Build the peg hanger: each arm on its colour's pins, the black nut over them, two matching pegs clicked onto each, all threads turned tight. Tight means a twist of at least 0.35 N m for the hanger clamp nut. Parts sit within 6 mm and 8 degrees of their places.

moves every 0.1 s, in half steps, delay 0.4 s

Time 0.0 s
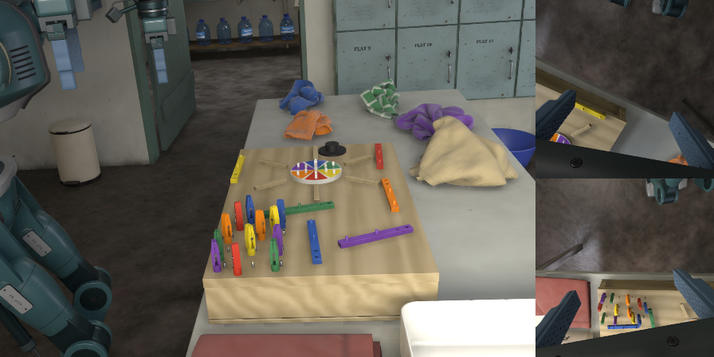C524 R423552481501600500482500598110e358517449 L439577578500600501483499598110e409526646

hold
B501499500
B503496499
B505493497
B508489495
B510485494
B513481493
B515478491
B518474490
B519472489
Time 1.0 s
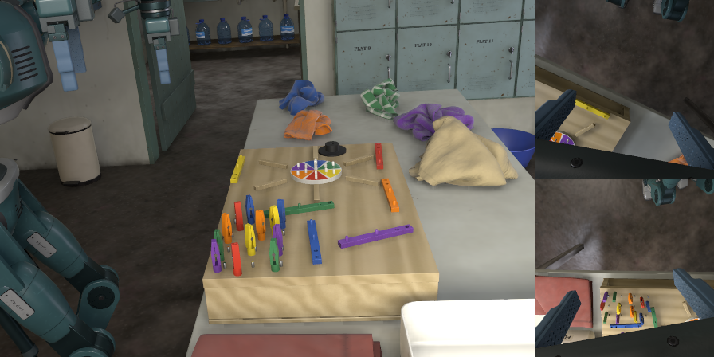C524 R424552478501600500483500598110e359517446 L441577575500600501483499599110e412526644

B521469488
B523467487
B524465486
B525463485
B526462485
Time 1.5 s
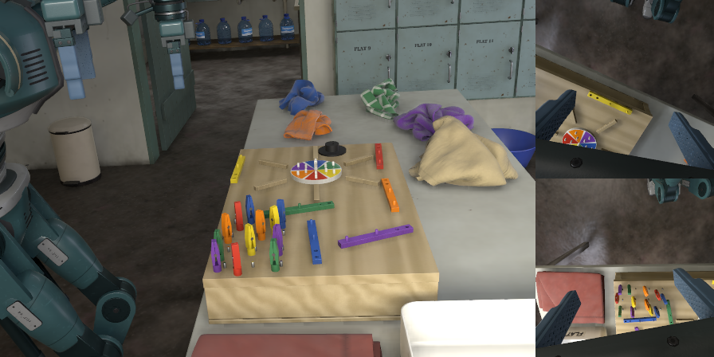C524 R431552465501600500486500599110e365517435 L452577561500600501487499599110e424526630

B527461485
B527460484
B527459484
B527460484
B527461485
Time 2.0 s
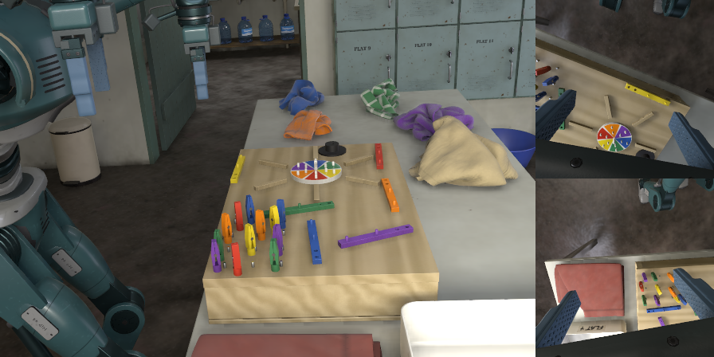C524 R441552443501600500491500600110e374517417 L467577538500600501492499600110e443526609

B527462485
B526462485
B524464486
B523466487
B521469488
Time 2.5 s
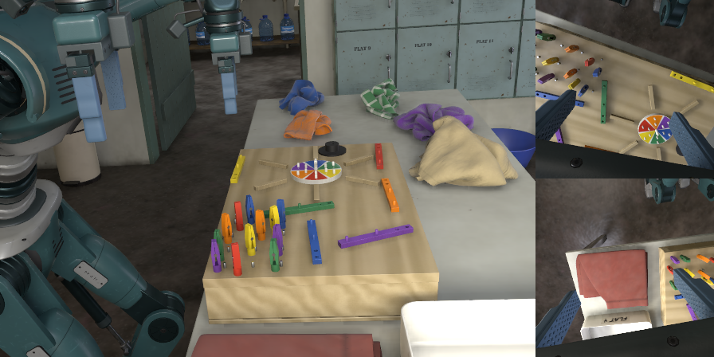C524 R451552419501600500497500600110e382517396 L482577512500600501498499600110e463526584

B520471488
B518474489
B516477491
B514480493
B511483494
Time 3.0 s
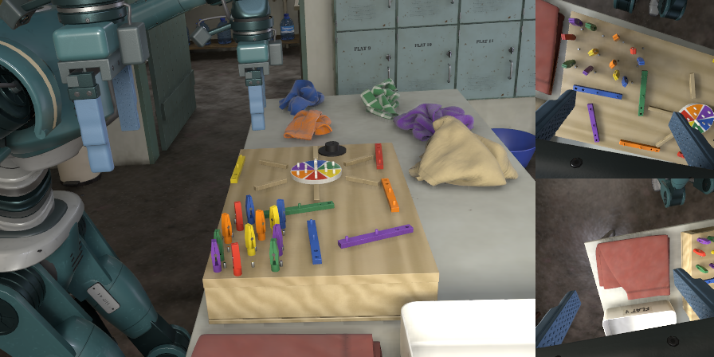C524 R459552397501600500502500600110e389517378 L494577488500600501503499600110e479526561

B509487495
B506491496
B504495498
hold
hold
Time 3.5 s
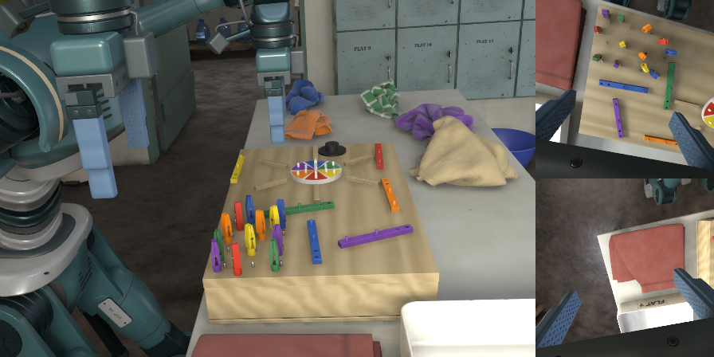C524 R464552383501600500505500600110e393517366 L502577473500600501506499600110e488526546

hold
hold
hold
L502500500500490500460
L504500500500478500460
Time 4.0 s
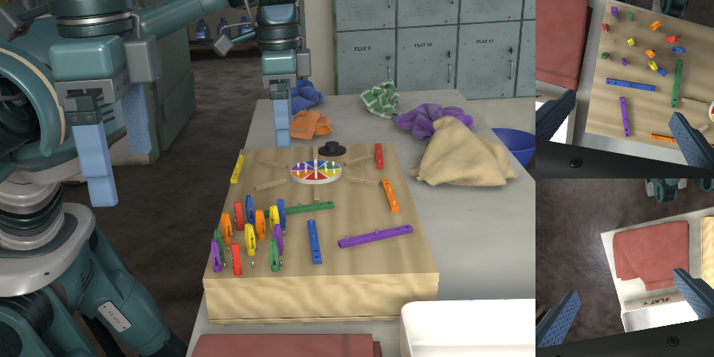C524 R464552380501600500506500600110e393517363 L503577470500600501506499600110e490526543

L508500502500460500460
L512502501500442500460
L516514501500424500460
L518532501500412500460
L520556501500408500460
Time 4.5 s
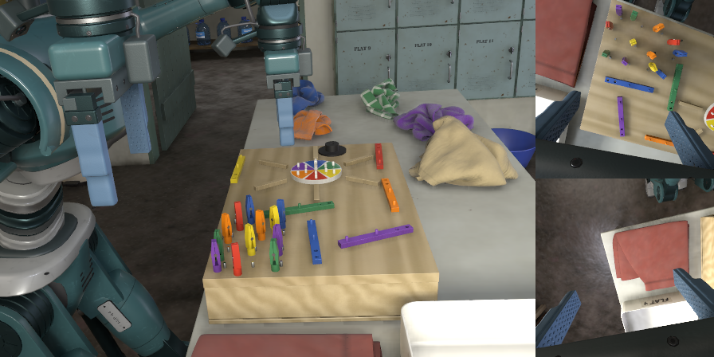C524 R464552380501600500506500600110e393517363 L504577470500600501496499600095e490526543

L520576501500406500466
L520590501500406500500e508526496
L518594503500408500500e508528494
L516596503500420500500e508532494
L512596501500436500500
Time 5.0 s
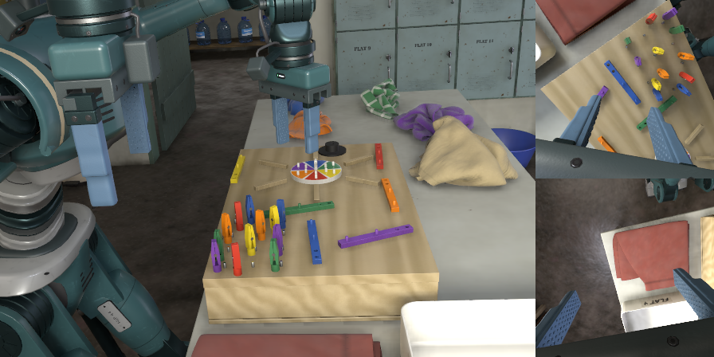C524 R464552380501600500506500600110e393517363 L508585470500600501429499571050e491527543

L508590500500456500500
L506578500500476500500
L502554500500490498500
L500532500
L500516500
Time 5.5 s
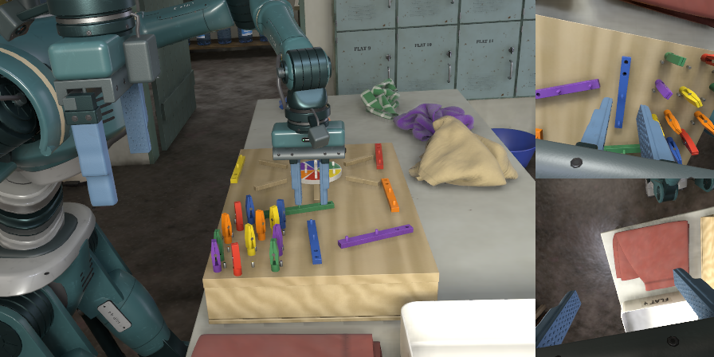C524 R464552380501600500506500600110e393517363 L512611470499600501400499508030e493536541

hold
hold
hold
L498512500
L498526502
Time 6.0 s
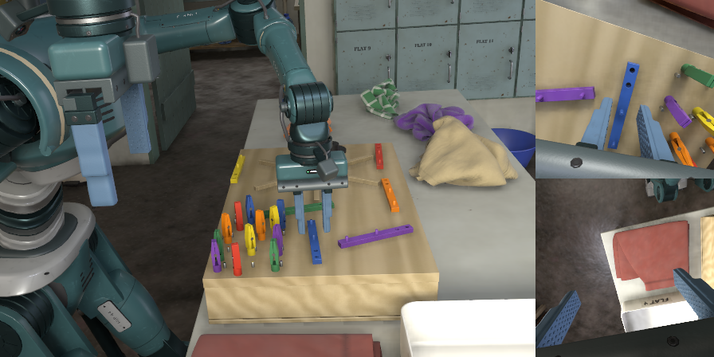C524 R464552380501600500506500600110e393517363 L513621470500600501400500500030e494542539

L498534502
L500534502
L500526500
L500516500
L500506500
hold
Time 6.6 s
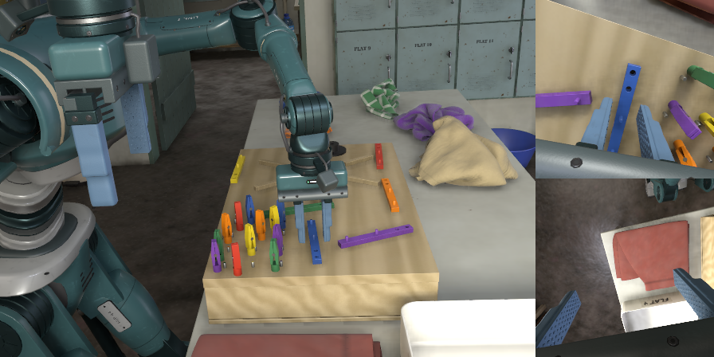C524 R464552380501600500506500600110e393517363 L512627471500600501400500501030e494545539

L500500500500500502470
hold
hold
hold
hold
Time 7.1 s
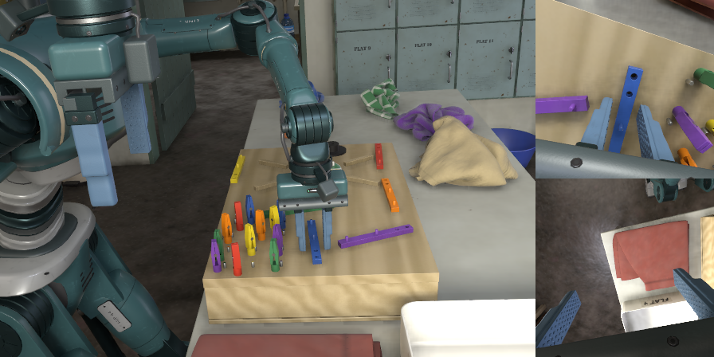C524 R464552380501600500506500600110e393517363 L512630471500600501400500501028e494547538

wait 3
L500486502
L501470510
L503450528
L505442552
L506454582500502500500
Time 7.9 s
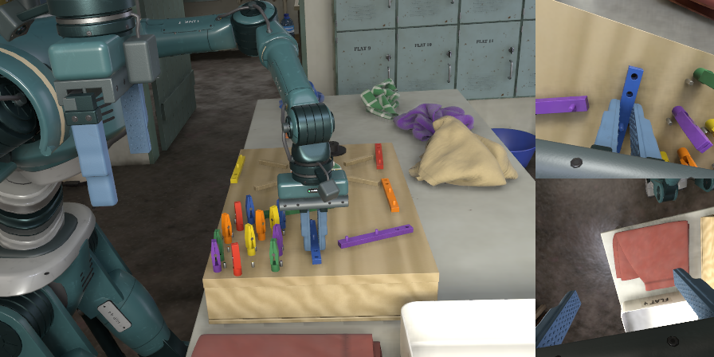C524 R464552380501600500506500600110e393517363 L512630471499600501400499501013e494547538

L508478606500504500500
L511494624500504500500e480482611
L511498632e472486612
L511500636500504502500e464494610
L511502636e456500607
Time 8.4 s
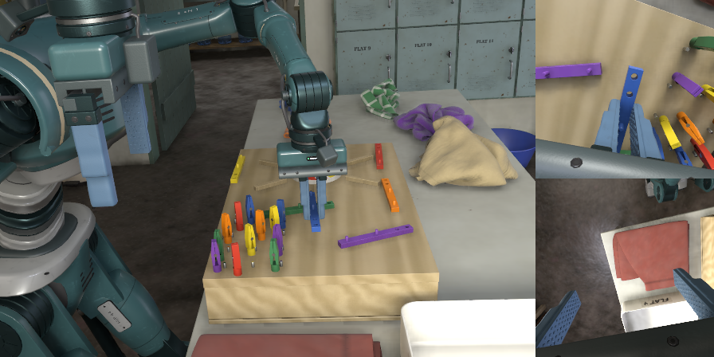C524 R464552379501600500506500600110e393517363 L513618481500600501400500501013e494540550

L511502636502504500500e447502603
L511500636502504500500e443504595
L511500634e440508585
L511502634500504500500e438508575
L511500628
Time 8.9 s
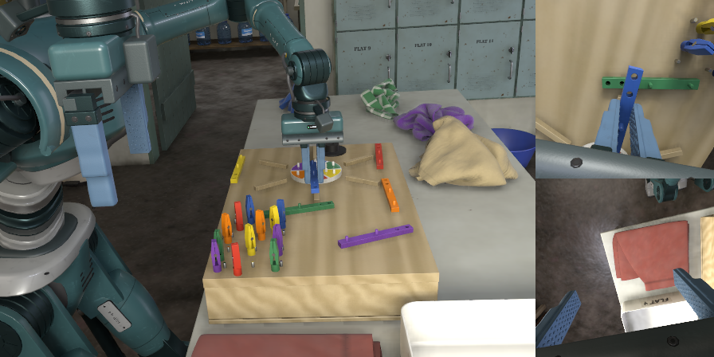C524 R464552380501600500506500600110e393518363 L516618515499600500400499505013e485537579

L510500616502502500500
L507508592502502500500
L506516568
L504522540
L503522518
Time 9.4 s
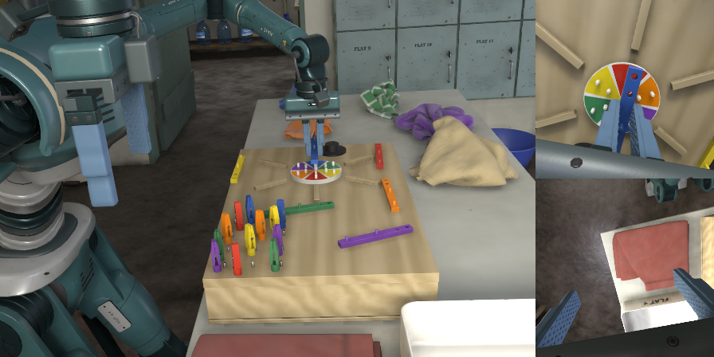C524 R464552380501600500506500600110e393518363 L519618551499600500400499508013e469539602

L500514504
hold
L500500498
hold
L500502498500502500500
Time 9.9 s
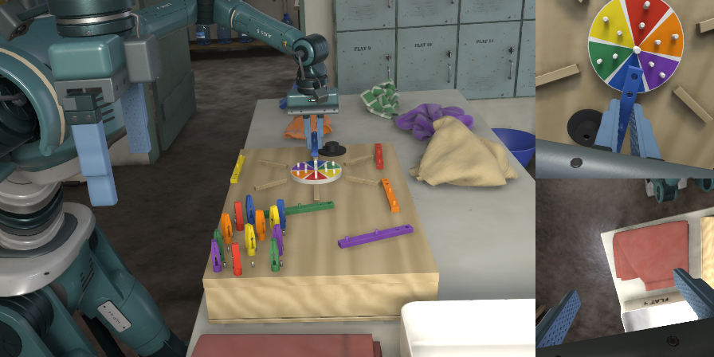C524 R464552380501600500506500600110e393518363 L520622566499600500400499509013e463543608

L502508500
L504516500
L502516500
L500514500
L500512500
L500512500
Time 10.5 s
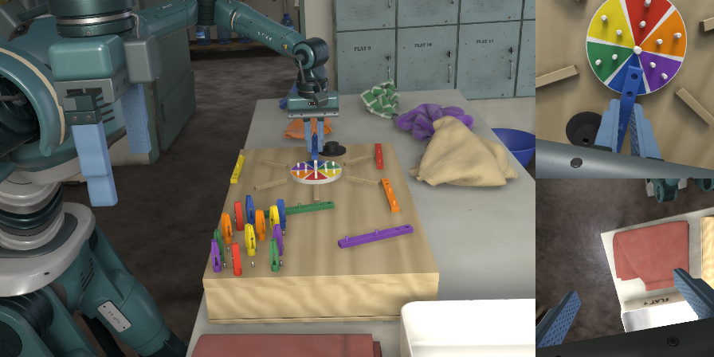C524 R464552380501600500506500600110e393517363 L521623566499600500400499510013e463543607

L500508500
hold
hold
L500500500500500500513
hold
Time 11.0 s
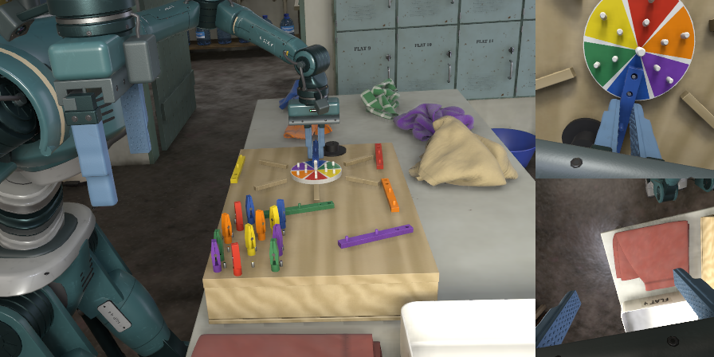C524 R464552380501600500506500600110e393517363 L521627566499600500400499510013e464545607

hold
hold
L500498500
L502486500
L506472500500500500504
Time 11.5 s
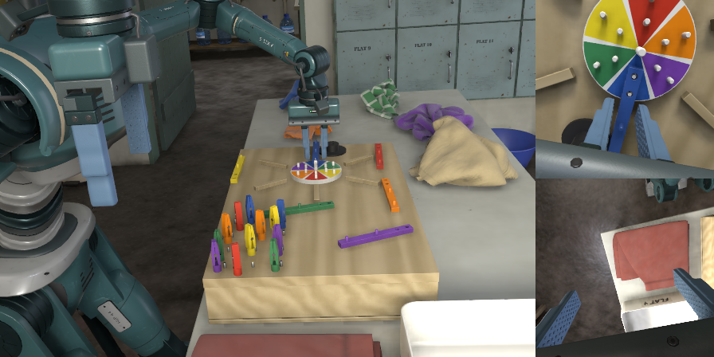C524 R464552380501600500506500600110e393517363 L521627566499600501400499510026e464545607

L520464503
L542464506500502500500
L573476510500504500500e538488466
L597492513500504500500
L613500516500504500500
L615502516500506500500
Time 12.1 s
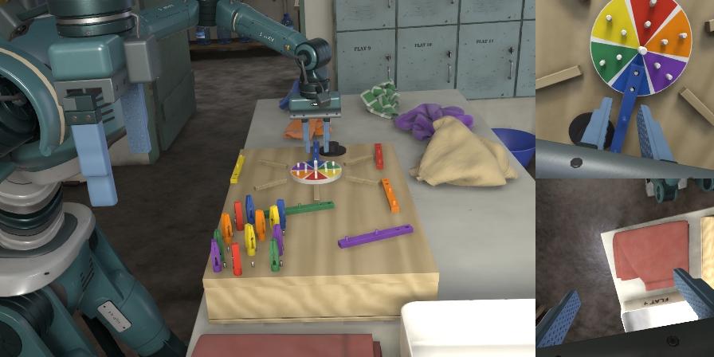C524 R464552380501600500506500600110e393517363 L522622567499600501400499510030e464543607

L597506513
L571512510
L540518508502502498500
L518522503
L506516502
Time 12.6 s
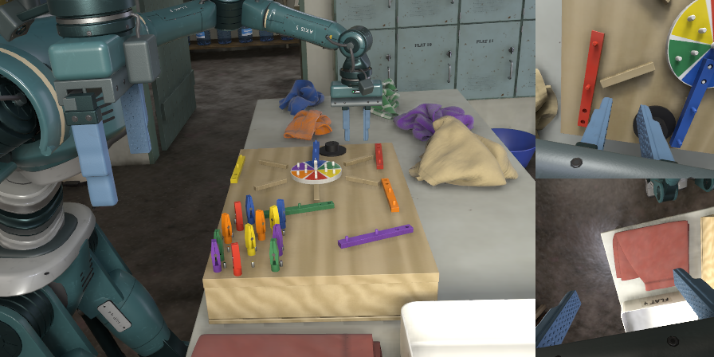C524 R464552380501600500506500600110e393517363 L547619570499600500401499514030e479545592

hold
L500500500500500500500
hold
L500502500
L498510502
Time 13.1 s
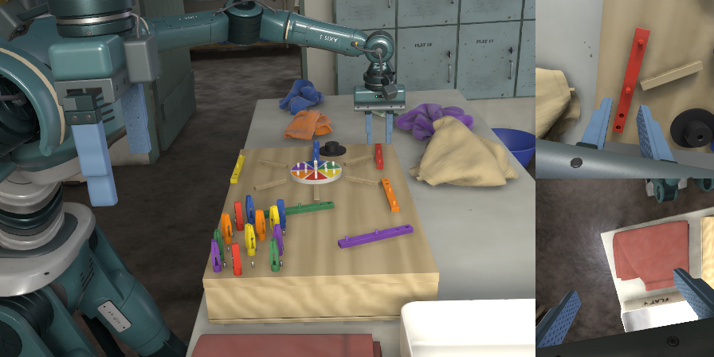C524 R464552380501600500506500600110e393517363 L558623571499600501401499515030e486551582

L498520502
L498526502
L498528500
L500520500
L500512500
hold
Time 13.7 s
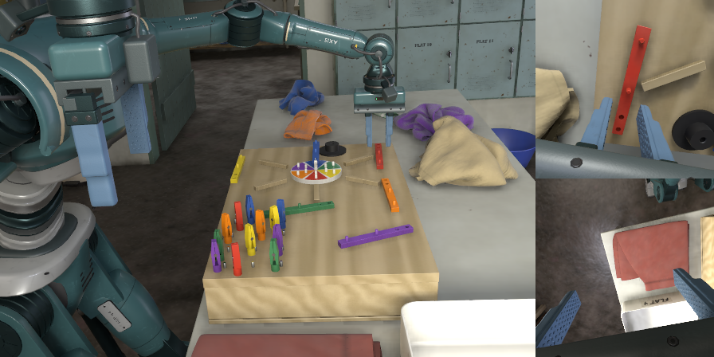C524 R464552380501600500506500600110e393517363 L557625572499600501401499515030e486552582

hold
L500500500500500500470
hold
hold
hold
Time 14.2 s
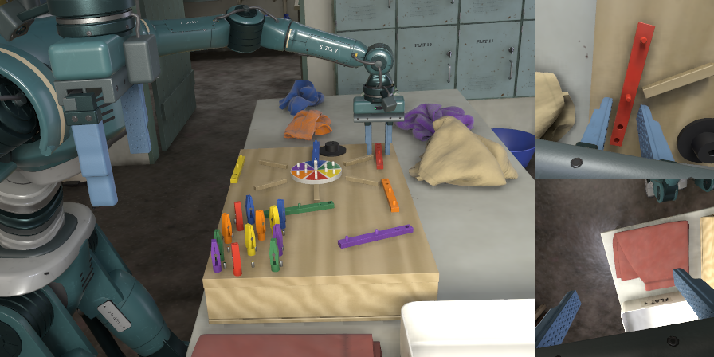C524 R464552380501600500506500600110e393517363 L557630572499600501401499515030e486554581

hold
hold
hold
hold
L498484500
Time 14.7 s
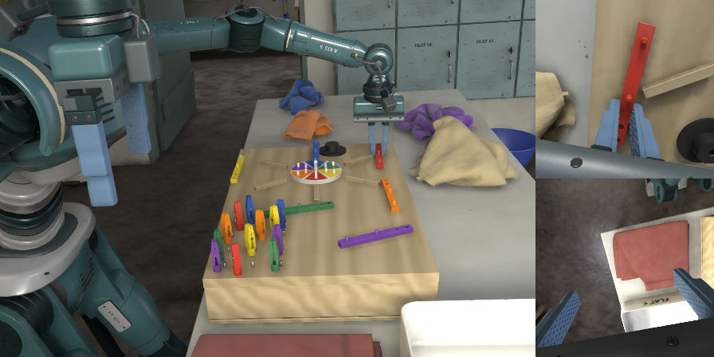C524 R464552380501600500506500600110e393517363 L557630572499600501401499515013e486554581

L494468494
L481450481
L464446466500498500500
L443460445e474452537
L424480426500496502500
L409494411
L403498405498496500500
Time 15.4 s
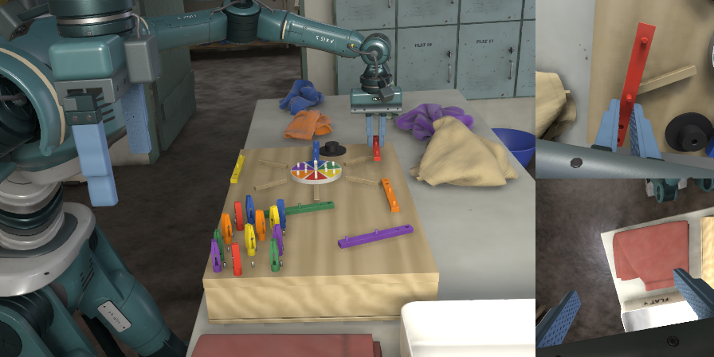C524 R464552380501600500506500600110e393517363 L555622569499600501401499515013e484550584

L403502405498496500500
L409502413
L428506430500498502500
L447510449
L470518470
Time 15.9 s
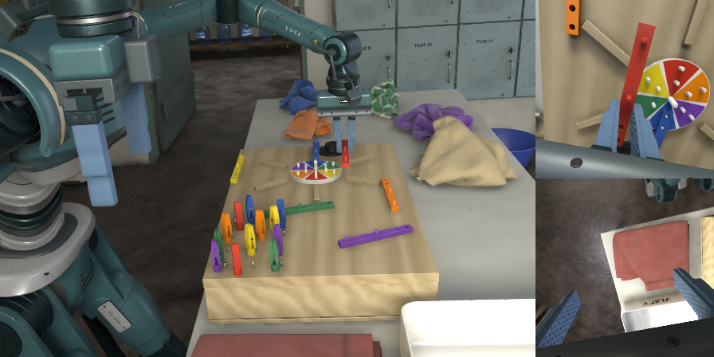C524 R464552380501600500506500600110e394518363 L533618548500600501401500512013e478540592

L487522485e506502494
L496516496e504500496
hold
hold
hold
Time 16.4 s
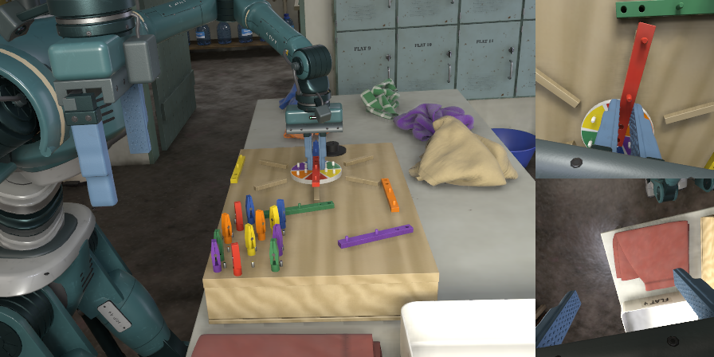C524 R464552380501600500506500600110e394518363 L518621534499600501401499510013e478539591

hold
L502508500500498500500
L502516500
L500518500
L500516500498500498500
L500514500
L500512500500500500500
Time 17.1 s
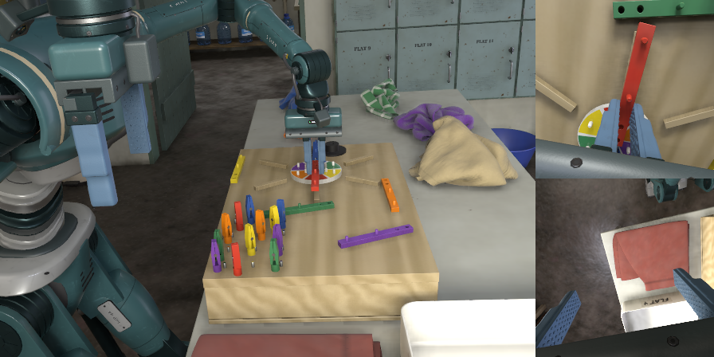C524 R464552380501600500506500600110e393517363 L518623534499600501400499510013e479539591

L500508500
hold
hold
hold
L500500500500500500513
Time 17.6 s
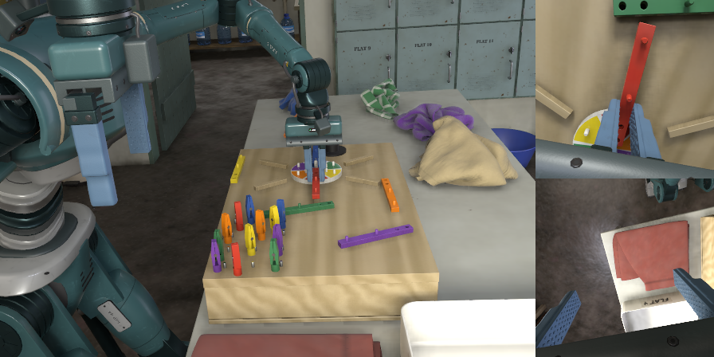C524 R464552380501600500506500600110e393517363 L518627534500600500400500509013e479541591

hold
hold
hold
L500492500
L500476500
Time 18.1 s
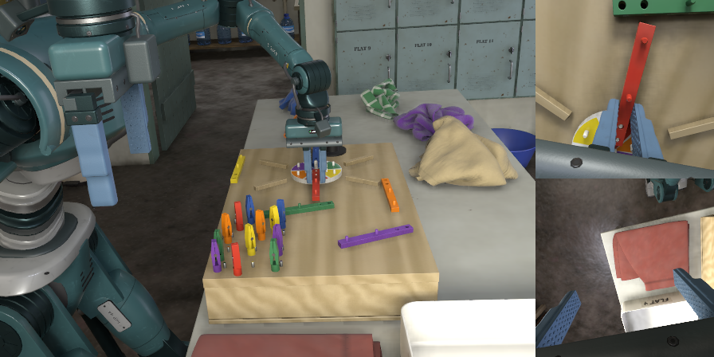C524 R464552380501600500506500600110e393517363 L518627534500600501400500510020e479542590

L510464495500500500504
L526460491
L553470481500498500500
L580486470500496500500
L600498463500494500500
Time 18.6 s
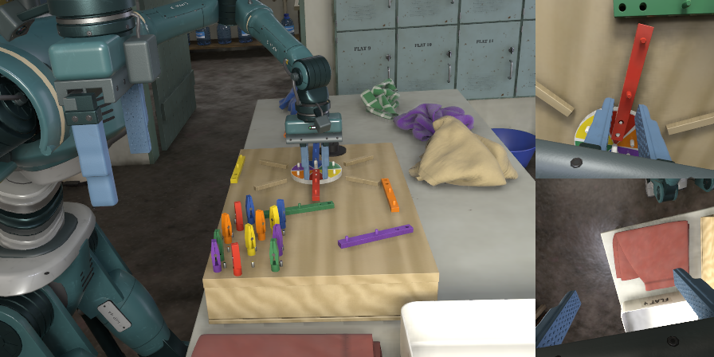C524 R464552380501600500506500600110e393517363 L518624534500600501400500510026e479541591

L612500458e547520407
L604502460500496500500e543524402
L582508468
L553516481500498498500
L528522491500498498500
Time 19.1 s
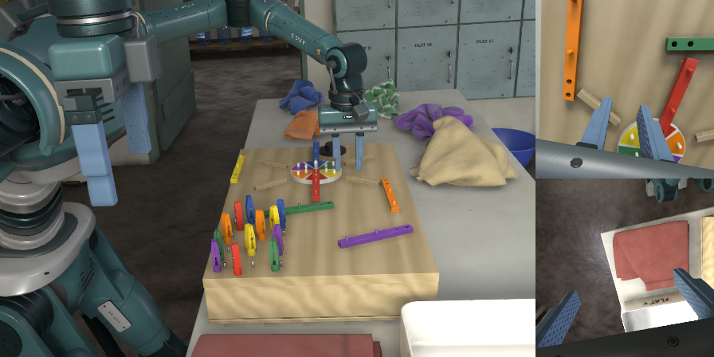C524 R464552380501600500506500600110e393517363 L537619527499600501400499506030e486541580

L512520497
hold
hold
hold
L500510502
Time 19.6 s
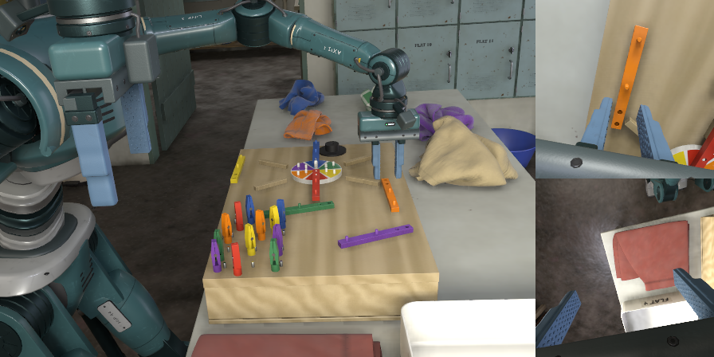C524 R464552380501600500506500600110e393518363 L553623521499600501400499504030e493548561

L498520502502502500500
L498528502
L500526500
L500520500
L500512498
L500506500
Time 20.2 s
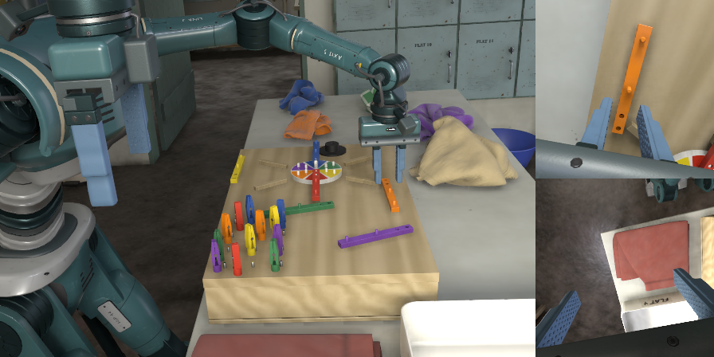C524 R464552380501600500506500600110e393518363 L553625521499600501400499505030e493549561

hold
hold
L500498500500500500470
hold
L500500500
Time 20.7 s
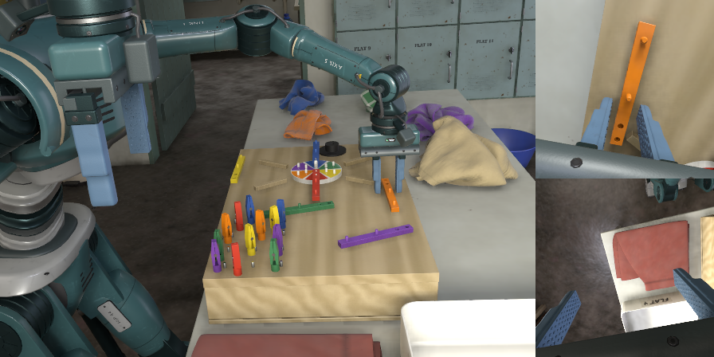C524 R464552380501600500506500600110e393518363 L553630521499600502400499505030e493552560

hold
hold
hold
hold
hold
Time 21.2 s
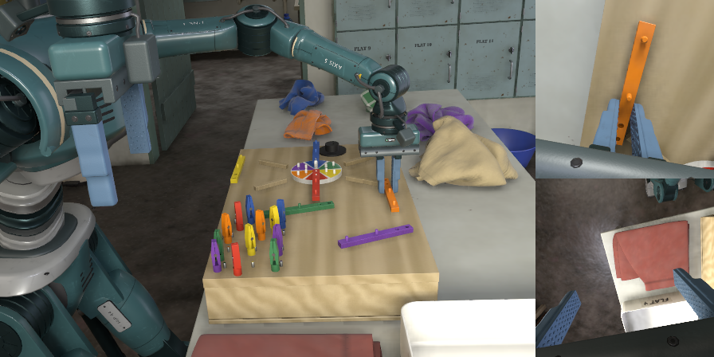C524 R464552380501600500506500600110e393518363 L553630521500600502400499505014e493552560

hold
L500486500
L496468502500502500500
L484446507500510500500
L467440514500522500500
L439456527500540500500
L412480541500556502500
L389496552500572502500e450474605
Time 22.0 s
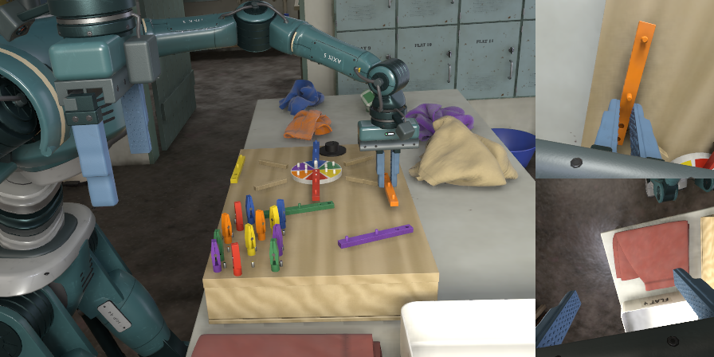C524 R464552380501600500506500600110e394518363 L552626522500600502400499506013e493550561

L375498557500582502500e438480607
L373500557500582502500e431486600
L381502554500578502500e429496590
L404508543500564504500e442502567
L428514532500546504500
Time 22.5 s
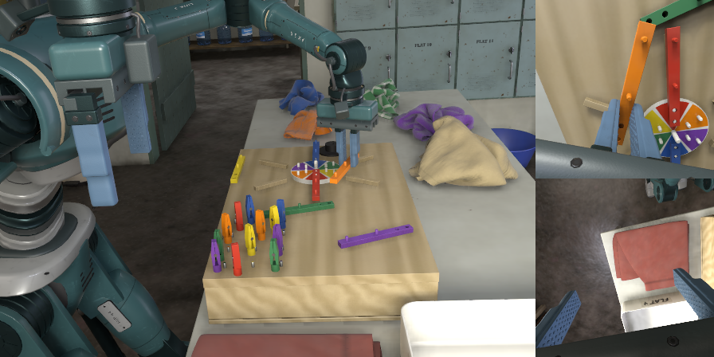C524 R464552380501600500506500600110e394517363 L531618531501600502415500552013e485541581

L457522520500528502500
L480524509500514500500
L494516502
L500506500
hold
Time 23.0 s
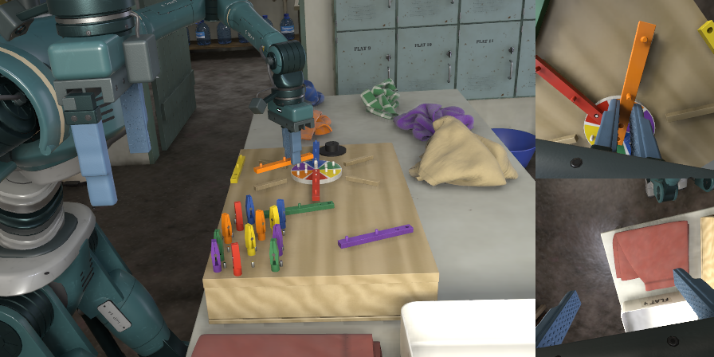C524 R464552380501600500506500600110e393517363 L506619542500600501456499590013e469540602

hold
L502510500
L504518500
L504520502
L502514500
L500512500
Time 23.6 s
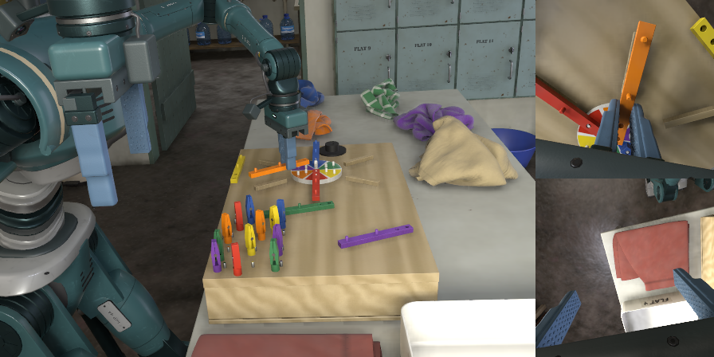C524 R464552380501600500506500600110e393517363 L505622543500600501459499591013e468541603

L500512500
L500508500
hold
L500500500
hold
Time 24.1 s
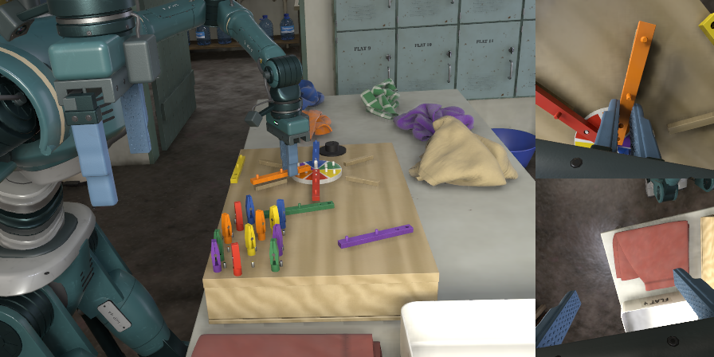C524 R464552380501600500506500600110e393517363 L505626543500600501459499591013e469543603

L500500500502500502513
hold
L500500500500500500500
hold
L500498500
L500486500
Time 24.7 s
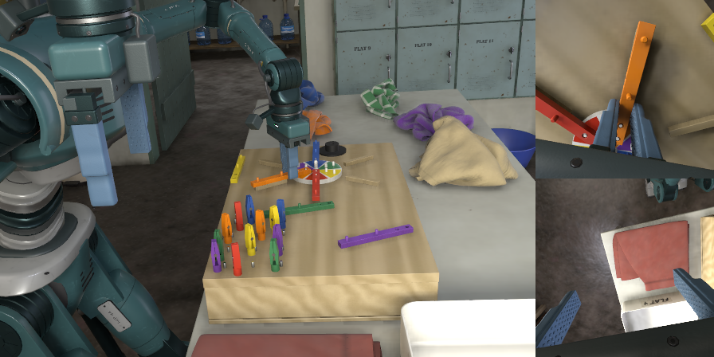C524 R464552380501600500506500600110e393517363 L505627543499600502459498591019e469543602

L502472496500500500504
L503464478500504500500
L506464458500508500500
L512476427500514500500e543480452
L517492403500518500500e562484425
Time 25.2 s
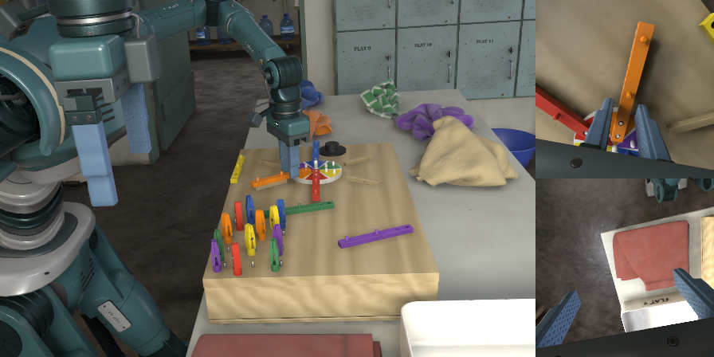C524 R464552380501600500506500600110e393517363 L505625543499600501459499591026e469543602

L518500387500522500500e567492408
L516502387500522500500
L513504405500520500500
L510510431498514500500
L506518462498508500500
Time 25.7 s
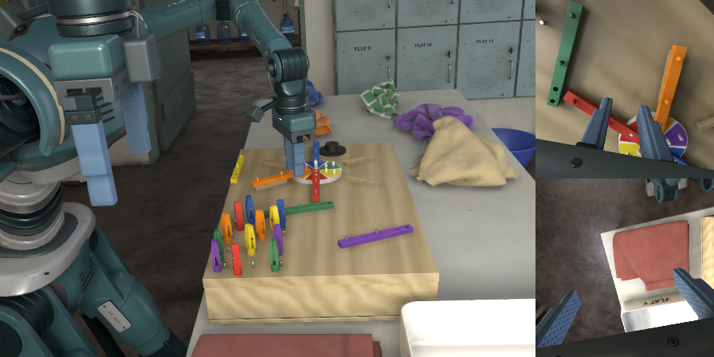C524 R464552380501600500506500600110e393517363 L508619526500600501470499595030e477539592

L503520484
L502514496
hold
hold
hold
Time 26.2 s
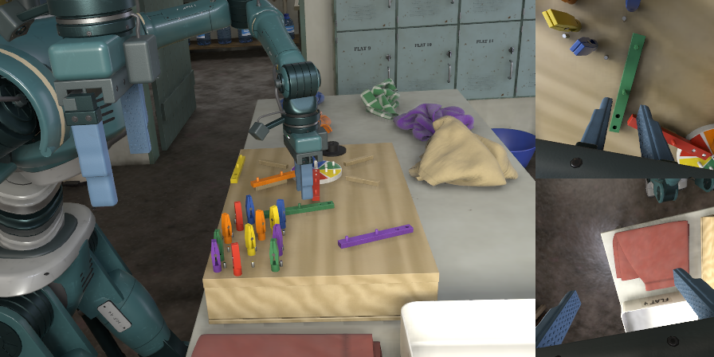C524 R464552380501600500506500600110e394518363 L511622507499600501483499598030e488541574

L500510500
L500520500500502500500
L500526500
L500526500
L500518500
L500510500
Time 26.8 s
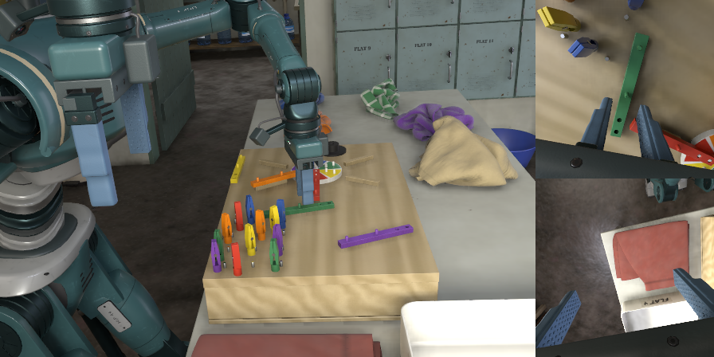C524 R464552380501600500506500600110e394518363 L511625507500600501483499598030e489542573

L500504500
hold
L498500500500500500470
hold
L500500500
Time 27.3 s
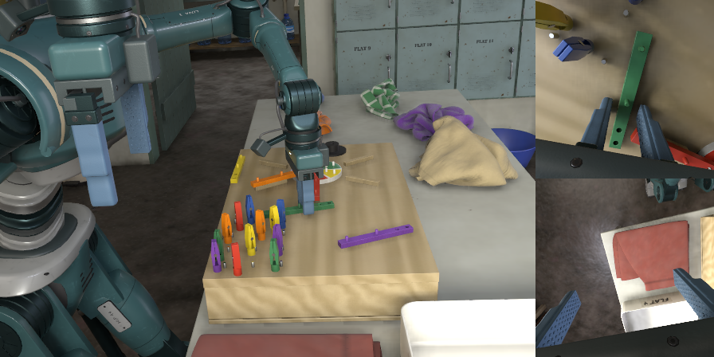C524 R464552380501600500506500600110e394518363 L511629507500600501484499599030e489545572

hold
hold
hold
hold
hold
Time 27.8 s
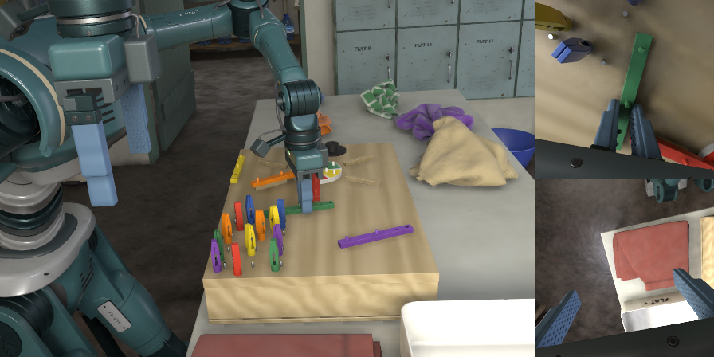C524 R464552380501600500506500600110e394518363 L511629507500600501483499599014e489545572

L500486500
L500470502500496500500
L505452510500484500500
L509444518500470500500e487466521
L513456527500448500500e485472525
L518478537500428500500e485484527
L522494545500414500500e485490527
L525498549500408500500
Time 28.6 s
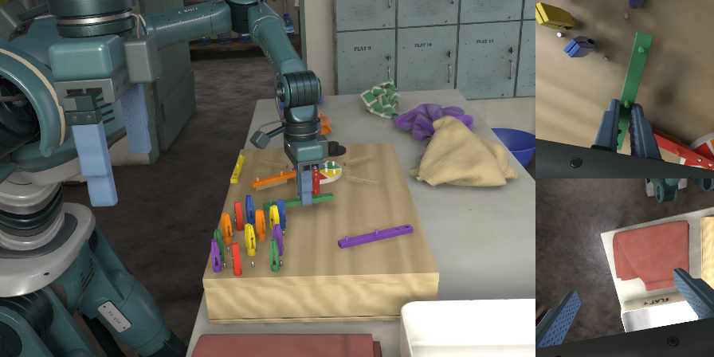C524 R464552380501600500506500600110e394518363 L511624508500600501479499598013e489542574

L525500551500404500500
L525500551500404498500
L525500551500404498500
L525500551500404500500e487494519
L525500551500404500500
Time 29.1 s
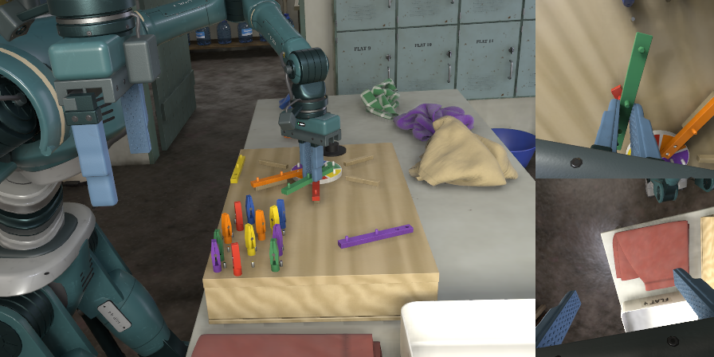C524 R464552380501600500506500600110e393518363 L516618517499600501424499565013e485538581

L525500549502404500500
L525500551502404500500
L525500549500404500500
L525500551500404498500
L523500551500404500500e489494513
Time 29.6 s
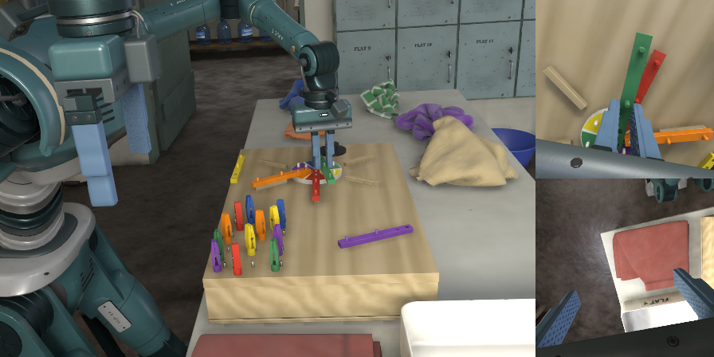C524 R464552380501600500506500600110e393518363 L523618531500600501402500482013e481537588

L523500551500404500500
L525500549500406500500
L525500547500408500500
L522500545502414500500
L518506535502430498500
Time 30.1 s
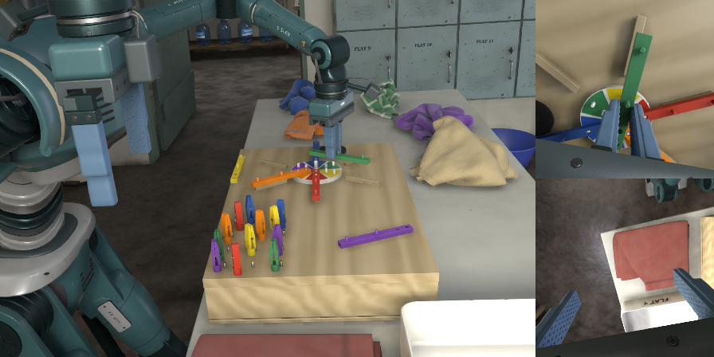C524 R464552380501600500506500600110e394518363 L529618544499600501451501413013e477537592

L511514525500448498500
L507520516500470500500
L504522508500486500500
L502516502
hold
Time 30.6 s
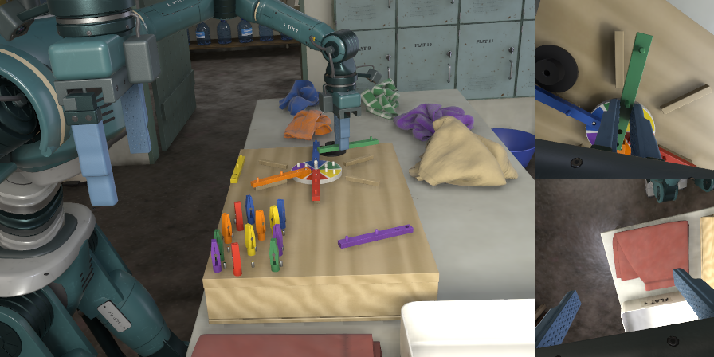C524 R464552380501600500506500600110e394518363 L535618556500600501527501404013e476538594

hold
hold
L498508496498500502500
L496514494
L496516494
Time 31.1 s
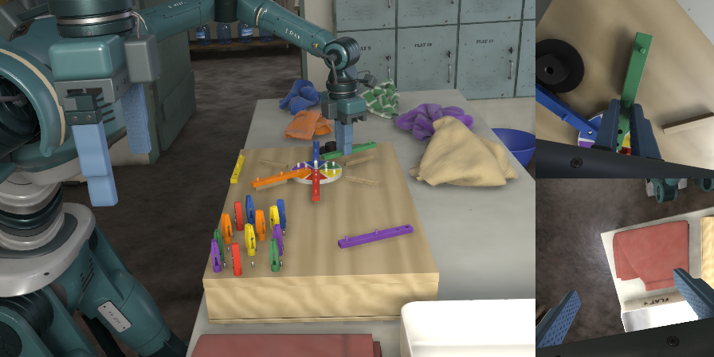C524 R464552380501600500506500600110e394518363 L536622558500600501541501409013e476540594

L498512498
L500508500
L500508500
hold
hold
hold
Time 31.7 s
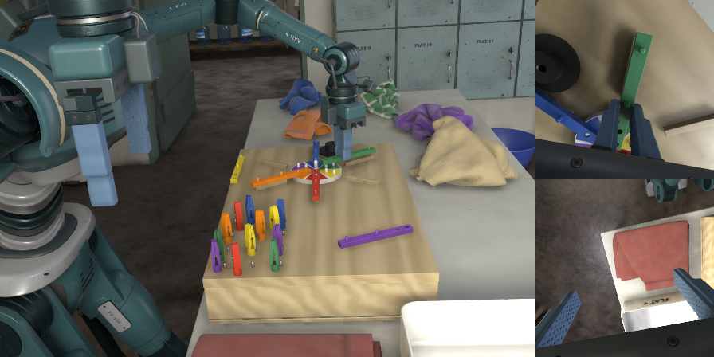C524 R464552380501600500506500600110e394518363 L535625557499600500541501409013e477541594

L500510500
hold
L500508500
hold
L498508500
L498508502
L500508504
L502508502
hold
L502508500
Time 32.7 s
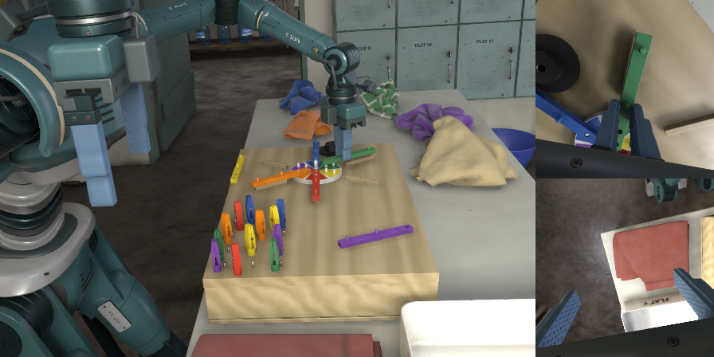C524 R464552380501600500506500600110e394518363 L535625557499600500541501409013e477541594

hold
L502508500
L502508498
L500508498
L496508498
L496508500
L494508502
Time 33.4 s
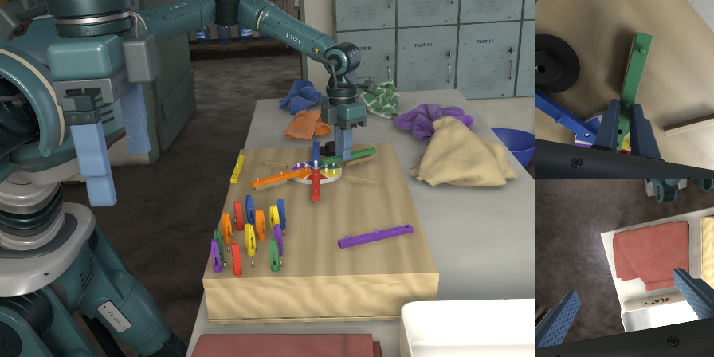C524 R464552380501600500506500600110e394518363 L535625557498600500541501409013e477541593

L494508504
L494508506
L494508508
L498508508
L500508508
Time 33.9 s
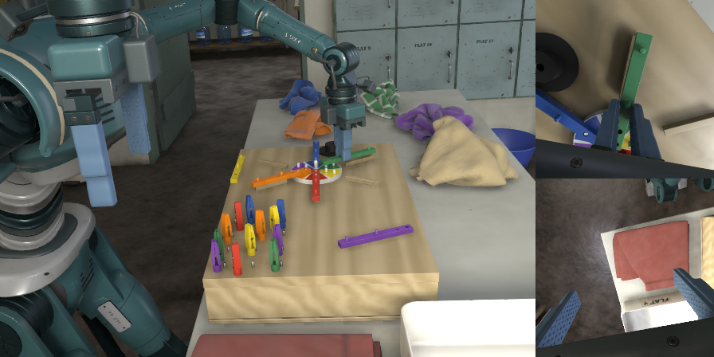C524 R464552379501600500506500600110e394518363 L535625557499600500541500409013e477541594

L502510508
L504510508
L504508506
L506508502
hold
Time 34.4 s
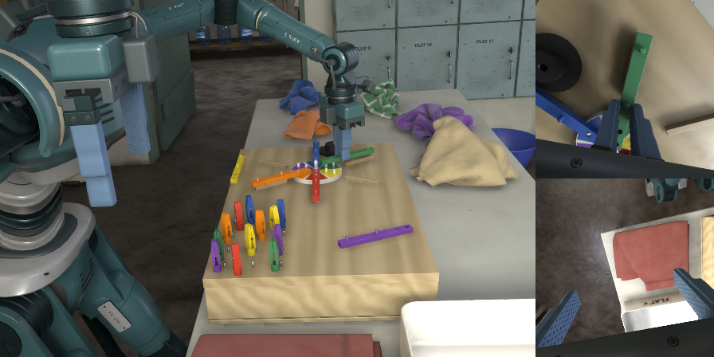C524 R464552379501600500506500600110e393518363 L535625558499600500541500409013e476541594

L504510500
L504508498
L502508494
L502508498
L500504504
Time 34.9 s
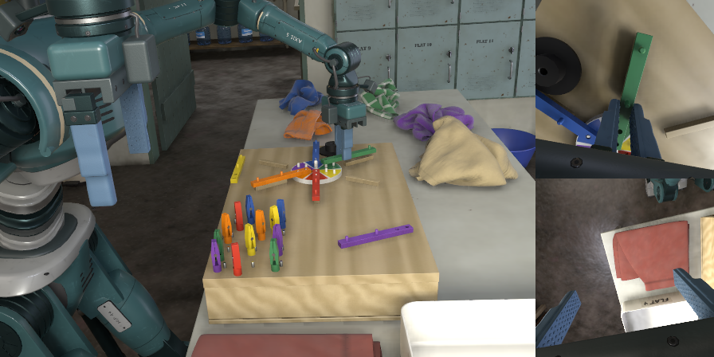C524 R464552380501600500506500600110e394518363 L536625558498600500541501409013e477542594

L500502504
L500504504
L500508502
L500510502500500498500
L502510500
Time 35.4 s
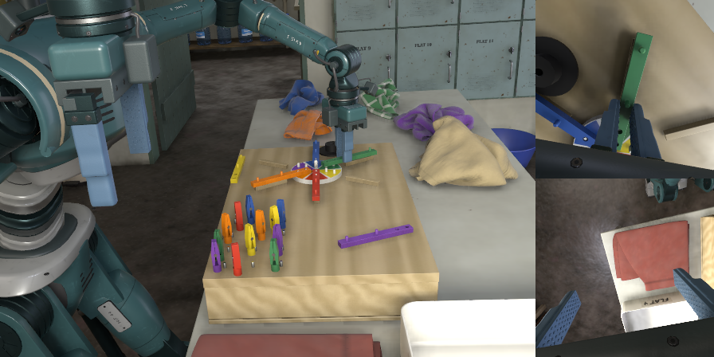C524 R464552380501600500506500600110e394518363 L536626558499600500541501409013e477542593

L500510500500500498500
hold
L500512500502500498500
L500510502
hold
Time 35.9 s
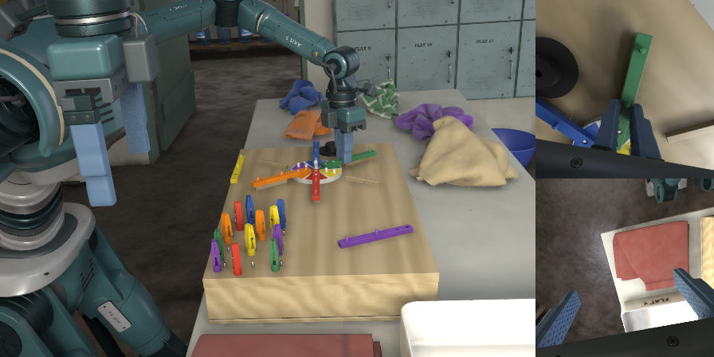C524 R464552379501600500506500600110e394518363 L536627558500600500541500409013e477542594

L500510502500500500500
hold
L500500500
hold
hold
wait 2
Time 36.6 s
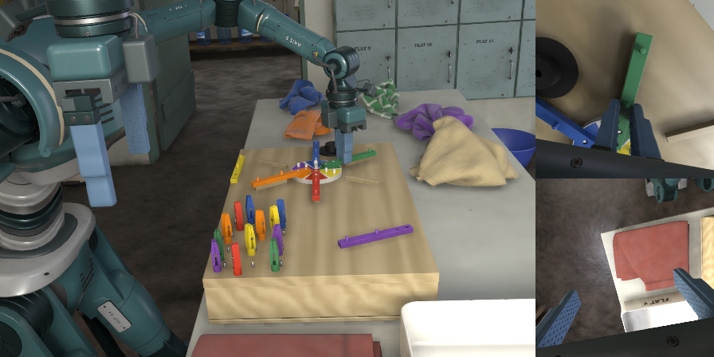C524 R464552379501600500506500600110e393518363 L536627558500600500541500409013e477542594

L500502500500500500513
hold
hold
hold
L502496500
L502484500
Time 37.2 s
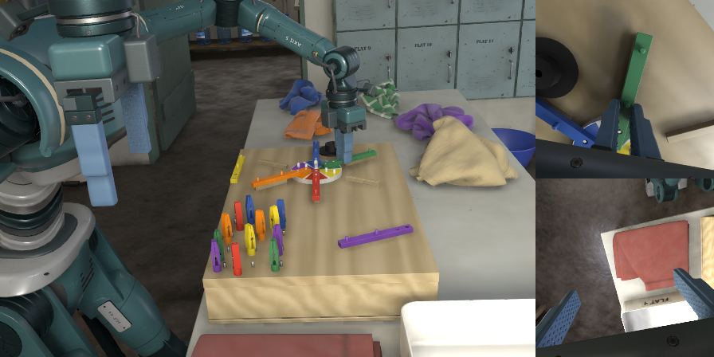C524 R464552380501600500506500600110e394518363 L536627558500600500541500409015e477542594

L498470500500498500504
L486460501500494500500
L472458499500486500500
L446472499500472500500
L418490498500460502500e453504549
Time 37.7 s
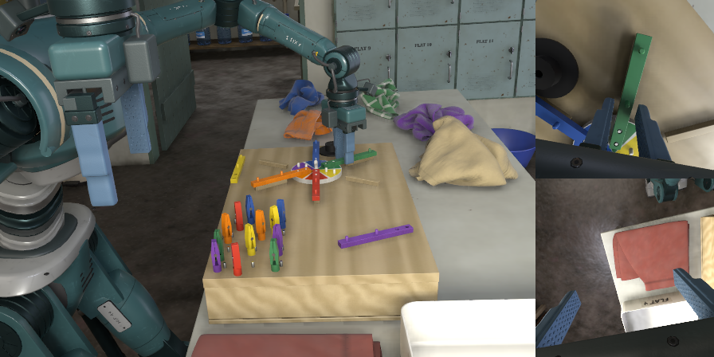C524 R464552380501600500506500600110e394518363 L536626558500600501541500409026e477542594

L392500500500448502500e439510557
L376502499500438502500e429514560
L368500495500432500500e423526558
L368500497500432500500e419528552
L372500499500434502500e420526544
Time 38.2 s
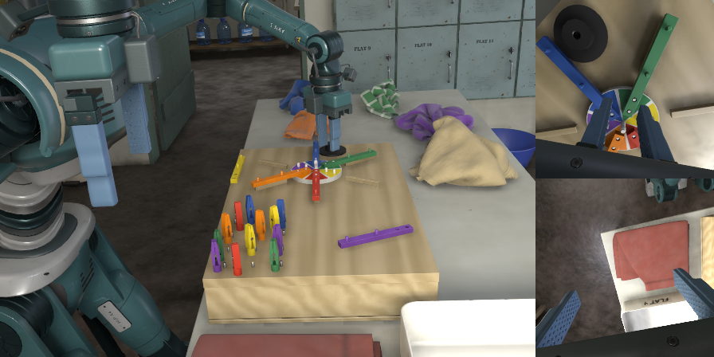C524 R464552379501600500506500600110e394518363 L525618558500600501557500418030e469538601

L384502498500440502500e430526534
L408508497500454502500e445526525
L434518498500468502500e461524518
L462524500500480502500
L484522501
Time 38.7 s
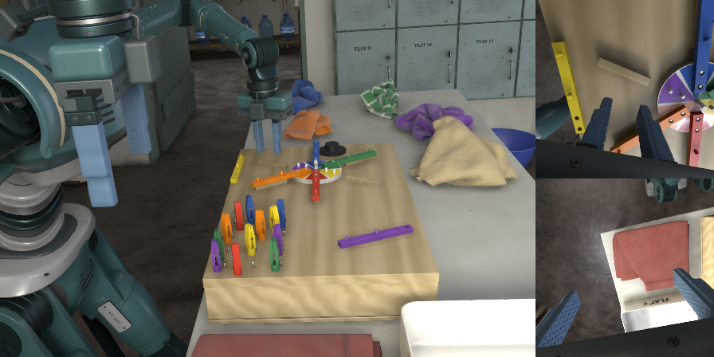C524 R464552380501600500506500600110e394518363 L491618557500600501593500464030e449544616

L496514500
hold
hold
L500502500
L500510500
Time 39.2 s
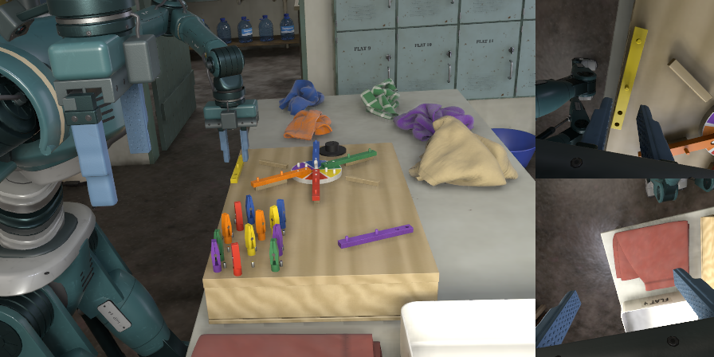C524 R464552380501600500506500600110e394517363 L476622557500600501599500490030e440549620

L500520500
L500526500
L500528500
L500520500
L500512500
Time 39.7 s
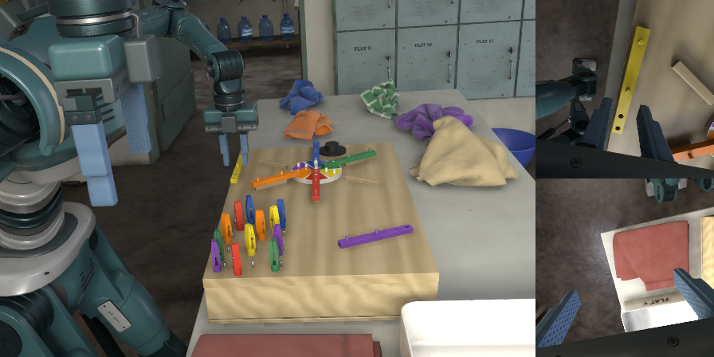C524 R464552380501600500506500600110e394517363 L476624557499600501599501489030e440550620

hold
hold
L500500500498500500470
hold
hold
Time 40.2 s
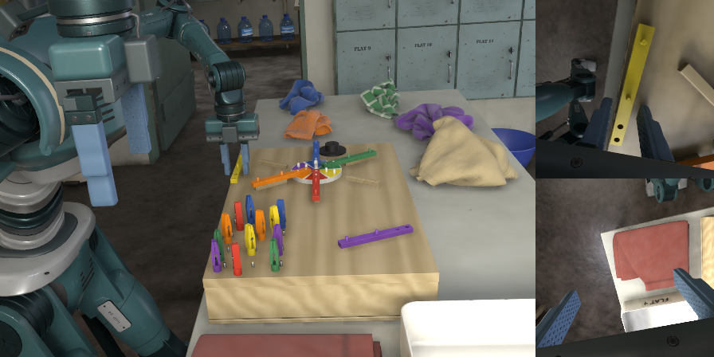C524 R464552380501600500506500600110e394517363 L476629557499600501599501489030e442551619

hold
hold
hold
hold
hold
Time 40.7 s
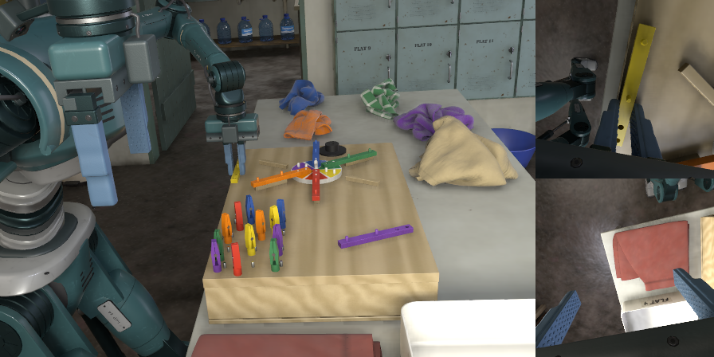C524 R464552380501600500506500600110e394517363 L476629557499600500599501489014e441551619

L502484498500502500500
L508468498500506500500
L522452495500522500500
L538444490500540500500
L559458483500562500500
L577480478500578500500
L587494475500590500500
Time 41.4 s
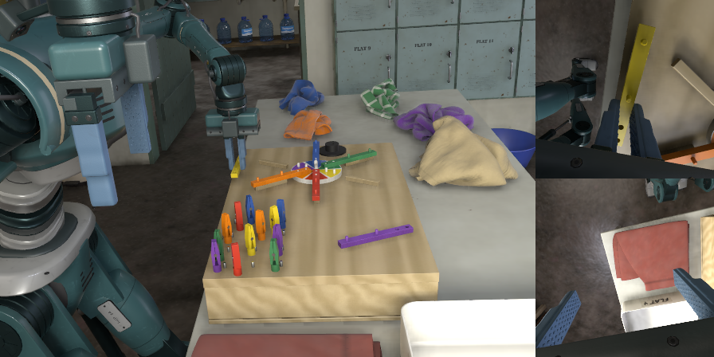C524 R464552380501600500506500600110e394517363 L477625556499600500599501486013e441550619

L591498475500596498500
L591500475500598498500
L591500473500598498500
L593500473500598498500e561494451
L593500475500598498500e559496447
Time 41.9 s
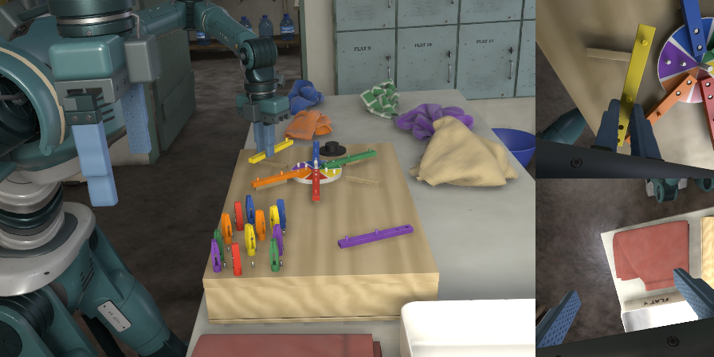C524 R464552380501600500506500600110e394517363 L495618551499600500570501428013e454546614

L589500477500594500500e553498447
L581502478500588500500e547500447
L567506480500572498500
L549512485500554498500
L528520493500532498500
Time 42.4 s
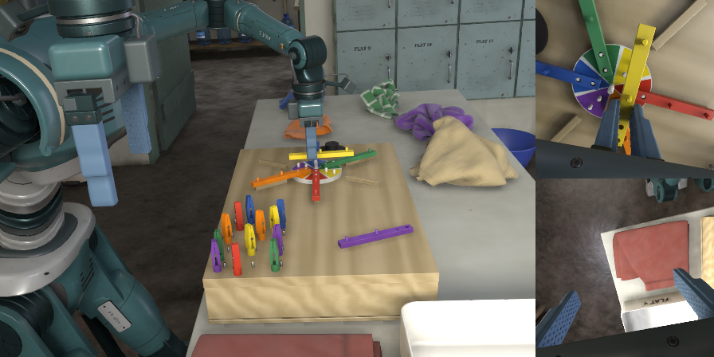C524 R464552380501600500506500600110e394518363 L519618544499600501489501401013e471544601

L512522497500516500500
L504516502
hold
L500500500
hold
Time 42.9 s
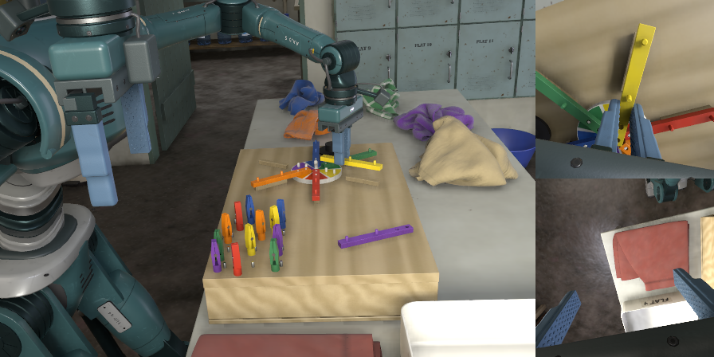C524 R464552380501600500506500600110e394518364 L533621540499600501442500418013e480546590

L500500500
L500508500498500498500
L498516500
L498516502
L498514502
L500512500
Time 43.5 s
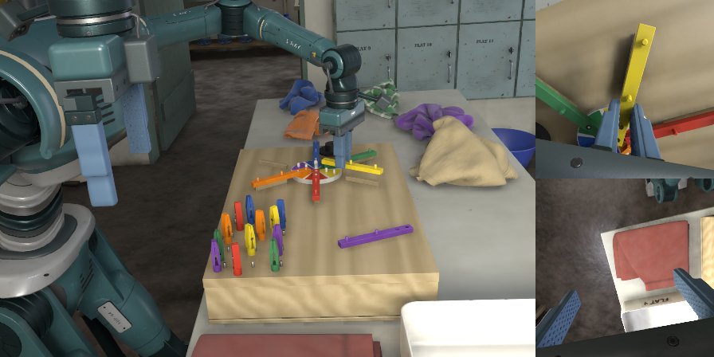C524 R464552380501600500506500600110e394518364 L533623541499600501441500419013e481547589

L500512500
L500508500
hold
hold
hold
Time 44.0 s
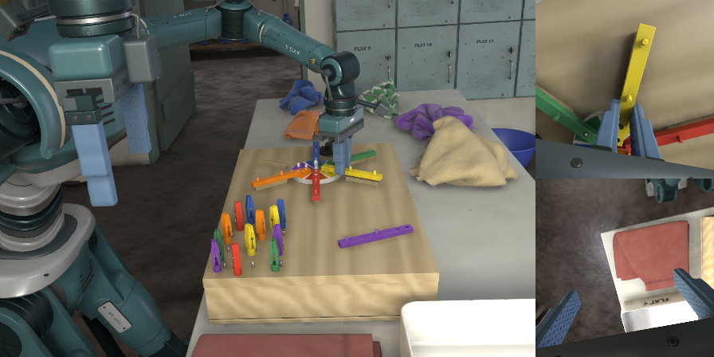C524 R464552380501600500506500600110e394518364 L533626541500600500441500419013e480549590

L500500500500500500513
hold
hold
hold
L500492500
L500478498
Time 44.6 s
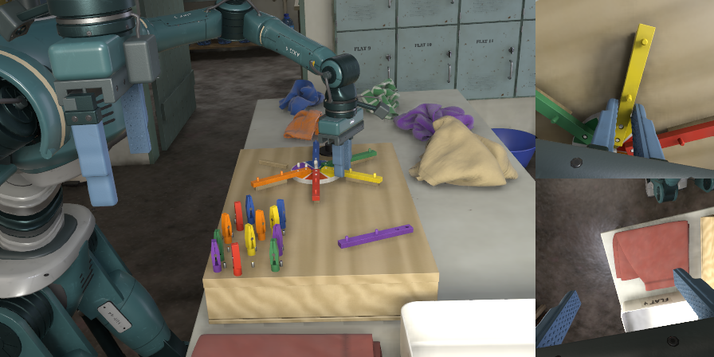C524 R464552380501600500506500600110e394518364 L533627541500600500441500419022e481549590

L501466490500496500504
L505462474500490500500
L509470449500480500500
L514484421500468500500
L518494395500456500500
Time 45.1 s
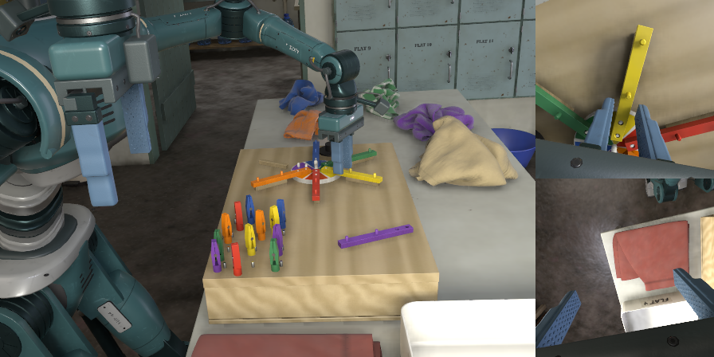C524 R464552380501600500506500600110e394518364 L533624541500600500442500419027e480549590

L521500377500448500500
L523500367500446500500
L523500365500444500500e533500376
L523498369500444500500e523506373
L523498375500448498500e511512373
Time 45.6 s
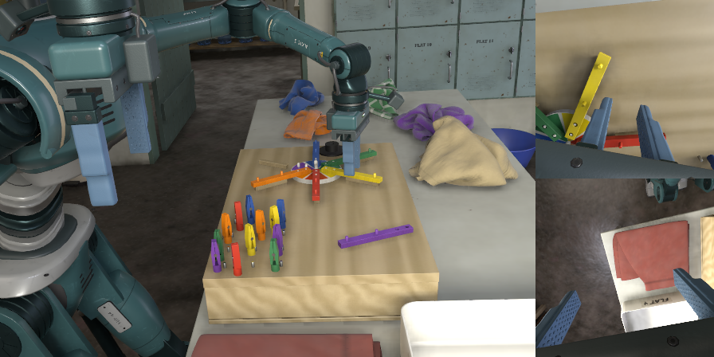C524 R464552380501600500506500600110e394518364 L536619521500600500466500406030e487546579

L518504391500456500500
L514508417500466500500
L509514447498476498500
L505520476498488498500
L504518492
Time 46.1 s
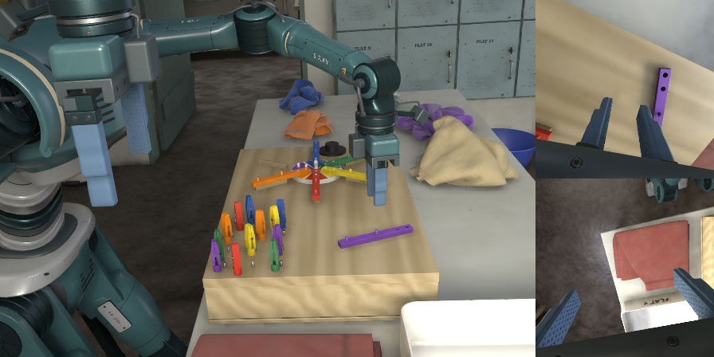C524 R464552380501600500506500600110e394518363 L542619487500600501514501401030e495548546

L502510498500500500500
hold
hold
hold
L500510500
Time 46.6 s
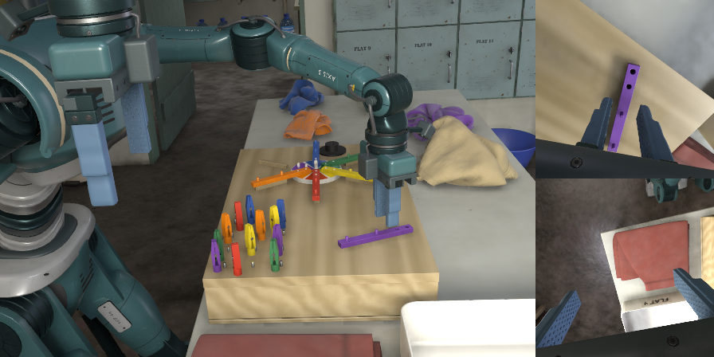C524 R464552380501600500506500600110e394518363 L544623477500600500529500404030e493553531

L500520498
L498528498
L500528500
L500520502
L500512502
hold
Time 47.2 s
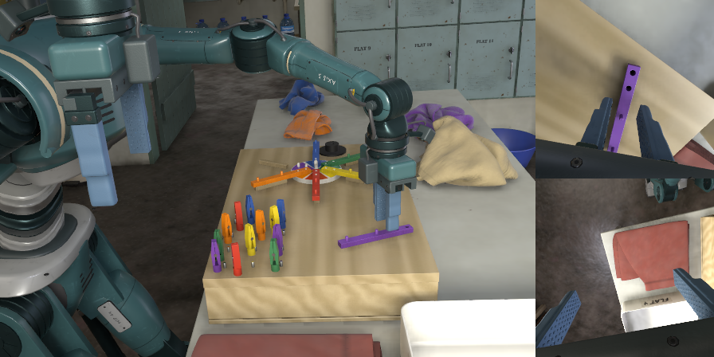C524 R464552380501600500506500600110e394518363 L544625477500600500529500404030e493554530

hold
L500500500502500500470
hold
hold
hold
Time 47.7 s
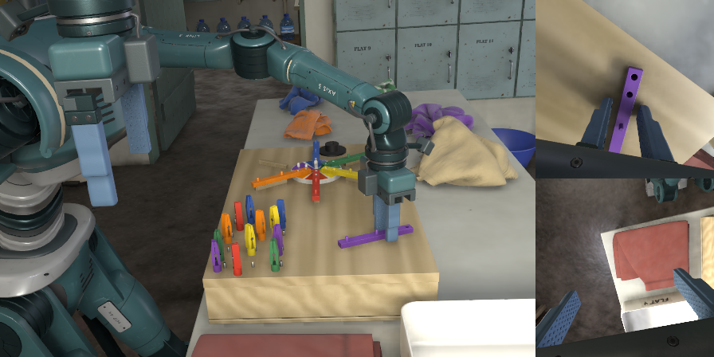C524 R464552380501600500506500600110e394518363 L544629477500600500528500404030e493557530

hold
hold
hold
hold
L500484502
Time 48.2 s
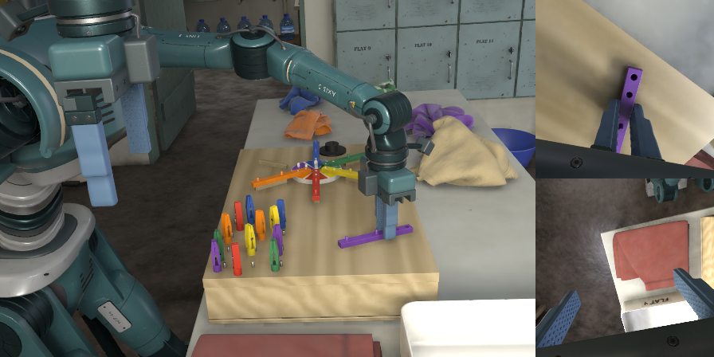C524 R464552380501600500506500600110e394518363 L544629477500600501529501404013e493557529

L497466510500504500500
L486448531500510500500
L473442556500518500500
L461458586498526500500
L450480611500534502500
L443496625500540502500
L441500631500542502500
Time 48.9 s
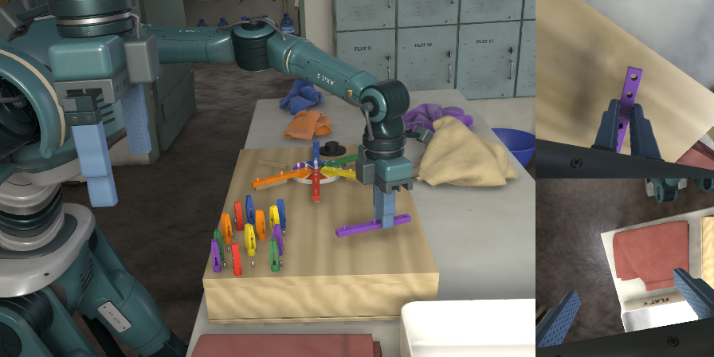C524 R464552379501600500506500600110e394518363 L542623480500600501525501403013e494552535

L439502633500542502500
L437502636502542502500e441486625
L437502634502542502500
L439502631500542500500
L441502629500542500500
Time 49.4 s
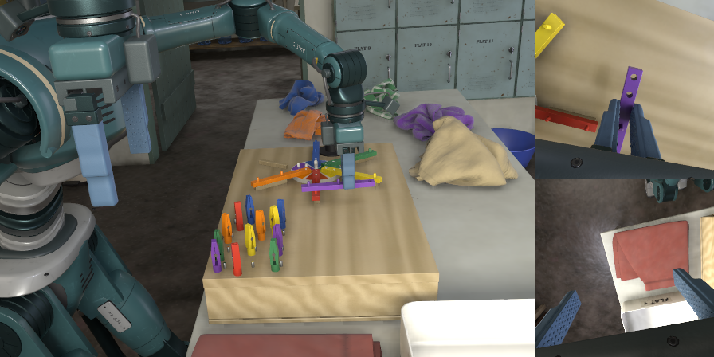C524 R464552380501600500506500600110e394518363 L530618508501600500495500400013e490544570

L444504623502538502500
L455508599502532502500
L468512572502524502500
L482520543502514502500
L491524521500506500500
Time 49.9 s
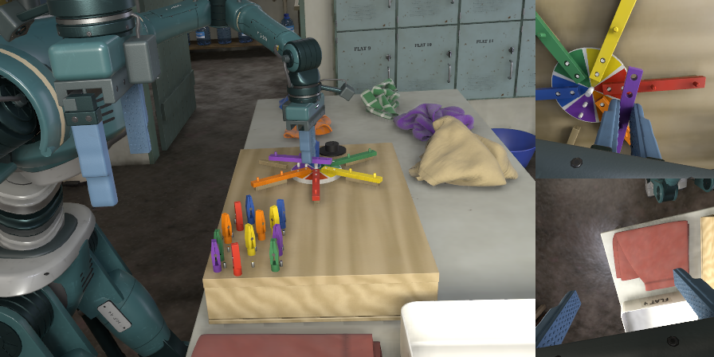C524 R464552380501600500506500600110e394518363 L514618542501600500458500409013e470543601

L498518506
hold
hold
hold
L500508500
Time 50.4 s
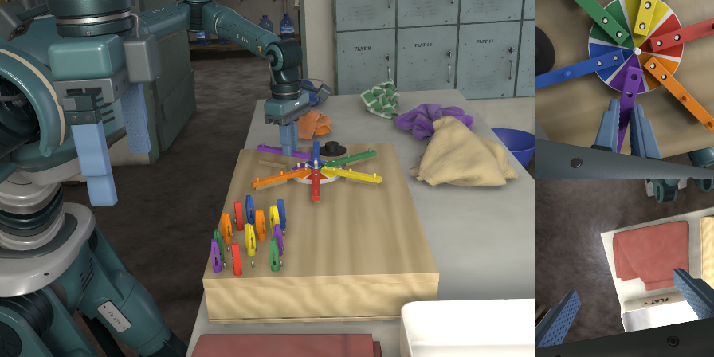C524 R464552380501600500506500600110e394518363 L506622559500600501442500419013e457547612

L500516500500500502500
L500516500e510496493
L500512500
L500512500
L500514500
L500508500
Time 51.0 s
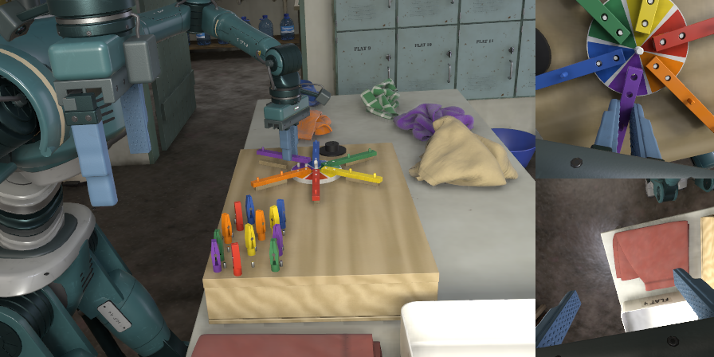C524 R464552380501600500506500600110e394518363 L506624559500600500442500419013e457548612

hold
hold
L500502500500498500513
hold
L500500500
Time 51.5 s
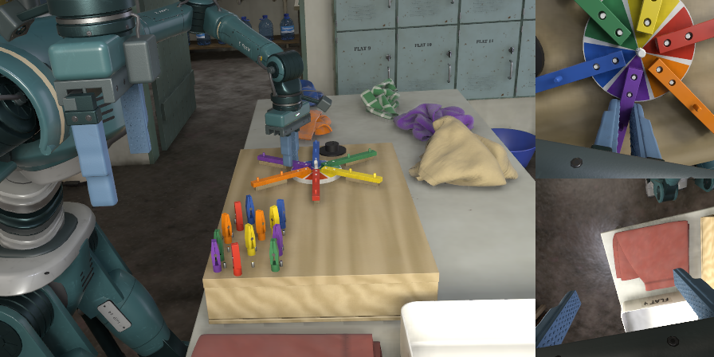C524 R464552380501600500506500600110e394517363 L506627559499600500442500419013e458547611

hold
L500492500
L500480500
L506466506500496500523
L519456515500488500500
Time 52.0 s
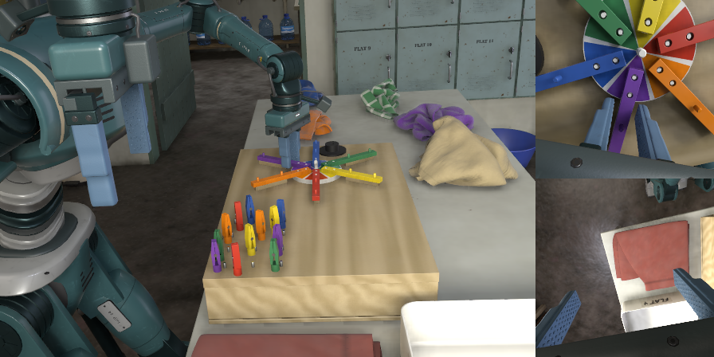C524 R464552380501600500506500600110e393517363 L506627559499600500443500418026e458548611

L538462532500474500500
L557480549500458500500
L572494564500448500500
L582500572500442500500
L578500566502444500500
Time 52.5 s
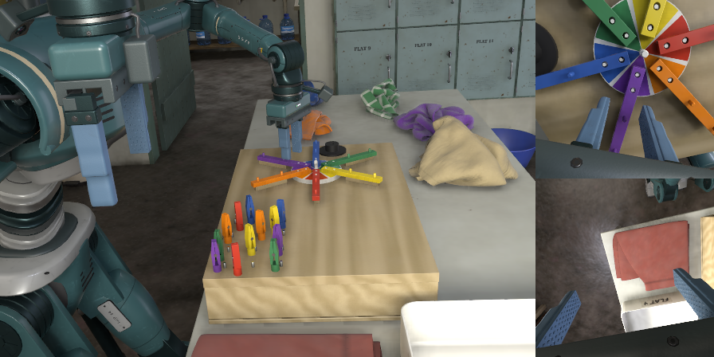C524 R464552380501600500506500600110e394517363 L508621561499600500446500416040e457546612

L561502551502456500500
L538506534502472498500
L519512517500486498500
L506512508
L502506502500498500500
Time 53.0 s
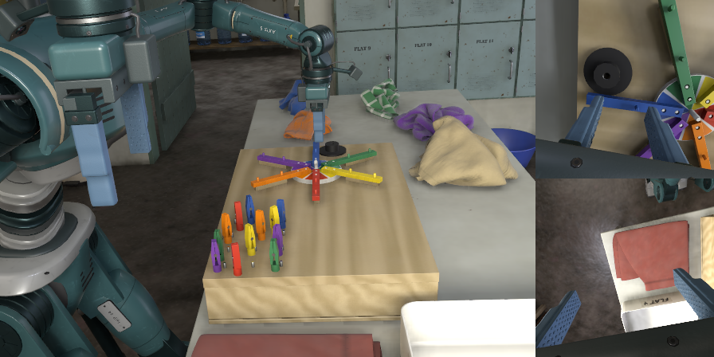C524 R464552380501600500506500600110e394517363 L526618576499600500488500401049e461546609

hold
hold
L500512498e506498496
L500524498e506502496
L502530500500502500500e506506496
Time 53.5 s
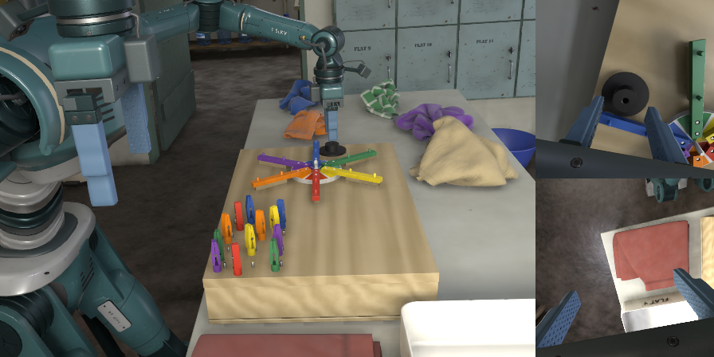C524 R464552380501600500506500600110e394517363 L531620581499600500502500400049e464547607

L500532500
L500524500
L500514500
L500506500
hold
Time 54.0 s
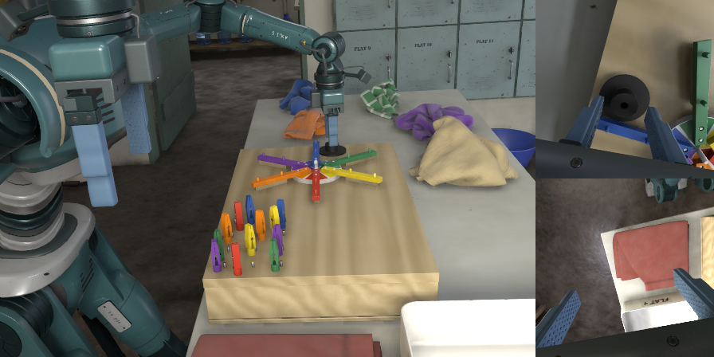C524 R464552380501600500506500600110e394518363 L531624581499600501502501400049e465547607

hold
L500500500500500500460
L500500500500500500460
L500500500500500500460
L500500500500500500463
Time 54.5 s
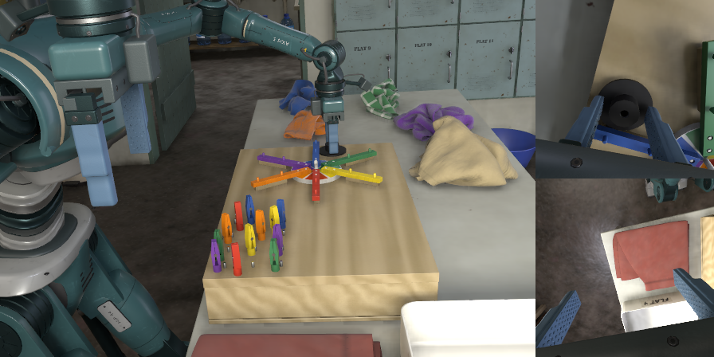C524 R464552380501600500506500600110e394518363 L531628581499600501502501400049e465549606

hold
hold
hold
hold
L504498500
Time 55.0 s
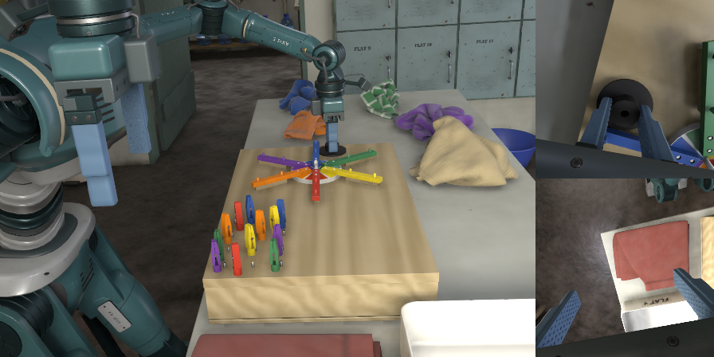C524 R464552380501600500506500600110e394518363 L531628581499600501502501400031e465549606

L510496499
L516494497
L518492497
L512482497500496500500
L502470496502490500500
L493452484500476498500
L487442473500458500500
L480454461500438500500
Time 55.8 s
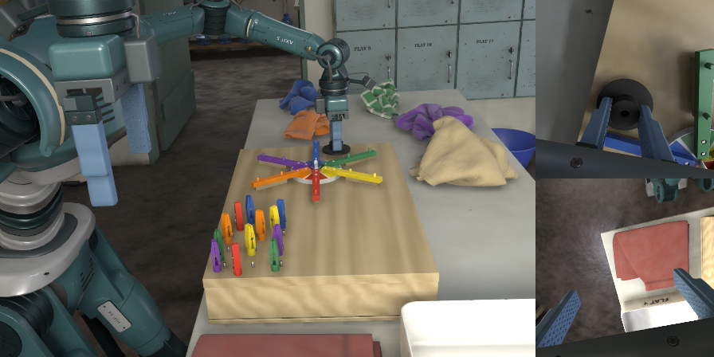C524 R464552380501600500506500600110e394518363 L534627581499600501502501400031e467549604

L475478449500420500500
L471494443500410500500e500486498
L471498441500406500500e506486494
L469500442500404500500e506490494
L471500441498404500500e508492492
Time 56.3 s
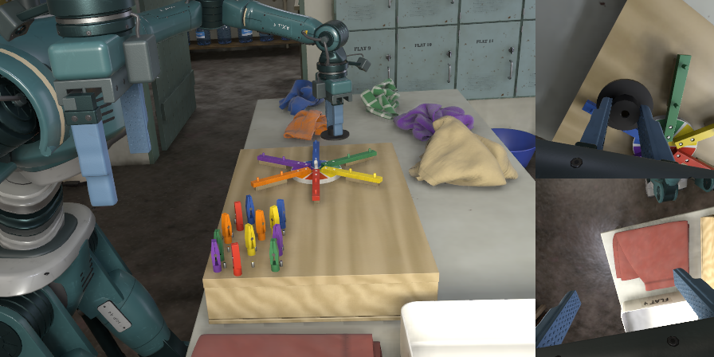C524 R464552380501600500506500600110e394518363 L532616575500600501531501405031e466544605

L471500443498408500500
L473500447498414500500
L480500457500430500500
L484502469500448500500
L491508482500470500500
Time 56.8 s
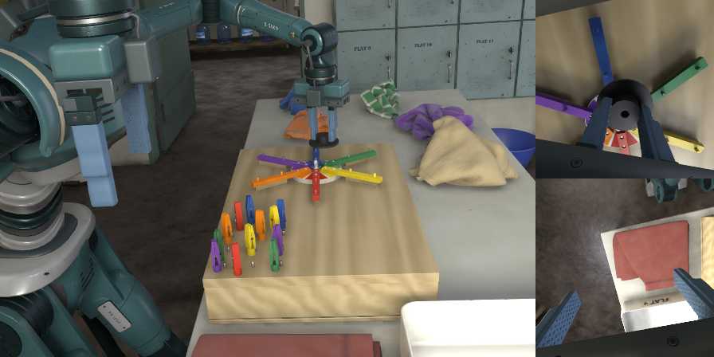C524 R464552380501600500506500600110e394518363 L524615560500600501592501460031e467542604

L496514492498486500500
hold
L500504500
hold
hold
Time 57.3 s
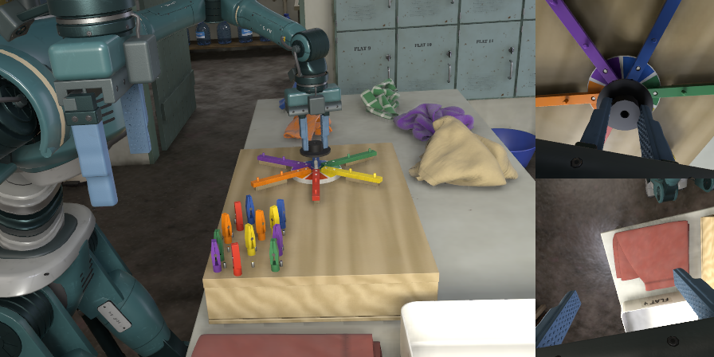C524 R464552380501600500506500600110e394518363 L519616550500600501599500515031e469541602

L500510502502500502500
L502520502
L502522500
L502518500
L500516500
L500514500
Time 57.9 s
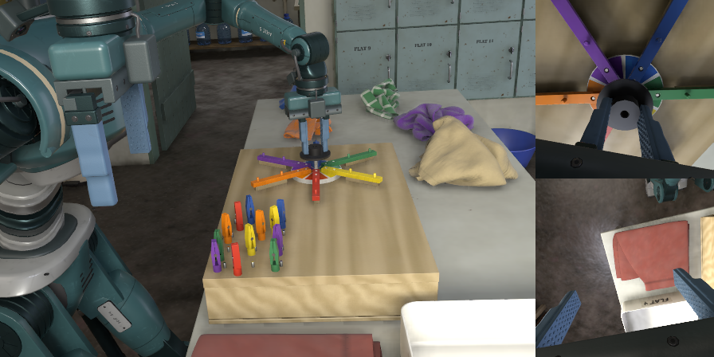C524 R464552380501600500506500600110e394518363 L519618550500600501599500517031e469542602

L500508500
hold
hold
L500504502500546500500e502496498
L500504502500594500500
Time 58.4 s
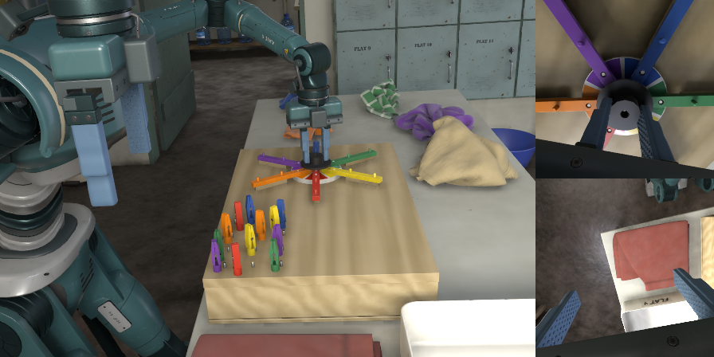C524 R464552380501600500506500600110e394518363 L520622550499600501599501517031e471544601

L500504502502614500500
L500504500500616500500
L500504500500618500500
L500504500502618500500e502498498
L500504500500618500500
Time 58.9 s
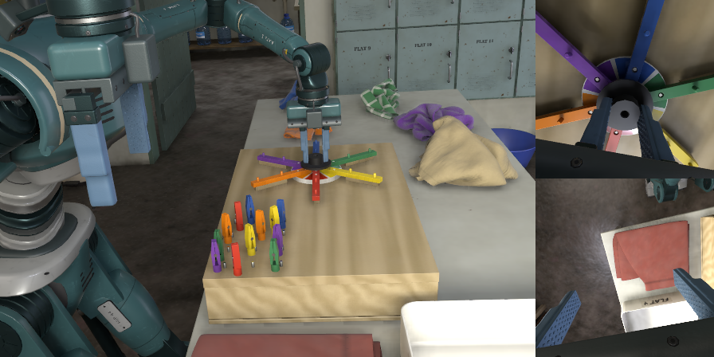C524 R464552379501600500506500600110e394518363 L520623550499600501599501485031e470543601

L500504500500618500500
L500504500502618500500
L500504500500616500500e502500498
L500504500500616500500
L500504500502618500500
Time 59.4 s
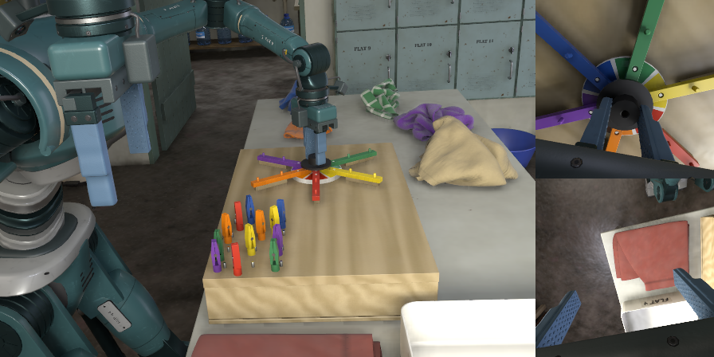C524 R464552380501600500506500600110e394518363 L519623550499600501536501407031e470544601

L500504500500618500500
L500502500500618500500e502500498
L500502500502618500500
L500502500500618500500
L500502500500618502500
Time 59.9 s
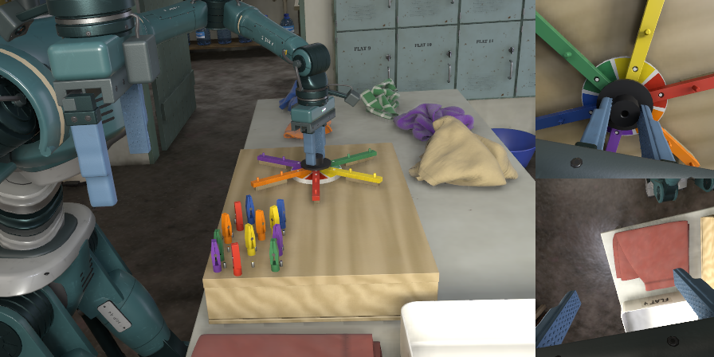C524 R464552380501600500506500600110e394518363 L519623550500600501437500423031e470545601

L500502500502616500500e502500498
L500502500500616500500
L500502500500616502500
L500502502500616500500e502498498
L500502502500616500500
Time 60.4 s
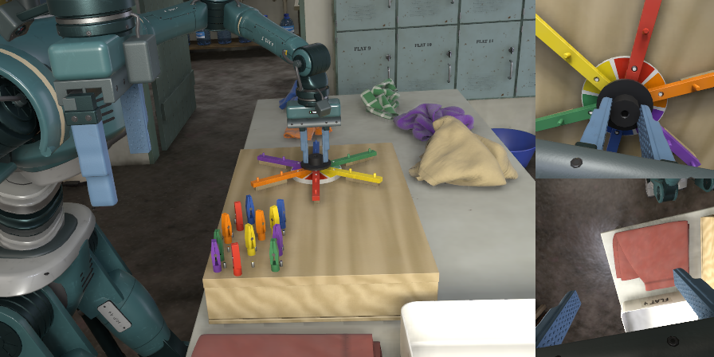C524 R464552380501600500506500600110e394518363 L520623550499600501402499518031e470545602

L500502500502618500500
L500502500500616500500
L500502500500616502500
L500502502502608500500e502498498
L500502502500570500500
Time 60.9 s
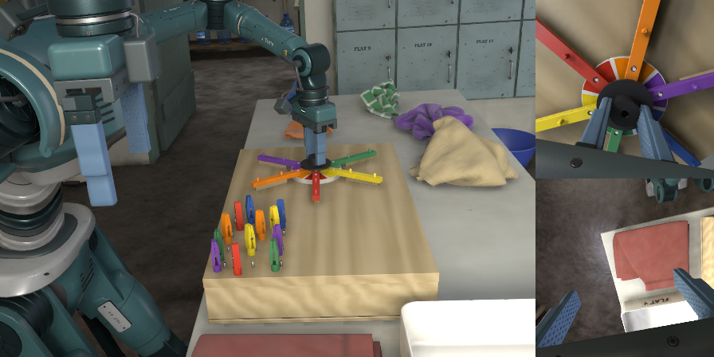C524 R464552379501600500506500600110e394518363 L520623550499600501467499594031e470545602

hold
L500502502502504500500
hold
L500502502500500500510
L500502502502500500509
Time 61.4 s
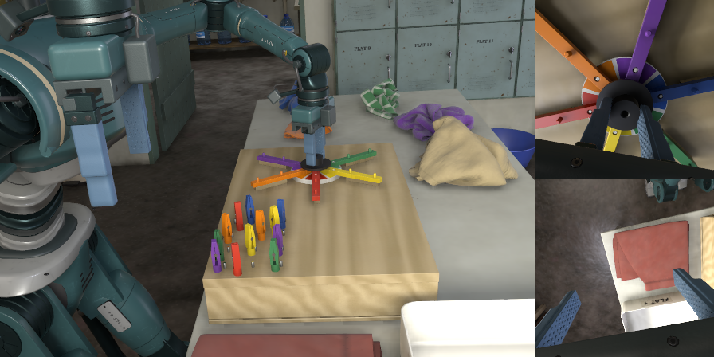C524 R464552379501600500506500600110e394518363 L519623550499600501556500583031e470546602

L500500500
hold
L500498498500492500500
L500500500500450500500
L500500500500406500500
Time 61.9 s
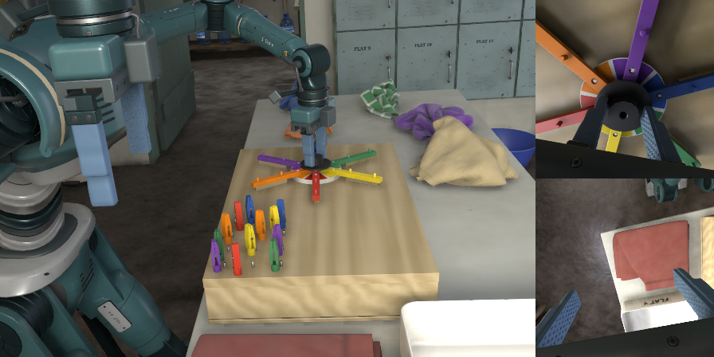C524 R464552380501600500506500600110e394518363 L519623550499600501557499582040e470546602

L500500500500384500500e500498500
L500500500500380500500
L500500500500378498500
L500500500500378498500e500498500
L500500500500378500500
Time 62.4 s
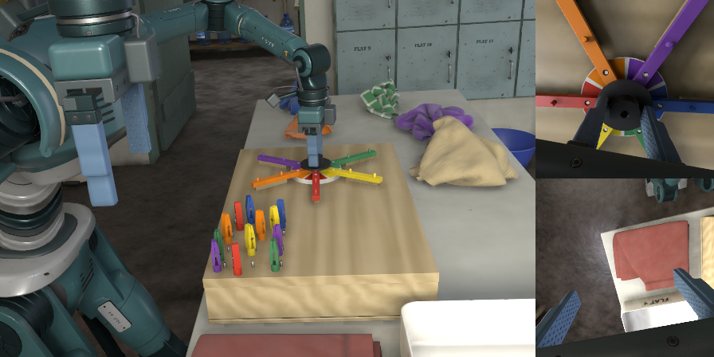C524 R464552380501600500506500600110e394518363 L519623550499600502516499599040e470546602

L500500500500378500500
L500502500500378500500e502498498
L500500500500378498500
L500498500500378498500
L500500500500378500500e500492498
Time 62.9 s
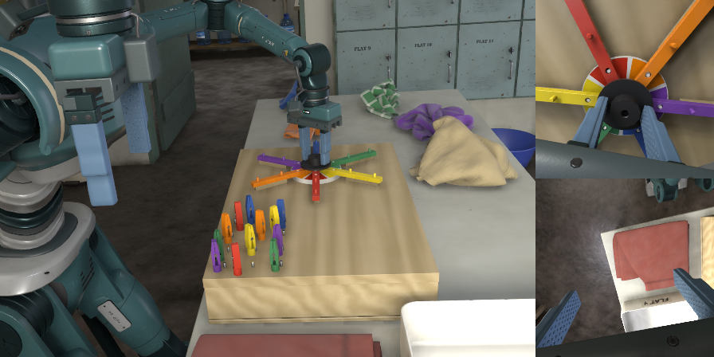C524 R464552380501600500506500600110e393517363 L519623550499600501419498558040e470545601

L500500500500378500500
L502498500502378498500
L500498500500378500500
L500500500500378500500
L500502500500378500500e502496498
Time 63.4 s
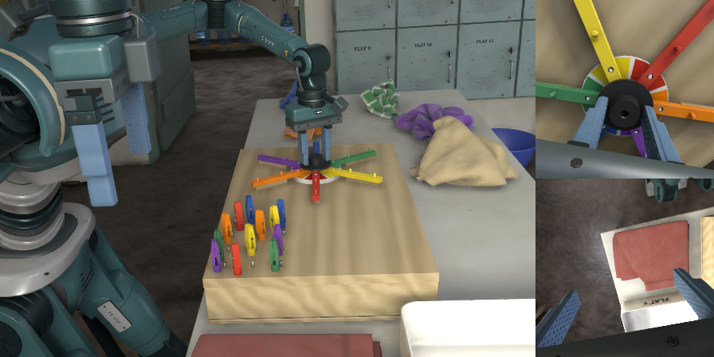C524 R464552380501600500506500600110e394518363 L519623550499600501411500453040e470545601

L500502498500378498500
L500500500500378498500
L500500500500378500500
L500500500500378500500e502496498
L500500500500378500500
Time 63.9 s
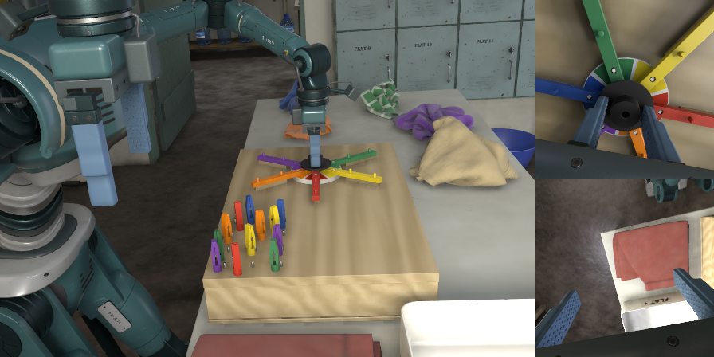C524 R464552380501600500506500600110e394518363 L520623550499600501502501400040e470544601

L500500500500378500500
L500500500500378500500e502496498
L500500500500378500500
L500500500500386500460
L500500500500426500500
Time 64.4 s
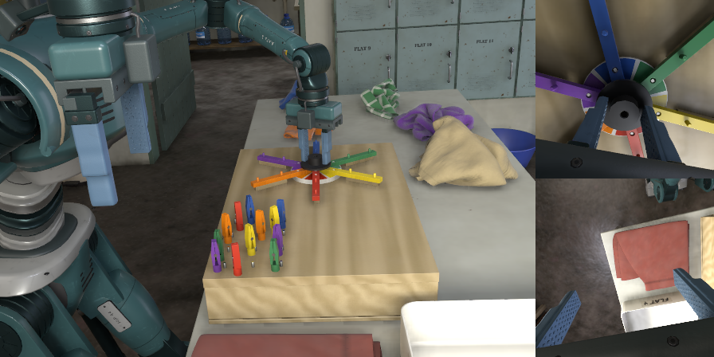C524 R464552380501600500506500600110e394518363 L520623550500600501590501457040e470544601

hold
hold
L500500500500500500500
hold
hold
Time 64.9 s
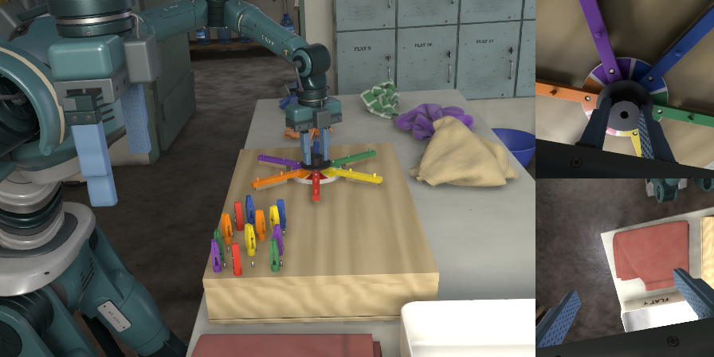C524 R464552380501600500506500600110e394518363 L519623550499600501591500542031e470544601

L500500500500550500500e500492498
L500500500500598500500
L500500500500620500500
L500500500500622500500
L500500500500622500500
L500500500500622502500e502498498
L500500500500622502500
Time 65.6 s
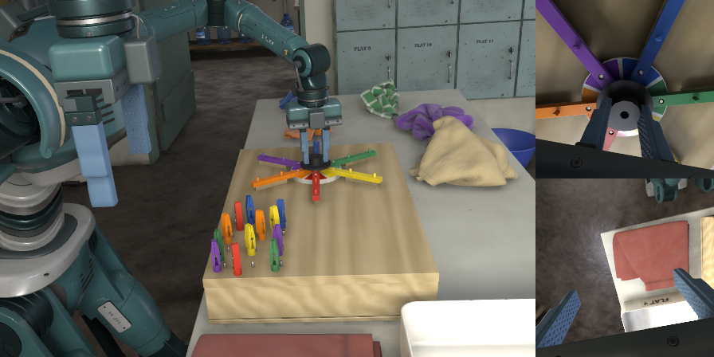C524 R464552380501600500506500600110e394518363 L519623550499600501600501499031e471543601

L500500500500622500500
L500500500500622500500
L500500500500622500500e500498500
L500500500500622502500
L500500500500622502500
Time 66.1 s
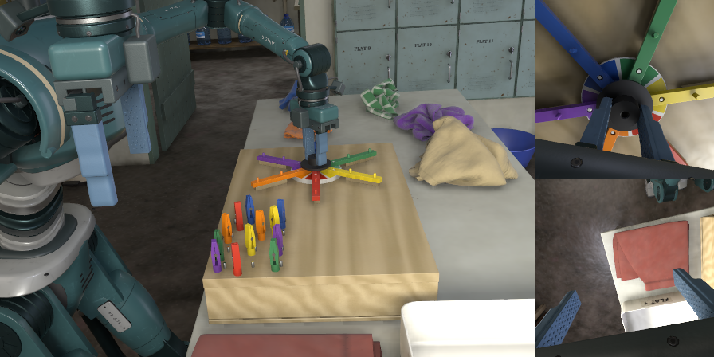C524 R464552380501600500506500600110e394518363 L519623550499600501544501410031e470544601

L500500502500622500500
L500500502500624500500e500500500
L500500502500622500500
L500500502502622500500
L500500502502622500500
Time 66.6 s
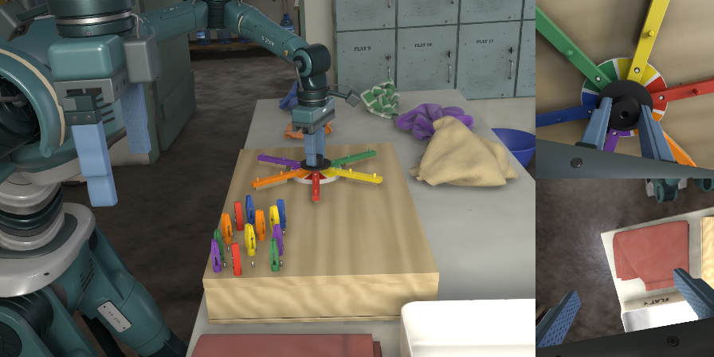C524 R464552380501600500506500600110e394518363 L519623550499600501439500421031e470545601

L500500502502622500500e502498498
L500500502502622502500
L500500502502622502500
L500500502500622500500
L500500502500622500500e502498498
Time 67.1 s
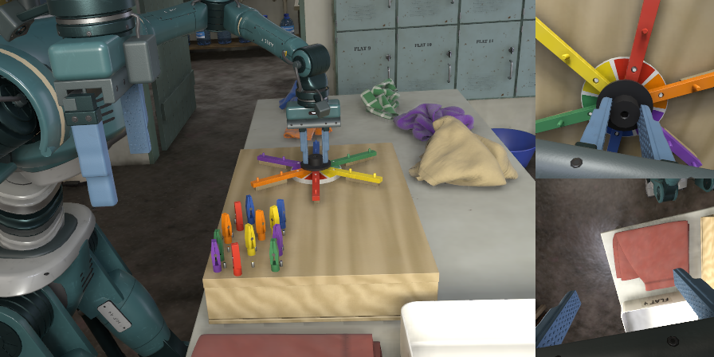C524 R464552380501600500506500600110e394518363 L519623550500600501402499519031e470546602

L500500500502624500500
L500500500502624500500
L500500500500622500500
L500500500500614500500e502500498
L500500500500574500500
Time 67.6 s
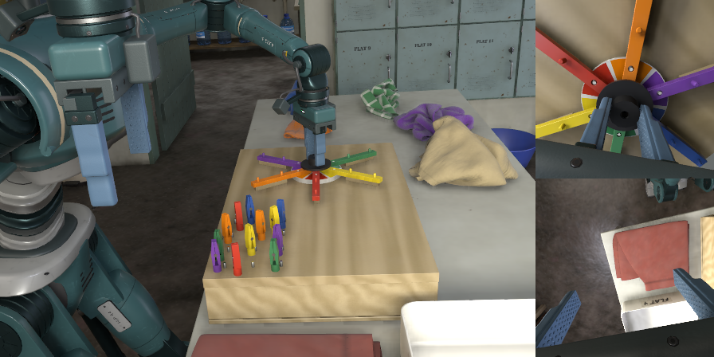C524 R464552380501600500506500600110e394518363 L519623550499600501473499596031e470546602

hold
hold
hold
L500500500500500500510
L500500500500500500509
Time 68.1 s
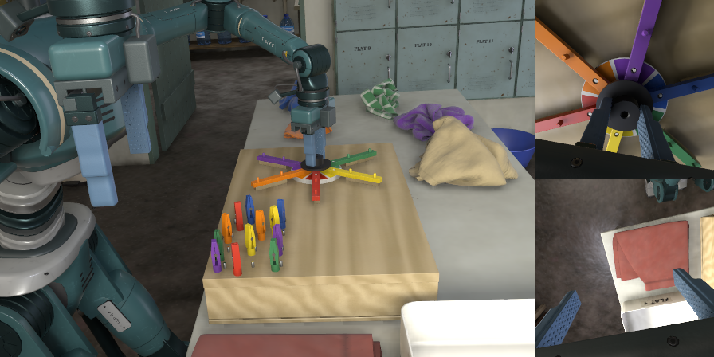C524 R464552380501600500506500600110e394518363 L519623550499600501557500582031e470546602

hold
hold
L500500500500474500500
L500500500502426500500
L500500500502392500500e502496498
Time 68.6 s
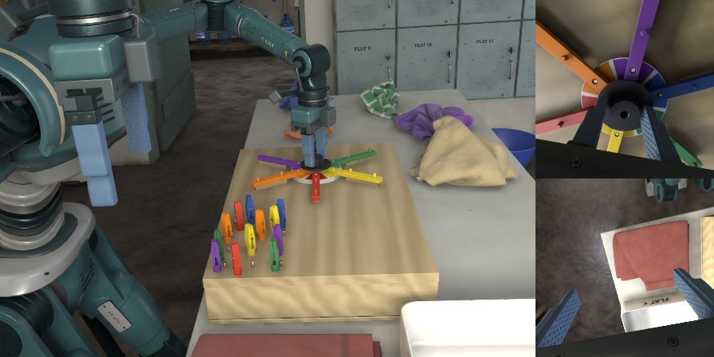C524 R464552380501600500506500600110e394518363 L519623550499600501558500582040e470546602

L500500500500380500500
L500500500500378498500
L500500500500378498500e500498500
L500500500500378500500
L500500500500378500500
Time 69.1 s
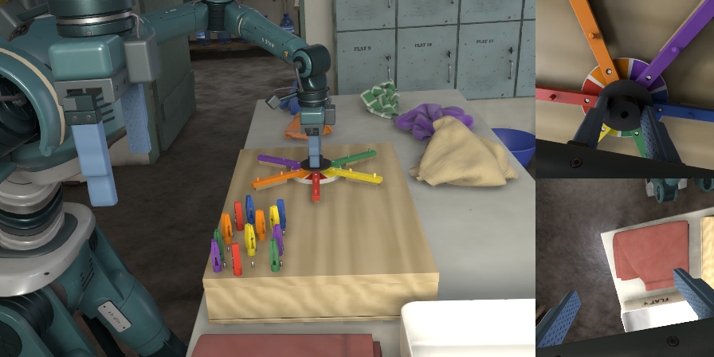C524 R464552380501600500506500600110e394518363 L519623550499600502506499600040e470546601

L500502500500378500500e502498498
L500500500500378498500
L500498500500378498500
L500500500500378500500e502498498
L500500500500378500500
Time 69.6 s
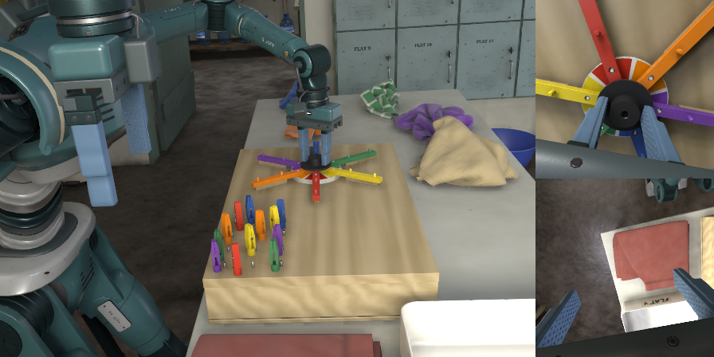C524 R464552380501600500506500600110e394518363 L519623550499600501413498549040e470546601

L500500500500378498500
L500500500500378498500e500494498
L500500500500378500500
L500498500500378500500
L500498500500378500500
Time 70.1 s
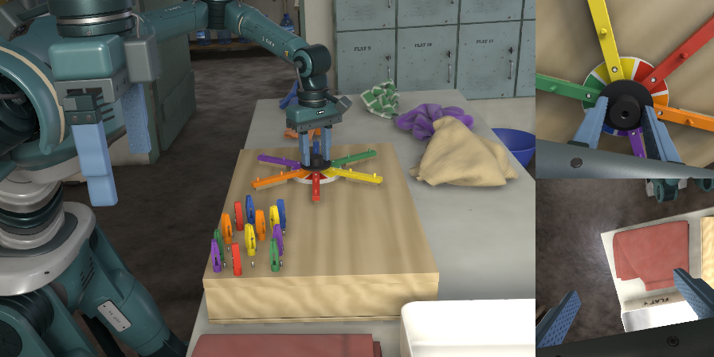C524 R464552380501600500506500600110e394517363 L520623550499600501417500444040e470545601

L500500500500378500500
L500502500502378500500e502492498
L500502500502378500500
L500500498500378500500
L500500500500378500500
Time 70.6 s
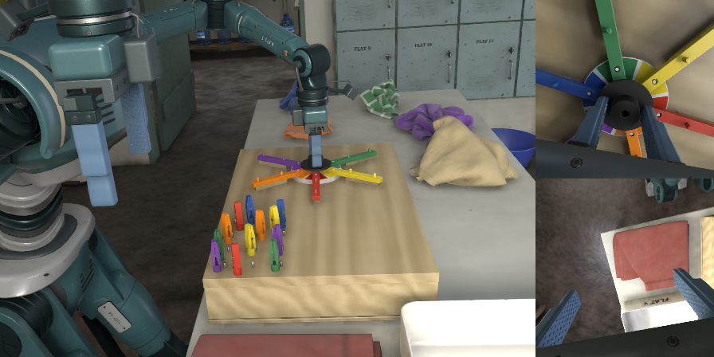C524 R464552380501600500506500600110e394518363 L519623550499600501513501401040e470545601

L500500500500378500500e500496500
L500500500500378498500
L500500500500378498500
L500500500500404500460
L500500500500452500500
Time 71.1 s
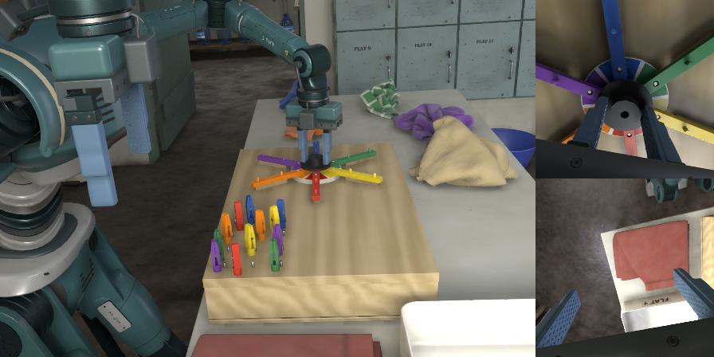C524 R464552380501600500506500600110e394518363 L520623550499600501594501467040e471544601

hold
hold
L500500500500500500500
hold
hold
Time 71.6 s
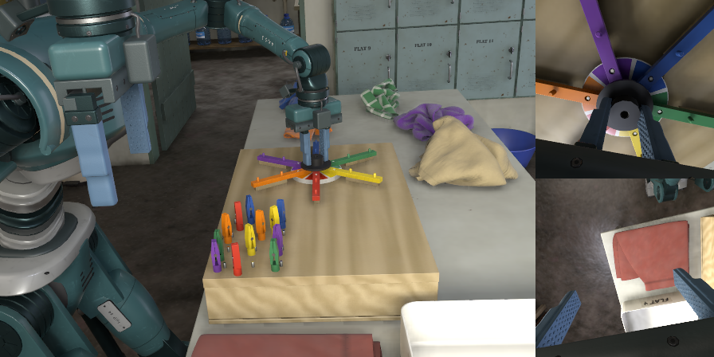C524 R464552380501600500506500600110e394518363 L519623550500600501591500542031e470544601

L500500500500550500500e502492496
L500500500500598502500
L500500500500620502500
L500500500500622500500
L500502500500622500500
L500500500500622500500e502498498
L500500500500622502500
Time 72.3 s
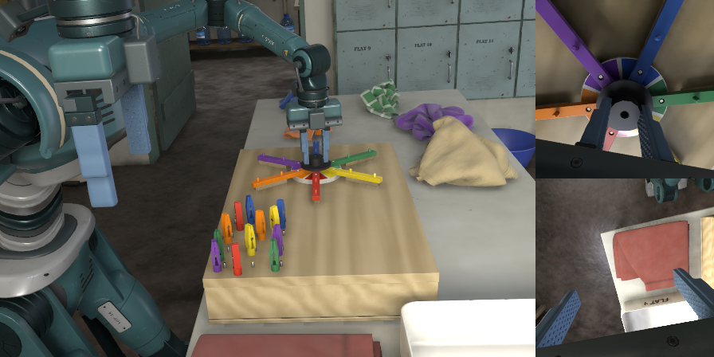C524 R464552380501600500506500600110e394518363 L519623550499600501600501498031e471543601

L500500500500622502500
L500500500500622500500
L500502500500622500500e500498500
L500502500500622500500
L500500500502622502500
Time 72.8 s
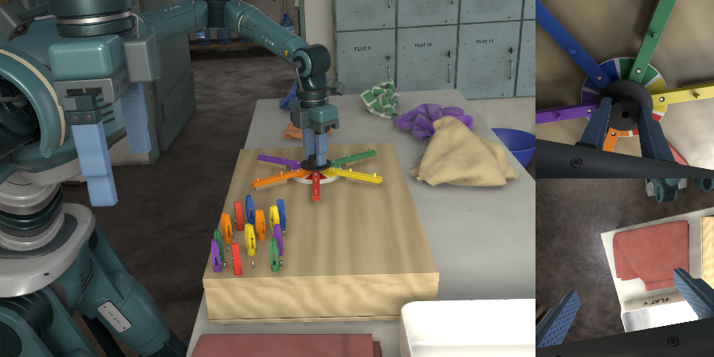C524 R464552380501600500506500600110e394518363 L520623550499600501543501410031e470544601

L500500500502622502500
L500502500500622500500
L500502502500622500500e500500500
L500502502500622500500
L500500500502622500500
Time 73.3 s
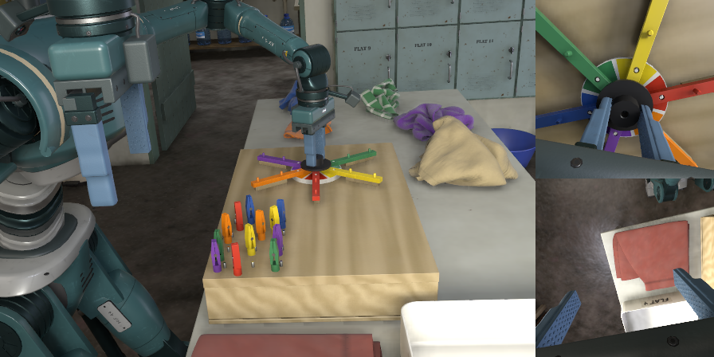C524 R464552380501600500506500600110e394518363 L519623550499600501439500421031e470545601

L500500500502622500500e502498498
L500500500500622500500
L500502500500622502500
L500500502502622500500
L500500502500624500500e502500498
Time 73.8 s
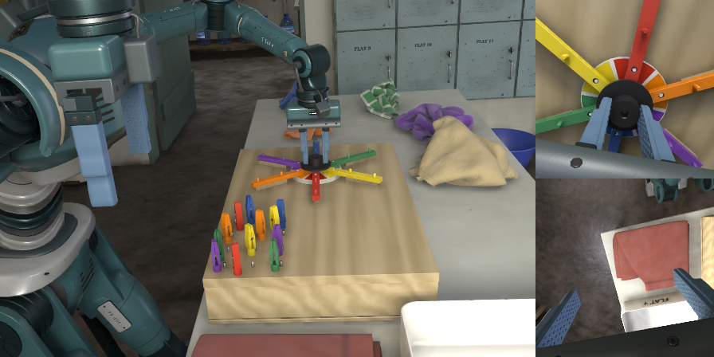C524 R464552380501600500506500600110e394518363 L519623550500600501402499519031e470546602

L502502502500624500500
L502500500502622500500
L500500500500622500500e502500498
L500500500500614500500
L500500500500574500500
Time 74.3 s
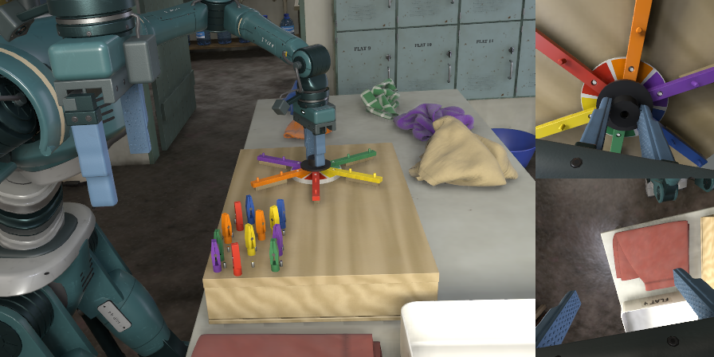C524 R464552380501600500506500600110e394518363 L519623550499600501474499597031e470546602

hold
hold
L500500500500500500500
L500500500500500500510
L500500500500500500509
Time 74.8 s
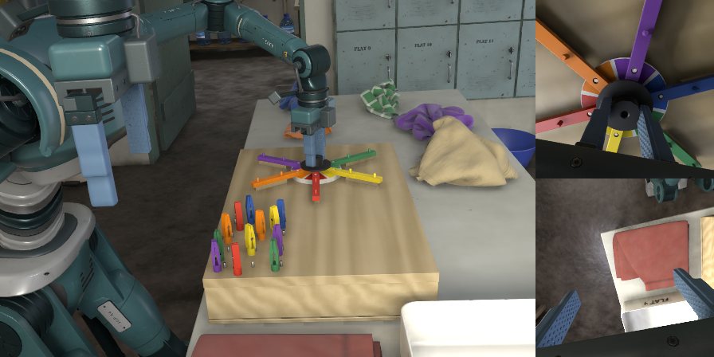C524 R464552380501600500506500600110e394518363 L519623550499600501558500582031e470546602

hold
hold
L500500500500492500500
L500500500500452500500
L500500500500406500500e502498498
L500500500500382500500
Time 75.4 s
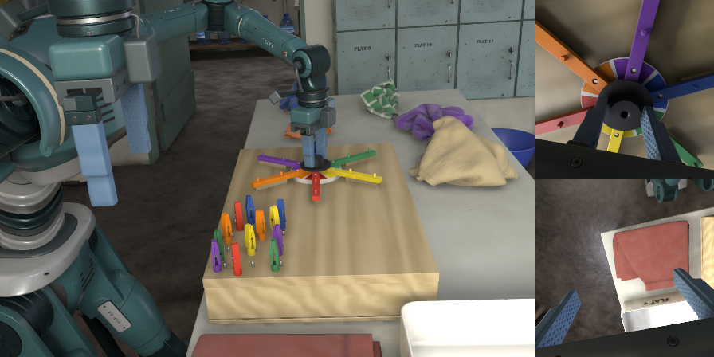C524 R464552380501600500506500600110e394518363 L519623550499600501558500582040e470546602

L502500500500378500500
L500502500500378500500e502498498
L500500500502378500500
L500500500502378500500
L500500500500378498500e500498500
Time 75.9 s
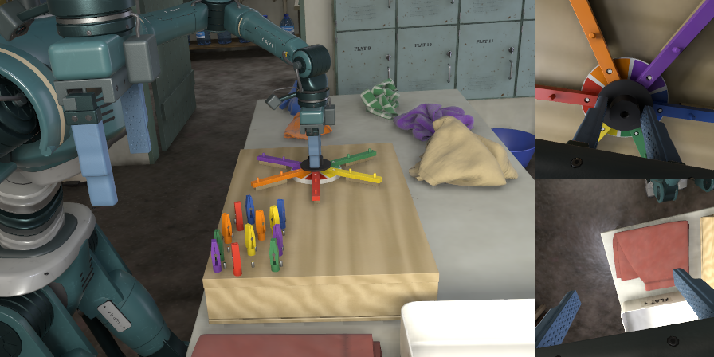C524 R464552380501600500506500600110e394518363 L519623550499600501505499600040e470546602

L500500500500378498500
L500500500500378498500
L500500500500378500500e502498498
L500500500500378500500
L500500500500378498500
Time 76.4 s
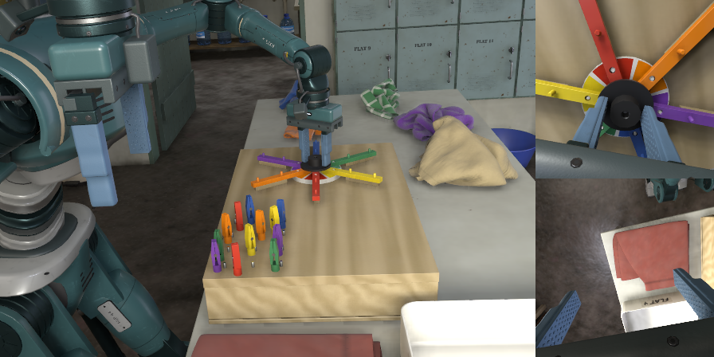C524 R464552380501600500506500600110e394518363 L520624550499600501413499549040e471546601

L500500500500378498500e498494500
L500500500500378500500
L500498500500378500500
L500500500500378500500
L500500500500378500500e502496498
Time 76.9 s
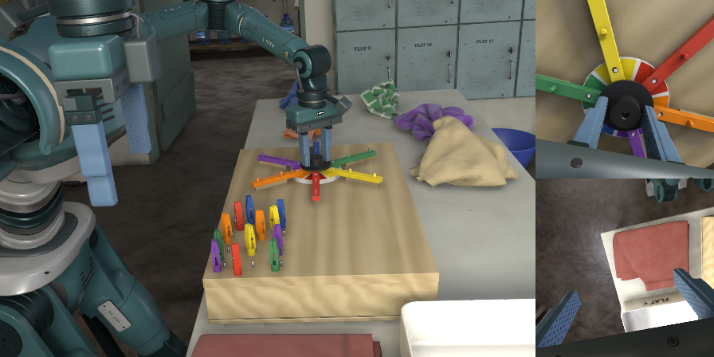C524 R464552380501600500506500600110e394518363 L520624550499600501417500444040e470545601

L500500500500378500500
L500500500502380500500
L498502500502378500500
L500500500500378498500e502496498
L500500500500378498500
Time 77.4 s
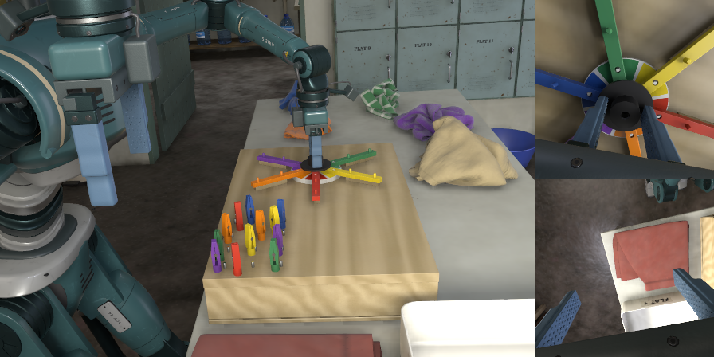C524 R464552380501600500506500600110e394518363 L520624550499600501513501401040e471545601

L500500500500378500500
L500502500500378500500e502498498
L500500500500386500460
L500498500500426500500
hold
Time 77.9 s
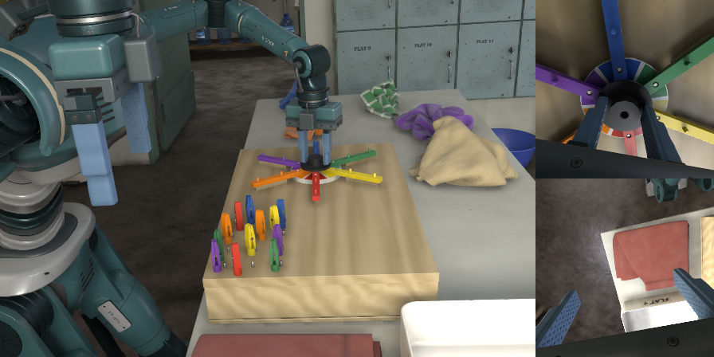C524 R464552380501600500506500600110e394518363 L520623550500600501594501467040e471544601

hold
hold
hold
L500500500500550500500
L500500500500598500500e502500498
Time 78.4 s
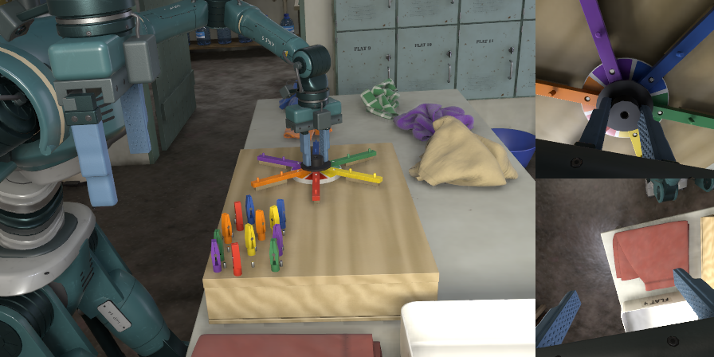C524 R464552380501600500506500600110e394518363 L519624550499600501591500542031e471544601

L500500500500620500500
L500500500500622500500
L500500500500622500500e500502500
L500500500500622502500
L500500500500622502500
L500500500500622500500e500500500
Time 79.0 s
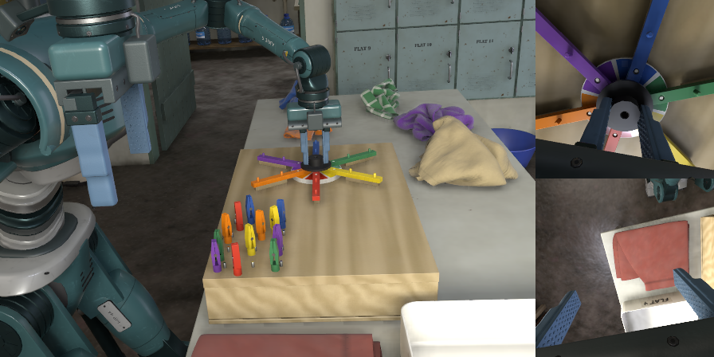C524 R464552380501600500506500600110e394518363 L519624550499600501599501487031e471544601

L500500500500624500500
L500500500500624502500
L500500500500622502500
L500500502500620502500e502500498
L500500500500460500500
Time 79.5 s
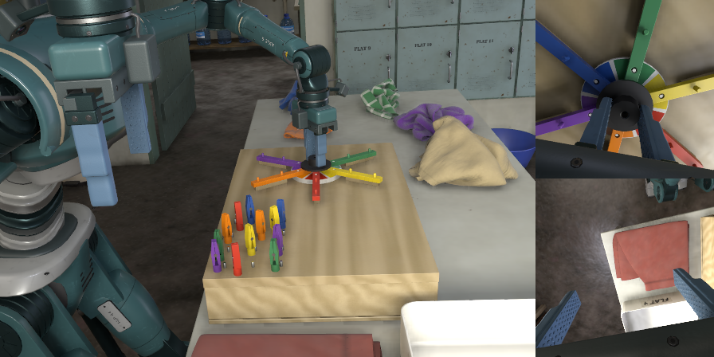C524 R464552380501600500506500600110e394518363 L519624550500600501533501406031e470545601

hold
hold
hold
hold
L500500500500514500500
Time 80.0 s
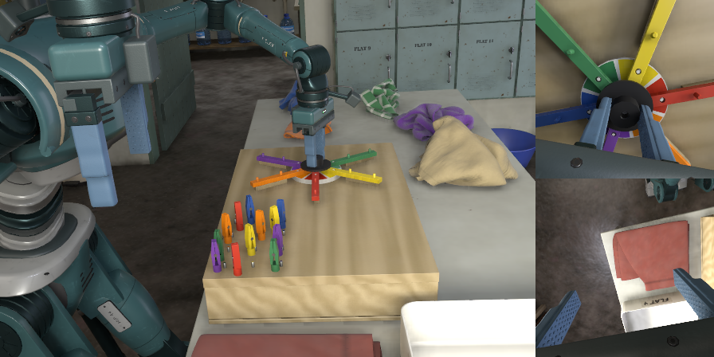C524 R464552379501600500506500600110e394518363 L520624550500600501459501409032e470545601

L500500500500540500500
L500500500500538500500
L498500500500524500500
hold
hold
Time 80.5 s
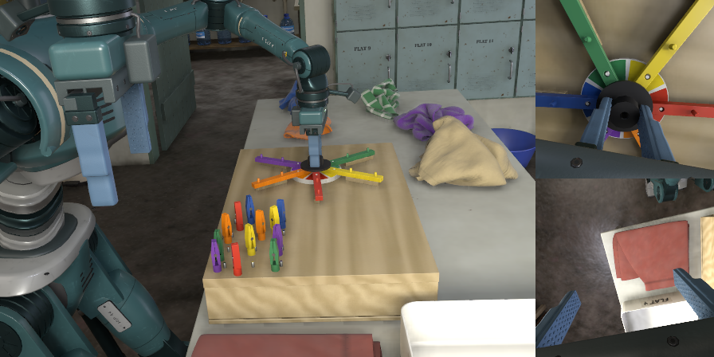C524 R464552380501600500506500600110e394518363 L520624550500600501478501403031e470545602

L498500500502512500511
hold
hold
hold
L500498500
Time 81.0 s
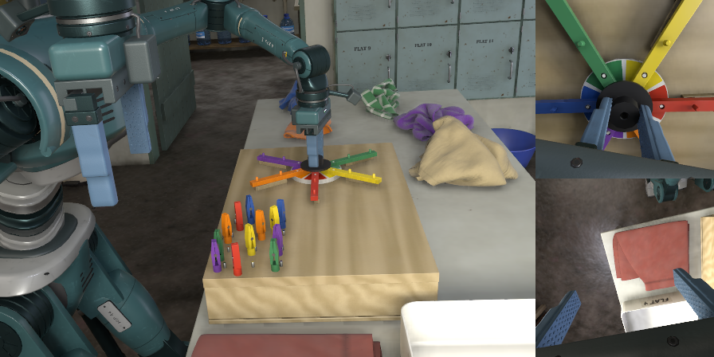C524 R464552380501600500506500600110e394518363 L520624550500600500466500406031e470546602

L500486500
L500470498498500500483
L497452488498504500500
L491444472500508500500
L481456447502514500500
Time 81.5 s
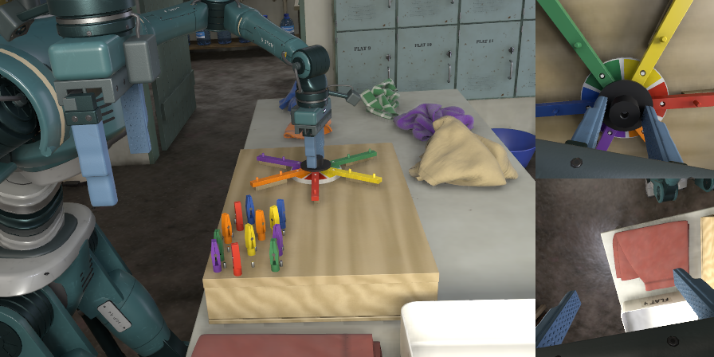C524 R464552380501600500506500600110e394518363 L519624550500600501461501408042e470545602

L476476423500520500500e530476464
L466492398500526502500e543482450
L462498382500528502500e554488431
L459502374500530500500
L459500372500532500500
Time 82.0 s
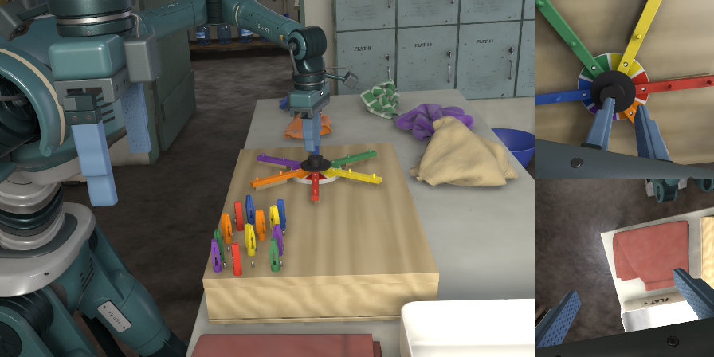C524 R464552380501600500506500600110e394518363 L518613544500600501456501410025e471541601

L457500374500534500500
L457500374498532500500
L457500374498532500500
L459500372498532500500e530500382
L459502372500532500500e520498381
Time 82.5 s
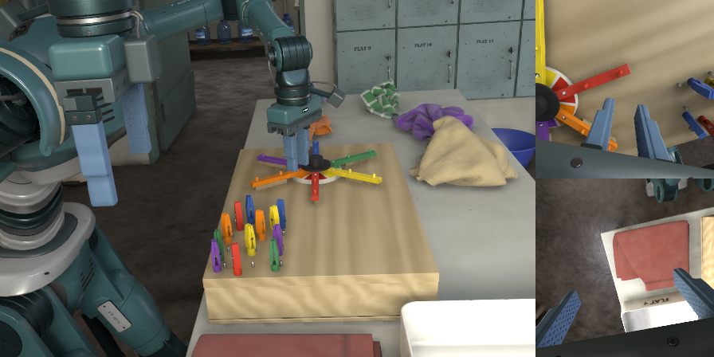C524 R464552380501600500506500600110e394518363 L508612514500600501434501425025e484538582

L459500374500532500500
L460500382500530500500
L464500392498528500500
L471500413498522500500
L479502439498516500500
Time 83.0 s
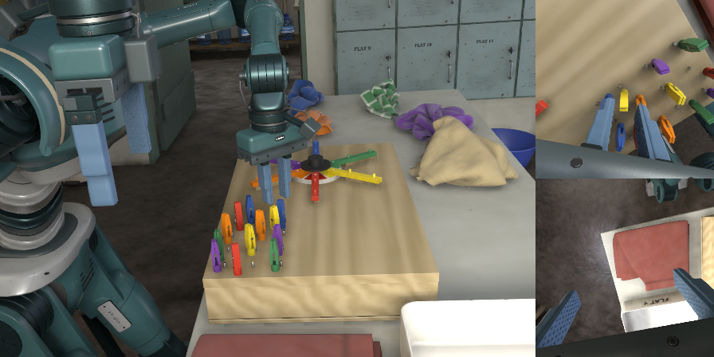C524 R464552380501600500506500600110e394518363 L497612480500600501415501447025e493538553

L488508467498508500500
L497512486500504500500
L500510496
hold
hold
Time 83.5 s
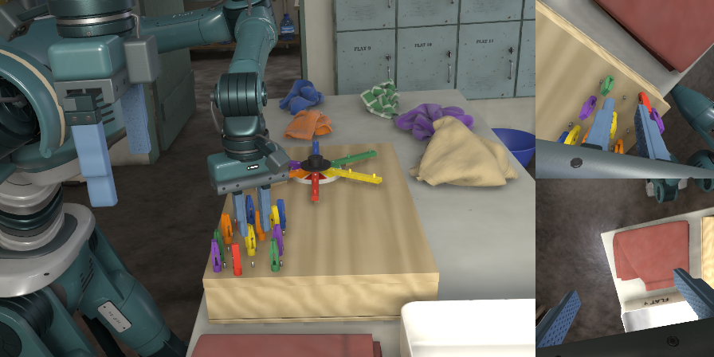C524 R464552379501600500506500600110e394518363 L488612455500600501405501468025e492541528

hold
L490500505498502500500
L478500509498506500500
L473498511500508500500
L472498509500506500500
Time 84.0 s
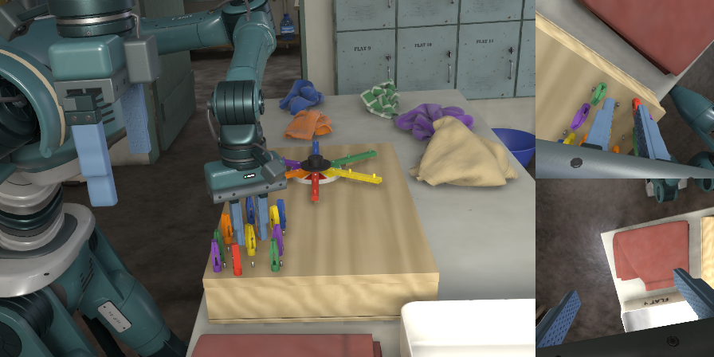C524 R464552380501600500506500600110e394518363 L487614453500600501405501470025e491542526

L482500505
hold
hold
L498510502500504500500
L494522504500506500500
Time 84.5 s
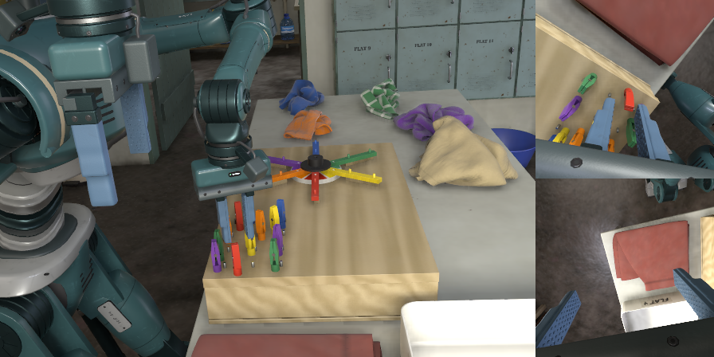C524 R464552380501600500506500600110e394518363 L482614455500600500403500474025e492541527

L494536502
L498544500500502500500
L500542500
L500534500
L500522500
L500512500
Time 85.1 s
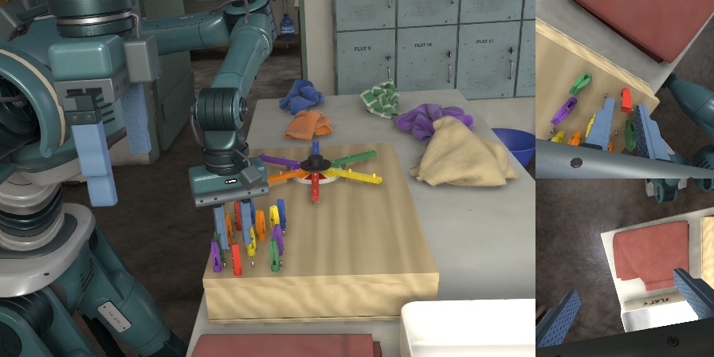C524 R464552380501600500506500600110e394518363 L481618455500600500403500477025e492544527

L500506500
hold
hold
L500500500500500500475
hold
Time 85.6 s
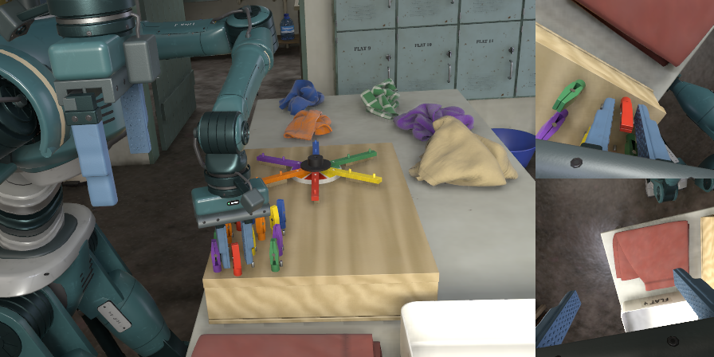C524 R464552380501600500506500600110e394518363 L481625455500600500403500477025e492548526

hold
hold
hold
hold
hold
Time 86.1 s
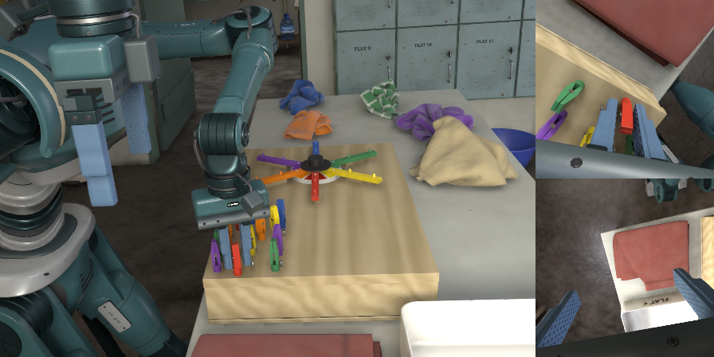C524 R464552380501600500506500600110e394518363 L481626455500600500403500477014e492548526

hold
L500482500
L500462502
L509436514500502500500
L518420531502506500500
L535432558502510500500
L551458583500512502500
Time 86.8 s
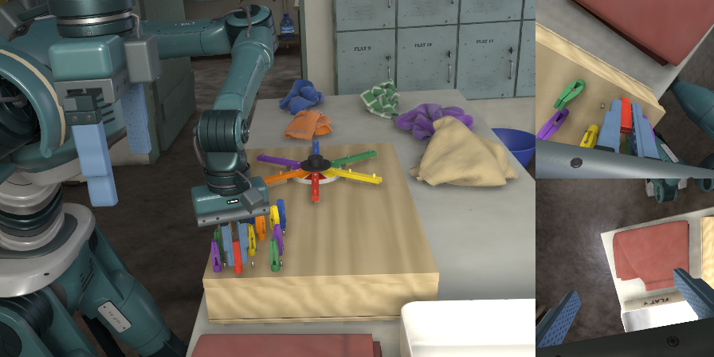C524 R464552380501600500506500600110e394518363 L481623455500600500403500477010e492547526

L564482607500516502500
L573494620500520500500e496494616
L575500626502520500500e486496619
L577502626502520500500e478502613
L575502622502518500500e472506606
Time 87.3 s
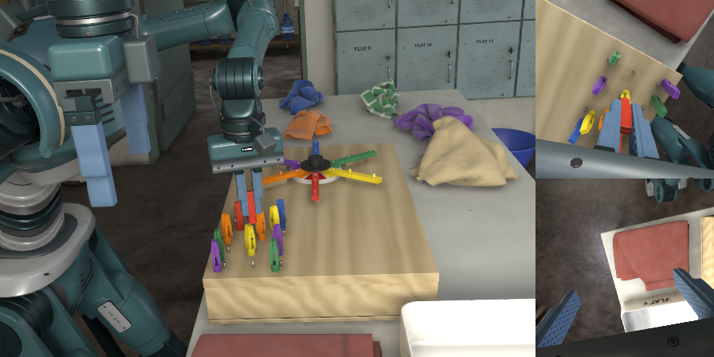C524 R464552380501600500506500600110e394518363 L489608470500600500401500485010e493539540

L570502616500518500500
L557514595500516500500
L542528570502512500500
L524534541
L511530517
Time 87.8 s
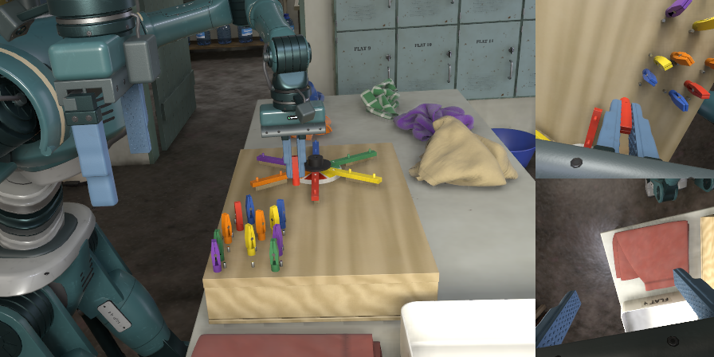C524 R464552380501600500506500600110e394518363 L509608502500600500400500502010e489539571

L502518504500502500500
L502506500
hold
hold
L498510500500498498500
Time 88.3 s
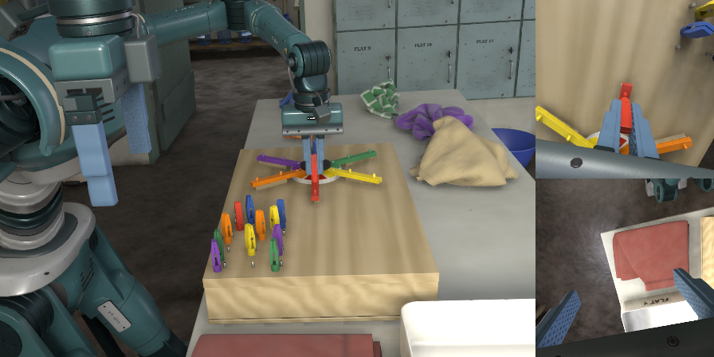C524 R464552380501600500506500600110e394518363 L517615515499600501400499509010e485543581

L496522498
L496524500
L498520500
L500518500
L500518500
L500524500
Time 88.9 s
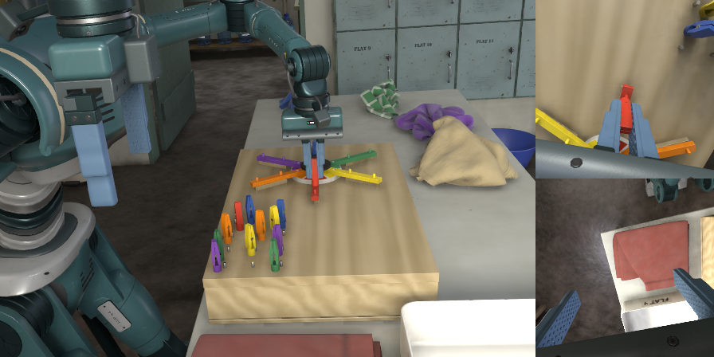C524 R464552380501600500506500600110e394518363 L516617515500600501400500509010e485545581

L500528500
L500528500
L500528500
hold
hold
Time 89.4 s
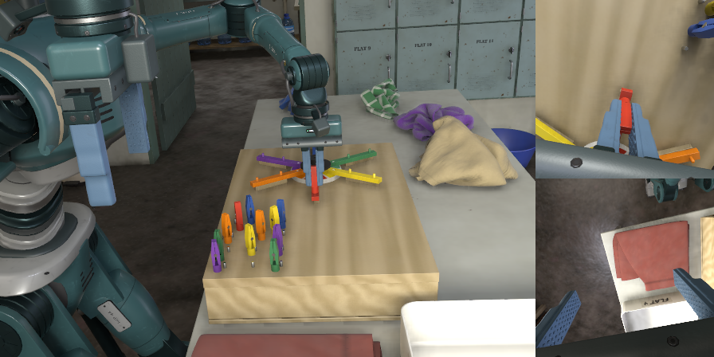C524 R464552380501600500506500600110e394518363 L516621515501600501400501509010e486547581

L500522500
L500514500
L500506500
L500496500
hold
L500496500
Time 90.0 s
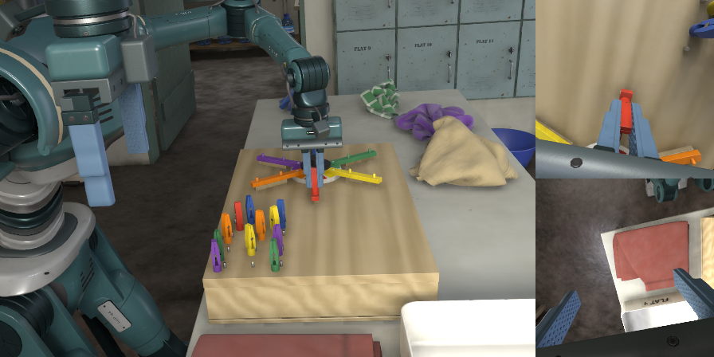C524 R464552380501600500506500600110e394518363 L516621515500600501400500509010e486547581

hold
hold
L500498500500500500512
hold
hold
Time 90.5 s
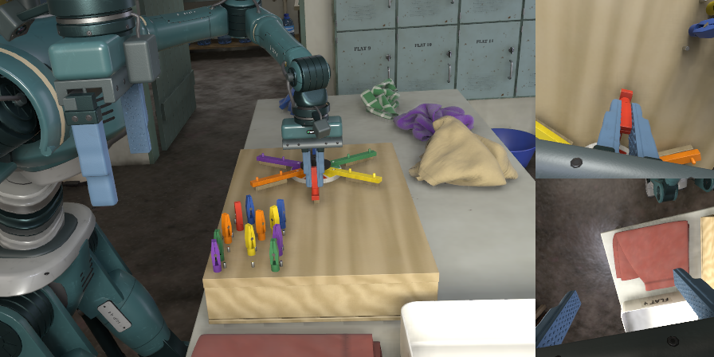C524 R464552380501600500506500600110e394518363 L516621515500600501400500509010e486547581

hold
L500498500
L500484500
L500466500e498478500
L498448498
L494442492500502500503
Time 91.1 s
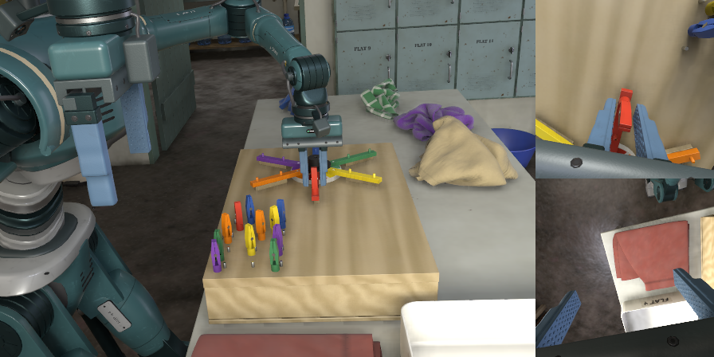C524 R464552380501600500506500600110e394518363 L516621515500600501400500509022e486547581

L483458477500508500500
L468482456500516500500
L450496429500526500500
L437502411500530500500
L439508415500528500500
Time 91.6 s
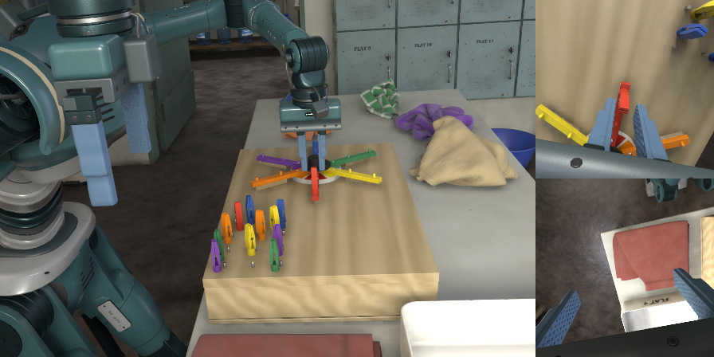C524 R464552380501600500506500600110e394518363 L516611515500600501400500510025e485541582

L452516434500524500500e519502441
L472522459500514500500e512504461
L487526483500506500500e507512480
L496518494e502506496
Le500502502
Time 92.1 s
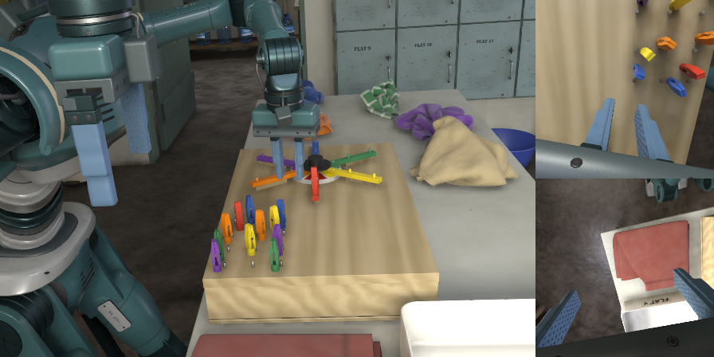C524 R464552379501600500506500600110e394518363 L503609497501600501405500531025e490540570

hold
hold
L502512502500506502500
L502522502500508502500
L502536502500506502500
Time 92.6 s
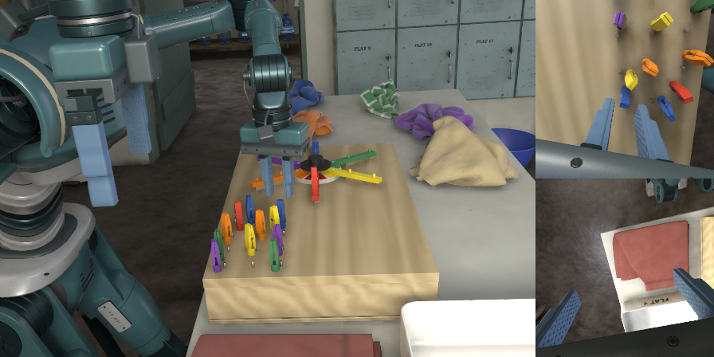C524 R464552380501600500506500600110e394518363 L499614491501600501407500537025e492541564

L500542502
L500542500
L500536500
L500524500
L500512500
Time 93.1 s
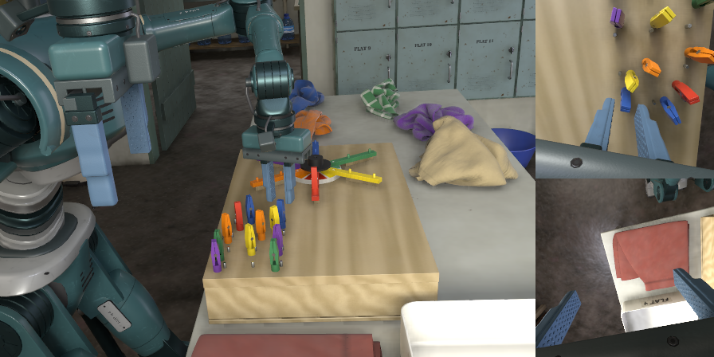C524 R464552380501600500506500600110e394518363 L499618492500600501409499541025e492544564

hold
hold
L500500500500502500475
hold
L500500500500500500500
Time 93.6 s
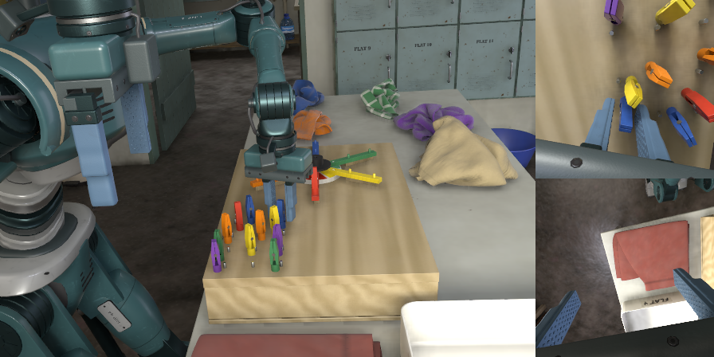C524 R464552380501600500506500600110e394518363 L499626492499600501409499541025e492548563

hold
hold
hold
hold
hold
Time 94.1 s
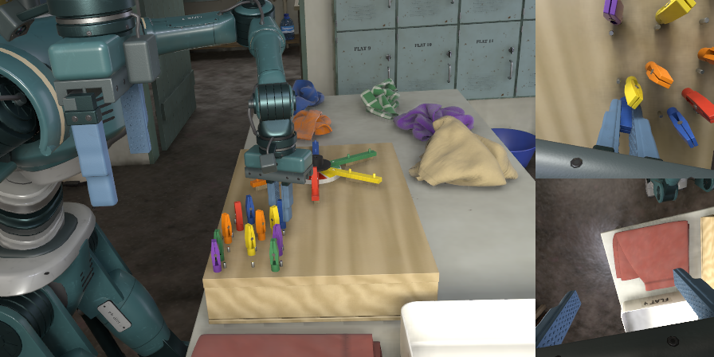C524 R464552380501600500506500600110e394518363 L499626492499600501409499541010e493549563

L500486504
L503470512500498500500
L510448532500496500500
L515438553500494500500
L522448583500490500500
L530470607500488500500e457480592
L535488622500486500500
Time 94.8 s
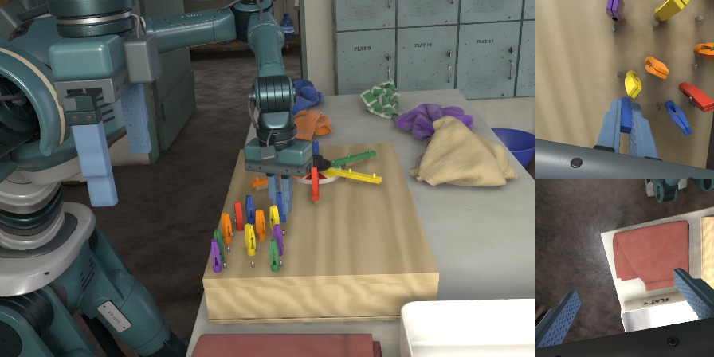C524 R464552380501600500506500600110e394518363 L500622494499600501409499541010e492547565

L535496626500484500500
L535500628502484500500
L537502628502484500500
L537502628502484500500
L535502628500486502500e443502553
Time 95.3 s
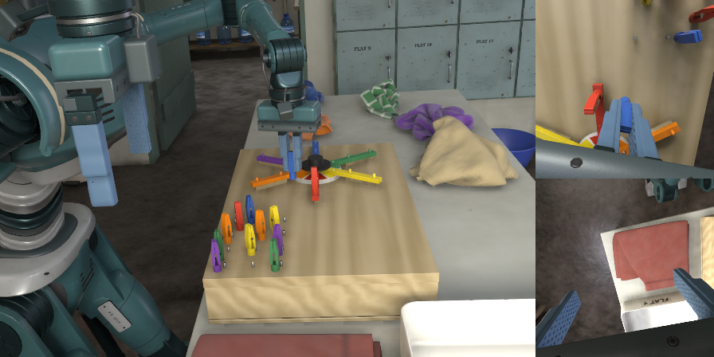C524 R464552380501600500506500600110e394518363 L507612519500600500405500531010e483541585

L535500622500486500500
L532500610502486500500
L525502589502490500500
L517506563502492500500
L510512536
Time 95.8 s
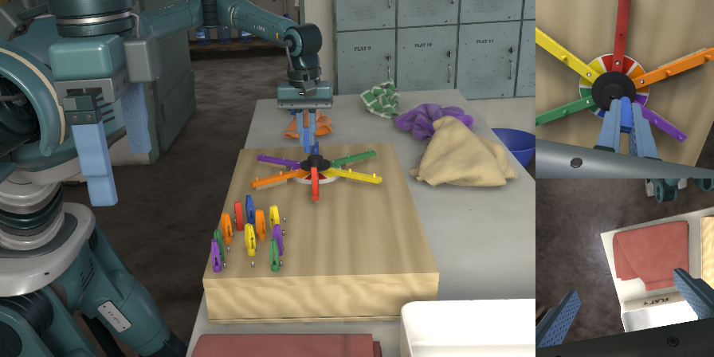C524 R464552380501600500506500600110e394518363 L516612553499600500402499517010e467544605

L505516516
L502512504
L500506500
hold
hold
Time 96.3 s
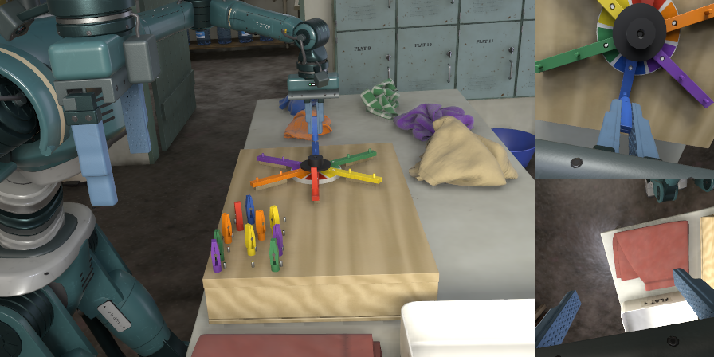C524 R464552380501600500506500600110e394518363 L521614571499600501400499510010e459546610

L498510498498496500500
L498520498498494498500
L498522500
L500518500
L500518500
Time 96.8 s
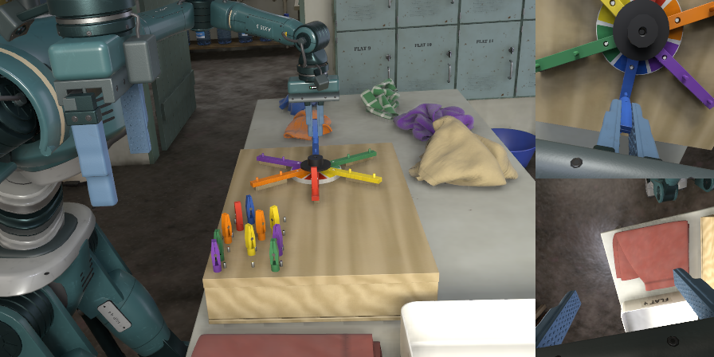C524 R464552380501600500506500600110e394518363 L521615571499600501400499510010e460546610

L500520500
L500522500
L500526500
L500524500
L500528500
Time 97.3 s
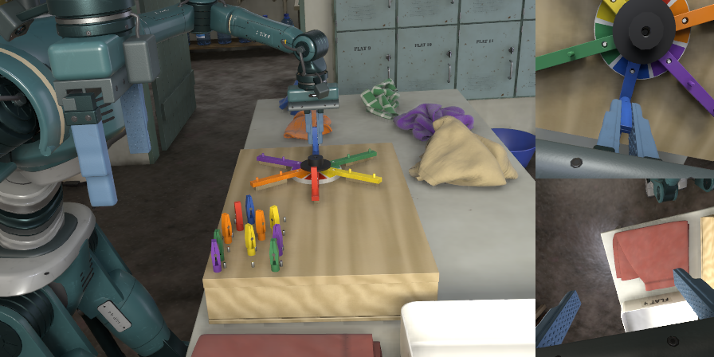C524 R464552380501600500506500600110e394518363 L521620571500600500400500507010e460548610

hold
hold
L500522500
L500514500
L500504500
L500496500
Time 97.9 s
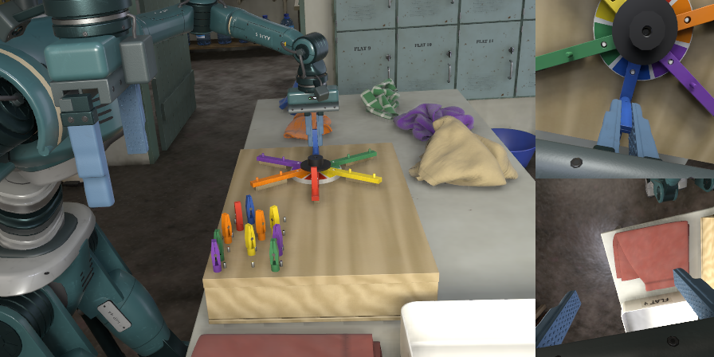C524 R464552379501600500506500600110e394518363 L521621571500600500400500507010e460548610

hold
L500494498
L500496498
L500498500500500500500
L500498500
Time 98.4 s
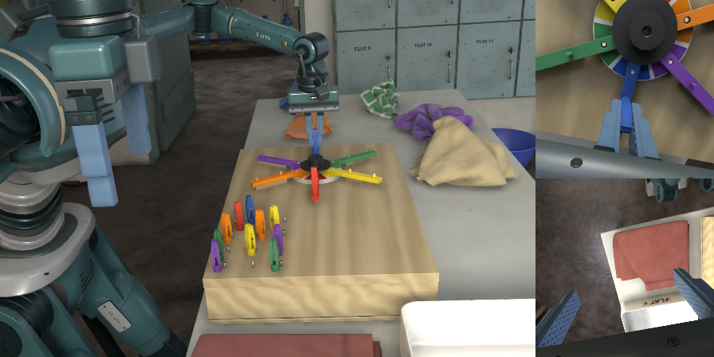C524 R464552380501600500506500600110e394518363 L521621571500600500400500507010e460548610

L500498500500500500512
hold
hold
hold
L500498500
L500486500
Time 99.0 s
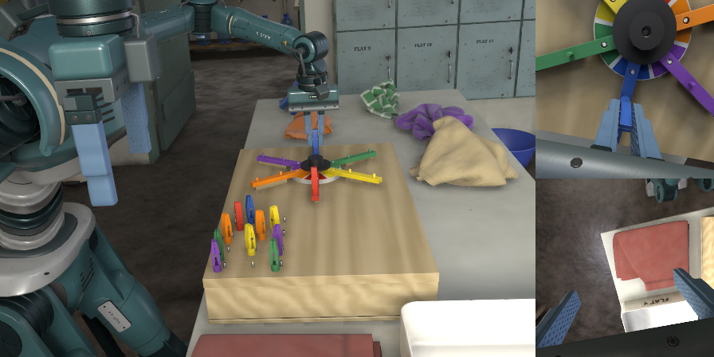C524 R464552380501600500506500600110e394518363 L521621571500600500400500507018e460548610

L500470500
L498450498e494482502
L496442492500502500503e496474500
L487458477500506500500e500482498
L476480455500510500500
L462494426500516500500
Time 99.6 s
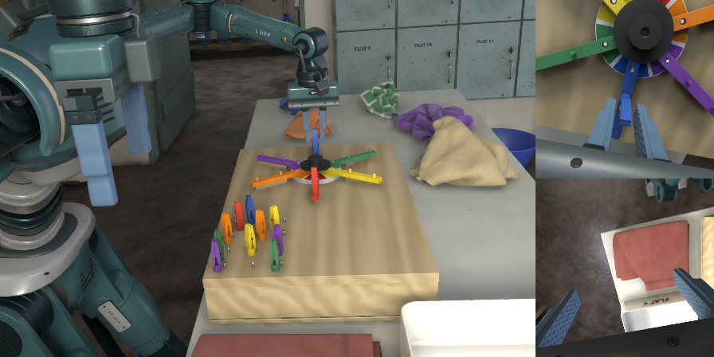C524 R464552380501600500506500600110e394518363 L521617571500600500400500507022e459547610

L451498402500522500500
L442500385500526500500
L437500377500528502500
L437500375500528502500e559482447
L437500373500528500500e565478434
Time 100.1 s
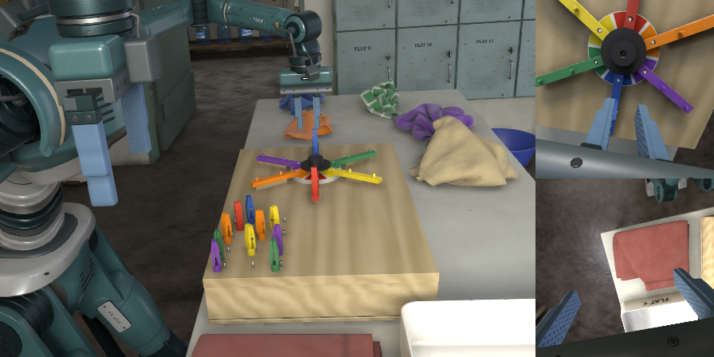C524 R464552380501600500506500600110e394518363 L516608561500600500401500514025e459543610

L435500375498528500500
L435500373498530500500
L435500373498530500500
L435500375500528500500
L438500381500528502500e552492379
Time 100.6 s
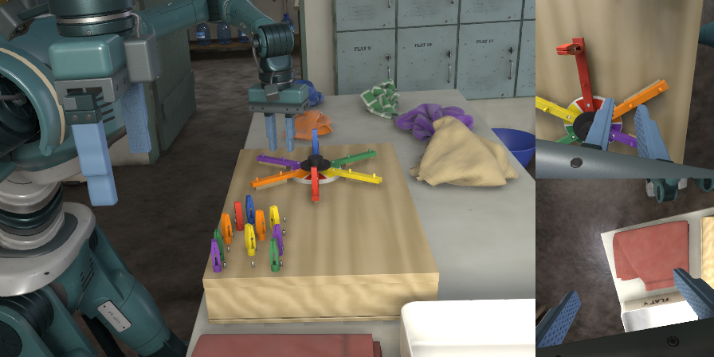C524 R464552380501600500506500600110e394518363 L500608530500600501408500538025e473540598

L444500389498526502500e538494384
L455508410498520500500e525502403
L466516434498514500500e514508425
L480522461498508500500
L491524482
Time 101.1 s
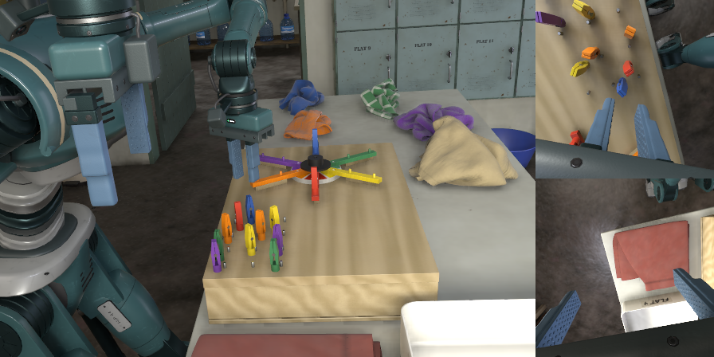C524 R464552380501600500506500600110e394518363 L483608497500600501421499561025e489538570

L500516496500502500500
hold
hold
L500500500
L500502500
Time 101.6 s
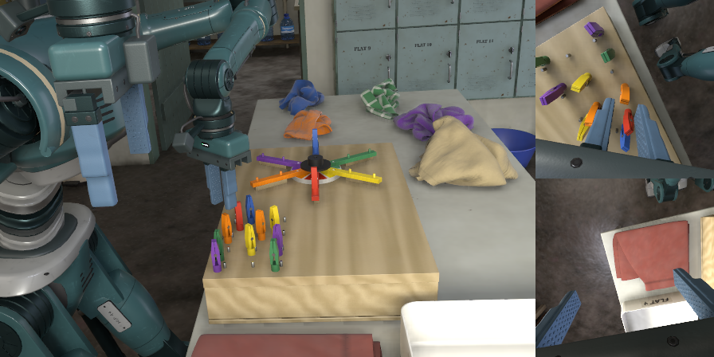C524 R464552380501600500506500600110e394518363 L475612482500600500429500570025e493540552

L500510500500504500500
L500522502500510500500
L500536502
L500544500
L500542500
L500534500
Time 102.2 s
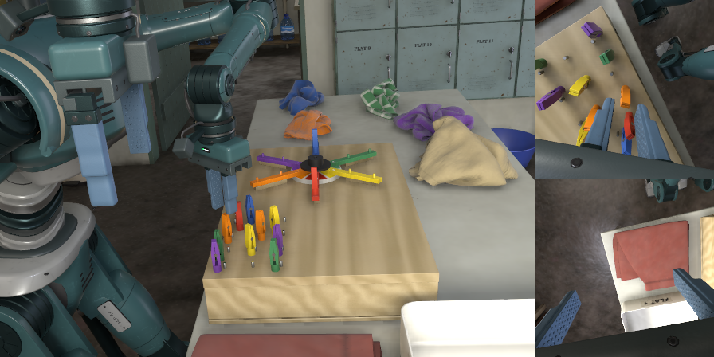C524 R464552380501600500506500600110e394518363 L475615482500600501431500572025e493541552

L500524500
L500512500
L500504500
hold
L500500500500502500475
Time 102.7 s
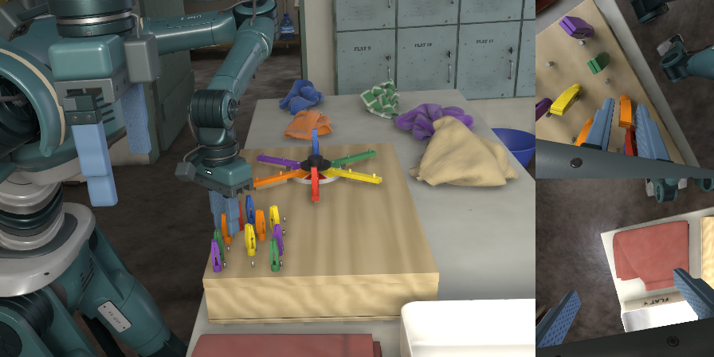C524 R464552380501600500506500600110e394518363 L475625482500600501432500574025e494546551

hold
L500500500500500500500
hold
hold
hold
hold
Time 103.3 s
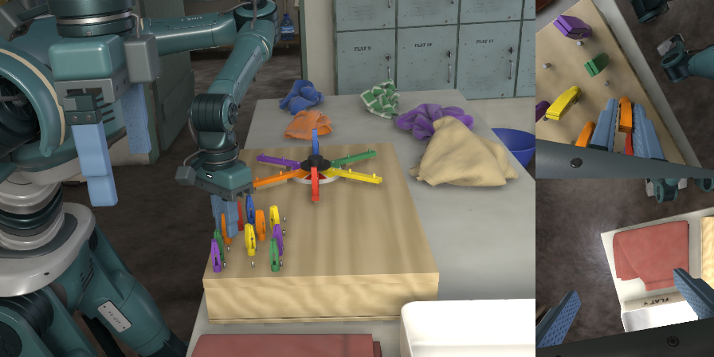C524 R464552380501600500506500600110e394518363 L475626482500600501433500574013e494547551

hold
L500488500
L500470500
L500442506
L503424516500502500500
L508430538500506500500
L515448563500512500500
L523472591500516500500e471480602
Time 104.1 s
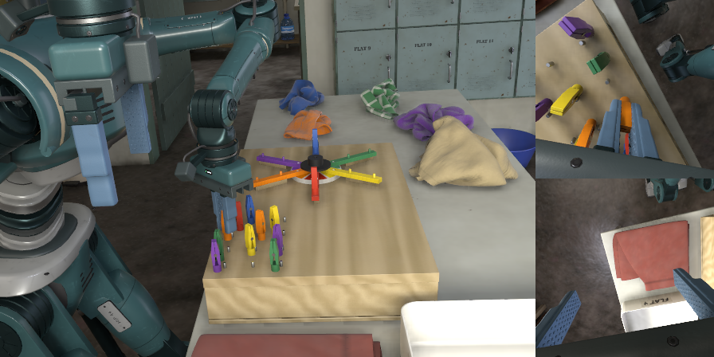C524 R464552380501600500506500600110e394518363 L475623482500600500433500574010e494546551

L528492611500518500500
L531500623502520500500
L531502629502520500500
L529502623502520500500
L526506613502518500500e423512594
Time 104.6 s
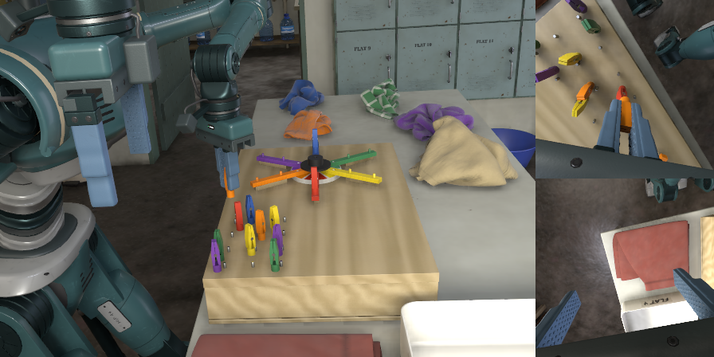C524 R464552380501600500506500600110e394518363 L478608494500600500439500579010e490537567

L523518589502514500500
L517530563500510500500
L510534536500506500500
L505528516502504500500
L502514504
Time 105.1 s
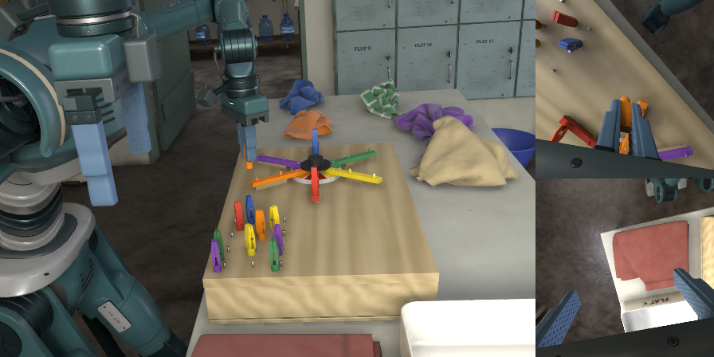C524 R464552380501600500506500600110e394518363 L486608526500600500454500589010e472541599

L502504500500500500500
hold
hold
L498510500
L496520500
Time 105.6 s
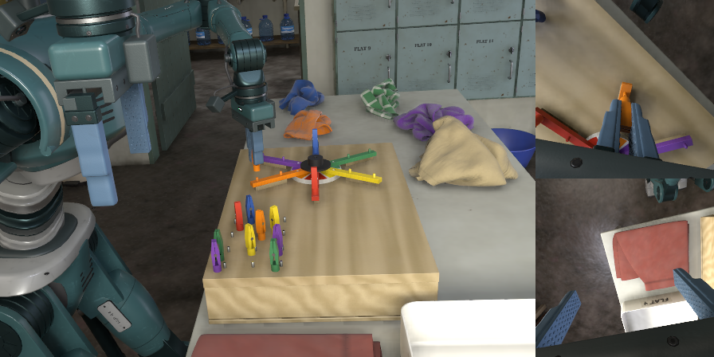C524 R464552380501600500506500600110e394518363 L488615535500600501459499591010e466545605

L498522500
L500520498
L500518500
L500516500
L500518500
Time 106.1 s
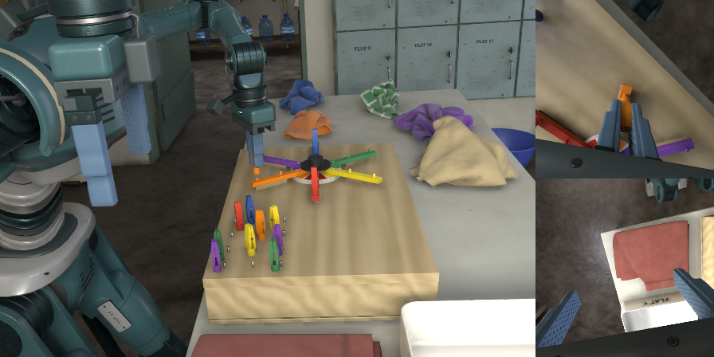C524 R464552380501600500506500600110e394518363 L488617536500600500458500591010e466546605

L500522500
L500522500
L500520500
L500522500
hold
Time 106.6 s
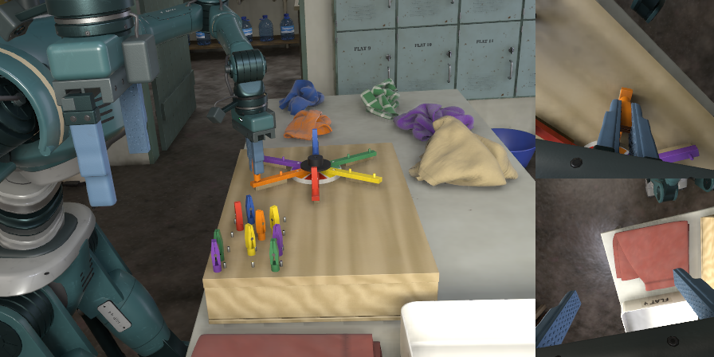C524 R464552380501600500506500600110e394518363 L488620535500600500458500591010e467547605

hold
L500516500
L500510500
L500504500
L500496500
hold
L500496500500500500500
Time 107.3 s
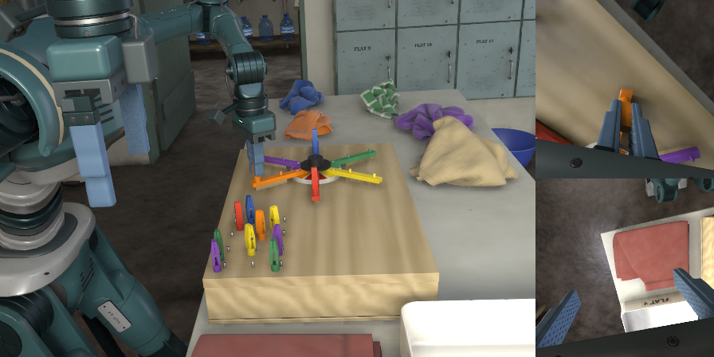C524 R464552380501600500506500600110e394518363 L488621535500600501458499591010e467547605

hold
hold
L500498500500500500512
hold
hold
hold
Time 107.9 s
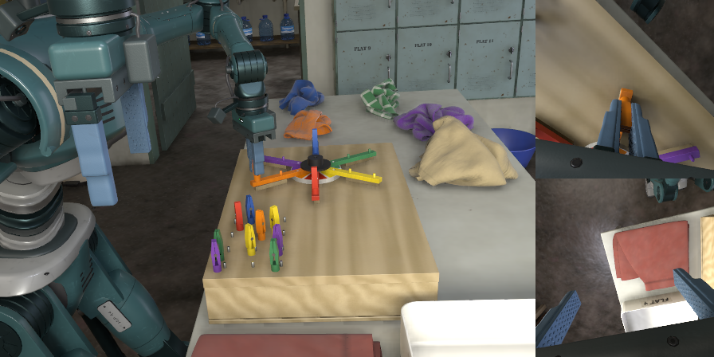C524 R464552380501600500506500600110e394518363 L488620535499600500458500591010e467547605

L500498500
L500486500
L500470500e498482498
L500452500e494474502
L498440494500500500503e496470498
L497454476500502500500e513478485
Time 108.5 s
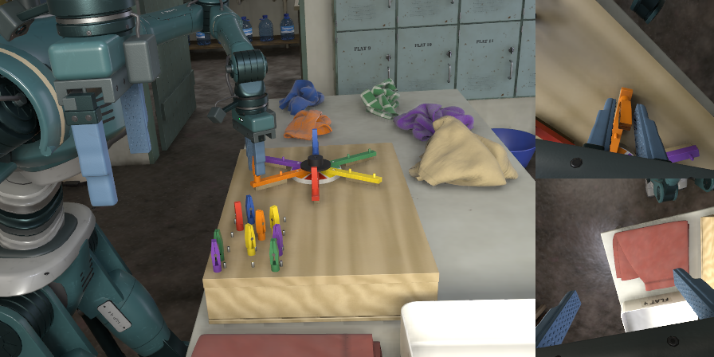C524 R464552380501600500506500600110e394518363 L488620535499600500458500591022e466547605

L496476454500504500500
L496492424500508500500
L493498400500512500500
L490500386500512500500e578486392
L490502386500512500500e568488390
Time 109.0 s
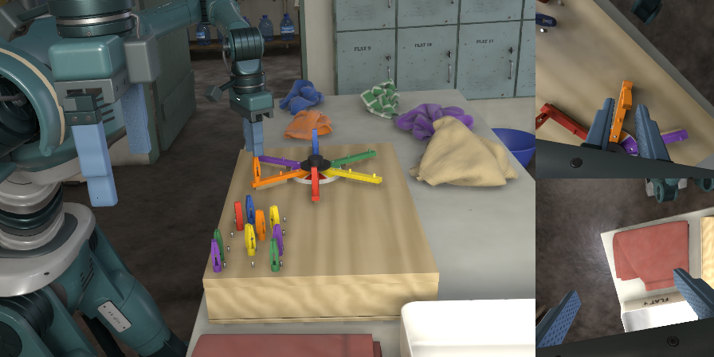C524 R464552380501600500506500600110e394518363 L488609533500600500459500591025e466541604

L493512404500510500500e551496407
L494522430498508500500e534510428
L498528460
L499524482498502500500
L500516496
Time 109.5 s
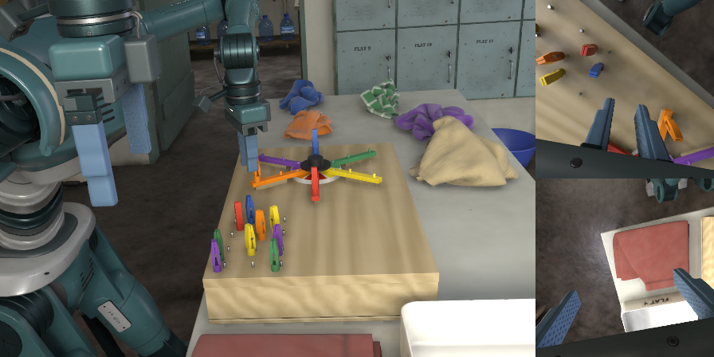C524 R464552380501600500506500600110e394518363 L486608508500600501468499595025e484538582

hold
hold
hold
L500510502500498500500
L500522502502496500500
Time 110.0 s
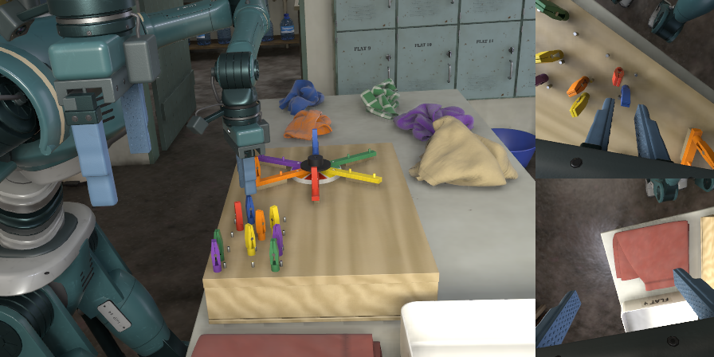C524 R464552380501600500506500600110e394518363 L485613498500600500471500596025e490541571

L500536502
L500544500
L500542500
L500534500
L500524500
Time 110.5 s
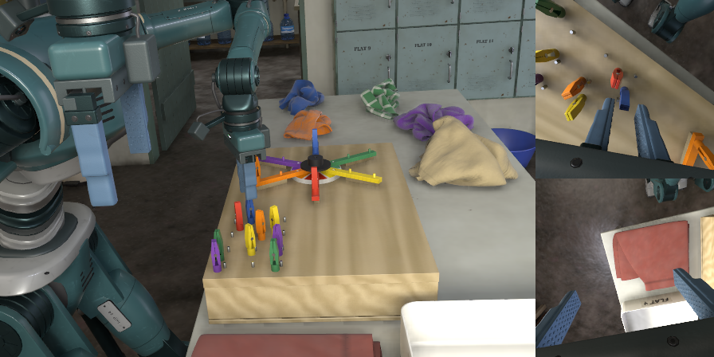C524 R464552380501600500506500600110e394518363 L485616498500600501470499595025e490542571

L500514500
hold
hold
L500500500500498500475
hold
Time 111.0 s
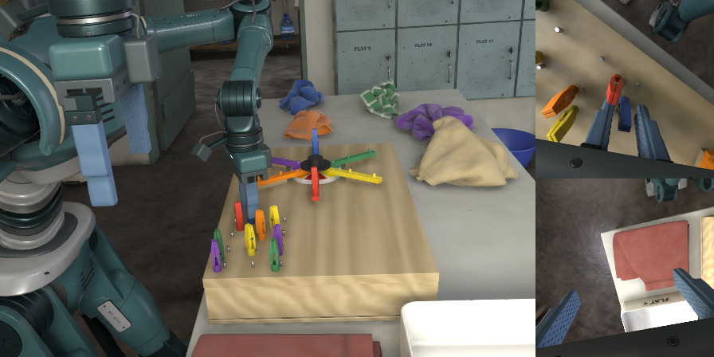C524 R464552380501600500506500600110e394518363 L485625498500600501470499595025e491548569

hold
hold
hold
hold
L500484502
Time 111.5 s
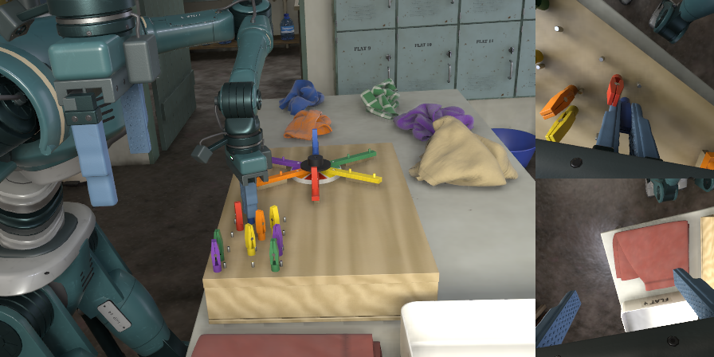C524 R464552380501600500506500600110e394518363 L485626498500600501469499595011e491548569

L502464506
L509434522500492500500
L518414543500482500500
L530414573500472500500e456454580
L541430598500462500500e441464595
L548458616500454500500e429484604
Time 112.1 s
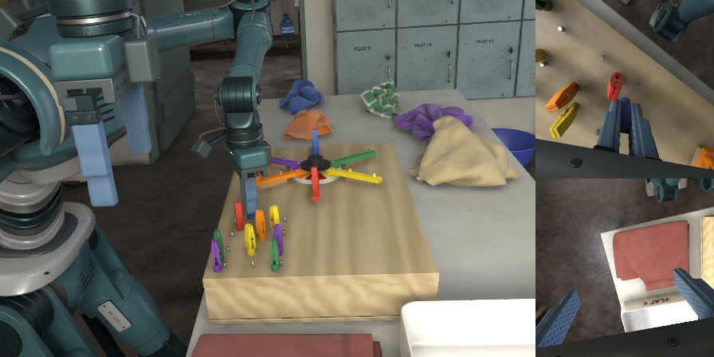C524 R464552380501600500506500600110e394518363 L485622499500600501469499595010e490546570

L555484627500450500500
L555498631502450500500
L557500631502448500500
L557500629502448500500
L557500629502448500500
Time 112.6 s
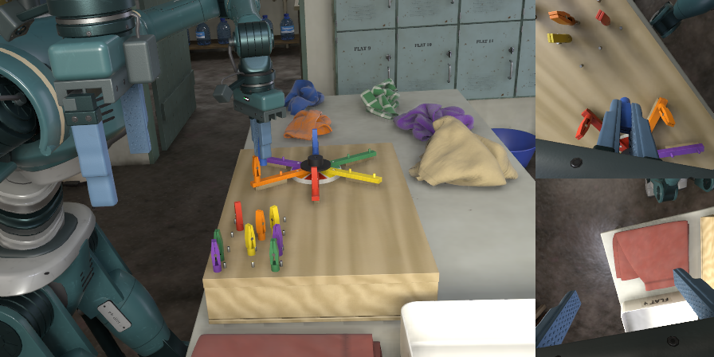C524 R464552380501600500506500600110e394518363 L494604519500600500443500582010e478537592

L555500631502448500500e452506533
L555502629500450500500
L550508615500454498500
L543518600502460498500
L534536572502472500500
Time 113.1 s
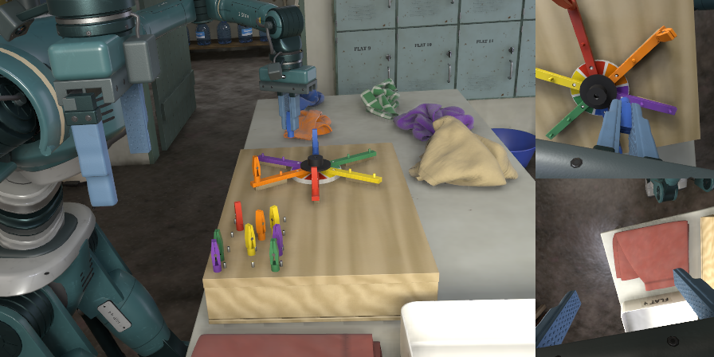C524 R464552380501600500506500600110e394518363 L509603553499600500412499548010e460542610

L522552545502482500500
L511548521
L504534506
L500518498
L500506498
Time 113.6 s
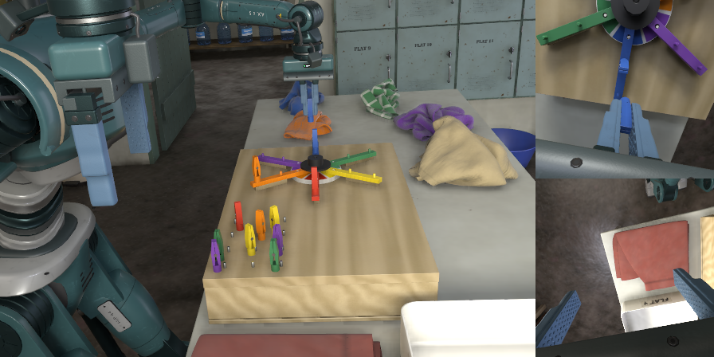C524 R464552380501600500506500600110e394518363 L520607582499600500401499511010e453545614

hold
hold
L500512500500498500500
L502522500
L502524500500498500500
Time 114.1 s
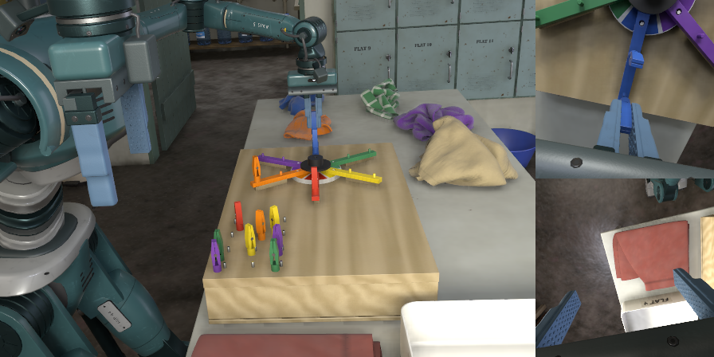C524 R464552380501600500506500600110e394518363 L522615584499600501400499508010e454547613

L500520500
L500520500
L500520500
L500520500
L500522500
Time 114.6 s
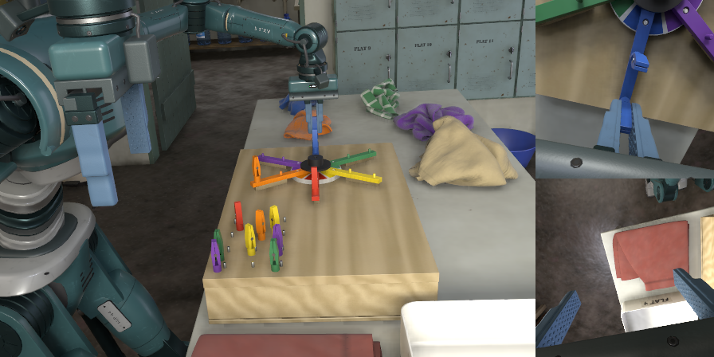C524 R464552380501600500506500600110e394518363 L522619584499600501400499506010e455548613

L500524502
L500524502
hold
hold
hold
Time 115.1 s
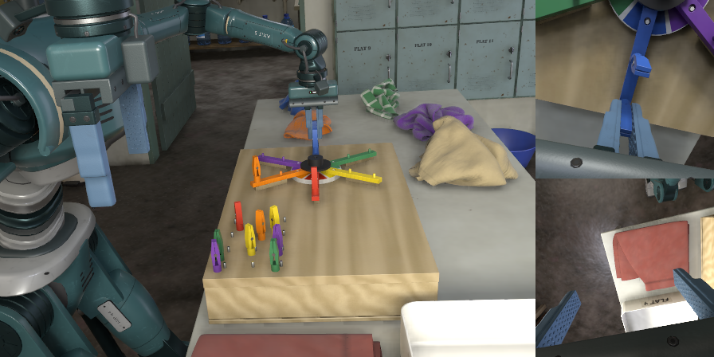C524 R464552379501600500506500600110e394518363 L522622584500600501400500506010e455549613

L500516502
L500510502
L500502502
L500496502
L500494500
hold
L500496500
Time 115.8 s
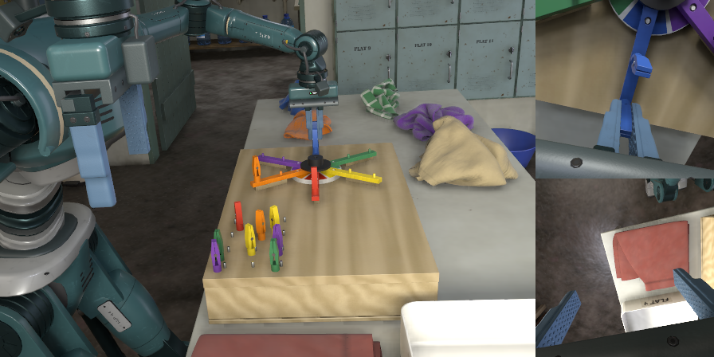C524 R464552379501600500506500600110e394518363 L522622584499600501400499506010e455549613

hold
L500498500498500500512
hold
hold
hold
L500498502
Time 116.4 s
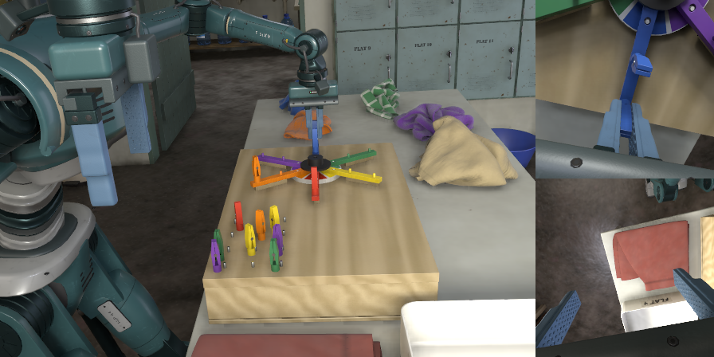C524 R464552380501600500506500600110e394518363 L522622584499600501400499506010e455549613

L500486502e498488500
L498468500
L498446496
L496434492500500500503
L489448475500498500500
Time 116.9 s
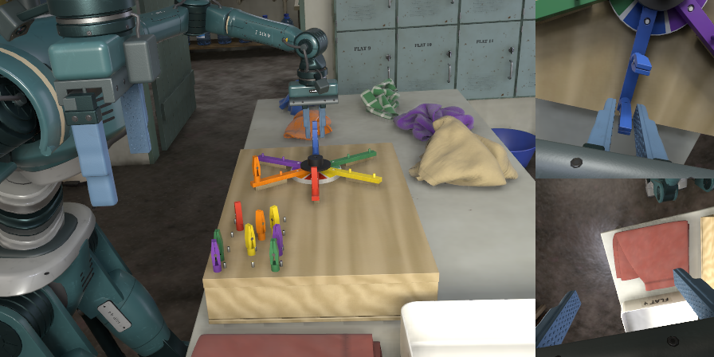C524 R464552380501600500506500600110e394518363 L522621585499600500400499506022e455549613

L479472453500496500500
L466490424500494500500
L457496398500490500500
L448500381500488502500e531486480
L443502373500488502500
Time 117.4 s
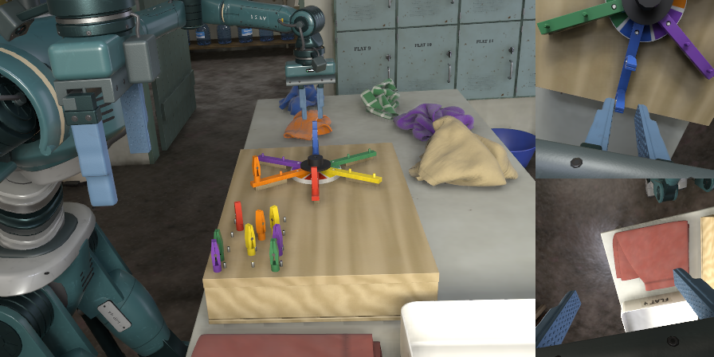C524 R464552380501600500506500600110e394518363 L520608581500600500400500505025e453545614

L441500371500490500500
L441500371500488500500
L441500371498488500500e567482440
L443502371498488500500e572478426
L443500371498488500500e574478414
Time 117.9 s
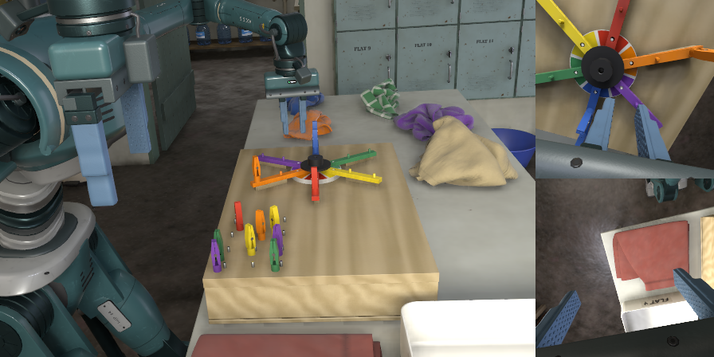C524 R464552380501600500506500600110e394518363 L508608552500600501400500496025e459543610

L443500371498488502500
L443498377498488502500
L448502385498490500500
L457510404498492500500
L470520431500492500500
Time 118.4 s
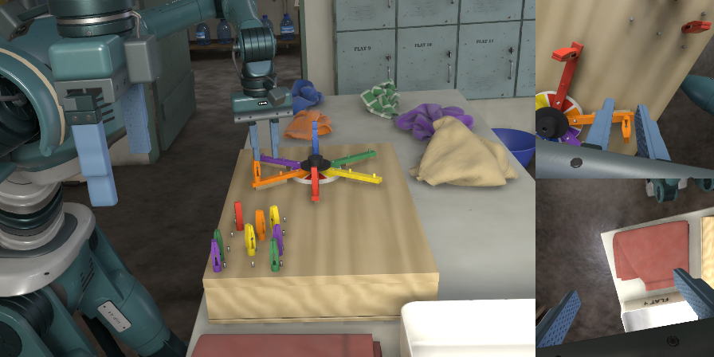C524 R464552380501600500506500600110e394518363 L492607518500600501401500486025e477538593

L484526461
L493526482
L498516494498500500500
L500506500
hold
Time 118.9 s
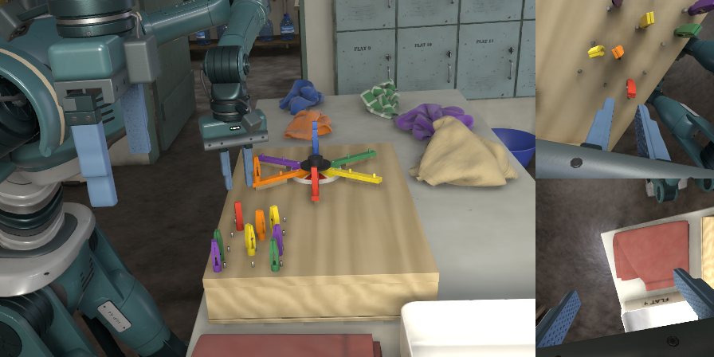C524 R464552379501600500506500600110e394518363 L481610494500600501402500478025e490537567

hold
L500512502
L498524502
L498536502e504514494
L500544500e504516492
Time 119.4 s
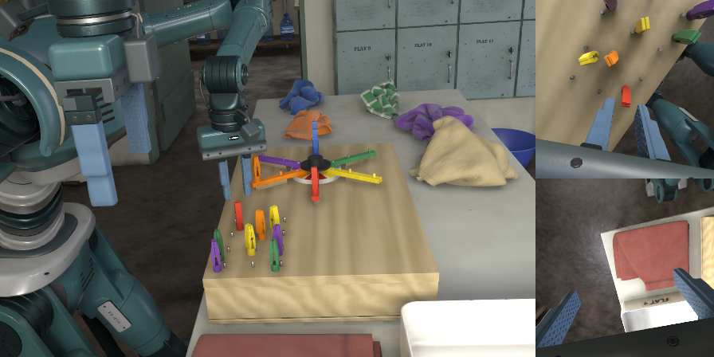C524 R464552380501600500506500600110e394518363 L480613492500600500402500478025e491539564

L500544500
L500536500
L500522500
L500512500
L500504500
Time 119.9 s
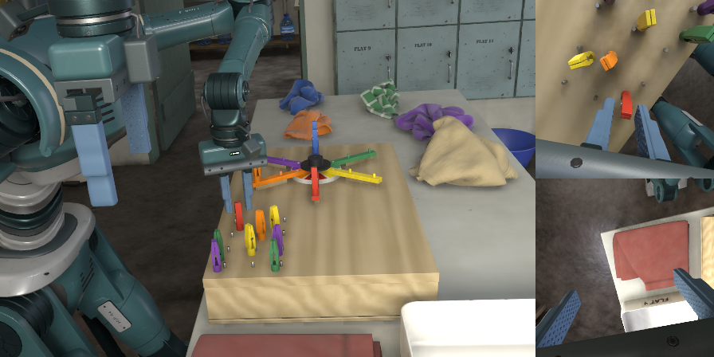C524 R464552380501600500506500600110e394518363 L480621493500600501402500478025e492542563

hold
L500500500500500500475
hold
hold
hold
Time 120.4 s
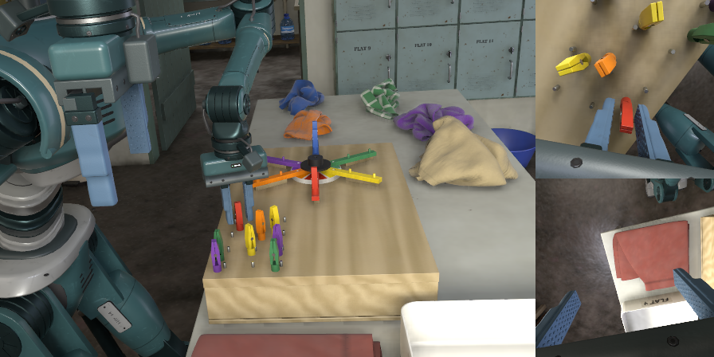C524 R464552380501600500506500600110e394518363 L480626493500600501402500478025e492545563

hold
hold
L502486502
L506468506
L519442519500504500500
L536426536500510500500
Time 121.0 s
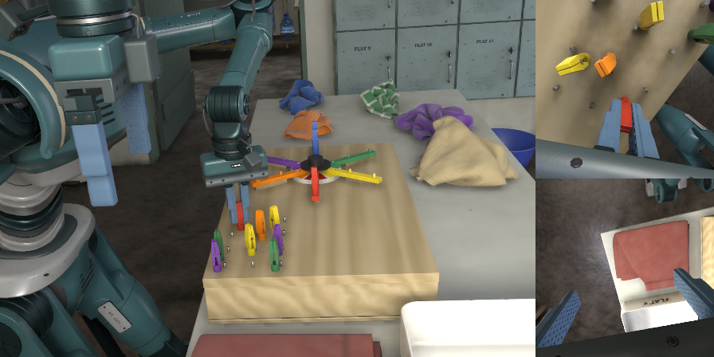C524 R464552380501600500506500600110e394518363 L480626493500600501402500478010e492545563

L557430559500514500500
L574448576502518500500
L587472585502522500500
L593490589500522500500e466506568
L591502589500522500500e469506556
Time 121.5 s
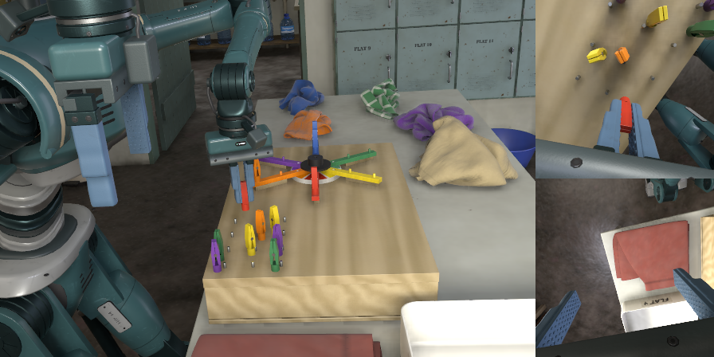C524 R464552379501600500506500600110e394518363 L484615497500600500402500481010e490540569

L583506584502520500500
L566520567502518500500
L549532547500512500500
L527534527500508498500
L513526511
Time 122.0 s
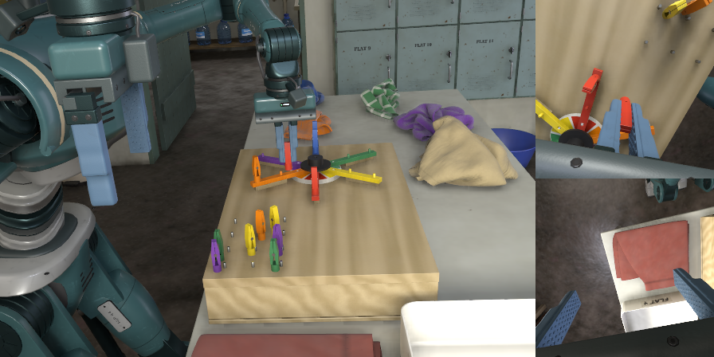C524 R464552380501600500506500600110e394518363 L506608519499600500400499499010e481539588

L504514502
hold
L498502498
hold
L500502500
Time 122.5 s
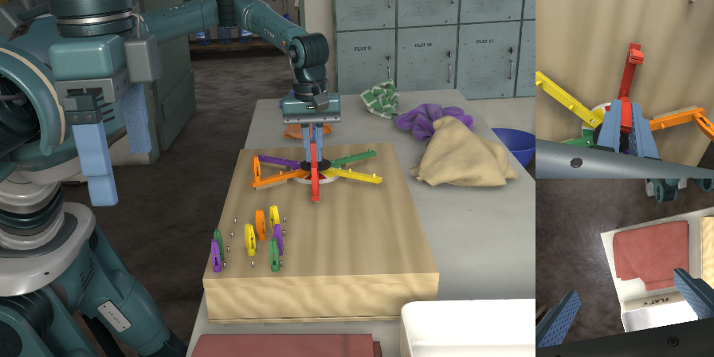C524 R464552380501600500506500600110e394518363 L517614530500600501400500509010e479543592

L500512498500498500500
L498522498
L498524498
L500520500
L500518500
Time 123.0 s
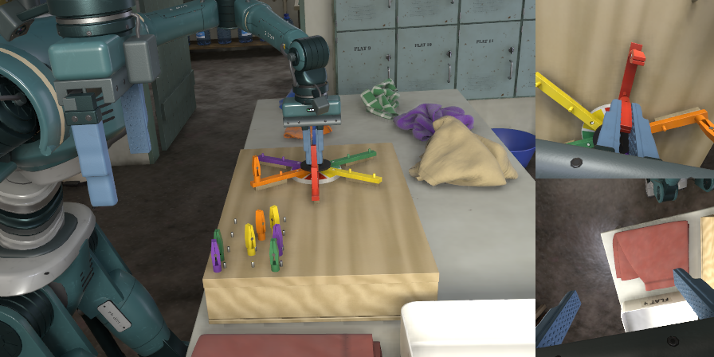C524 R464552380501600500506500600110e394518363 L518615530500600501400500509010e479543592

L500520500
L498524500
L498526500500500502500
L498524500
L498528500
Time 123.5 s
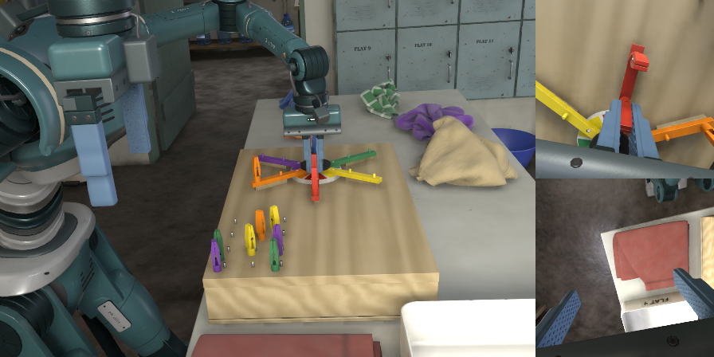C524 R464552380501600500506500600110e394518363 L517620529500600501400500508010e479545591

L498530500
hold
hold
L498522500
L498516500
L498506500
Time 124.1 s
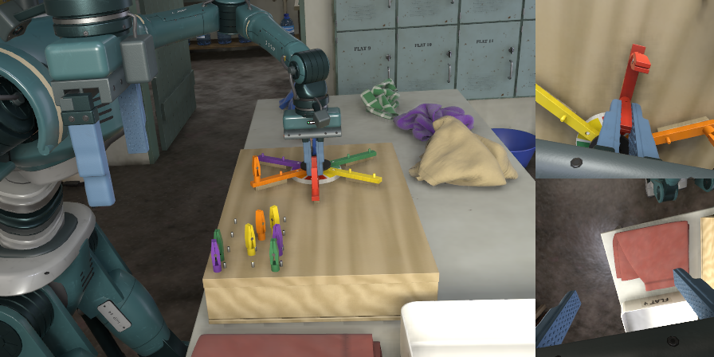C524 R464552380501600500506500600110e394518363 L517621529500600501400500508010e480546591

L498498500
L498496500
hold
hold
hold
L500496500500500500512
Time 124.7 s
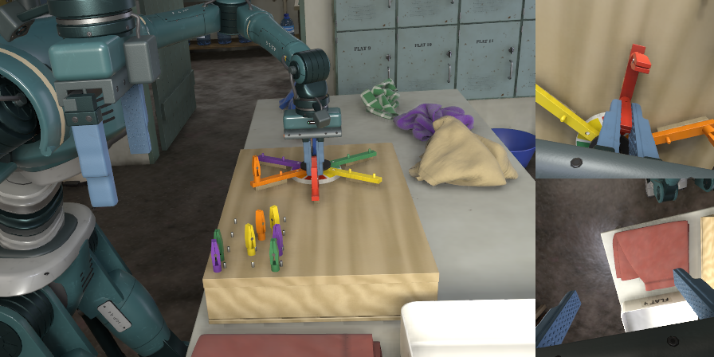C524 R464552380501600500506500600110e394518363 L517621529500600501400500508010e480546591

hold
hold
hold
hold
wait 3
L500494500
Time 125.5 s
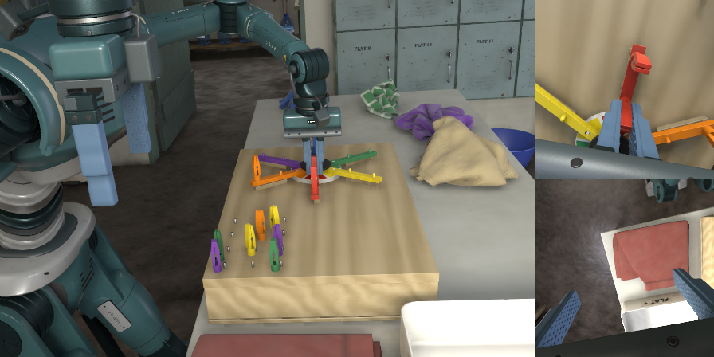C524 R464552380501600500506500600110e394518363 L517621529500600501400500508014e479546591

L500480500
L498460498e498476498
L498442498
L491444486500504500503
L482464469500510500500
L467486444500518500500
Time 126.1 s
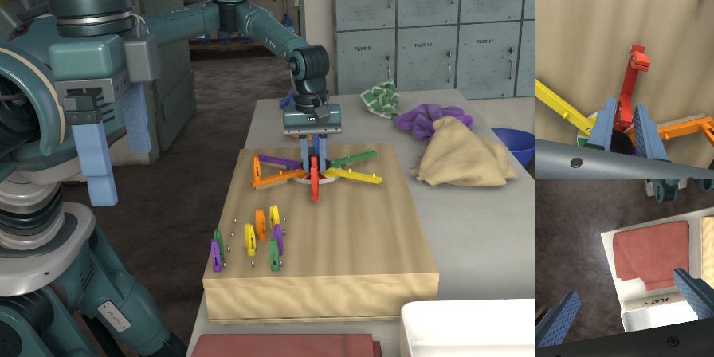C524 R464552380501600500506500600110e394518363 L517618529500600501400500508022e479545591

L453496416500526500500
L440500397500532502500
L434500385500536502500e542490418
L432502383500536500500
L434500387500534500500
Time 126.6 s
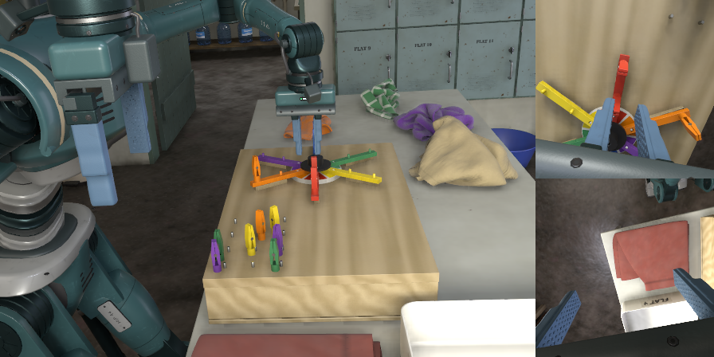C524 R464552380501600500506500600110e394518363 L513608523500600501401500515025e480540589

L443506403500530500500
L456516424498524500500
L471526451498516500500
L487528477498508500500
L496522492
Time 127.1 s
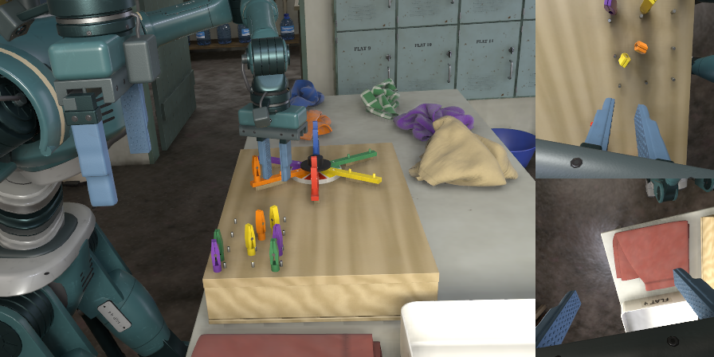C524 R464552380501600500506500600110e394518363 L497608494500600501411499545025e490538567

hold
L500502500500500500500
hold
hold
L502510500500506500500
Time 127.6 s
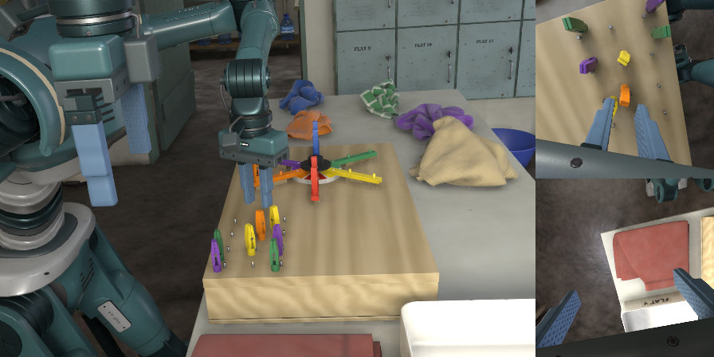C524 R464552380501600500506500600110e394518363 L490613482500600501417500556025e493541555

L502522502500510500500
L500536502500508500500
L500542500500504500500
L500542500
L500534500
L500524500
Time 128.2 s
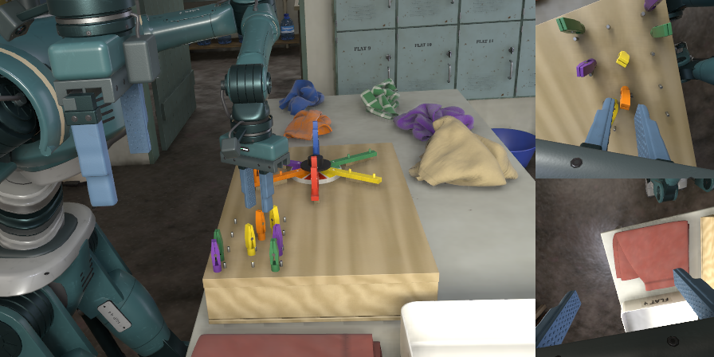C524 R464552380501600500506500600110e394518363 L490616482500600501419499559025e493543555

L502512500
hold
hold
L498500500500500500475
hold
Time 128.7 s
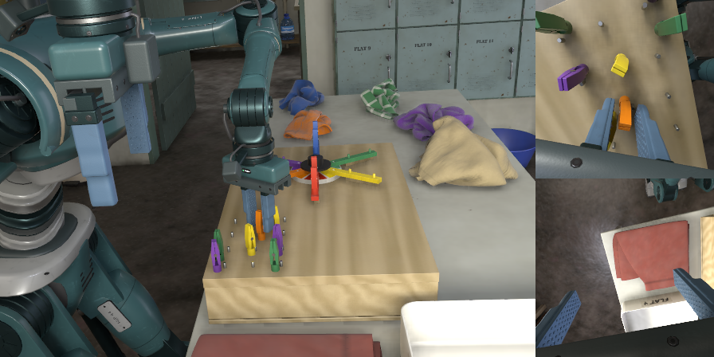C524 R464552380501600500506500600110e394518363 L490625483500600501421499561025e494548554

hold
hold
hold
hold
hold
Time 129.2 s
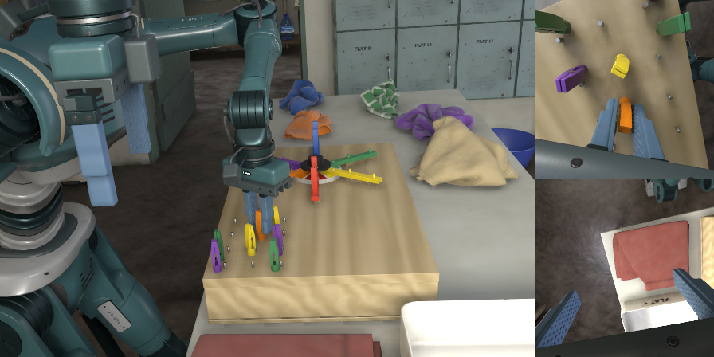C524 R464552380501600500506500600110e394518363 L490626483500600501420499561013e494548554

hold
L500484500e500484500
L500466502
L502446504
L503438512500504500500
L506448534500508500500
L509472560500514500500
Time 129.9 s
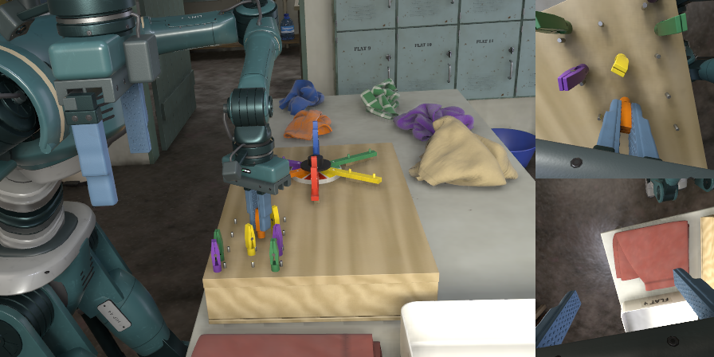C524 R464551380501600500506500600110e394518363 L490623483500600501420499561010e494547554

L517490593500522500500
L522498619500528500500
L525500635502532502500
L525502639502534502500
L523500637502532500500
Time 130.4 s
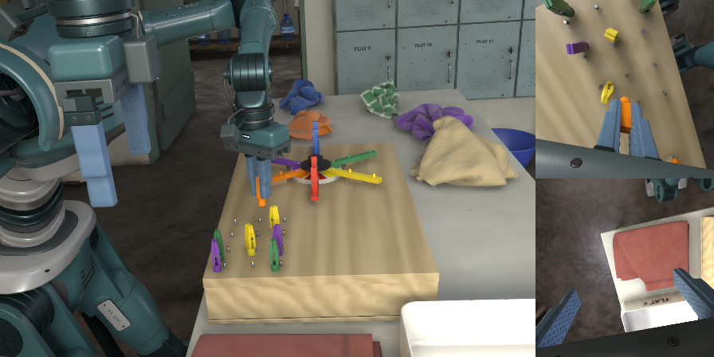C524 R464552379501600500506500600110e394517363 L492612492500600500425500567010e492540563

L523500627502530500500
L520502605502526500500e434502568
L514506577500520500500
L508510544
L503516520502504500500
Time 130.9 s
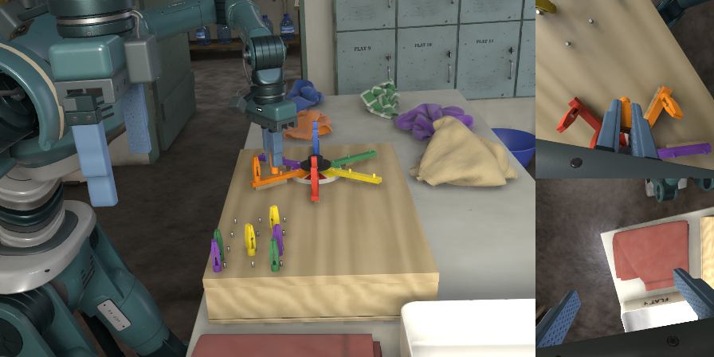C524 R464552380501600500506500600110e394517363 L498612527500600500447500585010e477542594

L500514506
hold
hold
L500512500
L500524500498502500500
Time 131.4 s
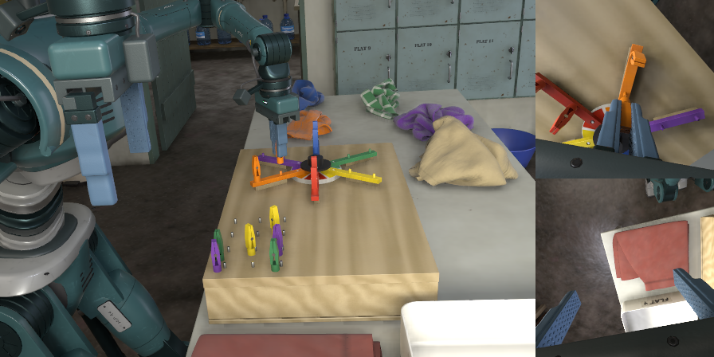C524 R464552380501600500506500600110e394518363 L500614541500600501458499591010e465544606

L500524500
L502518500
L502516500
L500518500
L500522500
L502522500
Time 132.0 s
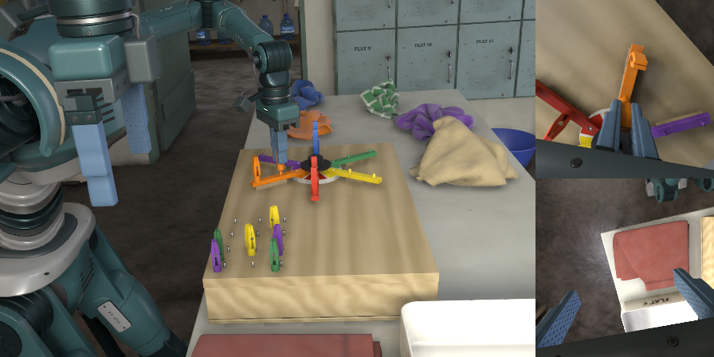C524 R464552380501600500506500600110e394518363 L500618541499600500459499591010e466545605

L502520500
L502524500
hold
hold
L500518500
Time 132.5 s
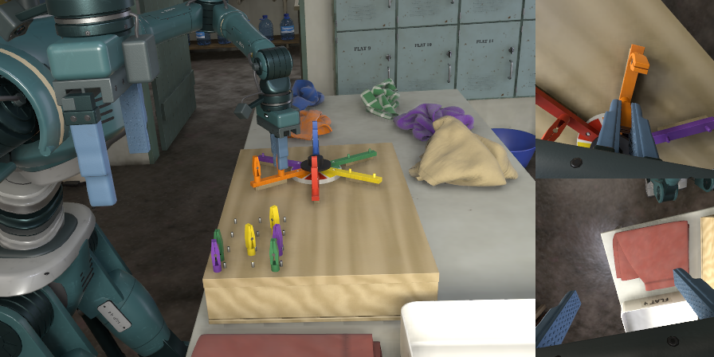C524 R464552380501600500506500600110e394518363 L500621541500600501459499591010e466546605

L500512502
L500504500
L500496500
hold
L500496500
L500496500
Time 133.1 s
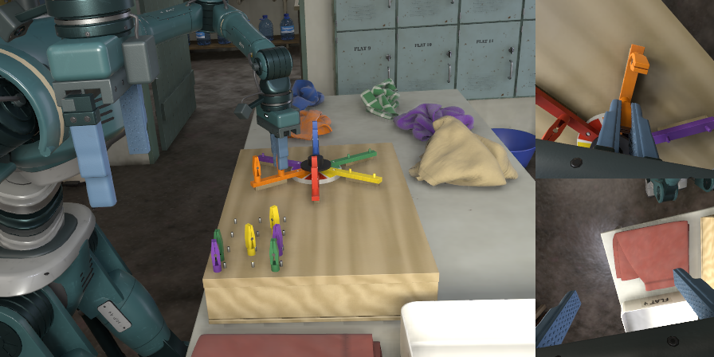C524 R464552379501600500506500600110e394518363 L500621541500600500459499591010e466547605

hold
hold
L502498500500500500512
hold
L500500500
hold
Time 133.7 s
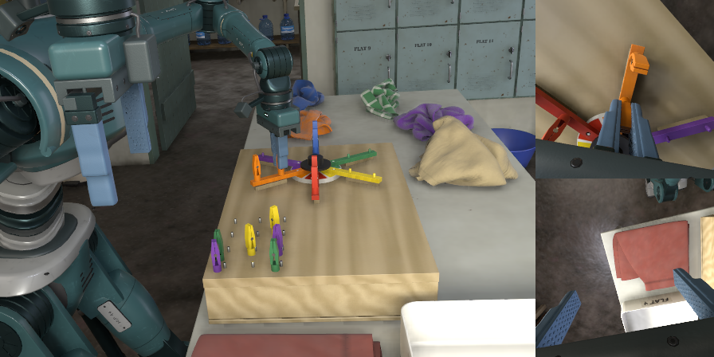C524 R464552380501600500506500600110e394518363 L500621541499600500459500591010e466547605

L498498500
L500484500
L500468500
L500450498
L498440492500498500503e496472500
L493454472
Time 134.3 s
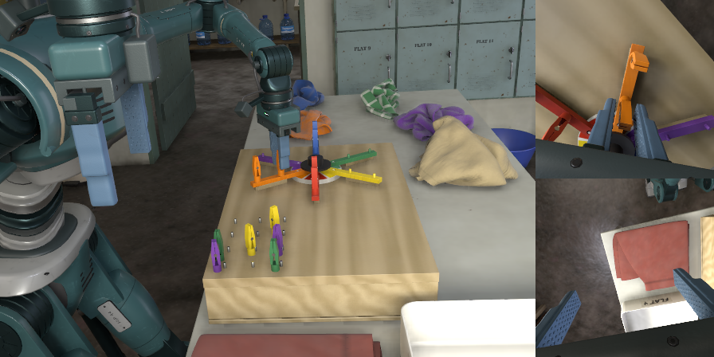C524 R464552380501600500506500600110e394518363 L501620541499600500459500591022e466546605

L487478447500496500500
L481494413500494500500
L478500387500490500500
L473500369500490500500e579480398
L473500363500490500500
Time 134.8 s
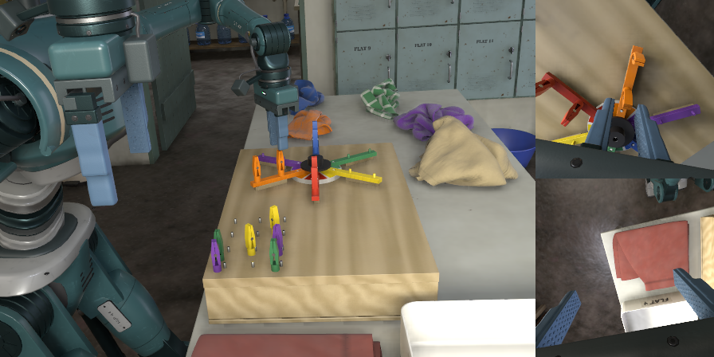C524 R464552380501600500506500600110e394518363 L500608539500600500458500591025e466541605

L470500359500488500500
L470500359498488500500
L471500365498490500500
L473500373498490500500e525500374
L478510397498492500500e512500395
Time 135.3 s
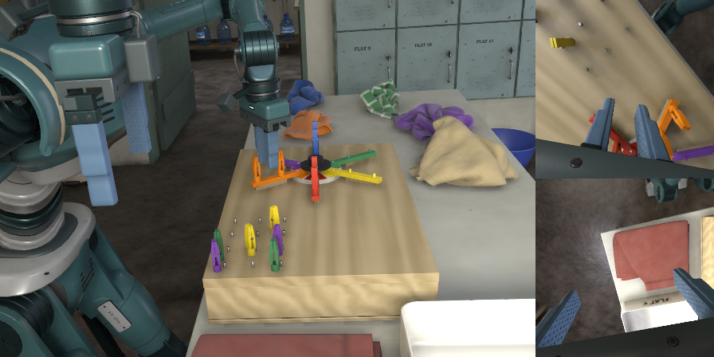C524 R464552380501600500506500600110e394518363 L494607510500600501451499587025e484537582

L486520423498494500500e506510422
L494526456
L497526480500498500500
L500518496
hold
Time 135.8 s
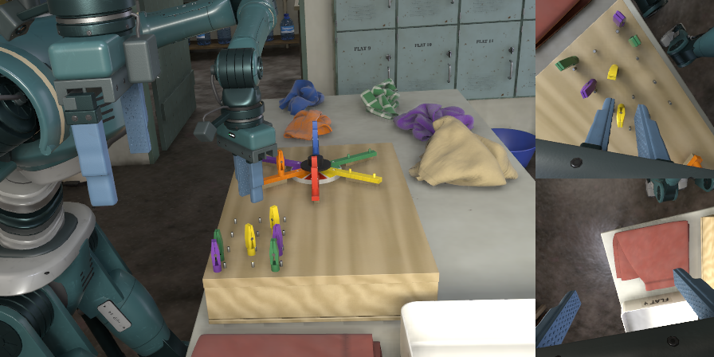C524 R464552379501600500506500600110e394518363 L487608476500600501443499582025e493537549

hold
hold
L500510502498498500500
L500524502498496500500
L500536502
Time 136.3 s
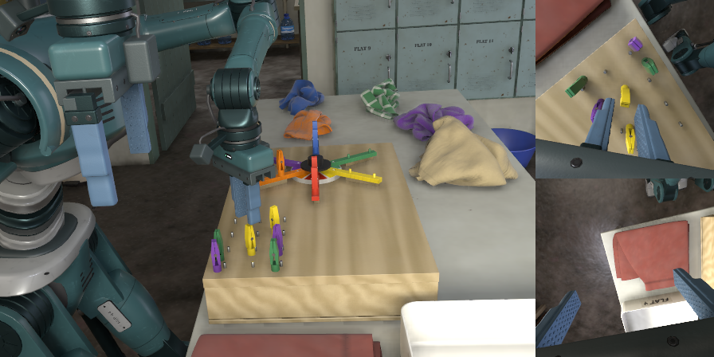C524 R464552380501600500506500600110e394518363 L486613470500600501442499581025e494540542

L502544500
L500544500
L500536500
L500522500
L500512500
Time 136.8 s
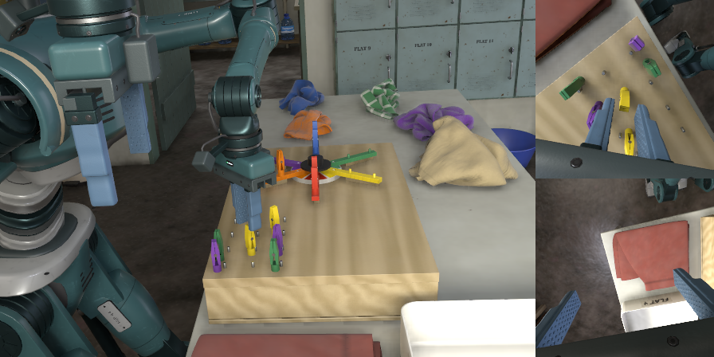C524 R464552380501600500506500600110e394518363 L486618470500600500440500580025e494543543

hold
hold
L500500500500498500475
hold
hold
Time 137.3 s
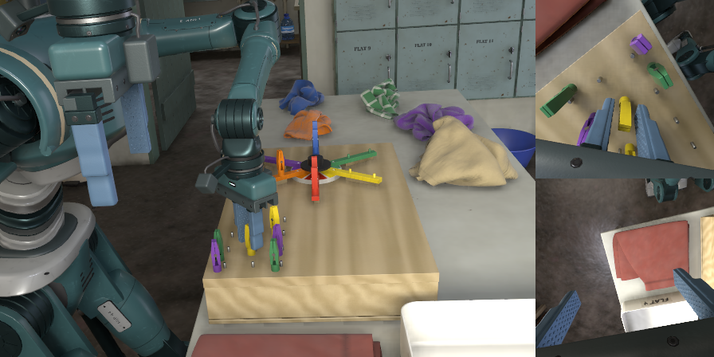C524 R464552380501600500506500600110e394518363 L486625470500600500440500580025e494547541

hold
hold
hold
hold
hold
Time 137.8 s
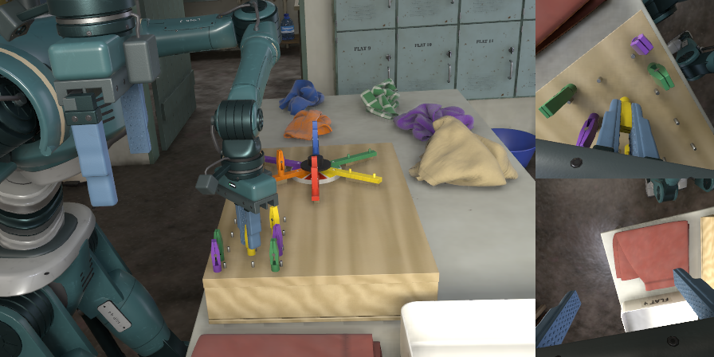C524 R464552380501600500506500600110e394518363 L486626470500600500440500580010e494547541

L502484500
L504464504500498500500
L513432517500488500500
L524412535500474500500
L543414560500454500500
L561432583502434500500
L576460602500420502500e479472593
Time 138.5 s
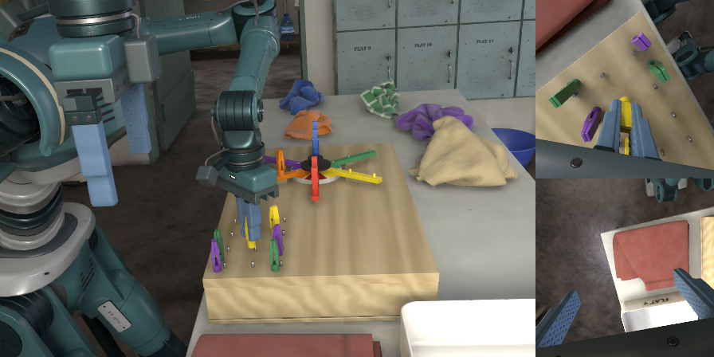C524 R464552380501600500506500600110e394518363 L486621471500600500438500579010e494545542

L584484612500412502500
L586498616500410500500
L586500616502410500500
L586502616502408500500
L584502614500410500500
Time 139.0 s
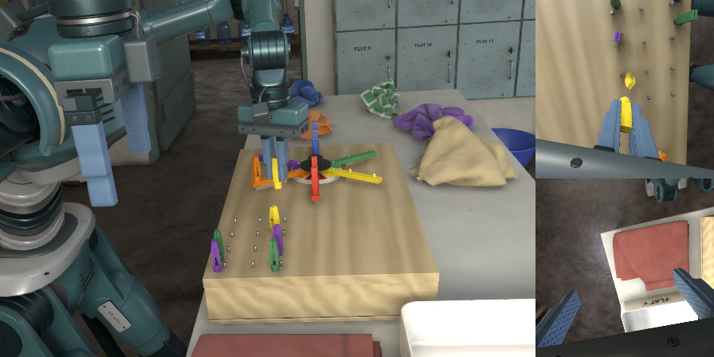C524 R464552380501600500506500600110e394518363 L501603491500600500406500535010e491535561

L582508610500412500500e476504545
L578516602502418500500
L565536583502434500500
L545554562502452500500
L526550535502472498500
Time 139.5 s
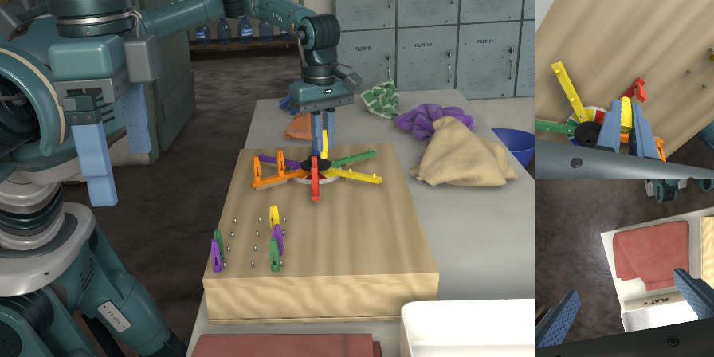C524 R464552380501600500506500600110e394518363 L524604521499600500411499454010e484536582

L513534515500488498500
L504516504
L502506500500500500500
hold
hold
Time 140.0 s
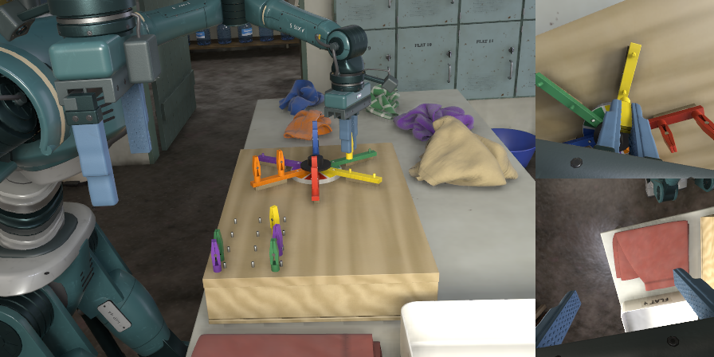C524 R464552380501600500506500600110e394518363 L536614538499600501441500419010e482541587

L498510498500502500500
L496520496
L498524498502502500500
L500520498
L500518500
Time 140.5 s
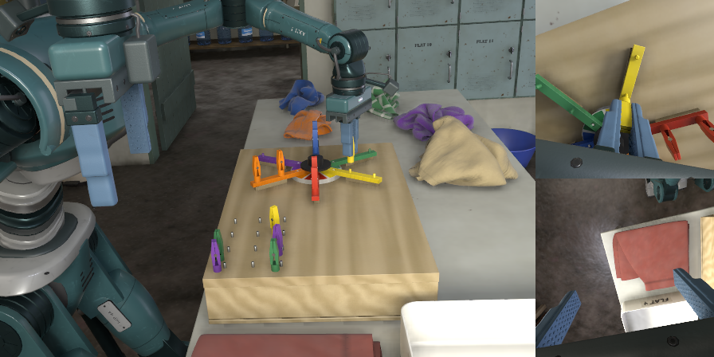C524 R464552380501600500506500600110e394518363 L537615538500600500442500419010e482542586

L500520500
L500524500
L500528500
L500528500
L500530500
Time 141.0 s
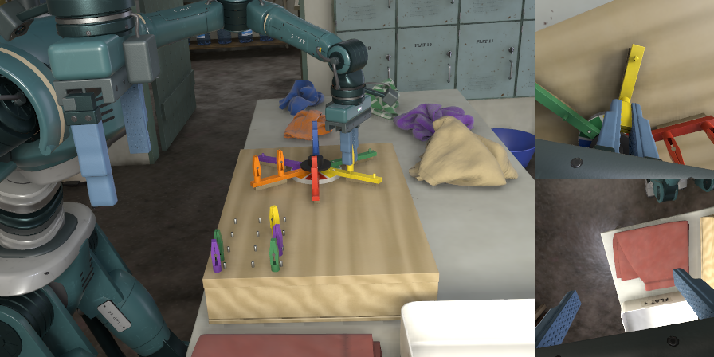C524 R464552380501600500506500600110e394518363 L536620538500600501441501419010e483544586

hold
hold
L500524500
L500516500
L500506500
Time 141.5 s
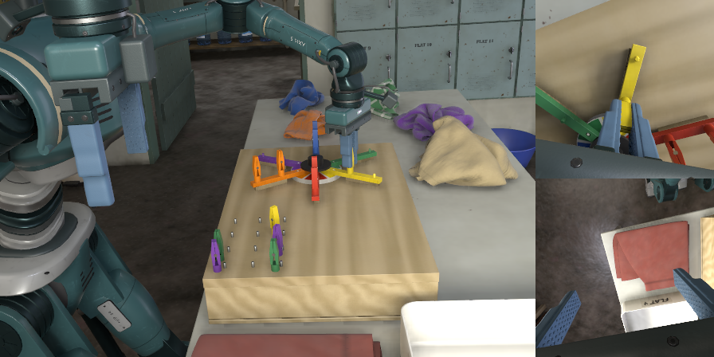C524 R464552380501600500506500600110e394518363 L536621538500600501441501419010e483545586

L500498500
L500496500
hold
hold
L500496500500500500512
hold
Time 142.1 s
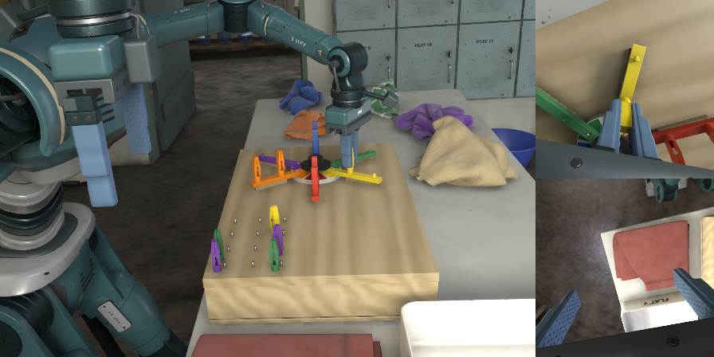C524 R464552380501600500506500600110e394518363 L536621538500600501441501419010e483545586

hold
hold
L500494500
L500480500
L500460500
L498442498e492470504
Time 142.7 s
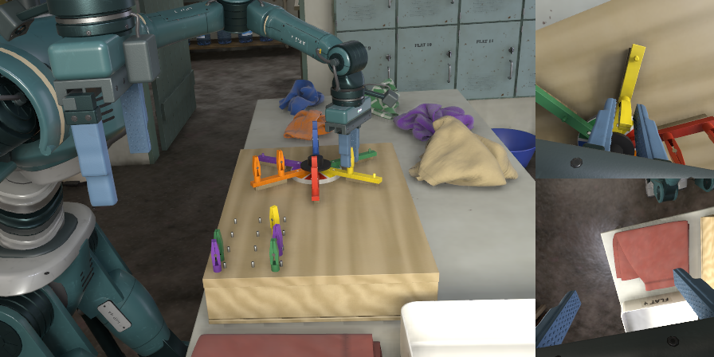C524 R464552380501600500506500600110e394518363 L536620538500600501441501419022e483545586

L489444489500502500503e494468500
L481464475500504500500
L463484452500506502500
L448494431500506500500
L431500412500508500500
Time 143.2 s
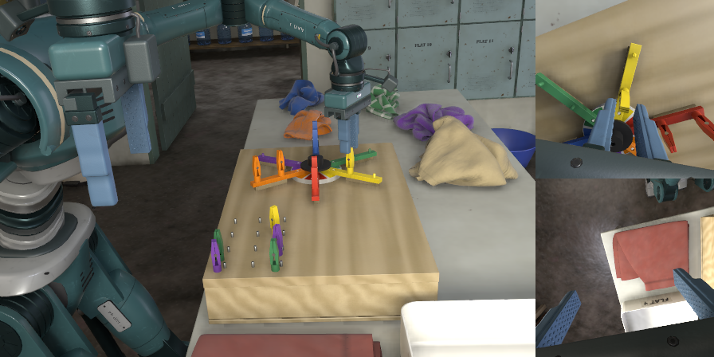C524 R464552380501600500506500600110e394518363 L536611537500600501441501419022e482541587

L422502398500510500500
L418500392500512500500
L416500392500512500500e525484439
L418500396498512502500e524484431
L425500400498510502500
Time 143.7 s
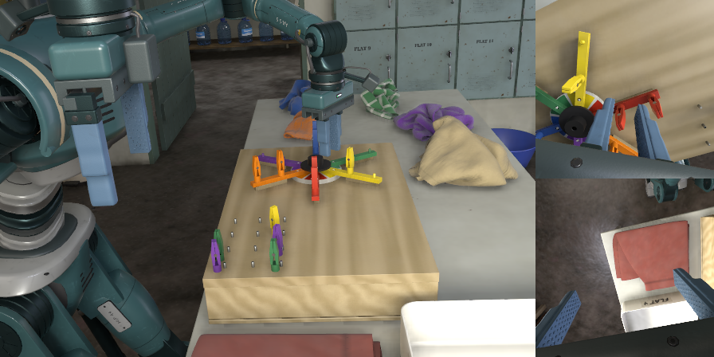C524 R464552380501600500506500600110e394518363 L523608521500600501436501423025e483537583

L435506413500508500500
L448518435500506500500
L468526458498504500500
L483528479
L494522494
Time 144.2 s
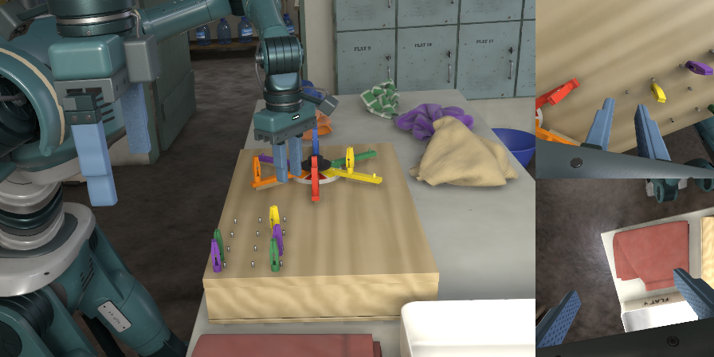C524 R464552380501600500506500600110e394518363 L502608493500600501429501430025e489533567

hold
hold
hold
L502510500
L502524500502502502500
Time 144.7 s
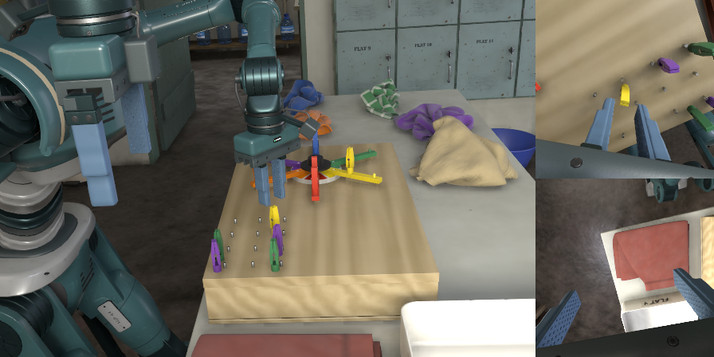C524 R464552380501600500506500600110e394518363 L496614486500600501427501432025e492536557

L502536500
L502542500500500500500
L500542500
L500536500
L500522500
L500512500
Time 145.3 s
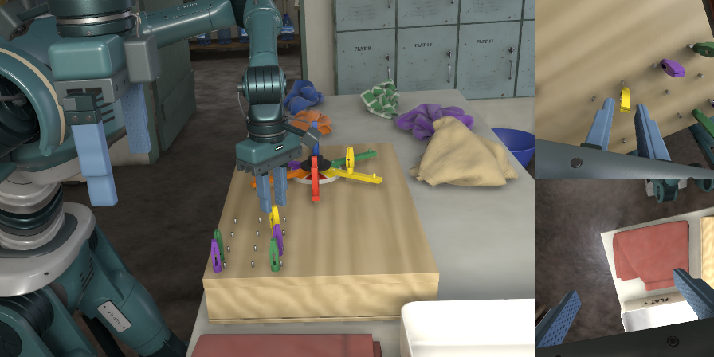C524 R464552380501600500506500600110e394518363 L496618486499600501426501432025e493538556

L500504500
hold
L500500500500500500475
hold
hold
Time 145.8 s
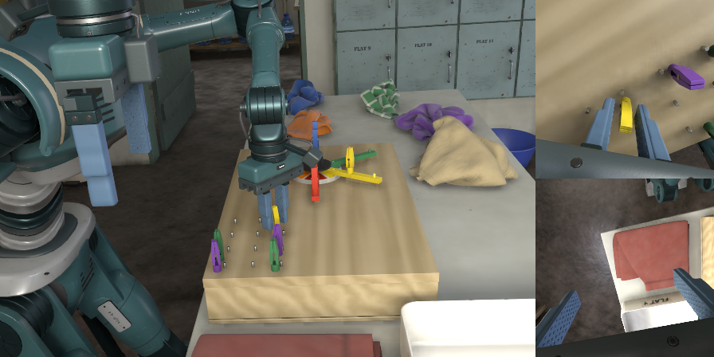C524 R464552380501600500506500600110e394518363 L496626486500600501427500432025e493543555

hold
hold
hold
L502486502
L506470506
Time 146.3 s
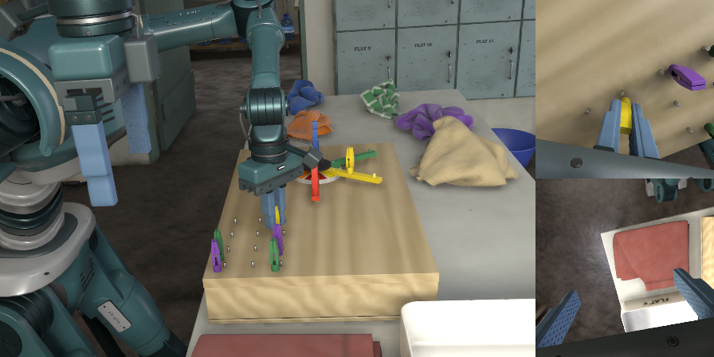C524 R464552380501600500506500600110e394518363 L496626486500600501427501432010e493543555

L521448519500498500500
L540440534500496500500
L563452553500494500500
L582474570500492500500e485486551
L596490581500490500500e486498547
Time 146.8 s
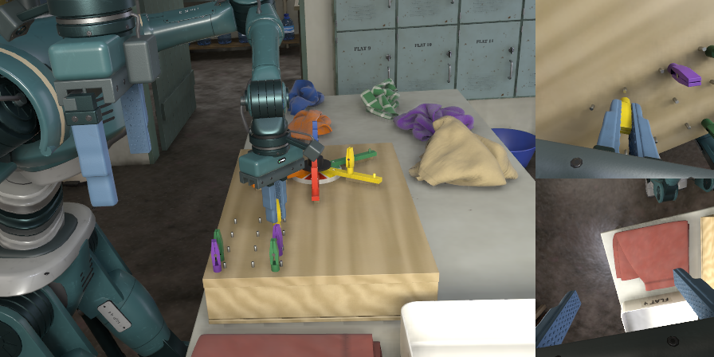C524 R464552380501600500506500600110e394518363 L497622487500600501427501432010e493541556

L603498585500488500500
L603502587502488500500
L603500587502490500500
L599500583500490498500
L590500577500490498500
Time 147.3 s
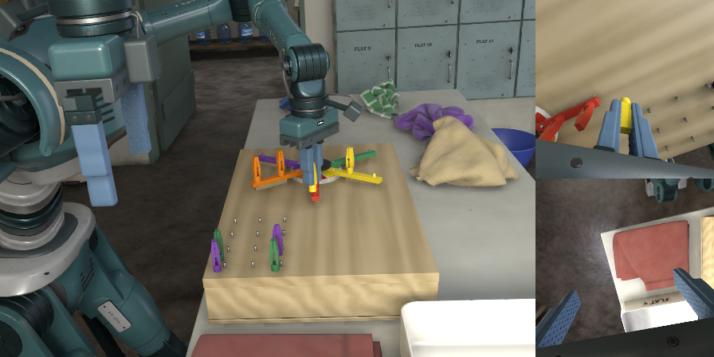C524 R464552380501600500506500600110e394518363 L517613503499600501432500427010e490537568

L571500562500492498500
L550502543
L529508522502498500500
L515514509502498500500
hold
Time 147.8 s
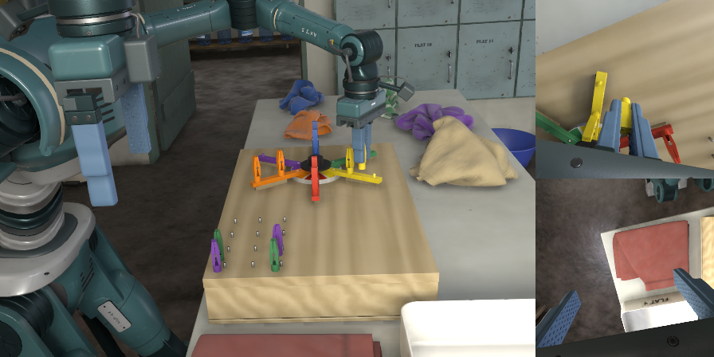C524 R464552380501600500506500600110e394518363 L543613525499600501439500421010e488542574

hold
hold
L498512500
L496522500498500500500
L498526500
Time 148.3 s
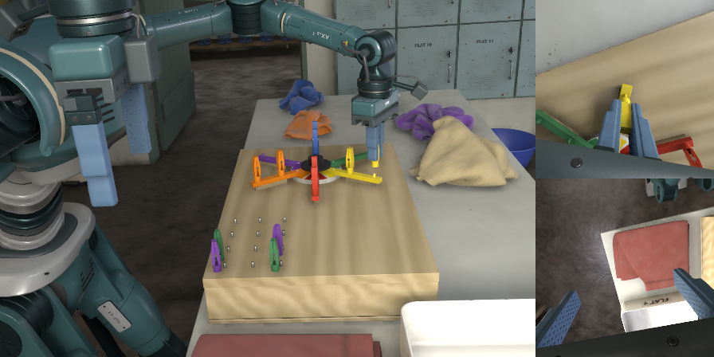C524 R464552380501600500506500600110e394518363 L548615529499600501440501420010e489544573

L500518500
L500518500
L500520500
L500524500
L500526500
L500526500
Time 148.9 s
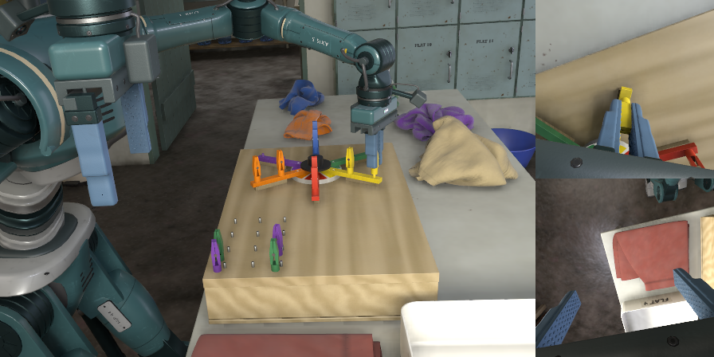C524 R464552380501600500506500600110e394518363 L548619529499600501440500420010e489546573

L500530500
hold
hold
L500524500
L500516500
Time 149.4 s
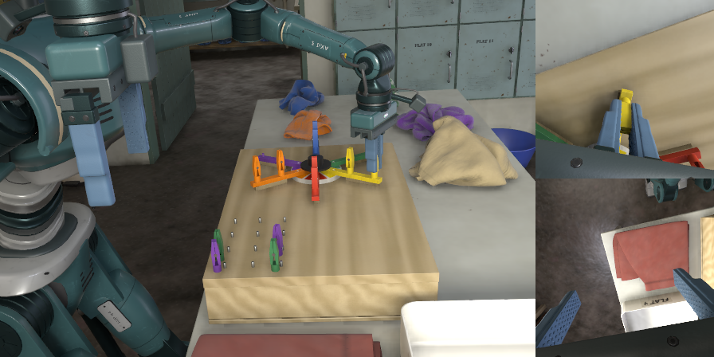C524 R464552379501600500506500600110e394518363 L548621530500600501441500420010e490548572

L500506500
L500498500
L500496500
hold
hold
L500496498
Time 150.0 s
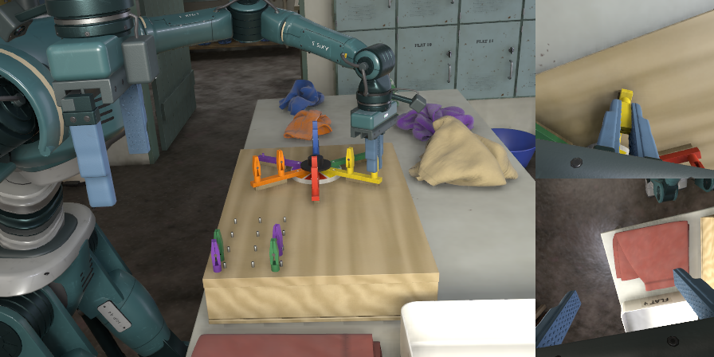C524 R464552380501600500506500600110e394518363 L548621530499600501440500420010e490547573

L500496500500500500512
hold
L500498500
hold
L500500500
L500488500
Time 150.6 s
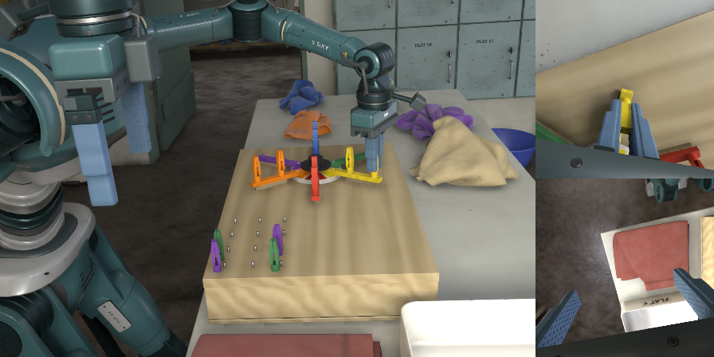C524 R464552380501600500506500600110e394518363 L548621530499600501440500420012e489547573

L500470500
L498450498
L496440496500500500503
L485452483500498500500e496468500
L472474465500496500500
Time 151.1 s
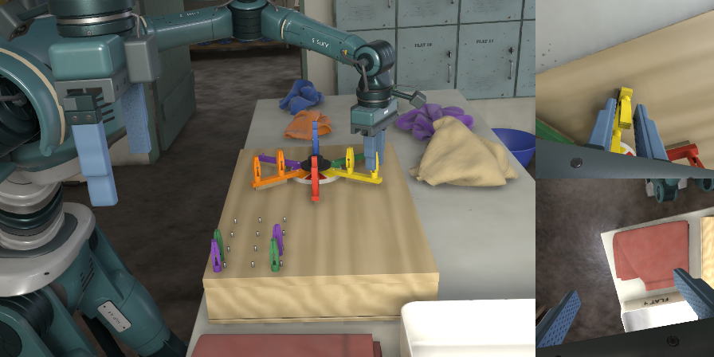C524 R464552380501600500506500600110e394518363 L548619529499600501440500420022e489547573

L453492442500494500500
L438498423500492500500
L425500408500490500500
L418500398500490500500
L414500394500490500500
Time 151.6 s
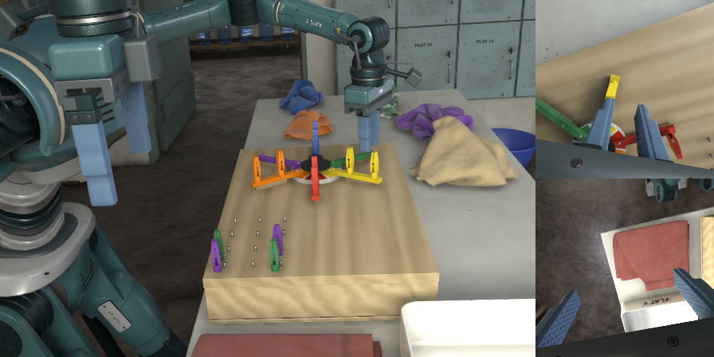C524 R464552380501600500506500600110e394518363 L543608524500600501442500419025e488540574

L412500395500488500500e511480443
L412500397500488502500
L414500396500488502500
L419500400498490500500
L425502410498490500500
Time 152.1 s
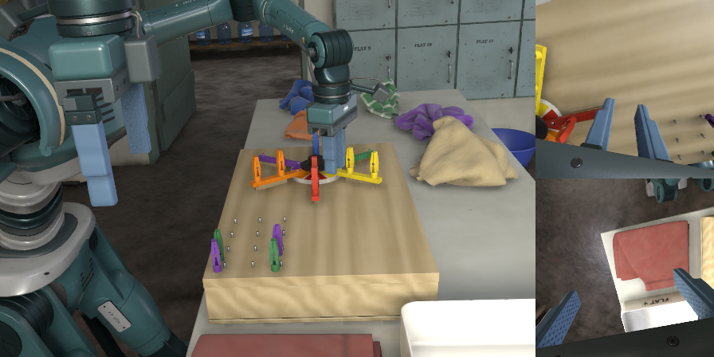C524 R464552380501600500506500600110e394518363 L523608499501600501449501414025e490536566

L440512429500492500500
L457524448500494500500
L476528469
L489526487
hold
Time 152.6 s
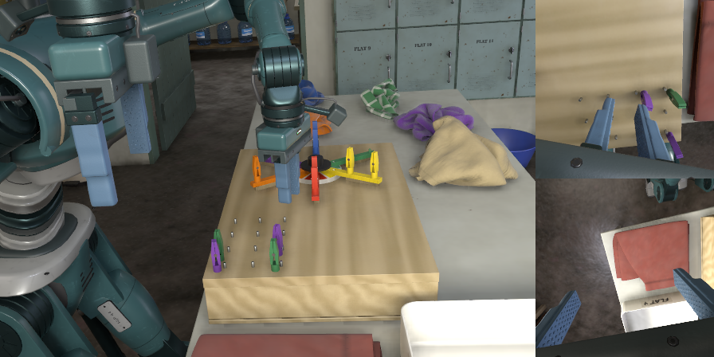C524 R464552380501600500506500600110e394518363 L502608474500600501458501409025e492533547

L500506500
hold
hold
L500510502500502502500
L502522504500506502500
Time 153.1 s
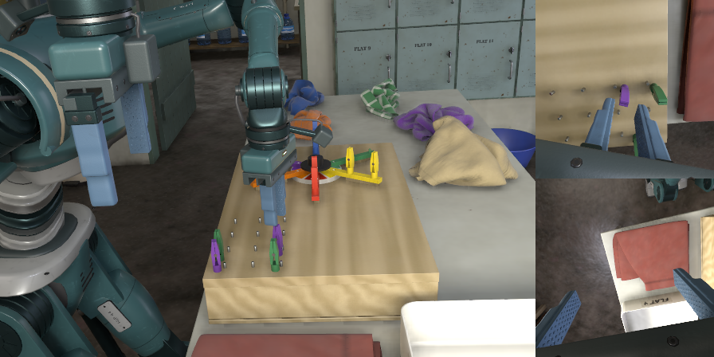C524 R464552380501600500506500600110e394518363 L497613468501600501460501408025e493535539

L502536502
L502542500
L500542500
L500534500
L498522500
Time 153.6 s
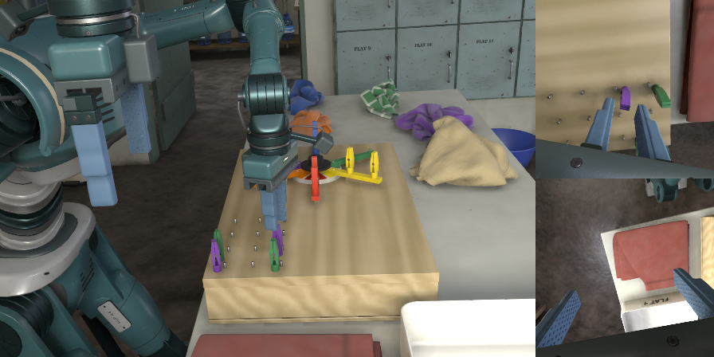C524 R464552380501600500506500600110e394518363 L497617469500600501458501409025e493537539

L500512500
L500506500
L500502500
hold
L500498500500500500475
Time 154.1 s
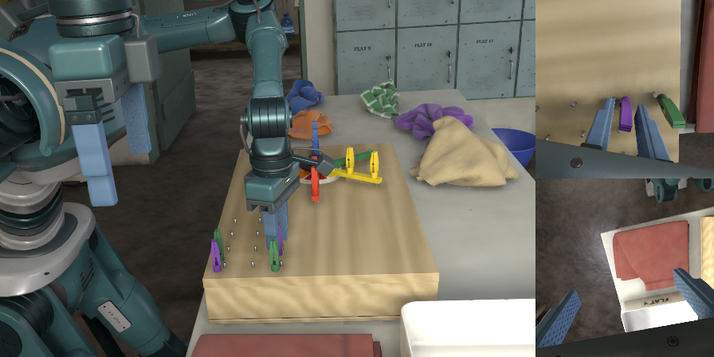C524 R464552380501600500506500600110e394518363 L497625468500600501457501410025e494542538

L500500500
hold
hold
hold
hold
hold
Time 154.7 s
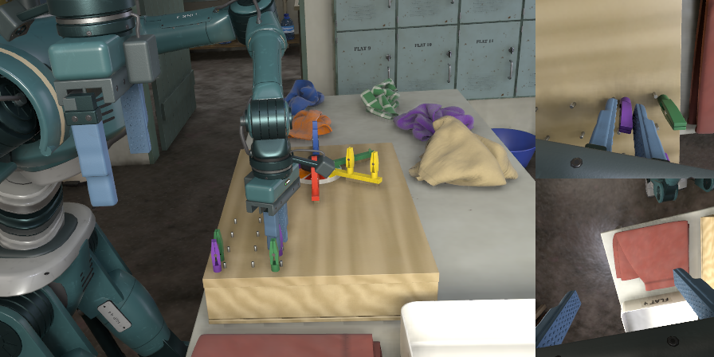C524 R464552380501600500506500600110e394518363 L497626468500600501457501410015e494543538

hold
L500486502
L500468506
L501438524500502500500
L502418546500504500500e491442557
L504414576500504500500
L505428600500506500500
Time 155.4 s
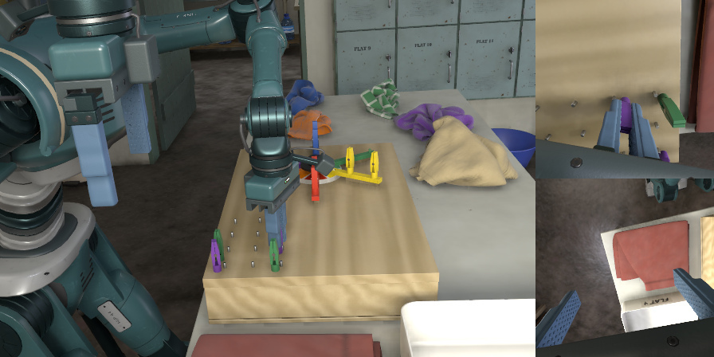C524 R464552380501600500506500600110e394518363 L497624469500600501457501410010e494542538

L506454620500506502500
L507478632500506502500
L507494636502508502500
L507500636502508500500
L507502636502506500500e436510614
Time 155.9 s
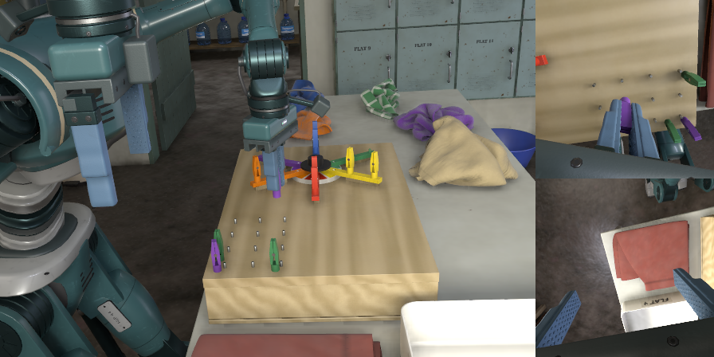C524 R464552380501600500506500600110e394518363 L498605487500600500454500411010e491530556

L507502636502506500500e426512608
L509500634502508500500e419520600
L509502634502508500500e415528591
L509510628502506500500e416530577
L506520616500506502500e425536560
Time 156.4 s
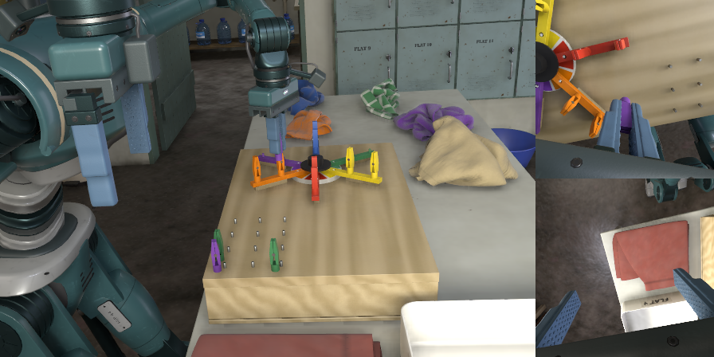C524 R464552380501600500506500600110e394518363 L500603522500600500449500414010e478531589

L505538594e442530541
L504552568502504500500e465530524
L504546538e485520511
L503532516
L502516504
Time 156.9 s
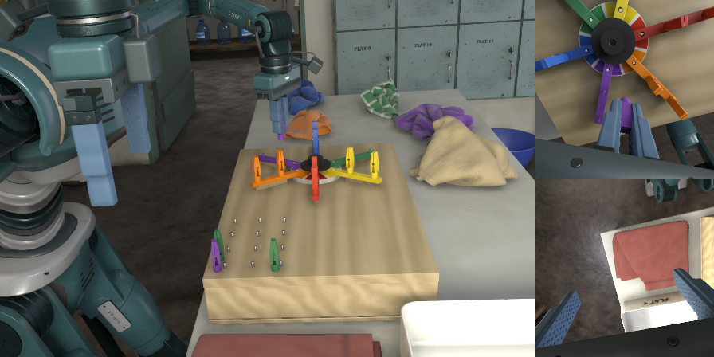C524 R464552380501600500506500600110e394518363 L502606555499600500443499418010e456538611

hold
hold
hold
L500510498500496500500
L500520496500494500500
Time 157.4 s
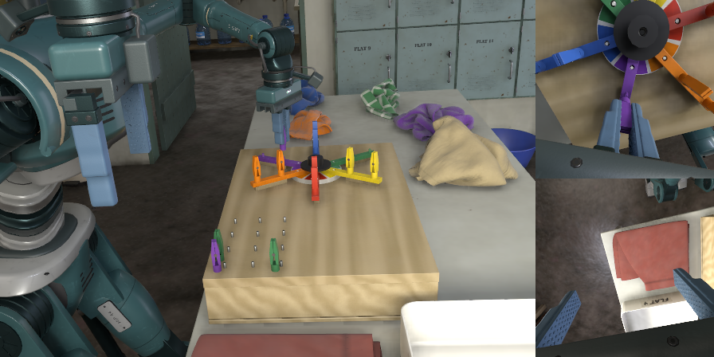C524 R464552380501600500506500600110e394518363 L502615562499600501442500418010e452543614

L500524498
L500520500
L500518500
L500516500
L500520500
L500524500
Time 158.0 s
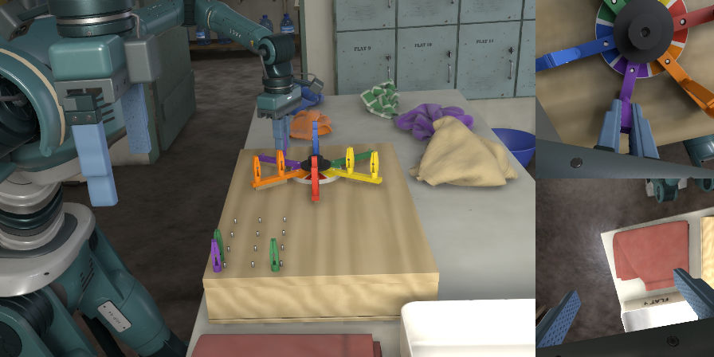C524 R464552380501600500506500600110e394518363 L502619562499600501444500417010e453543614

L500522500
L500524500
hold
hold
L500518502
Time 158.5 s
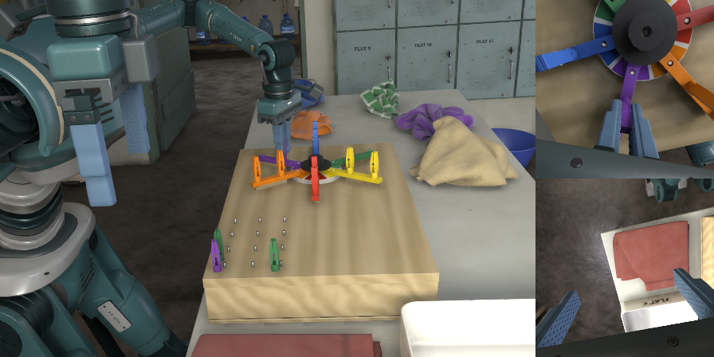C524 R464552379501600500506500600110e394518363 L502621562499600501444500417010e453544614

L500512502
L500504500
L500496500
L500494500
hold
hold
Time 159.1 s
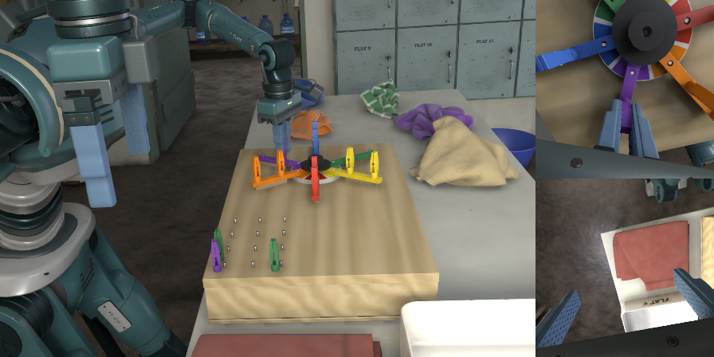C524 R464552379501600500506500600110e394518363 L502621562499600501444500417010e453544614

hold
L500498500500500500512
hold
hold
hold
L500498500
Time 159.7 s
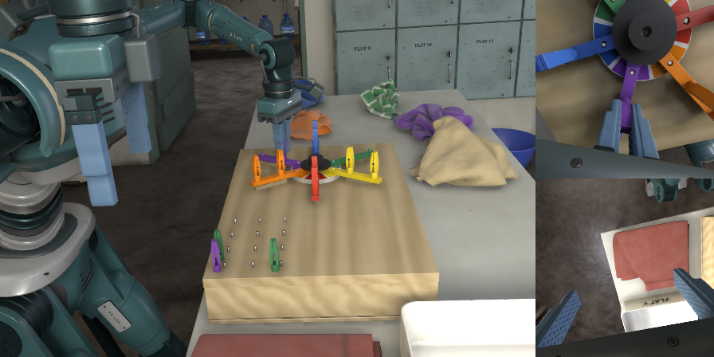C524 R464552380501600500506500600110e394518363 L502621562499600501444500417010e453544614

L500486500
L498470500
L498450498
L498440492500498500500e494480500
L491454472500496500500e506476494
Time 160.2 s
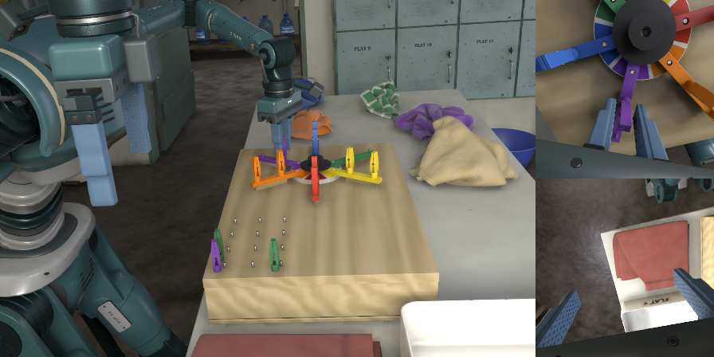C524 R464552380501600500506500600110e394518363 L502620562499600501444500417022e453544614

L483476449500492500500
L476492417500488500500
L468498394500486500500
L461502378500484500500
L459500370500482500500e586470421
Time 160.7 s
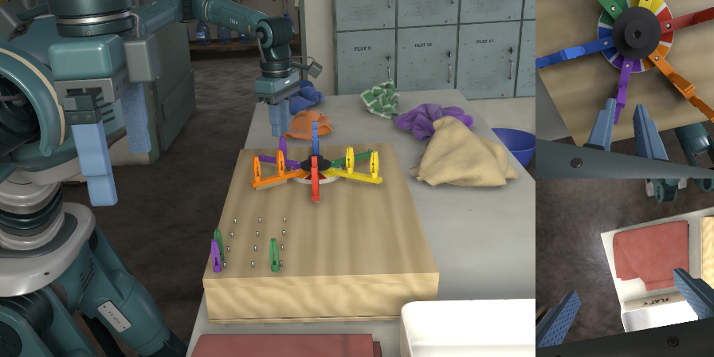C524 R464552380501600500506500600110e394518363 L501609559499600501446500416022e452541614

L459500368498480500500e587468403
L459500366498480500500e582472391
L459500366498480500500e576482378
L459500368498482500500e563484370
L459500368498482500500
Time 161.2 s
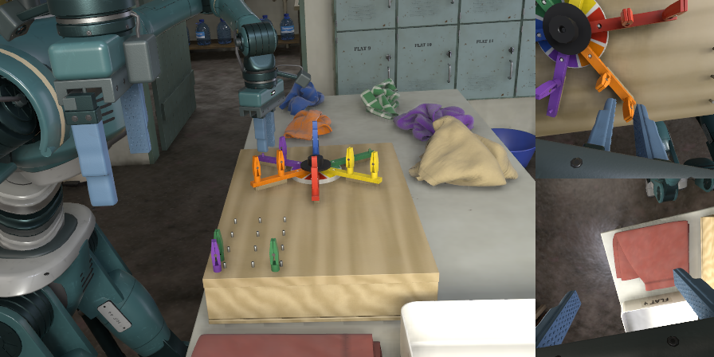C524 R464552380501600500506500600110e394518363 L493607532500600501457501410022e469534600

L459500368498480500500
L461500372498480500500
L466502382500484500500
L471510405500488500500
L478520431498490500500
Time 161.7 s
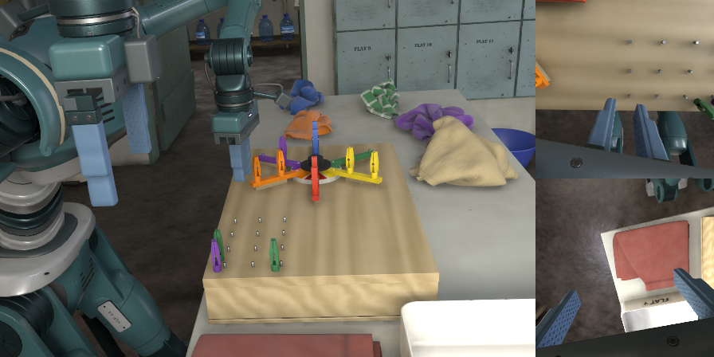C524 R464552380501600500506500600110e394518363 L482608497500600501473501404022e488529568

L490526462
L497526484498496500500
L500516496
hold
hold
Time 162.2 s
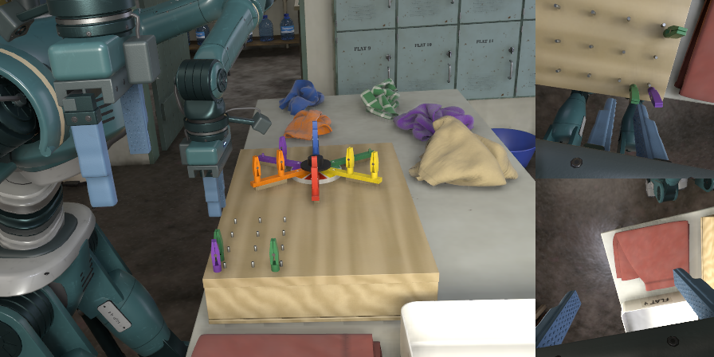C524 R464552379501600500506500600110e394518363 L473610469500600501486501401022e491530538

hold
L502514500500502500500
L502528500
L500536500500502500500
L500534500
L500526500
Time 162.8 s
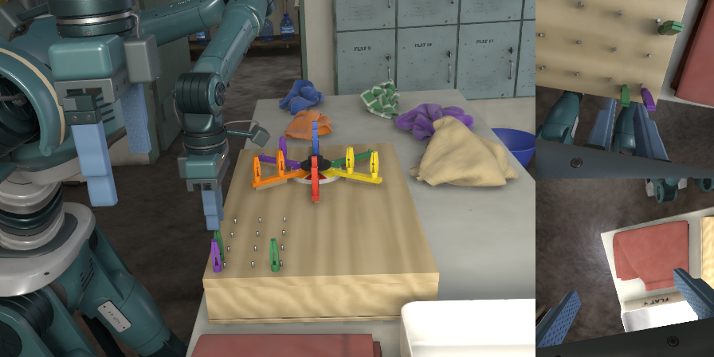C524 R464552380501600500506500600110e394518363 L473613467500600500488500401022e492533535

L500514500
L500506500
hold
hold
L500500500500500500478
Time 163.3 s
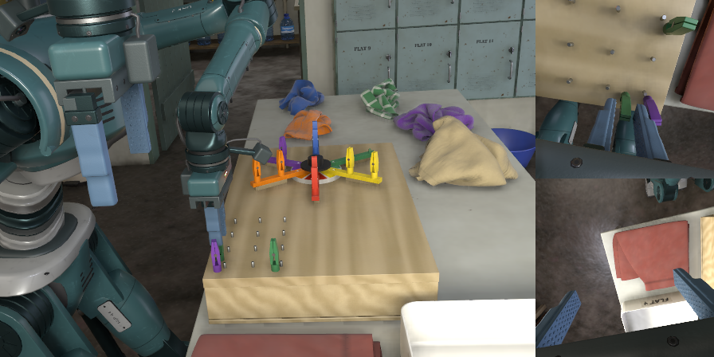C524 R464552380501600500506500600110e394518363 L473621467500600501487501401022e492537534

hold
hold
hold
hold
hold
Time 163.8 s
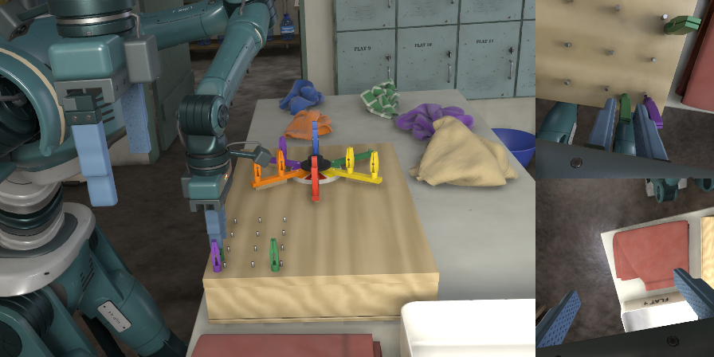C524 R464552380501600500506500600110e394518363 L473622467500600500487500401018e492537534

L502486504
L507466510500498500500e497474514
L519438527500496500500
L535416548500492500500
L552416573500488500500
L565428591502484500500
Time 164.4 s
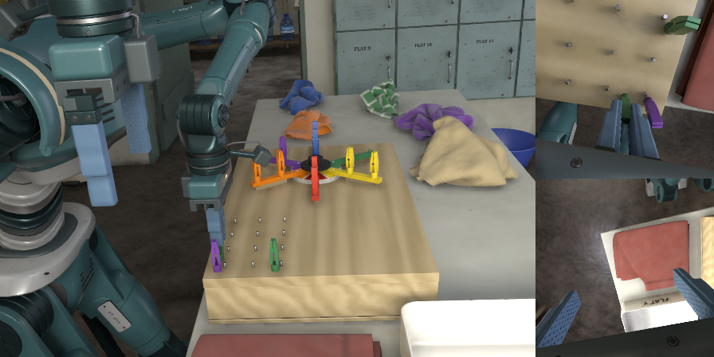C524 R464552380501600500506500600110e394518363 L473621467500600500486500401010e492537534

L574456604502482502500
L580480608500480500500
L582496610500480500500
L580498612502480500500
L580500612502480500500e464510582
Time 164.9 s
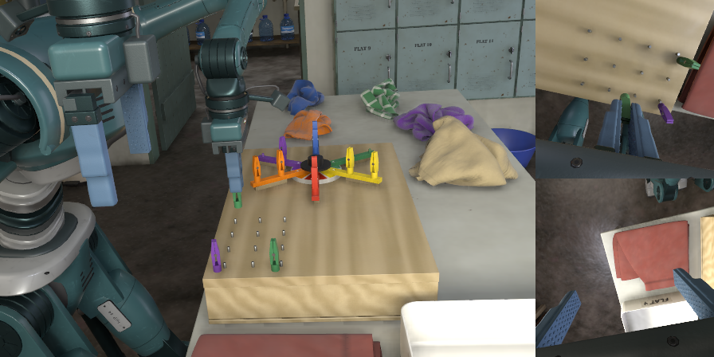C524 R464552380501600500506500600110e394518363 L484602482500600500495500400010e490526554

L580500610502480500500e464508570
L580500610502480500500
L580502610500482498500
L580502610500482498500
L580502608502480500500
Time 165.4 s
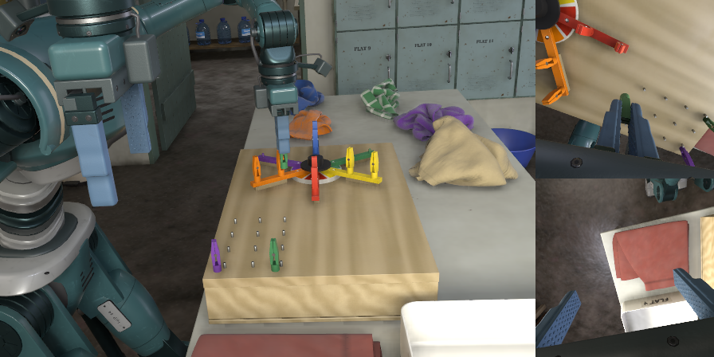C524 R464552380501600500506500600110e394518363 L505599511499600500513501401010e482529581

L578508604502480500500
L571518596502484500500
L556538577500486498500
L541552554500490498500e508520498
L524548529
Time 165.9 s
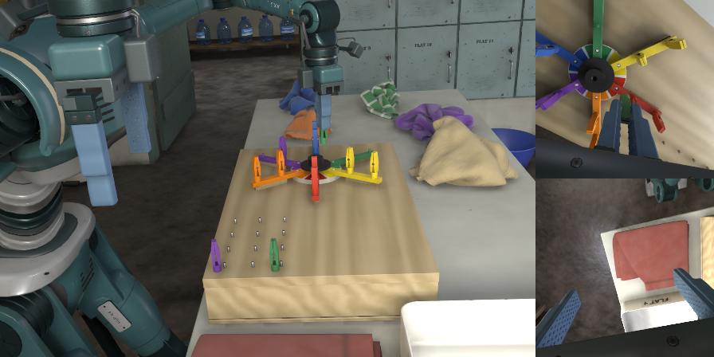C524 R464552380501600500506500600110e394518363 L526600540499600500531501405010e475533594

L511532511502498498500
hold
L500504500
hold
hold
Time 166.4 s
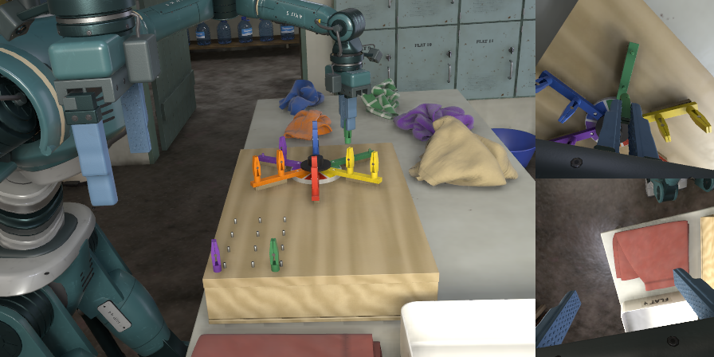C524 R464552380501600500506500600110e394518363 L539609558499600501541501409010e475539595

L498512498498500502500
L498522498
L498524500
L500520500500502500500
L500520500
L500520500
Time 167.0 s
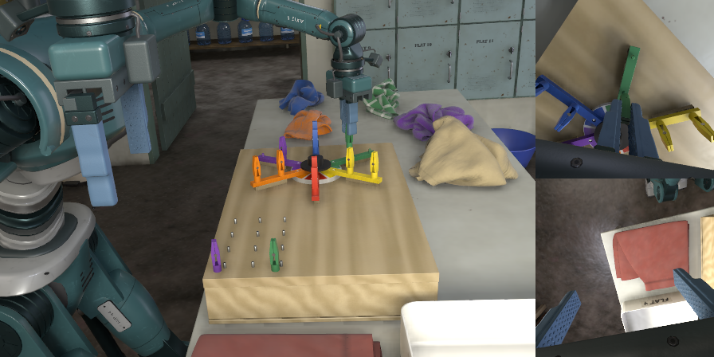C524 R464552380501600500506500600110e394518363 L539612559499600501541501409010e476540595

L500524500
L500526500
L500526500
L500530500
L500532500
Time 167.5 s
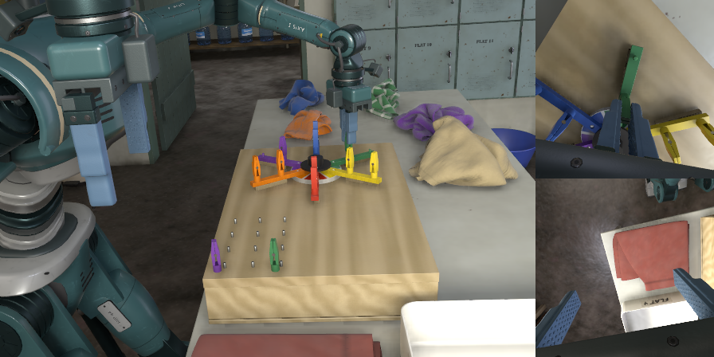C524 R464552380501600500506500600110e394518363 L539617559499600501540501409010e476542594

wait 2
L500524500
L500516500
L500506500
L500498500
L500496500
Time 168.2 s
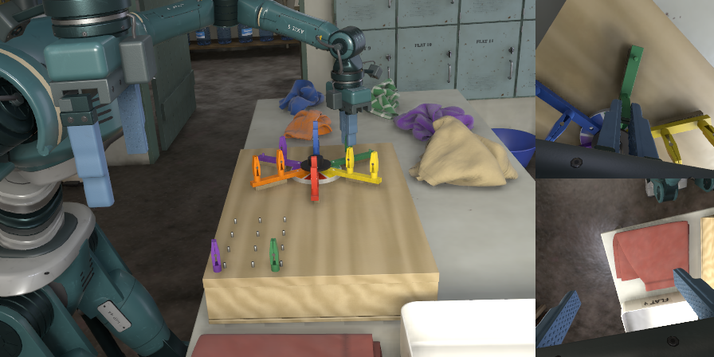C524 R464552379501600500506500600110e394518363 L539617559499600501540501409010e477543594

hold
hold
L500496500500500500512
hold
hold
L500500500
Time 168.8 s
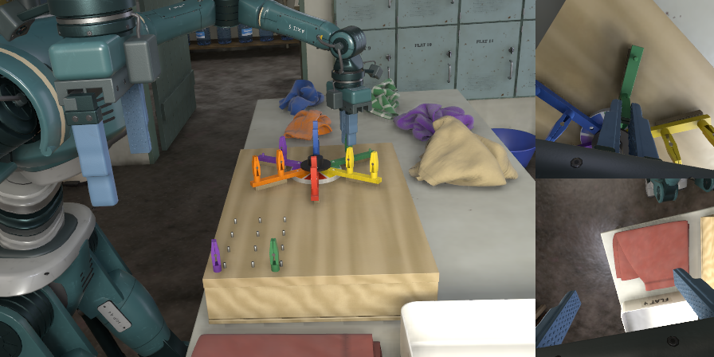C524 R464552380501600500506500600110e394518363 L539617559499600501540501409010e476542595

L500492500
L500478500
L498464496
L493458490
L483466473500502500503
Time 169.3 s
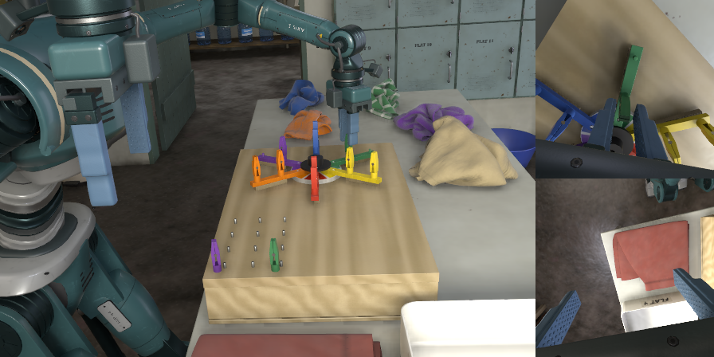C524 R464552380501600500506500600110e394518363 L539617559499600501540501409022e476542595

L467482450500504500500
L450494425500506500500e502480492
L437498403500510500500e509480483
L428500390500510500500
L424502386500510500500
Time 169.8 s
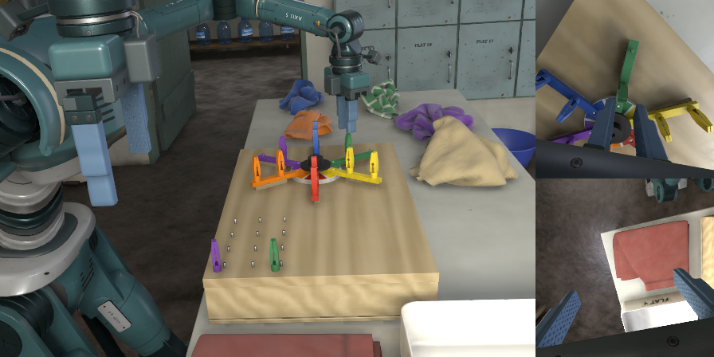C524 R464552380501600500506500600110e394518363 L537608556499600501540501408023e475539595

L422500384500510500500
L422498382498510500500
L422500384498510502500e534482432
L422500384498512502500
L422500384500512500500
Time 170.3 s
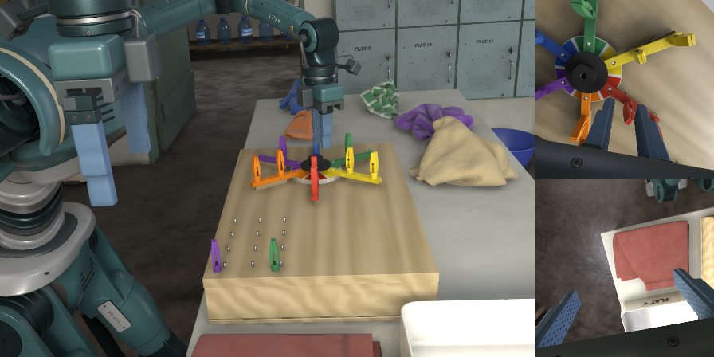C524 R464552380501600500506500600110e394518363 L520608531500600501533501406025e478535590

L422500382500510500500
L422500384498510500500
L424500384498510502500
L426500388500510500500
L428498390500510500500
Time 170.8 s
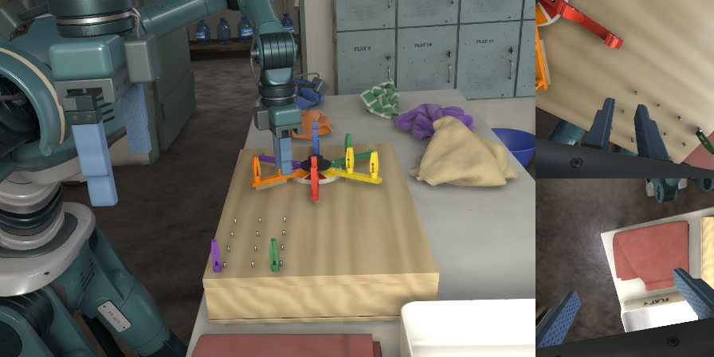C524 R464552380501600500506500600110e394518363 L500607500500600501523501403025e487531571

L437504405498508500500
L450516429498506500500
L467524454498504500500
L485528477
L496522492500502500500
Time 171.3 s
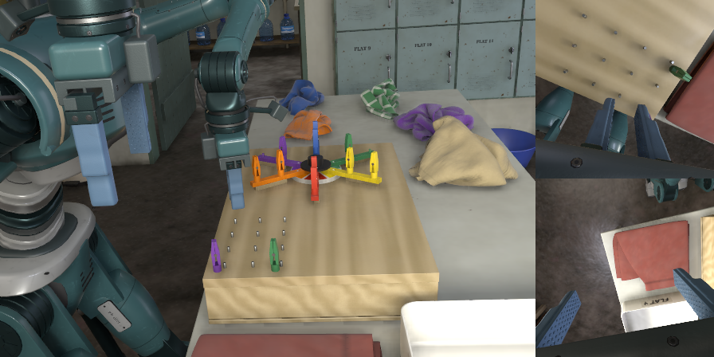C524 R464552380501600500506500600110e394518363 L480607470500600501514501401025e491530541

L500512498
hold
hold
hold
L500510502
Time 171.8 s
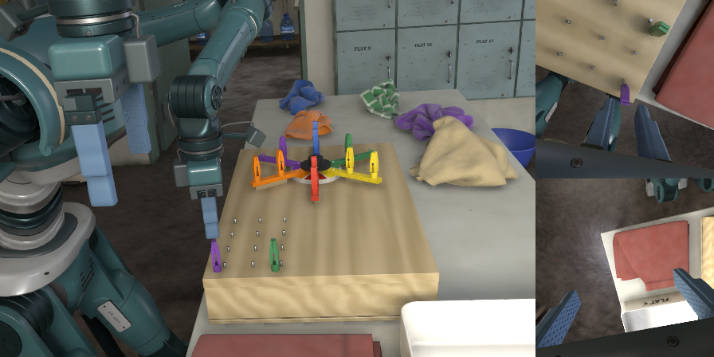C524 R464552380501600500506500600110e394518363 L472613459500600501511501401025e490533528

L500522502500498500500e500504496
L500536502
L502544500
L500544500
L500536500
L500522500
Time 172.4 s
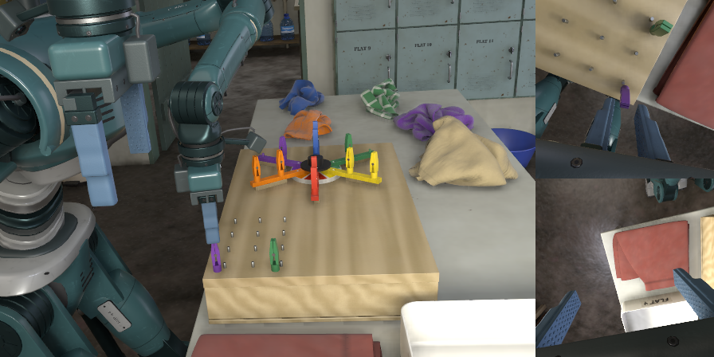C524 R464552380501600500506500600110e394518363 L472615459500600501511501401025e490534527

L500512500
hold
L500502500
L500500500500500500475
hold
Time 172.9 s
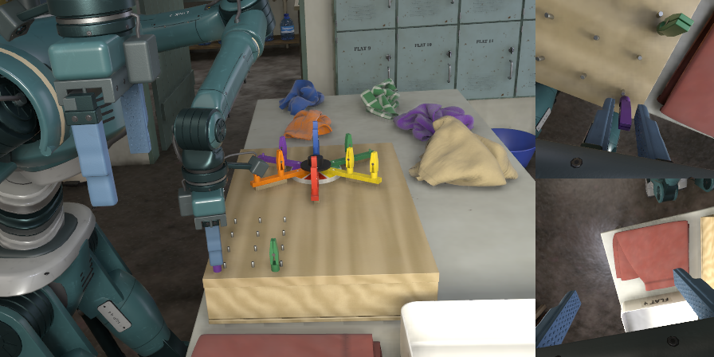C524 R464552380501600500506500600110e394518363 L472625459500600501511501401025e491539525

L500500500
hold
hold
hold
hold
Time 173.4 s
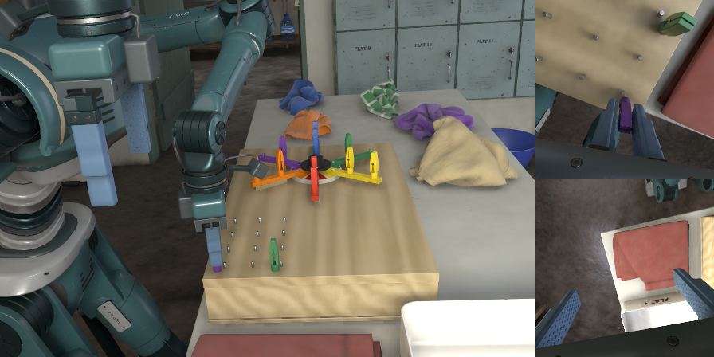C524 R464552380501600500506500600110e394518363 L472625459500600501511501401012e491540525

hold
L500486500
L500466504
L503434516500504500500
L506412536500506500500
L512412565500512502500
L515428595500518502500
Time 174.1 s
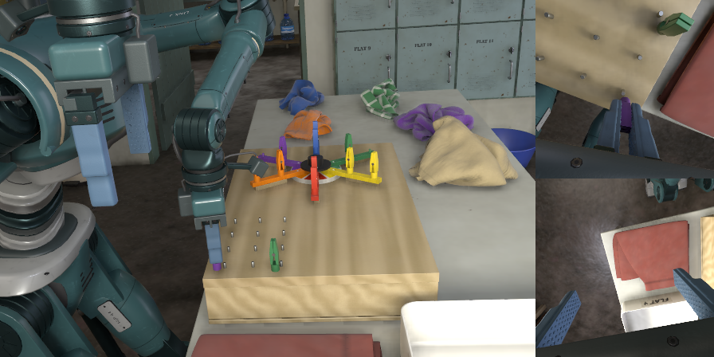C524 R464552380501600500506500600110e394518363 L472623459500600501511501401010e491539525

L520458619500522500500
L523484633500524500500
L524498641502526500500
L524502643502526500500e458506648
L524504643502526500500e442514643
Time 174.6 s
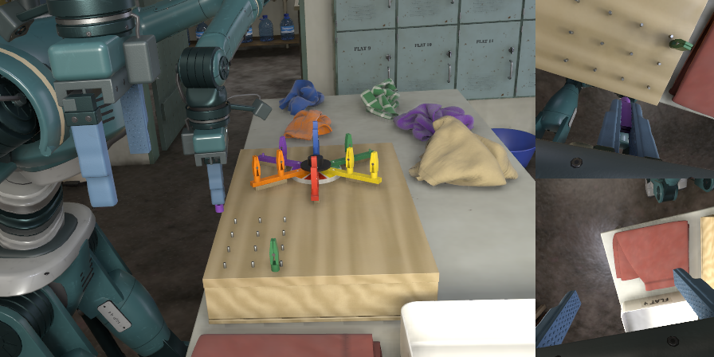C524 R464552380501600500506500600110e394518363 L475604475500600500501500400010e491528542

L524502641502526502500e425522642
L524502641502526500500e409528635
L526502643502526500500e396534624
L524502643502526500500e386542610
L524504641502524500500e383548592
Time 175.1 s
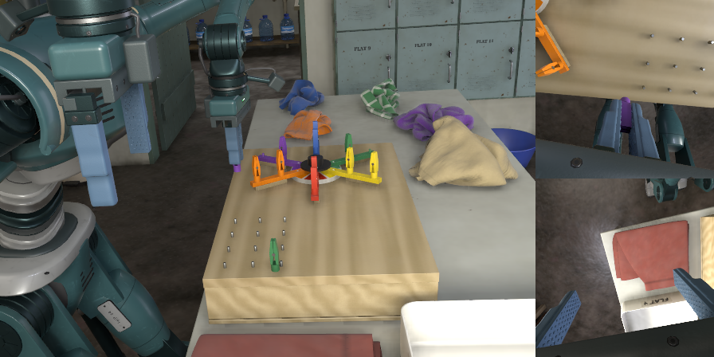C524 R464552380501600500506500600110e394518363 L481603512500600500478500403010e482529581

L523510637502524500500e390550570
L523520629502524500500e404544547
L518540605502520502500
L514554579502514500500
L510550546
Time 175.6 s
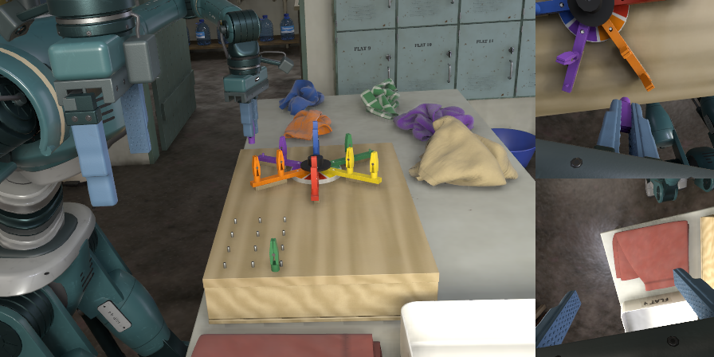C524 R464552380501600500506500600110e394518363 L487603548500600499456499410010e454539612

L505536522502502500500
L502518506
L500506502
hold
hold
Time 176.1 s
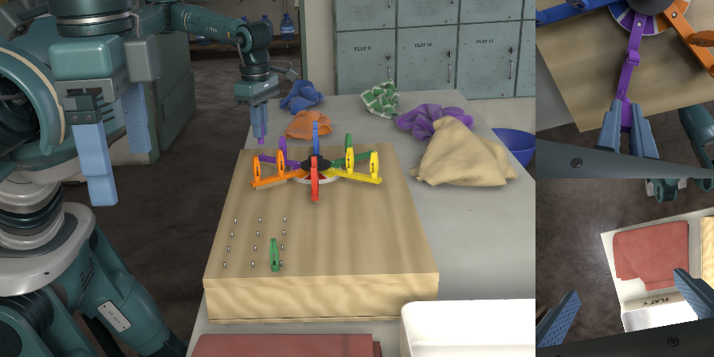C524 R464552380501600500506500600110e394518363 L491613569499600500445500417010e437548620

L502510500500502500500
L502520502
L502522502
L500518500
L500518498
L500518500
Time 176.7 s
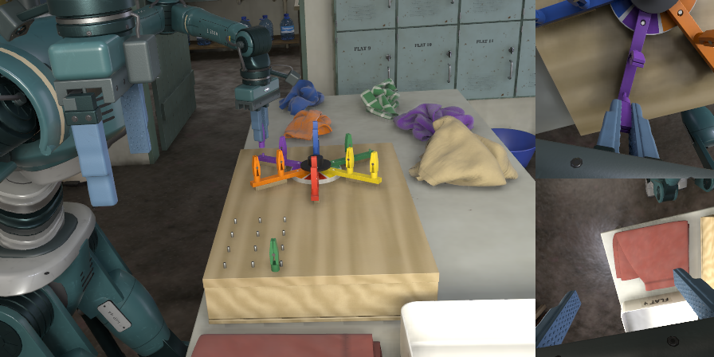C524 R464552380501600500506500600110e394518363 L491615569499600501444500417010e437548620

L500518500
L500522500
L500522500
L500522502
hold
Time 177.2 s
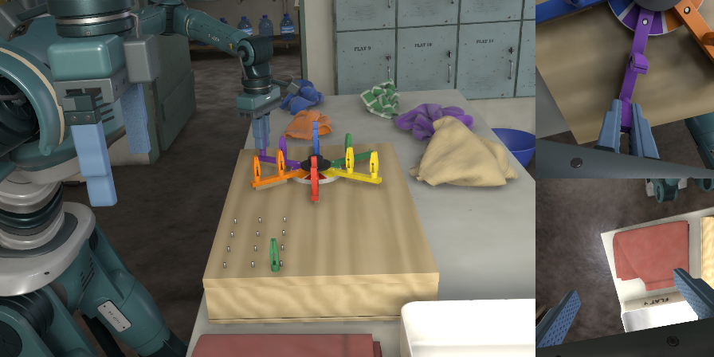C524 R464552379501600500506500600110e394518363 L491620569499600501444500417010e438549620

hold
hold
L500518502500500500500
L500512500
L500504500
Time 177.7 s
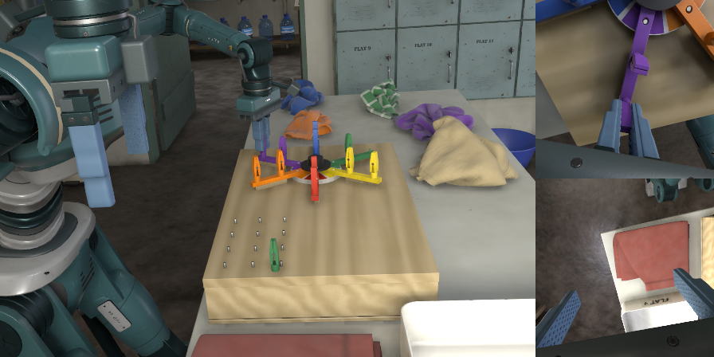C524 R464552379501600500506500600110e394518363 L491621569499600501444500417010e439549620

L500496500
hold
L500496500
hold
hold
L500498500500500500512
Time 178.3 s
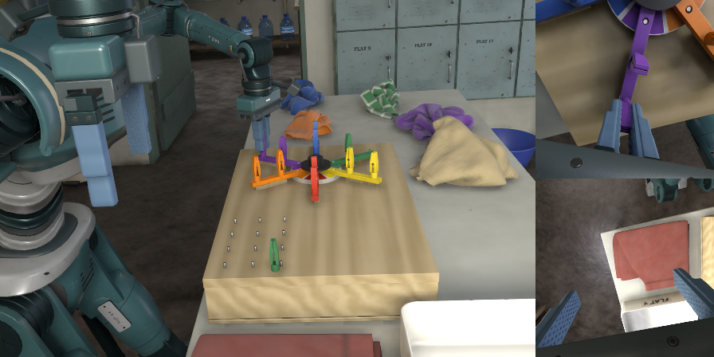C524 R464552380501600500506500600110e394518363 L491621569499600501444500417010e438549620

hold
hold
hold
L500492500
L500478500
L500460500
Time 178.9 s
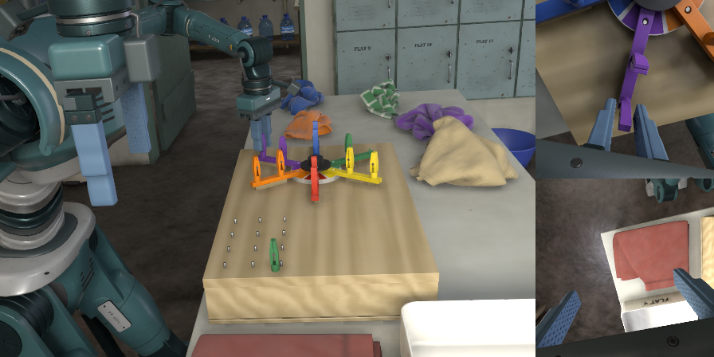C524 R464552380501600500506500600110e394518363 L491620569499600501444500417022e438549620

L500442498
L499446486500498500503
L500466464500496500500
L502486434500492500500e553472481
L505496406500490500500e582462466
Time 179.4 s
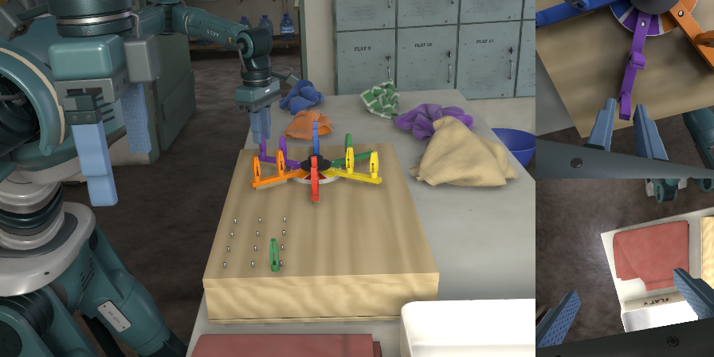C524 R464552380501600500506500600110e394518363 L491614569499600501444500417022e437549620

L506500384500486500500e603460448
L505502368498484500500e616460426
L505500362498484500500e617462408
L505498360498484500500e610468394
L505500360498484500500e600476385
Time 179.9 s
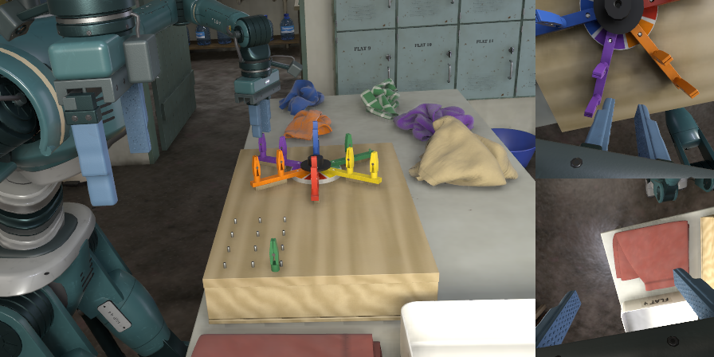C524 R464552380501600500506500600110e394518363 L492607554500600501449501414025e447543616

L505502360498484500500
L507500359498482500500
L507498359498482500500
L509498359500484500500
L507500359500484500500e533500362
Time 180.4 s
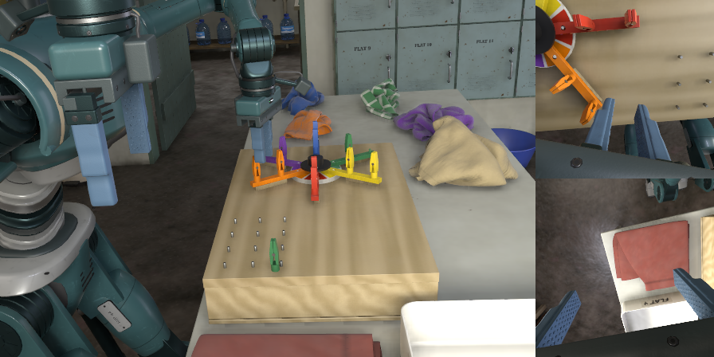C524 R464552380501600500506500600110e394518363 L493608517500600501462501407025e477534592

L507500363498484498500e519504367
L507500369498484498500e507508375
L506506388498486498500
L505516414498490500500
L507524444498494500500
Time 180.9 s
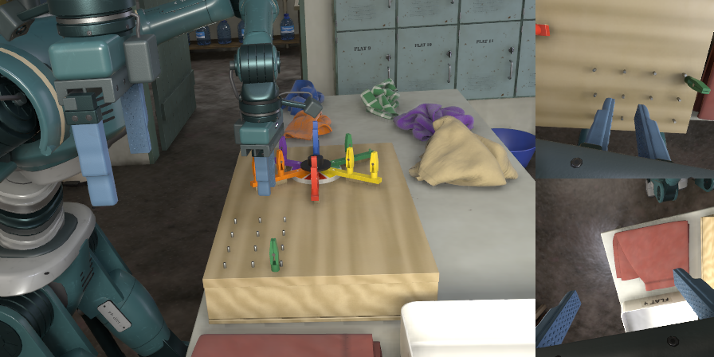C524 R464552380501600500506500600110e394518363 L494608481499600502477501403025e492533556

L506528472
L503522490500498498500
hold
hold
hold
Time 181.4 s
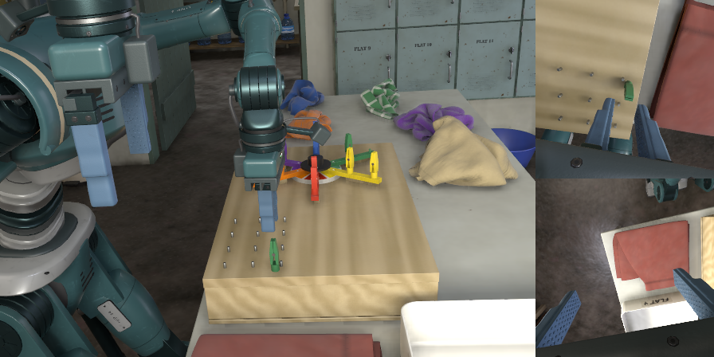C524 R464552380501600500506500600110e394518363 L495611457500600501486501401025e492537531

hold
L502512500
L502524500500502500500
L502536502
L502544502
L500542500
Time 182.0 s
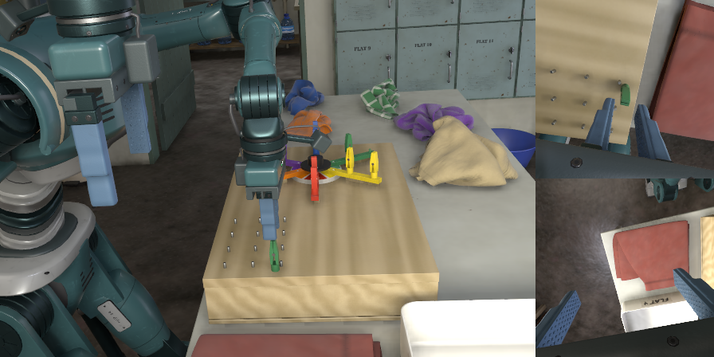C524 R464552380501600500506500600110e394518363 L495613457500600501486501401025e492539529

L500536500
L500524500
L502512500
L502504500
hold
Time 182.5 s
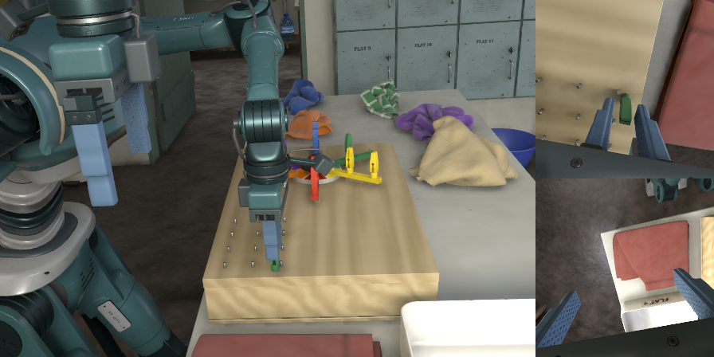C524 R464552380501600500506500600110e394518363 L495623457500600501485501401025e492544528

L498500500500500500475
hold
L500500500
hold
hold
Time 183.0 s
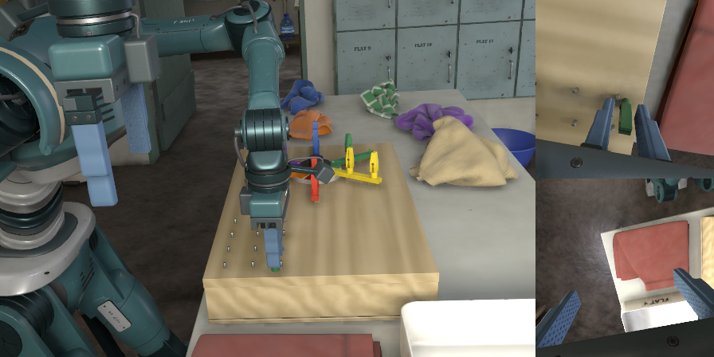C524 R464552380501600500506500600110e394518363 L496626457500600501486501401023e492546527

hold
L500486500
L500468502
L507436514
L516414529500496500500
L529414555500492500500
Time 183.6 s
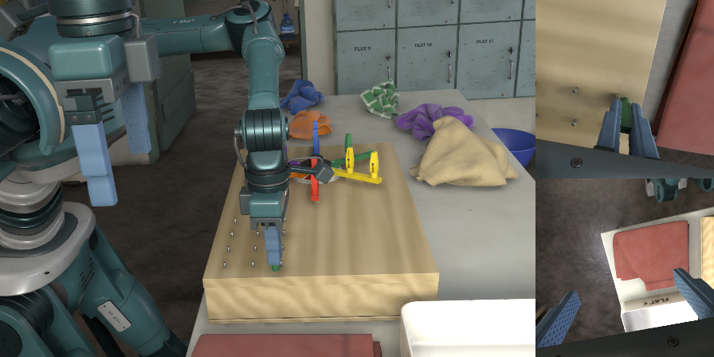C524 R464552380501600500506500600110e394518363 L496626457500600501486501401010e492546527

L540428578500488500500
L551456601500484502500
L558480615500482502500
L563496621500482500500
L565500623502482500500
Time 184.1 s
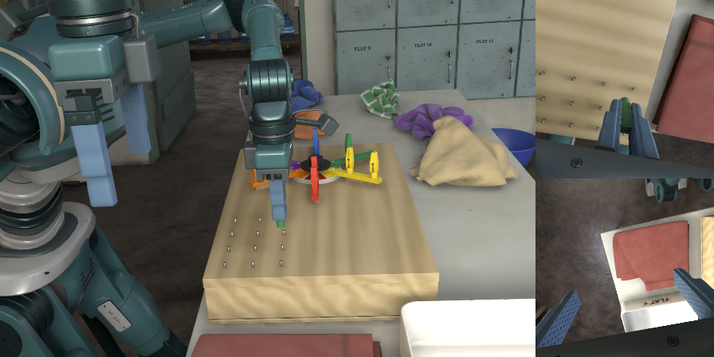C524 R464552379501600500506500600110e394518363 L500608465501600500489501401010e492536535

L563502623502482500500e479500589
L563502621500482500500e474500581
L563500621500482500500
L565500623502482500500
L565500621502482500500
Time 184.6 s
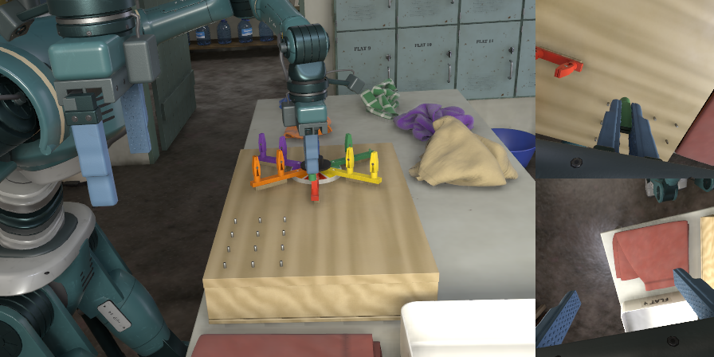C524 R464552380501600500506500600110e394518363 L516603496500600500506500400010e491534562

L563502621500482500500
L563500623500480500500
L563502621502480500500
L560508615502482500500
L556520605500484498500
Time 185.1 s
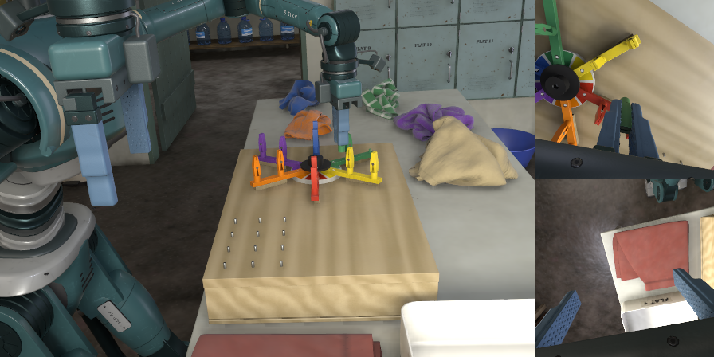C524 R464552380501600500506500600110e394518363 L532604528499600500522501402010e484535581

L545538586500488498500
L533552562502490498500
L520548535e508520494
L509532514e508510494
L502514502500500500500
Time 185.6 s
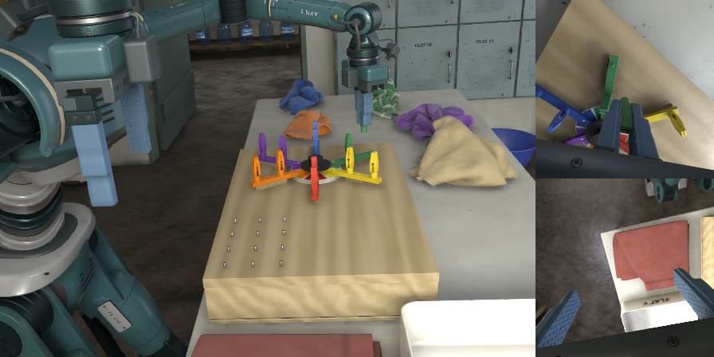C524 R464552380501600500506500600110e394518363 L548606558499600500538500407010e480540589

L500506500
hold
hold
L500510498
L500518496500502500500
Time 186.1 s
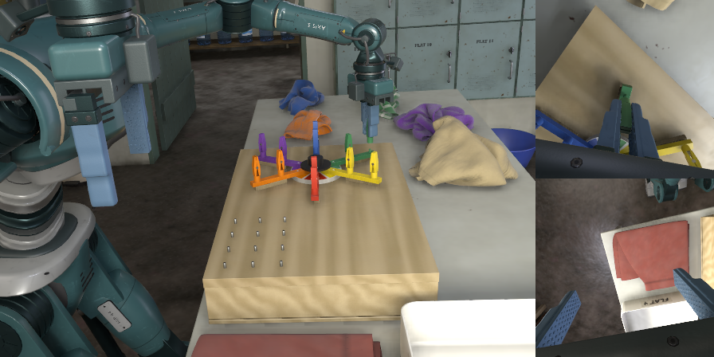C524 R464552380501600500506500600110e394518363 L551615564499600501541501409010e482545588

L498522498
L500518500
L500518500
L500520500
L500524500
L500528500
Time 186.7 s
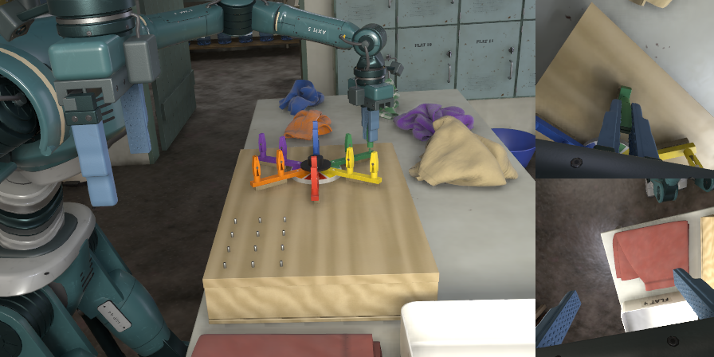C524 R464552380501600500506500600110e394518363 L551618564499600501540501408010e482547587

L500530500
L500530500
hold
hold
L500522500
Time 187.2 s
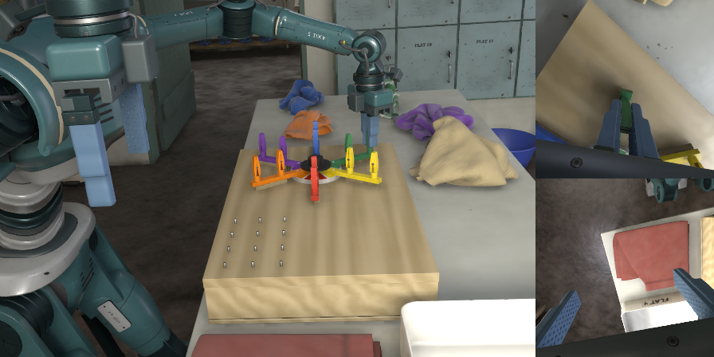C524 R464552379501600500506500600110e394518363 L551621564500600501540501408010e482548587

L500516500
L500506500
L500498500
L500496500
hold
hold
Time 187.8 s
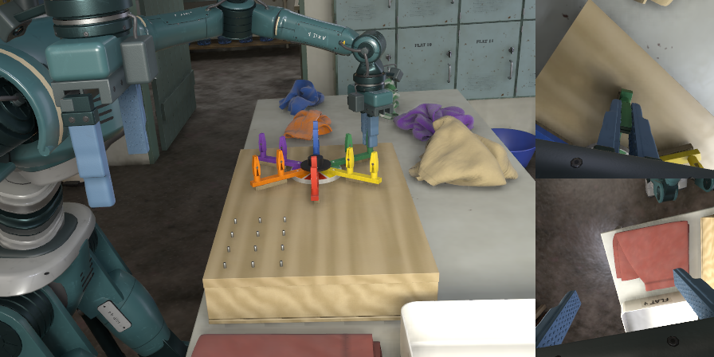C524 R464552379501600500506500600110e394518363 L551621564500600501540501408010e482548587

L502496500500500500512
hold
hold
hold
L498494500
L498480500
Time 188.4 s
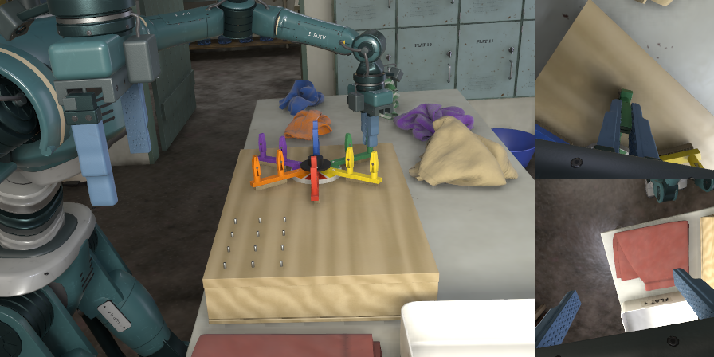C524 R464552380501600500506500600110e394518363 L551621564499600501540501408012e482548587

L500456502
L500428502
L495408514500496500540
L490398533500492500540
L483408559500486500540
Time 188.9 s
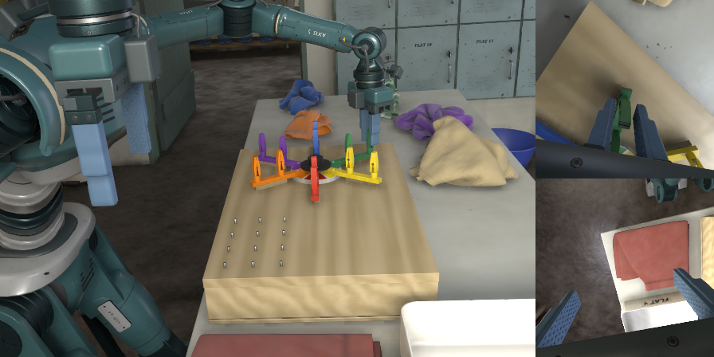C524 R464552380501600500506500600110e394518363 L551619564499600501540501408022e482547587

L479428585500480500540e464468536
L472458608500476500537
L468480618500472500500
L468496616500472502500
L473500602500476502500
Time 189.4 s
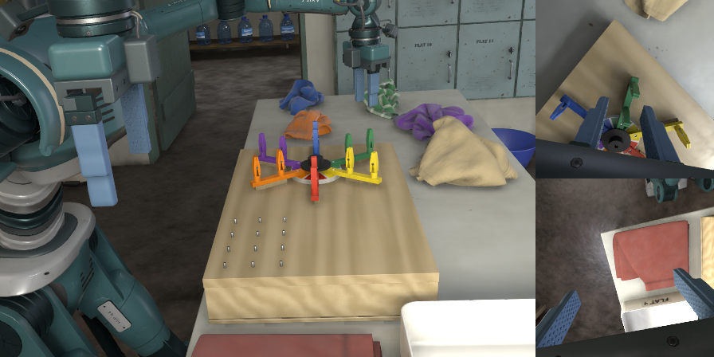C524 R464552380501600500506500600110e394518363 L549596571500600501545501411043e477538592

L480502575502482500500
L487500549502488500500
L493500526
L499500510500498500500
hold
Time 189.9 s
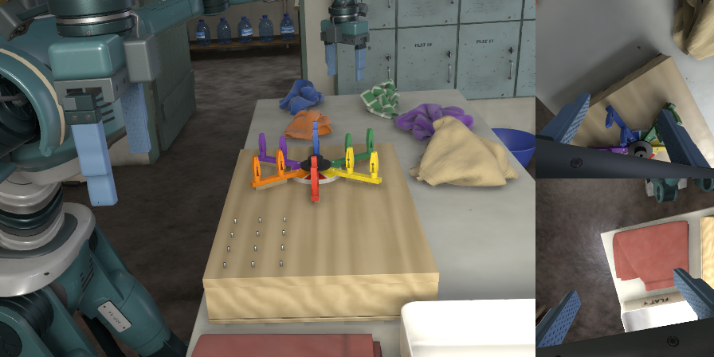C524 R464552380501600500506500600110e394518363 L542590599499600500565501424080e467537603

hold
hold
hold
hold
hold
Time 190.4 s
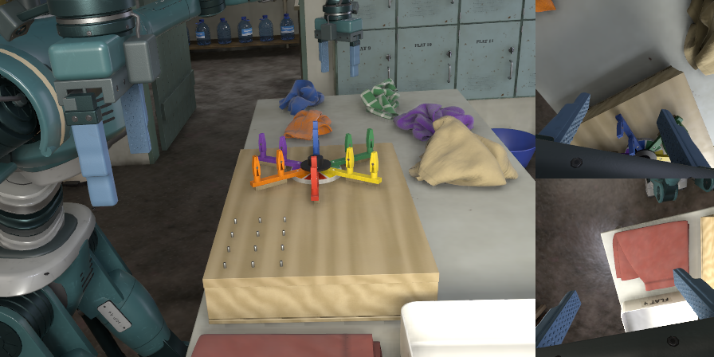C524 R464552380501600500506500600110e394518363 L540590606499600501569501428080e465537605

hold
hold
hold
hold
hold
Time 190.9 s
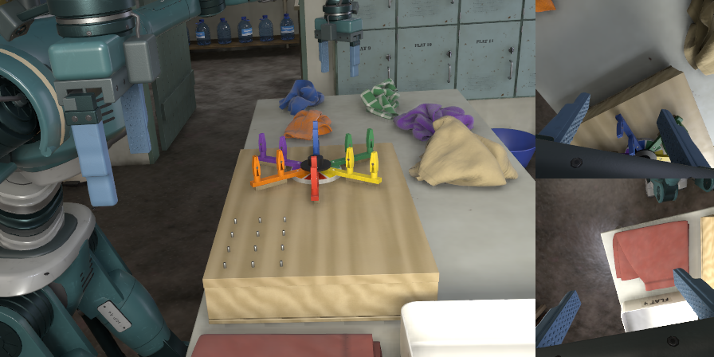C524 R464552380501600500506500600110e394518363 L540590606499600501569501428080e465537605

hold
hold
hold
hold
hold
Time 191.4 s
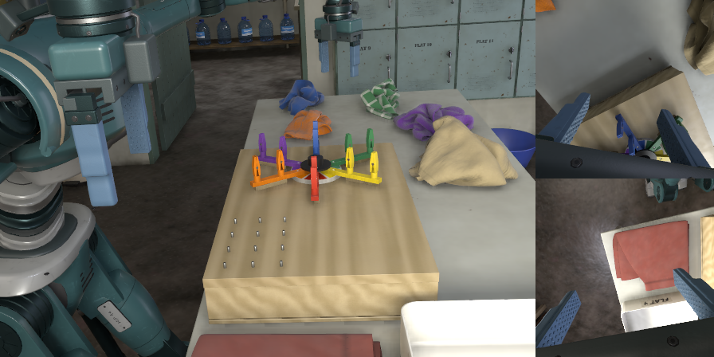C524 R464552380501600500506500600110e394518363 L540590606499600501569501428080e465537605

done
